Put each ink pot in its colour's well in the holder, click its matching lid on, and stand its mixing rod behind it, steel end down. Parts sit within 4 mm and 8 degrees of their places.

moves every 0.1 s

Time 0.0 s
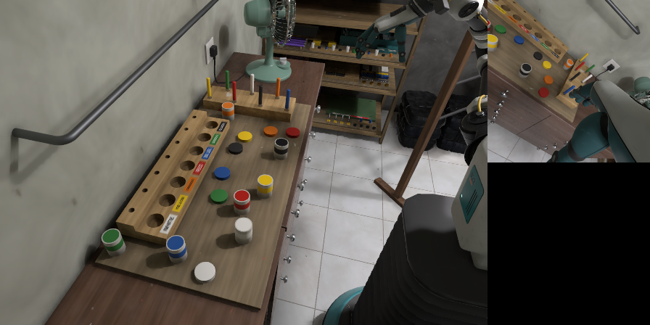C544 R601615472500600500403500524096t515488623i521606624m504606625r487607622l472604602e689612482

R499497498
R499495498e498501502
R499491498e500494500
R500484498e504485498
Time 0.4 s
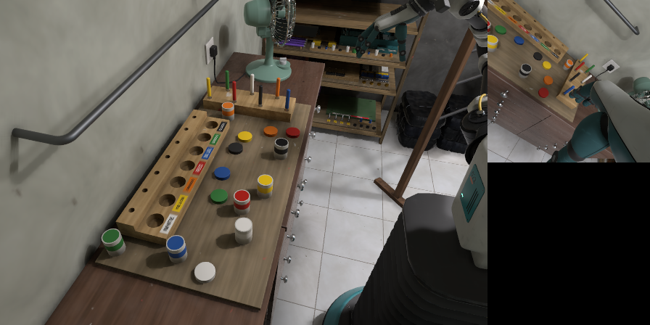C544 R601613472500600500403500524096t515488623i521606624m504606625r487607622l472604602e689611481

R500477497e505477498
R500472497e509466494
R499468497e515453486
R498466498e516447481
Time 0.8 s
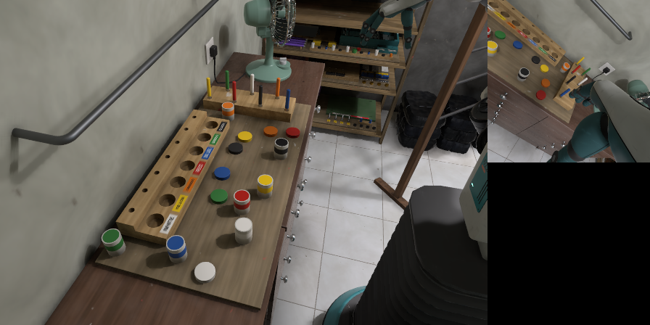C544 R602603472500600500403500524096t515488623i521606624m504606625r487607622l472604602e694596477

R497469498e509459489
R497471498500500501500e504469496
R497475499e501478502
R498476499e502476500
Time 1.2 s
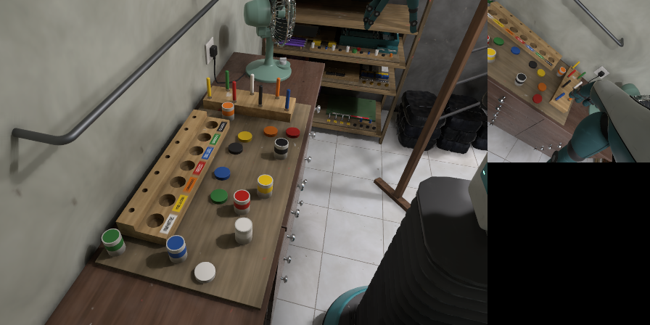C544 R601593472499600500403499524096t515488623i521606624m504606625r487607622l472604602e698579472

R498477498e500478501
R498478498e499480503
R497478498e498482505
R497478498e499481504
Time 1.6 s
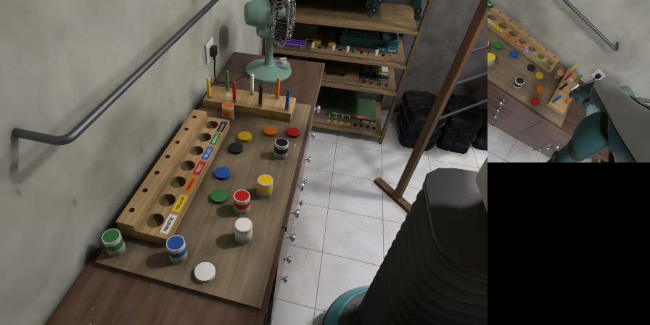C544 R601585472499600500403499524096t515488623i521606624m504606625r487607622l472604602e699569471

R498478499e498481504
R498478499e499481503
R497478499e499481503
R497478498e499480502
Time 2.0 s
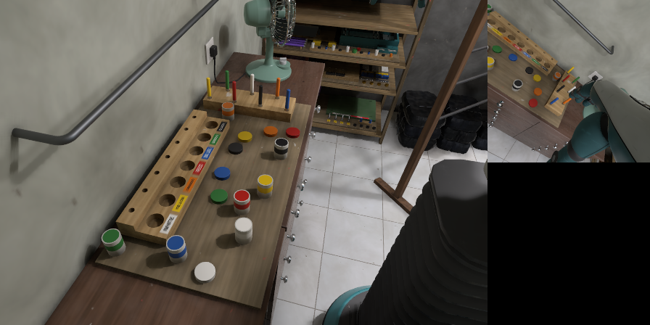C544 R601577472499600500403499524096t515488623i521606624m504606625r487607622l472604602e700560470

R497479498500500499500e498482504
R498478498e498483506
R498479498e496489511
R497483498e492501518
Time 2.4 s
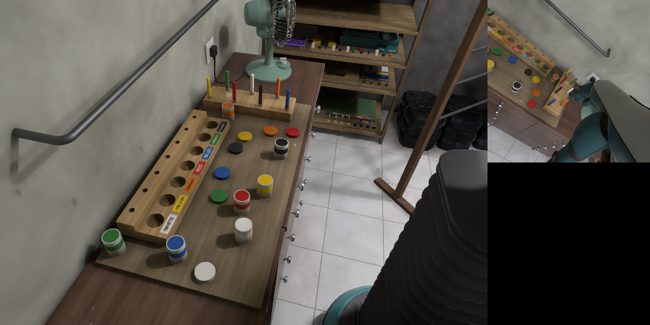C544 R601569472500600500403500524096t515488623i521606624m504606625r487607622l472604602e700551470

R497489499e493505515
R497495499
hold
hold
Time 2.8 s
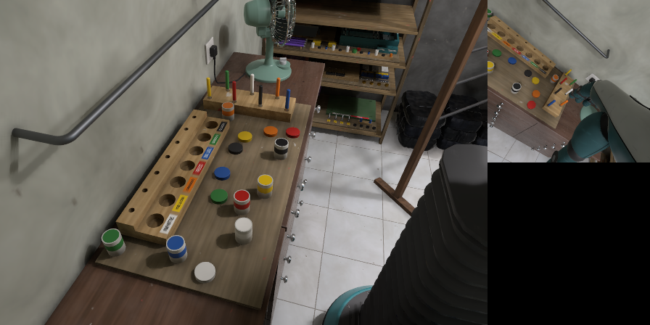C544 R601568472500600500403500524096t515488623i521606624m504606625r487607622l472604602e698551474

hold
hold
hold
R497498500
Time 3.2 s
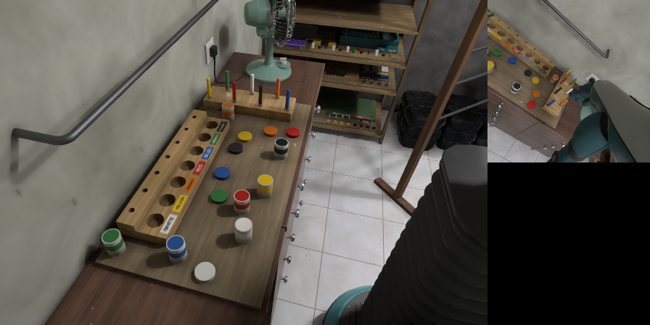C544 R601568472500600500403500524096t515488623i521606624m504606625r487607622l472604602e698551473

R494500500501499500500
R489503501501497501500
R484507502501496501500
R480511504501495502500
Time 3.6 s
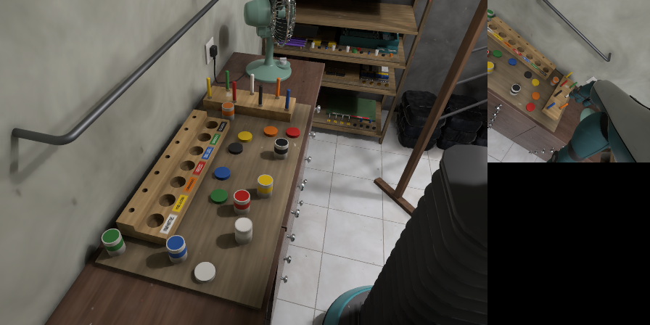C544 R597570473499600501402499521096t515488623i521606624m504606625r487607622l472604602e696553476

R475515504501493502500
R471519504501492502500
R468523504502492503500
R467526503502491504500
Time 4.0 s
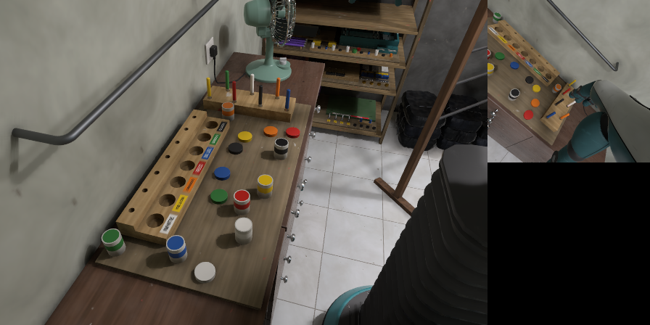C544 R587579475495600502401495510096t515488623i521606624m504606625r487607622l472604602e688561483

R465530501501491505500
R464533501500491505500
R464536498500492506500e471546511
R466538497500492506500e473548507
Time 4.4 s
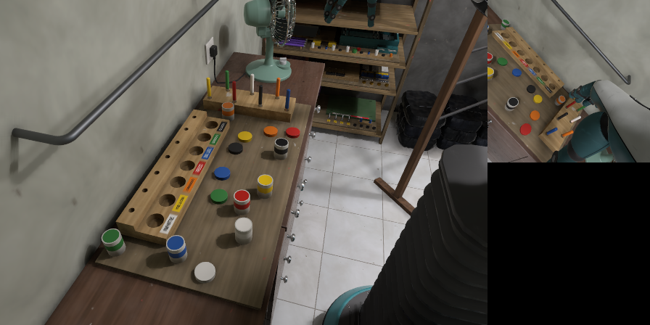C544 R573593476488599501401488498096t515488623i521606624m504606625r487607622l472604602e676579489

R468539494500493506500e475553504
R470539493500494506500e479554499
R473539491500495507500e482551494
R476539491500496506500e486550493
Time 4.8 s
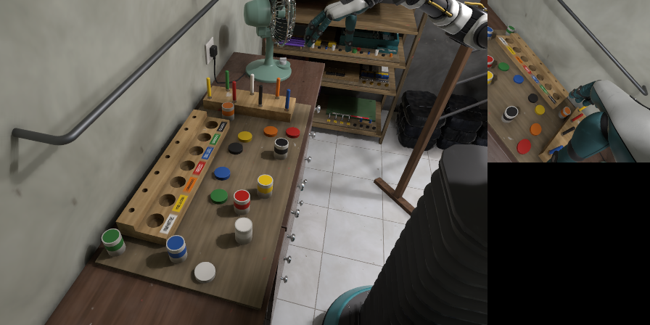C544 R562610474480598499403480490096t515488623i521606624m504606625r487607622l472604602e667600489

R480537490499497506500
R483533490499498505500
R487530490499499504500
R490526491500500504500
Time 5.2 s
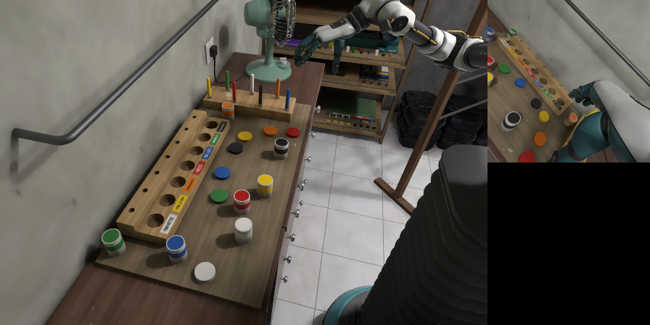C544 R556623471474596497404474488096t515488623i521606624m504606625r487607622l472604602e663619484

R492522492500500503500
R494517493500500502500
R496512495500500502500
R498506496
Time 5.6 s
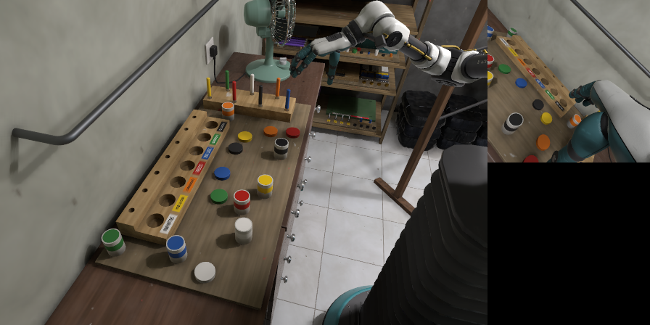C544 R554630469471596497405470488096t515488623i521606624m504606625r487607622l472604602e662628480

R499502497
hold
hold
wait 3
R499497497
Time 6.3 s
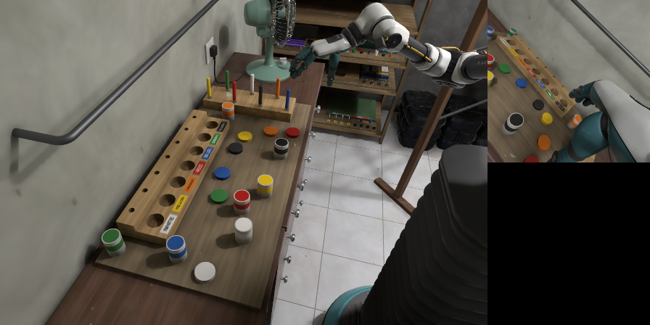C544 R554630469470595497405470488096t515488623i521606624m504606625r487607622l472604602e662629479

R499496497
hold
hold
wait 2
Rr500497501
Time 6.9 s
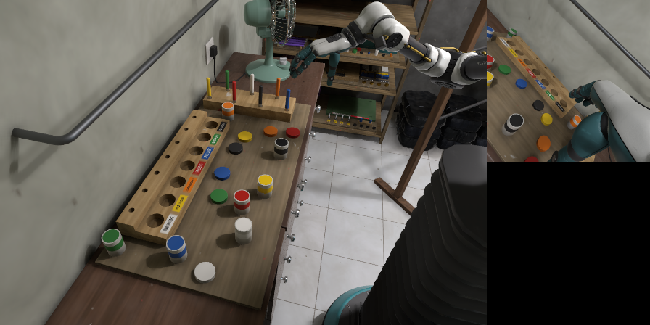C544 R554630468470595497405470488096t515488623i521606624m504606625r487607622l472604602e661629479

Ri501500500m501500500r500476499l501488505
Ri502500500m502500500r501442481l505457504
Ri502500500r502441455l507438480
Rr503464451l505451456
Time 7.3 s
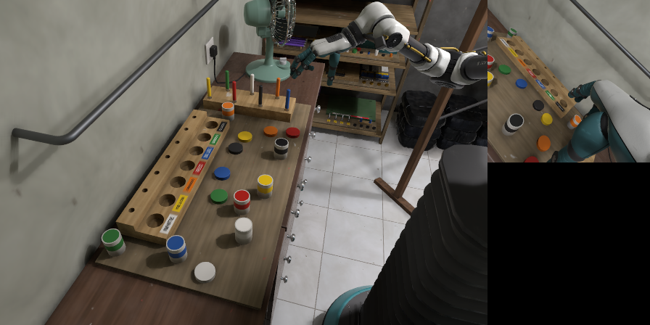C544 R554630468470595497405470488096t515488623i523605624m506606625r489543590l477547595e661629479

Rl503479459
hold
Rl500502493
R498501498t500508501i500489501m500492500r500500495l500501495
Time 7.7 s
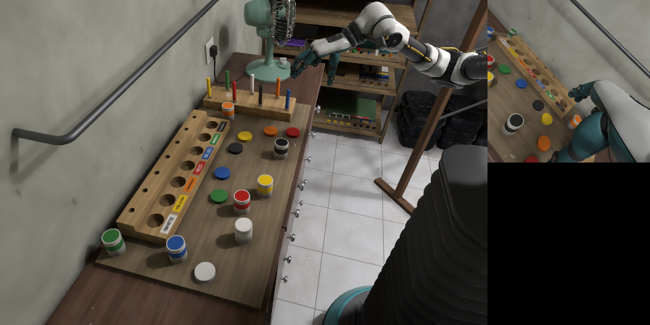C544 R554630468470595497405470488096t515488623i523605624m506606625r490540570l479539562e661629479

R495507496500501498500t500512501i500485501m500488500
R491515493500503496500t500513501i501487500m500488500
R485524488500504495500t500512500i501489500m500488500
R481531485501505493500t500512500i500495500m500488500
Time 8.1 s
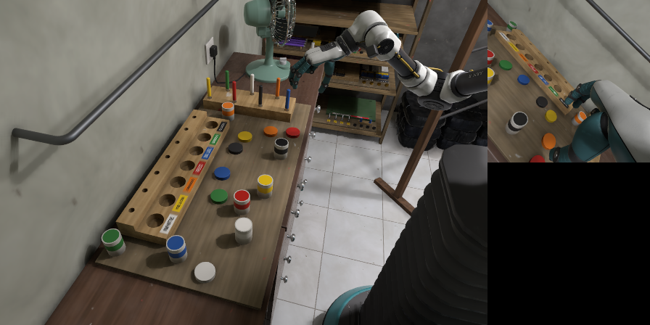C544 R550637466475597498404475492069t515504624i524587625m506590625r490540566l479539559e652641469

R479538483501506491500t500505500i500495500m500495500
R477543481501507490500t500505500i500496500m500495500
R476547480501508490500t500506500
R475549480501508489500t500501500
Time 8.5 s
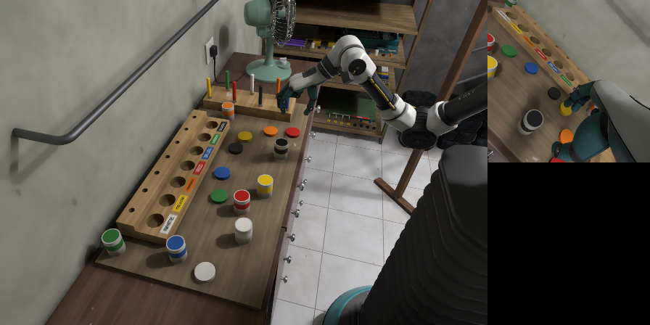C544 R541655459488599499401488501056t515512624i524582625m506583625r490540566l479539559e633656442

R478546482501508490500t500507500i500496500m500496500
R481540484500506491500t500499500i499500500m500499500
R486531489500505494500i500501500
R491521493501503496500
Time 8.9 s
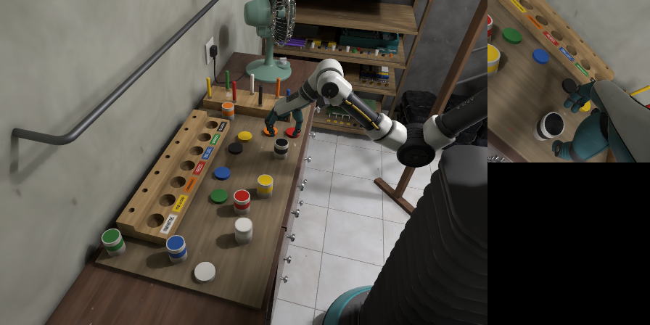C544 R535670454499600499400499509055t515512624i524582625m506582625r490540566l479539559e623658425

R496511496501502498500
hold
hold
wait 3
R502499499
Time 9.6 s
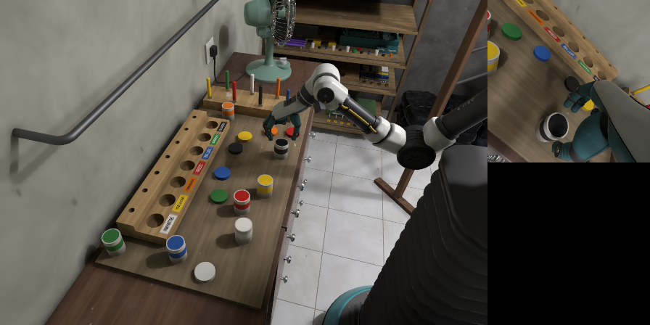C544 R534672453500600500401500510055t515512624i524582625m506582625r490540566l479539559e622658423

hold
hold
hold
R500505498t500505500i500495500m501495500
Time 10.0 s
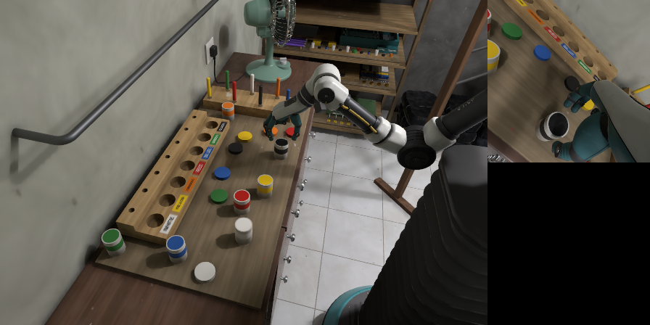C544 R534672453500600500401500510055t515512624i524582625m506582625r490540566l479539559e623658423

R499512497
R499515496t500505500i500495500m500495500
R500512497t500504500i500495500m500495500
R501507498t500504500i500495500m500495500
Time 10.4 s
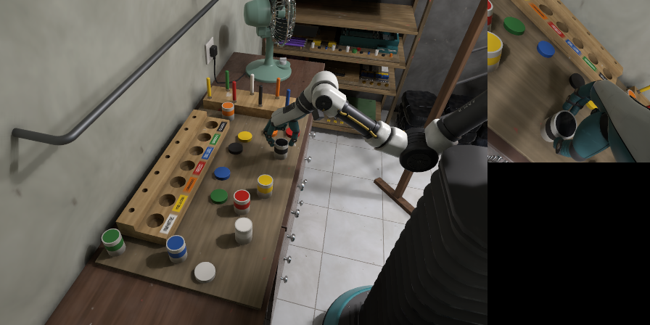C544 R534678453500600500401500510042t515518624i524575625m506575625r490540566l479539559e624659421

Rt500504500i500495500m500495500
Rt500499500i500495500m500499500
Rt500507499i499496499m500496499
Rt501517496i499493498m500493497r500500497l500501498
Rt502525494i499490497m499489496l501500497
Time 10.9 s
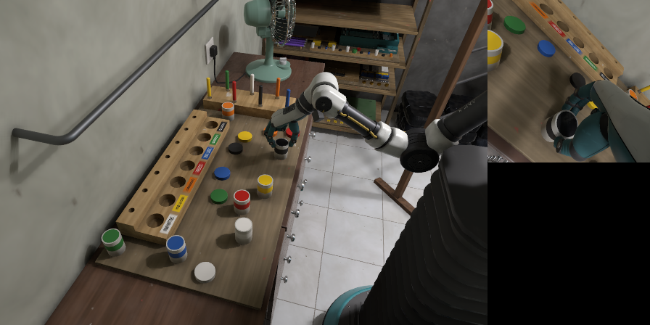C544 R534678453500600500401500510038t515519624i524572625m507572625r490540565l479539559e624659421

Ri499490498r500500497l501501497
R501496500i499489498m500489497r500500497l501501498
R502492503500501501500r500500497l500500498
R504487508500502501500r500500497l500500498
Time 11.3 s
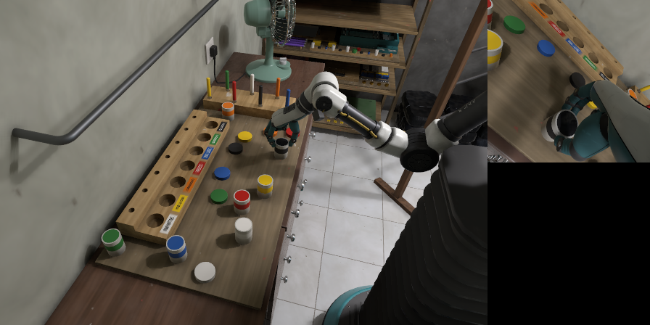C544 R534678453500600500401500510037t515520624i524572625m507572625r490540561l479540555e625659422

R507483517500504500500
R510479524500505500500r500501497l500501498
R512476532500506500500
R514475536500507500500
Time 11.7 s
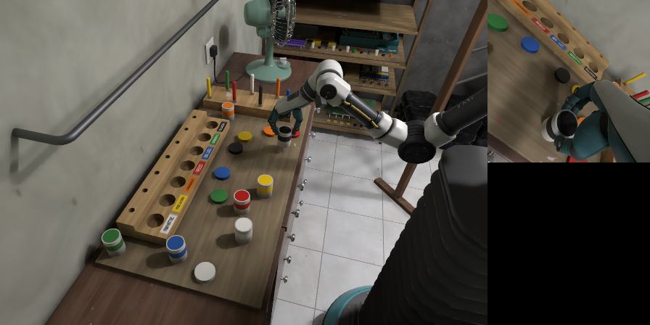C544 R537671462500600500401500517037t515520624i524572625m507572625r490540558l479541553e626658431

R514477536500507500500r499501499l500501498
R513481530500506500500
R509488522500505500500
R506493514r500501499
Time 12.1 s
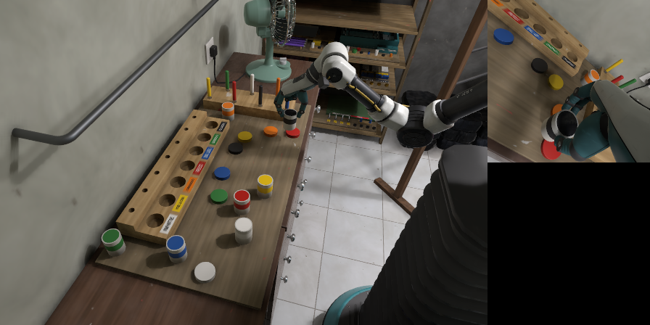C544 R542664475500600499403500525037t515520624i524572625m507572625r490541557l478542551e630654443

R503497506501502500500
R502498502
R501498499
hold
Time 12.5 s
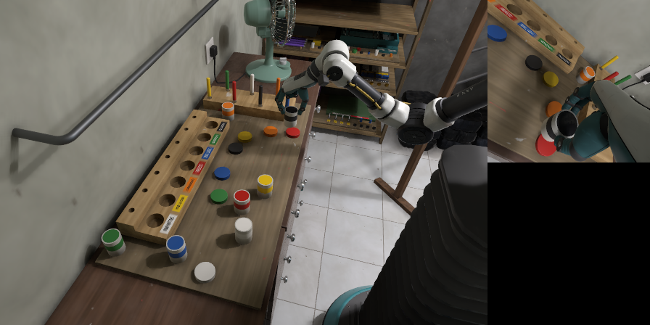C544 R543664477500600500404500527037t515520624i524572625m507572625r490542556l478542551e630654444

hold
B501500504
B504502514
B507504529
B511505544
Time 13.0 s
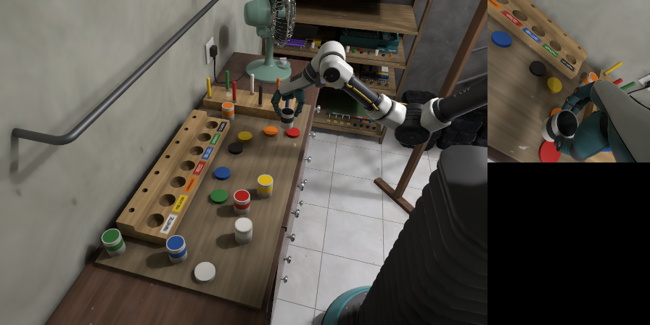C544 R537664472499600500403499523037t515520624i524572625m507572625r490542556l478542551e625654443

B514506557
B517508565
B518509571
B519509573
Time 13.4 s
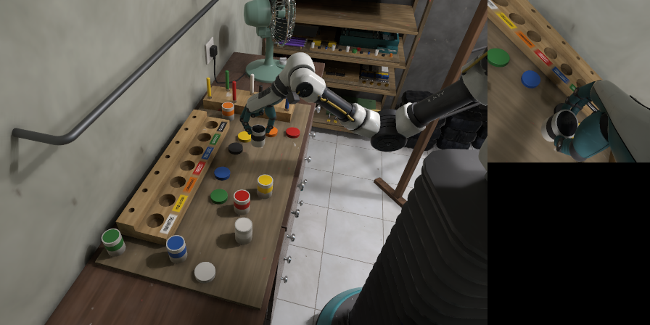C544 R511664447500600500400500504037t515520624i524572625m507572625r490542556l478542551e604654435

B518509571
B516508566
B514507557
B511505545
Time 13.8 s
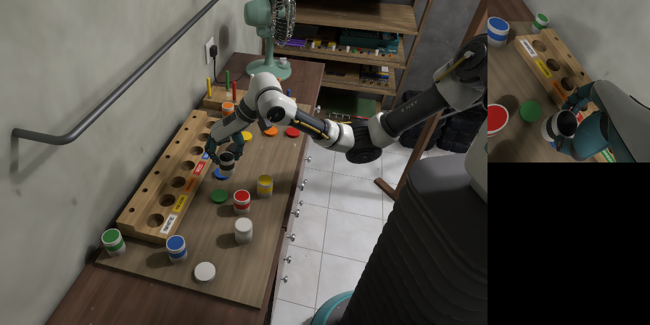C544 R490664416500600500401500485037t515520624i524572625m507572625r490542556l478542551e583654422

B508504530
B504502515
hold
hold
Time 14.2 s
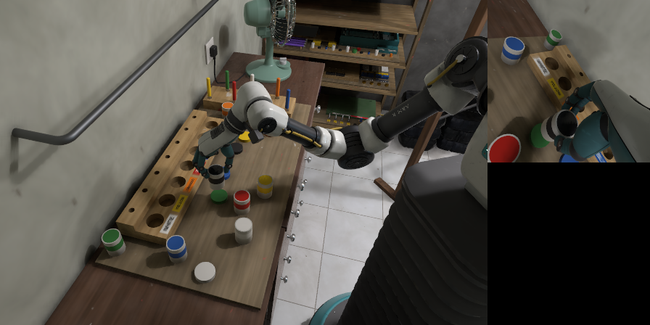C544 R485664406500600500402500479037t515520624i524572625m507572625r490542556l478542551e578654418

hold
hold
hold
hold
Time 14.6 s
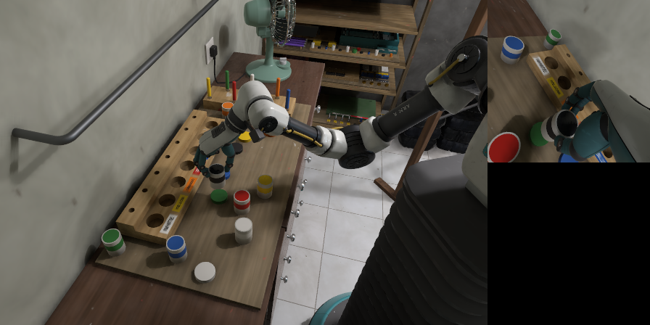C544 R485664407500600500402500479037t515520624i524572625m507572625r490542556l478542551e578654418

Rt503523495r500501499
hold
hold
hold
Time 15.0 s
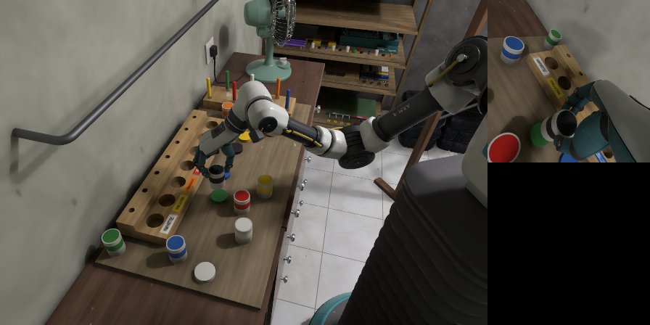C544 R485664407500600500402500479037t516520624i524572625m507572625r490543556l478542551e578654418

R500493504500501500500
R499489512500503500500
R498487525500505500500
R497489536500506500500
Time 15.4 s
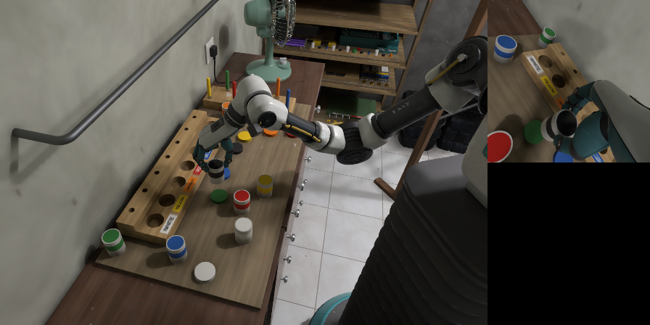C544 R484661411500600500402500483037t516520624i524572625m507572625r490543556l478542551e577652422

R496492547500508500500
R495495553500510500500
R494498556500511500500
R494499556500510500500
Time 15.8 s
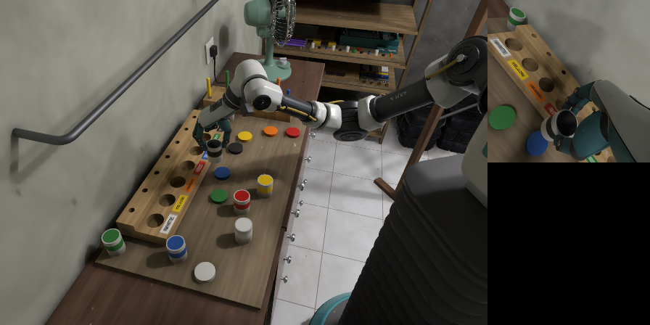C544 R482660431500600500400500495037t516520624i524572625m507572625r490543556l478542551e579645438

R494500556500510501500
R494500557501510501500
R494501557501511500500
R494501556500511500500
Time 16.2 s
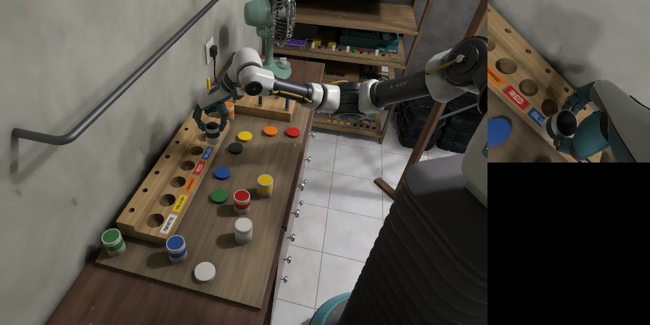C544 R479661454500600500400500509037t516520624i524572625m507572625r490543556l478542551e580637450

R494503556500510500500
R494504554501510501500t501522494i498488497
R495507549501509501500
R496508540501508500500
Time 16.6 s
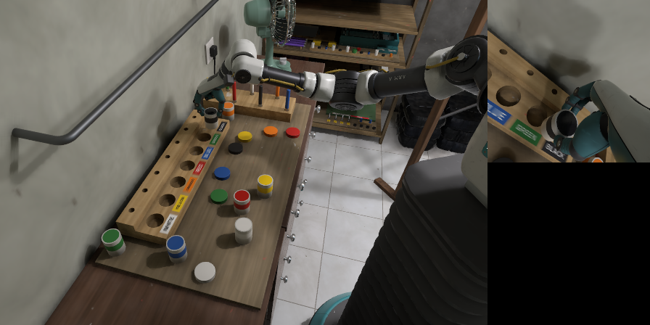C544 R477663476500600500402500522037t516520624i524572625m507572625r490543556l478542551e578631453

R498510527501505500500
R499509515501503500500
R501506505
R501501501
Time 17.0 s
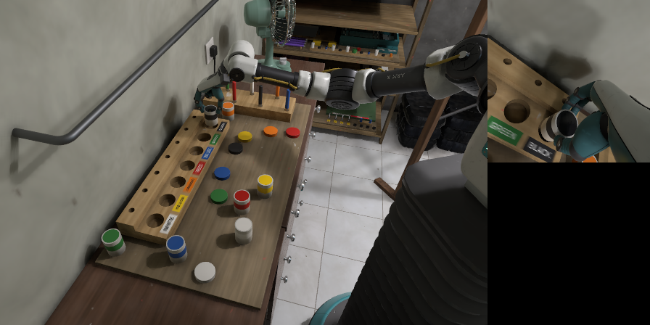C544 R476668484500600500404500527037t516520624i524572625m507572625r490543556l478542551e575630452

hold
hold
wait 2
R502497498
hold
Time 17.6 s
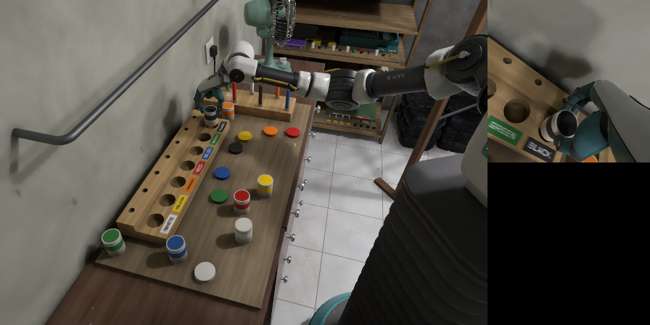C544 R476668484500600500404500527037t516520624i524572625m507572625r490543556l478542551e575630452

hold
Rt500523495
hold
R501497499
hold
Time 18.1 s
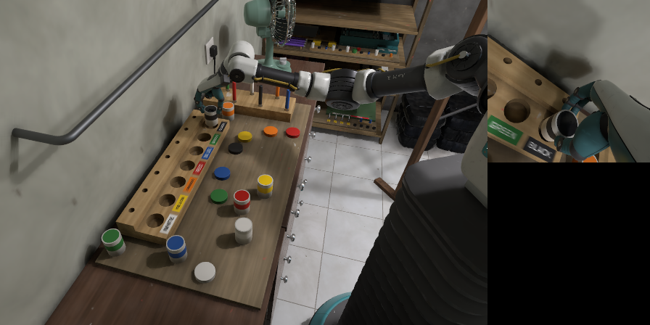C544 R476668484500600500404500527037t515520624i524572625m507572625r490543556l478542551e575630452

R501498498
R501500499
R501502499
R501503499
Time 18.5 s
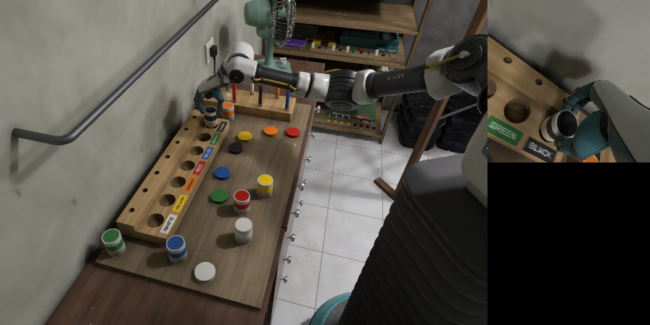C544 R475669484500600500404500527037t515520624i524572625m507572625r490543556l478542551e575630451

R501504499
R501504499
R502504499
R502503499
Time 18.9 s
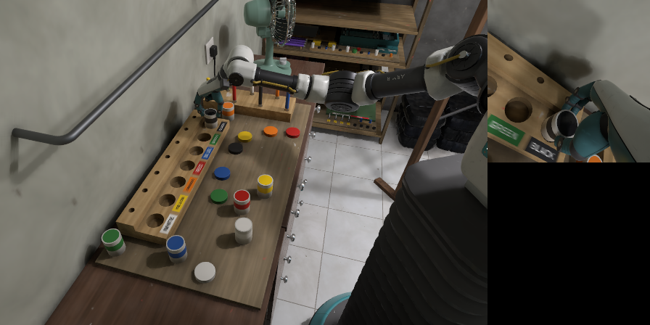C544 R475671484500600500404500527037t515520625i524572625m507572625r490543556l478542551e574631451

R502504499
R501504499
R501504499
R502503499t502523494
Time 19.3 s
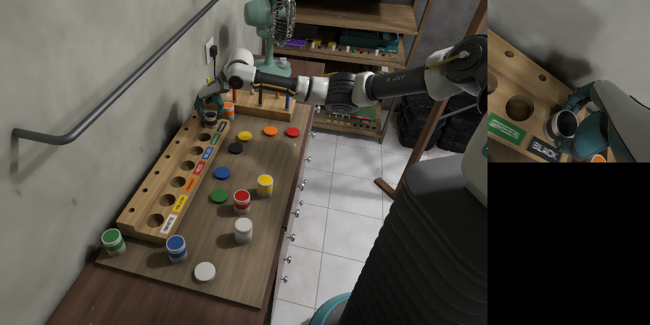C544 R475674484500600500404500527037t515520624i524572625m507572625r490543556l478542551e574632450

R502503498
R502504498
R501503499
R501500500500500501500
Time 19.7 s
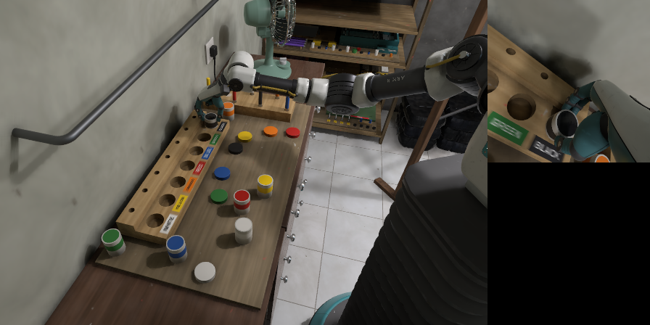C544 R475675484500600500404500527037t515520624i524572625m507572625r490543556l478542551e574632449

hold
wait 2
Rt501512498i499494499m500494499
R502497499t499500500i500499500m500499500
R502491499t500498500i500502500m500502500
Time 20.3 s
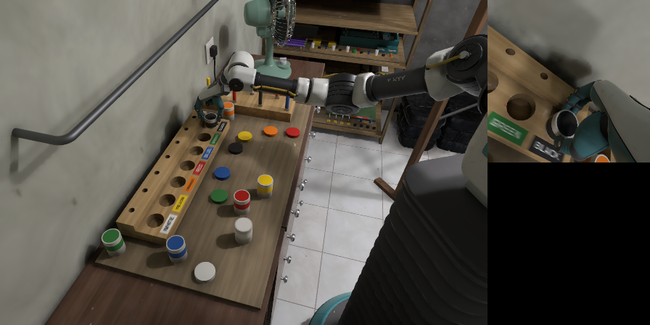C544 R475675484500600500404500527038t515519625i524572625m507573626r490543556l478542551e574632450

R502485501500500500500t500496500i500504500m500504500
R505481510500498500500t500492500i500510500m500510500r500499502l500499501
R511484521500495500500r500498506l501497503
R518490533500491500500t500496500m500505500r500499505l501498505
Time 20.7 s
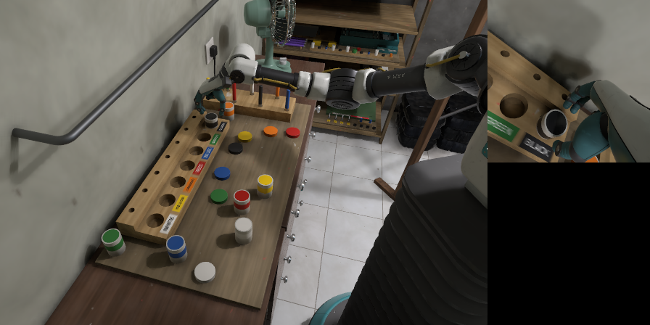C544 R477670488500600500403500524055t515512625i524581625m507581626r490541558l478540552e576629453

R523497539500489500500r500499503
R526500537500490500500r500500502l500500502
R526502529500493501500r500500502l500500502
R521503519r500500502
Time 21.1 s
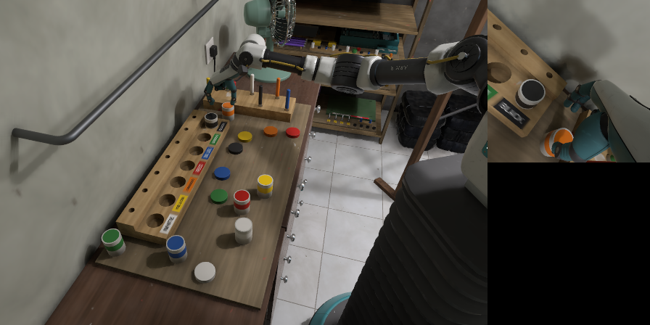C544 R486671502500600500401500512057t515511625i524582625m507582626r490541562l479539556e581622462

R515504511500499500500r500500502l500500502
R508502504r500500502
Rr500500502l500500502
Rr500500502
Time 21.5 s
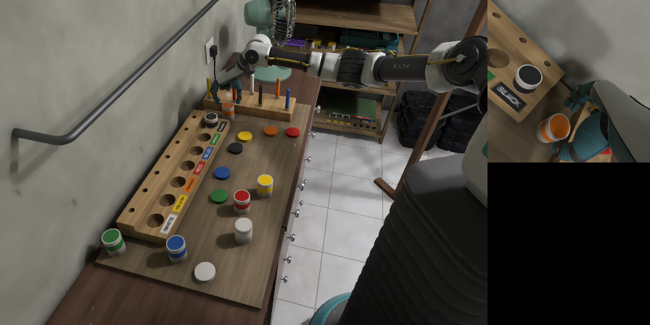C544 R489672505500600500401500511057t515511625i524582625m507582626r490541565l478539558e584621464

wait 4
R502498498
hold
hold
hold
R502505499t500505500i500495500m499495500
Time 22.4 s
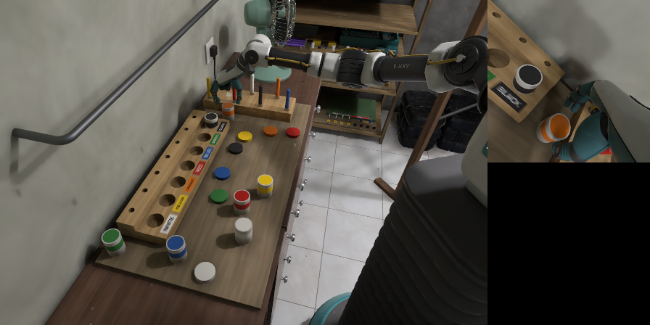C544 R489672505500600500401500511057t515511625i524582625m507582626r490541566l478539559e584621464

R502512499500499500500
R502514498i500495500m500495500
R501511497t500504500i500495500m500494500
R501506498t500504500i500495500m500495500
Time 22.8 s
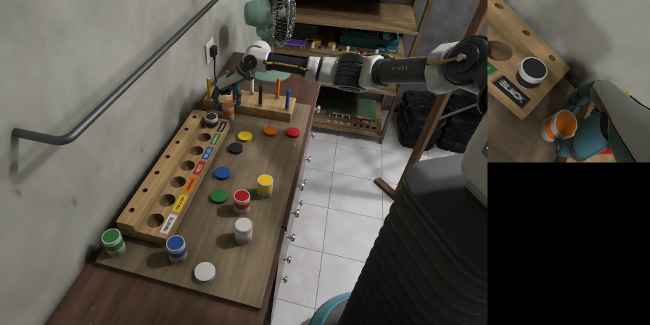C544 R489678505500600500400500510044t515517625i524575625m506575626r490541566l478539559e582623462

R502501498t500504500i500495500m500494500
Rt500504500i500495500m500494500
Rt500499500i500498500m500499500
Rt501509498i499497499m500496498r500500499
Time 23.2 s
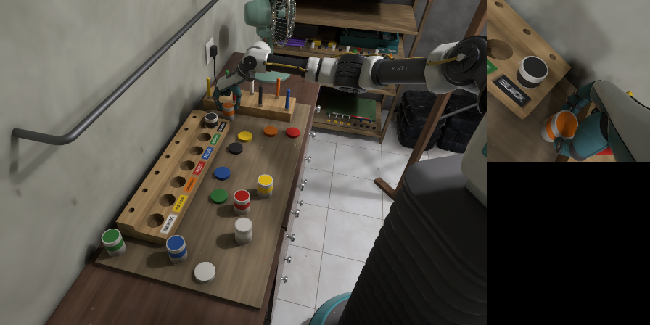C544 R489678505500600500400500510040t515517625i524572626m506572626r490541566l478539559e582623462

Rt502519496i499493498m500493497r500500497l501500497
Rt502525494i498490498m500489496
R501496498i499489498r500500497
R501489498i499488497m500488496r500500497l501501498
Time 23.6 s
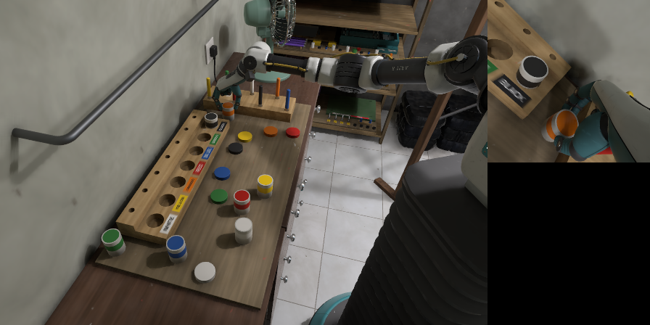C544 R489678505500600500400500510037t515520624i524572625m506572625r490541562l479539556e582623462

R501481497l501501498
R501469494501501500500r500500497l500501498
R500462488
R496457478500502500500m499488496r500501497l500500498
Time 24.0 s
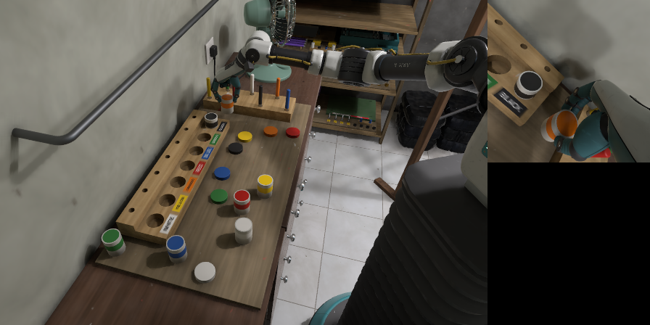C544 R488667503500600501401500511037t515520624i525571625m507571625r490541559l479540554e585620466

R492459467499502500500
R489467457500503500500i498489498r500501498l500501498
R487477450500503500500
R485488446500503500500t501524494r499501498l500501499
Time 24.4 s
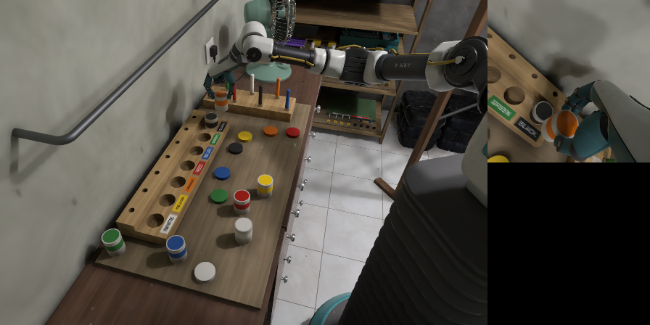C544 R484656486500600500401500515037t515520624i524571625m506571625r490542557l478541552e586620466

R484495444500503500500
R484501444500503500500
R483503444500503500500
R482503445500503500500
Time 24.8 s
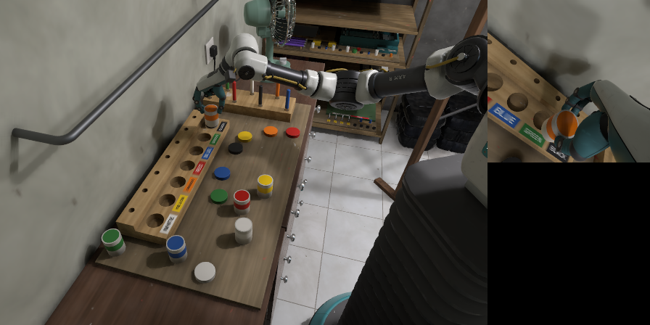C544 R477657465500600500402500519037t515520624i524571625m506571625r490542556l478541551e578632454

R481503445500503500500
R481504447500503500500
R481505447500503500500
R480505448500503500500
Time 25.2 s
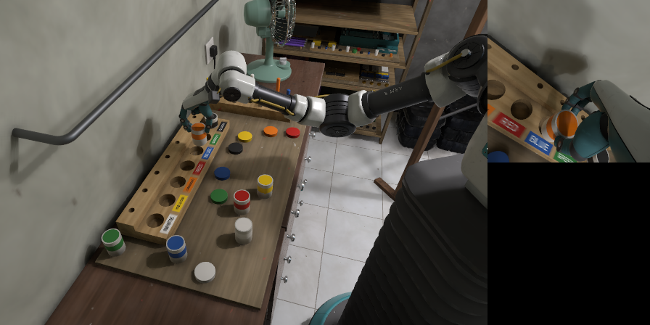C544 R468659444500600500403500523037t515520624i524571625m506571625r490542556l478541551e568639433

R480505447500503500500
R480506447500503500500
R481508448
R484509454500502501500
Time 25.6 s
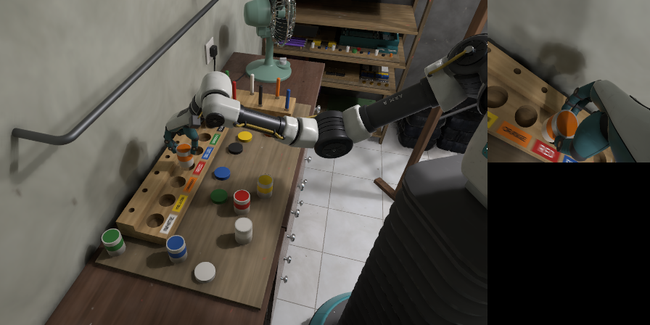C544 R460663424500600500404500526037t515520624i524571625m506571625r490542556l478541551e560640413

R487509462500501501500
R491510474
R495509484
R498506492
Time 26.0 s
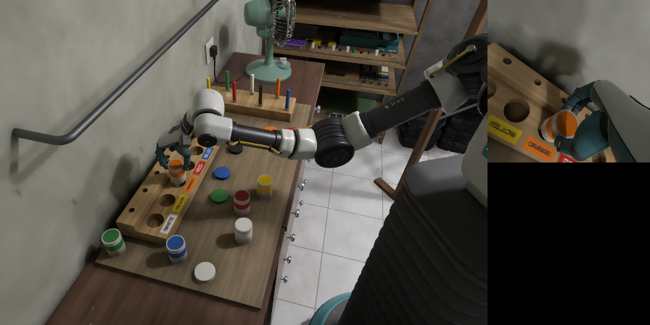C544 R456667414500600500404500527037t515520624i524571625m506571625r490542556l478541551e558638404

hold
hold
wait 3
R502497500
hold
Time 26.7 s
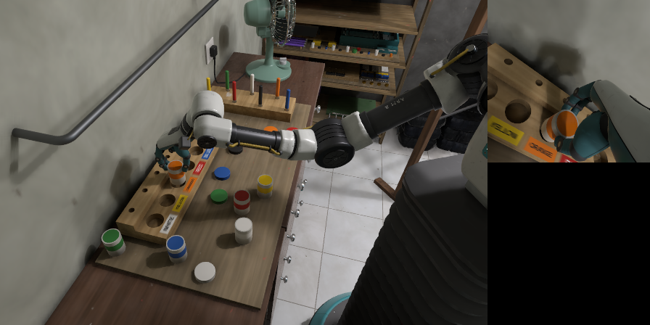C544 R456668414500600500404500527037t515520624i524571625m506571625r490542556l478541551e558638403

R501498501
R501498500
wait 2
R501498499
R500500498501500500500
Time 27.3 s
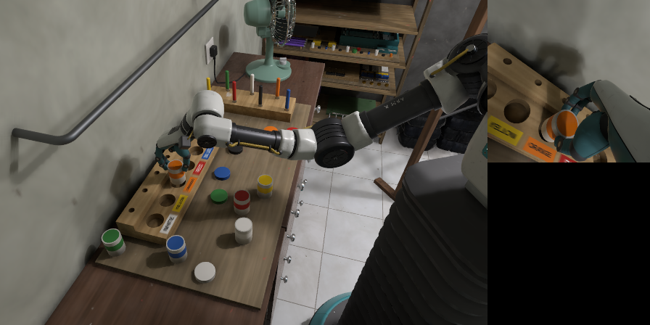C544 R456668415500600500404500527037t515520624i524571625m506571625r490542556l478541551e558638404

R500502498
R500504499
R501504499
R501504499
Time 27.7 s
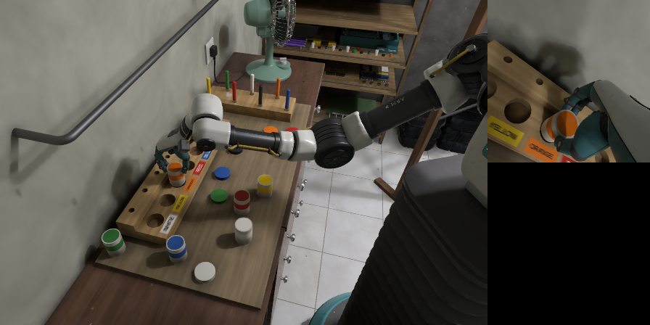C544 R455670414500600500404500527037t515520624i524571625m506571625r490542556l478541551e557638403

R502504499
R502504499
R502504499
R501504499
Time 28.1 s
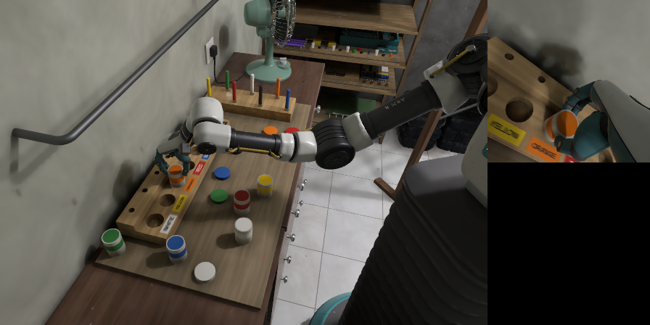C544 R456672414500600500404500527037t515520624i524571625m506571625r490542556l478541551e558639403

R501504499
R501503499
R502503500
R502504500
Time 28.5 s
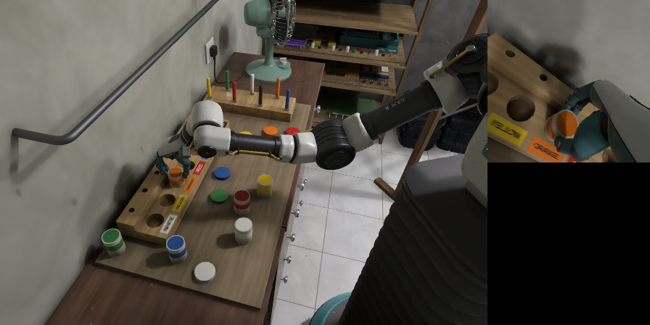C544 R455674414500600500404500527037t515520624i524571625m506571625r490542556l478541551e558639403

R502503500
R501500499
hold
hold
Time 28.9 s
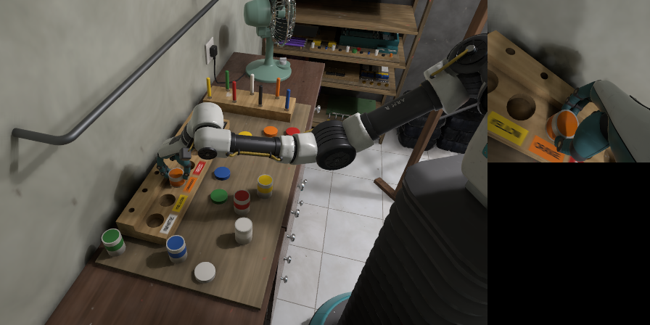C544 R456676414500600500404500527037t514520624i524571625m506571625r490542556l478541551e558639403

hold
Rt502518497i499491498m500491498
R501497499t501506499i500497499m500497499
R502491499t500499500i500501500m500501500
R502484497t500497500i500503500m500503500
R503479489500498500500t500496500i500505500m500505500
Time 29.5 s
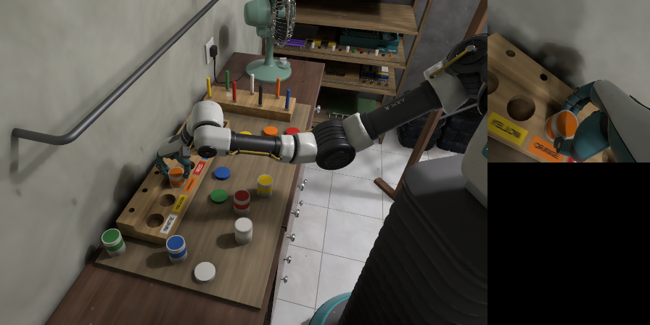C544 R456673414500600500404500527041t514517624i524573625m506573626r490542556l478541551e558639403

R504479477500495500500t500491500i500511500m500511500r500500503l500499502
R506485462500493500500t500494500i500508500m500508500r500499504l501498506
R508490453500492500500t501497500r500500505
R509496448500491500500r500500504l500499502
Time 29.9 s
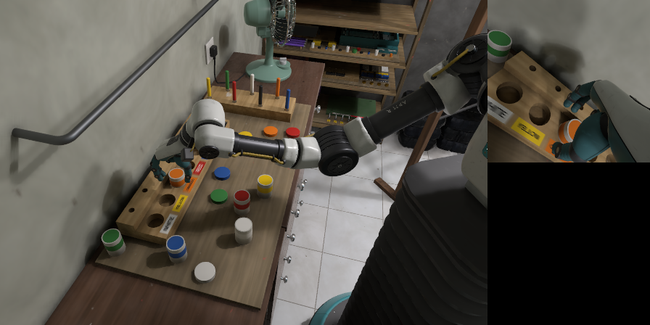C544 R457668402500600500402500519057t514511624i524582625m506582626r490542560l479539556e559640396

R509498448500491500500r500500503l500500502
R509500448500491500500
R509500448500491500500r500500502
R508501448500490500500l500500502
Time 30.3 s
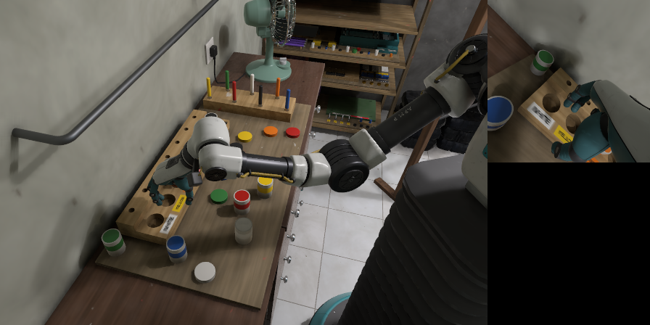C544 R460668381500600500400500507057t515511624i524582625m506583626r490542563l478539558e561641385

R508502449500491500500
R507503454500492500500r500499501
R507505461500493500500l501500500
R505506473500495500500r500499501l501500500
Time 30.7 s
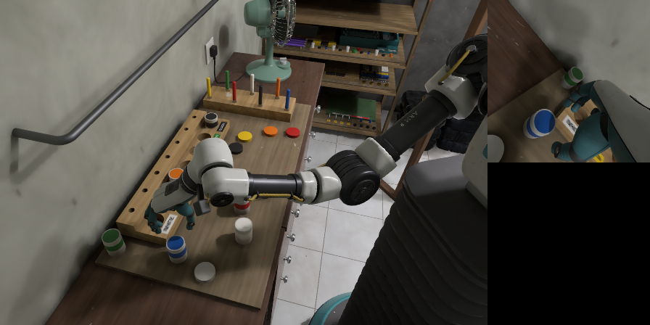C544 R463670363500600501400500496057t515511624i524582625m506583626r490541565l478539560e564640375

R504507483500497500500r500499501
R502504493
R502501497499499500500
hold
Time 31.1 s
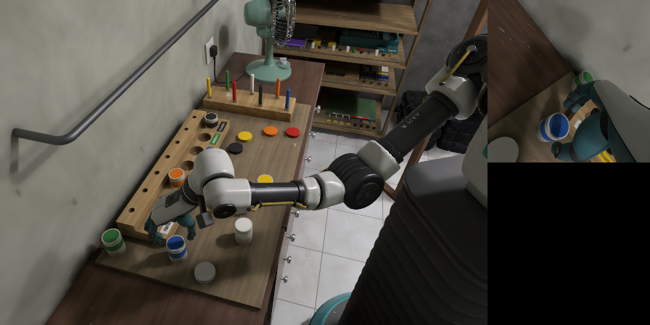C544 R463672359500600500400500493057t515511624i524582625m506583626r490540566l479539560e564639373

hold
hold
R501506499t500505500i499495500m500495500
R500513499
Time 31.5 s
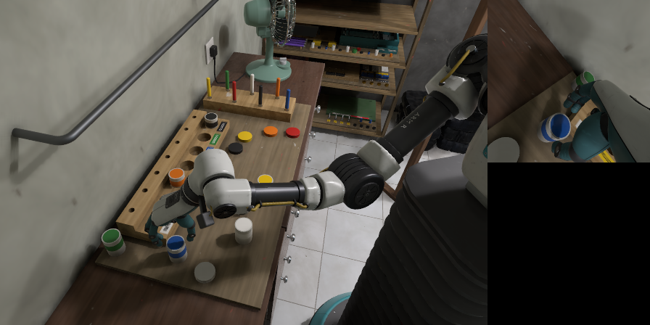C544 R463674359500600500400500492052t515513624i524580625m506580626r490540566l479539560e565640373

R501516499t500505500i500495500m500495500
R501511500t500504500i500495500m500494500
R502506500t500504500i500495500m500494500
R501501499t500504500i500495500m500494500
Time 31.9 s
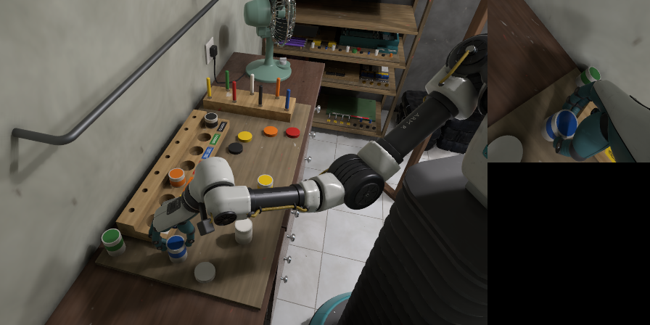C544 R463678359500600500400500492041t515518624i524574625m506573626r490540566l479539560e565641374

R501499499t500504500i500495500m500497500
Ri500498500m500497499
Rt501513498i499495499m500494498r500500498l500500498
Rt501521495i499491498m500490496r500500497
Rt502523494i499489497m500489496r500500497l501500497
R502497500t502524494i499488497m500487496r500500497
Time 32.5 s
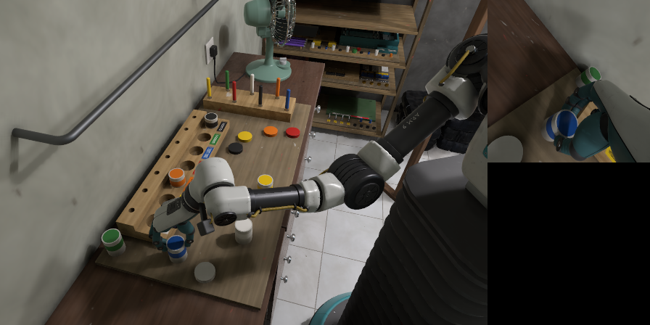C544 R463679359500600500400500492037t516520624i524572625m506572625r490540563l479539557e565641374

R502490502500501501500r500500497l501501498
R503483507500502501500r500500497l500500498
R506477519500503501500r500500497l500500498
R511477532501504500500
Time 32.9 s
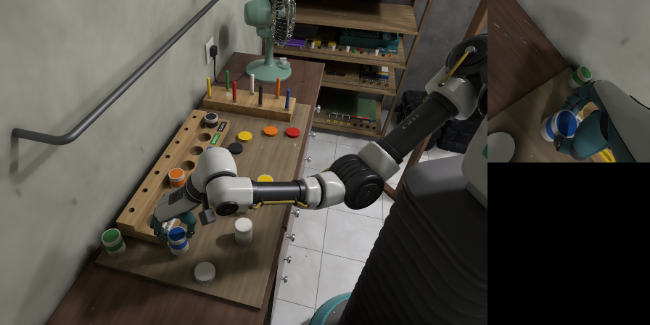C544 R464673364499600500400499495037t516520624i524572625m506571625r490540559l479540554e566642375

R514479545501505500500r500501497l500501498
R516483552500506500500
R518487557500506500500
R518490557500506500500r500501499l500501498
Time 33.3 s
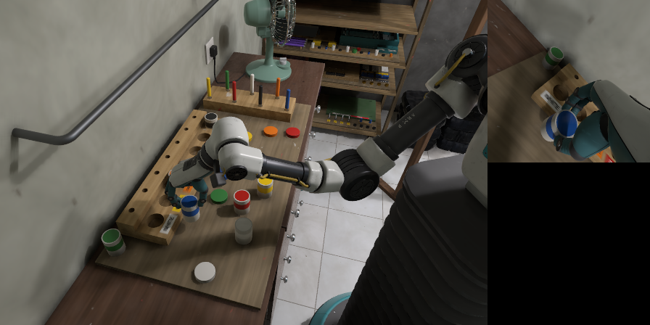C544 R470667385499600500400499503037t516520624i524572625m506571625r490541557l478541552e569648386

R515491558500506500500
R510492559500507500500
R502493559500507500500r499501499
R495494559500507499500
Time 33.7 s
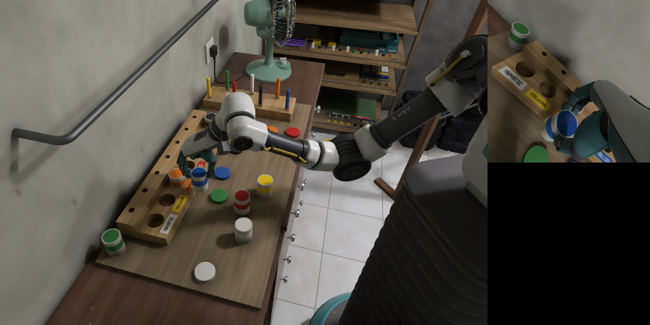C544 R473665408499600500401499512037t516520624i524572625m506571625r490542556l478541551e570651404

R490494558500506499500
R490495559501506500500
R490496559501507500500
R491497558500507500500
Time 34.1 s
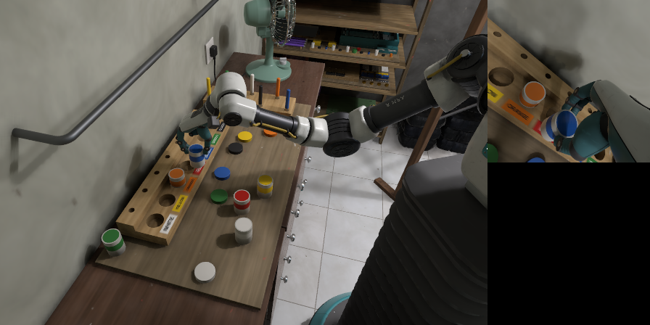C544 R469665432500600500402500521037t516520624i524572625m506571625r490542556l478541551e568645421

R492499553500506500500
R494502544500505500500
R496505531
R498506518501502501500
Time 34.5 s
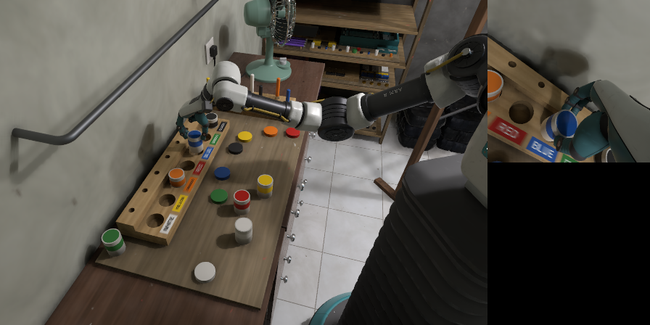C544 R466666448501600500404501527037t516520624i524572625m506571625r490542556l478541551e566639430

R500504507501501501500
hold
hold
hold
R501499500
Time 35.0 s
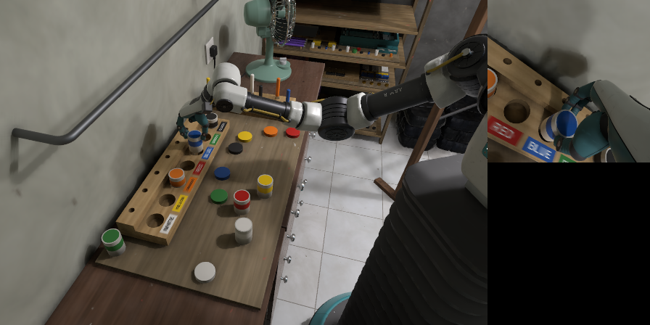C544 R466668449500600500404500527037t516520624i524572625m506571625r490542556l478541551e566639430

R501501501
R501502501
R501503500
R501504499
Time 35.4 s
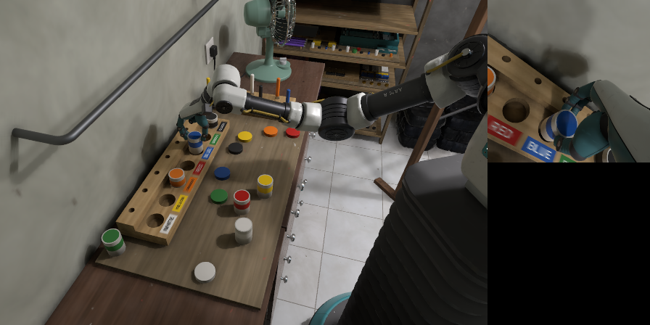C544 R466670450500600500404500527037t516520624i524572625m506571625r490542556l478541551e566639430

R501504498
R501504499
R501504499
R502504499
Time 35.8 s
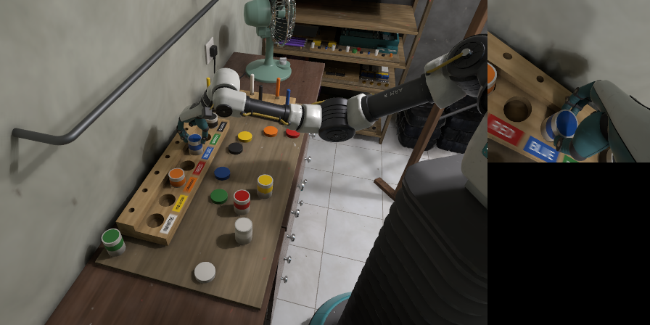C544 R465672450500600500404500527037t516520624i524572625m506571625r490542556l478541551e567640430

R502503499
R502503499
R501504499
R501504499
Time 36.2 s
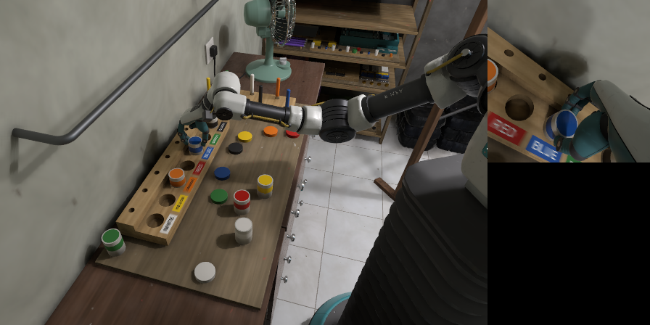C544 R465674449500600500404500527037t516520624i524572625m506571625r490542556l478541551e567641429

R501504499
R502502500
hold
hold
hold
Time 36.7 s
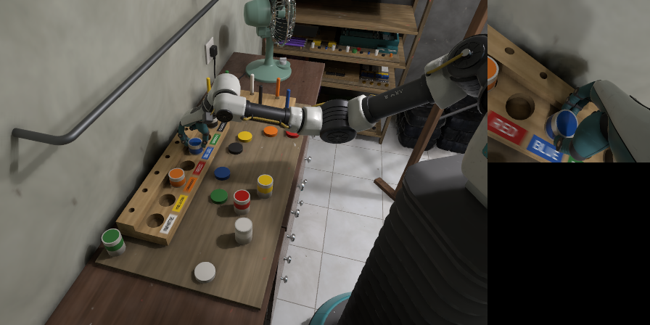C544 R465676450500600500404500527037t516520624i524572625m506571625r490542556l478541551e567641429

Rt501512498i499494499m500494499
R501497499t499500500i500499500m500499500
R501491499t500498500i500502500m500502500
R503484498t500496500i500504500m500504500
R508475494t500492500i500510500m500511500r500499502l500499501
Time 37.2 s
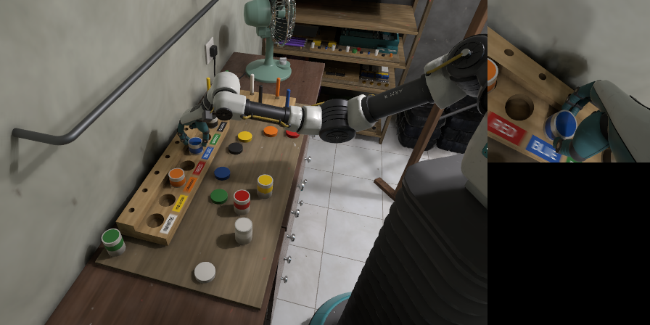C544 R465673450500600500404500527042t516517625i524574625m506574626r490542556l478541551e567641429

R516473488r500498506l501497503
R528480478499500500500t500496500m500506500r500500505l501498505
R537489471r500500503
R543496468t500501500r500500502
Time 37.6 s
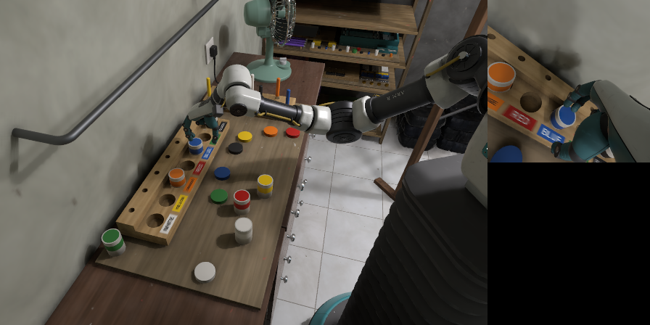C544 R475666442499600500404499527057t516511625i524582625m506583626r490541561l479539555e574645433

R544498468m500499500r500500502l500500502
R544500468r500500502
R544502468r500500502l500500502
R545502468r500500502l501500502
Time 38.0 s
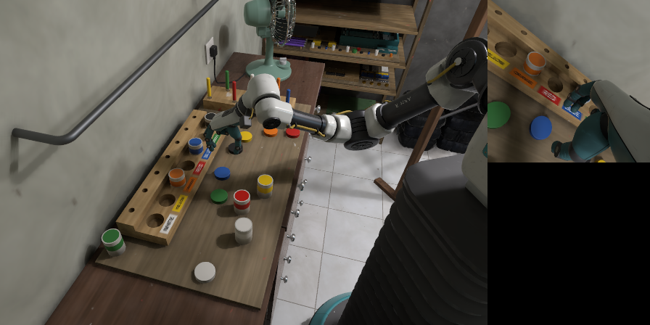C544 R492666430499600500404499527056t516511625i524583625m506582626r490541564l478539557e587653434

R545503468r500500502
R544503468l501500502
R543505469r500499501l500500501
R538507472
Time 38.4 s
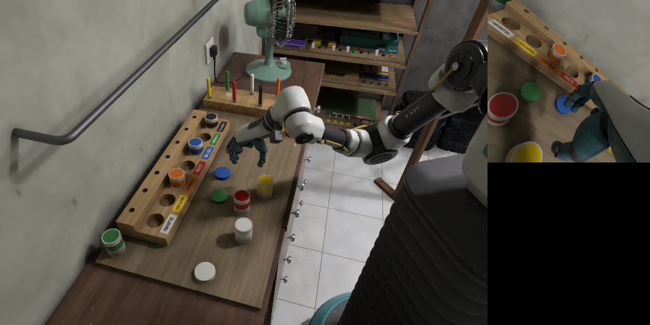C544 R509668418499600500404499527056t516511625i524583625m506582626r490541566l479539560e599661427

R532508476
R523509483
R514509489
R506506494
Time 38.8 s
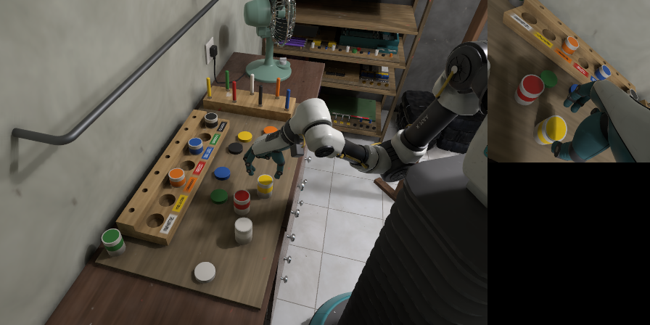C544 R518672412499600500404500527056t516511625i524583625m506582626r490540566l478539560e608666417

hold
hold
hold
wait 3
R499499498
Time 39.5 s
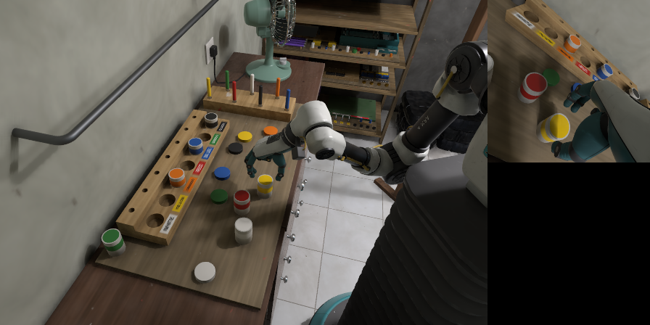C544 R519672411500600500404500527056t516511625i524583625m506582626r490540566l478539560e609666416

hold
hold
hold
R501506499t499505500i499495500m500494500
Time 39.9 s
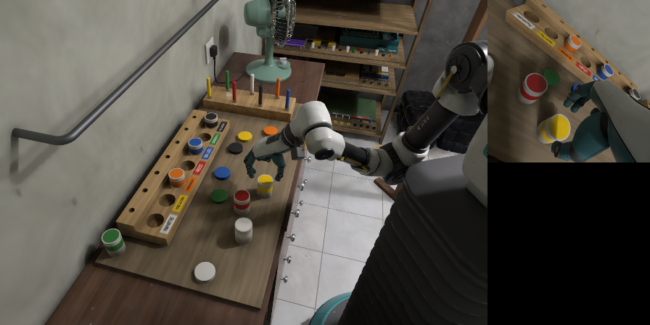C544 R518672411500600500404500527056t516512625i524582625m506582626r490540566l478539560e609666415

R502513499
R502516499501500500500i500495500m500494500
R501512499t500504500i500495500m500494500
R500506499t500504500i500495500m500494500
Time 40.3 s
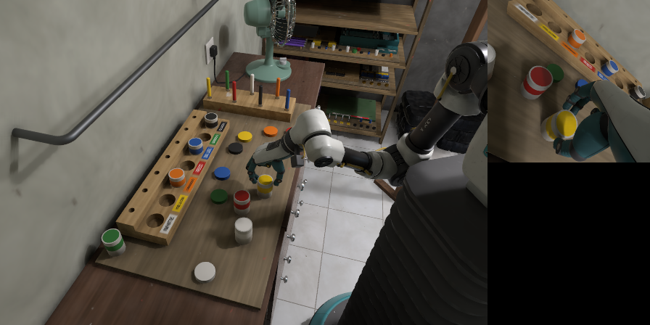C544 R519678411500600500404500527042t515517625i524575625m506574626r490540566l478539560e612667414

Rt500504500i500495500m500494500
Rt500501500i500495500m500500499
Rt500500499i500498500
Rt501509498i500497499m500494498r500500499l500500499
Rt501518496i499493498m500490497r500500497l501500497
Rt501518497
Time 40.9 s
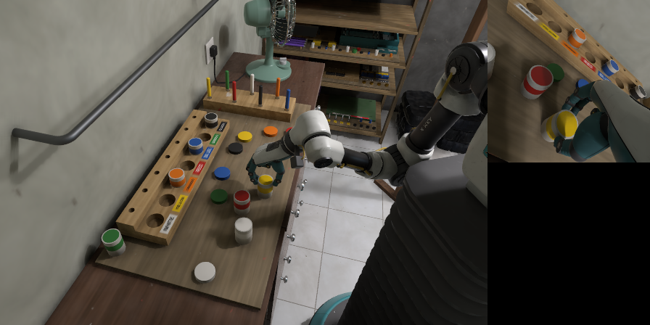C544 R519679411500600500404500527038t515519624i524572625m507571625r490540565l478539558e612667415

R500497499r500500497l501501497
R497493501500501500500i499493499r500500497l501501497
R492488503500502500500t501516497
R484483507500503500500r500500497l500500498
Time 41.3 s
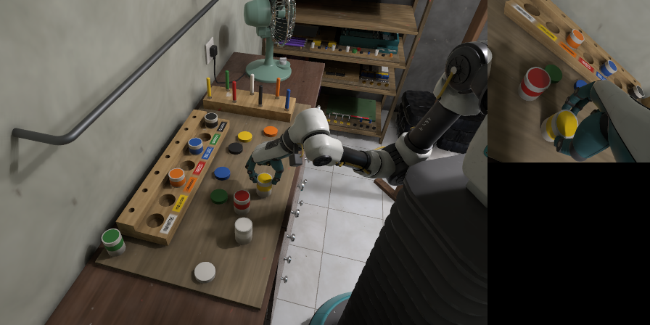C544 R518677412500600500404500528037t515519624i524572625m507571625r490540561l479540555e610667416

R477480511500504500500
R470477515500505501500t501519496i499492498m499490497r500501497l500500498
R467476516500505500500t502521495i499490498m499489497l500501498
R469477516500505500500t502523495i499489498m499488497r500501498
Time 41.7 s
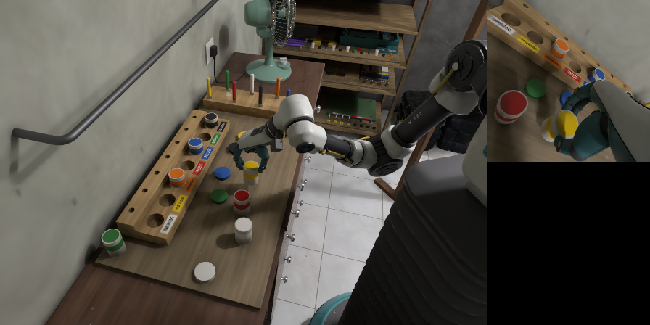C544 R507669417500600500406500534037t515520624i524572625m506571625r490541558l479540552e597662421

R473481514500504500500r500501498l500501499
R480487510500503501500m500488496r500501499l500501499
R487492506501503501500r500501499l500501499
R494496502
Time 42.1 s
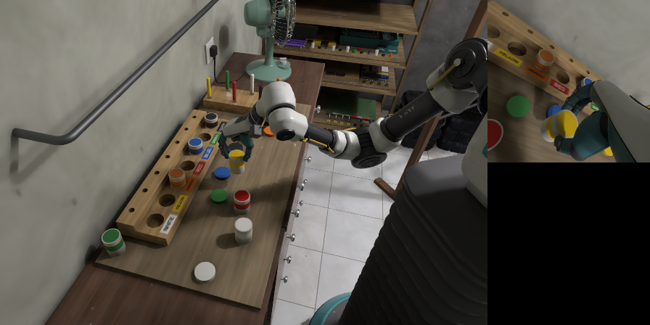C544 R498664422500600500408500539037t515520624i524571626m506571625r490542556l478541551e588658423

R498498500
R501498500500500500500r499501499
hold
R501498499
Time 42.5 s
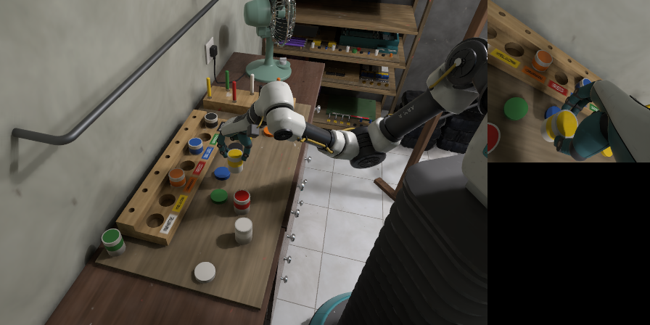C544 R497664423500600500408500539037t515520624i524571626m506571625r490542556l478542551e587658423

hold
B500500501
B503498510
B507494527
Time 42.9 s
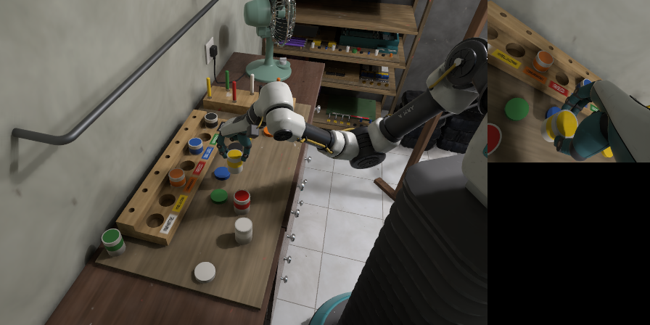C544 R497664421500600500408500538037t515520624i524571626m506571625r489543556l478542551e586658422

B512491545
B515489556
B516488559
B514489554
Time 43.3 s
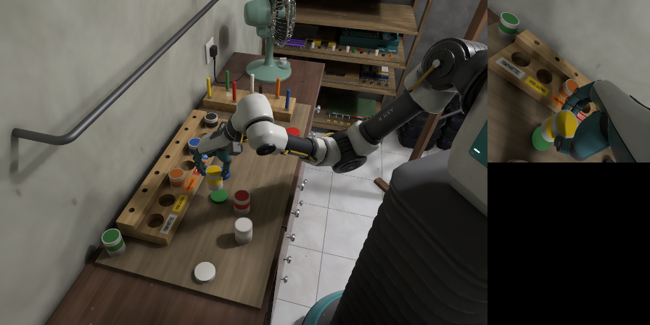C544 R481664403500600500403500524037t515520624i524571626m506571625r489543556l478542551e570658417

B511492543
B506495525
hold
hold
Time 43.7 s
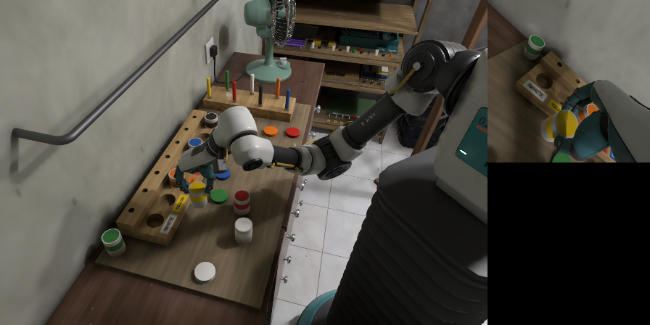C544 R474664391500600500401500516037t515520624i524571626m506571625r489543556l478542551e562658412

hold
hold
hold
hold
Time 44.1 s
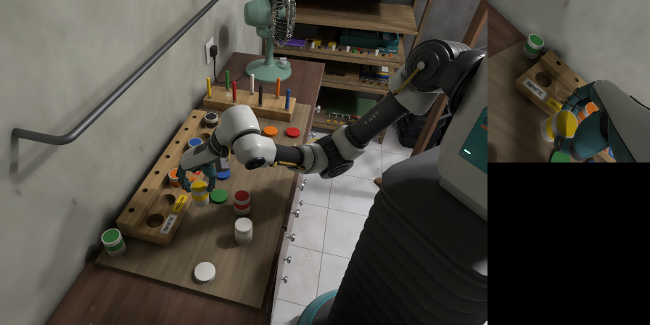C544 R475664391500600500401500516037t515520624i524571626m506571625r489543556l478542551e562658413

hold
hold
hold
R494496501500501500500
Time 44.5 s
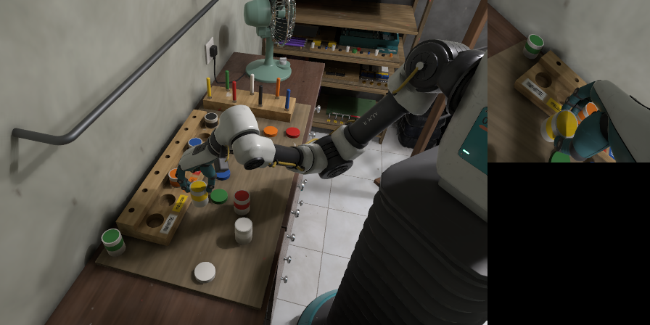C544 R475664391500600500401500516037t515520624i524571626m506571625r489543556l478542551e562658413

R485495504500502500500
R472497507500504500500
R463501508500505500500t501523494i498489497r500501500
R459504509500506500500
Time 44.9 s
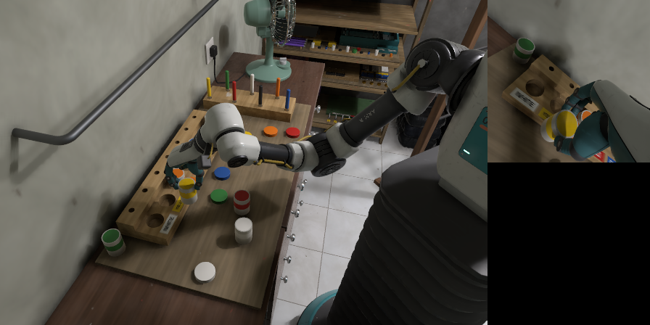C544 R465664394500600500402500520037t515520624i524571625m506571625r489543556l478542551e555654411

R461505509500506501500
R470506507500505501500
R481505505500503501500
R492503502
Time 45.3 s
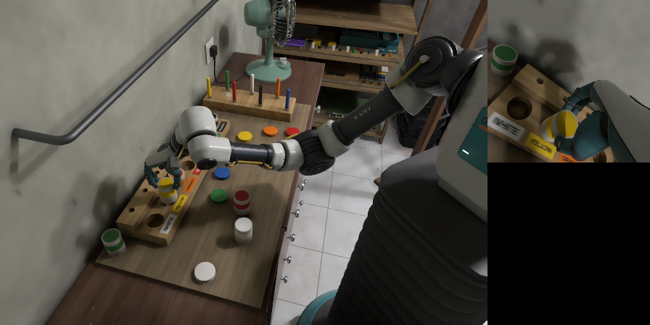C544 R452667397501600500404501527037t515520624i523571625m506571625r490543556l478542551e548649408

R498500501
hold
hold
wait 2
R502497500
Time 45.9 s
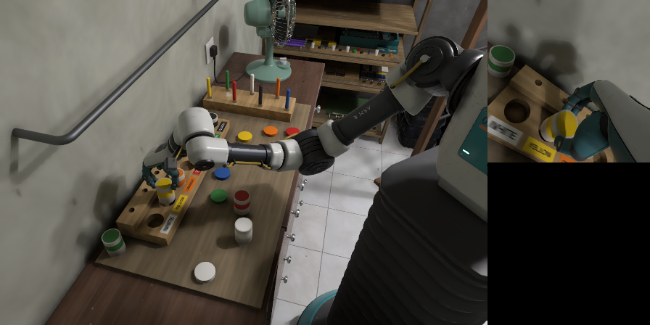C544 R451668397500600500404500527037t515520624i523571625m506571625r490543556l478542551e548649407

hold
hold
hold
hold
R500500500
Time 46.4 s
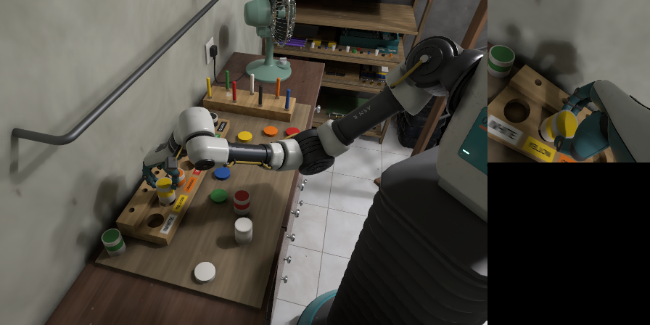C544 R451668397500600500404500527037t515520624i523571625m506571625r490543556l478542551e548649408

R499502500
R500503500501500500500
R501503500
R502504500
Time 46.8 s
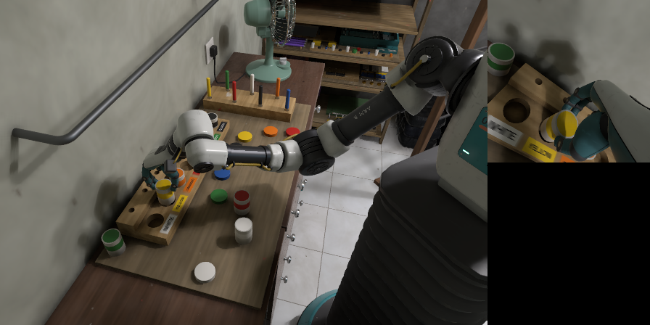C544 R451670398500600501404500527037t515520624i523571625m506571625r490543556l478542551e548649407

R502505499
R501504499
R501504499
R501503500t500522495
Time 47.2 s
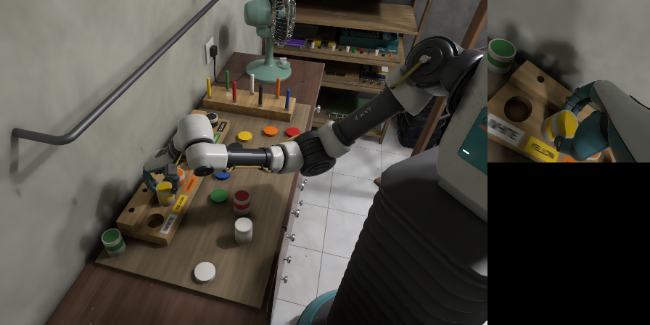C544 R451672398500600501404500527037t515520624i523571625m506571625r490543556l478542551e549650407

R502504500
R502503500
R502504499
R501504499
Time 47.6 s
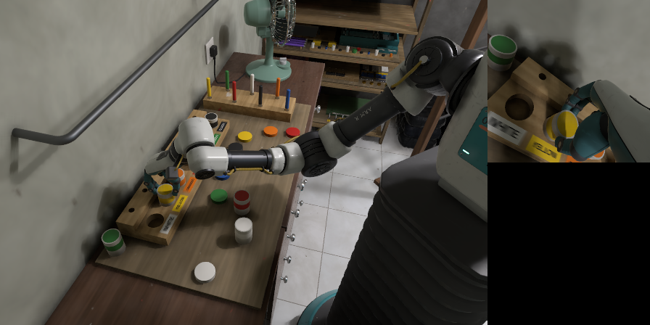C544 R451675398500600501404500527037t513520624i523571625m506571625r490543556l478542551e549650407

R501504499
R501502500t502523495i499490498
hold
hold
Rt501514498i499494499m500492498
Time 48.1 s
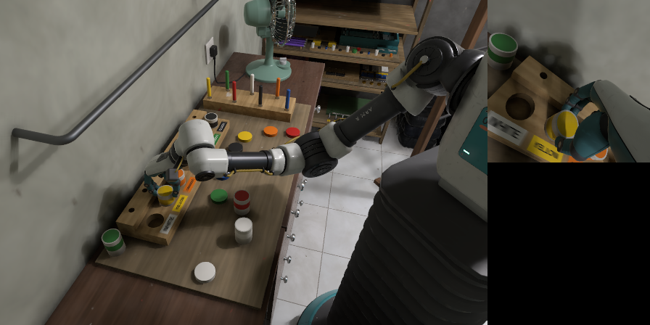C544 R451676398500600501404500527037t514520624i524571625m506571625r490543556l478542551e550651407

R502497499t500502500i500499500m500499500
R502491499t500498500i500502500m500502500
R501485498t500497500i500504500m500504500
R495480490500497502500t500493500i500508500m500508500r500499501l500499501
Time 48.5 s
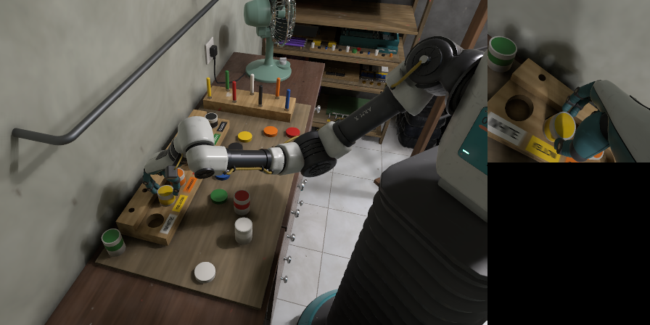C544 R450672397500600501404500527043t513516625i524574625m506574626r490543556l478542551e549650407

R490481480500492503500t501492500i500509500m500510500r500499502
R483487469501487505500t501495500m500507500r500498506l501498505
R478493463501485506500t501499500r500499504l501499504
R474497460501484506500r501497504
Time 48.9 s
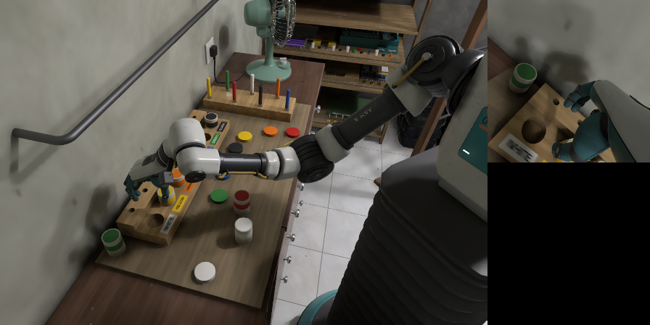C544 R443669385494600501401494510057t514510625i524582625m506583626r490541561l478540555e545647399

R472499462500484507500r500498504l501499503
R471500464500483507500r500499503
R471502466499483507500l501499503
R473502469499485507500r500501501l500500502
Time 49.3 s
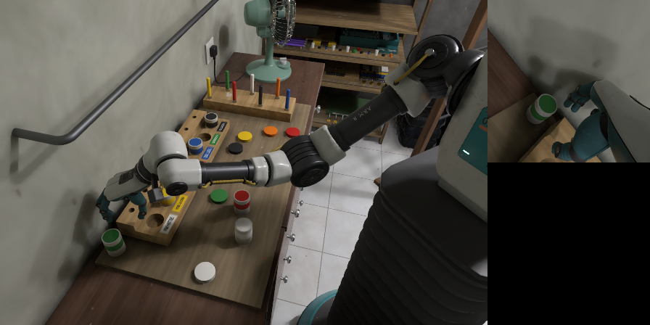C544 R430670371486599498402486488057t515511625i524582625m506583626r490539564l479538558e539641390

R477504473499488506500r500501501
R484505480499491504500r500501501
R490505487499494503500r500500501
R497503495
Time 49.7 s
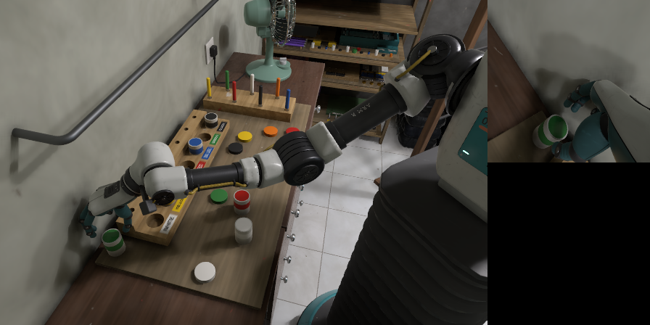C544 R424672364481598496405481477057t515511625i524582625m506583626r490540566l479539559e535634385

R500500499
R502499500500500501500
hold
hold
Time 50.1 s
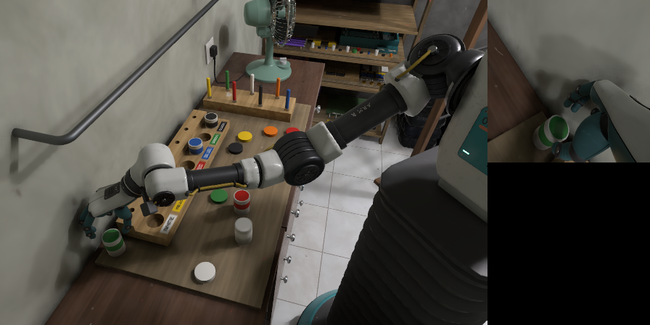C544 R424673364481598495405480477057t515511625i524582625m506583626r490540566l479539559e535634385

R502506499500499500500t500505500i500495500m500495500
R502514499
R502518499i500495500m500495500
R502514499t500504500i500495500m500494500
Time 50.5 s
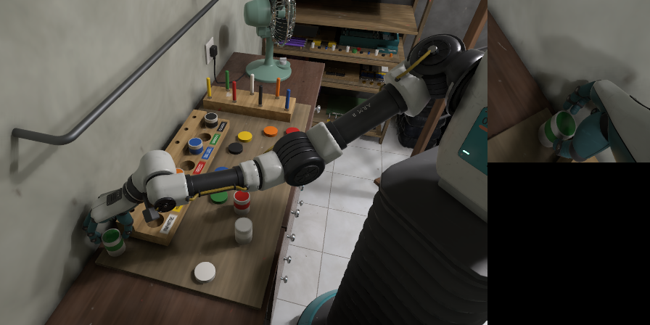C544 R424678364481598495405480476047t515515625i524577625m506577626r490540566l479539559e535634385

R502508499t500504500i500495500m500494500
Rt500504500i500495500m500494500
Rt500499500i500495500m500499500
R502498500t501505499i500498500m500497499
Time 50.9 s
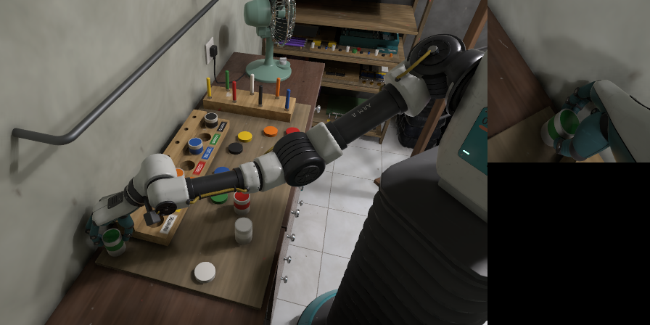C544 R424680364481598495405480476041t515517625i524572626m506573626r490540566l479539559e535634384

Rt501514498i499495499m500493498r500501498l500501498
Rt502523495i499491498m500490497r500500497l501500497
Rt502524494i499490497m500489496r500500497l501501497
R501496500t502524494i499488497m500487496r500500497l501501497
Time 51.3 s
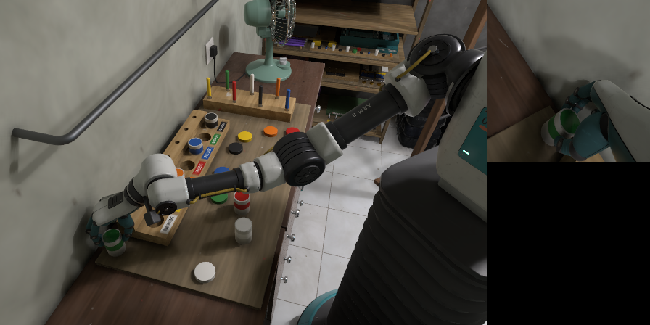C544 R424680364481598495405480476038t515520624i524572625m506572625r490540563l479540556e535634384

R501489500r500500497
R501479500500501500500r500500497l500500498
R503467501500503500500r500500497l500500498
R505457503500505500500
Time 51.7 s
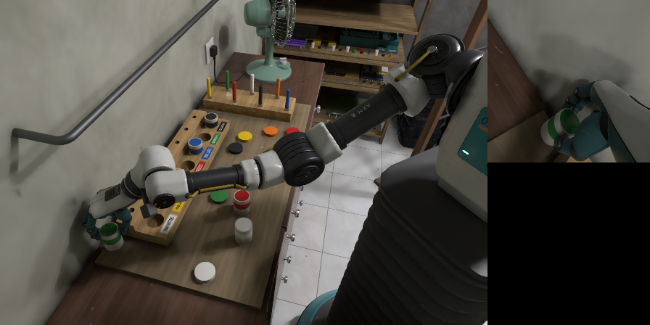C544 R424672364481598496404480478038t515519624i524571625m506572625r490540559l479540553e535634385

R509450510500508501500t502524494r500501497l500501498
R513449519500511501500
R521462532500515500500
R528476542500518500500r499501499l500501499
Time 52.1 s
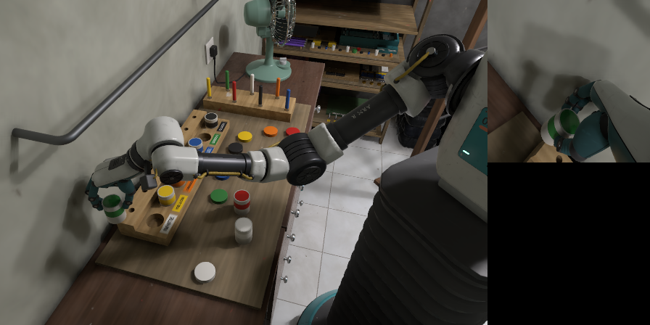C544 R430655373479598499402479494038t515519624i524571625m506572625r490541557l478541552e537638388

R532488550500519500500
R532493551500519501500
R532495552500520501500r500502499
R532496551501520500500
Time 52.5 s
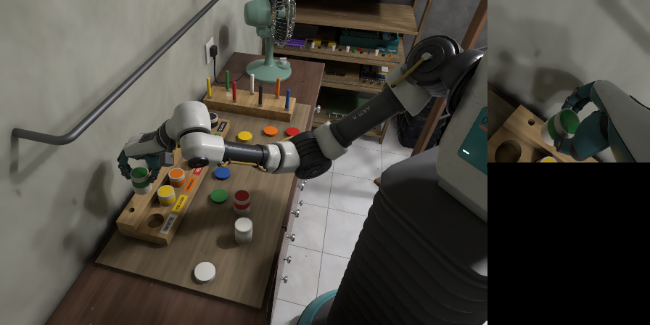C544 R442653393478597504405478520038t515519624i524571625m506572625r490543556l478542551e545647402

R532495551501520500500
R532495551501520500500
R532495552500520500500
R531495552500520499500
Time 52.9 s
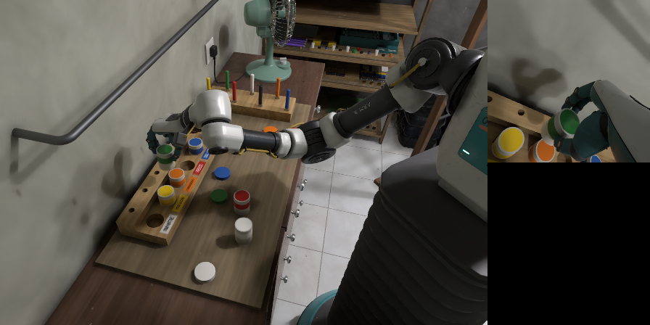C544 R454652414479597510413477544038t515519624i524571625m506572625r490543556l478542551e551650418

R530495553500520499500
R528496553500520499500
R524496555500520499500
R519496557500520498500
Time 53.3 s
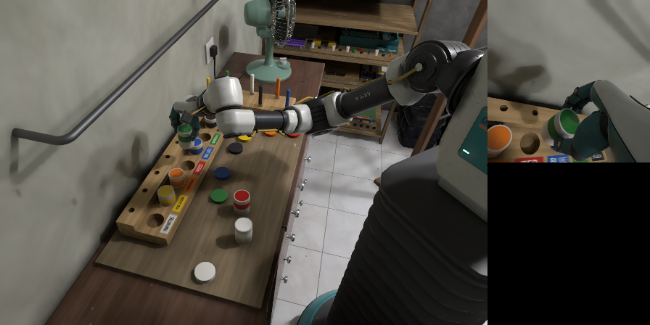C544 R464651435483598514428478566038t515519624i524571625m506572625r490543556l478542551e557644439

R515499558500520498500
R513505557500520499500
R511514554499519499500
R510522549499518500500
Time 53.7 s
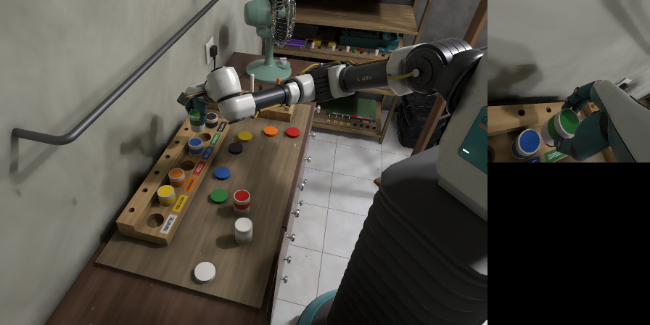C544 R469655457489598517447480583038t515519624i524571625m506572625r490543556l478542551e561629458

R508530537500515500500
R505533523501511500500
R503529510500506499500
R501520503500503500500
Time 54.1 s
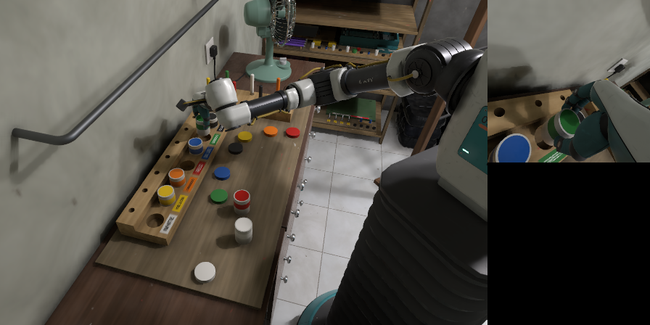C544 R470667466492598518459481589038t515519624i524571625m506572625r490543556l478542551e563631458

R501510500
hold
hold
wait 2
R501499498
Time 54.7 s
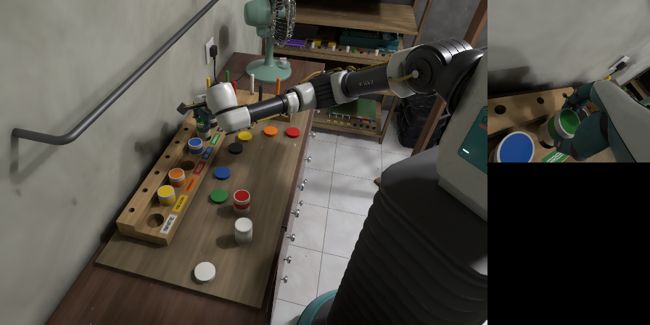C544 R471669467491598518459480589038t515519624i524571625m506572625r490543556l478542551e564633456

R501501498501500499500
R501503498
R501504499
R501504499
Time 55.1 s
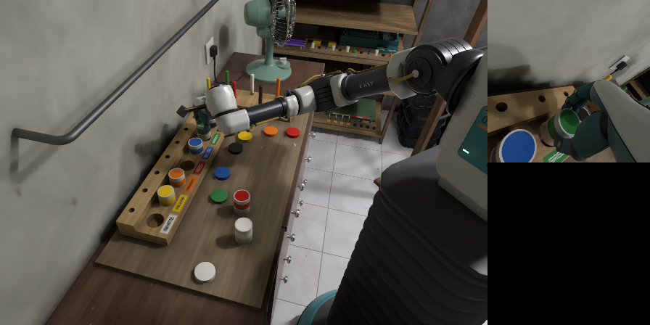C544 R471671466492598518459480589038t515519624i524571625m506572625r490543556l478542551e564635455

R501504499
R501504499
R500504499
R500504499
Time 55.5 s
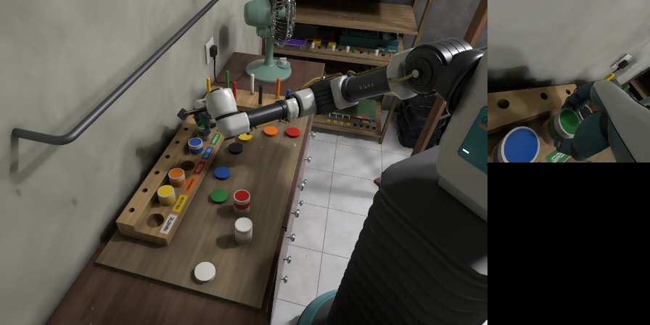C544 R471673466492598519459480589038t515519624i524571625m506572625r490543556l478542551e564637454

R501504499
R501504499
R501504499
R501504499
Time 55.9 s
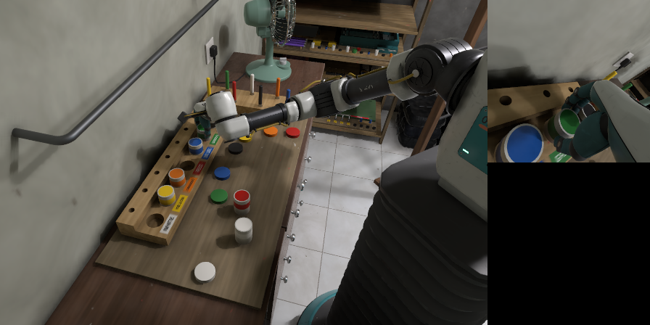C544 R471675466492598519459480589038t515519624i524571625m506572625r490543556l478542551e564638452

R501504499
R501503499
hold
hold
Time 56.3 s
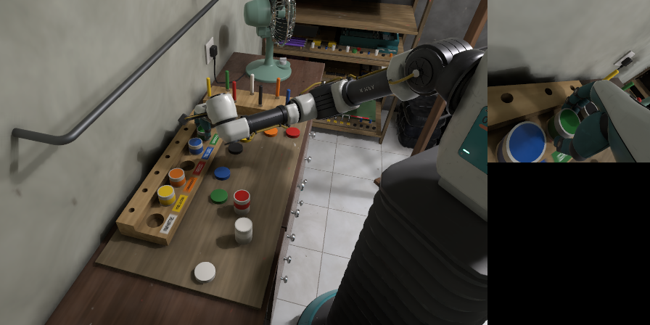C544 R471677466492598519459480589038t515519624i524572625m506572625r490543556l478542551e565639452

Rt501512498i499494499m500494498
R500497499t500499500i500499500m500499500
R500490499t500498500i500502500m500502500
R501482497t500496500i500504500m500504500
R506476488499496500500t500493500i500510500m500510500r500499502l500499501
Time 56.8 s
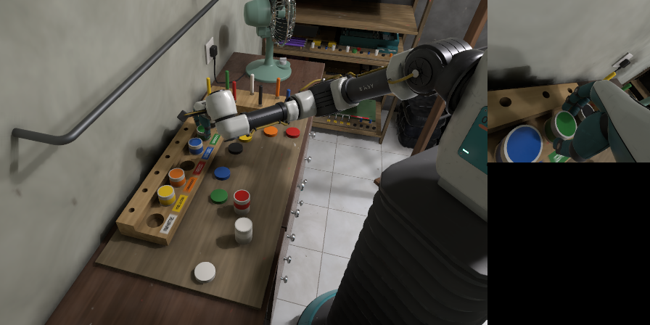C544 R471673466492598518459480589045t515516624i524575625m506576626r490543556l478542551e564637453

R512475476498491500500r500496504l500500503
R519481461497486498500t500496500i499505500r500499505l500499504
R523488450497483497500m500501500r500499503l501497504
R525495445496481497500t500501500r500501504l501498505
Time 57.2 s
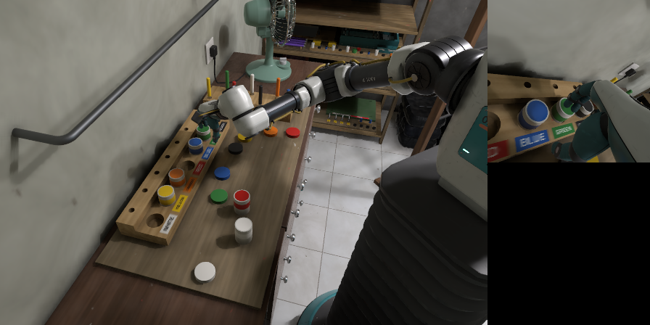C544 R478667450491599513442484580057t515510625i524582625m506582626r490541561l478539556e568630461

R525498443496480497500
R525500443496480496500r500501503
R525501443496480496500r500500502l500500502
R524500443496480496500
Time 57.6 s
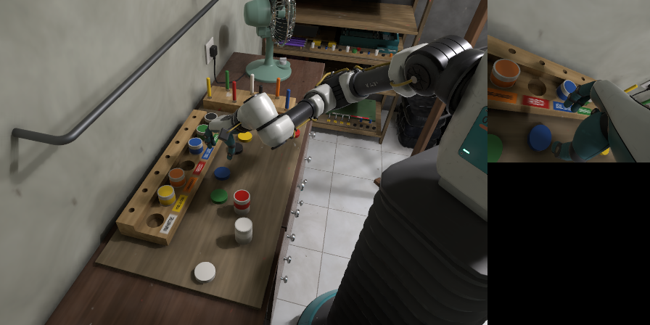C544 R488667429493600506422490562056t515511625i524582625m506582626r490541565l479539559e573635460

R524501443497481496500r500499501
R524502444498481496500r500499501
R524504444498481496500
R520505450498483496500
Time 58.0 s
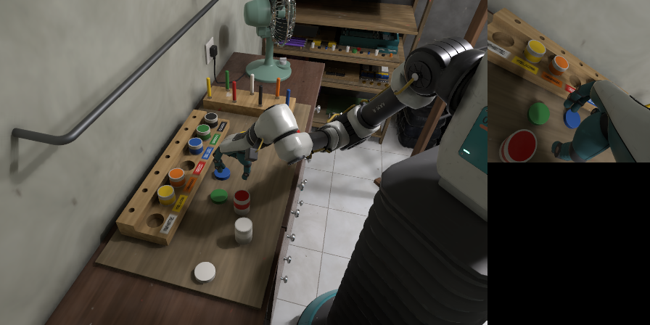C544 R497668407497600502409496541056t515511625i524582625m506582626r490540566l478539560e580656439

R518507457498485496500
R513508470499489497500
R508509481500493499500
R504506491
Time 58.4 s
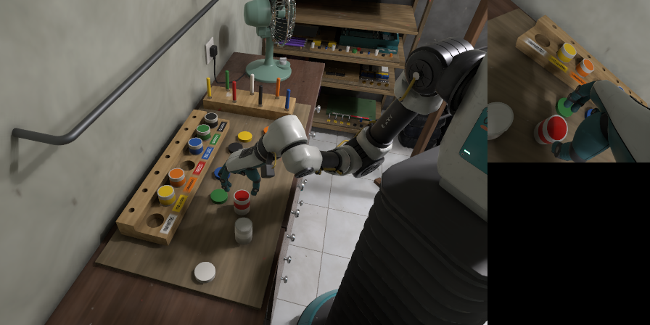C544 R502672396500600501404500528056t515511625i524582625m506582626r490540566l478539560e586665421

hold
hold
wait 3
R500499498
hold
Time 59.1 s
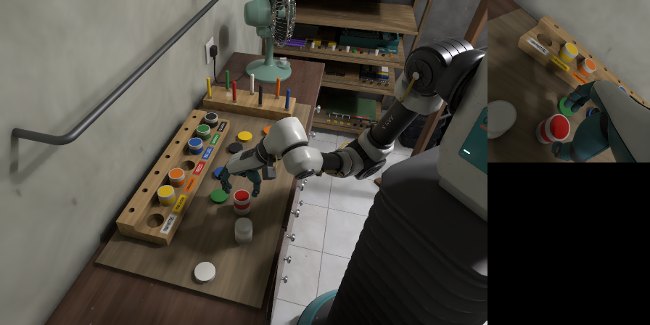C544 R502672396500600501404500528056t515511625i524582625m506582626r490540566l478539560e587665419

hold
hold
R501506499499499499500t500505500i500495500m500495500
R501512499
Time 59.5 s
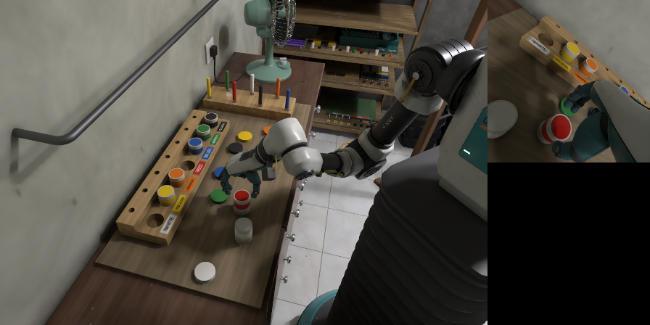C544 R502674396501600500404501527051t515514625i524579625m506580626r490540566l478539560e587665420

R502515500t500505500i500495500m500495500
R501512499t500504500i500495500m500494500
R501507498t500504500i500495500m500494500
Rt500504500i500495500m500494500
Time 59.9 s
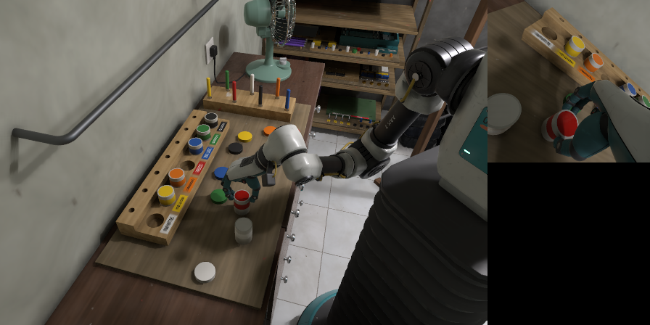C544 R502678396501600500404501527041t515518625i524573625m506573626r490540566l478539560e590665421

Rt500499500i500495500m500499500
Rt500505499i500498500m500497499l501500499
Rt501515497i499495499m500493498r500500498l501500497
Rt502524495i499491498m500490497r500500497
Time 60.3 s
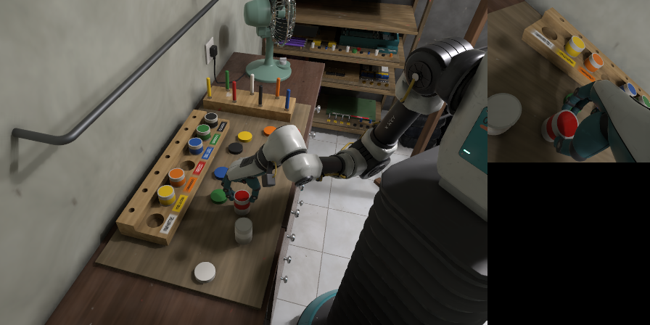C544 R502679396501600500404501527038t515519624i524572626m506572626r490540565l479539558e591665420

R500498499t502523494i499490497m499489496r500500497l501500497
R500497499t502524494i499488497m499487496r500500497l501500497
R497491501r500500497
R494484504r500500497l500500498
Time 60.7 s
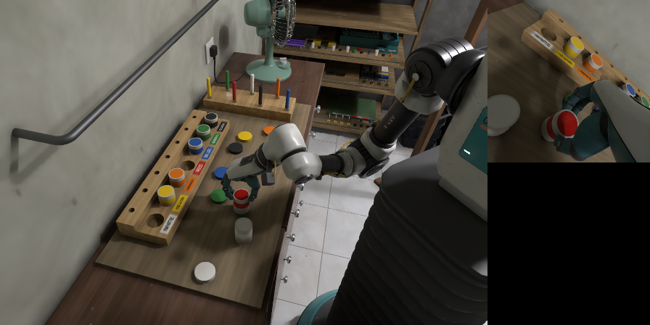C544 R501677397501600500404501527037t515520624i524572625m506572625r490540561l480539555e590665421

R485479512r500500497l500500498
R476478520
R465480529r500501498l500501498
R459484534
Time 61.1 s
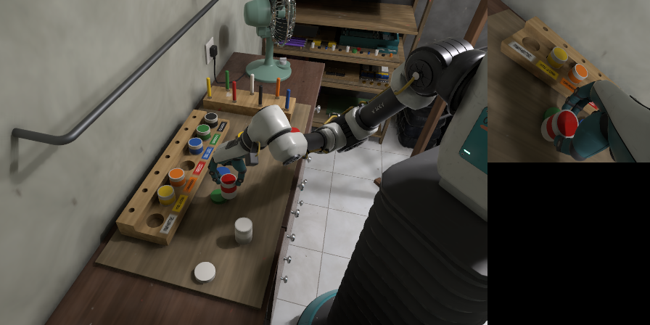C544 R491670406501600500404501527037t515520624i524572625m506572625r490540558l479540552e578656437

R456487536
R456489536t501523494r499501499l500501499
R456490536
R456492536
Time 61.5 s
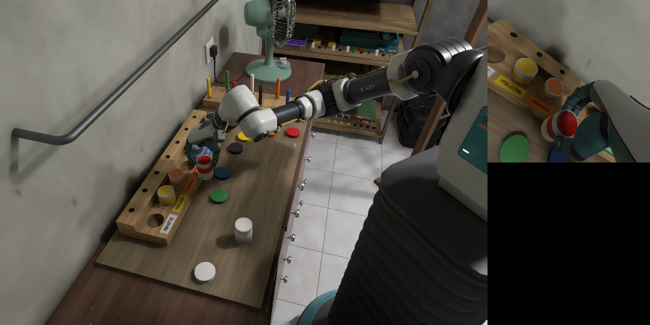C544 R474666421501600500404501527037t515520624i524572625m506572625r490541557l478541551e566638453

R461495532r500501499l500501499
R467499527
R477503519
R485506511
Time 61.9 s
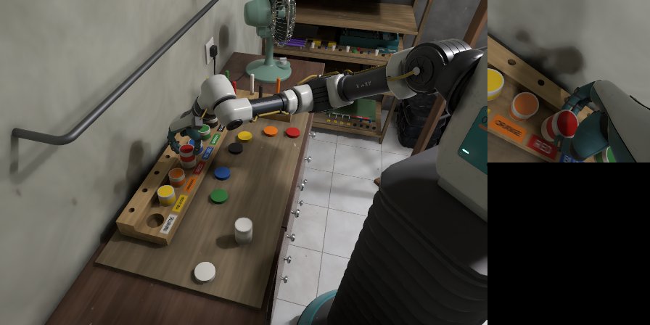C544 R461667431501600499404502527037t515520624i524572625m506572625r490542556l478542551e560634453

R494505504
hold
hold
hold
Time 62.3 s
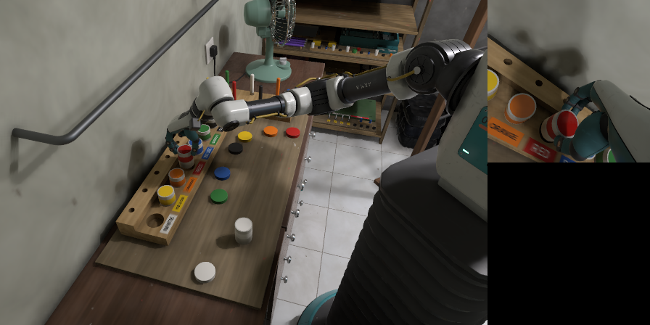C544 R460668432501600500404501527037t515520624i524572625m506572625r490542556l478542551e559636451

hold
R501499500
R502500500501500501500
R502502500
R502503499
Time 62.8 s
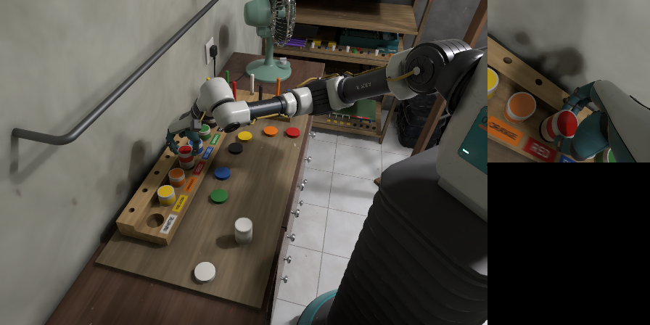C544 R461669432500600500404500527037t515520624i524572625m506572625r490542556l478542551e560636451

R501504500
R501504500
R501505499
R501505499
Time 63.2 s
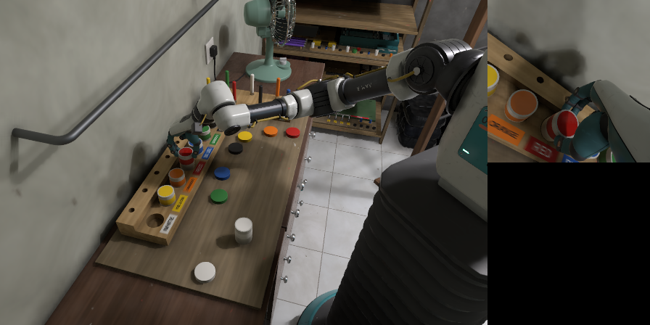C544 R461671432500600500404500527037t515520624i524572625m506572625r490542556l478542551e561637451

R501504499
R501504499
R501504499
R500504499
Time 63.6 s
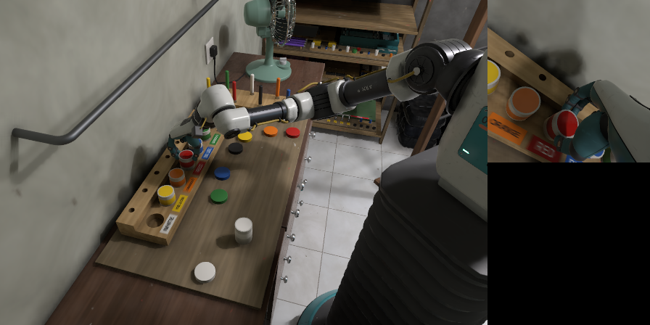C544 R461674432500600500404500527037t515520624i524572625m506572625r490542556l478542551e561639450

R500504499t500523494m500488496r500501500
R501504499
R501503499
hold
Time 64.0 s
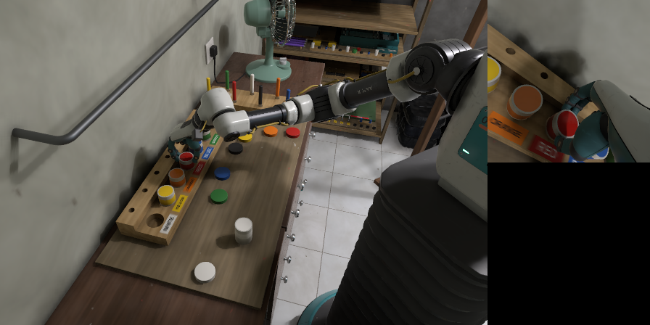C544 R461676432500600500404500527037t515520624i524572625m506572625r490543556l478542551e561640449

hold
Rt501518496i499491498m500490497
R501498500t500506499i500497499m500497499
R501491500t500499500i500501500m500501500
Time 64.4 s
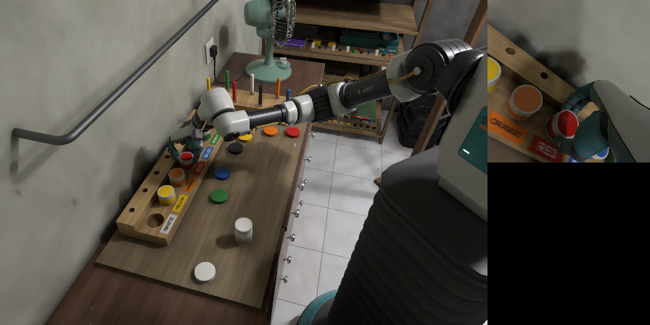C544 R461675432500600500404500527038t514519624i524572625m506573625r490543556l478542551e561640449

R502483498500499500500t500497500i500503500m500503500
R506475489500496501500t500496500i500505500m500505500
R513473479500492501500t500491500i500510500m500510500r500498503l500498504
R522481465500488500500t500494500i500508500m500507500r500497504l500499503
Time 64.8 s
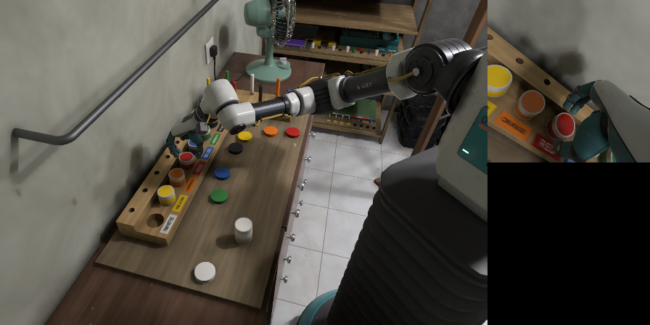C544 R464667427499600500402499521053t514512624i524580625m506581626r490542558l478541553e561636453

R528490456500485500500i500504500r500498506l501498505
R532497451500483499500t501500500
R534500452500482499500l500500502
R535501452500482500500r500500502l500500502
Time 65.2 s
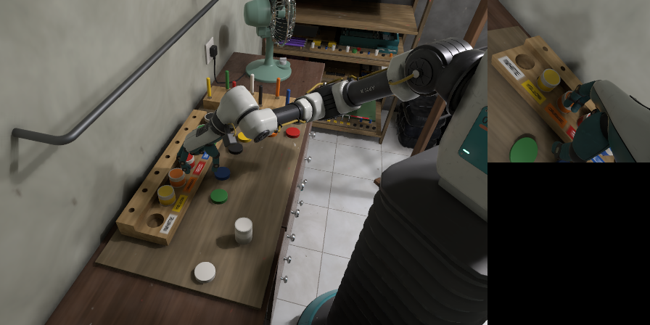C544 R476666409499600501400499498056t515511624i524582625m506582626r490540563l478540556e566640452

R536502452500482500500r500500502
R536502453500483500500r500500502l500500502
R536502453499483499500r500500502l500500502
R535503452500483499500
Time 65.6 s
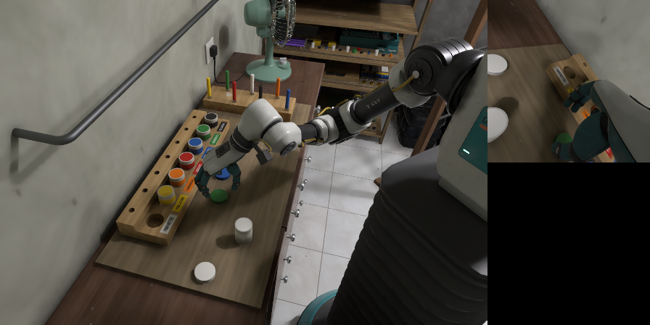C544 R490668391499600500403499474056t515511624i524582625m506582626r490540565l478539559e573652440

R534504453500483499500
R531506458500487500500
R527507465500491500500l501500500
R519508475
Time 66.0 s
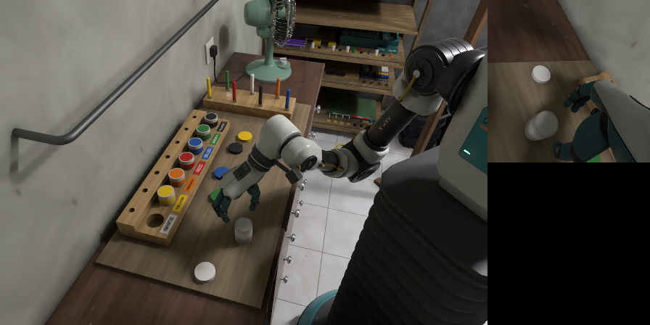C544 R502670375499600500409499459056t515511624i524582625m506582626r490540566l479539559e582665417

R512508484
R506506492
hold
hold
hold
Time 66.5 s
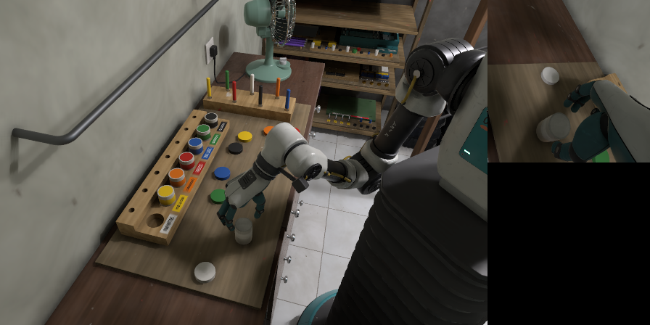C544 R504673373499600500409499459056t515511624i524582625m506582626r490540566l479539559e587667408

hold
R500505498t500505500i500495500m500495500
R500511498500500499500
R500514498t500505500i500495500m500495500
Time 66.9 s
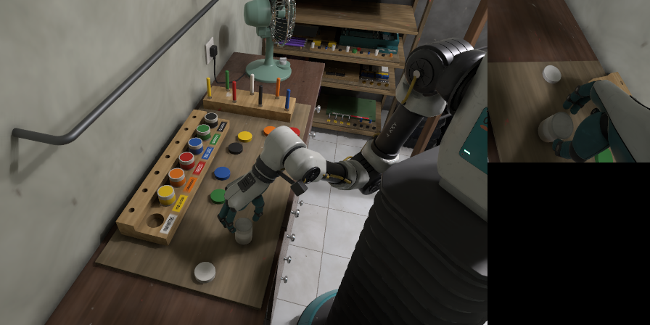C544 R503676372500600500409500459048t515515624i524578625m506578626r490540566l479539559e588667408

R501512499t500504500i500495500m500494500
R501507499t500504500i500495500m500494500
Rt500504500i500495500m500494500
Rt500504500i500495500m500500499
Ri499499500m500497499
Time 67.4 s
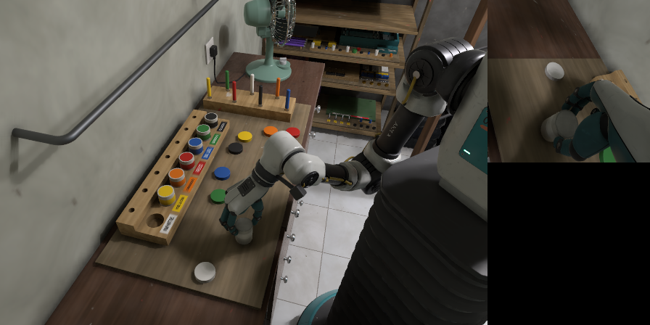C544 R504678372500600500409500459040t515518625i524572625m506573626r490540566l479539559e590668408

Rt501513498i499495499m500493498r500500498l500500498
Rt502521495i498491498m500489497r500500497
Rt502523494i499490497m500489496r500500497l500500497
R500497499t501524494i499488497m500487496r500500497
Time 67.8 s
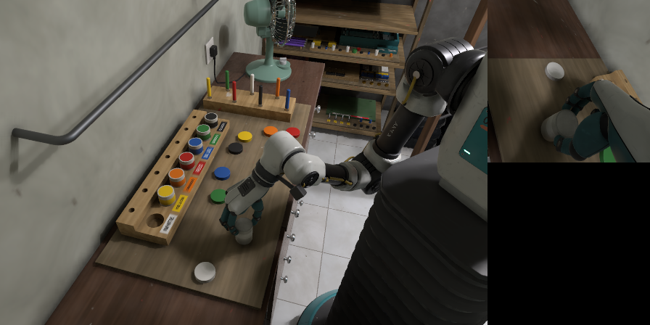C544 R504678372500600500409500459037t516520624i524572625m506572625r490540563l479539557e590668408

R497492499500502500500t501523494r500500497l501501498
R491486500500504500500r500500497l501501498
R481482501500507500500r500500497l500501498
R471482503500510500500
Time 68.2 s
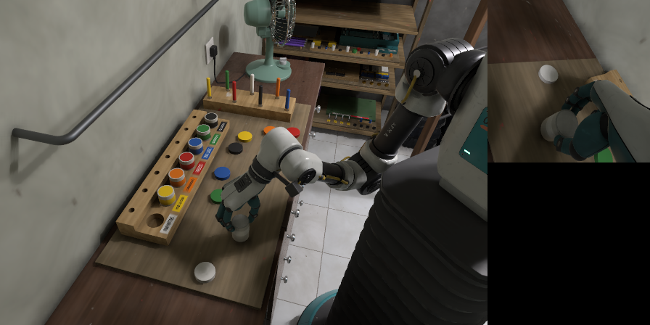C544 R500675373501600500407500463037t516520624i524572625m506572625r490540560l479540554e585667407

R461483504500514500500r500501497l500500498
R454484505500516500500
R451486505500517501500l500501498
R450488506501517501500
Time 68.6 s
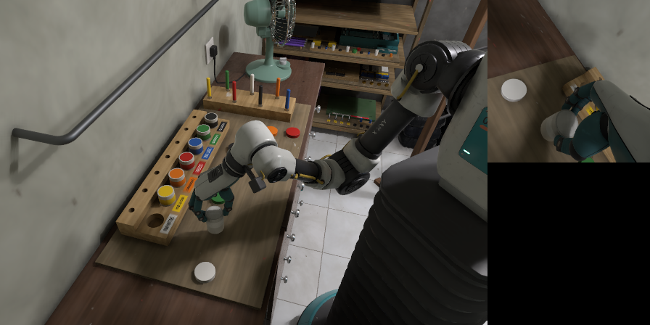C544 R483669375501600499401501483037t516520624i524572625m506572625r490541557l479541552e570663403

R450490505501518501500r499501499l500501499
R450490505500518501500
R450491505500518501500
R451492506500517500500r500502499
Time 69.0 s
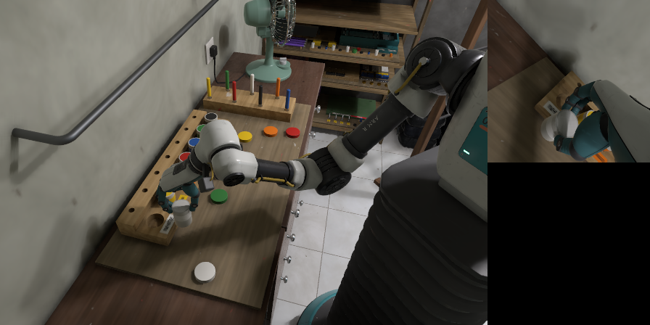C544 R463666377501600499400501507037t516520624i524572625m506572625r490542556l478542551e555655396

R456495505501516501500
R463498504501513501500
R476504502501509501500
R487507501500506501500
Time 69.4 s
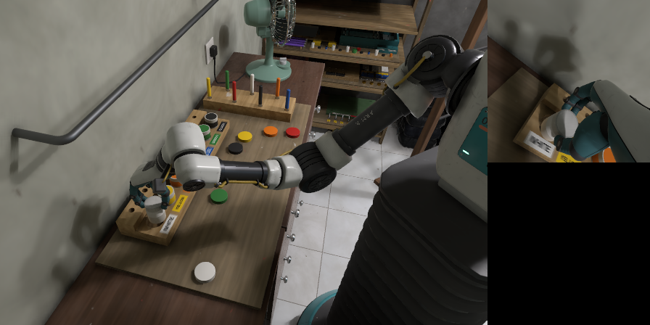C544 R447666380501600500403501525037t516520624i524572625m506572625r490543556l478542551e544646390

R496506500
hold
hold
hold
hold
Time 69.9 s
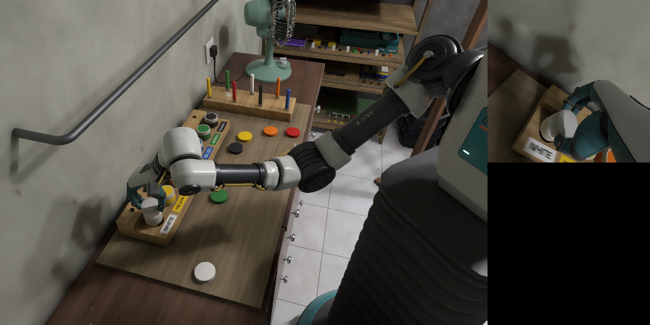C544 R446668380500600500404500527037t516520624i524572625m506572625r490543556l478542551e544645390

hold
hold
hold
R502497500
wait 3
R501499500
R501500501
R502502501
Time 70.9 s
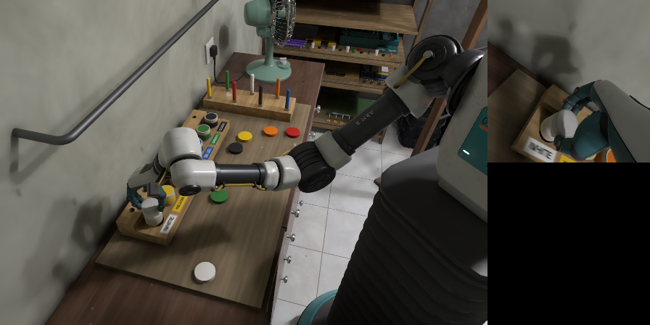C544 R446668380500600500404500527037t516520624i524572625m506572625r490543556l478542551e544645390

R502503501
R502504500
R501504500
R501504499
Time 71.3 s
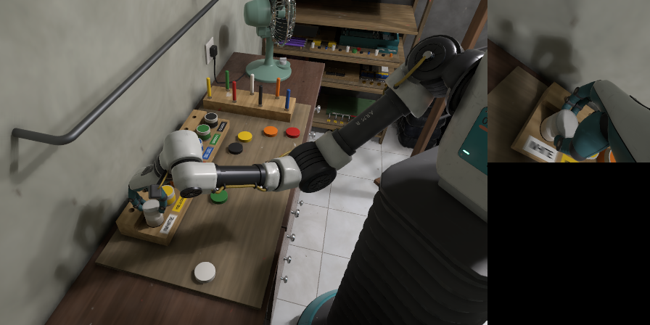C544 R446670380500600500404500527037t516520624i524572625m506572625r490543556l478542551e545646390

R501504499
R502504499
R502504500
R502504500
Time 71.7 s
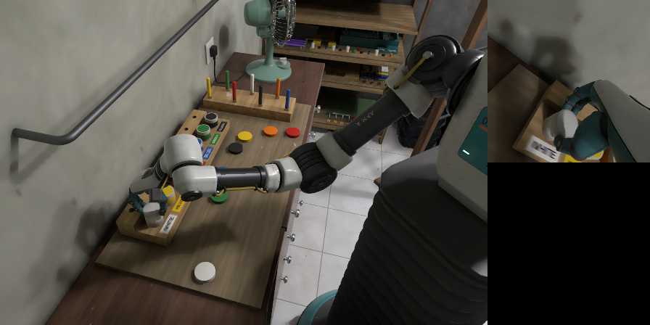C544 R446673380500600500404500527037t516520624i524572625m506572625r490543556l478542551e545647390

R501504500
R501504499
R502504499
R502503499
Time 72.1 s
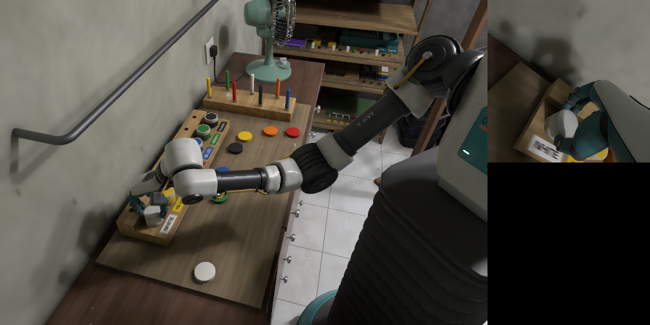C544 R446675380500600500404500527037t516520624i524572625m506572625r490543556l478542551e546647390

hold
hold
R501499500t500517496i499491499m500491498
R501497500t500506499i500497499m500497499
R502491500t500499500i500501500m500501500
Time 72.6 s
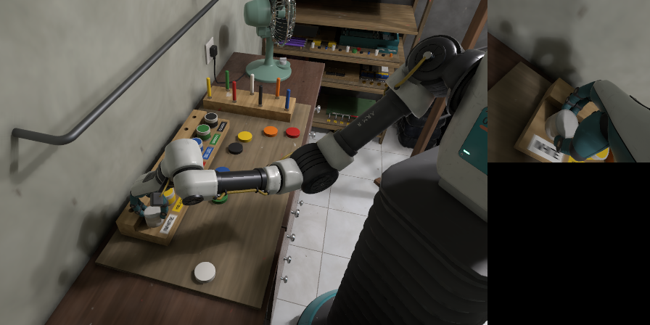C544 R446675380500600500404500527038t516519624i525572625m506572625r490543556l478542551e546647390

R503483499501499500500t500497500i500503500m500503500
R507475495501496501500t500496500i500505500m500505500
R512473489500491500500t500488500i499513500m500513500r500498504l501498502
R521483481500486500500t500491500i499510500m500510500l500499503
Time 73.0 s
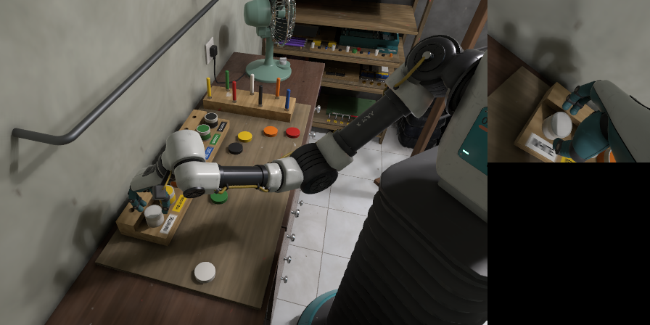C544 R448668378500600500402500522051t515514624i524579625m506579626r490543556l478541552e546647390

R526493476500482500500r500498507l500498506
R529504474500481500500r500500504l500500504
R529508474500481500500r500500502l500500502
R528511474500481499500r500500502l500500502
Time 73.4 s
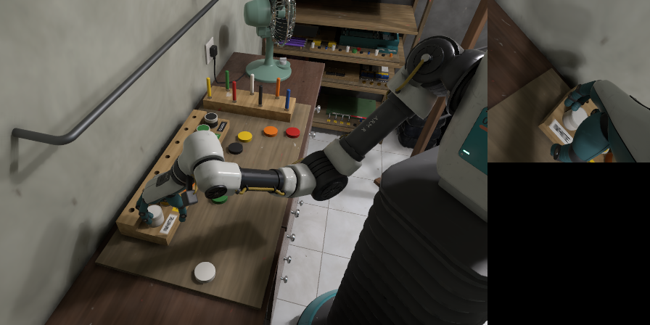C544 R458668369499600501400499497062t515508624i524585625m507585625r490541562l478540557e553653389

R528512473500481499500
R528513474500481500500r500500502
R529514474499480500500r500500502l501500501
R529515474499480500500
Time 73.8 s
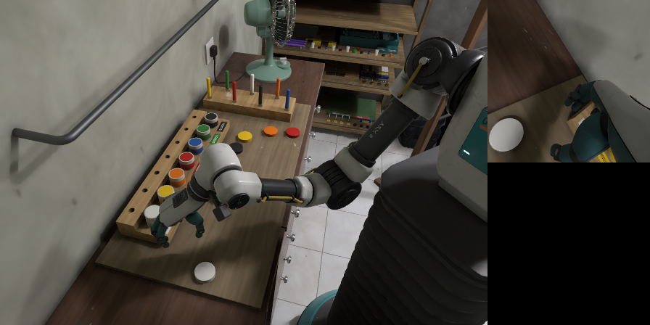C544 R469674359500600501404500471063t515508624i524585625m507585625r490541565l478540559e561658387

R528515474500481500500r500499501
R525515477500483500500l500499501
R521514481500486500500
R515513486500489499500
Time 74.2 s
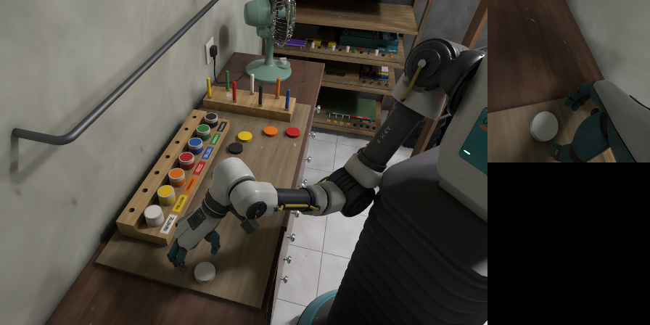C544 R478681350500600501414500450063t515508624i524585625m507585625r490540566l479539560e569661384

R510510491500493499500
R505506496
R503502498499499500500
hold
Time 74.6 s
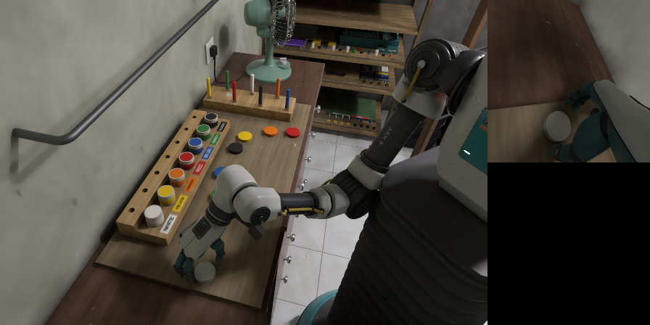C544 R480684347500600500417500444063t515508624i524585625m507585625r490540566l478539560e571662383

hold
R501504499t500506500i500494500m500495500
R502509499
R502512499i500495500m500495500
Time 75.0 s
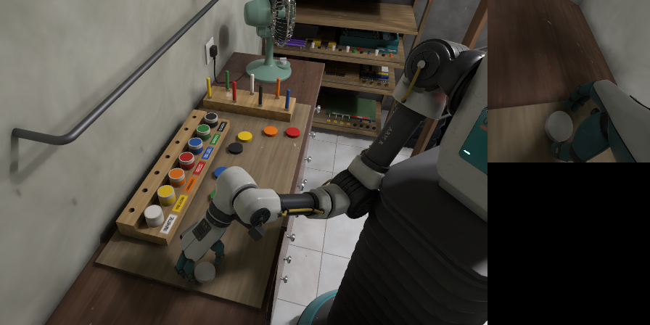C544 R481686347500600500417500444054t516512624i524580625m506582625r490540566l478539560e571662384

R501509499500500501500t499504500i500495500m500495500
R501506500t499504500i500495500m500495500
Rt500504500i500495500m500495500
Rt500504500i500501500m500495500
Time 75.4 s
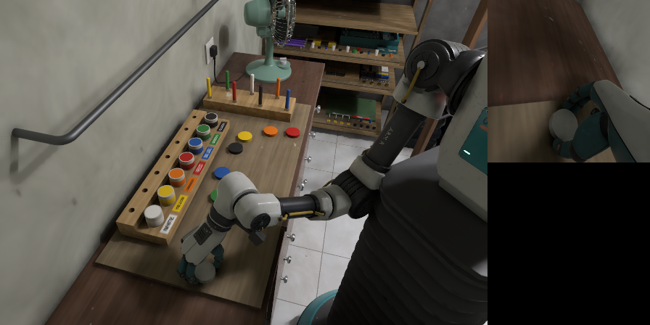C544 R480689347500600500417500444046t515515624i524576625m506576626r490540566l478539560e572662384

Rt500501500i500499500m500499500
Rt500506500i500497500m500498499r500500499l501500499
Rt501511498i499494499m500495498r500500497l501500497
R501498499t501513498i499494499m500493498
R501497499r500500497l501500497
R498492502500501500500t501513498i500493499m500493498r500500497l501501497
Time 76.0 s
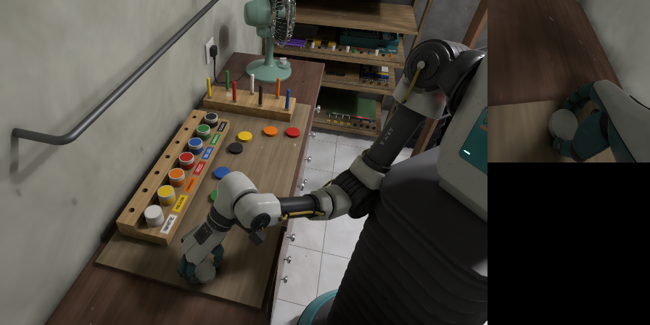C544 R481689347500600500417500444044t515517624i523575625m507575625r490540563l479539557e572662384

R495486506500503501500
R487479513499507502500r500500497l500500498
R481476520499510503500i499493499l500500498
R473473527498513503500r500501497l500500498
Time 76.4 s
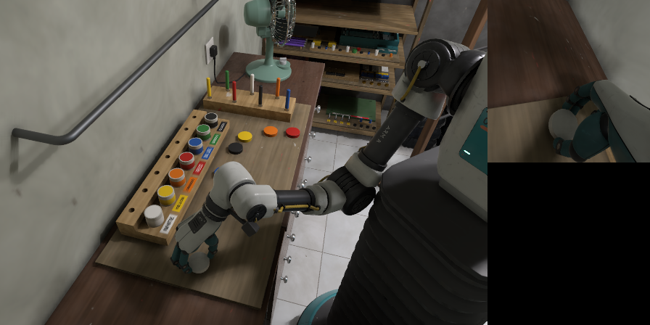C544 R476682352498600499413498451043t515517624i524575625m507575625r490540559l479539554e568661387

R470472531498515503500
R467472533498516504500
R467472534499516505500m499493499r499501499l500501499
R466474534499516505500
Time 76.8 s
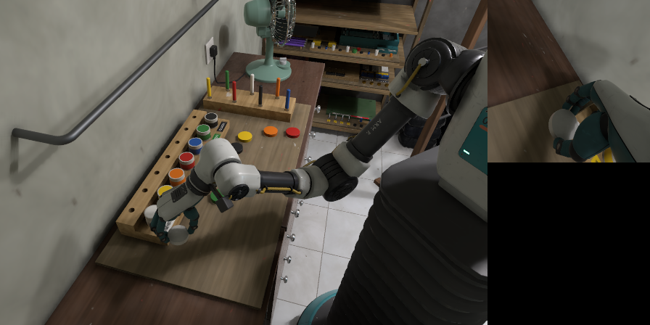C544 R463672365493600497405492470043t515517624i524575625m506575625r490541557l479540552e559657395

R466476534500516505500
R469484531500514504500r500501499l500501499
R474493527500512503500
R484502518500508502500
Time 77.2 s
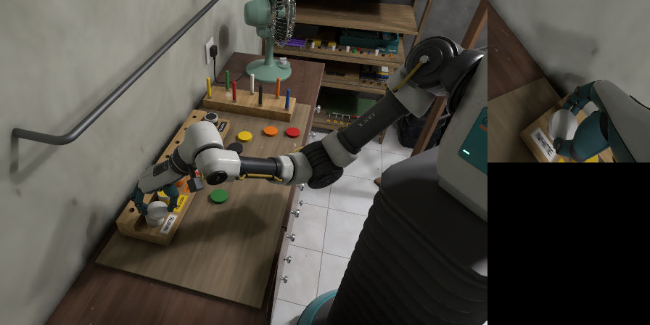C544 R450666377487599499401487489043t515517624i524575625m506575625r490542556l478541551e551652400

R492507509500504502500
R498506503
hold
hold
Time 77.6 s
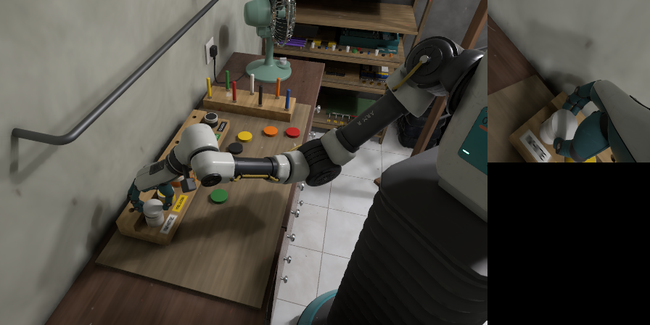C544 R447669380486599499401486492043t515517624i524575625m506575625r490542556l478541551e551652401

hold
R502500500
R502502500
R501504500
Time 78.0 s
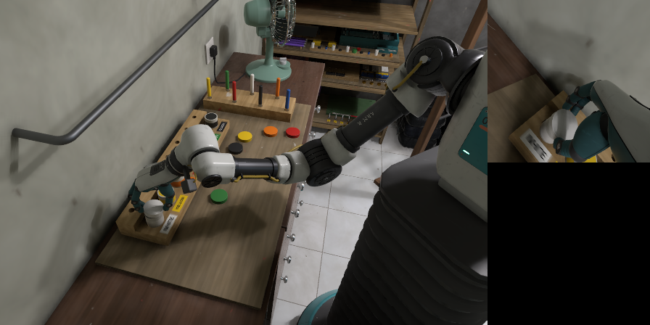C544 R447670380486599499401486492043t515517624i524575625m506575625r490542556l478541551e551652401

R501504500
R501504500
R499502499t500513498m501494498r500501499
R497501499500500498500
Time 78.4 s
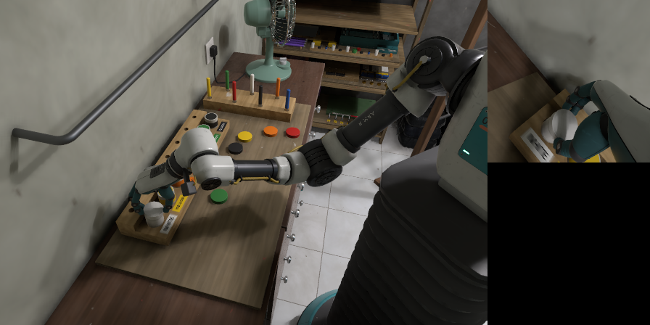C544 R447672380486599499401486492043t515517624i524575625m506575625r490543556l478541551e552653401

R495501499501500492500
R496502499501500487500
R498500499501500490500
hold
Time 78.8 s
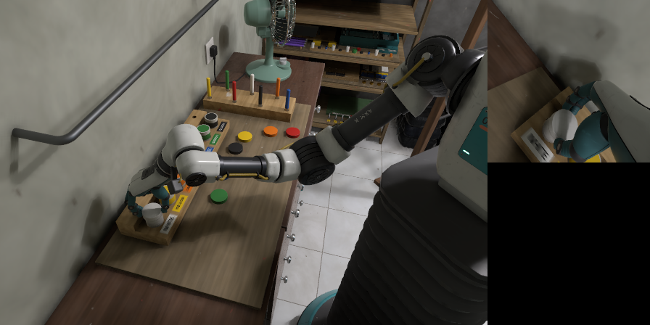C544 R445673380499600500400499492043t514517624i524575625m507575625r490543556l478541551e546648398

hold
R502498500500500500500
R502499500t502526494i498488498m499488497r500500501l500500501
R502501499t504540487i498480495m499481494
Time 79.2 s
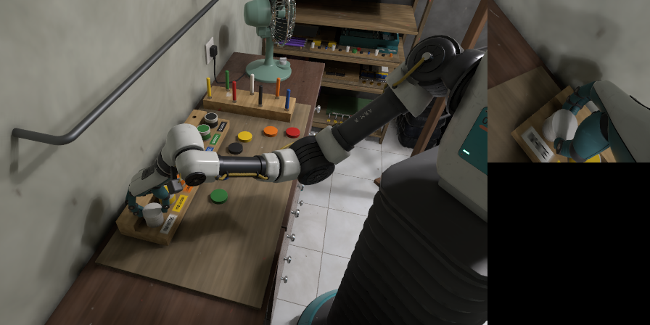C544 R446673380499600500400499492042t514517624i524574625m506574625r490543556l478541551e545647398

R502504499t505543484i498478494m499479492
R502506499t505544484i498477494m499478492
R502508500500500499500r500500499l501500499
R502510500
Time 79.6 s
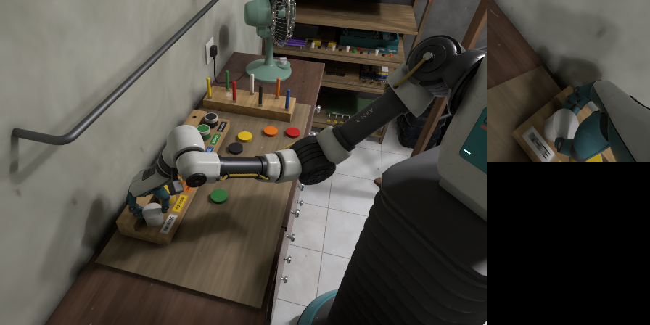C544 R446674380499600500400499492041t514518624i525574625m506574625r490543556l478541551e546648398

R502511500
R502513500
R500499500
hold
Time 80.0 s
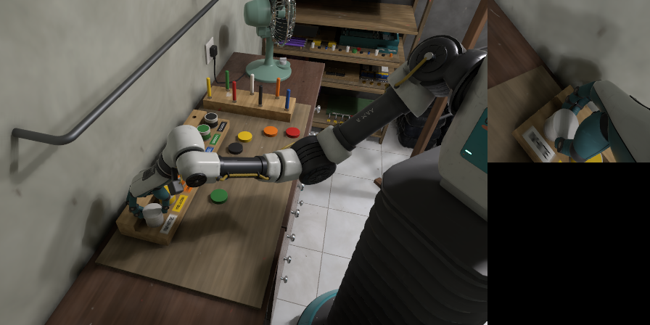C544 R446673380500600500400500492041t514518624i525574625m506574625r490543556l479541551e545647398

hold
hold
hold
R502500499
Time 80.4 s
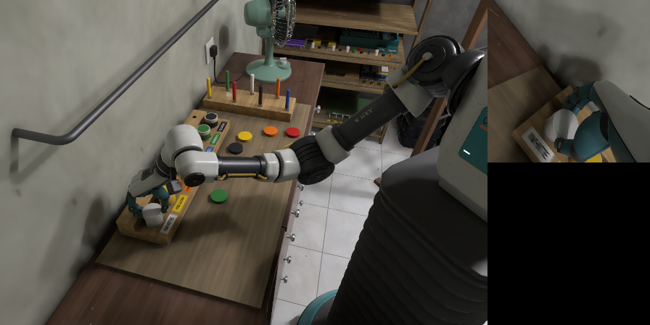C544 R445674380500600500400500492041t514518624i525573625m506574625r490543556l479541551e545647398

R502500499t503528493i498487497m500487496
R502499499t500505500i500498500m500497500
R503496499t500498500i500502500m500501500
R503490499t500497500i500504500m500504500
R505483502500501500500t501492499i500507500m500508499r500499502l500499501
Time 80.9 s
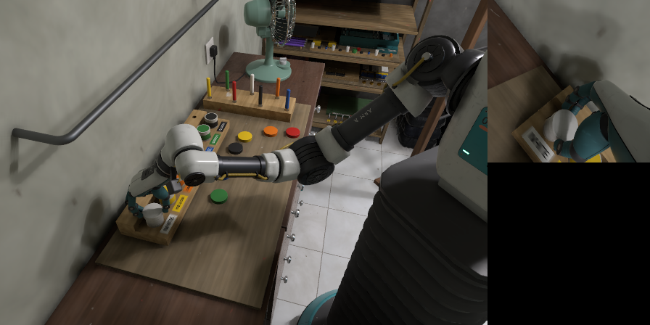C544 R446673380500600500400500492047t513515624i525576625m506576625r490543556l479541551e545647398

R511476508500503500500t501489499i499511500m500513499r500497503l501497503
R521479516500505500500t501493500i499507500m500507500r500498506l500498505
R531487524500508500500t501498500
R538497530500510500500t501502500r500500503l500500502
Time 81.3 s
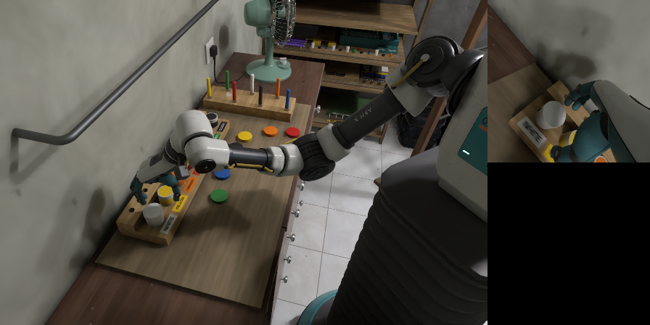C544 R453666386500600500400500499065t515506624i524585625m506586625r490540561l478539555e548650404

R541503532500510500500r500500502l500501503
R542506531500510500500r500500502
R543508528500510499500r500500502l500500503
R544512525500510499500r500500502
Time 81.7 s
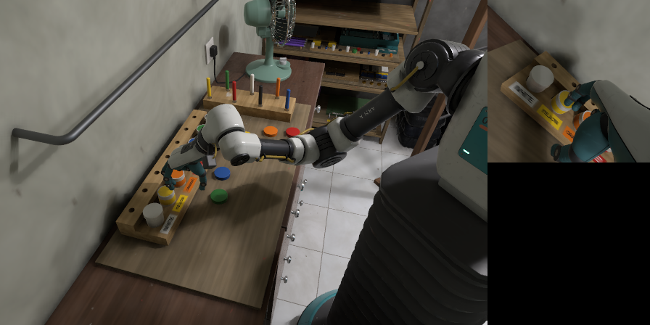C544 R468668398499600500401499513063t515508624i524585625m506586625r490540564l478540558e561655421

R544517523500510499500r500500502
R539522519500509500500l501500501
R530526514500507500500
R519527508500505499500
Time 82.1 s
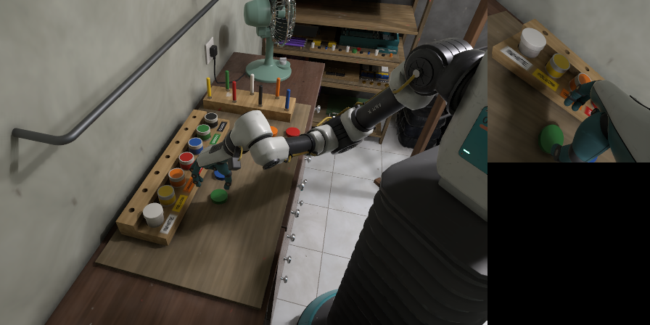C544 R483677406499600500403499525063t515508624i524585625m506586625r490540566l479539560e575656435

R510523503500503499500
R504516500
R501507500501501500500
hold
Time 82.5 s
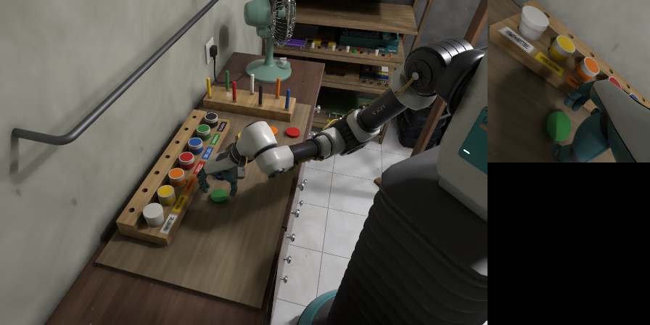C544 R486684407500600500404500528063t515508624i524585625m506586625r490540566l479539560e579658435

R500499499
hold
hold
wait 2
R499499498
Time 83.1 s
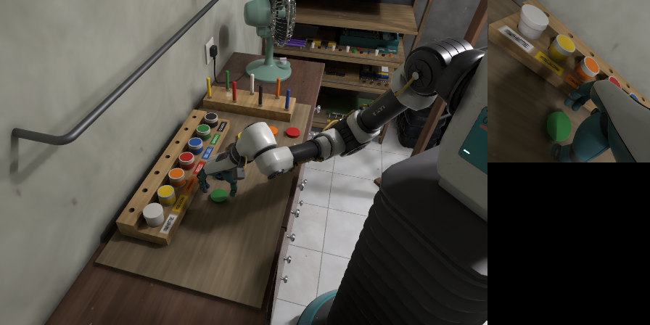C544 R486684407500600500404500528063t515508624i524585625m506586625r490540566l479539560e579658435

hold
hold
hold
R501504500t500507500i499495500m501495500
R501509500500499500500
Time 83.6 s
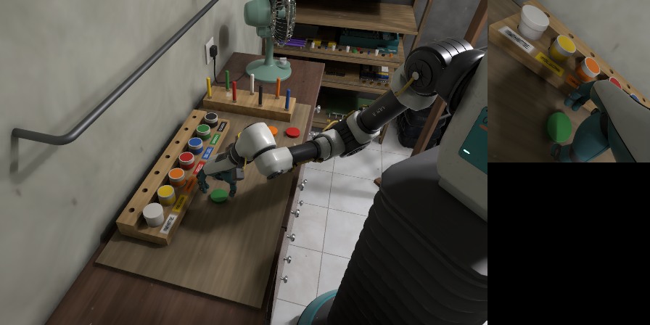C544 R486684407500600500404500528060t515509624i524584625m506585625r490540566l479539560e579658434

R502512499i500495500m500495500
R501509499t500504500i500495500m500495500
R501505499t500504500i500495500m500495500
Ri500495500m500495500
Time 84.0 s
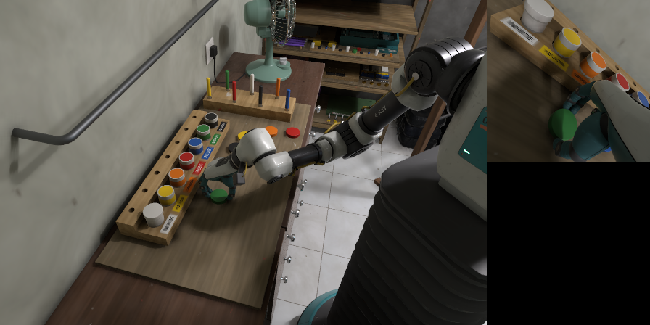C544 R486689407500600500404500527047t515516624i524577625m506577625r490540566l479539560e581659433

Rt500499500i501500500m500495500
Rt500502500i500499500m500499500
Rt500508499i499497499m500498499r500500499l500500498
Rt501514498i499494499m500496498r500500497
Rl501500497
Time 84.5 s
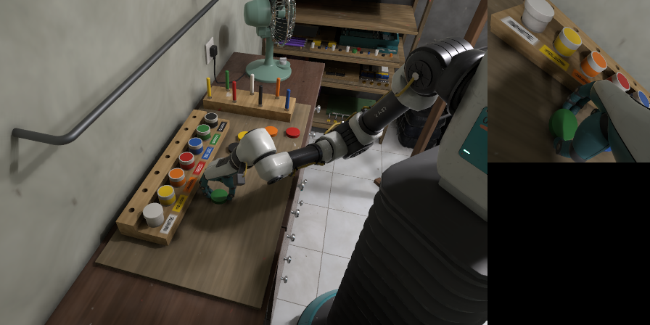C544 R486689407500600500404500527044t515517624i524576625m506576625r490540564l479539558e581659433

R499497498t501513499i500493500m500494499r500500497
R497492496500499500500r500500497l501500497
R494485492500497501500i499493499
R488477485500494502500r500500497l500500498
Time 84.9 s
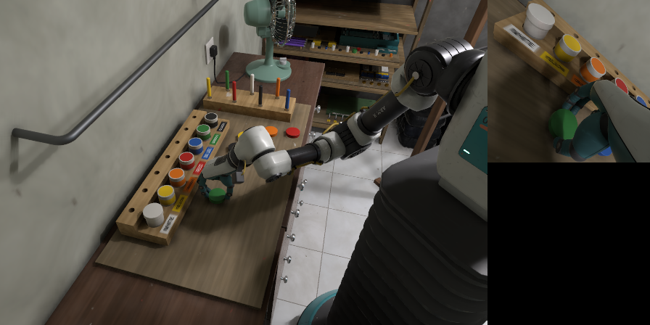C544 R484685405499600500403499524043t515517624i524576626m506576625r491540561l480539555e580659433

R483471479501492502500r500500497l500500498
R478465473501490503500
R475462471501490503500r499501498l500501498
R476464472500490503500
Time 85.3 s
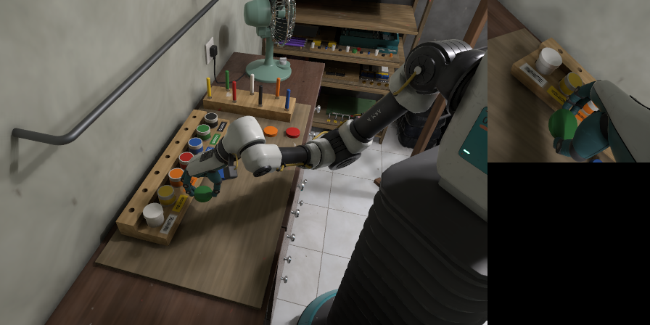C544 R475672395496600501401496512043t515517624i524575625m506575625r490540558l479540553e570659423

R479470475500491503500
R484479481500493502500r500501499l500501499
R490487486500495502500
R495493493
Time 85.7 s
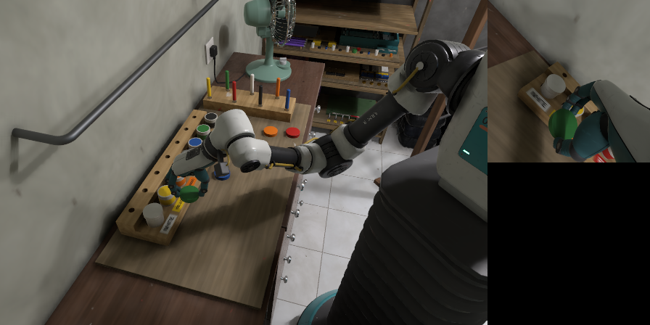C544 R469665388493600500400493503043t515517624i524575625m506575625r490541557l478541552e562658414

Rr500502499l500501499
hold
R502499499500500500500
hold
B500499497
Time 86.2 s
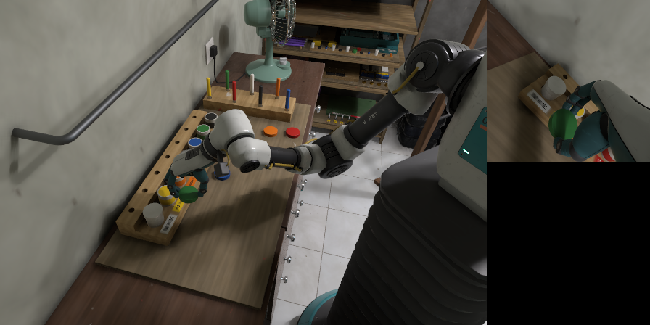C544 R469665388493600500400493503043t515517624i524575625m506575625r490543556l478542551e562658413

R501498499 B500497486
B501494471
B501490457
B501487445
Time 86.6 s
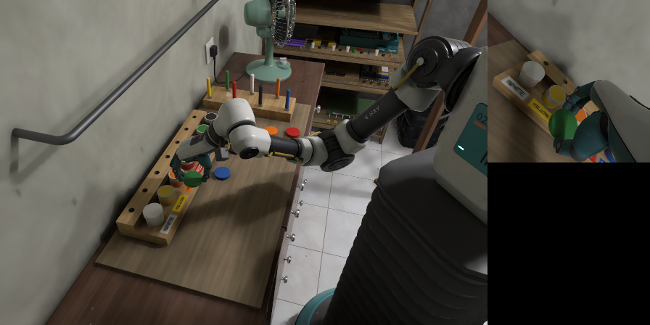C544 R470665405493600501401493512043t515517624i524575625m506575625r490543556l478542551e565658420

B501485435
B502483429
B502482426
B501483426
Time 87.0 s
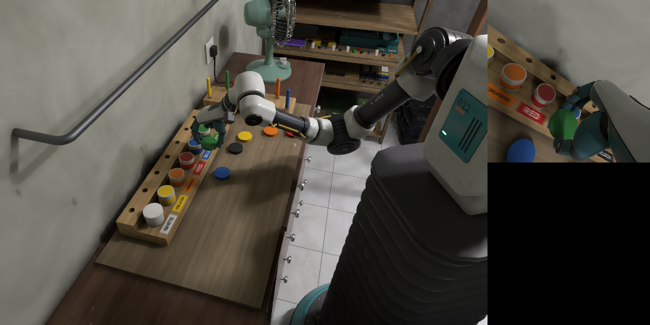C544 R480665443493600502406493533043t515517624i524575625m506575625r490543556l478542551e574658437

B501485432
B501486439
B501488449
B501491462
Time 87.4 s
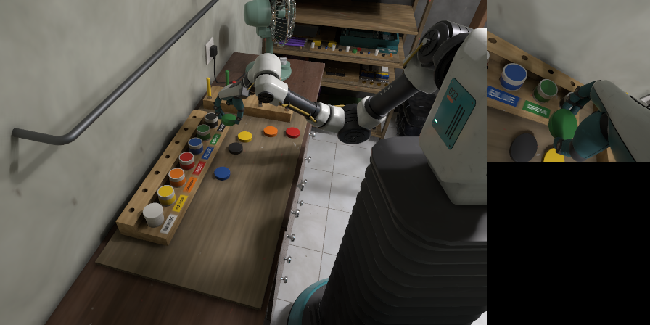C544 R493665471494600503413493548043t515517624i524575625m506575625r490543556l478542551e586658449

B500495476
hold
hold
hold
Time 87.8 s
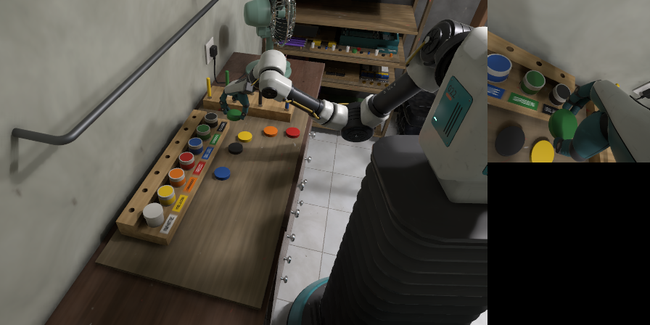C544 R496665475494600503414493550043t515517624i524575625m506575625r490543556l478542551e589658452

hold
hold
hold
hold
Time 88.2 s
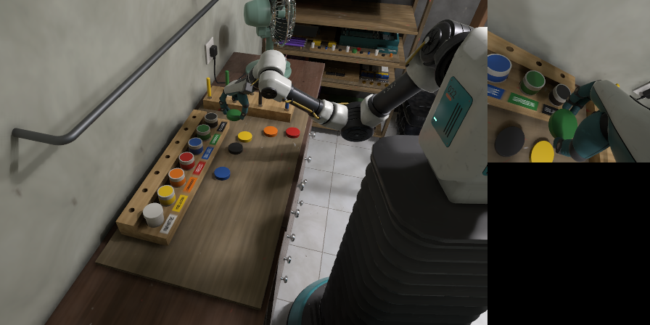C544 R496665475494600503414493550043t515517624i524575625m506575625r490543556l478542551e589658452

hold
hold
R496496497500498500500
R490495495501497501500
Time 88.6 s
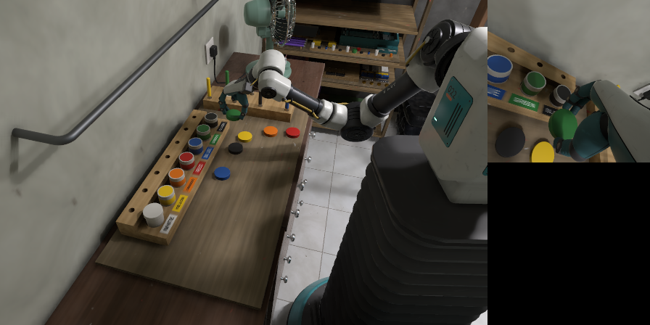C544 R495665475494600503413493549043t515517624i524575625m506575625r490543556l478542551e589658452

R481497491501494502500
R474499488501492502500
R467502485501490502500
R463503485502489503500
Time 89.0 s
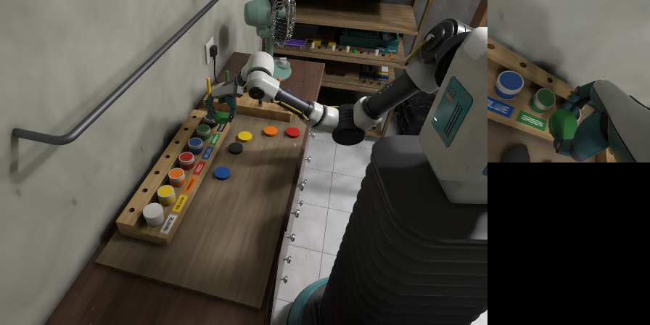C544 R484665470491600504408490539043t515517624i524575625m506575625r490543556l478542551e581656446

R466505485502489504500
R471505487501491503500
R480505491500493502500
R488505494500496502500
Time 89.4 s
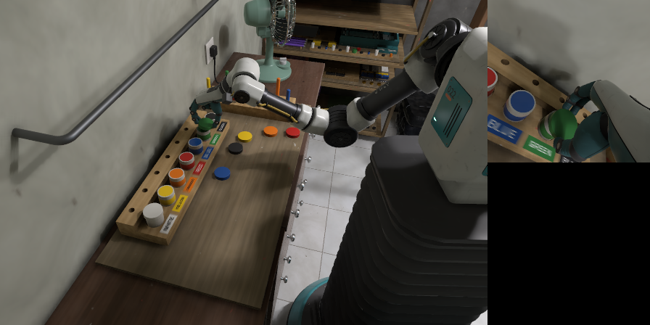C544 R473668466488599504405487528043t515517624i524575625m506575625r490543556l478542551e574654441

R496503497
R499500498
hold
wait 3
R502498499
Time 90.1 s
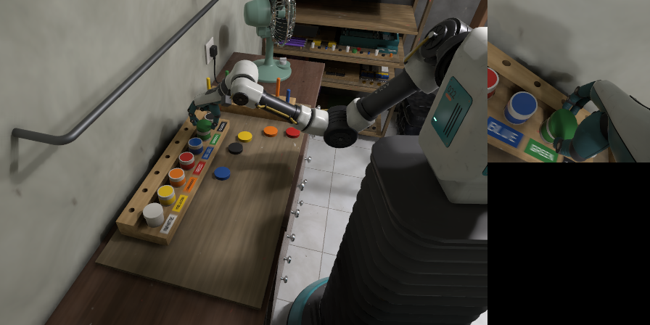C544 R472669466487599504405486528043t515517624i524575625m506575625r490543556l478542551e574654441

hold
hold
R502498499
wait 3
R500499500
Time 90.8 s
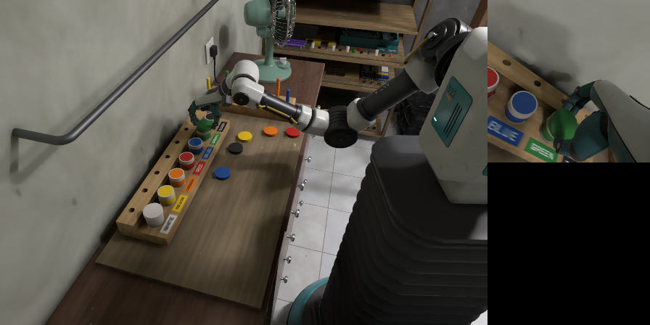C544 R472669466487599504405486528043t515517624i524575625m506575625r490543556l478542551e574654441

R499501501t500513497i500494499
R499501501
R499501500
R500502499
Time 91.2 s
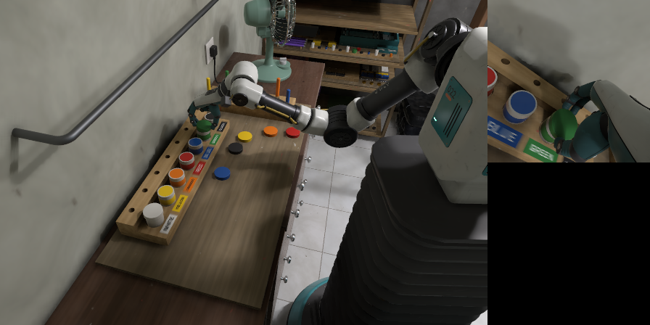C544 R471670467487599504405486528043t515518624i525576625m507576625r490543556l478542551e574654441

R501503499
R499503499
R497501500500499499500
R495501501498499493500
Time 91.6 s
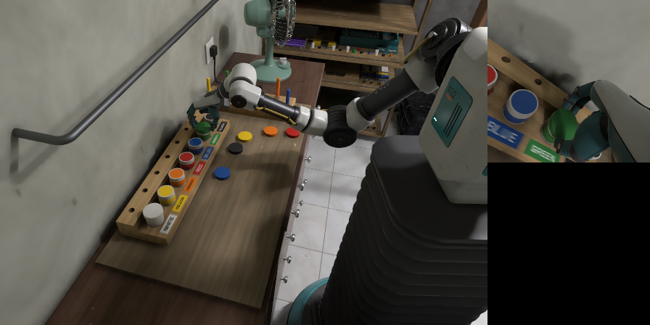C544 R471672467488599503404487527043t514518624i525575625m507576625r490543556l478542551e573654441

R496501501497500487500
R497500500497500489500
R499499499499500495500t502513498
R501498499
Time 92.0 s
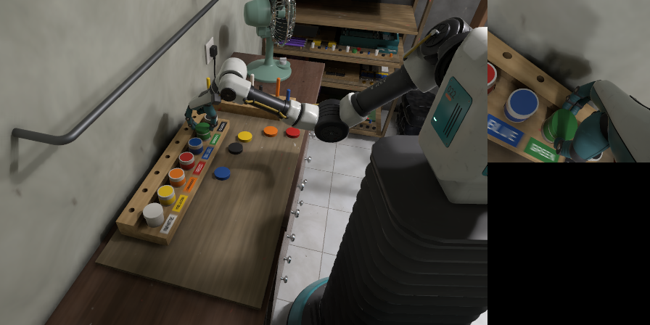C544 R470673467500600500404500527043t515517624i525575625m507575625r490543556l478542551e567649441

hold
hold
R501499499t502524495i498489498m499490497r500500501l501499501
R501501498500500500500t504538488i497482496m499483495
R502504498t505543484i497479495m499480493
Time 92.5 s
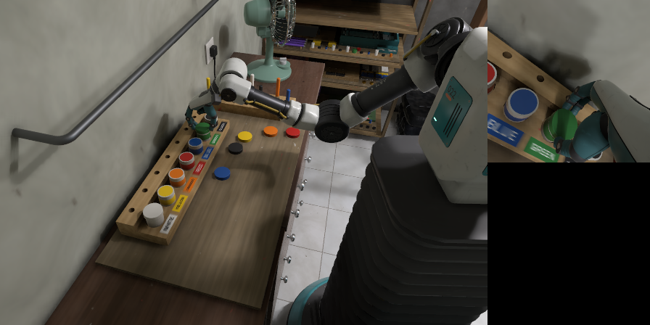C544 R470673467500600500404500527042t515518624i524575625m506575625r490543557l479541552e567649441

R502505499t505543484i498478495m500479493r499500500
R501507499r499500499l500501499
R501509499i497477494
R501511499
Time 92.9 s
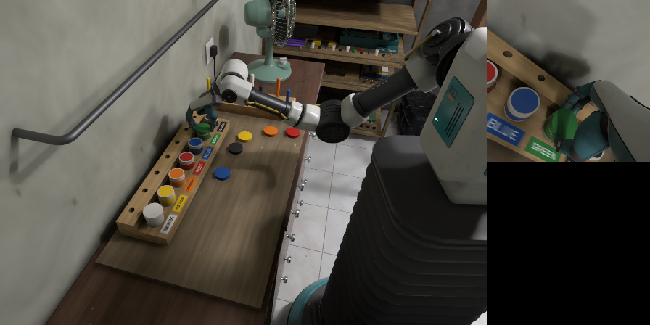C544 R470674467499600500404499527041t516518624i525574625m506574625r490543556l478542551e567649441

R500512499
R499499499500500500500
R500499499500500499500
hold
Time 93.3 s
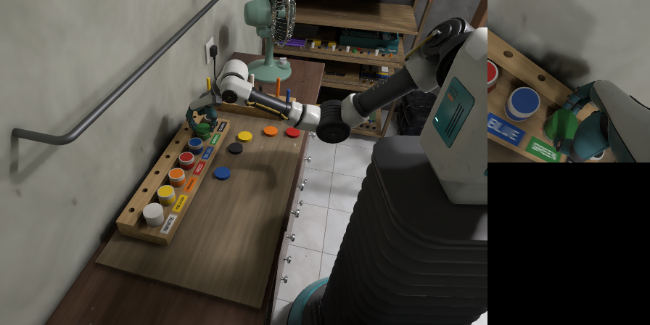C544 R470674467499600500404499527041t516518624i524574625m506574625r490543556l478542551e567649441

hold
hold
hold
Rt503542485i498479495
R501499499500500499500t501521495i499490498m500490497
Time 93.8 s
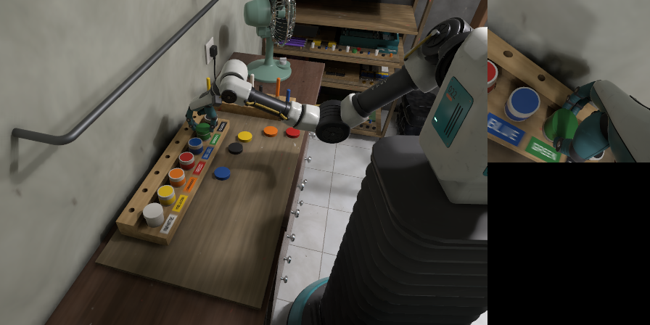C544 R470674467499600500404499527041t516518624i524574625m506574625r490543556l478542551e567649441

R501498499t500499500i499500500m500500501
R501492499t500498500i499502500m500502500
R502485499t500497500i500504500m500504500
R510478501t500490499i500512500m500511499r500499502l500499502
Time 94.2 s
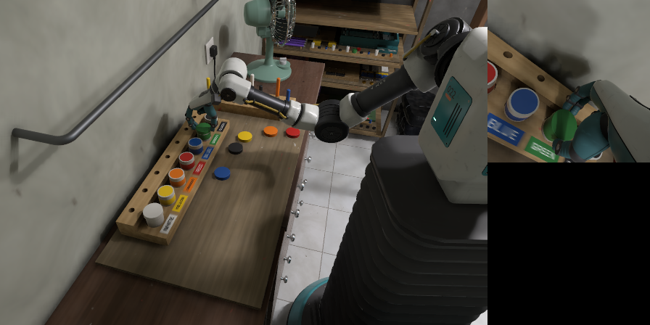C544 R470672467500600500404500527047t516515624i524577625m506576625r490543556l478542551e567649441

R520476503t500490500m500511500r500499504l500499503
R535486507t500494500i500505500m500506500r501497505l501498506
R545496509t499500500r500499506l500499504
R551505511l500500503
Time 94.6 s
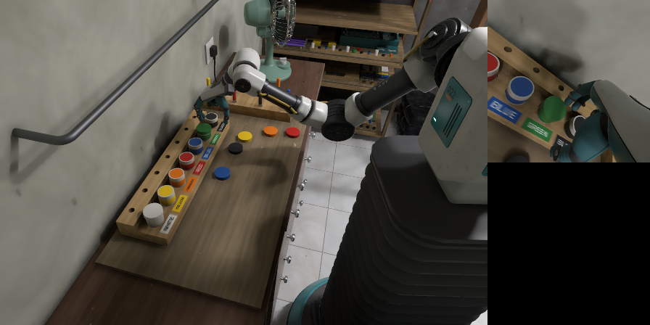C544 R482666470500600501404500527064t515506624i524586625m506586625r490540562l478540556e575653447

R551508511r500501503l500500502
R548515512r500500502
R542522512r500500502
R530529509l501500501
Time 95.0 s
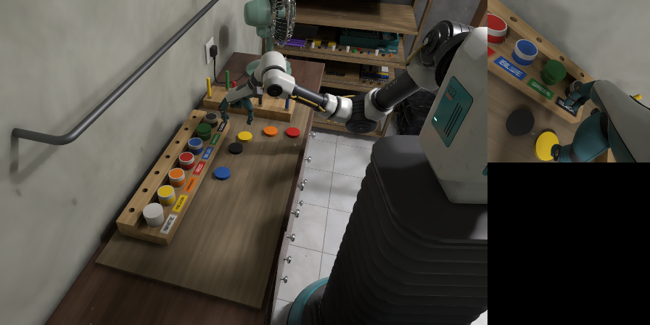C544 R500672475500600501404500527063t515507624i524585625m506586625r490540565l478540558e597656461

R517530505r500500501
R507526501l500499501
R502519499l500499501
R501510499
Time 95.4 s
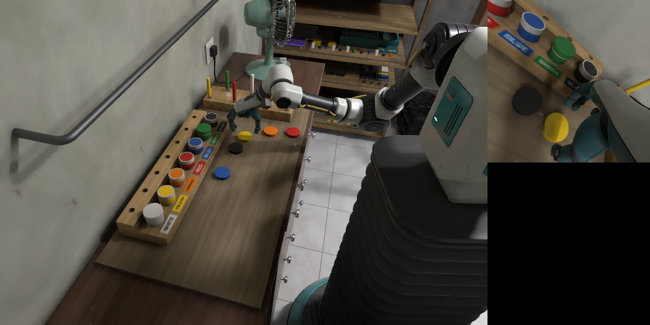C544 R505683476500600500404500527063t515507624i524585625m506586625r490540566l478539559e605657462

hold
hold
hold
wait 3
R499498498
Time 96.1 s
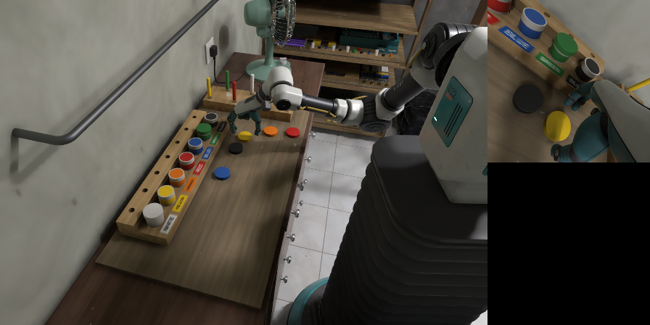C544 R505684476500600500404500527063t515507624i524585625m506586625r490540566l478539560e605657462

hold
R499499499
hold
hold
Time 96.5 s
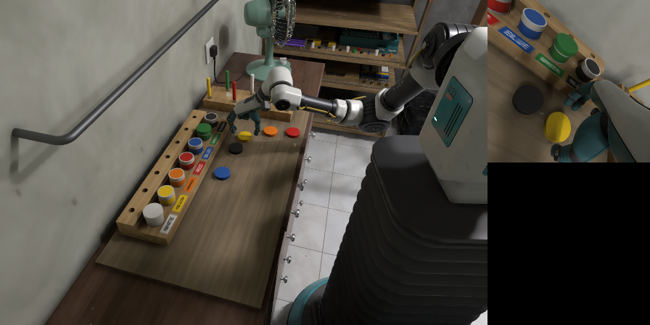C544 R504684476500600500404500527063t515507624i524585625m506586625r490540566l478539560e605657461

hold
R501504498t500507500i500495500m500495500
R501509497
R501512497499499500500i500495500m500495500
R500509498t500504500i500495500m500495500
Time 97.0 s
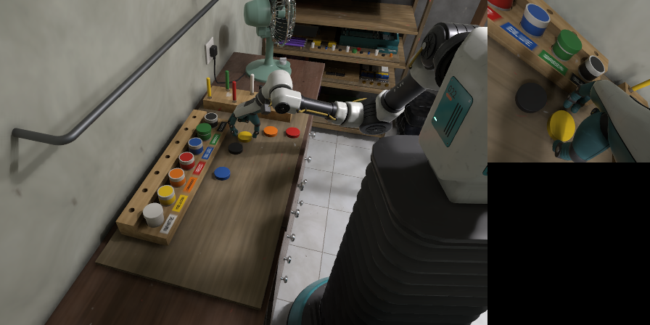C544 R505687476500600500404500527052t515514624i524580625m506581625r490540566l478539560e605658460

R501505499500500500500t500504500i500495500m500495500
Rt500504500i500495500m500495500
Rt500499500i500498500m500498500
R500499499t500504500i499498500
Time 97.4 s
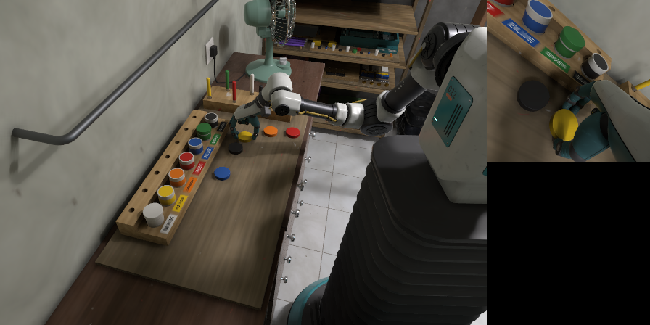C544 R505689476500600500404500527046t515515624i524576626m506577626r490540566l478539560e606658460

Rt501510499i499496499m500496499r500500497l501500498
Rt501514498i499495499m500495498
Rr500500497l501500497
R500497499t501513498i499493499m500493498r500500497l501500497
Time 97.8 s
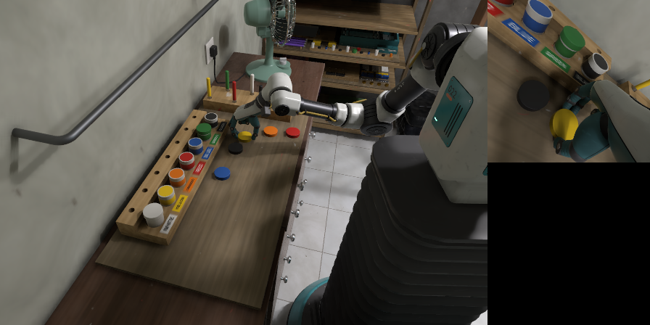C544 R505689476500600500404500527044t515517624i524576625m506576625r490540563l479539557e606658460

R499491498500499500500m500493499
R498483495500498501500r500500497l500500498
R493475488500495501500r500500497l500500498
R487470479500493501500
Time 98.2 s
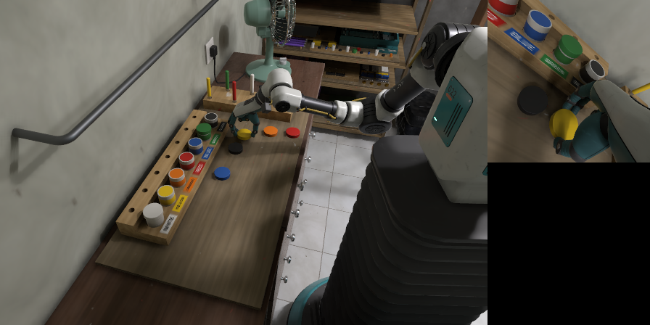C544 R504684474499600500403499524044t515517624i523576625m506576625r490540560l479539554e604658460

R479470468501489502500t500513498i500493499r500501497l500501498
R474474460501487502500
R471479455500486502500
R470483453500486502500r500501499l500501499
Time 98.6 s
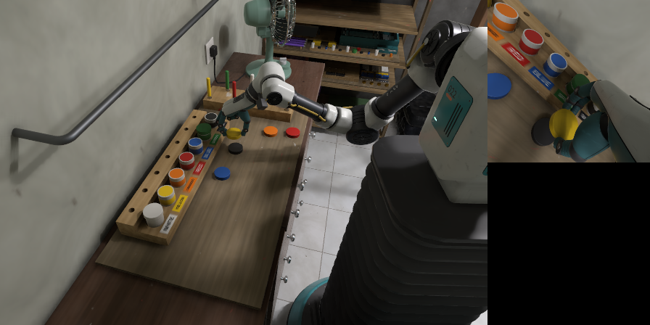C544 R494674460497600500400497508043t515517624i524575625m506576625r490541557l479540552e591660448

R470487453500486502500
R470488452500485503500
R470490452500485503500r499501499l500501499
R470491452500485503500
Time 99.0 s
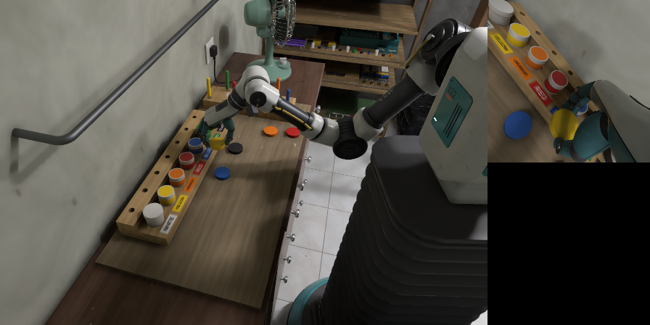C544 R482670442494600499401494488043t515517624i524575625m506576625r490542556l478541551e578658432

R470492452499485503500
R470492452499485503500
R470492452499485503500
R470493452500486503500
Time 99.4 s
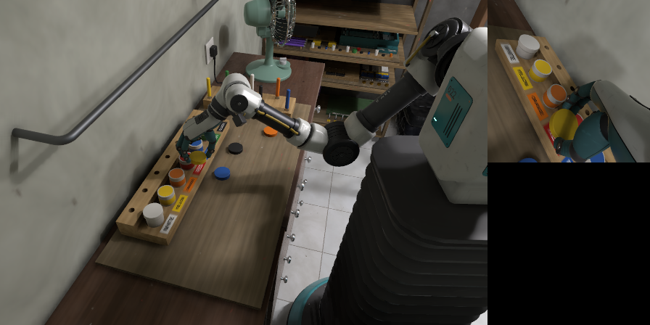C544 R469667423491600497406490468043t515517624i524575625m506576625r490542556l478542551e567652419

R470494452499486503500
R470495453499486502500
R473498458499487502500
R478501464499489502500
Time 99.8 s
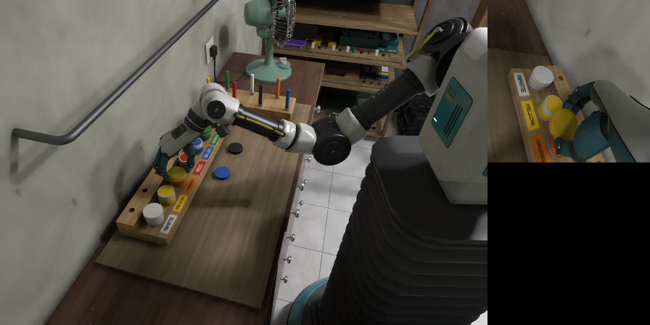C544 R457666405490599494414488451043t515517624i524575625m506576625r490542556l478542551e557642411

R485504474499492502500
R491505484499495502500
R496504492
hold
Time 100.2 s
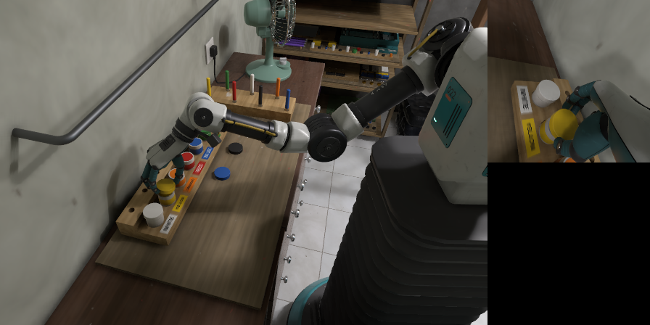C544 R452669398488599492418486444043t515517624i524575625m506576625r490542556l478542551e554638409

hold
hold
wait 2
R503499499
hold
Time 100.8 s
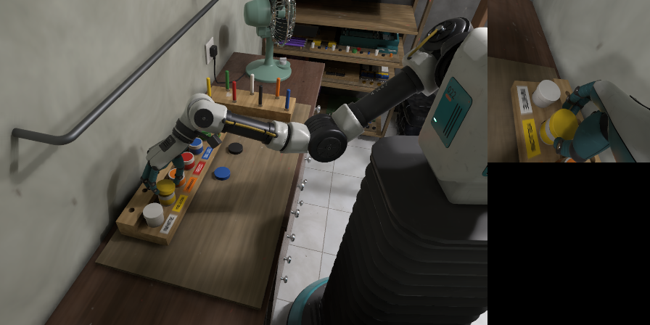C544 R452669398488599492418485444043t515517624i524575625m506576625r490542556l478542551e554638409

hold
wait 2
R500500500
R500503500
R501504501501500499500
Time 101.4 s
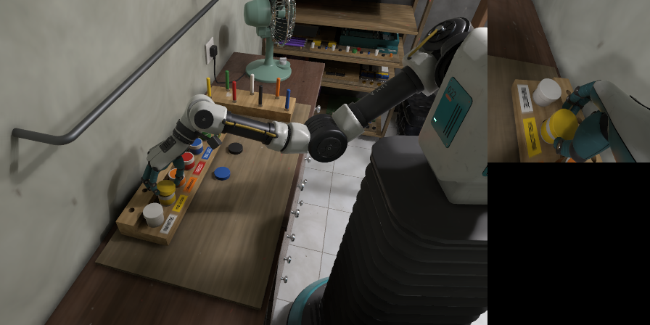C544 R452670398488599492418486444043t515517624i524575625m506576625r490542556l478542551e554639409

R501504499
R499502498
R497501496
R496501496504500495500
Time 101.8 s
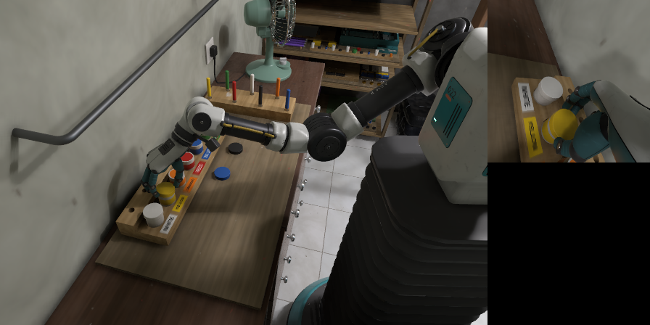C544 R451672398490599493418487444043t515517624i524575625m506576625r490542556l478542551e553638409

R497501496508500489500
R498500497507500491500
hold
R502499499501500499500
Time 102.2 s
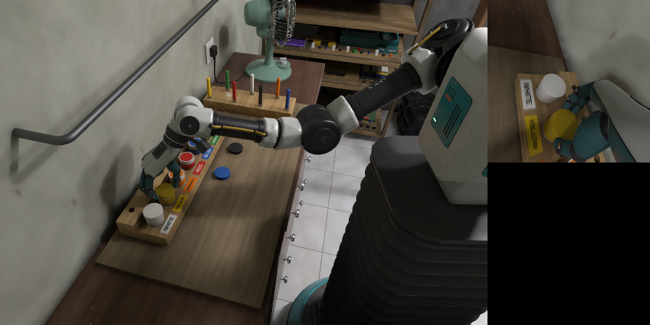C544 R451673397500600500417500444043t515517624i524575625m506576625r490542556l478542551e548631408

hold
hold
hold
R501499498t502524495i498488498m500489497r500500501l501500501
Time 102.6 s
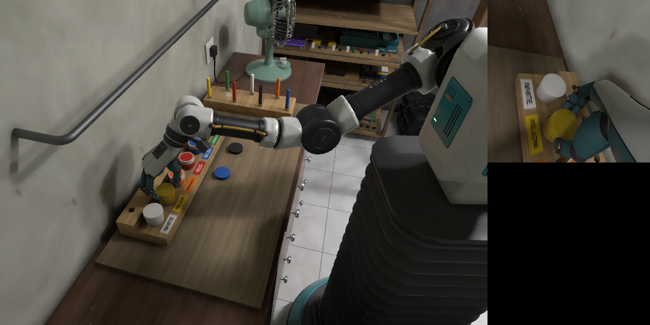C544 R451673397500600500417500444043t515517624i524575625m506576625r490542556l478542551e548630408

R501501499t504538488i498481496m500482494
R502504499t505543484i497478494m499479492
R502505500t505543484i497477494m499478492r500501499
R502507499l500500499
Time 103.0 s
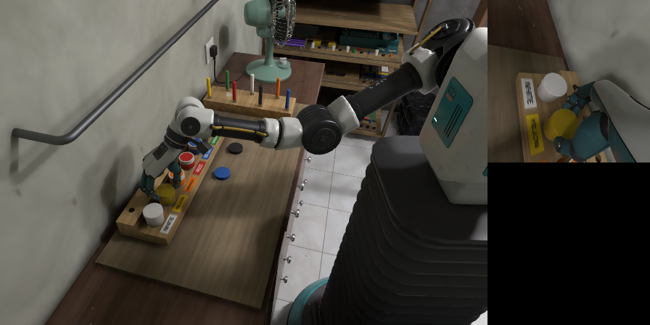C544 R451673397499600500417500444041t515519624i524575625m505575625r490543556l478542552e548631408

R501508499
R501510499
R501511499
R501513500
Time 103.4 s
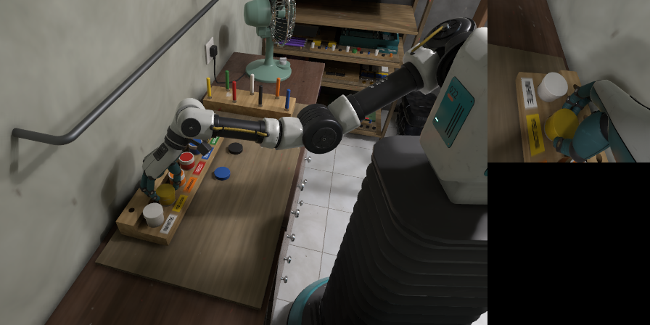C544 R451674397499600500417499444041t516518624i524574625m505574624r490543556l478542551e548630408

R500499499
hold
hold
hold
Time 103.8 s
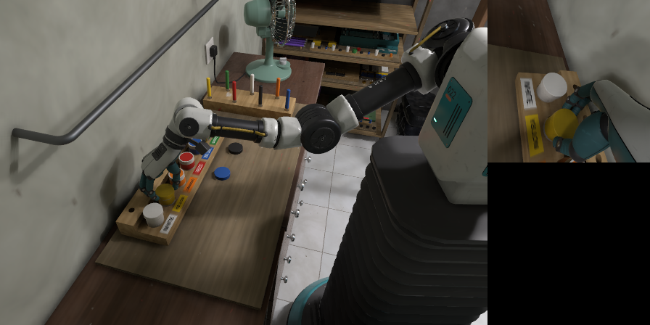C544 R451674397500600500417500444041t517518624i524574625m505573624r490543556l478542551e548630408

hold
R502500499
R502499499t501526494i499487498m501489497
Rt500502500i500499500m500499500
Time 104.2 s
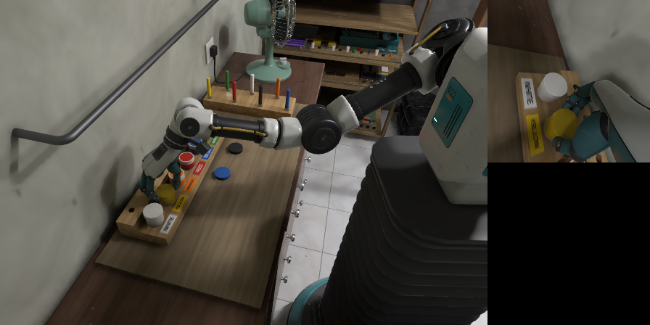C544 R451674397500600500417500444042t517518624i524574625m505574625r490543556l478542551e548630408

R502495499t500498500i500502500m500502500
R502489499t500496500i499504500m499503500
R505481501500499500500t500491499i500509500m500508500r500499502l500499501
R510473504500498500500t499490499i500512500m501512500r500498504l500498504
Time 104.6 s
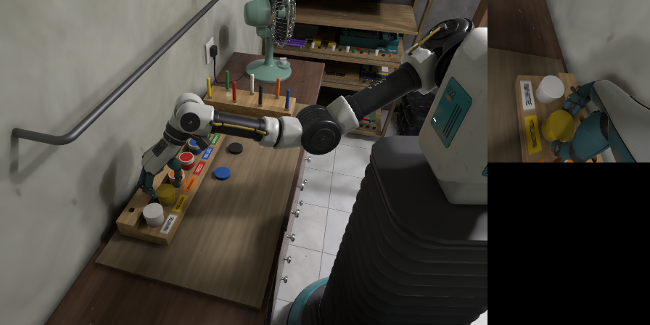C544 R452669398500600500418500443056t516511624i524582626m505580625r490542557l478541551e548631407

R520476510500497500500t499494500i500506500m501507500r500499503l501497504
R532487518500496500500t499499500r500499506l501499505
R541502523500495499500
R545511525500494499500r500499505l500500503
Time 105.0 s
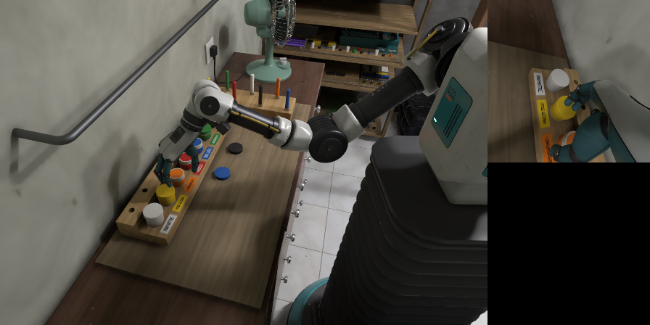C544 R464666405500600500421500439063t515507624i524586625m506586625r490541563l479539557e555640410

R543516527500494499500t500501500m501500500r500500502
R538519530501494499500r500500502l500500502
R533520534500494499500
R529521537500494499500l501500501
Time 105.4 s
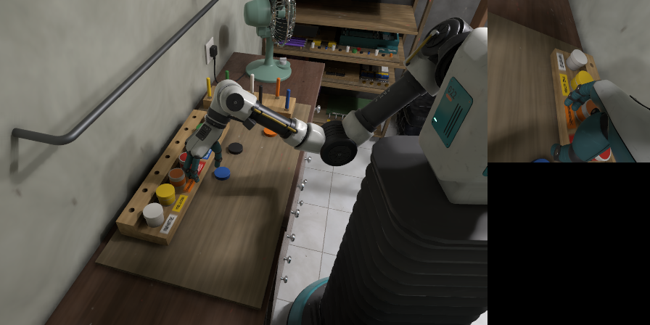C544 R478674417500600500426500433063t515508624i524586625m507586625r490540566l478539559e566651419

R525521537500495500500
R521520532
R517517525
R511513515
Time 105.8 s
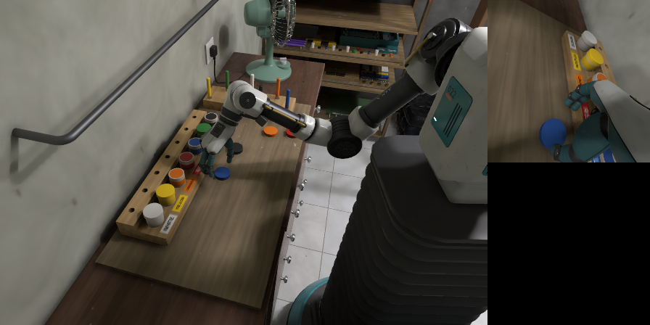C544 R486682429500600500429500430063t515508624i524585626m507586625r490540566l479539559e574656432

R507510508
hold
hold
hold
R501504499t500506500i500496500m500495500
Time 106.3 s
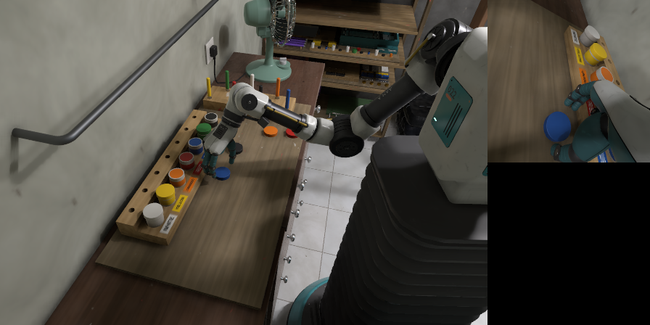C544 R487684431500600500429500430063t515508624i524585625m507586625r490540566l479539559e577657434

R501510499i500495500
R501513498t500506500i500495500m500495500
R501509498t500504500i500495500m500495500
R501505499t499504500i500495500m500495500
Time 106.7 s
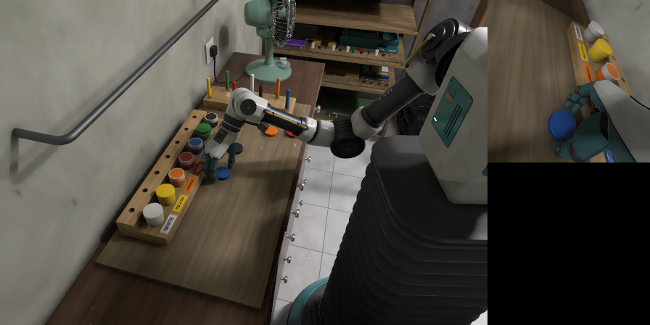C544 R487688430500600500429500430050t516515624i524580626m507579625r490540566l479539559e577658434

Rt499504500i500495500m500495500
Rt500504500i500495500m500495500
Rt500499500i500495500m500501500
Rt500504500i500498500m500499500
Rt501510499i499497499m500496499r500500498l500500498
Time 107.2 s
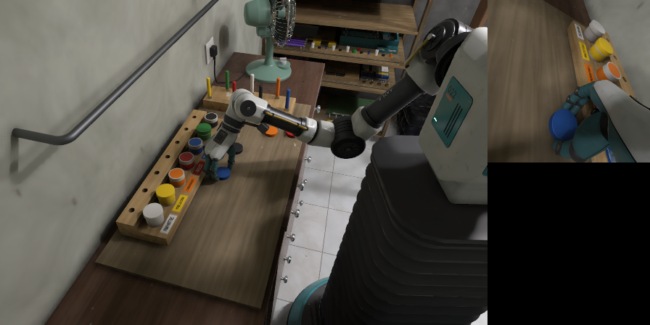C544 R487689431500600500428500430046t515516624i524576626m507576625r490540566l479539559e578658434

Rt501515498i499495499m500494499r500500497
R501497499t501513498i499494499l501500497
R501491499500501500500t501513498i499492499m499492498r500500497
R500483499499502500500r500500497l501501498
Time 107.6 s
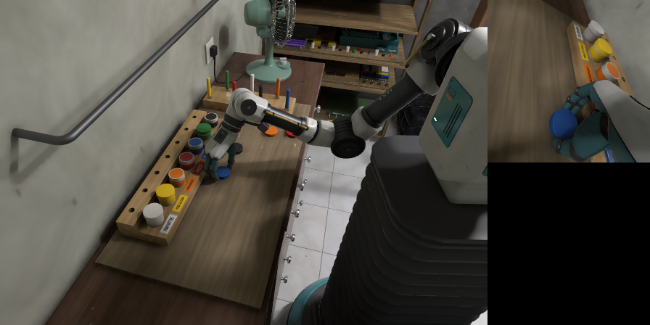C544 R487687431500600500428500431043t515517624i524576625m506576625r490540562l479539556e578658434

R497472501499504501500t500513498l500500498
R493464504499506502500m500493499r500500497l500500498
R484460510498509503500
R476462517497511503500r500501497l500501498
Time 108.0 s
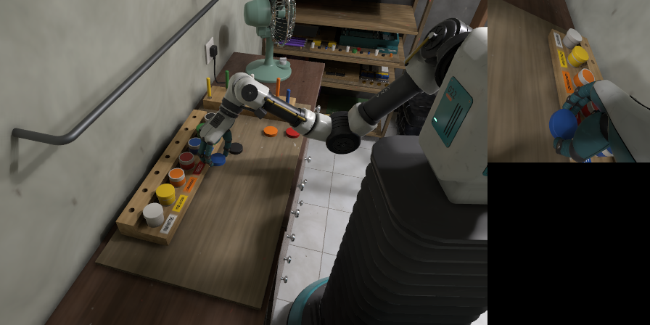C544 R482674433497600498422496438043t515517624i524575625m506575626r490540559l479540554e574655436

R469469525497513504500
R468477531497514505500
R471487532497514505500r500501498l500501498
R477494529498512505500
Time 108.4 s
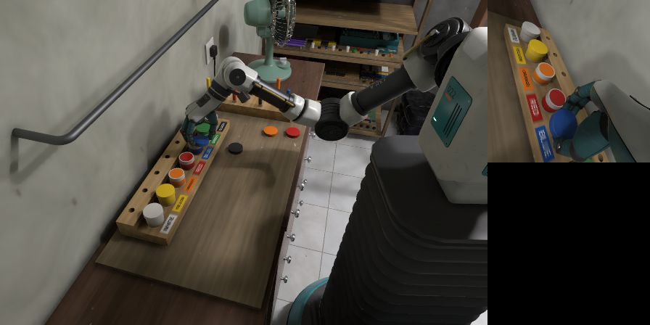C544 R470667445491599494412489453043t515517624i524575625m506575626r490542557l478541552e567649443

R486502520499509504500
R493506511500506503500r499502499l500501500
R498506503
R500502500
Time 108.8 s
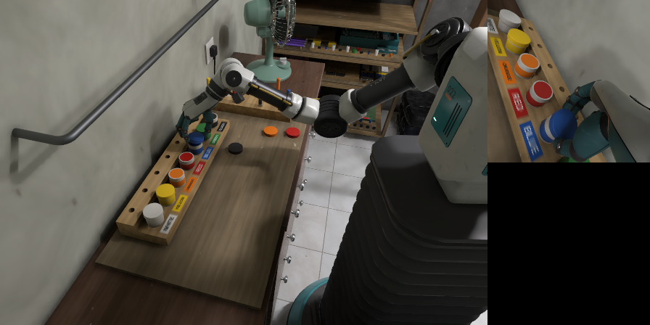C544 R467669450488599494410486460043t515517624i524575625m506575626r490543556l478542551e567648445

hold
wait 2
R501499499
R501501498
R501504498499500500500
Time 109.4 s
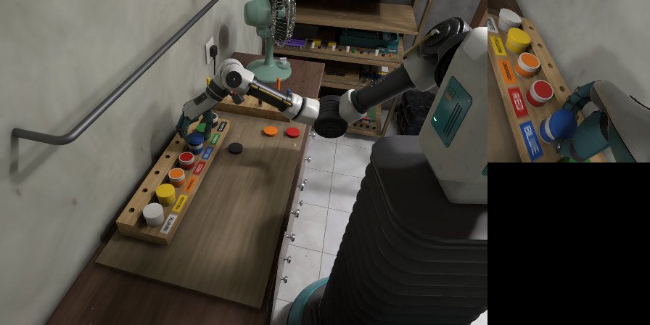C544 R467670450487599495410486460043t515517624i524575625m506575626r490543556l478542551e567648444

R501505498
R500503499
R498501498
R496500497502500497500
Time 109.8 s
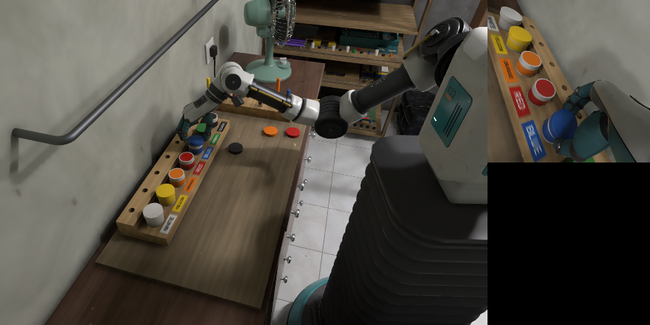C544 R466672450487599494410486460043t515517624i523575625m506575626r490543556l478542551e567648444

R496501496505500490500
R497501496506500488500
hold
hold
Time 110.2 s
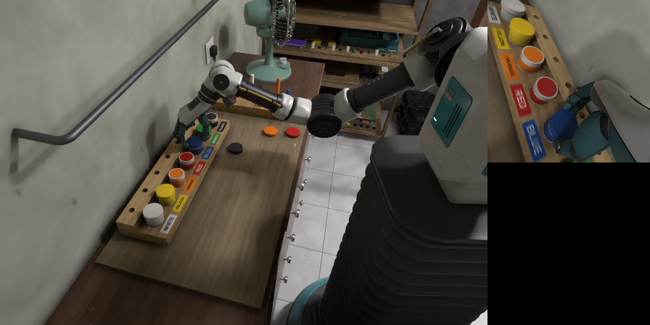C544 R465673449499600499409499459043t515517624i523575625m506575626r490543556l478542551e560644440

Rt499513498i500494499
hold
hold
Rt501518497i499492499m500491497r500500501
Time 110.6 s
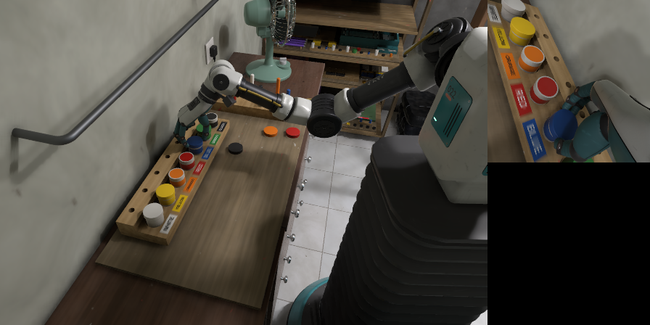C544 R465673449499600499409499459043t514517624i524575625m506575626r490543556l478542551e561644440

R501500499t502531492i498485497m500485495r500499501l501499501
R502503499500500499500t504543484i497479494m500479491
R502505499t505544484m500479492
R501506499t505544483i498478494m499478492r500501499l500500499
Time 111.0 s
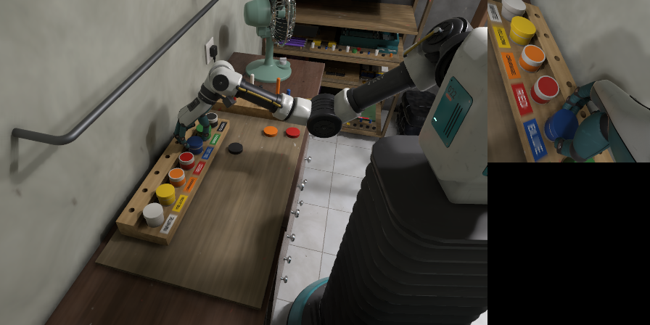C544 R465673449500600499409500459041t514518624i523574625m507575625r490542557l478541552e560644440

R501508499
R502510499
R502512499
R501513499
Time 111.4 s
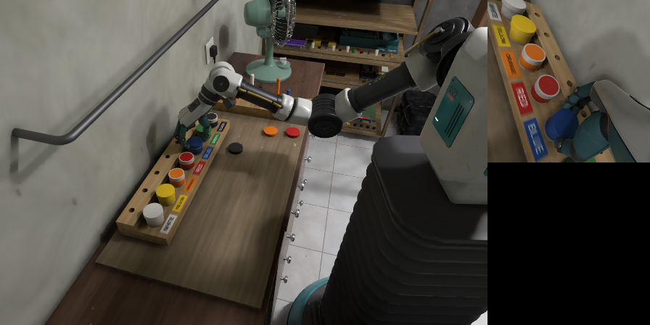C544 R465674449499600500409499459041t514518624i525574625m505574625r490543556l478541551e560644440

R500499499500500499500
hold
hold
hold
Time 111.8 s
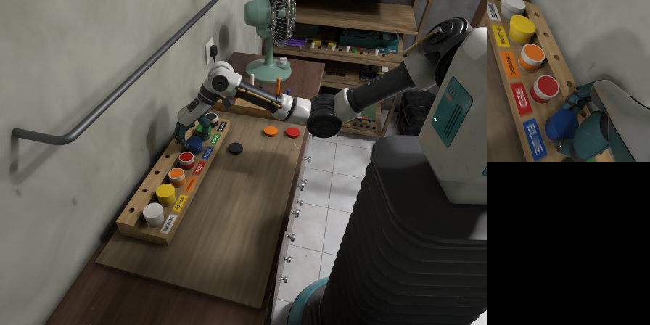C544 R465674449500600500409500460041t514518624i525573625m505574625r490543556l478541551e560643440

hold
hold
R502499499t503526494i498488498m500488497
R502498499t500502500i500499500m500499500
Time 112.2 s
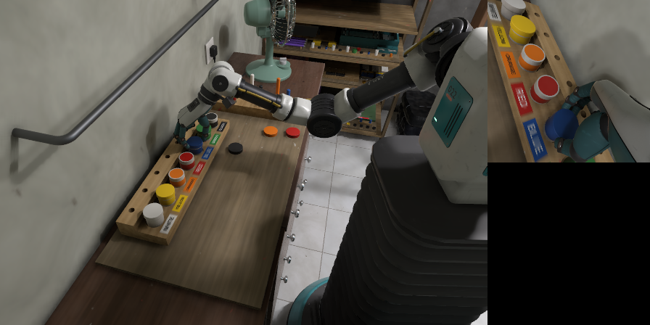C544 R465674449500600500409500460041t514518624i525574625m505574625r490543556l478541551e560644440

R502491499t500498500i500502500m500502500
R503484500t500496500i500504500m500503500
R510479503500504500500t501491500i500509500m500508500r500499502l500499501
R520480506500509500500t501490500i499511500m501511500r500498503l500499503
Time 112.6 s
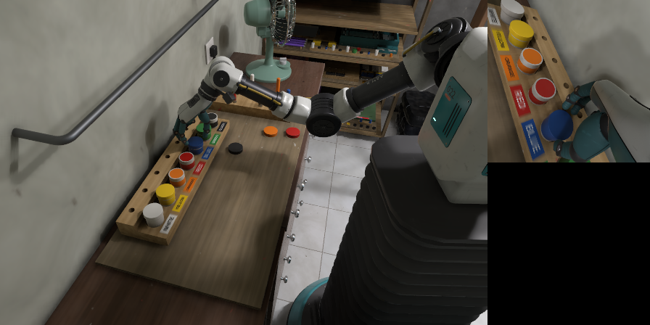C544 R466669450500600499408500461051t514513624i525579626m505579625r490543556l478541551e561644441

R531487510500515500500t501494500i499507500m501506500r500498507
R537494513500518500500t501499500i499502500r500500504l501499506
R540500515500519500500r500500503l501500504
R540502515500519500500t500501500r500500502
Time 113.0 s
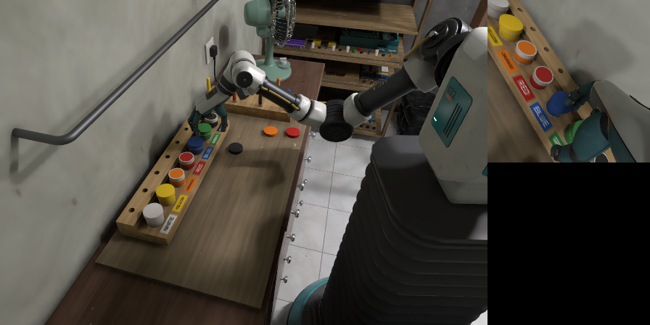C544 R480667455499600500402499482063t515507624i524586626m506585625r490542562l478540557e573652445

R540503515500519499500t500501500l500500502
R539504515500519499500r500500502
R539505515500519499500r500500502
R540506515500519499500
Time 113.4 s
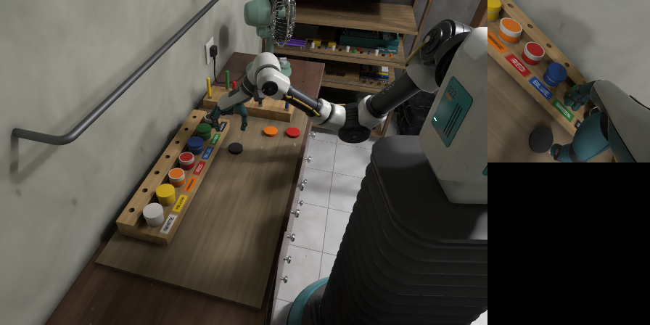C544 R495669461500600499400500509063t515508624i524585626m506585625r490541565l478540559e589658451

R540506514500519499500r500499501l501499501
R540506515500519500500r500499501
R540506515500519500500
R540507515500519499500
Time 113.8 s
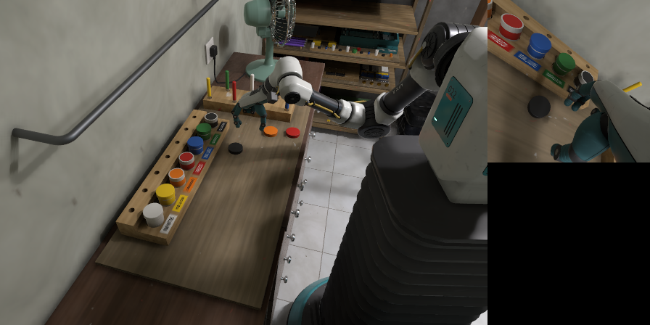C544 R511672467499600499406500534063t515508624i524585626m506585625r490540566l479539560e606659458

R539507514500519499500
R538508515501519499500
R539508515501519500500
R539509515500519500500
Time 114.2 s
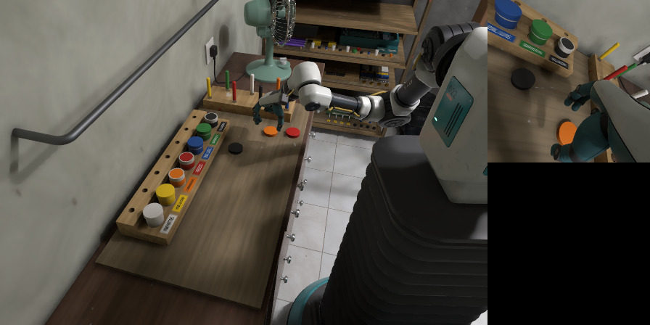C544 R526675474500600500418500557063t515508624i524585626m506585625r490540566l479539560e622655467

R539510514500519499500
R537511514500519499500
R533511512500517499500
R528511510500514500500
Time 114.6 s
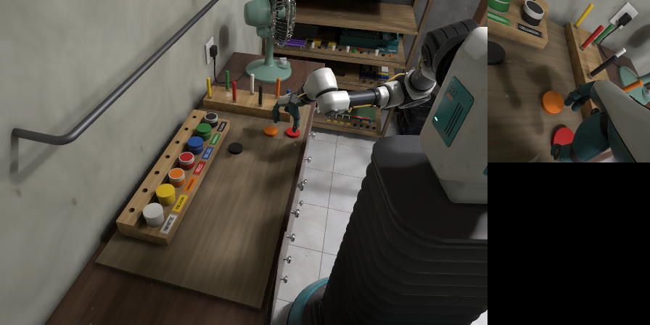C544 R541680479500600500435500576063t515508624i524585626m506585625r490540566l479539560e636643478

R520512507500510500500
R512511504500507499500
R505507501500504499500
hold
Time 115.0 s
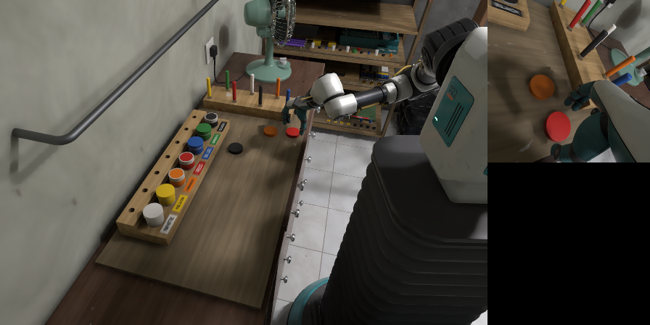C544 R547684482500600499444500583063t515508624i524585626m506585625r490540566l479539560e640640480

hold
hold
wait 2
R497499498
R496499498
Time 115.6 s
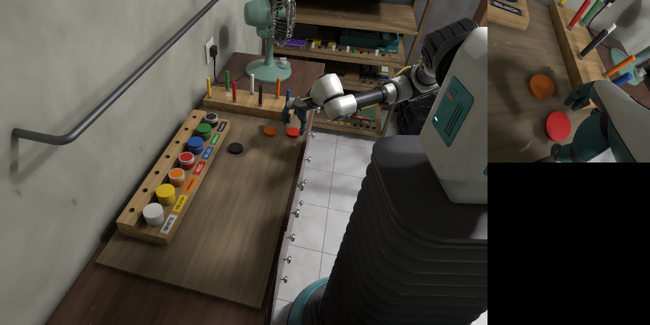C544 R547684482500600500444500583063t515508624i524585626m506585625r490540566l479539560e640640479

hold
hold
hold
R500505499t500505500i500496500m500495500
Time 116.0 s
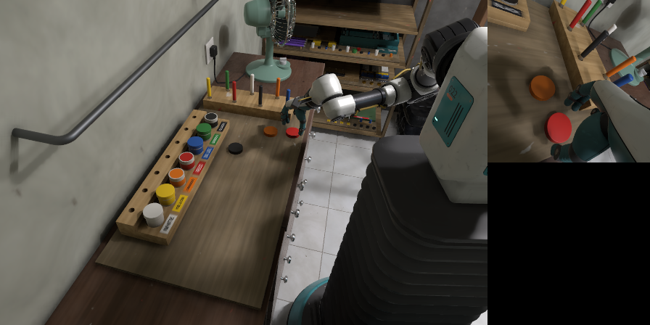C544 R547684482500600500444500583062t515508624i524585626m506585625r490540566l479539560e640641478

R500511498
R500513498t500505500i500496500m500495500
R499510498t500504500i500495500m500495500
R499506498t500504500i500495500m500495500
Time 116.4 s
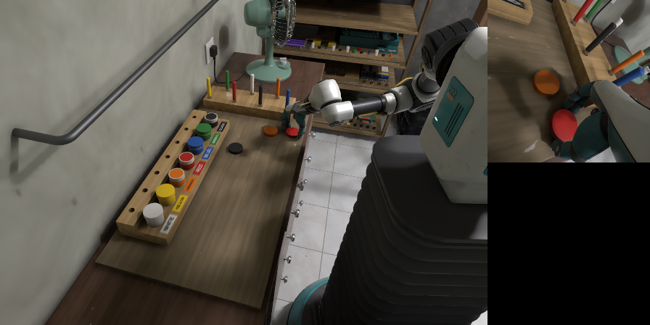C544 R547689482500600500444500583050t515514624i524579626m506578625r490540566l479539560e641646473

Rt500504500i500495500m500495500
Rt500504500i500494500m500495500
Rt500499500m501500500
Ri500494500
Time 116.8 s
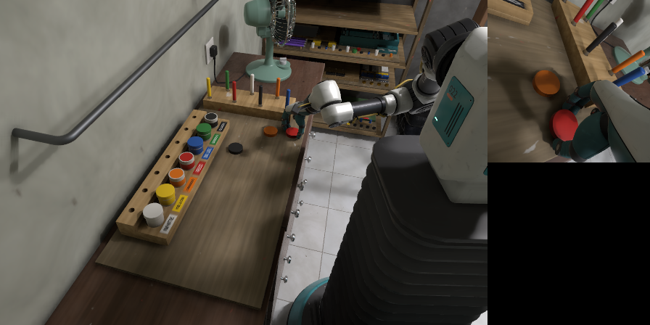C544 R547689482500600500444500583047t515514624i524576626m507576625r490540566l479539560e641647472

Rt500505499i500498499m500498499
Rt500511499i499496499m499495499r500500497l500500498
R500499498t501515498i499494499m499493499l501500497
R498492498i499493499r500500497
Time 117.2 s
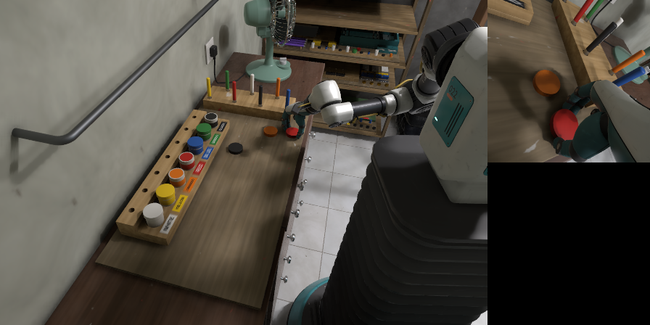C544 R547689482500600500444500583044t515517624i524575625m506576625r490540563l479539557e641647472

R494485496500499500500i499492499m500492498r500500497l501501497
R483480490501495501500r500500497
R472479483502491501500r500500497l500500498
R460480476502488501500t500513498r500500497l500500498
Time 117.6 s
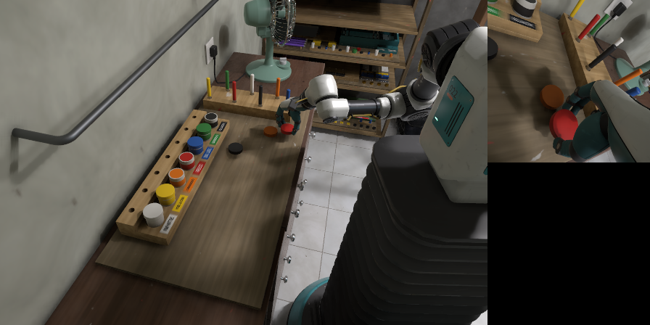C544 R540682478499600501437498578043t515517624i524575625m506575625r490540560l479539555e636651469

R453482472502487501500
R449483470502486501500m500494499r500501497l500501498
R449485469502485501500
R450487470502485502500
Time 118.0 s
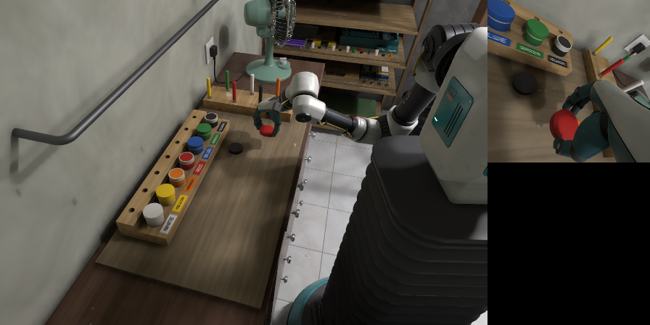C544 R520676467497600503424496564043t515517624i524575625m506575625r490541557l479540552e614665446

R450487470501485502500m500493498r499501499l500501499
R450487471501486503500
R451488471501486503500
R451489470501486503500r500502499l500501499
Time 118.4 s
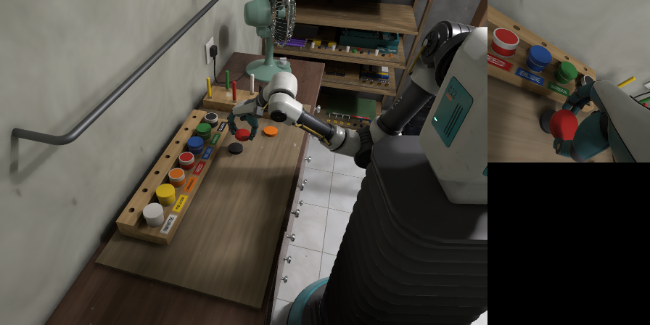C544 R500672456494600503413493548043t515517624i524575625m506575625r490542556l478541551e594665431

R451488470501485502500
R450488469501485503500
R451489469501485503500
R452491468501486503500
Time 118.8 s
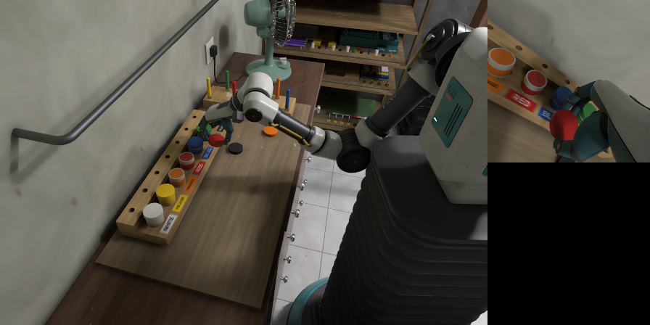C544 R480668444490599503405490529043t515517624i524575625m506575625r490543556l478542551e579659421

R453493468501486503500
R458496471500487503500
R465500476500489503500
R476504484500492502500
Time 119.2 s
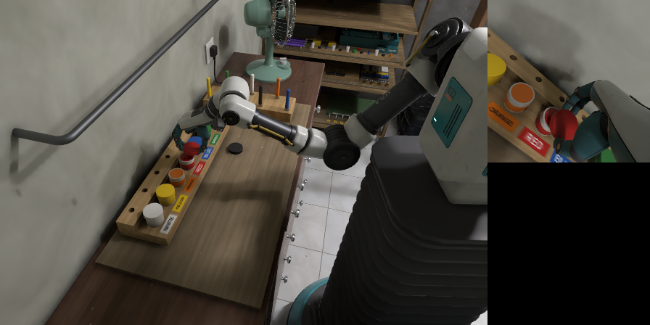C544 R464667433487599502402487513043t515517624i524575625m506575625r490543556l478542551e567652416

R486507490500495501500
R495505495
R499502498
R501499499500500501500
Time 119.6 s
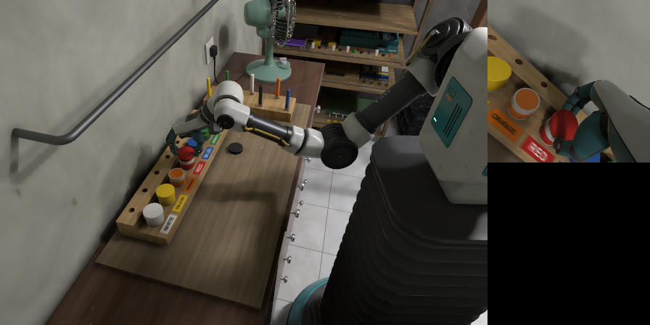C544 R461669432487599501401487510043t515517624i524575625m506575625r490543556l478542551e565650415

hold
hold
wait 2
R503498500
hold
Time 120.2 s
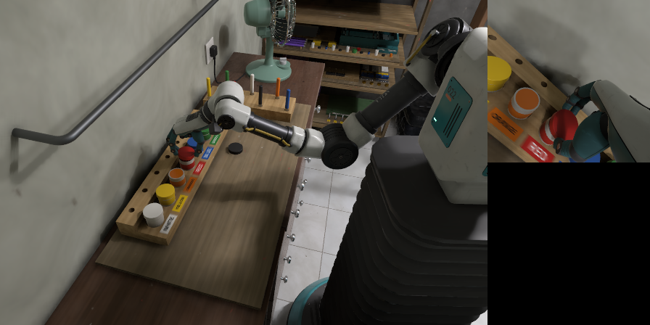C544 R461669432486599501401486510043t515517624i524575625m506575625r490543556l478542551e566651416

hold
R502498499
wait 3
R501500498
R501502497
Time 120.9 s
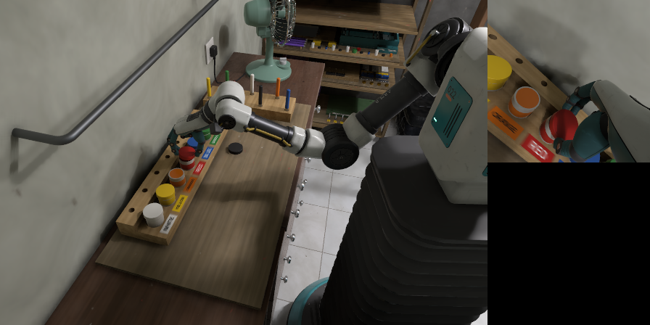C544 R462670432486599501401486510043t515517624i524575625m506575625r490543556l478542551e566651416

R501504497
R501504498
R499503499
R496501500500500498500
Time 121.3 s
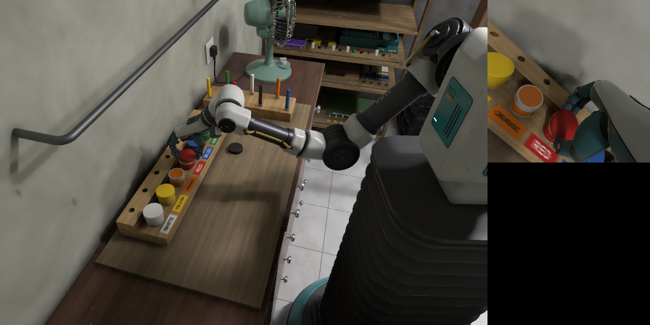C544 R461672431486599501401486510043t515517624i524575625m506575625r490543556l478542551e566651415

R495501500499500492500
R496501500499500487500
R498500499499500490500
hold
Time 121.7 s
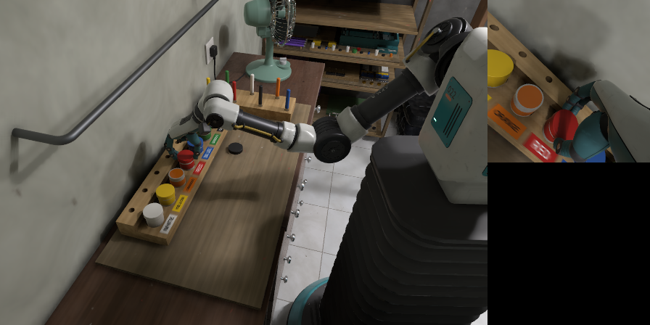C544 R460673432499600500401499510043t515516624i524574625m506575625r490543556l478542551e560646417

R501498499
hold
Rt499515498
R501500499t501527493i499487497m500487496r500499501l501499501
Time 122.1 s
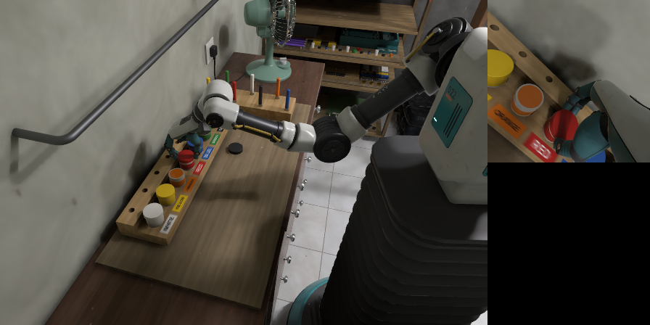C544 R460673432499600500401499510043t514517624i524574625m506575625r490543556l478542551e560646417

R502502499t503541486i498480494m500480493
R502504499500500499500t504543484i498478494m500479492
R502505499t504543484i497478494m499478492r500501500
R501506499t505543484m499478492r500501499l500501499
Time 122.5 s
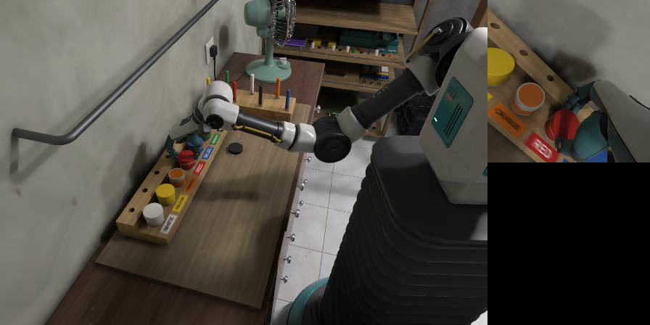C544 R460674432500600500401500510041t513518624i524573625m506575625r490543557l479541552e560646417

R501508499i497478494
R501510499
R502512499
R500499499500500500500
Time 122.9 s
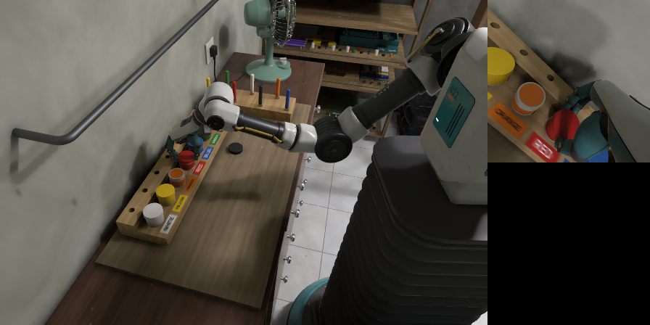C544 R460674432499600500401499510041t513518624i525573625m506574624r490543556l478542551e560646417

R500499499500500499500
hold
hold
hold
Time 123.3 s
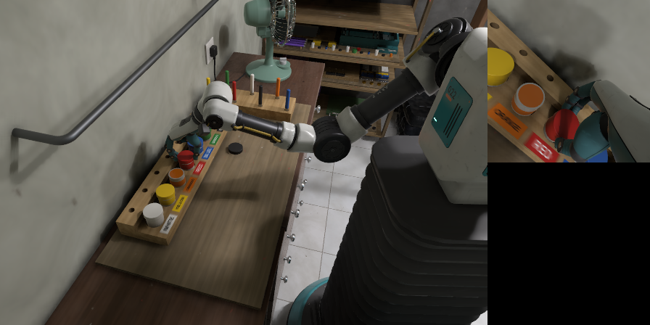C544 R460674432500600500401500510041t513518624i525573625m506574625r490543556l478542551e560646417

hold
R502499499t506538487i497481495m500481494
R502497499t502517497i498492499m500492498
R502491499t500499500i500501500m500501500
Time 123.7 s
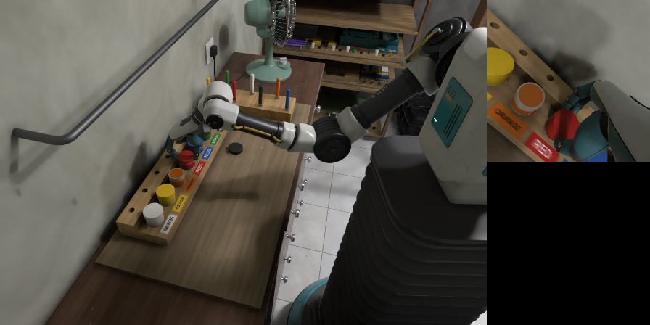C544 R460674432500600500401500510042t514517624i524574625m506575625r490543556l478542551e560646417

R503483500t499497500i500502500m500503500
R511476506500502500500t499496500i500504500m500504500
R521475515500504500500t500489499i500512500m500512500r500499504l500499503
R534484525500506500500t501491500i500510500m500509500
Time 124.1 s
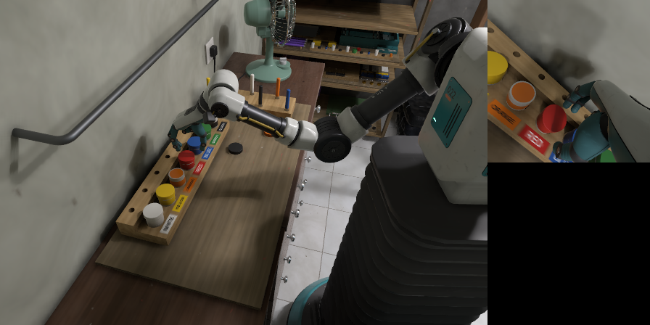C544 R466666436500600500401500514060t514509624i525583626m506584625r490542558l478541552e561647418

R543494531500506500500t501496500i499506500m500504500r500498507l501498506
R547502535500507500500l500499503
R548505536500507500500m500499500r500501503l500500503
R548508536500507500500t501501500r500500502l500500502
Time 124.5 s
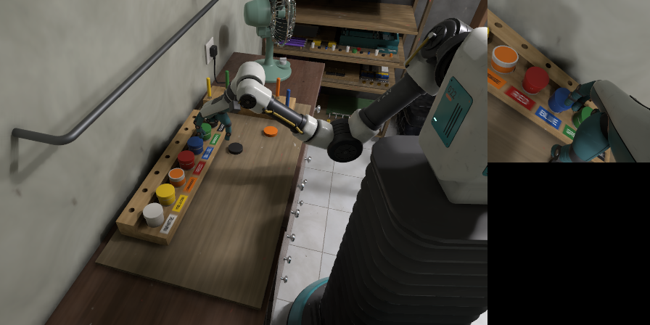C544 R483667450499600500403499523063t514507624i524586625m506585625r490542563l478540557e574656428

R547509535501507500500r500500502
R547510534500508500500r500499502
R546510534500508499500t500501500l500500501
R547512535500507499500
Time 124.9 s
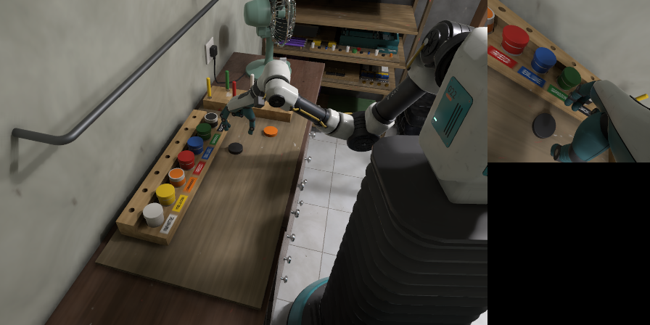C544 R502672464499600500406499533063t515508624i524586625m506585625r490541566l478540558e593661445

R546512535500507499500
R546513534500507499500l501499501
R545514533500507499500
R540516528500506499500
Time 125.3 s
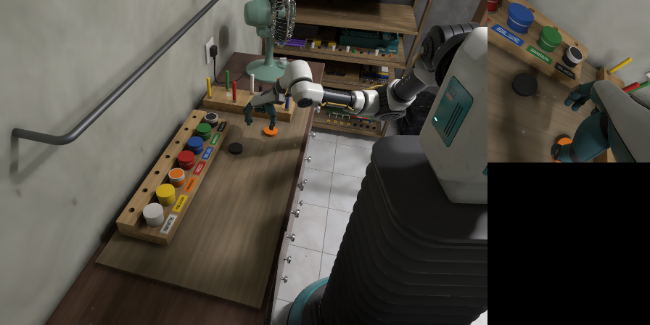C544 R520678477500600500409499542062t515508624i524586625m506585625r490541566l479539560e617653470

R532517523
R521515514499502500500
R512513508
R505508503
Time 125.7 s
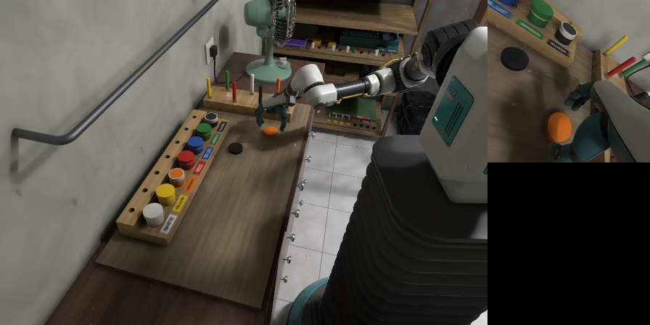C544 R528684483500600499410500544062t515508624i524586625m506585625r490541566l479539560e630637485

hold
hold
hold
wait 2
R498499498
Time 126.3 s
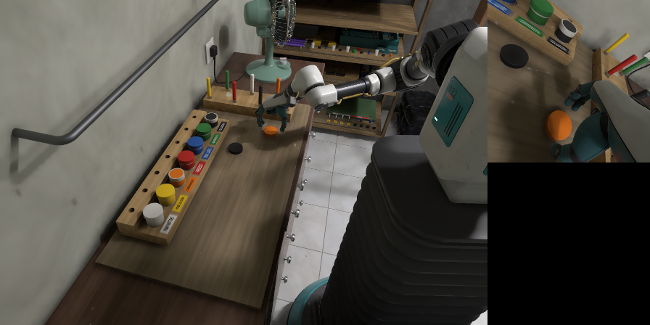C544 R528684483500600500410500544062t515508624i524586625m506585625r490541566l479539560e631637485

R497499498
hold
R499499499
hold
hold
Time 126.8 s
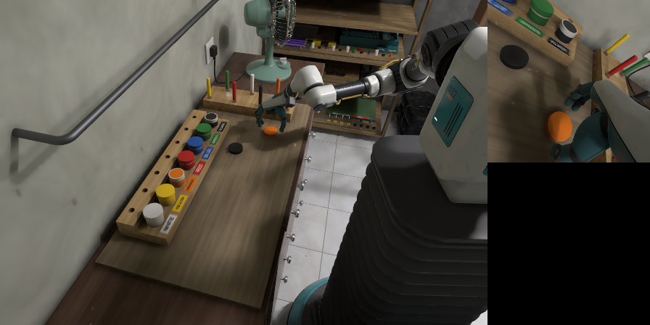C544 R528684483500600500410500544062t515508624i524586626m506585625r490541566l479539560e630638484

R499505499t500506500i500495500m500495500
R499510500501499500500
R499512499t500505500i500495500m500495500
R499510499t500504500i500495500m500495500
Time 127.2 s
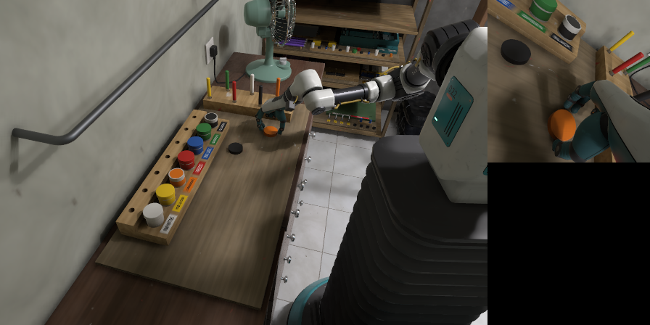C544 R528688483500600500410500543051t515514624i523580626m506580625r490541566l479539560e630642481

Rt500504500i500495500m500495500
R499502499t500504500i500495500m500495500
R500500499t500504500i500495500m500495500
Rt500499500i500495500m500501500
Rt500501500i500499500m500499500
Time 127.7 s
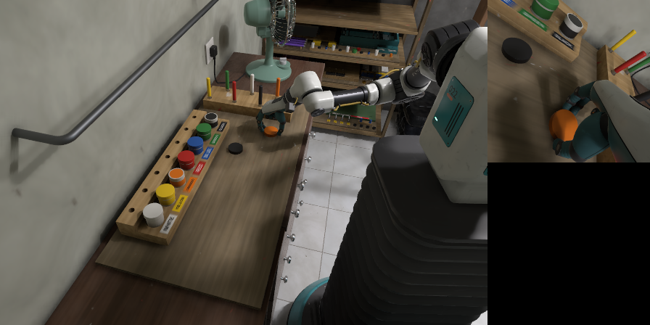C544 R527689483500600500410499543046t515515624i524575626m506576625r490541566l479539560e630643480

Rt500506499i500497499m500497499l500500499
R500500499t501512499i500495499m500494499r500500497l500500497
R499499499t501515498i499494499m500494498l501500497
R496494496500499500500r500500497
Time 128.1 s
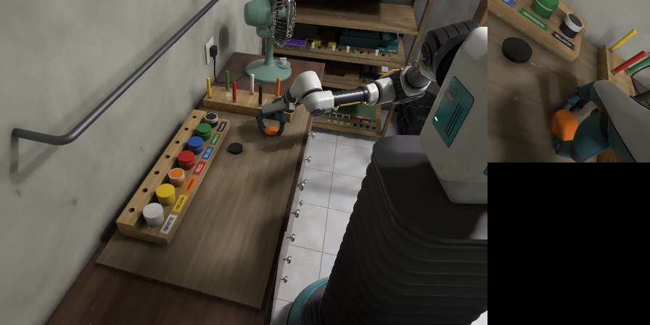C544 R527689483500600500410500543044t515516624i524574625m506575625r490540563l479539557e630643480

R490488491500498500500i499493499m500493499r500500497l501501498
R482483482501495501500l500500498
R474482474501493501500r500500497l500500498
R466481467501491502500m500493498r500500497l500500498
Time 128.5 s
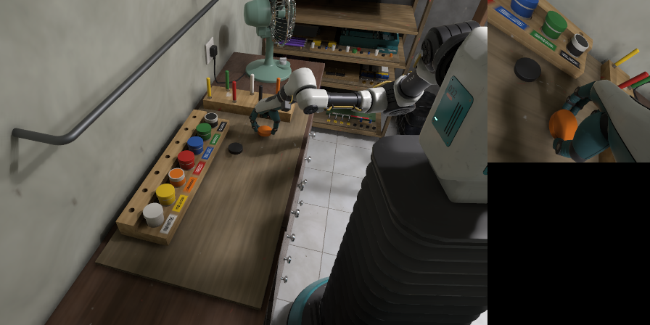C544 R520683476499600501407498537043t515516624i524574625m506575626r491540560l479539554e624650473

R461481463501489502500
R459482460501488502500r500501497l500501498
R459483460501489502500
R459484460501489502500
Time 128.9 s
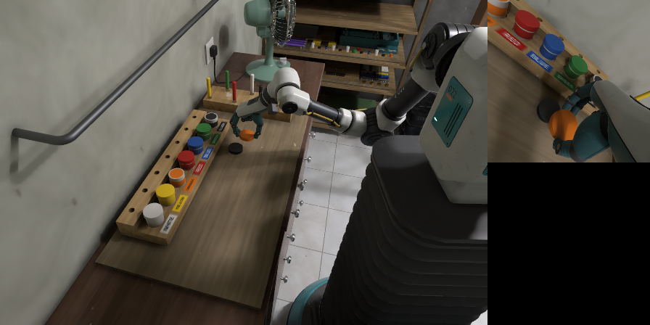C544 R504677461496600501403496522043t515516624i524574625m506574625r491541557l479540552e604662451

R459484460500489502500t500514498r499501499l500501499
R460484460500488503500
R460485460500488503500
R460485460501489503500r500502499l500501499
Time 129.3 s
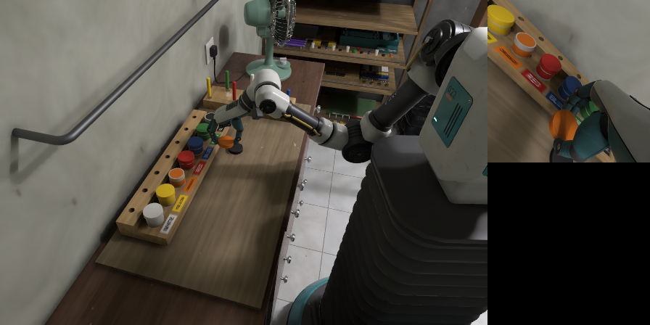C544 R488671446493600501400493506043t515516624i524574625m506574625r490542556l478541551e586662433

R460485459500489503500
R461486458500488503500
R462488458500488503500
R462490458500489503500
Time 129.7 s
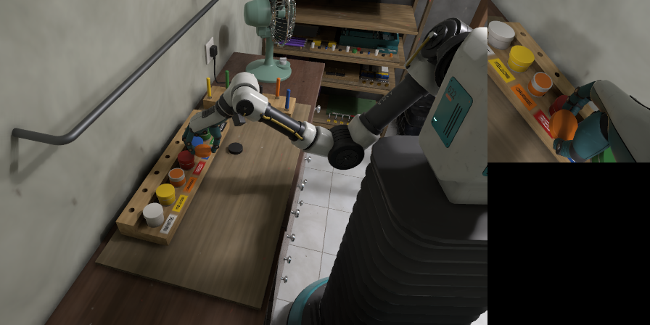C544 R471667430489599499401489490043t515516624i524574625m506574625r490543556l478542550e572655420

R462492458500489503500
R466497463499490502500
R472502469499491502500
R482508479500494502500
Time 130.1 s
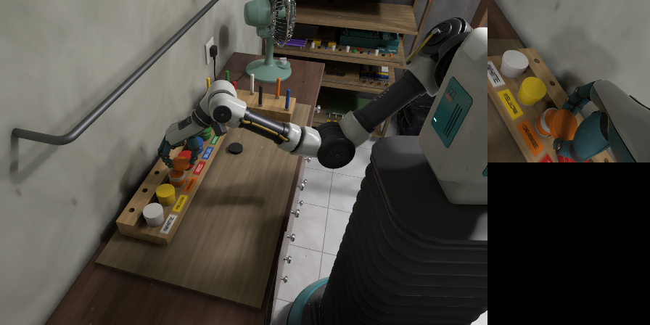C544 R458667416488599497403487477043t515516624i524574625m506574625r490544556l478542550e562647413

R491511488500497502500
R497507495
R500502498
hold
hold
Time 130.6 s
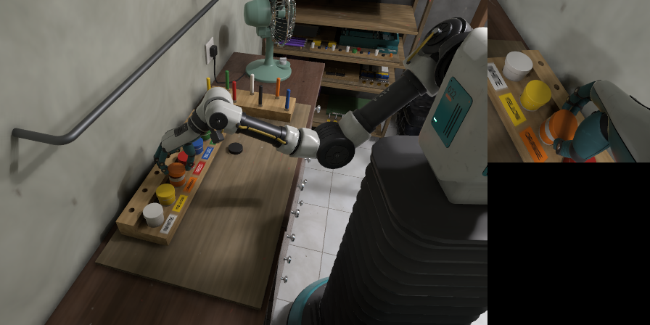C544 R456670415486599497404486476043t515516624i524574625m506574625r490544556l478542550e561646411

hold
hold
R503498499
hold
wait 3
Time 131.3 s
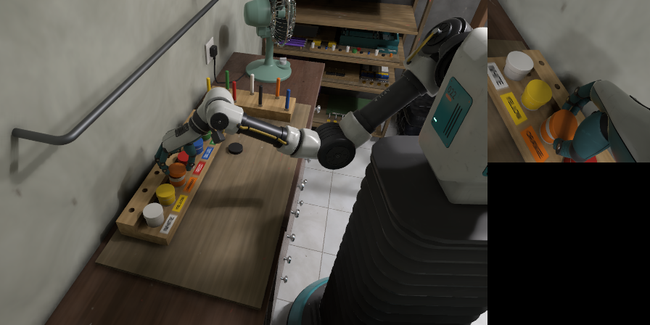C544 R457670415486599497404486476043t515516624i524574625m506574625r490544556l478542550e561647411

R501499499
R501500499
R501503499
R500504499
R499503498500499499500
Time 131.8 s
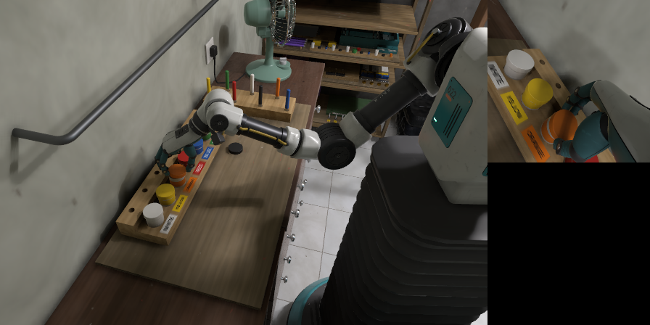C544 R457671415486599497404486476043t515516624i524574625m506574625r490544556l478542550e562647411

R497501498500499498500
R495500498502500493500
R496501498503500488500
R497500497503500489500
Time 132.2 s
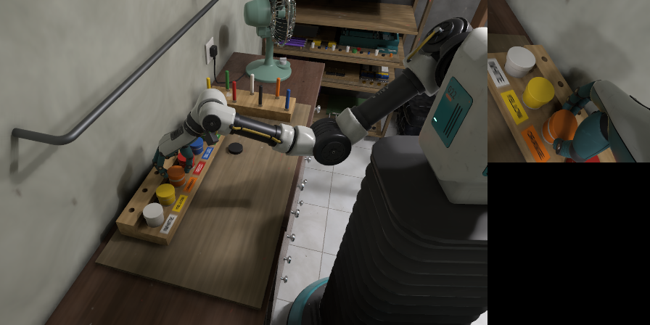C544 R455672414495600499403495475043t515516624i524574625m506574625r490544556l478542550e557642412

hold
hold
hold
Rt502519497i499492499m500491498r500499501l500500501
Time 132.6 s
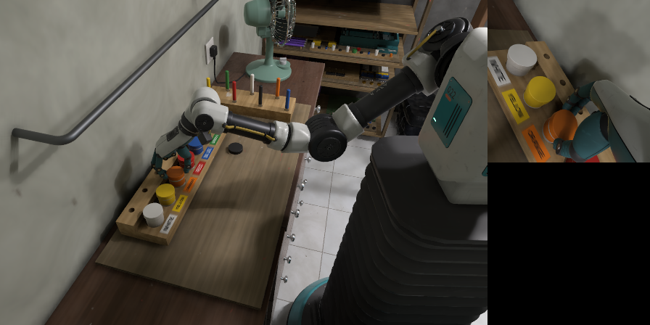C544 R455673414500600500403500475043t515516624i524574625m506574625r490544556l478542550e555640411

R502500499t503532492i499485497m499485495l501499501
R502503499t505544484i498478494m499479492
R502505499
R502505499t505544484i497477494m500478492
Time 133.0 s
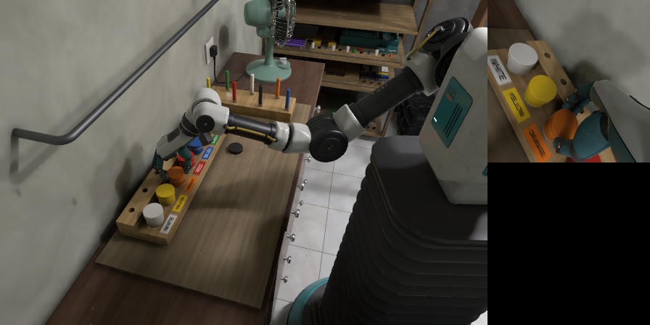C544 R455673414500600500403500475041t515518624i525573625m505574625r490542557l479541551e555641411

R501507499r500501499l500501500
R501509499500500499500
R501511499
R501513499
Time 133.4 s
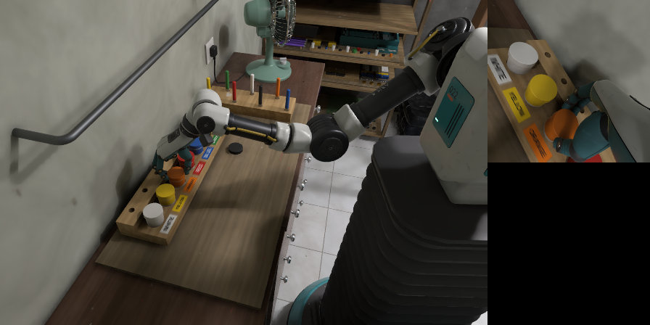C544 R455674414499600500403499475041t515517624i525573625m505573625r490543556l478542551e555640412

R500499499500500500500
R501499499500500499500
R500500499
hold
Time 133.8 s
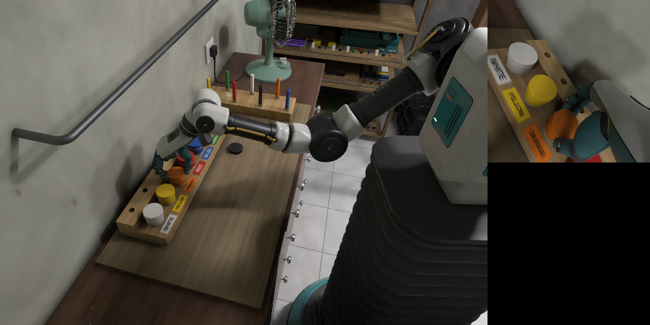C544 R455674414500600500403500475041t515517624i525573626m506573625r490543556l478542551e555640411

hold
hold
R502500499t503535490i497483496m500484495
R502498499t501512498i499494499m500494499
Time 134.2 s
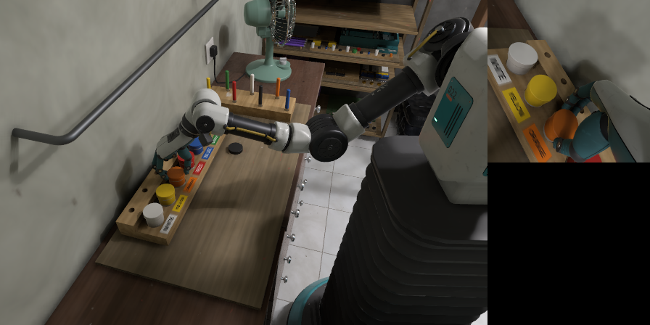C544 R455674414500600500403500475041t515517625i525573626m505573625r490543556l478542551e555640411

R501492499t500499500i500501500m500501500
R502484500t500497500i500503500m500503500
R506474505500499500500t500496500i500505500m500505500
R513471512500497500500t500489499i500513499m500514499r500498503l501498502
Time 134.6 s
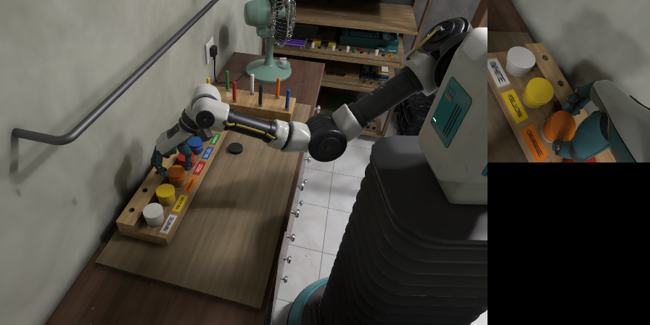C544 R456669415500600500403500475048t515514625i524576626m505577625r490543556l478542551e555640412

R523479524500494500500t500492500i499510500m501509500r500499503l500499503
R532491534500492499500t500496500i499505500r500498506l501498505
R536500540500491499500t500501500r500499504l500499503
R537504541500491500500t500502500m500499500
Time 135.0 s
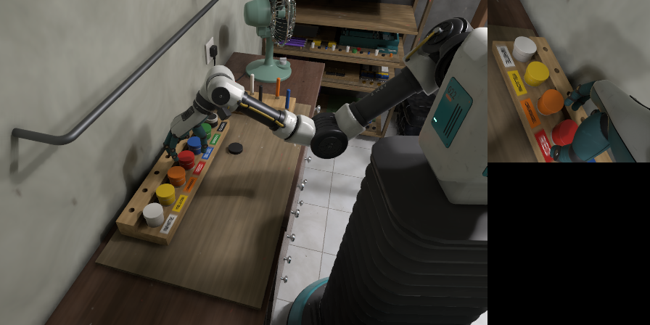C544 R467664427500600500406500466065t515506624i524586626m506586625r490541562l479540556e560646422

R537507541500491500500r500500502l500500502
R537508540500491500500t500501500
R537510539500491499500r500500502
R536512539500491499500r500500502l500500502
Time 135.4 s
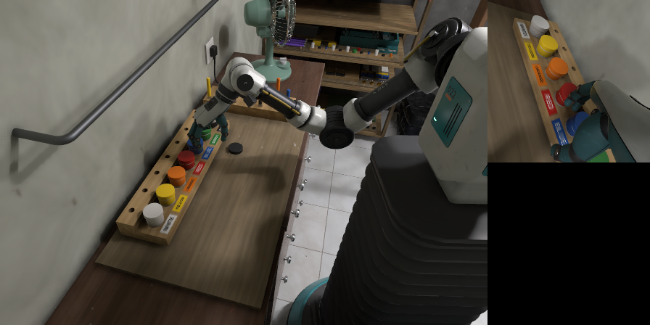C544 R481668443500600500411500455063t515508624i524585626m506585625r490541564l478540558e572653440

R535516538500492499500
R533520536499492500500
R528525529499493500500r500499501
R520525521500495500500
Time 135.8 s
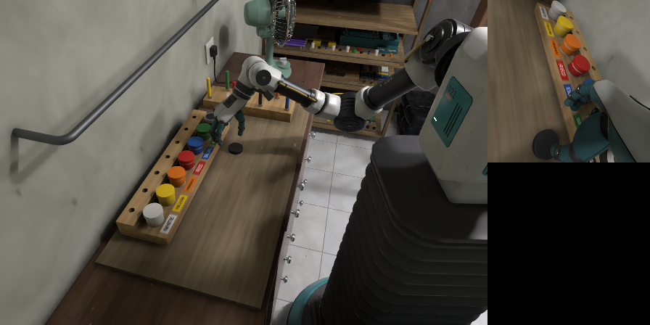C544 R493676457500600500416500445063t515508624i524585626m506585625r490541566l478540559e586653459

R512523511
R506517504
R502509500
R501503500500500500500
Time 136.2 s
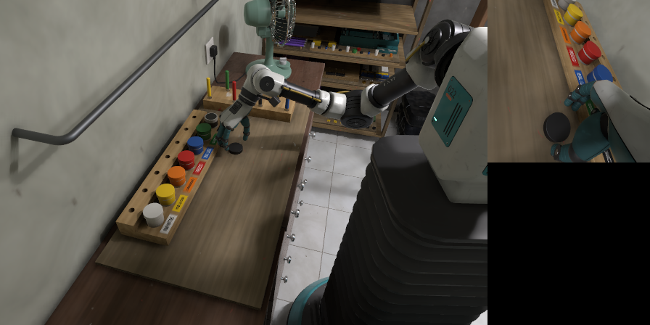C544 R497684460500600500417500444063t515508624i524585626m506585625r490540566l478540559e591653462

hold
hold
hold
R501504498t500505500i500496500m500495500
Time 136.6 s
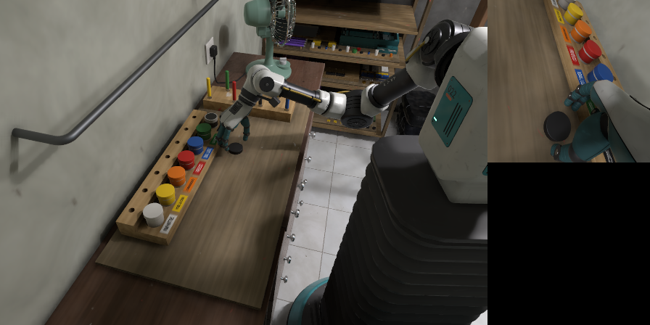C544 R497684461500600500417500444062t515508624i524585626m506585625r490540566l478540559e591653462

R501509498
R501512498t500505500i500496500m500495500
R501510499t500504500i500495500m500495500
Rt500504500i500495500m500495500
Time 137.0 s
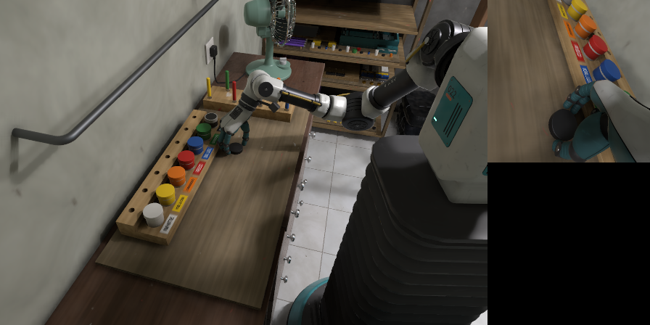C544 R497689460500600500417500444050t515514624i524579626m506578625r490540566l478540559e592654461

R501501499t500504500i500495500m500495500
Rt500504500i500494500m500495500
Rt500499500i500494500m500501500
Ri500494500m500501500
Rt500504499i500498499m500498499
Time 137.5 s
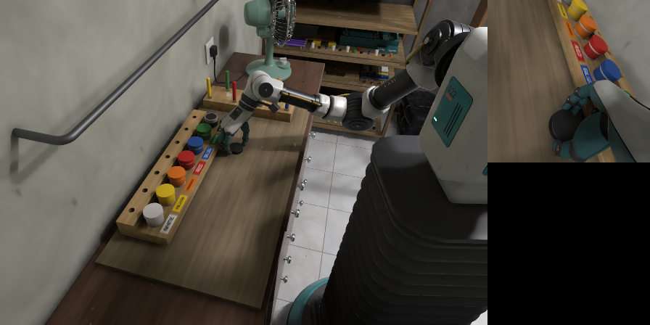C544 R497689460500600500417500444047t515514624i524575626m506576625r490540566l478540559e592654460

R501499499t500510499i500496499m500495499r500501498l501500499
R501497499t501515498i499494498m500493498r500500497l501500497
R500490499500501500500i499493499
R499482500500502501500i499493499m500493499r500500497l500500497
R498470503499504502500r500500497
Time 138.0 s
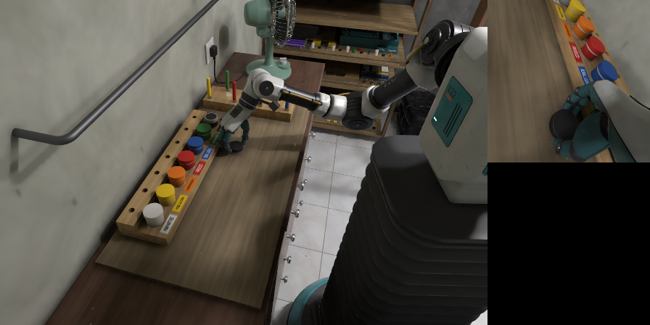C544 R497686460500600500417500445044t515516624i524575625m506575625r491540563l479540556e592654461

R495462507499506502500l500500498
R489457517498509503500r500500497l501501498
R482459526498512504500
R474470535497515506500r499501497l500501498
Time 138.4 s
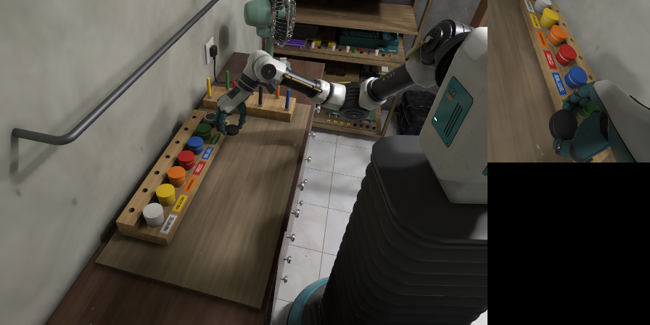C544 R492671467496600498411495455044t515516624i524575625m506575625r491540559l479541554e589648468

R469481538497516506500
R468492536498515506500
R471497529499512505500r500501499l500501498
R479504519500507503500
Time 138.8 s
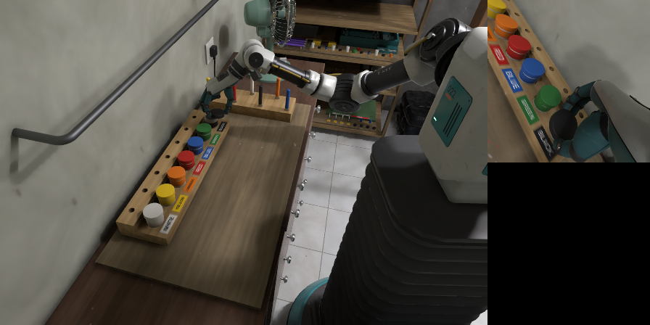C544 R480667481488599496405487473044t515516624i524575625m506575625r490541557l478541552e582643469

R488506511
R495506504r500501499
hold
hold
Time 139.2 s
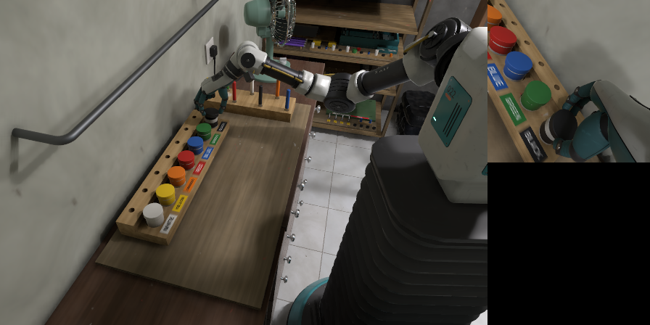C544 R476669484487599496404486475044t515516624i524575625m506575625r490542556l478542551e579643468

hold
R502499499
R502501499501501501500
R502503499
R502504498
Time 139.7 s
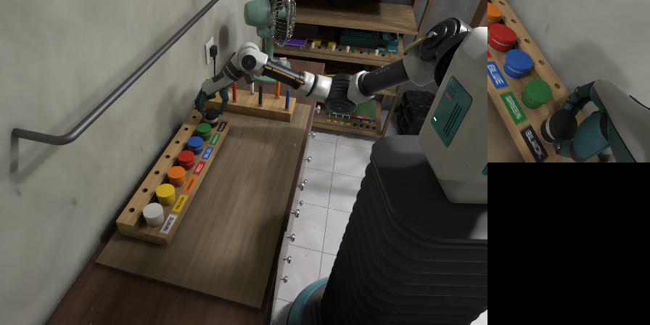C544 R477670484486599497404486476044t515516624i524575625m506575625r490542556l478542551e580643468

R500503498
R498502498
R495501498501500496500
R495501498503500489500
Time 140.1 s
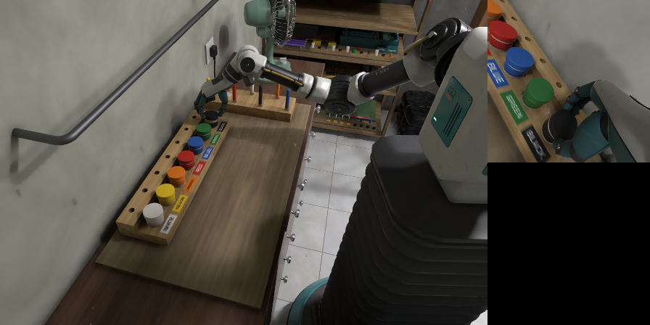C544 R476672484488599497404487476044t515516624i524575625m506575625r490542556l478542551e578643466

R496500497503500488500
R499499497502500492500
hold
hold
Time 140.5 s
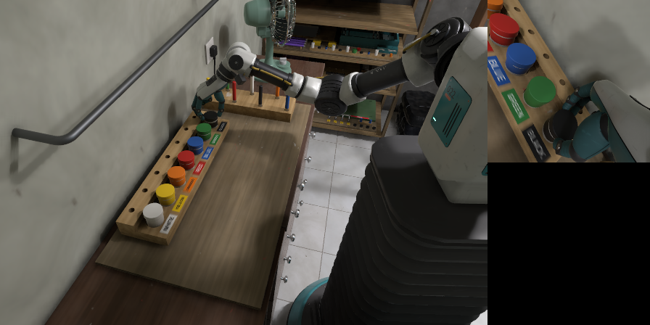C544 R475673483499600500403499476044t515516624i524574625m506575625r490542556l478542551e571641462

hold
hold
hold
R500499499t502523495i499489498m500489496r500501501l500499501
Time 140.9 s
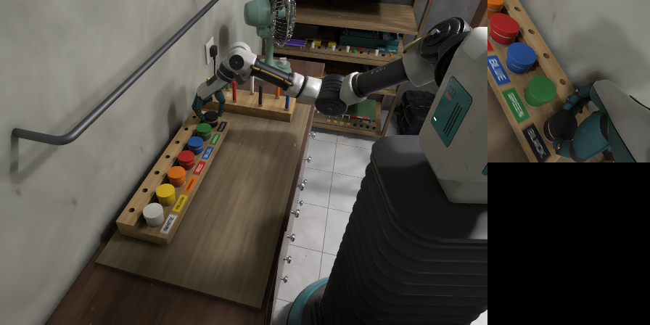C544 R475673484499600500403499476044t515516624i524574625m506575625r490542556l478542551e571641462

R501501499t503537489i498482496m499482493r500500501
R502503499t504543485i498478495m499479492
R502505499t504544484i497478494m500478492r499500499
R502506499l500501499
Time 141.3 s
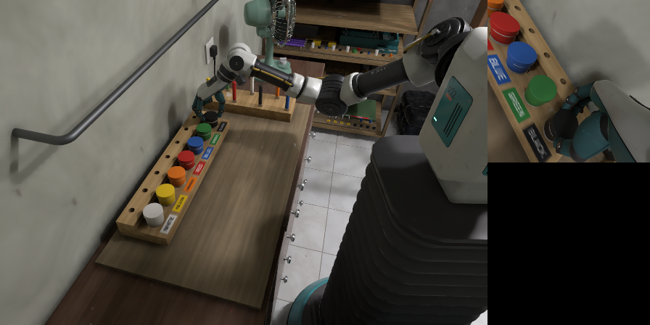C544 R475674484499600500403499476041t515518624i525573625m505574624r490542557l478541552e571641462

R501508499500500499500i497478494r500501499
R501510499
R501511499
R500499499500500500500
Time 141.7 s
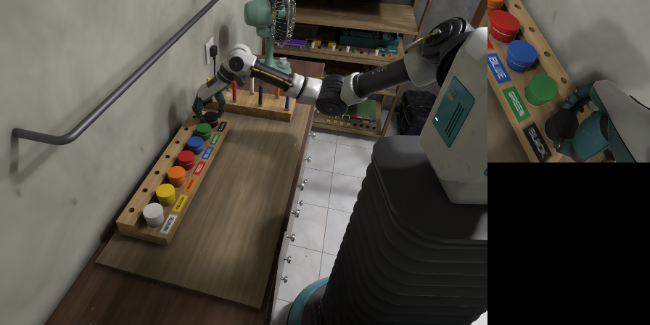C544 R475674484499600500403499476041t515518624i525573625m506574624r490543556l478542551e570641462

hold
hold
hold
hold
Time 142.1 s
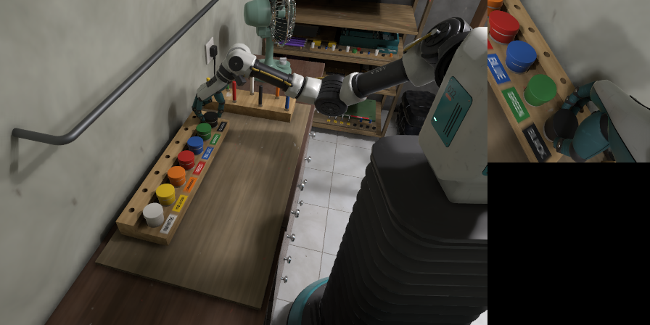C544 R475674484499600500403499476041t515518624i525573625m507574625r490543556l478542551e571641462

hold
R502499499500499499500t504536489i497482495m499483494
R502497499t501514498i499493499m500493499
R502489499t500499500i500501500m500501500
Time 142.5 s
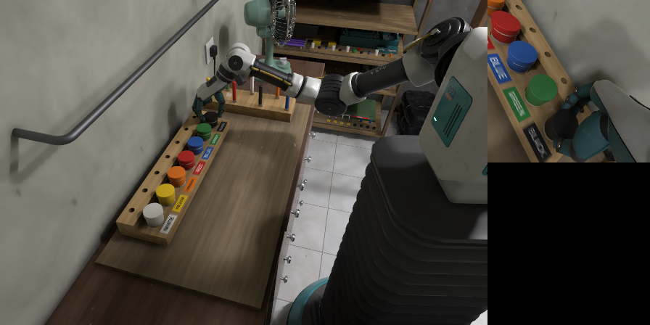C544 R475674484500600500403500475043t515517624i525574625m506574625r490543556l478542551e570641462

R501480498t500497500i500503500m501503500
R501475498t500496500i500505500m500504500
R501477499t500488499i499514500m500514500r500500503l500499501
R502486499t500490500i499511500m500511500r500500504l501498505
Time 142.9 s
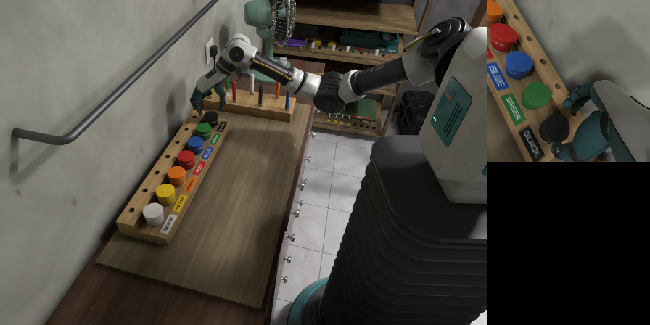C544 R475666484500600500403500475062t515508624i525584626m506584625r490543558l478541551e570639463

Rt500495500i499506500m500506500r500496505l501498504
Rr500498505l501499506
Rt500502500r500500503
Rr500501503l500499504
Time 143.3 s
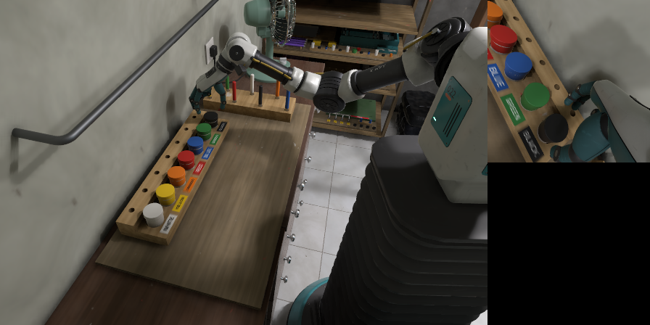C544 R475666484500600500403500475066t515506624i524587626m507587625r490541563l479540558e569639463

Ri499501500m500499500r500500502l500500502
Rt500496501i497506501m499489498l500500501
Rt500489500i495512500m498466480
Rt500484499i494515498m499461461r500499501
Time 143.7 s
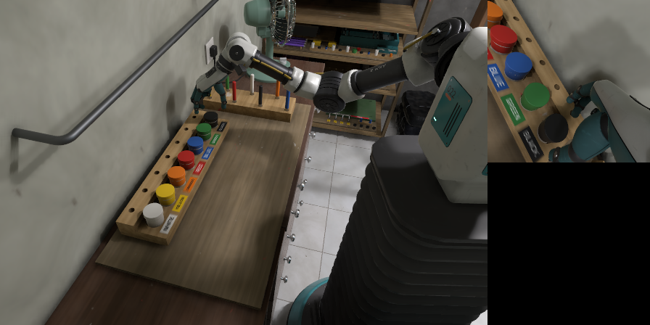C544 R475666484500600500403500475065t515499625i520596626m504561613r490541565l478539559e569639463

Rt500486498i494512497m501473458
Rm501490474
hold
Rm500499494
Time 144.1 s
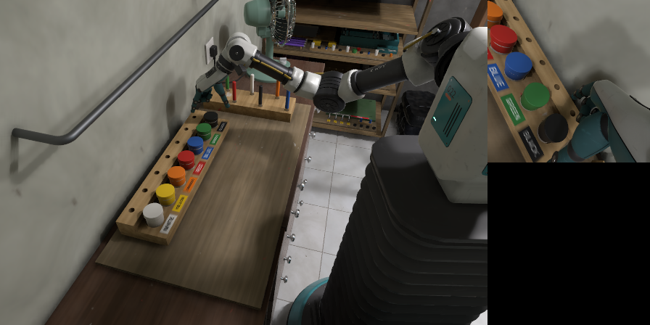C544 R475666484500600500403500475072t515488623i515606623m506543578r490540566l478539559e569639463

Rm500500496
hold
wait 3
R503493503500502500500t500509502i500484502
R507489509500504500500t500512502i500481502
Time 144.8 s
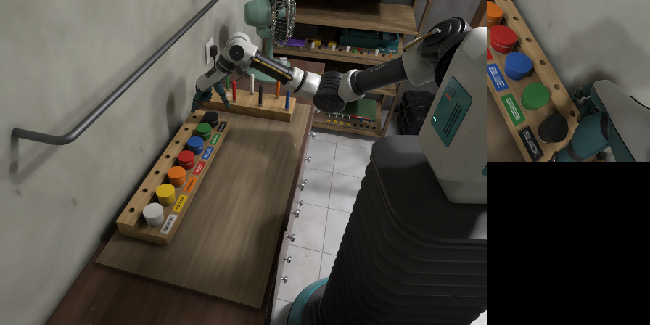C544 R476665484500600500403500476068t515490624i515602624m506543575r490540566l478539559e570639464

R512485519500506501500t500513501
R517485527500508501500t500511500i500488500
R522484536500510500500t500509499i500488500
R525484541500512500500t500510500i500488500
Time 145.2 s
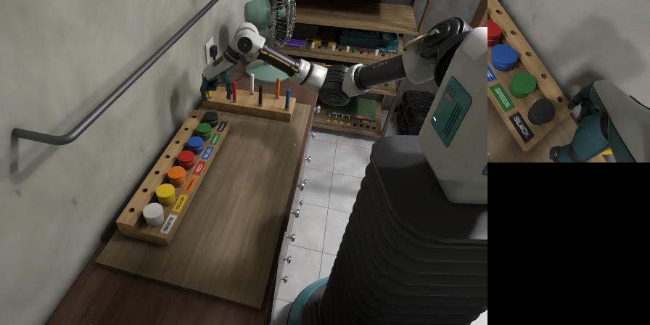C544 R481660494499600500401499486042t515505625i515581625m506543575r490540566l478539559e576637472

R526485544500513500500t500511500i500488500
R526486543500513500500t500511500i500495500
R523488539500511500500t500510500i500495500
R520492533500510500500t500510500i500496500
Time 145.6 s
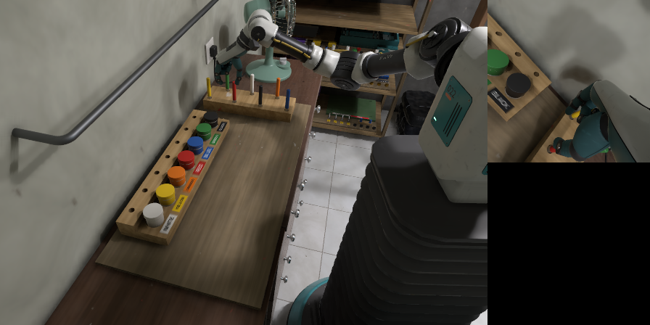C544 R491655511499600500400499503024t515518625i516571626m506543575r490540566l478539559e586631484

R515497524500507500500t500502499i500493499m500500499
R510500515500505500500t501515496i502481495m500500497r500501498l501500498
R505501507t500504499i500495499m500501500r499500500l501500500
Rt501514497i501490497m500500498r500500498l500500499
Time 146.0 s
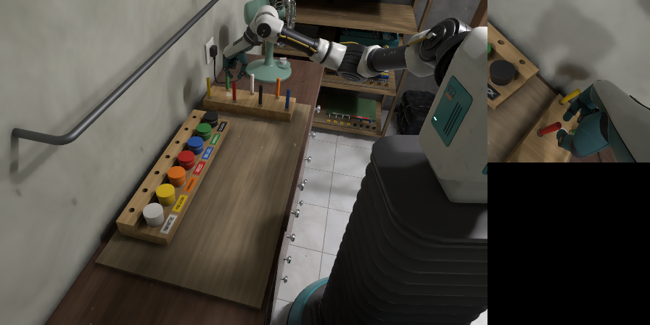C544 R495655519499600500401499511005t516530622i517557623m506543573r490540565l479539558e591628488

Rt499496502i498511503m500500502r500500501l500500501
Rr500500501
hold
R501503498t500504500i500496500
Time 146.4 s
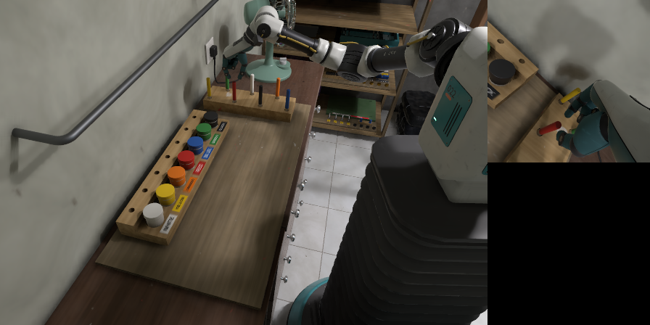C544 R495656519499600500401500510013t515527624i515567626m506543575r490540566l479539559e591628488

R500512497t500506500
R500519497501500499500t500506500i500494500
R500519497t500504500i500495500
R500512498t500504500i500495500
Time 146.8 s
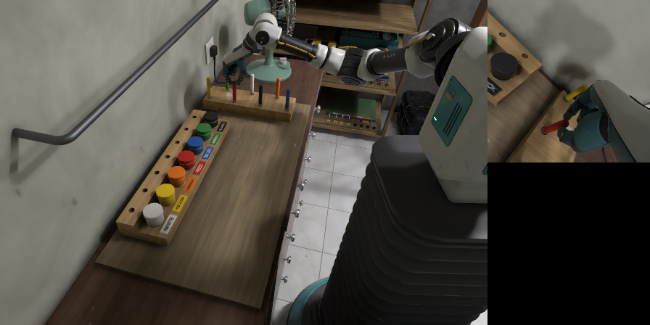C544 R495662518500600500401500510004t515533624i515560626m506543575r490540566l479539559e591631486

R501505499t500499500i500497500
Rt501504499i501495498m500500499
Rt501508497i501491496m500500497r500500497l500500498
Rt501507498i501495498l501500497
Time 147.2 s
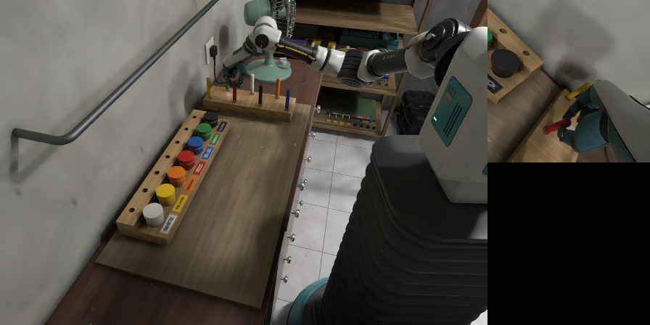C544 R495664519500600501401500510002t515533624i516557625m506544574r490540565l479539559e591631485

Rt500505498i500497499m500500497r500500497
R500493498m500500497r500500497l501500498
R501485498m500500497l500500498
R501473498t501504499m500500497r500501498
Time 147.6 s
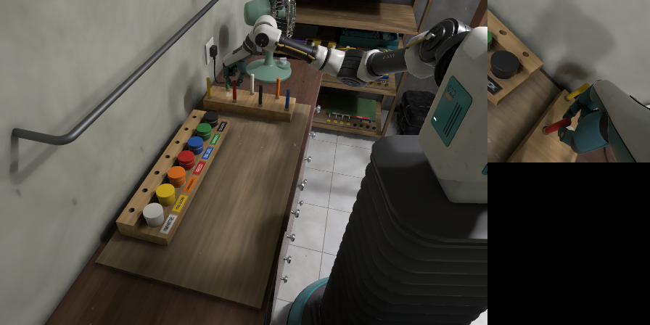C544 R495662518500600501401500511002t515534624i516558625m506544570r490540561l479539556e591631486

R501462499
R498454493m500500498r500501499l500501499
R494453483500501500500
R488461469500502501500
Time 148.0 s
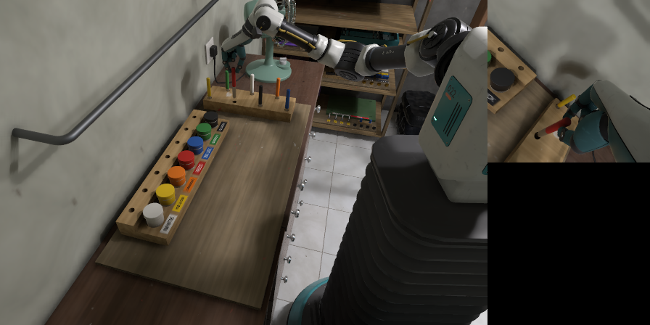C544 R494646516500600501401500511003t515533624i516558625m506544567r490541560l478540554e588626487

R483474455500502501500
R479486446500502501500t500505499
R478493442500503502500t501506498i501495498m500500499r500501499l500500499
R477496442500503502500t500507498i501493498m500500498r500501498
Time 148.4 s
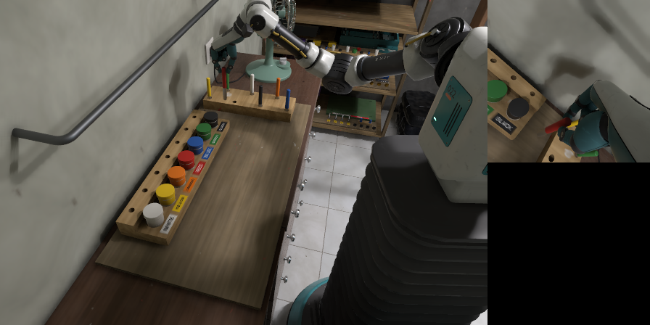C544 R486640497498600501401498514002t515534624i516558625m506544567r490541560l478540554e577633476

R478498442500503502500t500508498i501492498m500500497l500501498
R478498442500503502500t501509498i502491497r500501498
R478500442501503501500t501506499i501495498m500501498
R478501443501503500500t501504499i501497499m500501500
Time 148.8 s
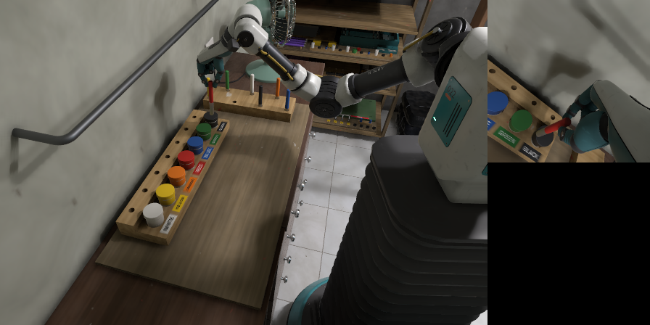C544 R477640475496600501402496519002t515534624i516558625m506544564r490543557l478541552e564640455

R477501443500503499500i500497499m500500501r500500501l501499501
R477502442500503498500i500496499m500499502r500499502
R476502443500503498500m500499502
R470502448500503498500
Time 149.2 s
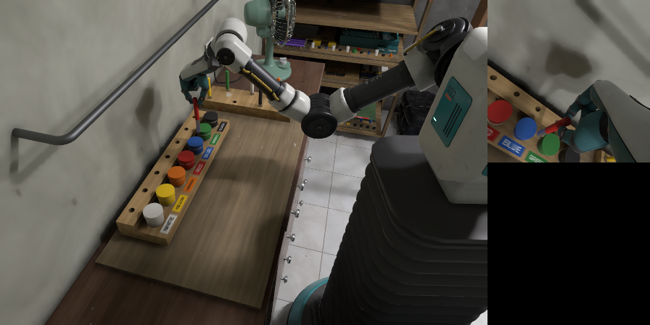C544 R467641453498600501403498523002t515534624i516559625m506544566r490542559l479540553e554639431

R460503458500503499500
R456506468500503499500
R458509475500502499500t500505499i501494498
R469511482500502500500t500506499i501492498m500500499r499500499
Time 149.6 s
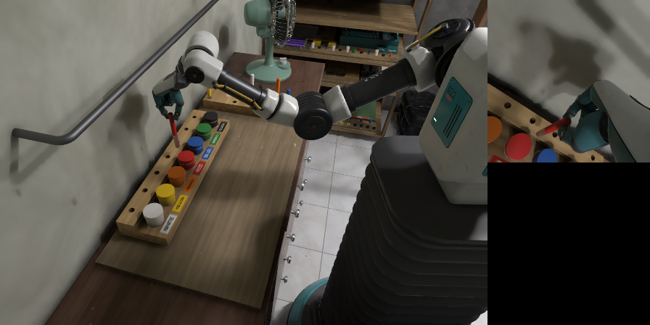C544 R451644439501600501403501526002t515534624i516558625m506544566r490542559l479540553e545628419

R481512488t500508498i501491497m500501498r499501498l500501499
R492510494t501509497
Rt501508498m500501498r500501498l500501499
R501500499t501504499i501496499m500500499r500500499
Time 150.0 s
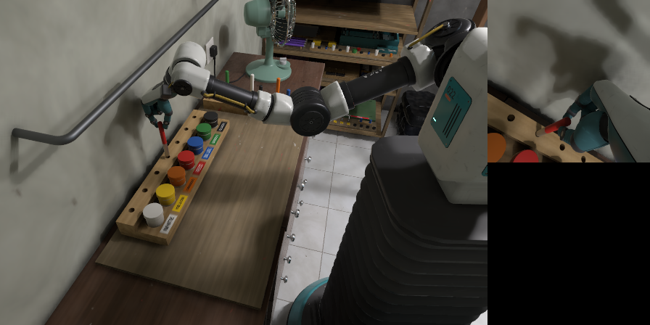C544 R445648436500600501404500527002t515535624i516558625m506545564r490543557l478541552e544624418

Rm500499501r500500501l500500501
Rm500499502l501499501
Rr500499502l501499502
R501498501499500500500
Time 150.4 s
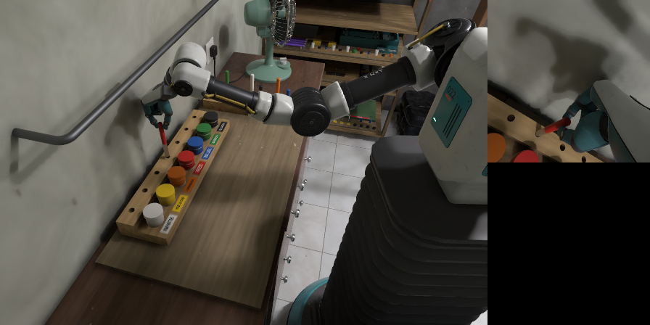C544 R445648436500600501404500527002t515534624i516558626m506544565r490542558l479541553e544625418

R501498502
R501499502
R501500500
R501502499
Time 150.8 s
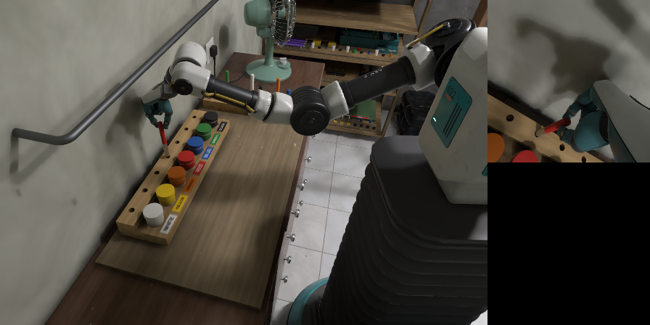C544 R445649437500600500404500527002t515534624i516558626m506544566r490542559l479541554e544625418

R501503499
R501504499
R501504499
R502505499
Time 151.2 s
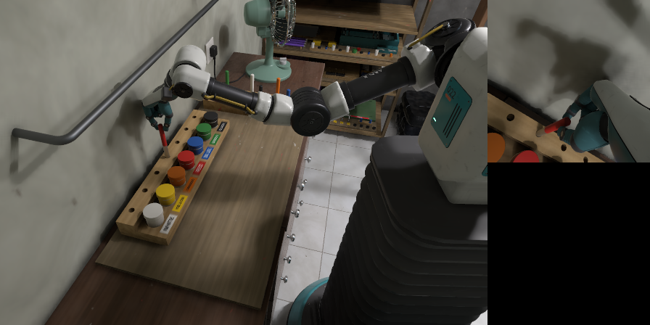C544 R445651437500600500404500527002t515534624i516558626m506544566r490542559l479541554e544625418

R502505499
R501504499
R501504499
R501505499
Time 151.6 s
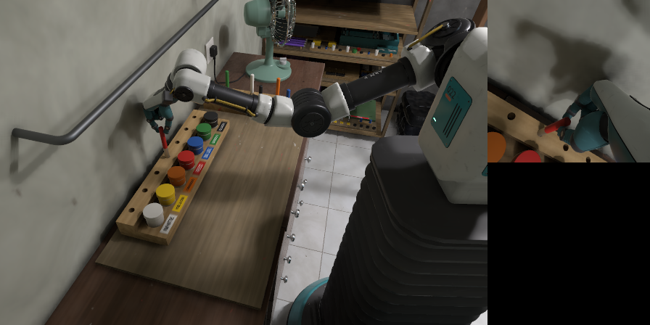C544 R445653437500600500404500527002t515534624i516558626m506544566r490542559l479541554e544626418

R502505498
R501504498
R501503498
R501504499
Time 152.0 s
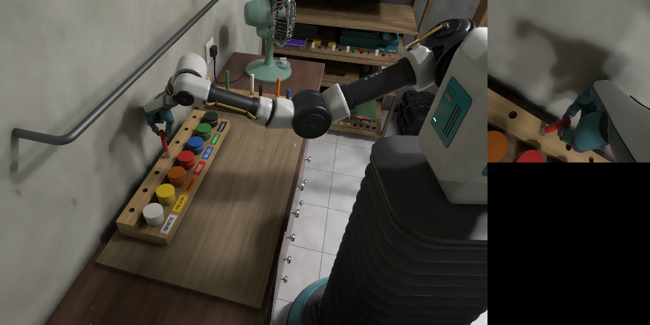C544 R445656437500600500404500527002t515534624i516558626m506544566r490542559l479541554e545627418

R501504499
R501504499
R502504499
R502505499
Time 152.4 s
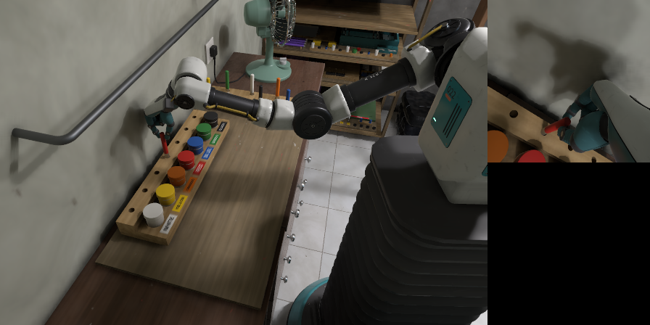C544 R445658437500600500404500527002t515534624i516558626m506544566r490542559l479541554e545628418

R501504499
R501504499
R501504499
hold
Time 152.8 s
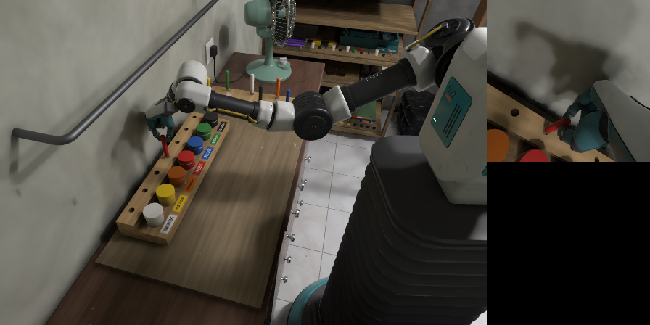C544 R445661437500600500404500527002t515534624i516558626m506544566r490542559l479541554e546629418

hold
Rt501506498i500495498m500500501
Rt501505499i500496499
hold
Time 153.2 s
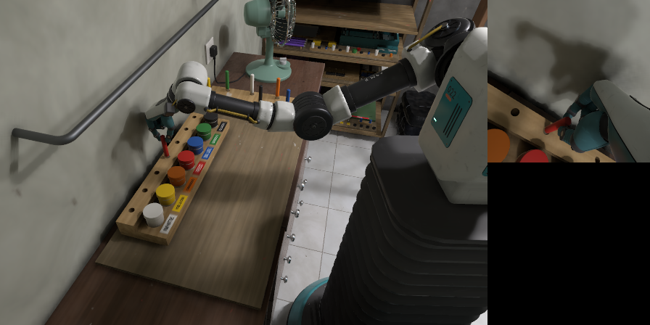C544 R445661437500600500404500527002t515535624i516559626m506544566r490542559l479541554e546628418

Rt500502499i500498499
Rt500499500i500499500m500500499
R502494499t500497500i500502500
R502486499t500496500i500504500
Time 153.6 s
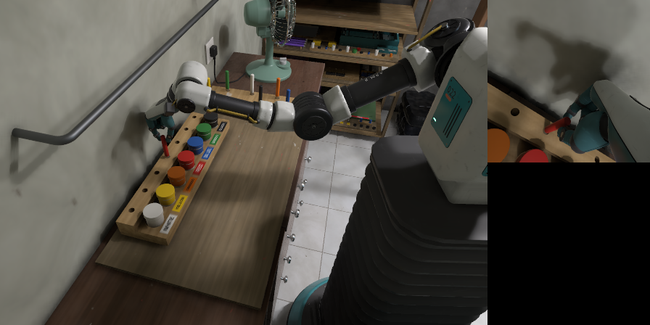C544 R445660437500600500404500527004t515533624i516559626m506544566r490542559l479541554e546628418

R503476504t500492500i500509499m500500502r500500502l500500501
R506471512500501500500t500494500i499508500m500498504r500499504l500498503
R512473526500502500500i499505500m500498504r500499505
R519481541500502500500m500499504r500499503l501499503
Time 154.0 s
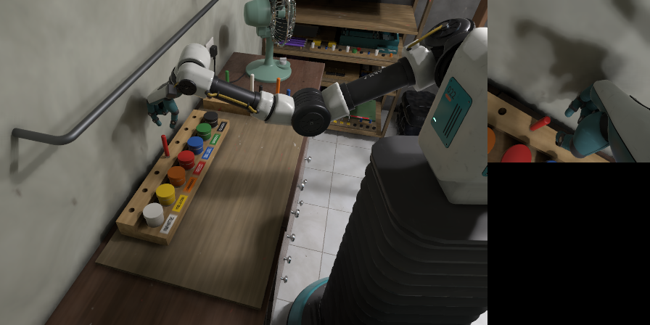C544 R448651444500600500404500529014t515526624i515568625m507542570r490540564l478539557e545628421

R523490551500502500500r500500502
R524495555500503500500m500500502r500500502l501500502
R524497554500503500500m500500502
R524498554500503500500m500501502l500500501
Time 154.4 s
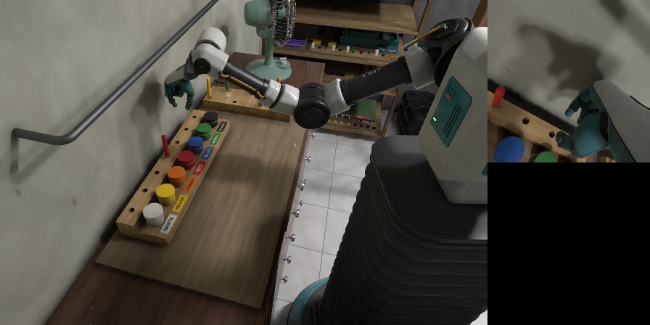C544 R457649466500600500405500532014t515526624i515568625m507542572r490540566l479539559e550632435

R524499554500503500500
R524499554500503500500
R525500555m500501501
R524499554500502500500
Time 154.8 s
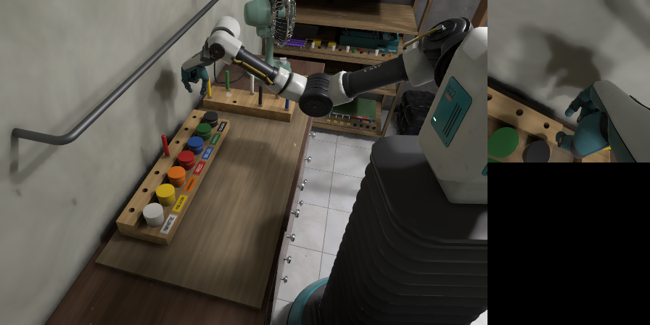C544 R466650487500600500406500535015t515526624i515568625m507543574r490540566l479539559e556634451

R524500554500503500500
R524500554500503500500
R524501555500503500500
R524501555500503500500
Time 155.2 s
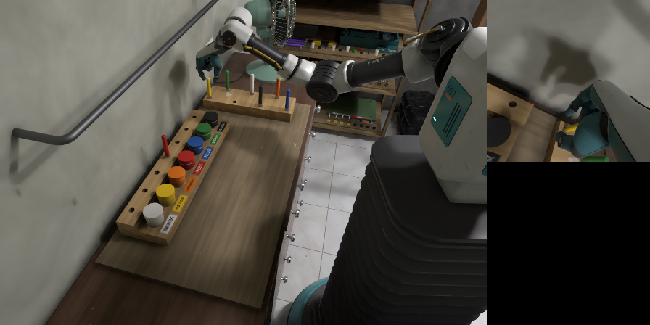C544 R475651509500600499408500539015t515526624i515568625m507543574r490540566l479539559e564631466

R524502555501503500500
R525503554501503500500
R523504550500503500500
R520505544
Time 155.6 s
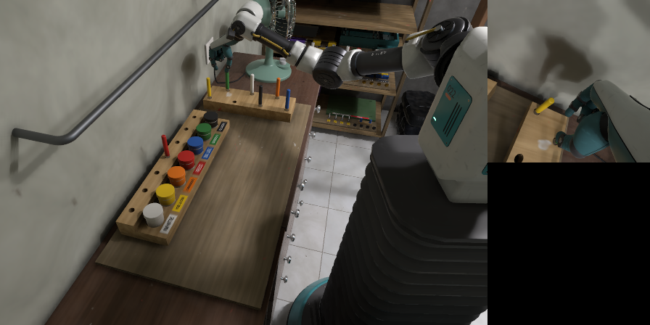C544 R484653530500600499409501542015t515526624i515568625m507543574r490540566l479539559e570626476

R516506534500502501500
R511506522
R507505511501501500500
R504502504
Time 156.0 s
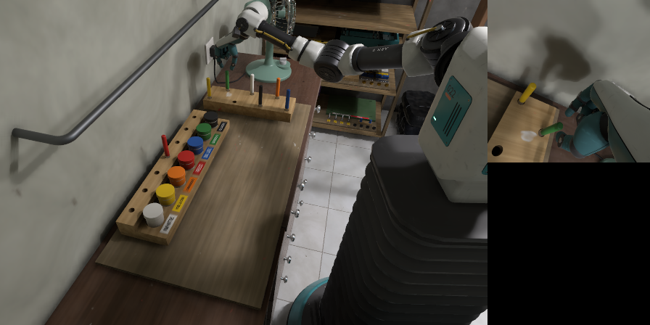C544 R488656539500600499410500544015t515526624i515568625m507543574r490540566l479539559e571622480

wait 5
R502497498
hold
hold
hold
R501506497t500504500i500495500
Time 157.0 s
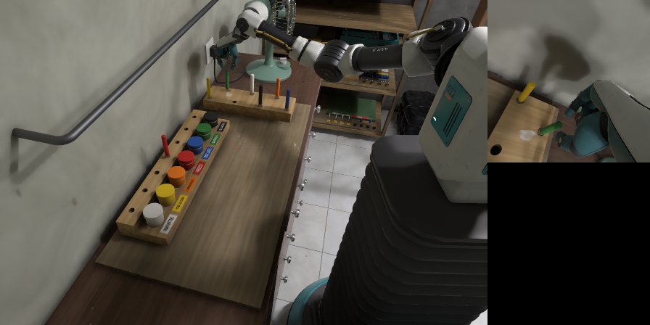C544 R488656539500600500410500544015t515526624i515568625m507543574r490540566l479539559e571623480

R500514497
R500519497t500504500i500495500
R501515498t500503500i501495500
R501508498t500503500i501495500
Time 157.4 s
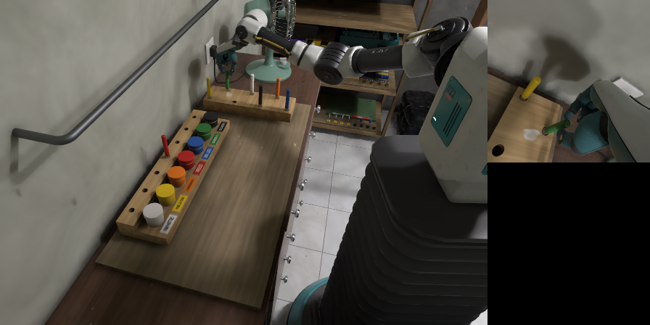C544 R488663539500600500410501544008t515530624i515562625m507543574r490540566l479539559e571624479

Rt500503500i501495500
Rt499503500i500495500
Rt500504500
Rt500503499i500496498
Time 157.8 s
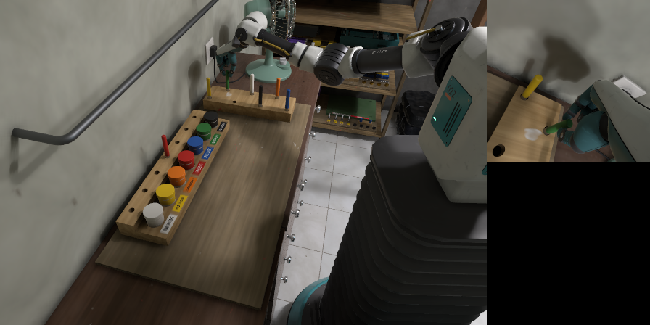C544 R487663539500600500410500544004t515532625i516558626m507543574r490540566l479539559e571625478

R502496498t501507498i501492497m500500498r500500498l500501498
R502490498t501511496i502489495m500500497r500500497l501500497
R502481498i502490497m500500497r500500497l501501497
R502469499t501511497i502489497m500500497r500500497l501501497
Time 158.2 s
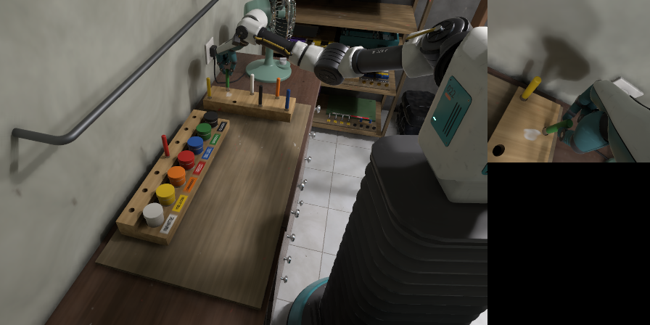C544 R488661539500600500410500544002t515533624i516557625m507544571r490540563l479539556e572624479

R501460497m500500497r500500497
R500455491m500500497r500500497l500500498
R497456482500499500500m500500497r500500497l500500498
R493468467500497501500
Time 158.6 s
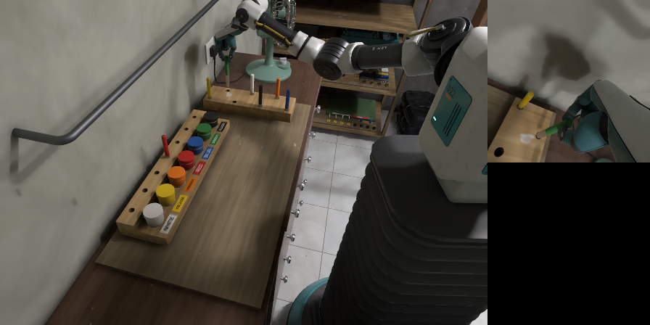C544 R487645536500600500410500544002t515533624i516557626m507544568r490540560l479540554e570621480

R489482453500496501500m500500497r500501497l500501498
R488493445500496500500
R487495443500497500500t502511497m500500497
R487497444500497500500
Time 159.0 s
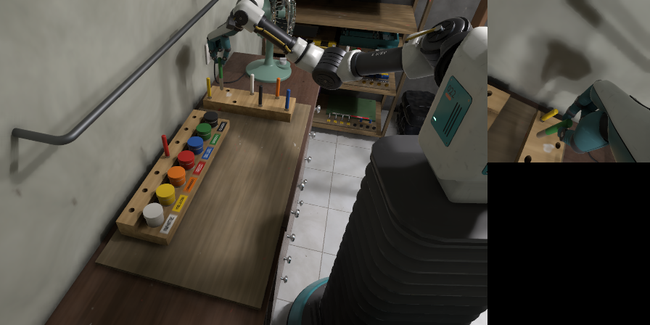C544 R482641517499600500408499539002t515533624i516557626m507544565r490541557l478541552e569627475

R486498444500496500500m500501498r500501499l500501499
R486499445500496500500
R486499444500496500500
R486499444500497500500
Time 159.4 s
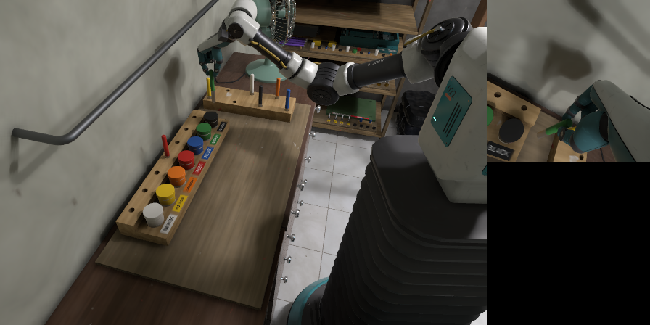C544 R476641495499600501406499535003t515533624i516557626m507545563r490542556l478542551e564634463

R484499446500496500500
R475501453500496499500
R465503463499496499500
R462505472499497499500
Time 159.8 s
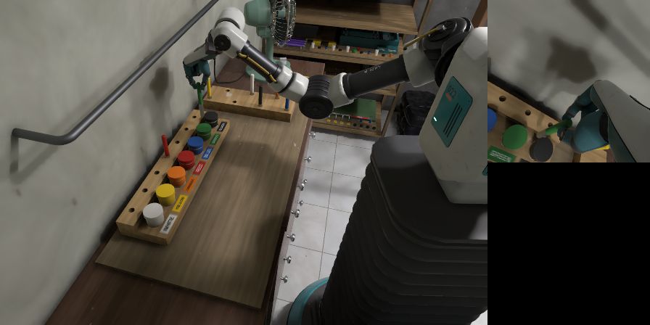C544 R466642477500600500405500530003t515533624i516557626m507545563r490542556l478542551e554633448

R467508479500498500500
R478511486
R489512492501499501500
R497507497
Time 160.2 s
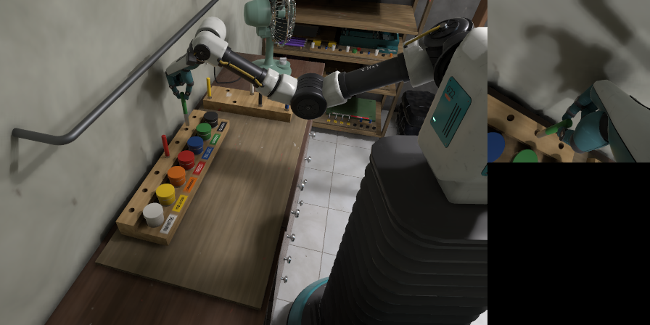C544 R456647471500600500404500528003t515533624i516557626m507545563r490542556l478542551e549629441

hold
hold
hold
R501500499500500501500
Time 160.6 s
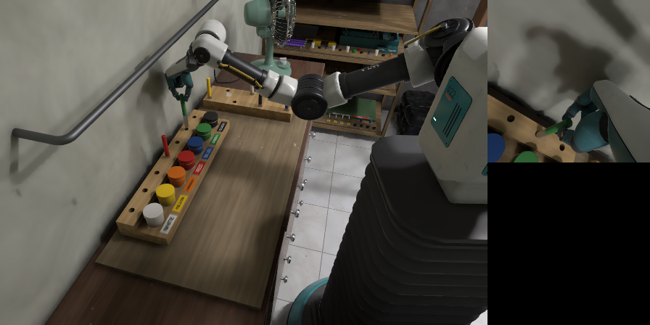C544 R455648471500600500404500527003t515533624i516557626m507545563r490542556l478542551e549629441

R501502500500500502500
R501504500500500503500
R501504500
R501504499
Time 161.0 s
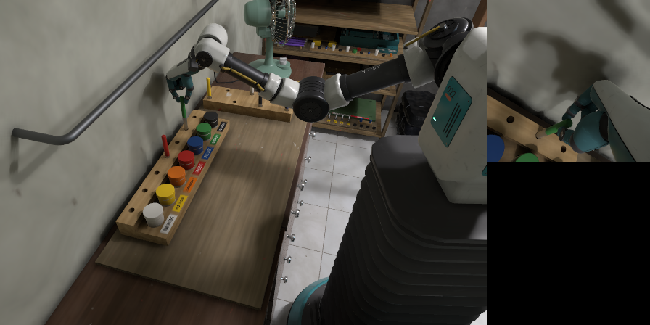C544 R455650471497600500404497527003t515533624i516557626m507545563r490542556l478542551e550631441

R501504499
R501505498
R501504498
R501504499
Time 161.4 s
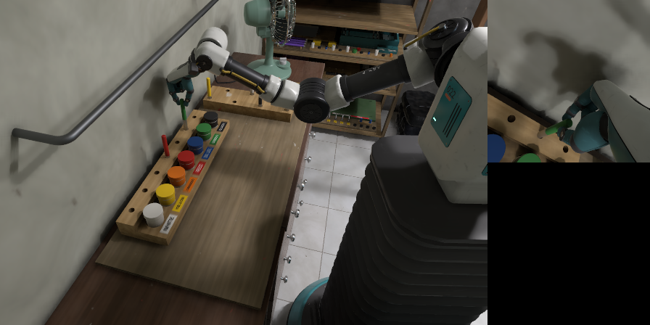C544 R455652471497600500404497527003t515533624i516557626m507545563r490542556l478542551e551632441

R501504499
R501504499
R501504499
R502504499
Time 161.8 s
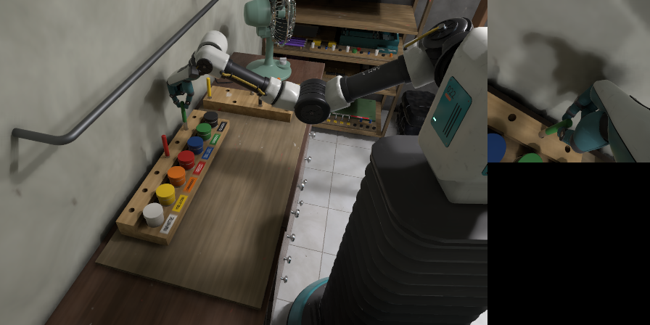C544 R455655471497600500404497527003t515533624i516557626m507545563r490542556l478542551e551633441

R502504498
R501504499
R501504499
R501504499
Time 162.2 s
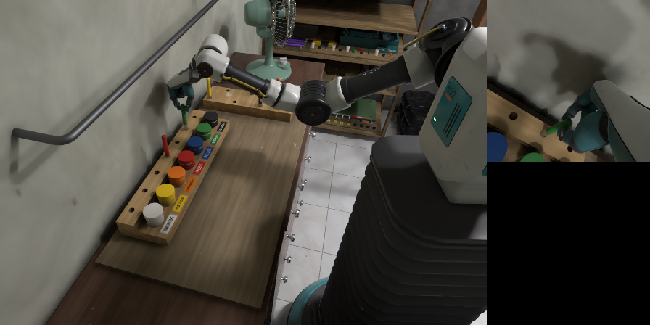C544 R455657471497600500404497527003t515533624i516557626m507545563r490542556l478542551e552633441

R501504499
R501504498
R501505498
R501504499
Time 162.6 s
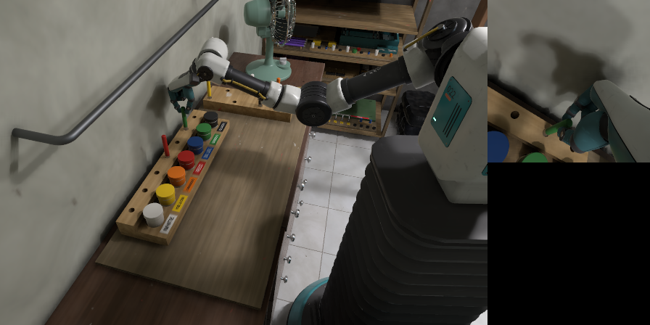C544 R455660471497600500404497527003t515533624i516557626m507545563r490542556l478542551e552634441

R501504499
R502503499
hold
hold
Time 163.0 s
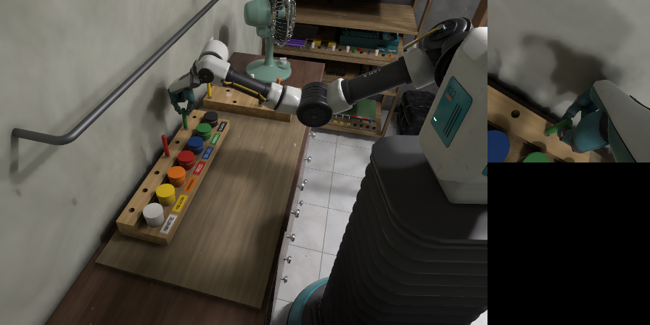C544 R455661471497600500404497527003t515534624i516557626m507545563r490542556l478542551e553635441

hold
Rt502510497i501490496r499501500
R501498499t501504499i500496499
R501491499t500499500i500501500r500499500
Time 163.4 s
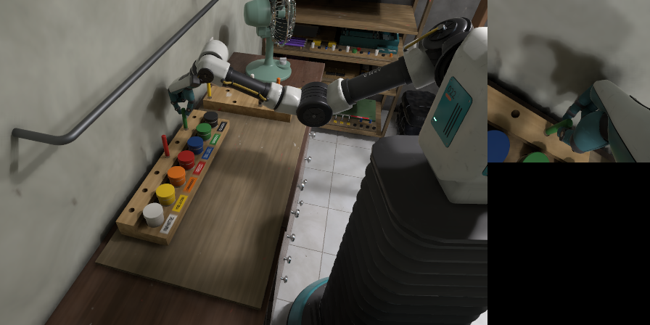C544 R455661471497600500404497527003t515533624i516558626m507545563r490543556l478542551e553635441

R502482500t500497500i500503500r501499500
R509472504500503500500t500496500i500504500
R519469510500508500500t500491500i499511500m500500502r500499502l500499501
R533477519500513500500t500494500i499509500m500499507r500499506l501498505
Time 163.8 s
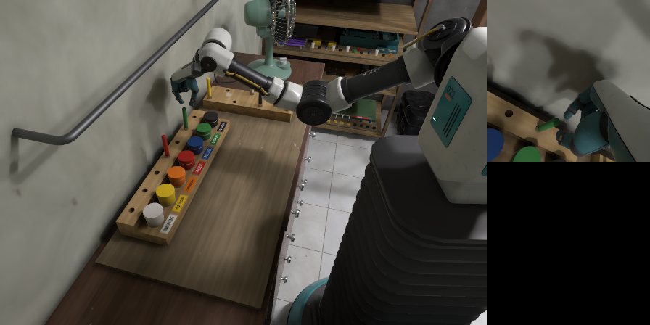C544 R459651474497600500406497534014t515526624i515566626m507545564r491541557l478541551e553634442

R544487527500517499500t500498500i500505499m500499505l500499504
R551495532500519499500m500498505l500499503
R552498533500520499500m499498504r499500502l501498503
R552500532499520499500m499500505r499500502l501498503
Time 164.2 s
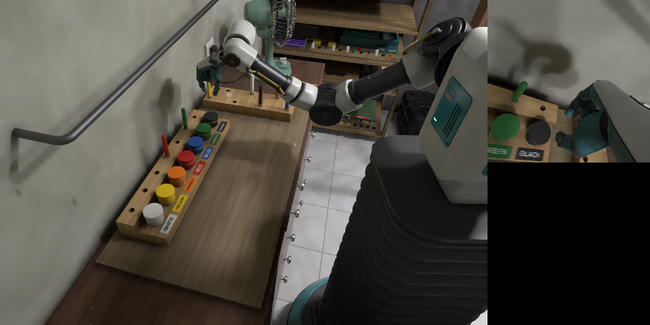C544 R479650486497600501417497556014t515526624i516568625m506542571r490541563l479539557e564642452

R552501531499520498500i499500500
R553501532499521498500r500500502l500500502
R552501532500520499500m500501501r500500502
R552502533500520499500l500501501
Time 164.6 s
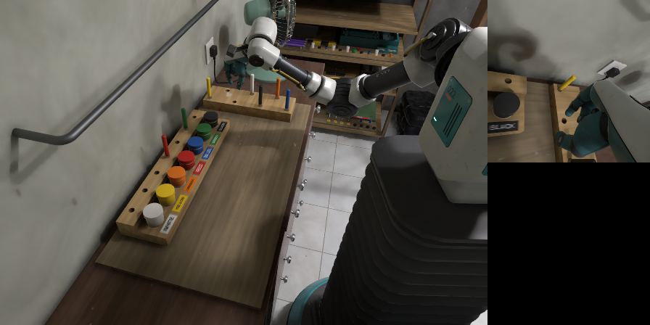C544 R499651499498600501436499577015t515526624i515568625m506543574r490540565l479538559e580645466

R551504532499520499500l500501501
R546506528499518499500
R539507523499515499500
R527507515500510499500
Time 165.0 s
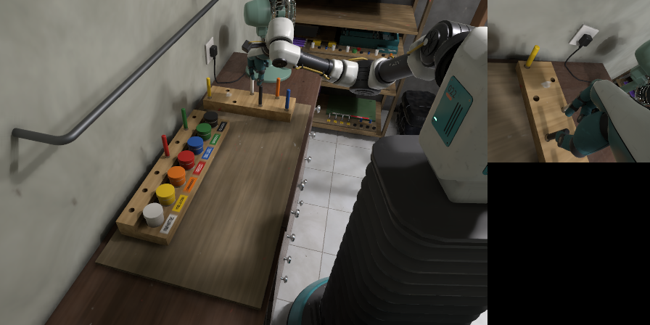C544 R516654510499600500455500589015t515526624i515568625m506544574r490541566l478539560e600638483

R517507509500507499500
R507505503
hold
hold
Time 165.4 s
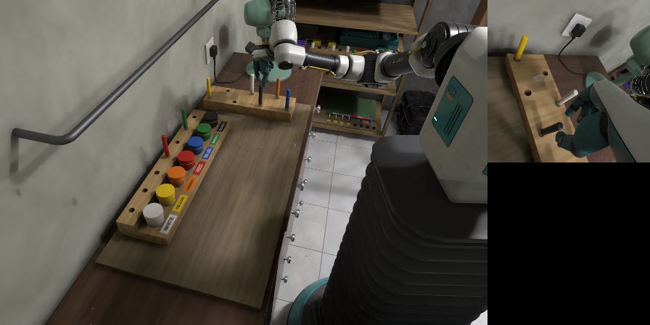C544 R519656511500600500459500591015t515526624i515568625m506544574r490541566l478539560e606634488

hold
hold
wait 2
R499499499
hold
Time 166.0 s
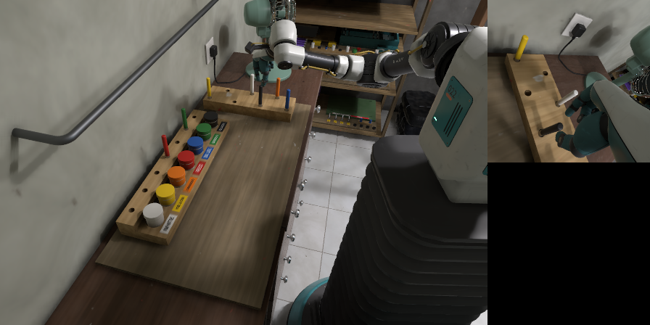C544 R519656512500600500459500591015t515526624i515568625m506544574r490541566l478539560e606634487

R499499499
hold
hold
R501507499500501500500t500505500i500496500
R502515499
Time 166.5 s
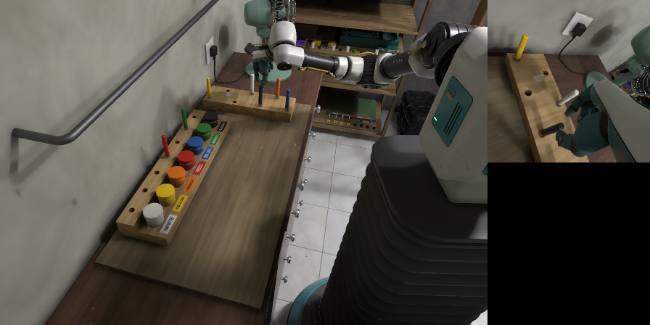C544 R519658512500600500459500591012t515528624i515567625m506544574r490541566l478539560e606635487

R502519498i500496500
R501515498t499504500i500496500
R500509499i500496500
Rt500504500i501496500
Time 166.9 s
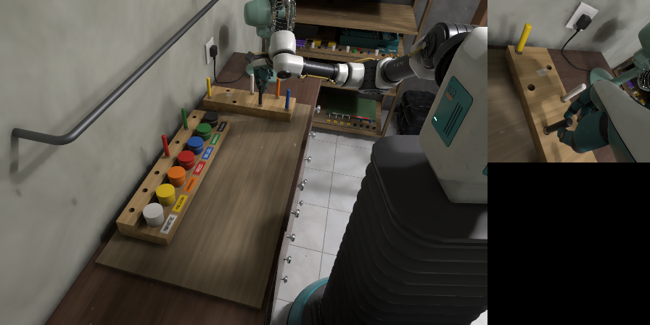C544 R519664512500600500460500591005t515533624i515562625m506544574r490541566l478539560e607638484

Rt500504500i500496500
Rt500504500i500496500
Rt500501499i500498499
R500496499t501505498i501494498m500500499r500500499l500500499
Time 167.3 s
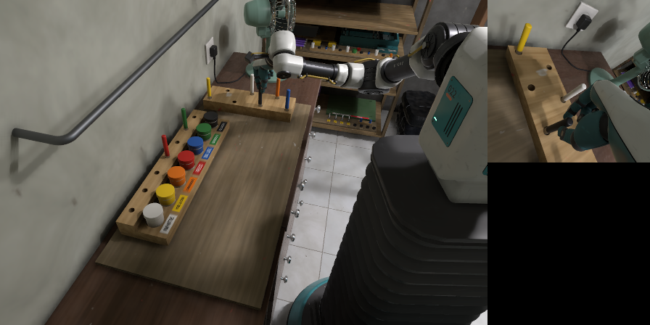C544 R519664512500600500460500591003t515534624i516560625m506544574r490541566l478539560e607639484

R500490499t501510497i501491497m500500497r500500497l501500497
R500482498t501511497i501490497
R500472498t501511497i502490497m500500497r500500497l501501497
R499463498m500500497r500500497l501501498
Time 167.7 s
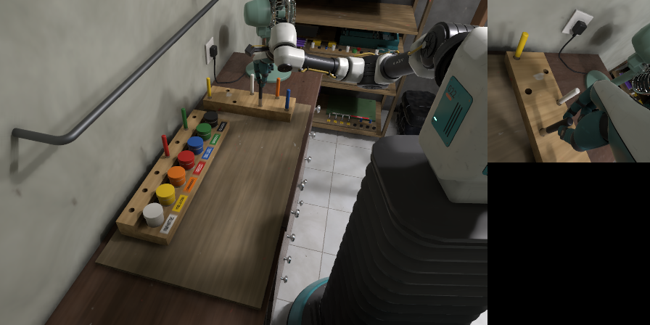C544 R519656512500600500460500591001t515536624i516559625m506544571r490540562l479540556e606635487

R492458497500497500500m500500497l500500498
R483459496500493500500m500500497r500500497l500500498
R469471493500488500500
R457484491500484500500m500500497r500501497l500501498
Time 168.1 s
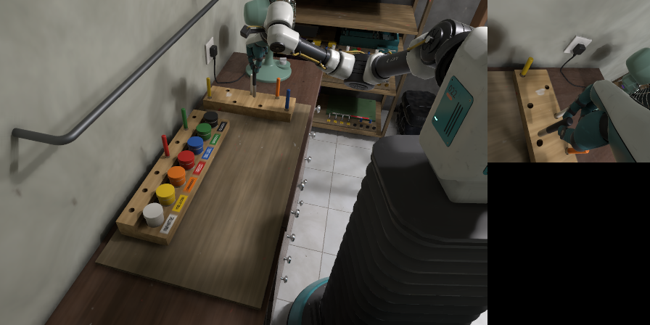C544 R511643510500600499450501586001t515536624i516559625m506544567r490540559l479540554e596634485

R449493488500482500500
R448497488501482500500m500500497r500501498l500501498
R449499488501481501500
R451499487501481501500m500501498r500501499
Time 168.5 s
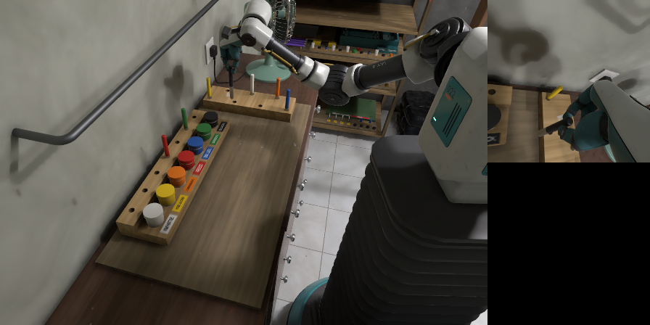C544 R490642506500600499430501571001t515536624i516559625m506544564r490541557l478541552e575637470

R454499481501482501500
R456500475501482501500
R457502471501482501500m500500499r500501499l500501499
R459503471501482501500
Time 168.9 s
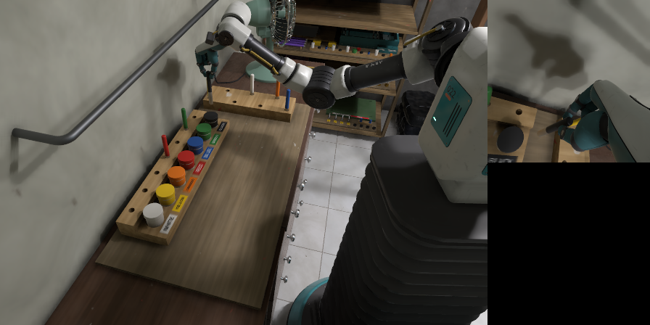C544 R472643497500600500414501552002t515536624i516559625m506545563r490543556l478542551e560633459

R463505473500488501500
R469507477500494501500
R478508484
R487508490
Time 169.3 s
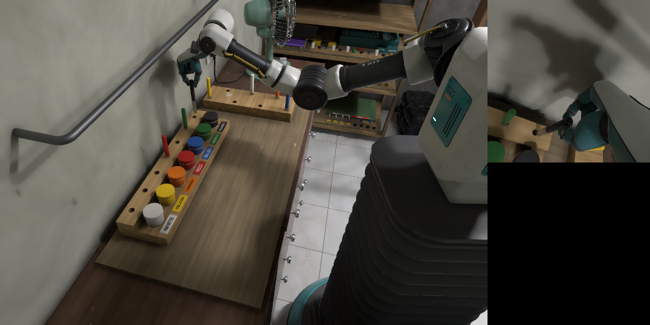C544 R461646489500600500410500544002t515536624i516559625m506545562r490543556l478542551e552628451

R495505495
hold
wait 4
R502498499
hold
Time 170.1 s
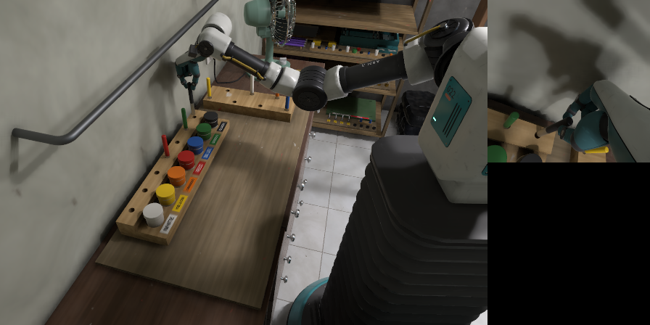C544 R460648489500600500410500544002t515536624i516559625m506545562r490543556l478542551e551627449

hold
R502497499
hold
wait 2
R503499497501500501500
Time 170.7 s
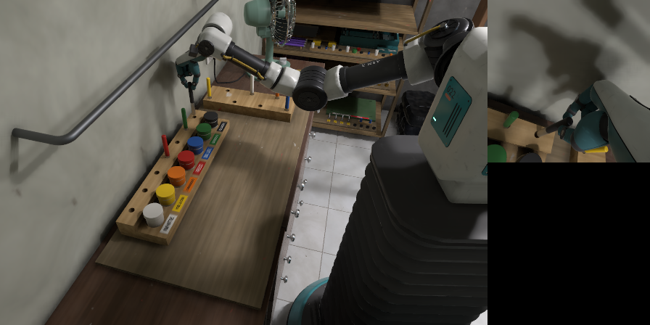C544 R460648489500600500410500544002t515536624i516559625m506545562r490543556l478542551e551628450

R504501496502500502500
R504502497
R502501498
R501502499
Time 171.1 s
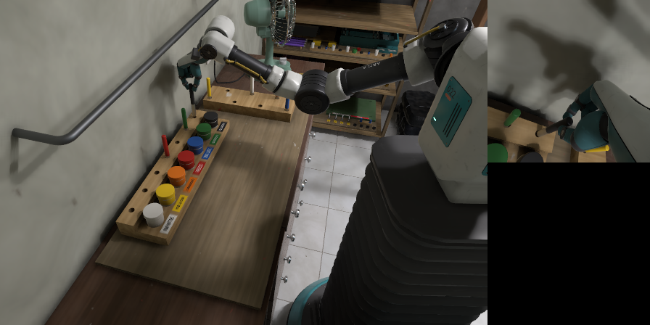C544 R461649488498600501410497544002t515536624i516559625m506545562r490543556l478542551e553630449

R501503499
R501504499
R501504499
R502504499
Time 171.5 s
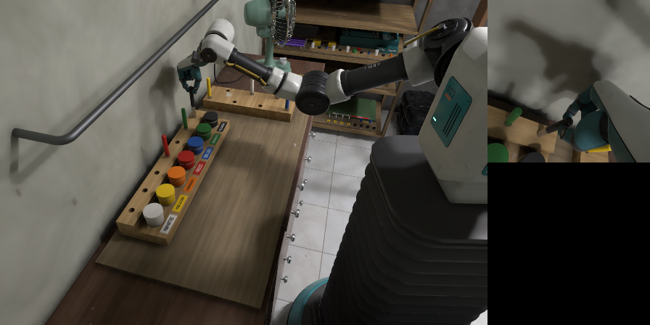C544 R461651488498600501410498544002t515536624i516559625m506545562r490543556l478542551e553631449

R502504498
R501504499
R501504499
R501504499
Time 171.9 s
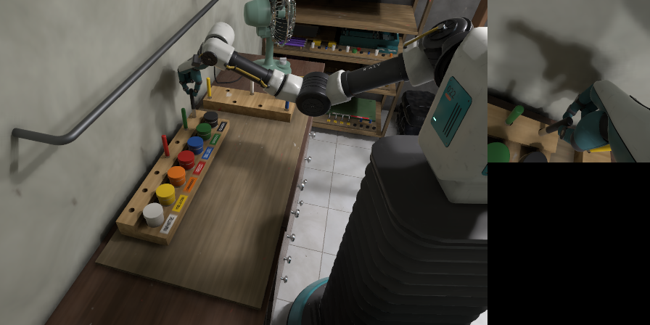C544 R461654488498600501410498544002t515536624i516559625m506545562r490543556l478542551e554632449

R501504498
R501504498
R502504499
R502504499
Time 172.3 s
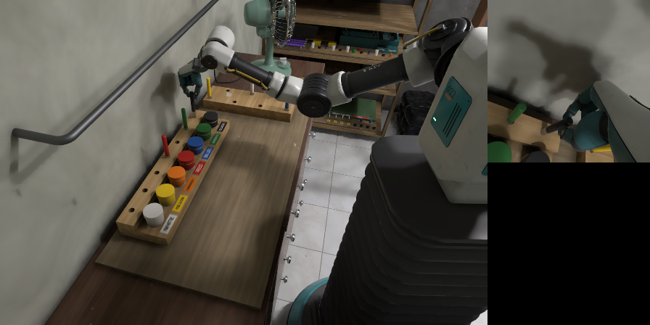C544 R461656488498600501410498544002t515536624i516559625m506545562r490543556l478542551e554633449

R501504499
R501504499
R501504499
R501504499
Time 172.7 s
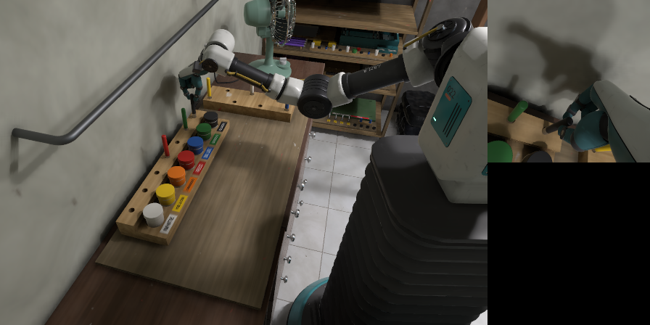C544 R461659488498600501410498544002t515536624i516559625m506545562r490543556l478542551e555634449

R501504498
R501504498t502511497
R501504499
hold
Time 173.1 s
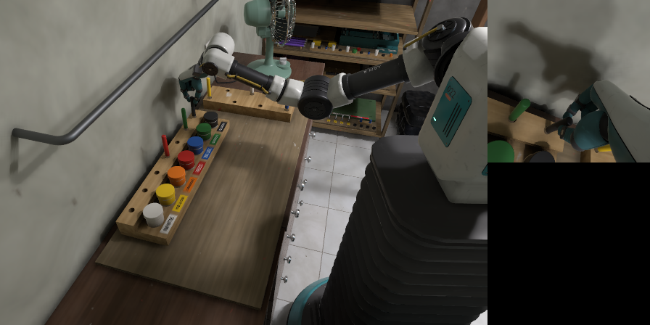C544 R461661488498600501410497544001t516536624i516559625m506545562r490543556l478542551e555634449

R502500499
hold
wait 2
R501498499t501505498i501495498
R501497499t500499500i500499500
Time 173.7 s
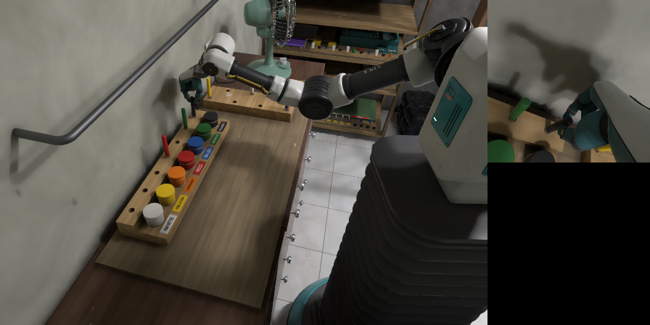C544 R461661488498600501410498544002t516536624i516560625m506545562r490543556l478542551e556634449

R501491499t500498500i500502500
R501484499t500496500i500504500
R502474499t500491500i499508500m500500502r500499502l500499501
R507468500500501500500m500497504r500497503l501497503
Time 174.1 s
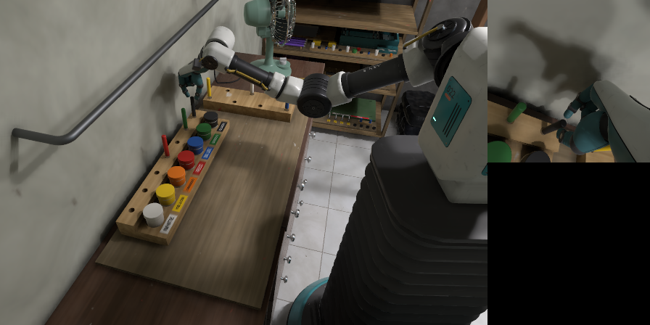C544 R461655488498600501410498544012t516529624i516566625m506545564r490542557l478541551e555633449

R519470504500503500500i499503500m500498507r500498506l500499504
R532477507500505500500t499499500m500499507r500499504l500499503
R542489507500506500500m500501506l501499506
R545496506499506499500m500501504r500500502
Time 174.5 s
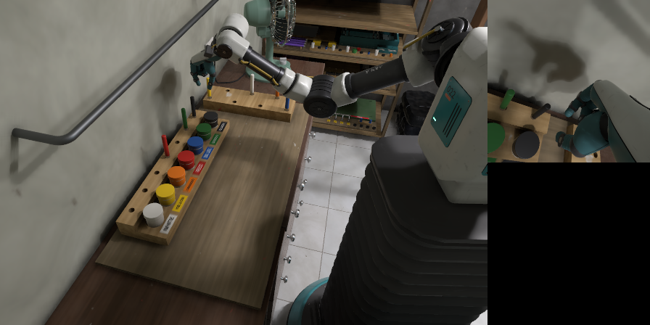C544 R473648491498600502414497550015t515526624i515568625m506543572r490540562l479539557e561637454

R543502504499505499500m500500502
R536504502499505499500m500500502r500500502
R526505500r500500502
R517504499500502499500r500500502
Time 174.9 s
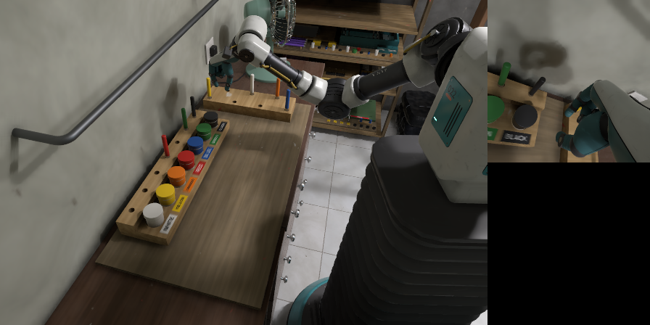C544 R486650492498600501416498555015t515526624i515568625m507543574r490540564l479539559e573643461

R509502499r500500502
hold
hold
hold
B500502495
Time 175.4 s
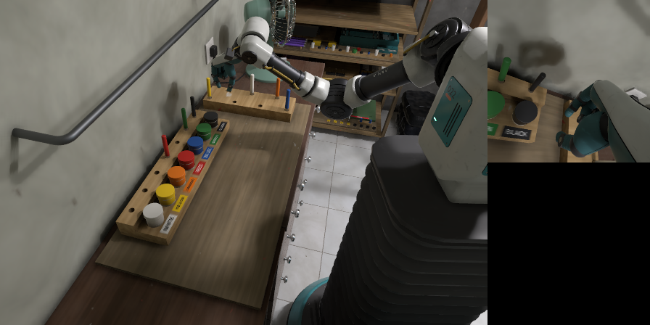C544 R487650492499600501417499555015t515526624i515568625m507543574r490540566l479539559e575644462

B501507482
B502513464
B503518449
B504521440
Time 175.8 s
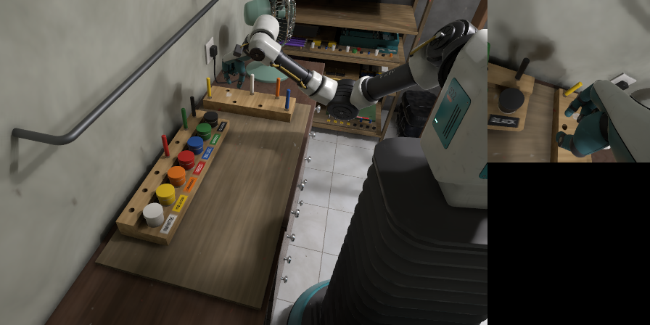C544 R498651499499600501422499563015t515526624i515568625m507543574r490540566l479539559e582644461

B504522440
B503519447
B502514462
B501507481
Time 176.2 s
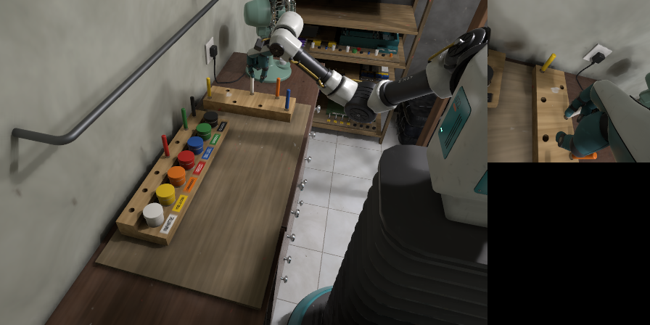C544 R516650507499600501433498574015t515526624i515568625m507543574r490540566l479539559e594644458

hold
hold
hold
hold
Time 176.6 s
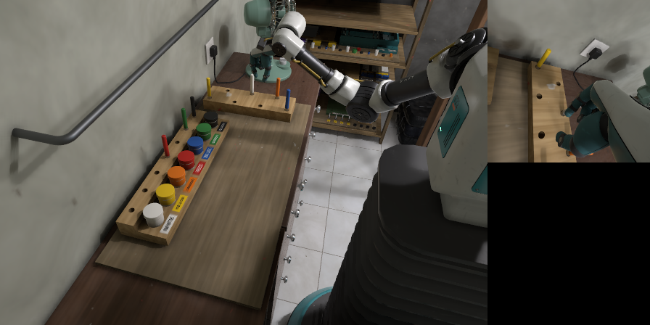C544 R518651509499600501433499575015t515526624i515568625m507543574r490540566l479539559e595644458

hold
hold
hold
hold
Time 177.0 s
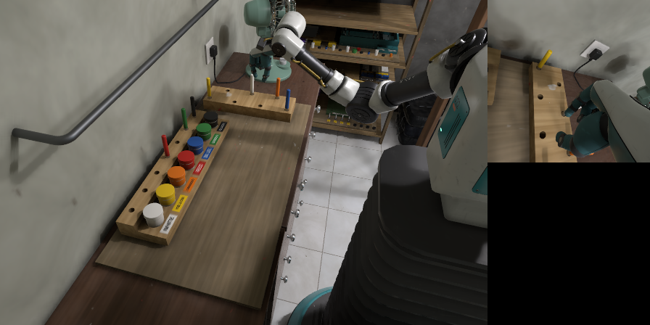C544 R517650508499600501433499575015t515526624i515568625m507543574r490540566l479539559e594644457

R506497498500501500500
R512496497500502500500
R522497495500503500500
R530500495500504500500
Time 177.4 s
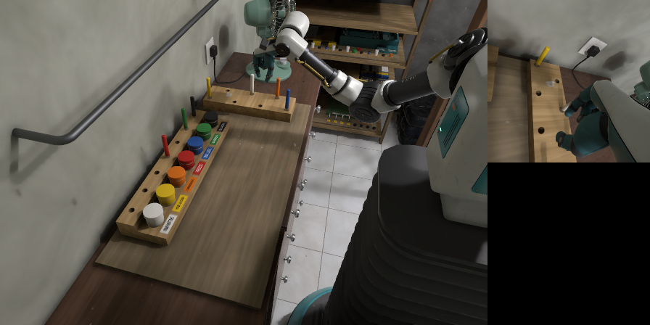C544 R521650508499600501435499576015t515526624i515568625m507543574r490540566l479539559e599645459

R537504494499505500500
R541506494499506500500
R538507494499505500500
R532507494499504499500
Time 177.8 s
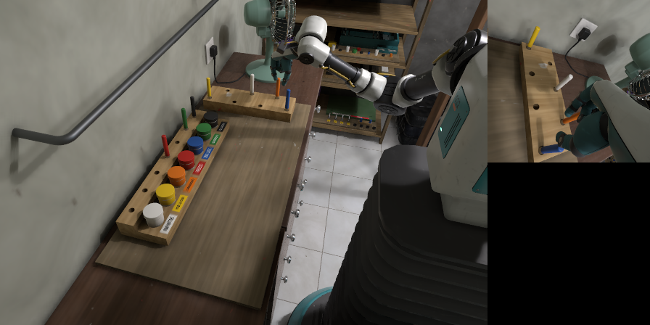C544 R536653506499600501441499581015t515526624i515568625m507543574r490540566l479539559e620643467

R522507495499503499500
R513506496499503500500
R505503498
hold
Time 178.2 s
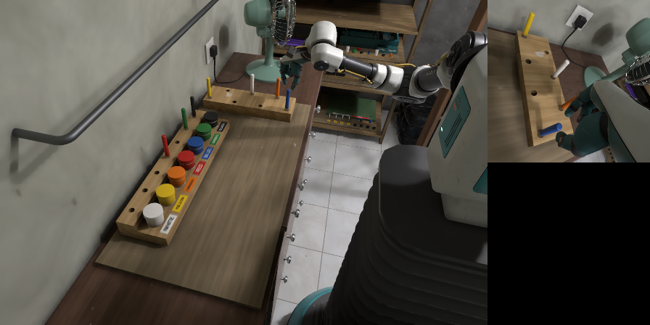C544 R543655505499600500444500583015t515526624i515568625m507543574r490540566l479539559e631637472

hold
R499499499
hold
R500504498t500505500i500495500
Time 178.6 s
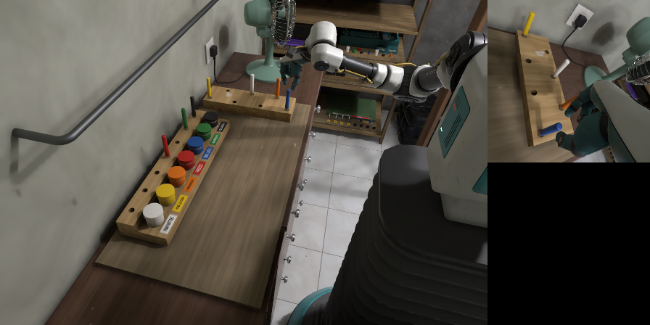C544 R543656505499600500444500583014t515526624i515568625m507543574r490540566l479539559e631637472

R500513498501500499500
R500519498t500505500i500495500
R499518499t500505500i500495500
R499512499t500504500i500495500
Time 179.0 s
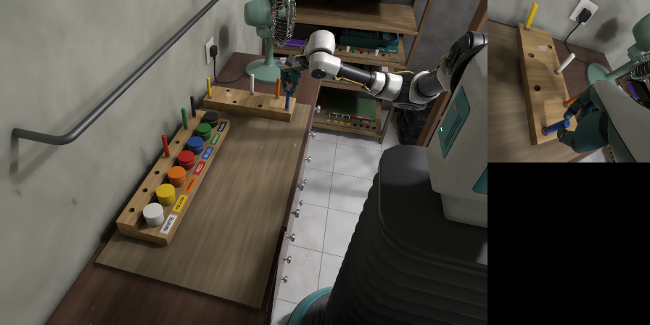C544 R543662505500600500444500583004t515533625i515561626m506543574r490540566l479539559e631642468

R500506499t500505500i500494500
R500501499500499500500t500501500i500498500
Rt501505498i501495498m500500499r500500499
Rt501509496i502491496m500500497r500500497l500500498
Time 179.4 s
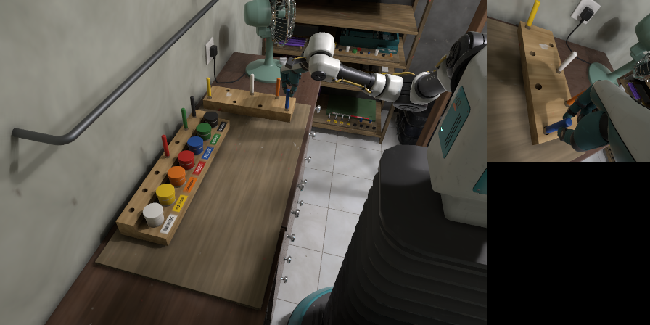C544 R543664505500600500443500582002t515534624i516559626m507543574r490540565l479539559e632642468

Rt501512496i502489496
R499494498m500500497r500500497l501500497
R499486498m500500497r500500497
R499474498t501510497m500500497l501501497
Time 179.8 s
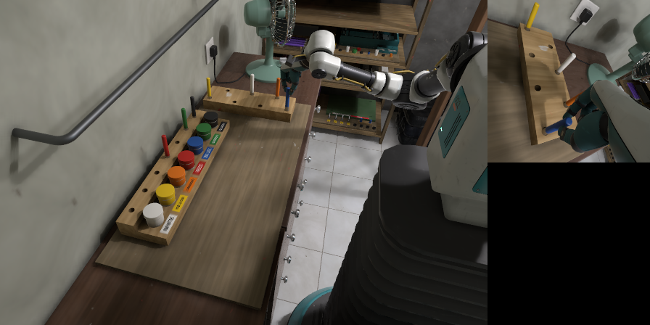C544 R543661505500600500443500582001t515535624i516558625m507544570r491540561l479539556e631641468

R500464499m500500497r500500497
R496457497500499500500
R489453493500498500500m500500497r499500497l500500498
R477459486500495500500
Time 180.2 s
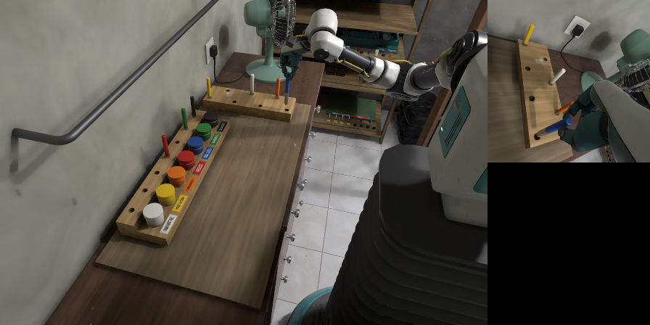C544 R541645504500600500442500581001t515535624i516558625m507544566r490540558l479540553e627636473

R466473479500492500500m500500497r500501498l500500498
R458485473500490499500
R453491471500489499500
R451492470500489499500m500501498r499501499l500501499
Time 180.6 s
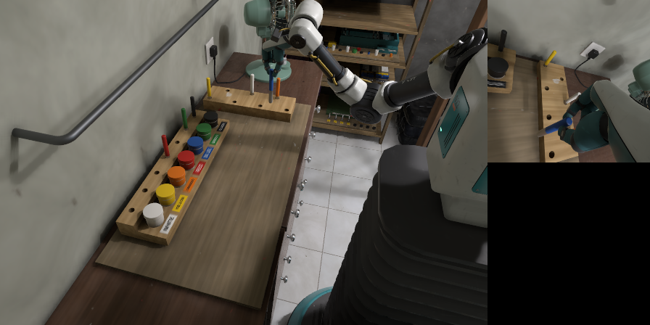C544 R524639494501600500431501573001t515535624i516558625m507544564r491541557l479540552e598645458

R450494470500489500500
R451494470501489500500
R451494471501488501500r500502499l500501500
R451494471501488501500
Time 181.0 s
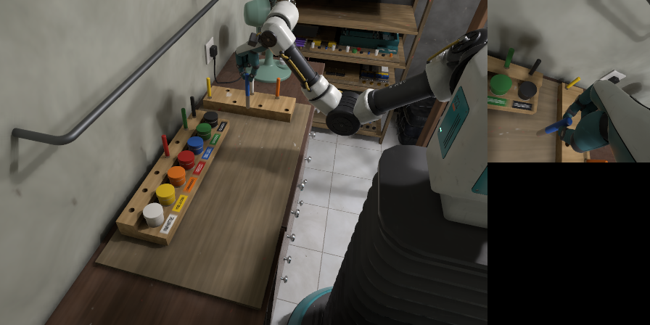C544 R504637483501600500421501561002t515535624i516558625m507545562r490543556l478541551e576643442

R450495470500488501500
R450495470500489500500
R450495471500489500500
R451495471500488501500
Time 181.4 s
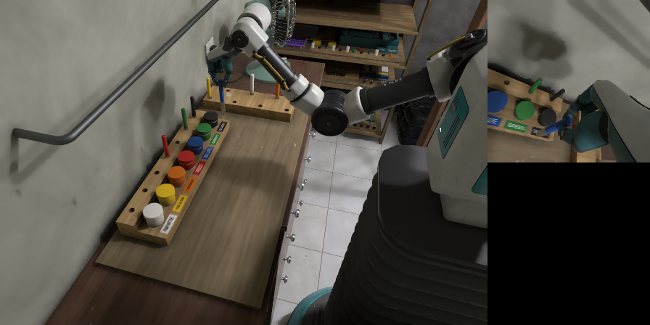C544 R484636472501600500412501548002t515535624i516558625m507545562r490543556l478542551e562635431

R451496471500488501500
R451497471500489501500
R451498471501489501500
R452499471501489501500
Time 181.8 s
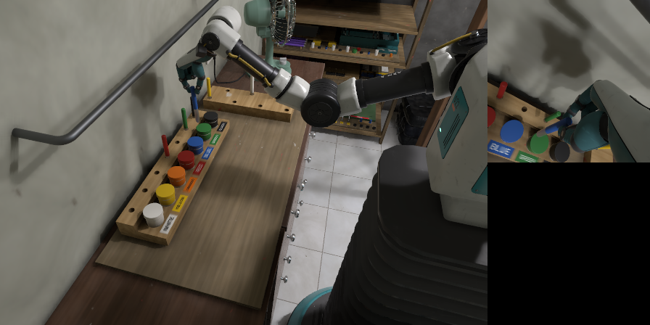C544 R464636461501600500406501533002t515535624i516558625m507545562r490543556l478542551e552623424

R457501474500492501500
R465503479500495501500
R476505486
R486505491
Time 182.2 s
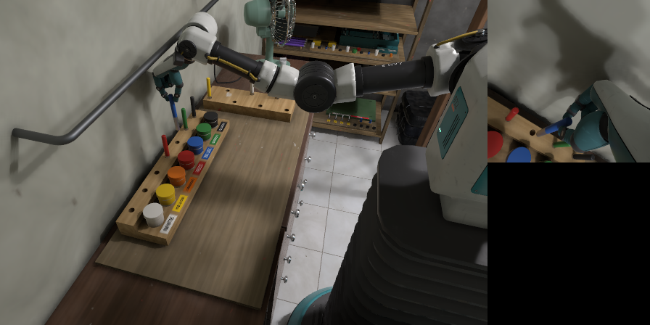C544 R451638453501600501404501527002t515535624i516558625m507545562r490543556l478542551e546609420

hold
hold
hold
hold
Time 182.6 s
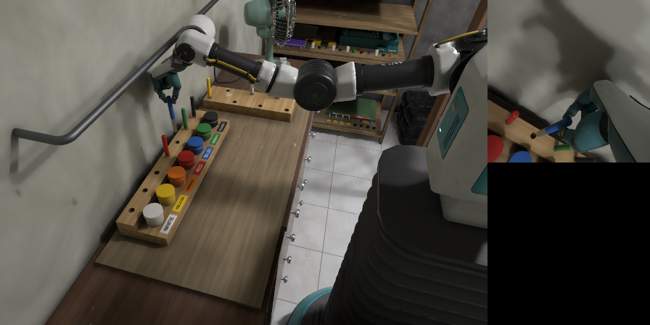C544 R450638453501600500404501527002t515535624i516558625m507545562r490543556l478542551e546608420

hold
R501500499500500501500
R501502499
R501504499
R502505499
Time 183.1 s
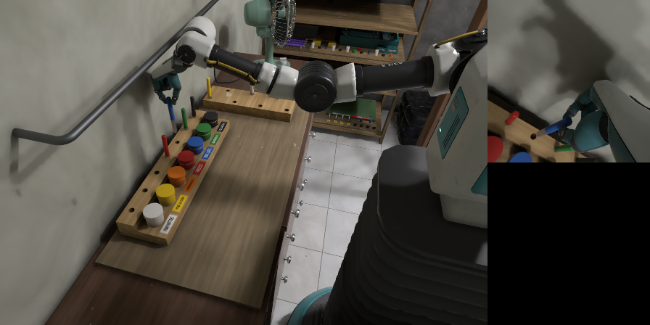C544 R450640453500600500404500527002t515535624i516558625m507545562r490543556l478542551e546609420

R502506499500500501500t502510497
R502505499
R502504499
R502504499
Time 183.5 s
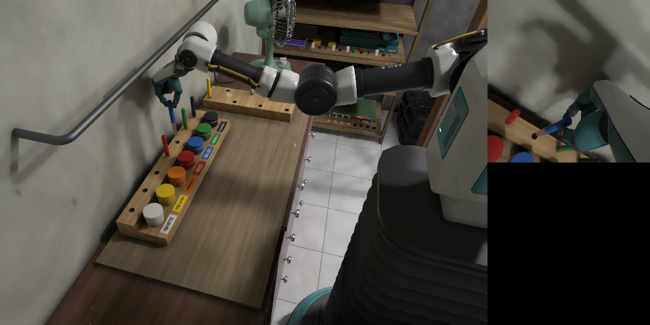C544 R450642453499600500404499527002t516535624i516558625m507545562r490543556l478542551e547611420

R502504499500500501500
R501504499
R501504499
R501505499
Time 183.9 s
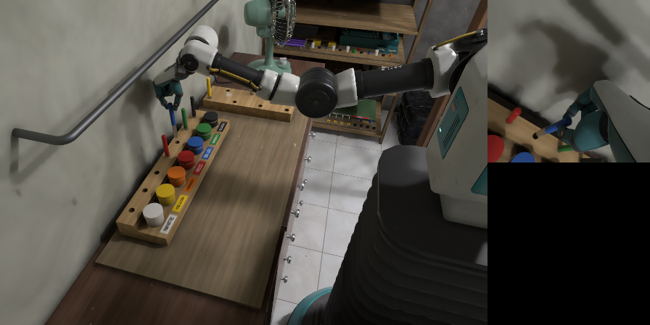C544 R450645454498600500404498527002t516535624i516558625m507545562r490543556l478542551e547613420

R502505499500500501500
R502504499
R502504499
R501504499
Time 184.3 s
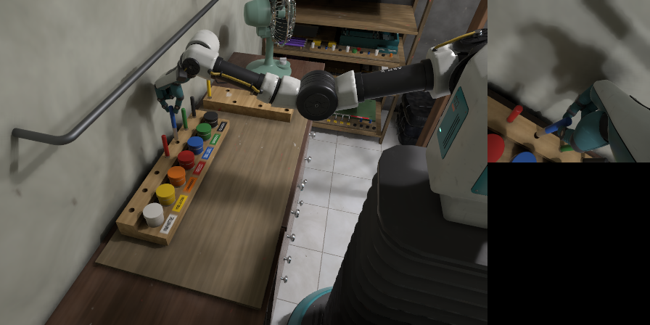C544 R451647454497600500404497527002t516535624i516558625m507545562r490543556l478542551e548615420

R501503499500500501500
R501502498
R501502498
R501503498
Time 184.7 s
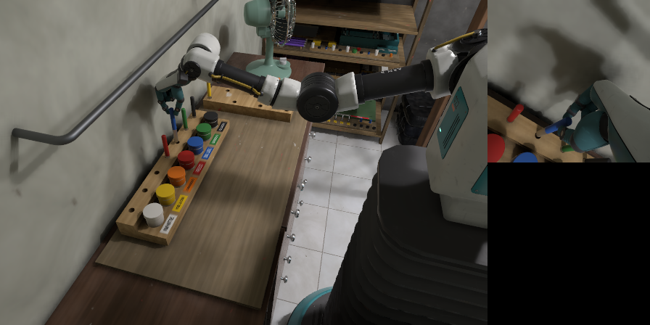C544 R450649454497600500404497527002t516535624i516558625m507545562r490543556l478542551e549616420

R501504498
R502505499
R501505499
R501504499
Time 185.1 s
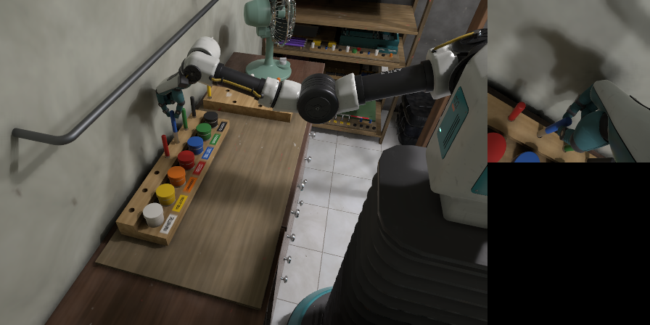C544 R451652454497600500404497527002t516535624i516558625m507545562r490543556l478542551e549617420

R501504498
R502504498
R501504498
R501503499
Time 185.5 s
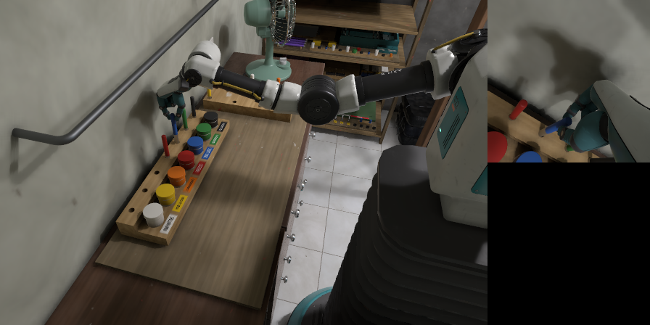C544 R451654454497600500404497527002t516535624i516558625m507545562r490543556l478542551e549618420

R501504499
R501505499
R501504498
R501504498
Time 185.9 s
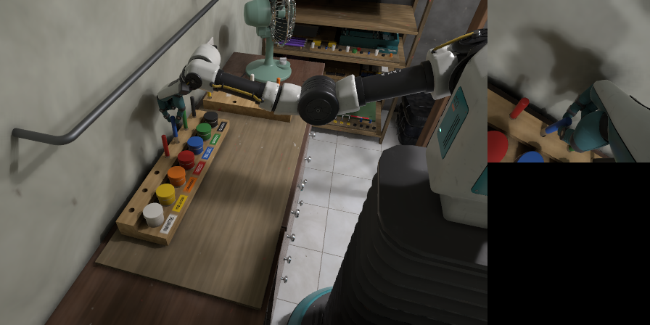C544 R450656454497600500404497527002t516535624i516558625m507545562r490543556l478542551e549618420

R501504498
R501505499
R501505499
R501504499
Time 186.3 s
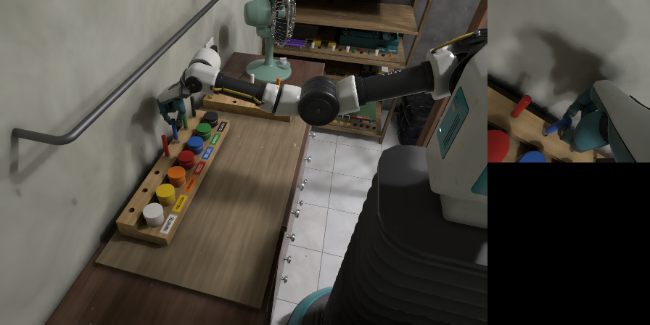C544 R450659454497600500404497527002t516535624i516558625m507545562r490543556l478542551e550619420

R502504498
R502504498
R501503498
hold
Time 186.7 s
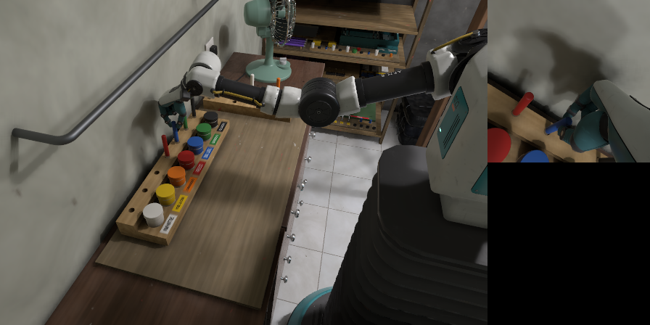C544 R450661454497600500404497527002t516535624i516558625m507545562r490543556l478542551e550619420

hold
R501498499t501508498i501491497
R501497499t500503499i500496499
R501490499t500499500i500501500
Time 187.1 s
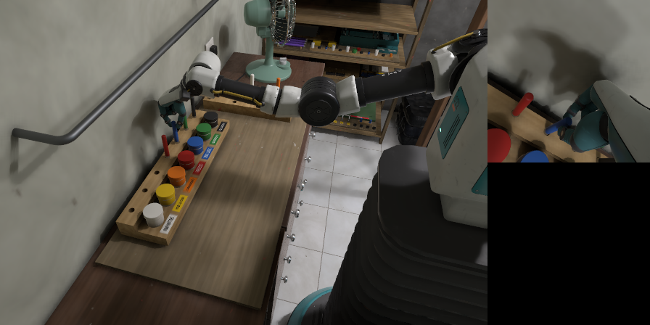C544 R450661454497600500404497527002t516535624i516558625m507545562r490543556l478542551e550619420

R502481500t500497500i500503500
R507471506t500496500i500505500
R513469515t500492500i499508500m500499504r500498504l501498502
R523475529t500494500l501497503
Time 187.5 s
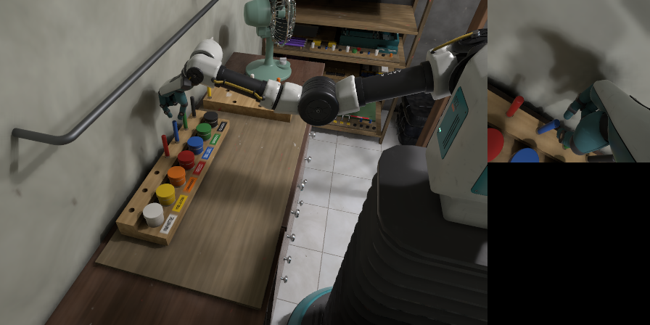C544 R452652457496600500404496527010t515530624i516564625m507544563r490543557l478541552e550619421

R531485540500500499500m500499508r500498507l500498505
R538493546i500501500
R541498545l501500503
R544499540500500499500m499500502r500500502l501500502
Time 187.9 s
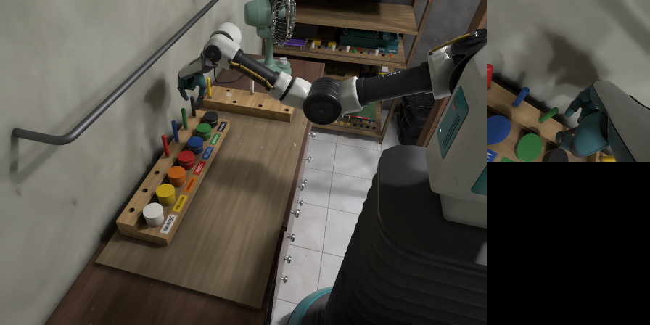C544 R466649474497600500404497527015t515526624i515568626m507543571r490540563l478539557e557627432

R547499536m499500502r500500502
R550499534m500500502r500500502l500500502
R551501534m500500502
R550501535
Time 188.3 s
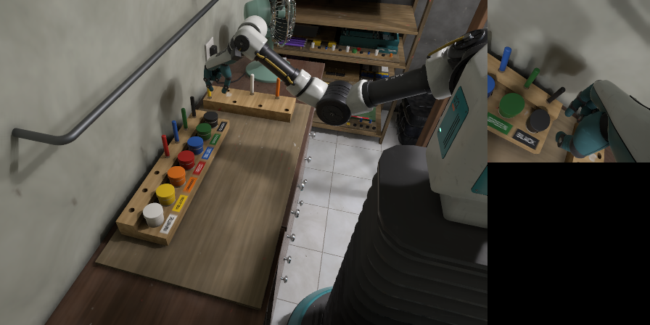C544 R485649488497600500404497527015t515526624i515568626m506543573r490540566l479539559e570636444

R549501535499500499500
R550500535
R550500534
R550501534500500499500
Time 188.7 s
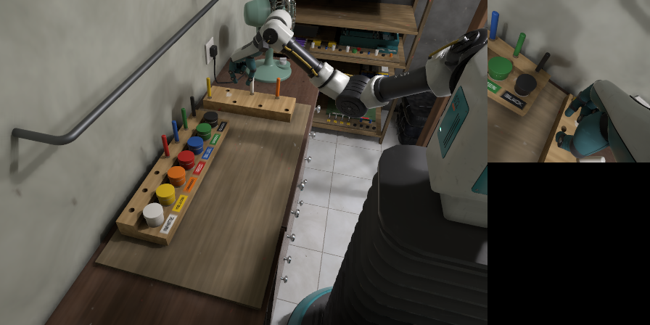C544 R504650502498600500404498527015t515526624i515568626m506543574r490541566l479539559e589639459

R549502534
R550503535
R549504534
R544505530
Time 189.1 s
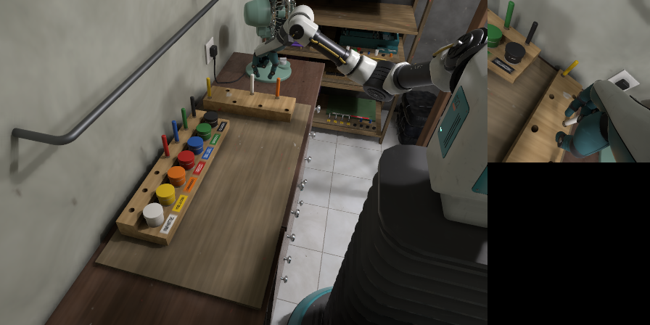C544 R524652516499600500404499527015t515526624i515568626m506543574r490541566l479539559e613633474

R536506525
R526507517
R517507511500501499500
R508504504
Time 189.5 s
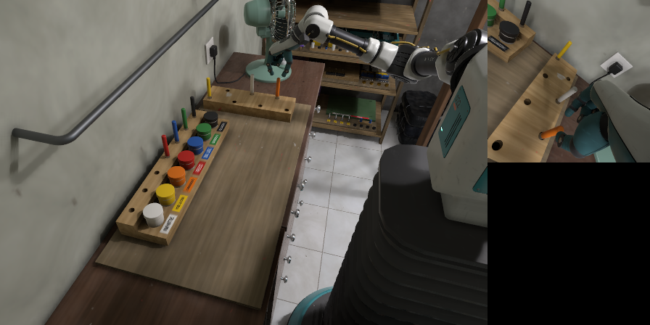C544 R535656524499600500404499527015t515526624i515568626m506543574r490541566l479539559e627625480

R503501501
hold
hold
R500507499t500504500i500495500
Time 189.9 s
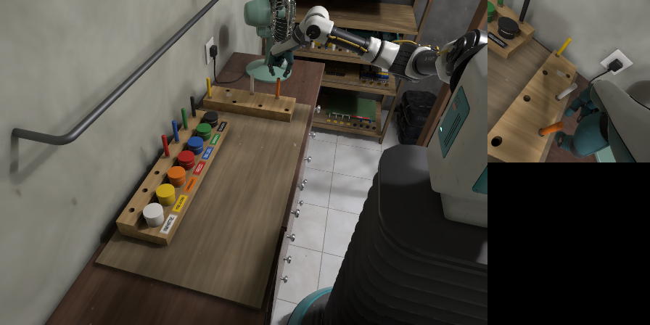C544 R536656525500600500404500528015t515526624i515568626m506543574r490541566l479539559e628624481

R499514499500499500500
R499518499t500504500i500494500
R500515499t499503500i500494500
R500509499t500503500i501494500
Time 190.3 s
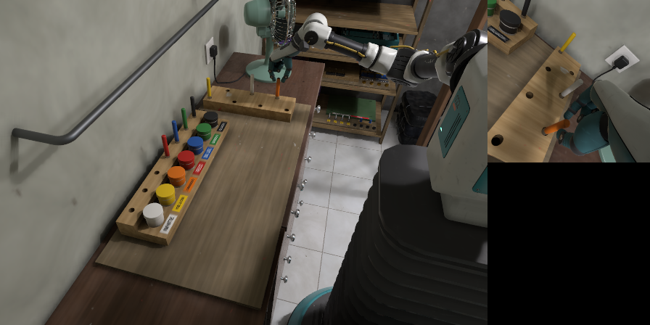C544 R536663525500600500404500527007t515530624i515562626m506543574r490541566l479539559e627628479

Rt500503500i501494500
Rt500504500i501494500
Rt500501500i500497499
Rt501505498i501493497m500500499r500500499l500500499
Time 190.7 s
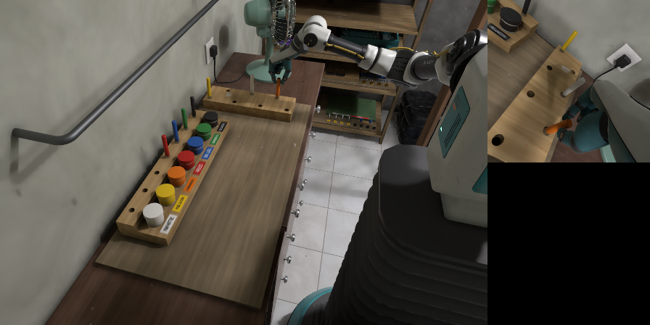C544 R536664525500600500404500527004t515532625i516557626m506543574r490541566l479539559e627628478

R501497498t501510497i501490496m500500497r500500497l501500497
R501491498t501512496i502490496
R500483499t501512497i502490497m500500497r500500497l501501497
R500472499m500500497r500500497l501501497
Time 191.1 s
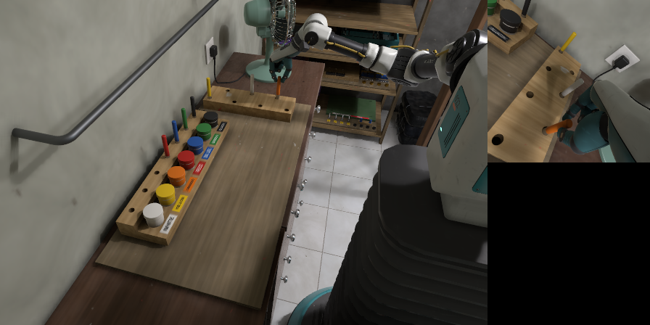C544 R536661525500600500404500527002t515533624i516556625m506543571r490540563l479539556e627627479

R500463498m500500497
R497457495500502500500i502488496m500500497r500500497l500500498
R492456489500505500500
R482465479500510500500m500500497r500501497l500500498
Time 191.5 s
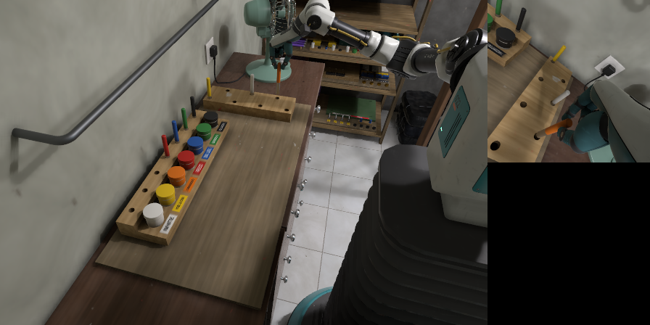C544 R534646524500600500405500530002t515533624i517557626m506543567r490540559l479540553e626622482

R472475469500514500500
R466484462500516500500m500500497l500501499
R465486461500517499500m500501498r499501498l500501499
R470489463500516499500
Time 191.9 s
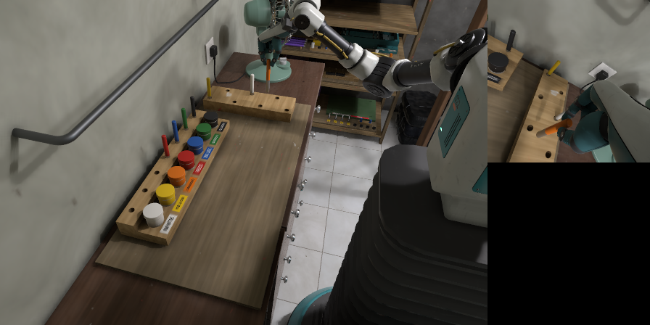C544 R523639511499600500413500548002t515533624i517556626m506544564r490542557l479540552e605634472

R475492467500514499500
R483497476500509500500m500501499r500501499l500501500
R489500484500506500500
R496501492
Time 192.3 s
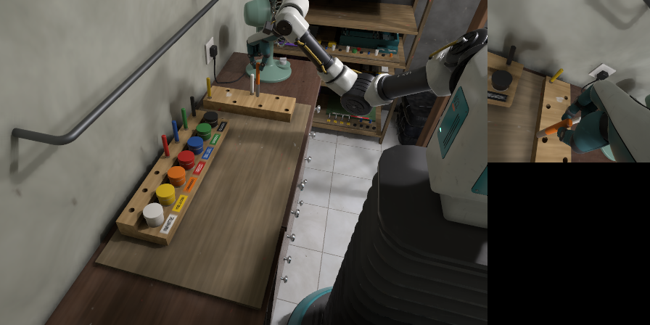C544 R515637502499600499420500561003t515533624i517556626m506545563r490543556l478541551e590639460

R499500496
hold
hold
hold
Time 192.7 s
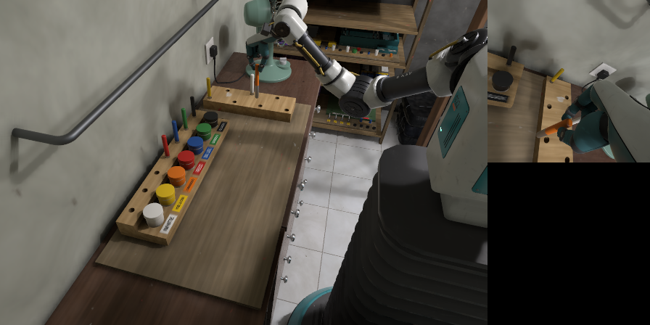C544 R514638501500600499421500561003t515533624i517556626m506545563r490543556l478542551e589640459

hold
B500500503
B500500514
Rt502511497 B500500528
B500501543
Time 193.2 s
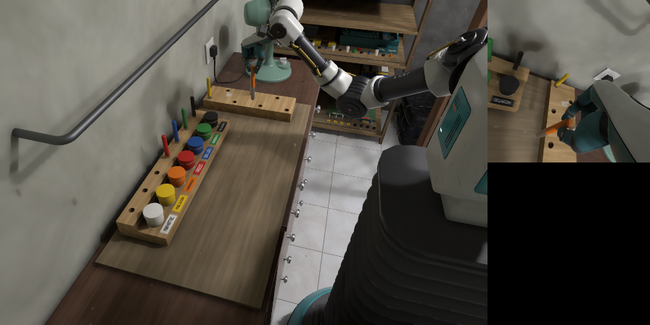C544 R509638497500600499418500558003t515533624i517556626m506545563r490543556l478542551e585640457

B501501555
B501501565
B501501571
B500501574
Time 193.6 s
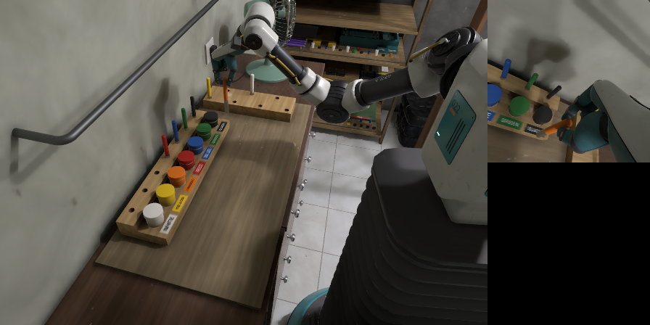C544 R486638475500600499409500542003t516533624i517556626m506545563r490543556l478542551e568640450

B500501574
B500501570
B501501563
B501501553
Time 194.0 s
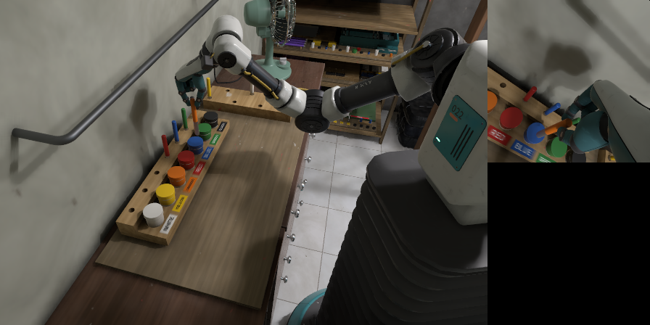C544 R465638446500600499403500522003t516533624i517556626m506545563r490543556l478542551e551640438

B500500540
B500500526
B500500511
hold
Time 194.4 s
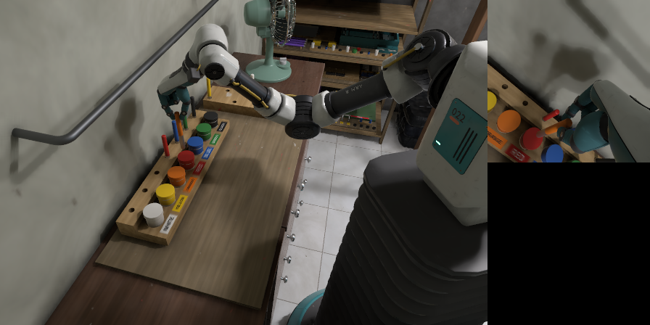C544 R458638433500600499401500514003t516533624i517556626m506545563r490543556l478542551e544640433

hold
R496499493500501500500 B500500500
R489501487500503500500
R479506479500505500500
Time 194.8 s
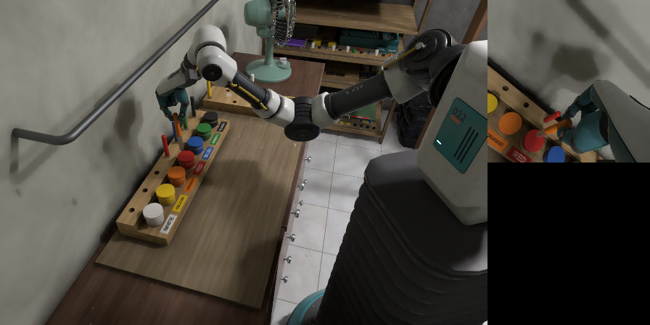C544 R457638431500600499401500516003t516533624i517556626m506545563r490543556l478542551e542640429

R473511475501507500500
R470515473501507500500
R470516477501507501500
R477514484501505501500
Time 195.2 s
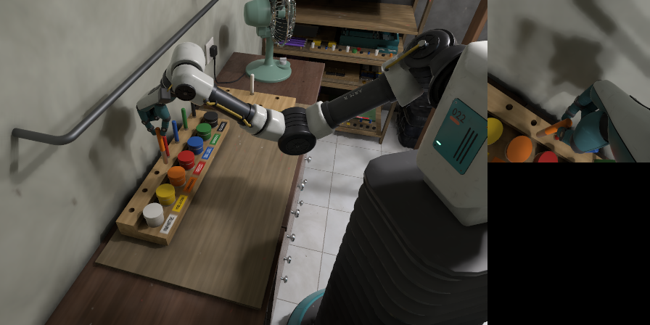C544 R445644421501600500403501524003t516533624i517556626m506545563r490543556l478542551e536637413

R485511490500503501500
R494506495
R499501498500501501500
Rt503511497i501489496
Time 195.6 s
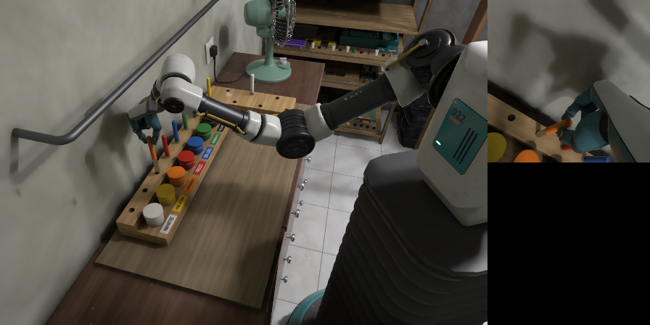C544 R441648419500600500404500527003t516533624i517556626m506545563r490543556l478542551e535636410

R501498499
hold
R500499500
R498499501
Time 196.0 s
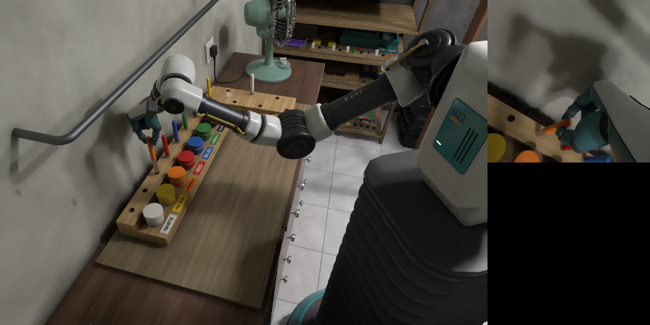C544 R441648419500600500404500527003t518533624i517557626m506545563r490543556l478542551e535636409

R498500501
R499500500t500511497i501489496
R501501500
R501502499
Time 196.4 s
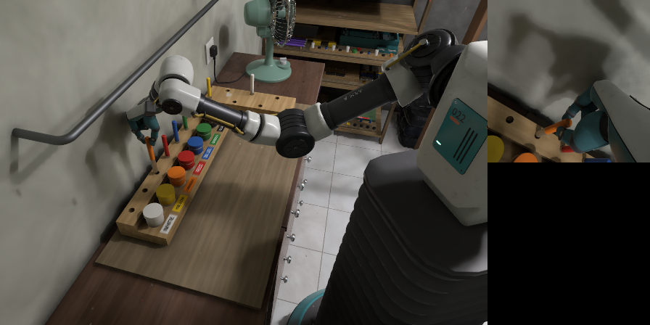C544 R440649420500600500404500527003t517533624i517557626m506545563r490543556l478542551e535636410

R501504499
R501504499
R502504499501500500500
R502504499
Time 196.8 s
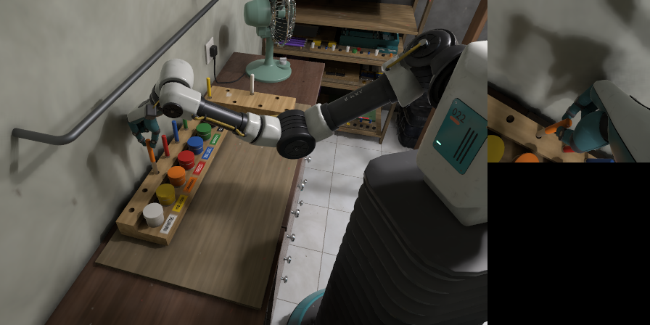C544 R439651420500600500404500527003t517533624i516557626m506545563r490543556l478542551e535636410

R502505499
R501504500t499511497
R501504499
R501504499
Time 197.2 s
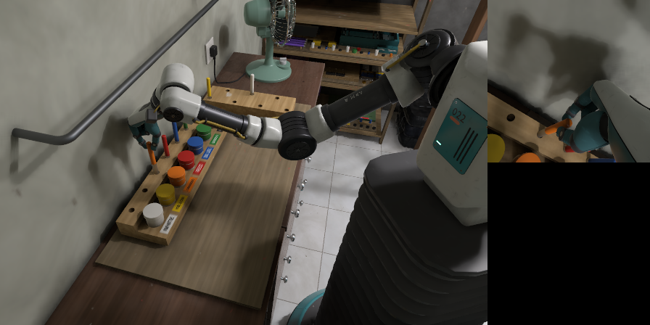C544 R439653420500600500404500527003t516533624i516557626m506545563r490543556l478542551e536637409

R502505499
R502504499
R501504499
R501504499
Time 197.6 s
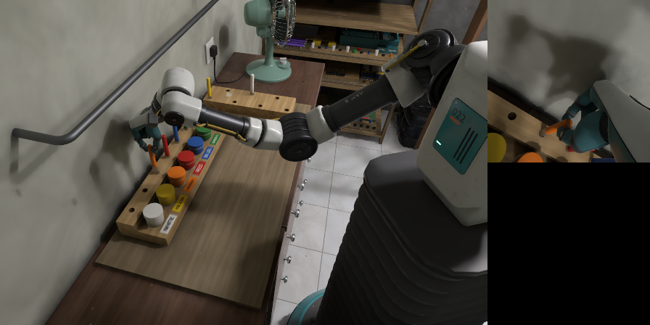C544 R440656420500600500404500527003t516533624i516557626m506545563r490543556l478542551e537638409

R501504499
R502504499
R502504500
R502504500
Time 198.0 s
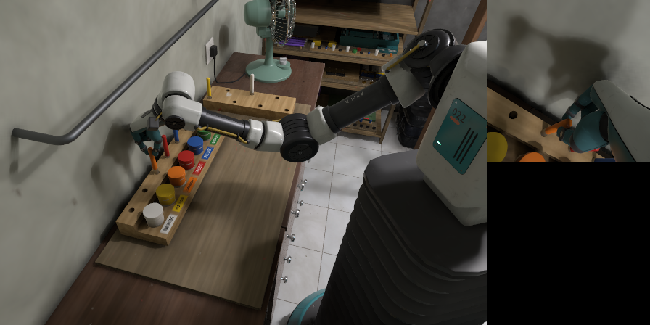C544 R440658420500600500404500527003t516533624i516557626m506545563r490543556l478542551e538639410

R501504500
R501504499
R501504499
hold
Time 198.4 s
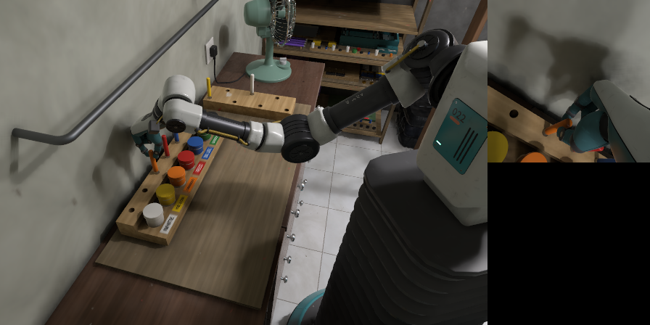C544 R439661420500600500404500527003t516533624i516557626m506545563r490543556l478542551e538640410

hold
R502498499t500509497i501490496
R501496499t500504499i500496499
R501490499t500499500i500501500
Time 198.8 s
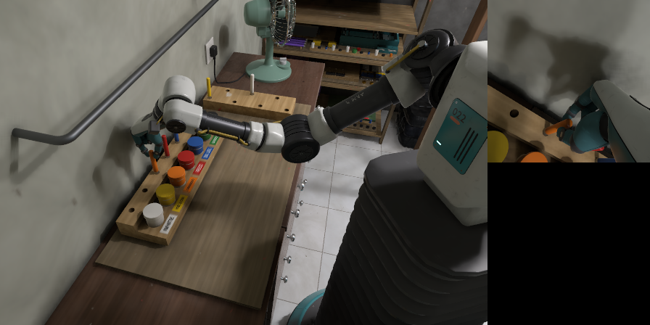C544 R440661420500600500404500527004t516533624i516557626m506545563r490543556l478542551e538640410

R502481500t500497500i500503500
R506473508t500495500i500504500
R511470518500501500500t500491500i500511500m500498503r500500503l501498502
R518476534500502500500t499495500i499509500m500499503r500499504l501497503
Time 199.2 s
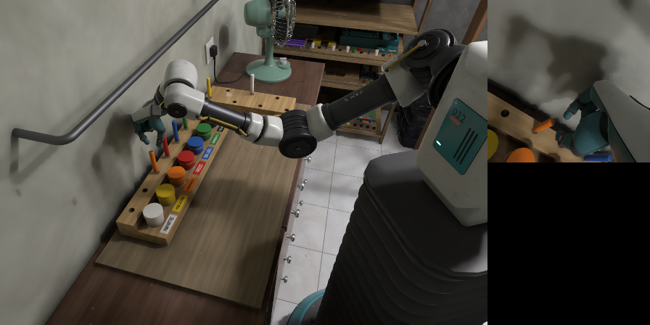C544 R442651424500600500404500528014t516526624i516565626m506544564r490542557l478540552e537638412

R523485545500503500500t499498500m500499507r500498507l500498505
R526493553500503500500m500500504
R526496555500503500500t500501500r500500503l500500502
R523498555500503500500i500499500m500500502r500500502l501500502
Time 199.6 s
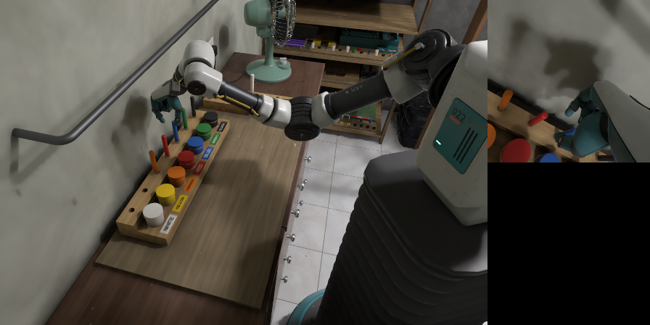C544 R451649445500600501405500532016t515525624i515569626m506544569r490541563l478539556e543640431

R519498556500503500500r500500502
R516498557500504500500m500500502l501500502
R515498558500504500500m500500502r500500502l500500502
R515499558500503500500m500500502r500499501
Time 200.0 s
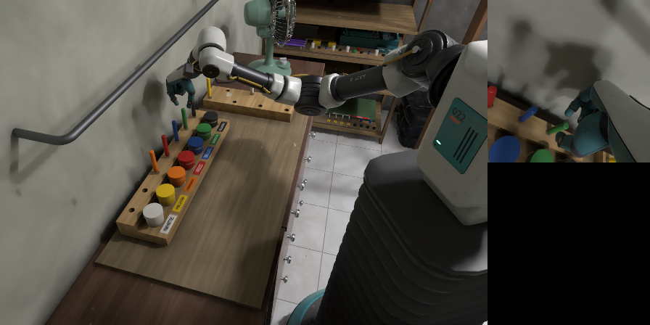C544 R457649468500600501407500537015t515526624i515568626m506543571r490541566l479539559e553635452

R515499558500503500500m500500502
R515499558500503500500m500500502
R515499557500503500500m500500502
R515500558500503500500
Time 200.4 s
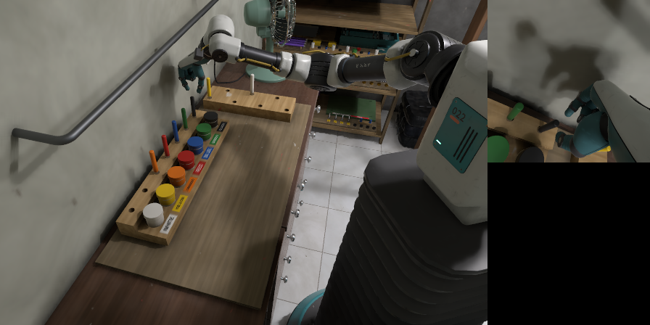C544 R463650491500600500408500540015t515526624i515568626m507543574r490540566l478539559e561625467

R515500558500504501500
R514501557500503501500
R514503556
R513505550500501500500
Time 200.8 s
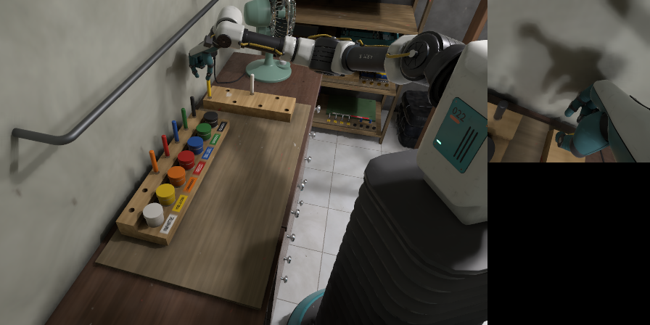C544 R468651514500600500410500543015t515526624i515568626m507543574r490540566l478539559e565616474

R511506542
R508508529
R505509516501500500500
R503506506
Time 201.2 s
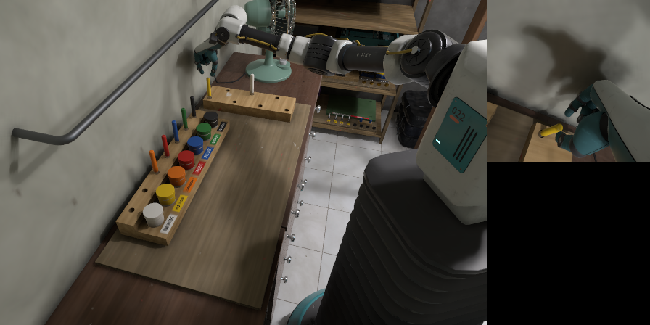C544 R470655525500600499410500543015t515526624i515568626m507543574r490540566l478539559e561615472

hold
hold
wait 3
R502498497
hold
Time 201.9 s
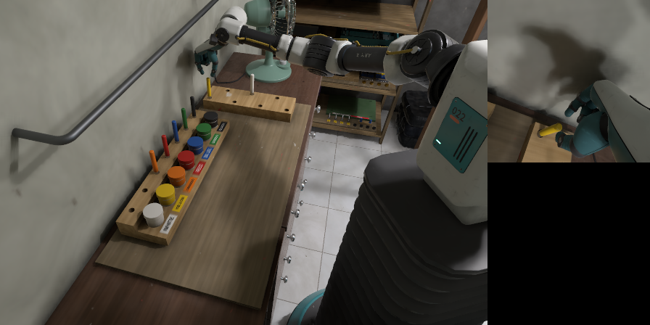C544 R470656525500600500410500544015t515526624i515568626m507543574r490540566l478539559e561615472

R503497497
hold
hold
hold
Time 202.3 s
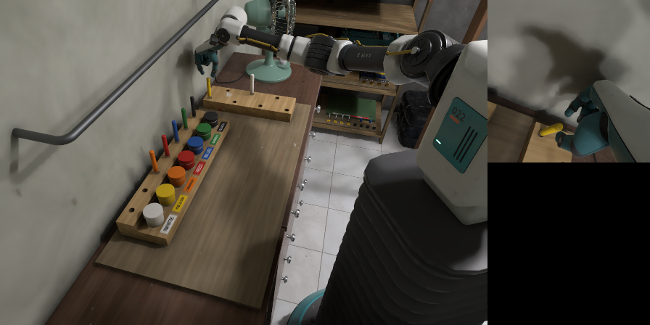C544 R471655525500600500410500544015t515526624i515568626m507543574r490540566l478539559e561615472

R502508499t500505500i500493500
R502517500
R502521499t500505500i501493500
R502516499t500504500i501493500
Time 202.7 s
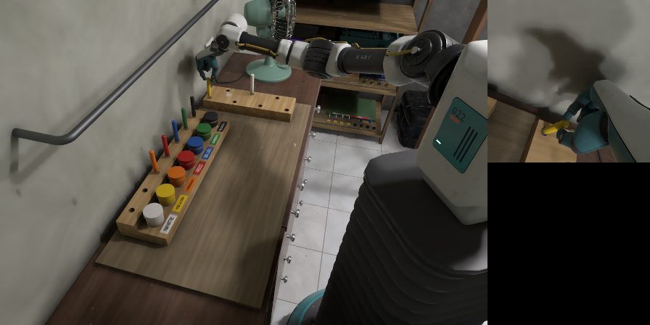C544 R471662525500600500410500544006t515531624i516561626m507543574r490540566l478539559e560617471

R502508498t500504500i501493500
Rt500504500i501493499
Rt500503499i500495498
Rt500507498i501492497m500500498r500501499l501500499
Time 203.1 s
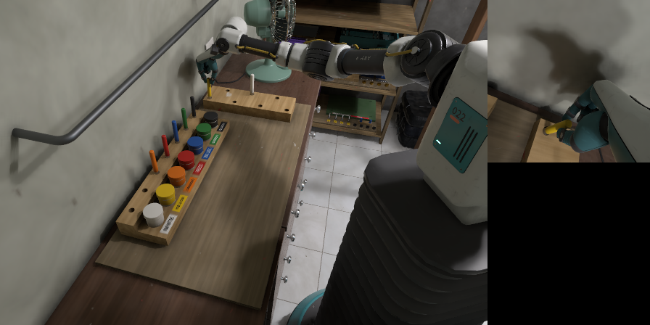C544 R471663525500600500410500544003t515532625i516557626m507543574r490540566l478539559e560618470

Rt501512496i502489496m500500497r500500497l501500497
R502497498t501513496i502488496m500500497
R502492498i502487495m500500497r500500497l501500497
R502485498m500500497r500500497l501501497
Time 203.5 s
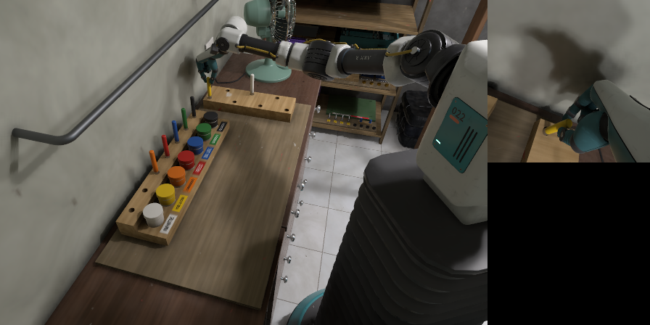C544 R471662525500600500410500544002t515533624i516556626m507543570r490540562l479539556e560618470

R502476498m500500497r500500497
R502469498
R502463494i502488496m500500497r500501497l500500498
R501462486
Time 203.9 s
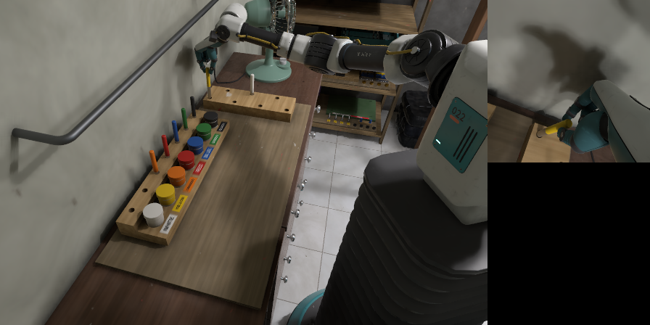C544 R470651524500600500410500544002t515533624i516556626m507543567r490540559l479540553e562614473

R499469469500498500500
R497480451500497500500m500500497r499501498l500501499
R496489440500497500500
R495493437499497500500
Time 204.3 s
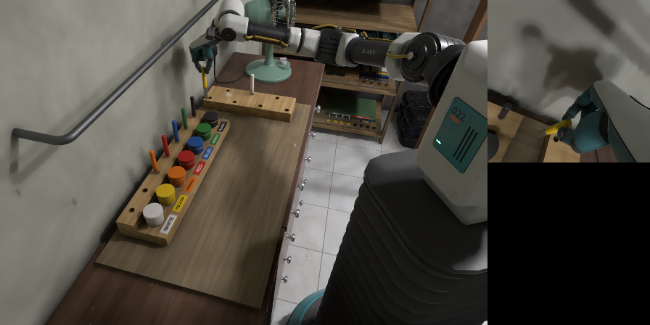C544 R469644506500600501409499541002t515533624i516556626m507544564r490541557l479541552e569611478

R495495438499497500500m500501499r500501499l500501499
R494496437499497500500
R494496438500497500500
R494496438500497500500
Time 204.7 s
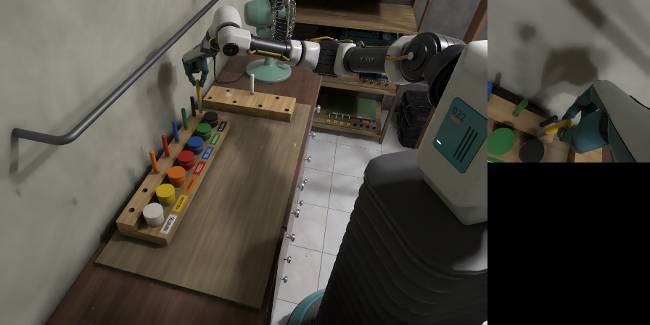C544 R466643482500600501407499537003t515533624i516556626m507545563r490542556l478542551e567618474

R494497438499497500500
R493497438499497500500
R493498438500497500500
R494498438500497500500
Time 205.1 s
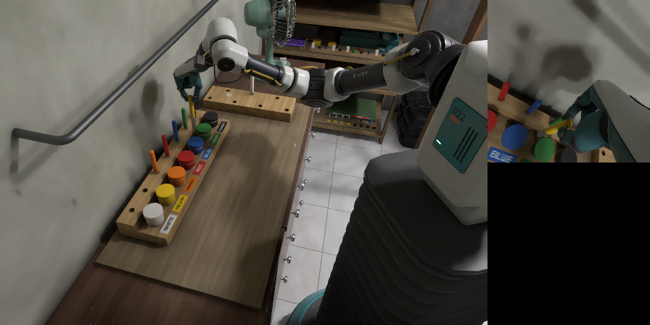C544 R463642458499600500406499533003t515533624i516556626m507545563r490542556l478542551e558633458

R494498438500496499500
R493498439
R489498440500497500500
R483499442500497500500
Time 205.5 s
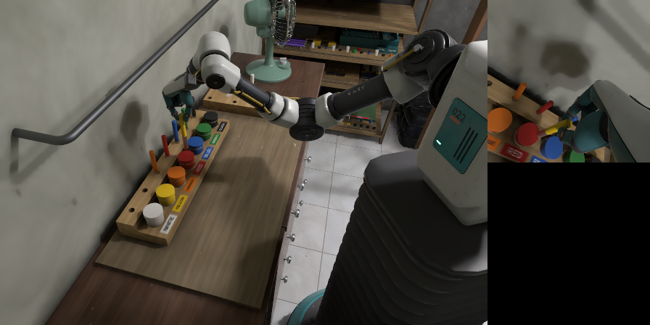C544 R459642434500600500404500529003t515533624i516556626m507545563r490542556l478542551e547642433

R475498446
R469499448501498500500
R465500451
R465501453
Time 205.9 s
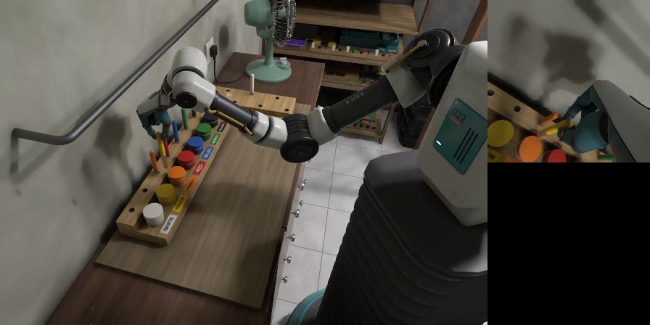C544 R446643415500600500404500527003t515533624i516556626m507545563r490542556l478542551e537639409

R468504458
R474507465
R483510476
R490510486
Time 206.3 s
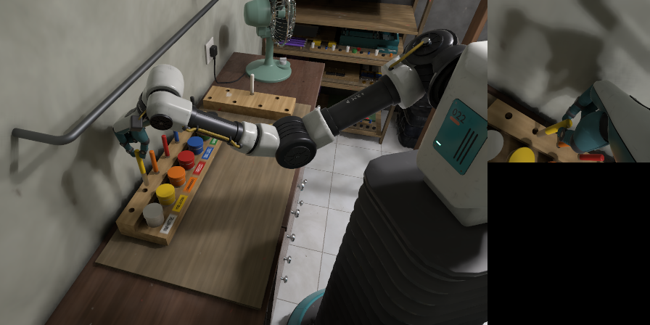C544 R436646402500600501404500527003t515533624i516556626m507545563r490542556l478542551e532632397

R497507494
hold
hold
hold
R501498499
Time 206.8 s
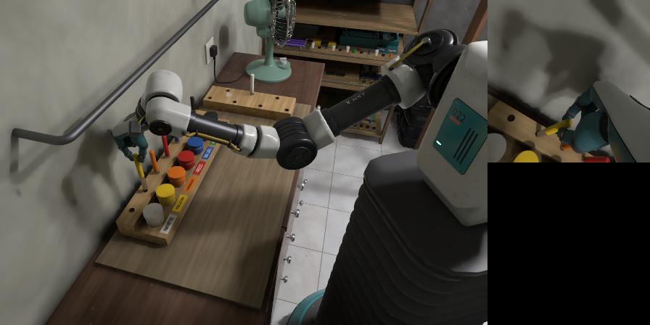C544 R436648401500600500404500527003t515533624i516556626m507545563r490542556l478542551e533632396

hold
R500499500
R499499501499500500500
R498500501
R499500500
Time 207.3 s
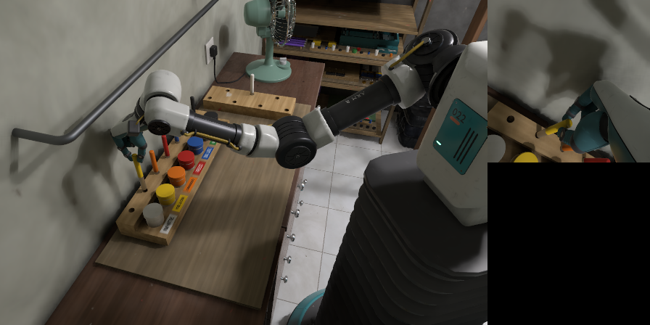C544 R435648402500600500404500527003t515533624i516556626m507545563r490542556l478542551e532631396

R501501499
R502502499t502512497r500501499
R502504499
R501505499
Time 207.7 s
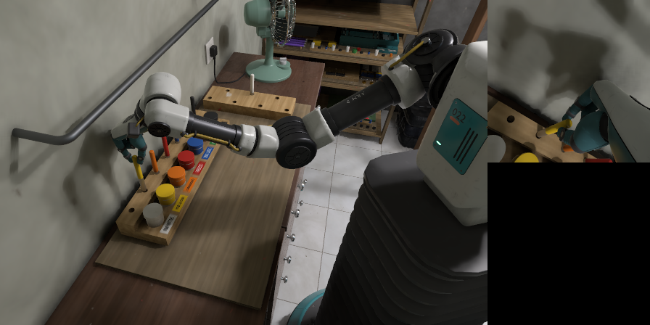C544 R435650402500600500404500527003t515533624i516556626m507545563r490543556l478542551e533632396

R501505499
R501504499
R502504499
R502504499
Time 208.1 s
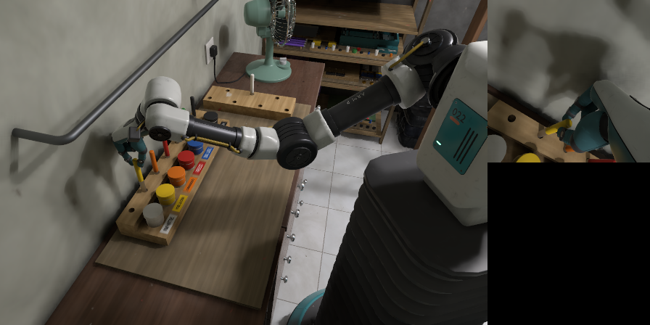C544 R435652402500600500404500527003t515533624i516556626m507545563r490543556l478542551e533632396

R502504499
R501504499
R501504499
R501504499
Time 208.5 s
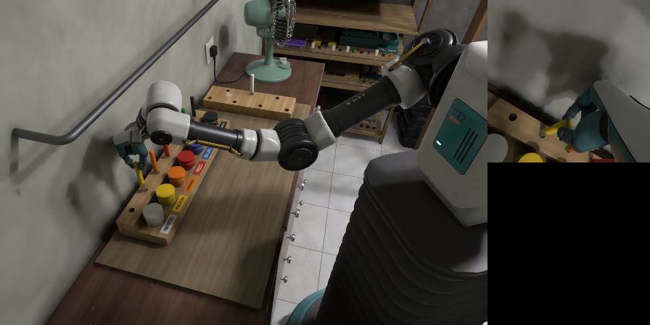C544 R435655402500600500404500527003t515533625i516556626m507545563r490543556l478542551e534633396

R502504499
R502505500
R502505500
R501504500
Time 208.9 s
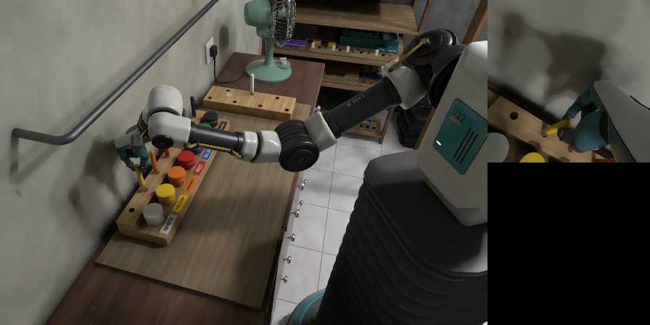C544 R435657402500600499404500527003t515533625i516556626m507545563r490543556l478542551e534634397

R501504499
R501504499
R502504499
R502504499
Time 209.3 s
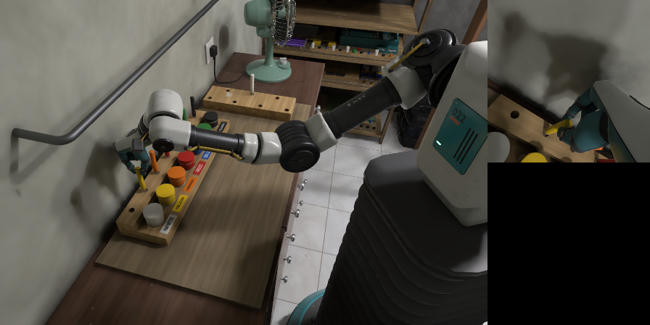C544 R435660402500600499404500527003t515533625i516556626m507545563r490543556l478542551e535635397

R501503499
hold
hold
R502499499t501509497i501491497
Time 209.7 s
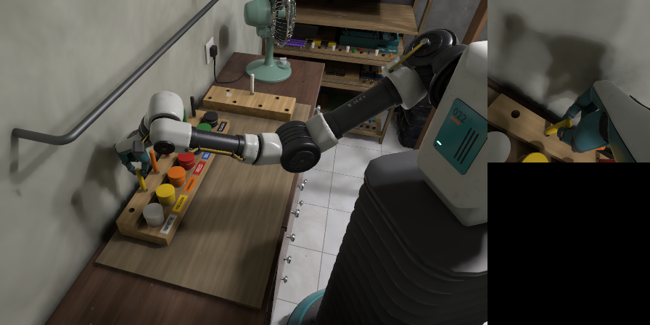C544 R435661402500600499404500527003t515533625i516556626m507545563r490543556l478542551e535635397

R501497499t500503499i500497499
R501491499t500499500i500501500
R502483500t500497500i500503500
R505474505500501500500t500495500i499505500
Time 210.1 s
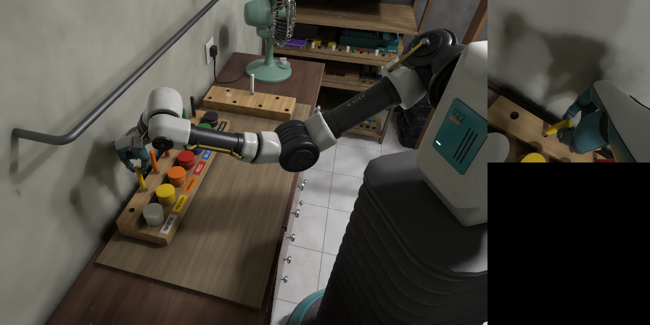C544 R435657402500600499404500527006t515530625i516559626m507545563r490543556l478542551e535635397

R510471512500502500500t500490500i499512499m500500502r500498504l500499504
R518476524500504500500t500495500i499509499m500499507r500499503l500499503
R525485535500505500500t500499500m500499505r500498506l501498506
R529492543500506500500i500501500r500499504l500499503
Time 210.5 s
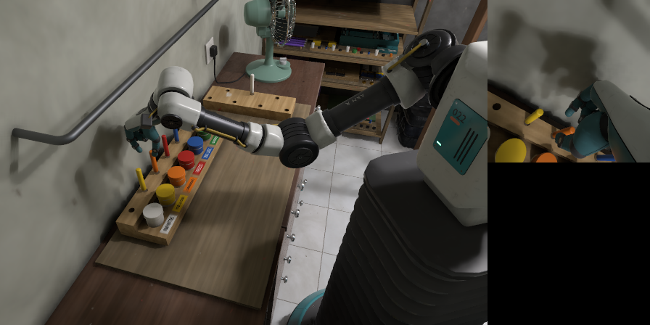C544 R442650413499600499405500533016t515525625i515568625m507543569r490541561l479540556e536637402

R530494545500506500500m500499504l500500503
R531495544500506499500r500500502l500500502
R530496542500506499500i500499500r500500502l501499502
R530497542500506499500m499500502r500500502l501500501
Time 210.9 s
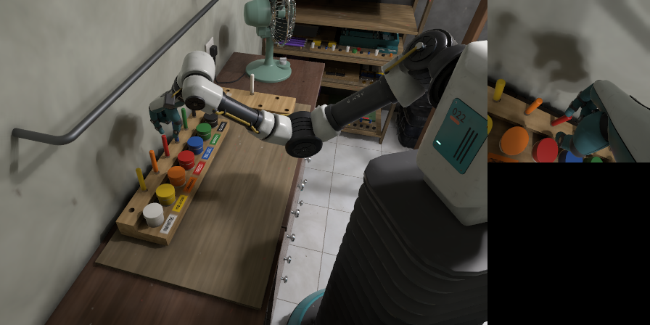C544 R453649430500600499408500540015t515526625i515568625m507542572r490540564l479539559e542643418

R530498542500506500500m499501502r500500502l501500501
R527499539500505500500r500500502l500500501
R523501533500504500500
R516502523500503499500
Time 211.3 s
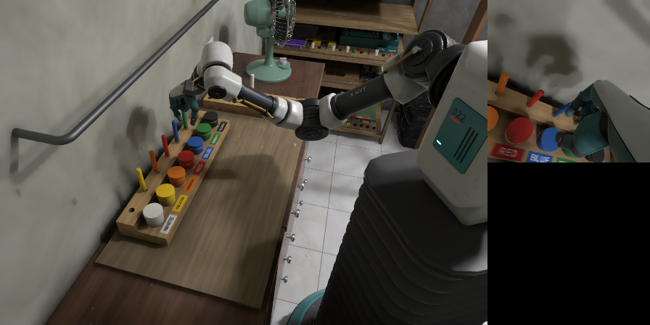C544 R463649445499600499411500546015t515526625i515568625m506543574r490540566l479539560e551645436

R511504513500502499500
R506502505
R503500501501501500500
hold
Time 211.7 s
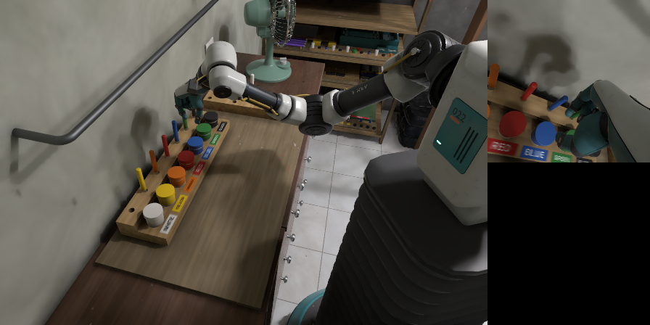C544 R465650447500600500412500548015t515526625i515568625m506543574r490540566l479539560e555644441

hold
hold
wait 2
R500499500
hold
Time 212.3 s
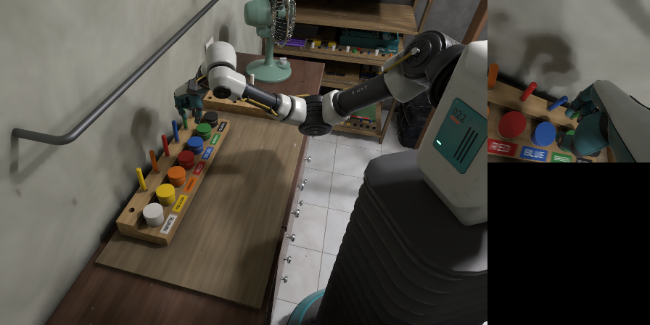C544 R465651448500600500412500548015t515526625i515568625m506543574r490540566l479539560e555645441

R500499500
hold
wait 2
B500500496
B500500482
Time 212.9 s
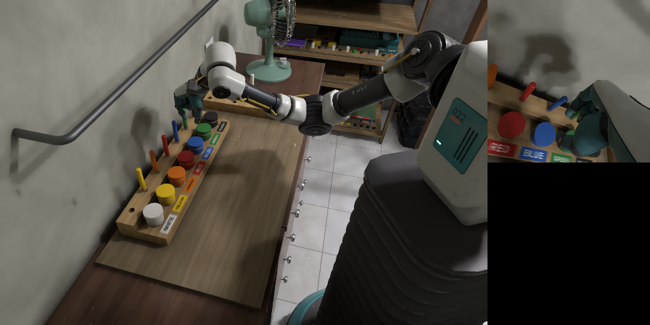C544 R465651448500600500412500548015t515526625i515568625m506543574r490540566l479539560e555644441

B500500464
B499501449
B499501440
B499501438
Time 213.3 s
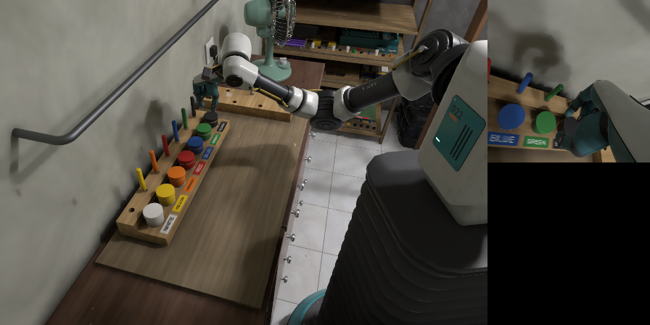C544 R478651468500600500420500560015t515526625i515568625m506543574r490540566l479539560e567644449

B499500447
B499500460
B500500479
hold
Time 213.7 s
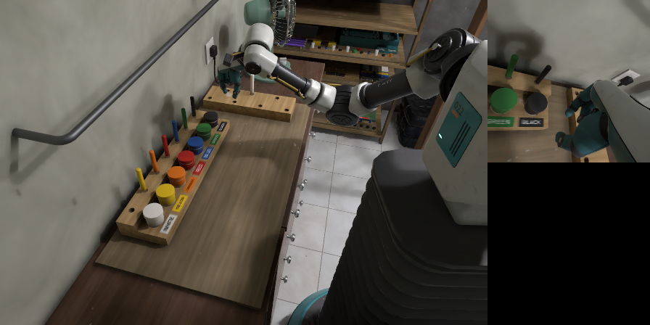C544 R493651483500600500427500569015t515526625i515568625m506543574r490540566l479539560e578644454

R499498498500500500500
hold
R501498499
hold
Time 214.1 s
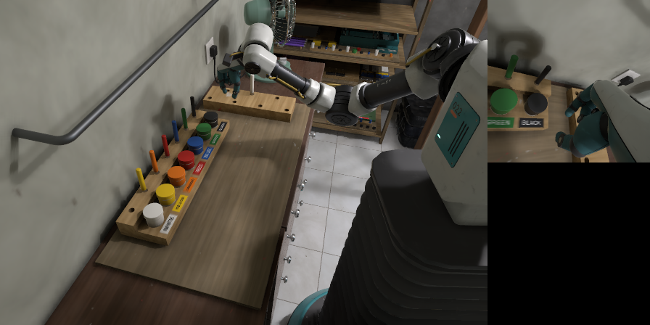C544 R492651483500600500427500569015t515526625i515568625m506543574r490540566l479539560e577644454

hold
hold
R503495504500501500500
R505491511500502500500
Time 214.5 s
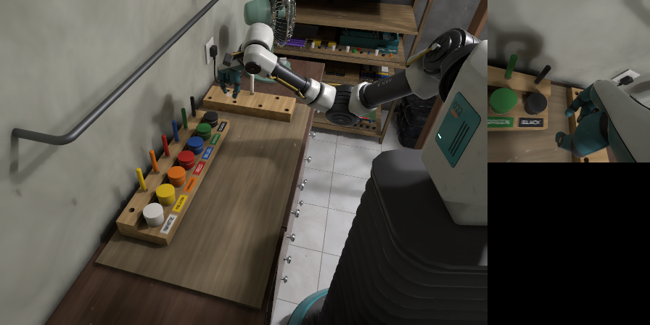C544 R492650484500600500428500569015t515526625i515568625m506543574r490540566l479539560e578644454

R510491522500503500500
R514494532500504500500
R518498541500505500500
R520500546500506500500
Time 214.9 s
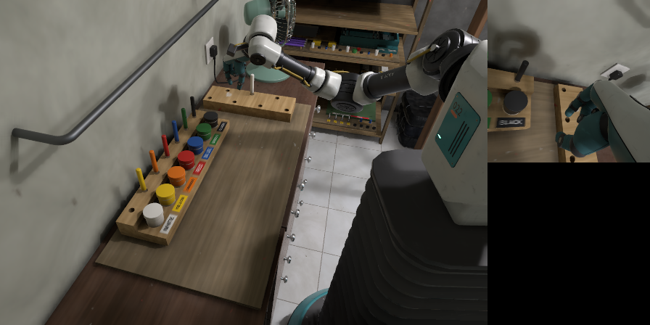C544 R497649495500600500431501573015t515526625i515568625m506543574r490540566l479539560e584638465

R520502549500506500500
R520502549501506501500
R520503549501506501500
R520505547501506500500
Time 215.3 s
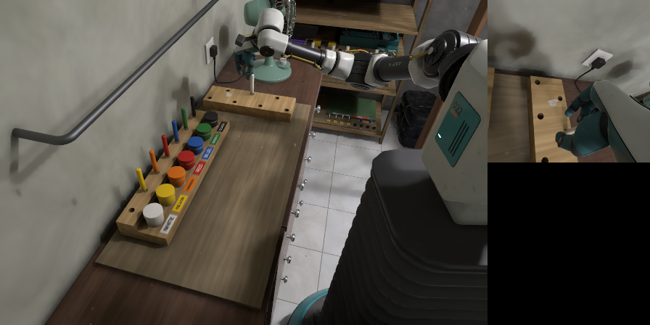C544 R505650515500600500438500578015t515526625i515568625m506543574r490540566l479539560e595627477

R518506542500506500500
R515507536500505500500
R510508524500504501500
R506508514
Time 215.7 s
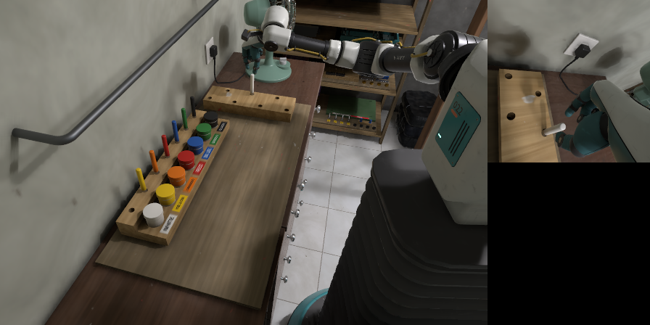C544 R511654530500600499443501582015t515526625i515568625m506543574r490540566l479539560e600621481

R503505506501501500500
hold
hold
R501498498
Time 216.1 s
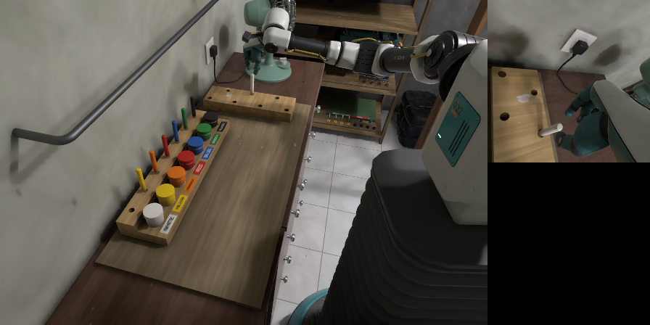C544 R511656532500600500444500583015t515526625i515568625m506543574r490540566l479539560e600622481

hold
hold
R501507499t500506500i500495500
R502516499
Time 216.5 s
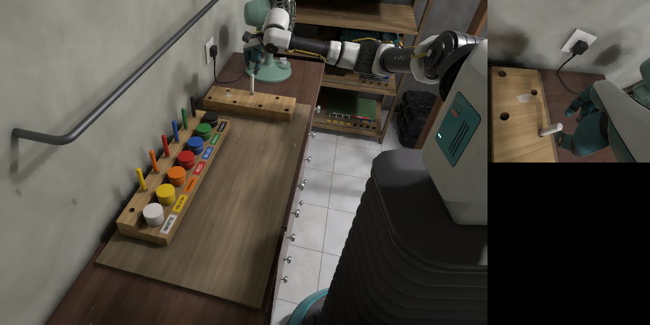C544 R511656532500600500444500583014t515527625i515567625m506543574r490540566l479539560e600622480

R502520498t500505500i500495500
R501516498t500505500i500495500
R500509498t500505500i501495500
Rt500505500i501495500
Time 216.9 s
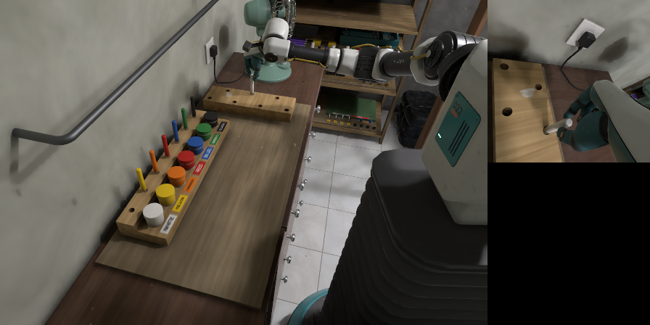C544 R512663532500600500444500583004t515534625i516561626m506543574r490540566l479539560e600625479

Rt500501500i500498500
R501499499t500505498i500495498r500500499
R501499499t501509497i501491497m500500497r500500497l500500498
R501497499t501512496i502489496l501500497
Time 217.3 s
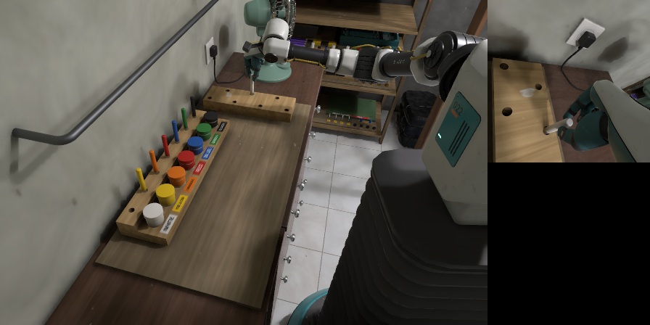C544 R512664532500600500444500583002t515535624i516559625m506543573r490540565l478539559e600626479

R501490499m500500497r500500497
R500481499t501512496m500500497r500500497l501501497
R500469498m500500497r500500497
R500460497m500500497r500500497l500500498
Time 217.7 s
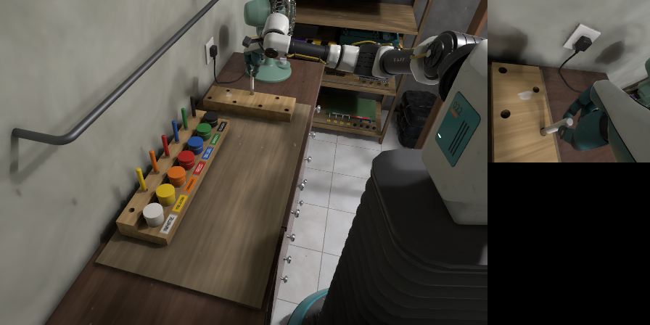C544 R512658532500600500444500583001t515536624i516559625m506544569r490540561l479540555e600623480

R498454491500499500500m500500497r500500497l500500498
R493455482500498500500
R486465468500496500500t501511497m500500497r500501498l500501498
R481477455500495500500
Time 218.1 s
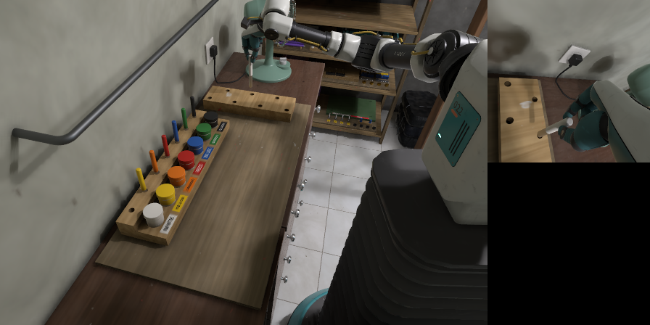C544 R509642526500600500442500581001t515536624i516559625m506544566r490540558l479540553e597618482

R478486449500494500500i501489496m500500497r499501498l500501498
R477489447500494500500
R478491446500494500500
R480492446500494500500t502511496m500501499r500502499l500501499
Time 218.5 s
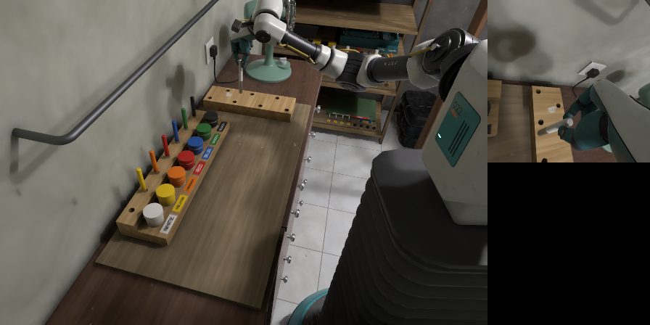C544 R500638506499600500435499576001t515535624i516559625m506544563r490541556l478541551e585629472

R480493446500494500500
R481494447500494499500
R483496452500494499500
R486498459500495500500
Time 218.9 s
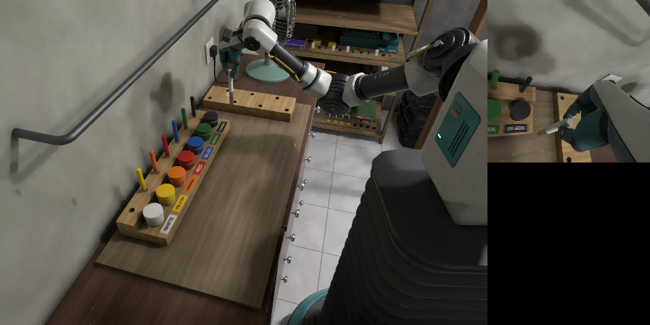C544 R492636486500600501429500571002t515535624i516559625m506545563r490543556l478542550e571638456

R490502470
R494505481499498500500
R498504491
hold
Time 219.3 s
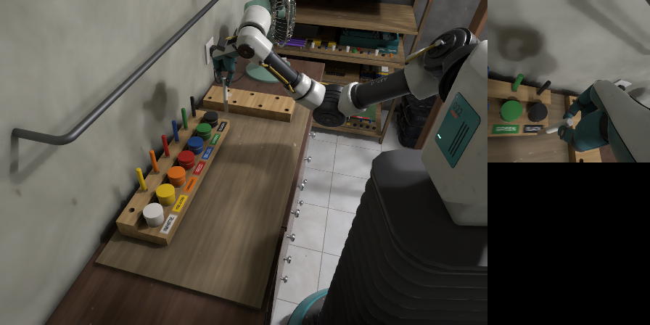C544 R489638477500600500427500568002t515535624i516559625m506545563r490543556l478542550e567641448

hold
hold
hold
hold
B500500501
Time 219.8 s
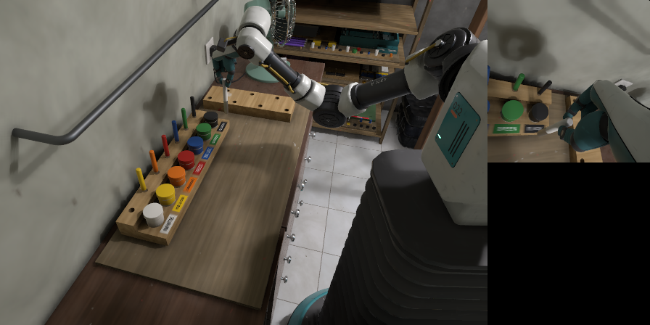C544 R489638477500600500427500568002t515535624i516559625m506545563r490543556l478542550e567641448

B500500510
B500499527
B500498544
B499498556
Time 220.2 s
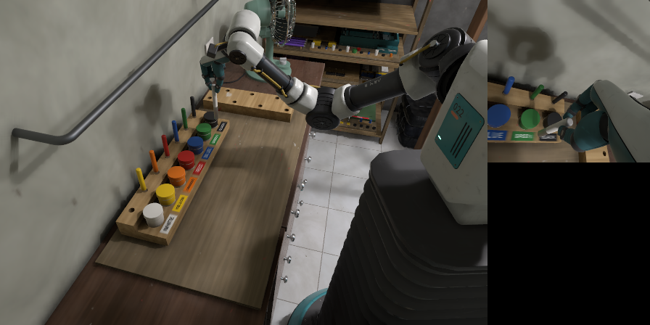C544 R479638466500600500421500561002t515535624i516559625m506545563r490543556l478542550e561641445

B499498561
B500499558
B500499547
B500499531
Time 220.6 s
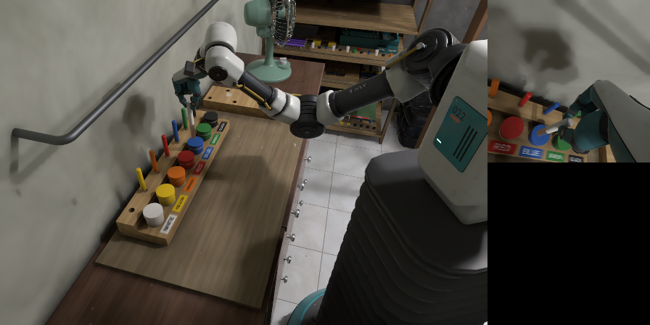C544 R464638444500600500412500548002t515535624i516559625m506545563r490543556l478542550e548641435

hold
hold
hold
hold
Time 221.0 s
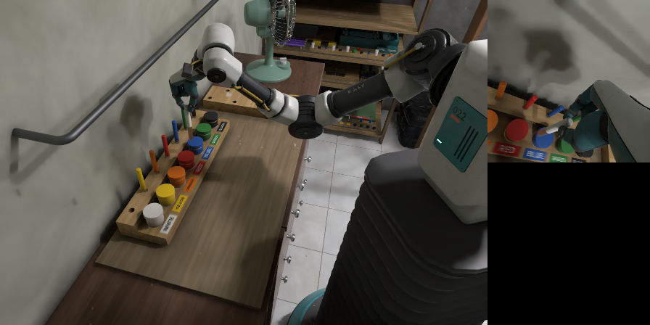C544 R464638443500600500412500548002t515535624i516559625m506545563r490543556l478542550e546641434

hold
R498495492500499500500
R496492484
R492492472500498500500
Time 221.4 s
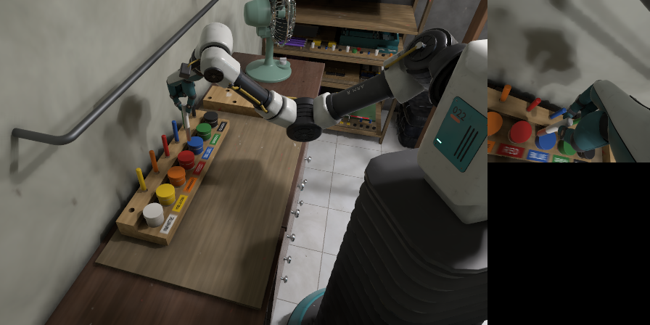C544 R463636439500600499412500547002t515535624i516559625m506545563r490543556l478542550e545641431

R488496461500496500500
R484500451501495500500
R481502445501495500500
R480504442500495500500
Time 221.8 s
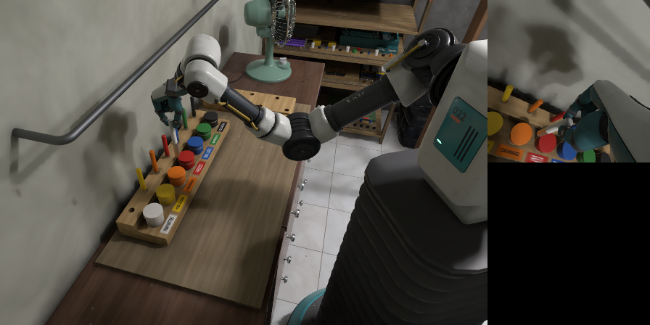C544 R455637420501600500409501541002t515535624i516559625m506545563r490543556l478542550e539640412

R481505442500495501500
R481506442500495501500
R480506444500495501500
R474506448500494500500
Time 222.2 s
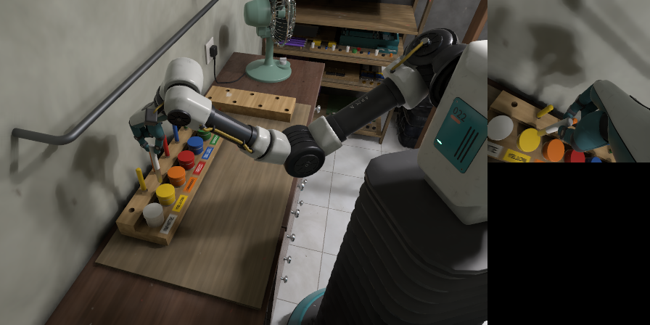C544 R447640398500600500406500534002t515535624i516559625m506545563r490543556l478542550e537636393

R468508454500494500500
R464509466500495501500
R466511476500496501500
R476512487
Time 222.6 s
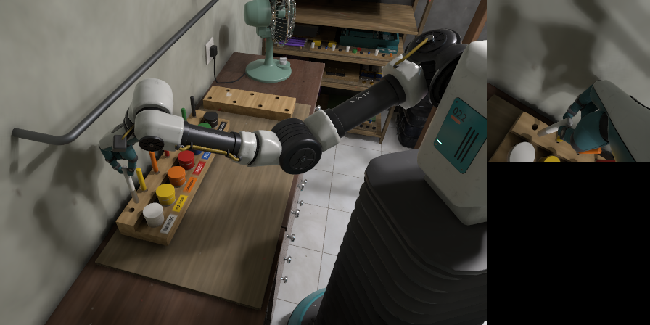C544 R433645385501600501404501528002t515535624i516559625m506545563r490543556l478542550e532625385

R487512493
R496508497
hold
R501498500
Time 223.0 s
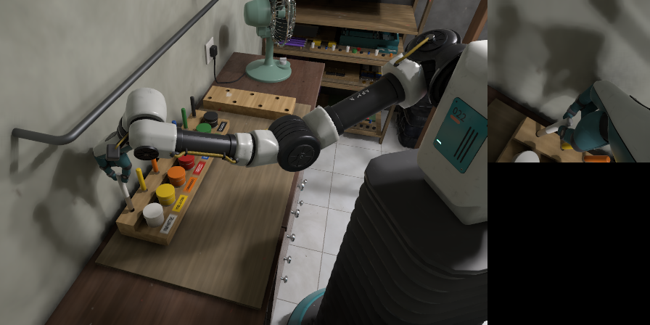C544 R431648384500600500404500528002t515535624i516559625m506545563r490543556l478542550e531623385

R501498500
hold
R501499500
R500501501
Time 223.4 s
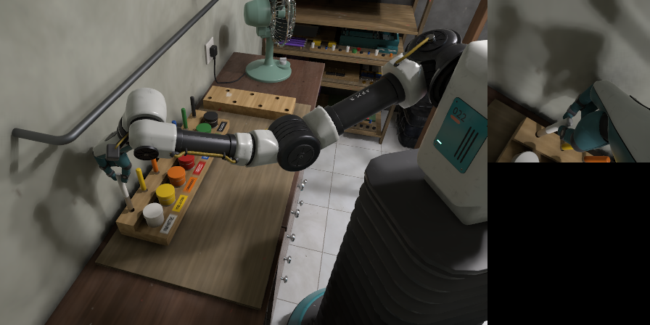C544 R430648384500600500404500528002t515535624i516559625m506545563r490543556l478542550e531623385

R500503501
R501504500
R502504500
R502504500
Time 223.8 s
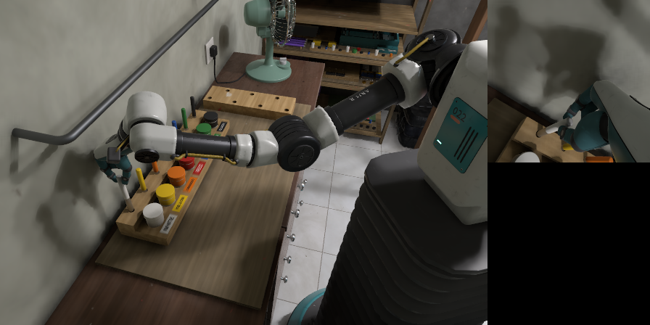C544 R430650385500600500404500528002t515535624i516559625m506545563r490543556l478542550e531623385

R501504499
R501505499500499500500
R502505499
R502504500
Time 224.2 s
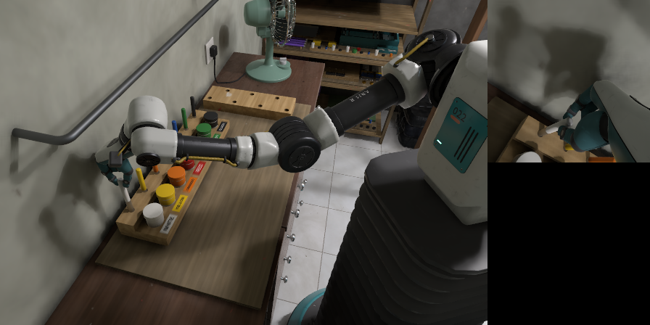C544 R430653385500600500404500527002t515535624i516559625m506545563r490543556l478542550e531624386

R502504499
R501504499
R501504499
R501504499
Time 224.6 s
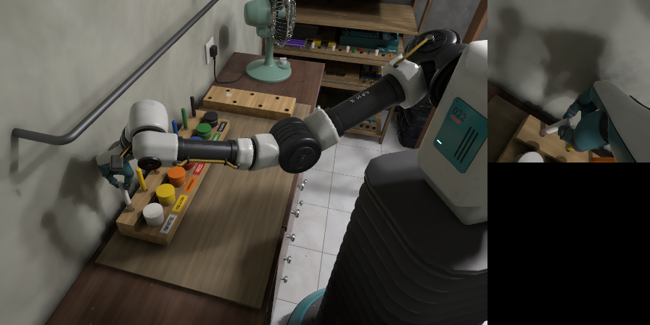C544 R430655385500600500404500527002t515535624i516559625m506545563r490543556l478542550e532625386

R502504500
R502504500
R502504499
R501505499
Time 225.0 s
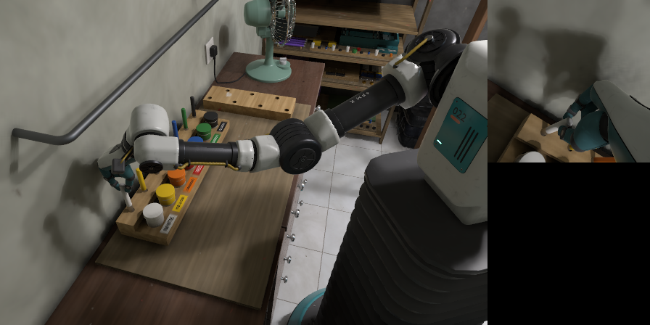C544 R430658385500600500404500527002t515535624i516559625m506545563r490543556l478542550e532626386

R501505499
R501504499
R502504499
R502504499
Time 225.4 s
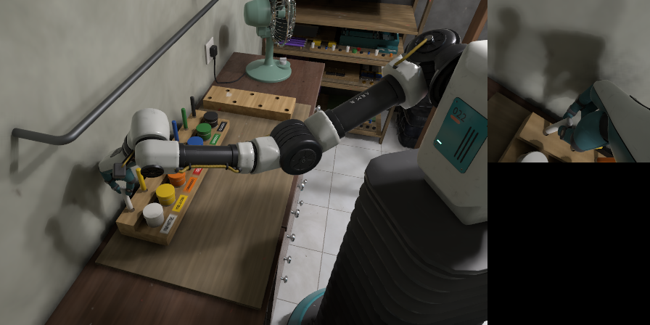C544 R430660385500600500404500527002t515535624i516559625m506545563r490543556l478542550e532626386

R502503499
hold
hold
R501499500t501506499i501495499
R501497500t500499500i500499500
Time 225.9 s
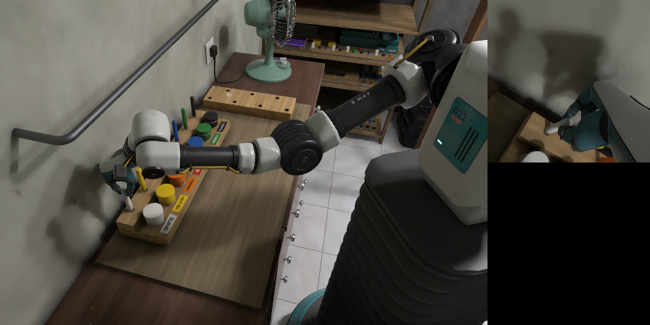C544 R430661385500600500404500527002t515535624i516559625m506545563r490543556l478542550e532626386

R501491500t500498500i500502500
R503483499t500496500i499504500
R508473500t500490500i499511500m500500502r500499502l500499501
R516467500t500484500i499516500m500497504r500497503l501498505
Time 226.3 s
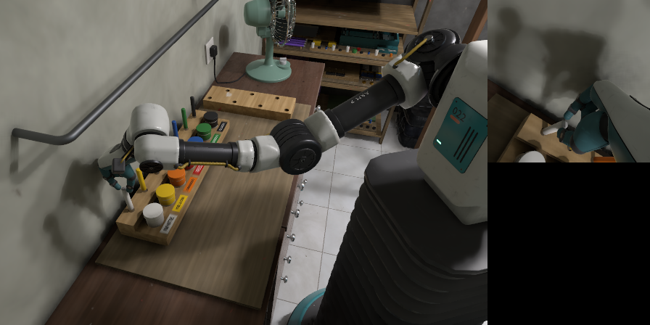C544 R431656385500600500404500527010t515530624i515564625m506545563r490543556l478542551e532626386

R531469502m500500505r500498506l500499504
R545474503m500500506r500499504l501499506
R554480504m500500506
R554482504m500500506r500500502l501499504
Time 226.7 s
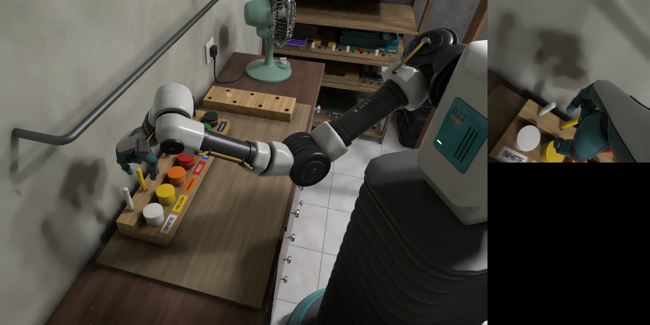C544 R446646386499600500404499527028t515517624i515577625m506544570r490540561l479540557e539636385

R549484504r500500502l500500502
R542487503500500499500r500500502l500500501
R532490502r500500502l500500501
R522493501r500500502
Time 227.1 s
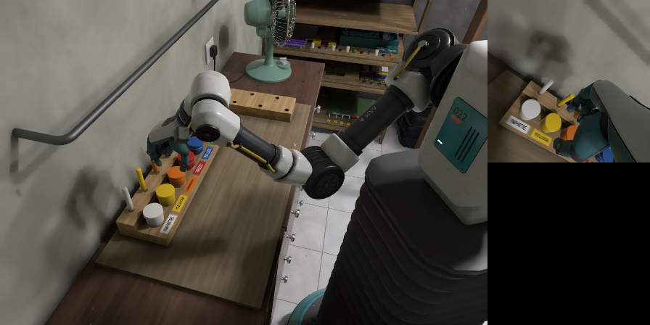C544 R462641388499600500404499527029t515517624i515577625m506544574r490540564l478539559e547643382

R512495500r500500502
hold
hold
hold
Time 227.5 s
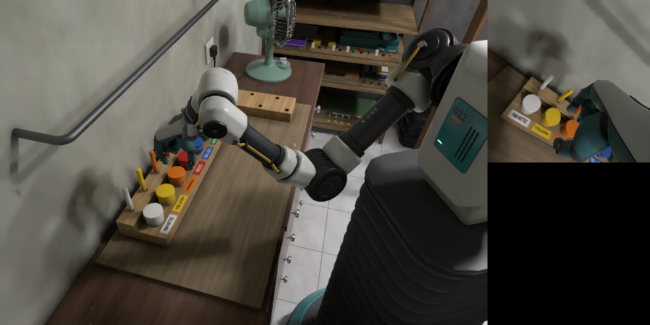C544 R465640388500600500404500527029t515517624i515577625m506544574r490540566l478539560e548644382

hold
hold
hold
hold
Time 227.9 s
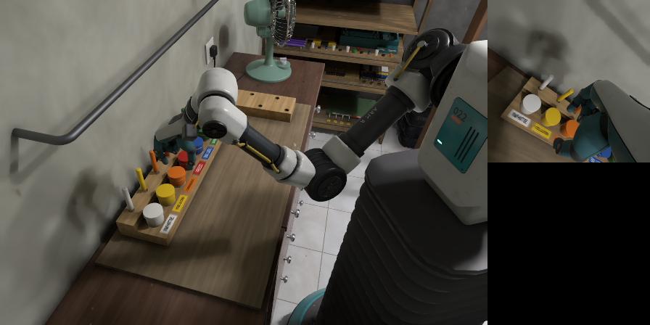C544 R465640388500600500404500527029t515517624i515577625m506544574r490540566l478539560e548644382

hold
hold
hold
hold
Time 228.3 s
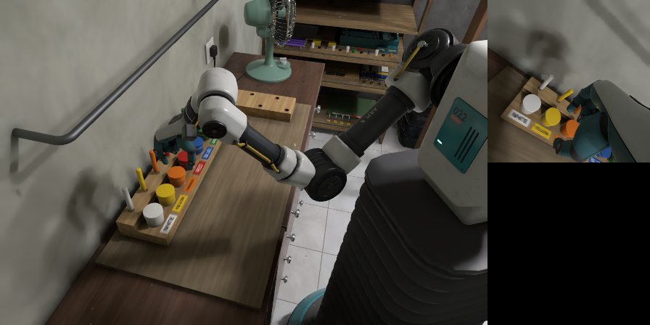C544 R465640388500600500404500527029t515517624i515577625m506544574r490540566l478539560e548644382

done
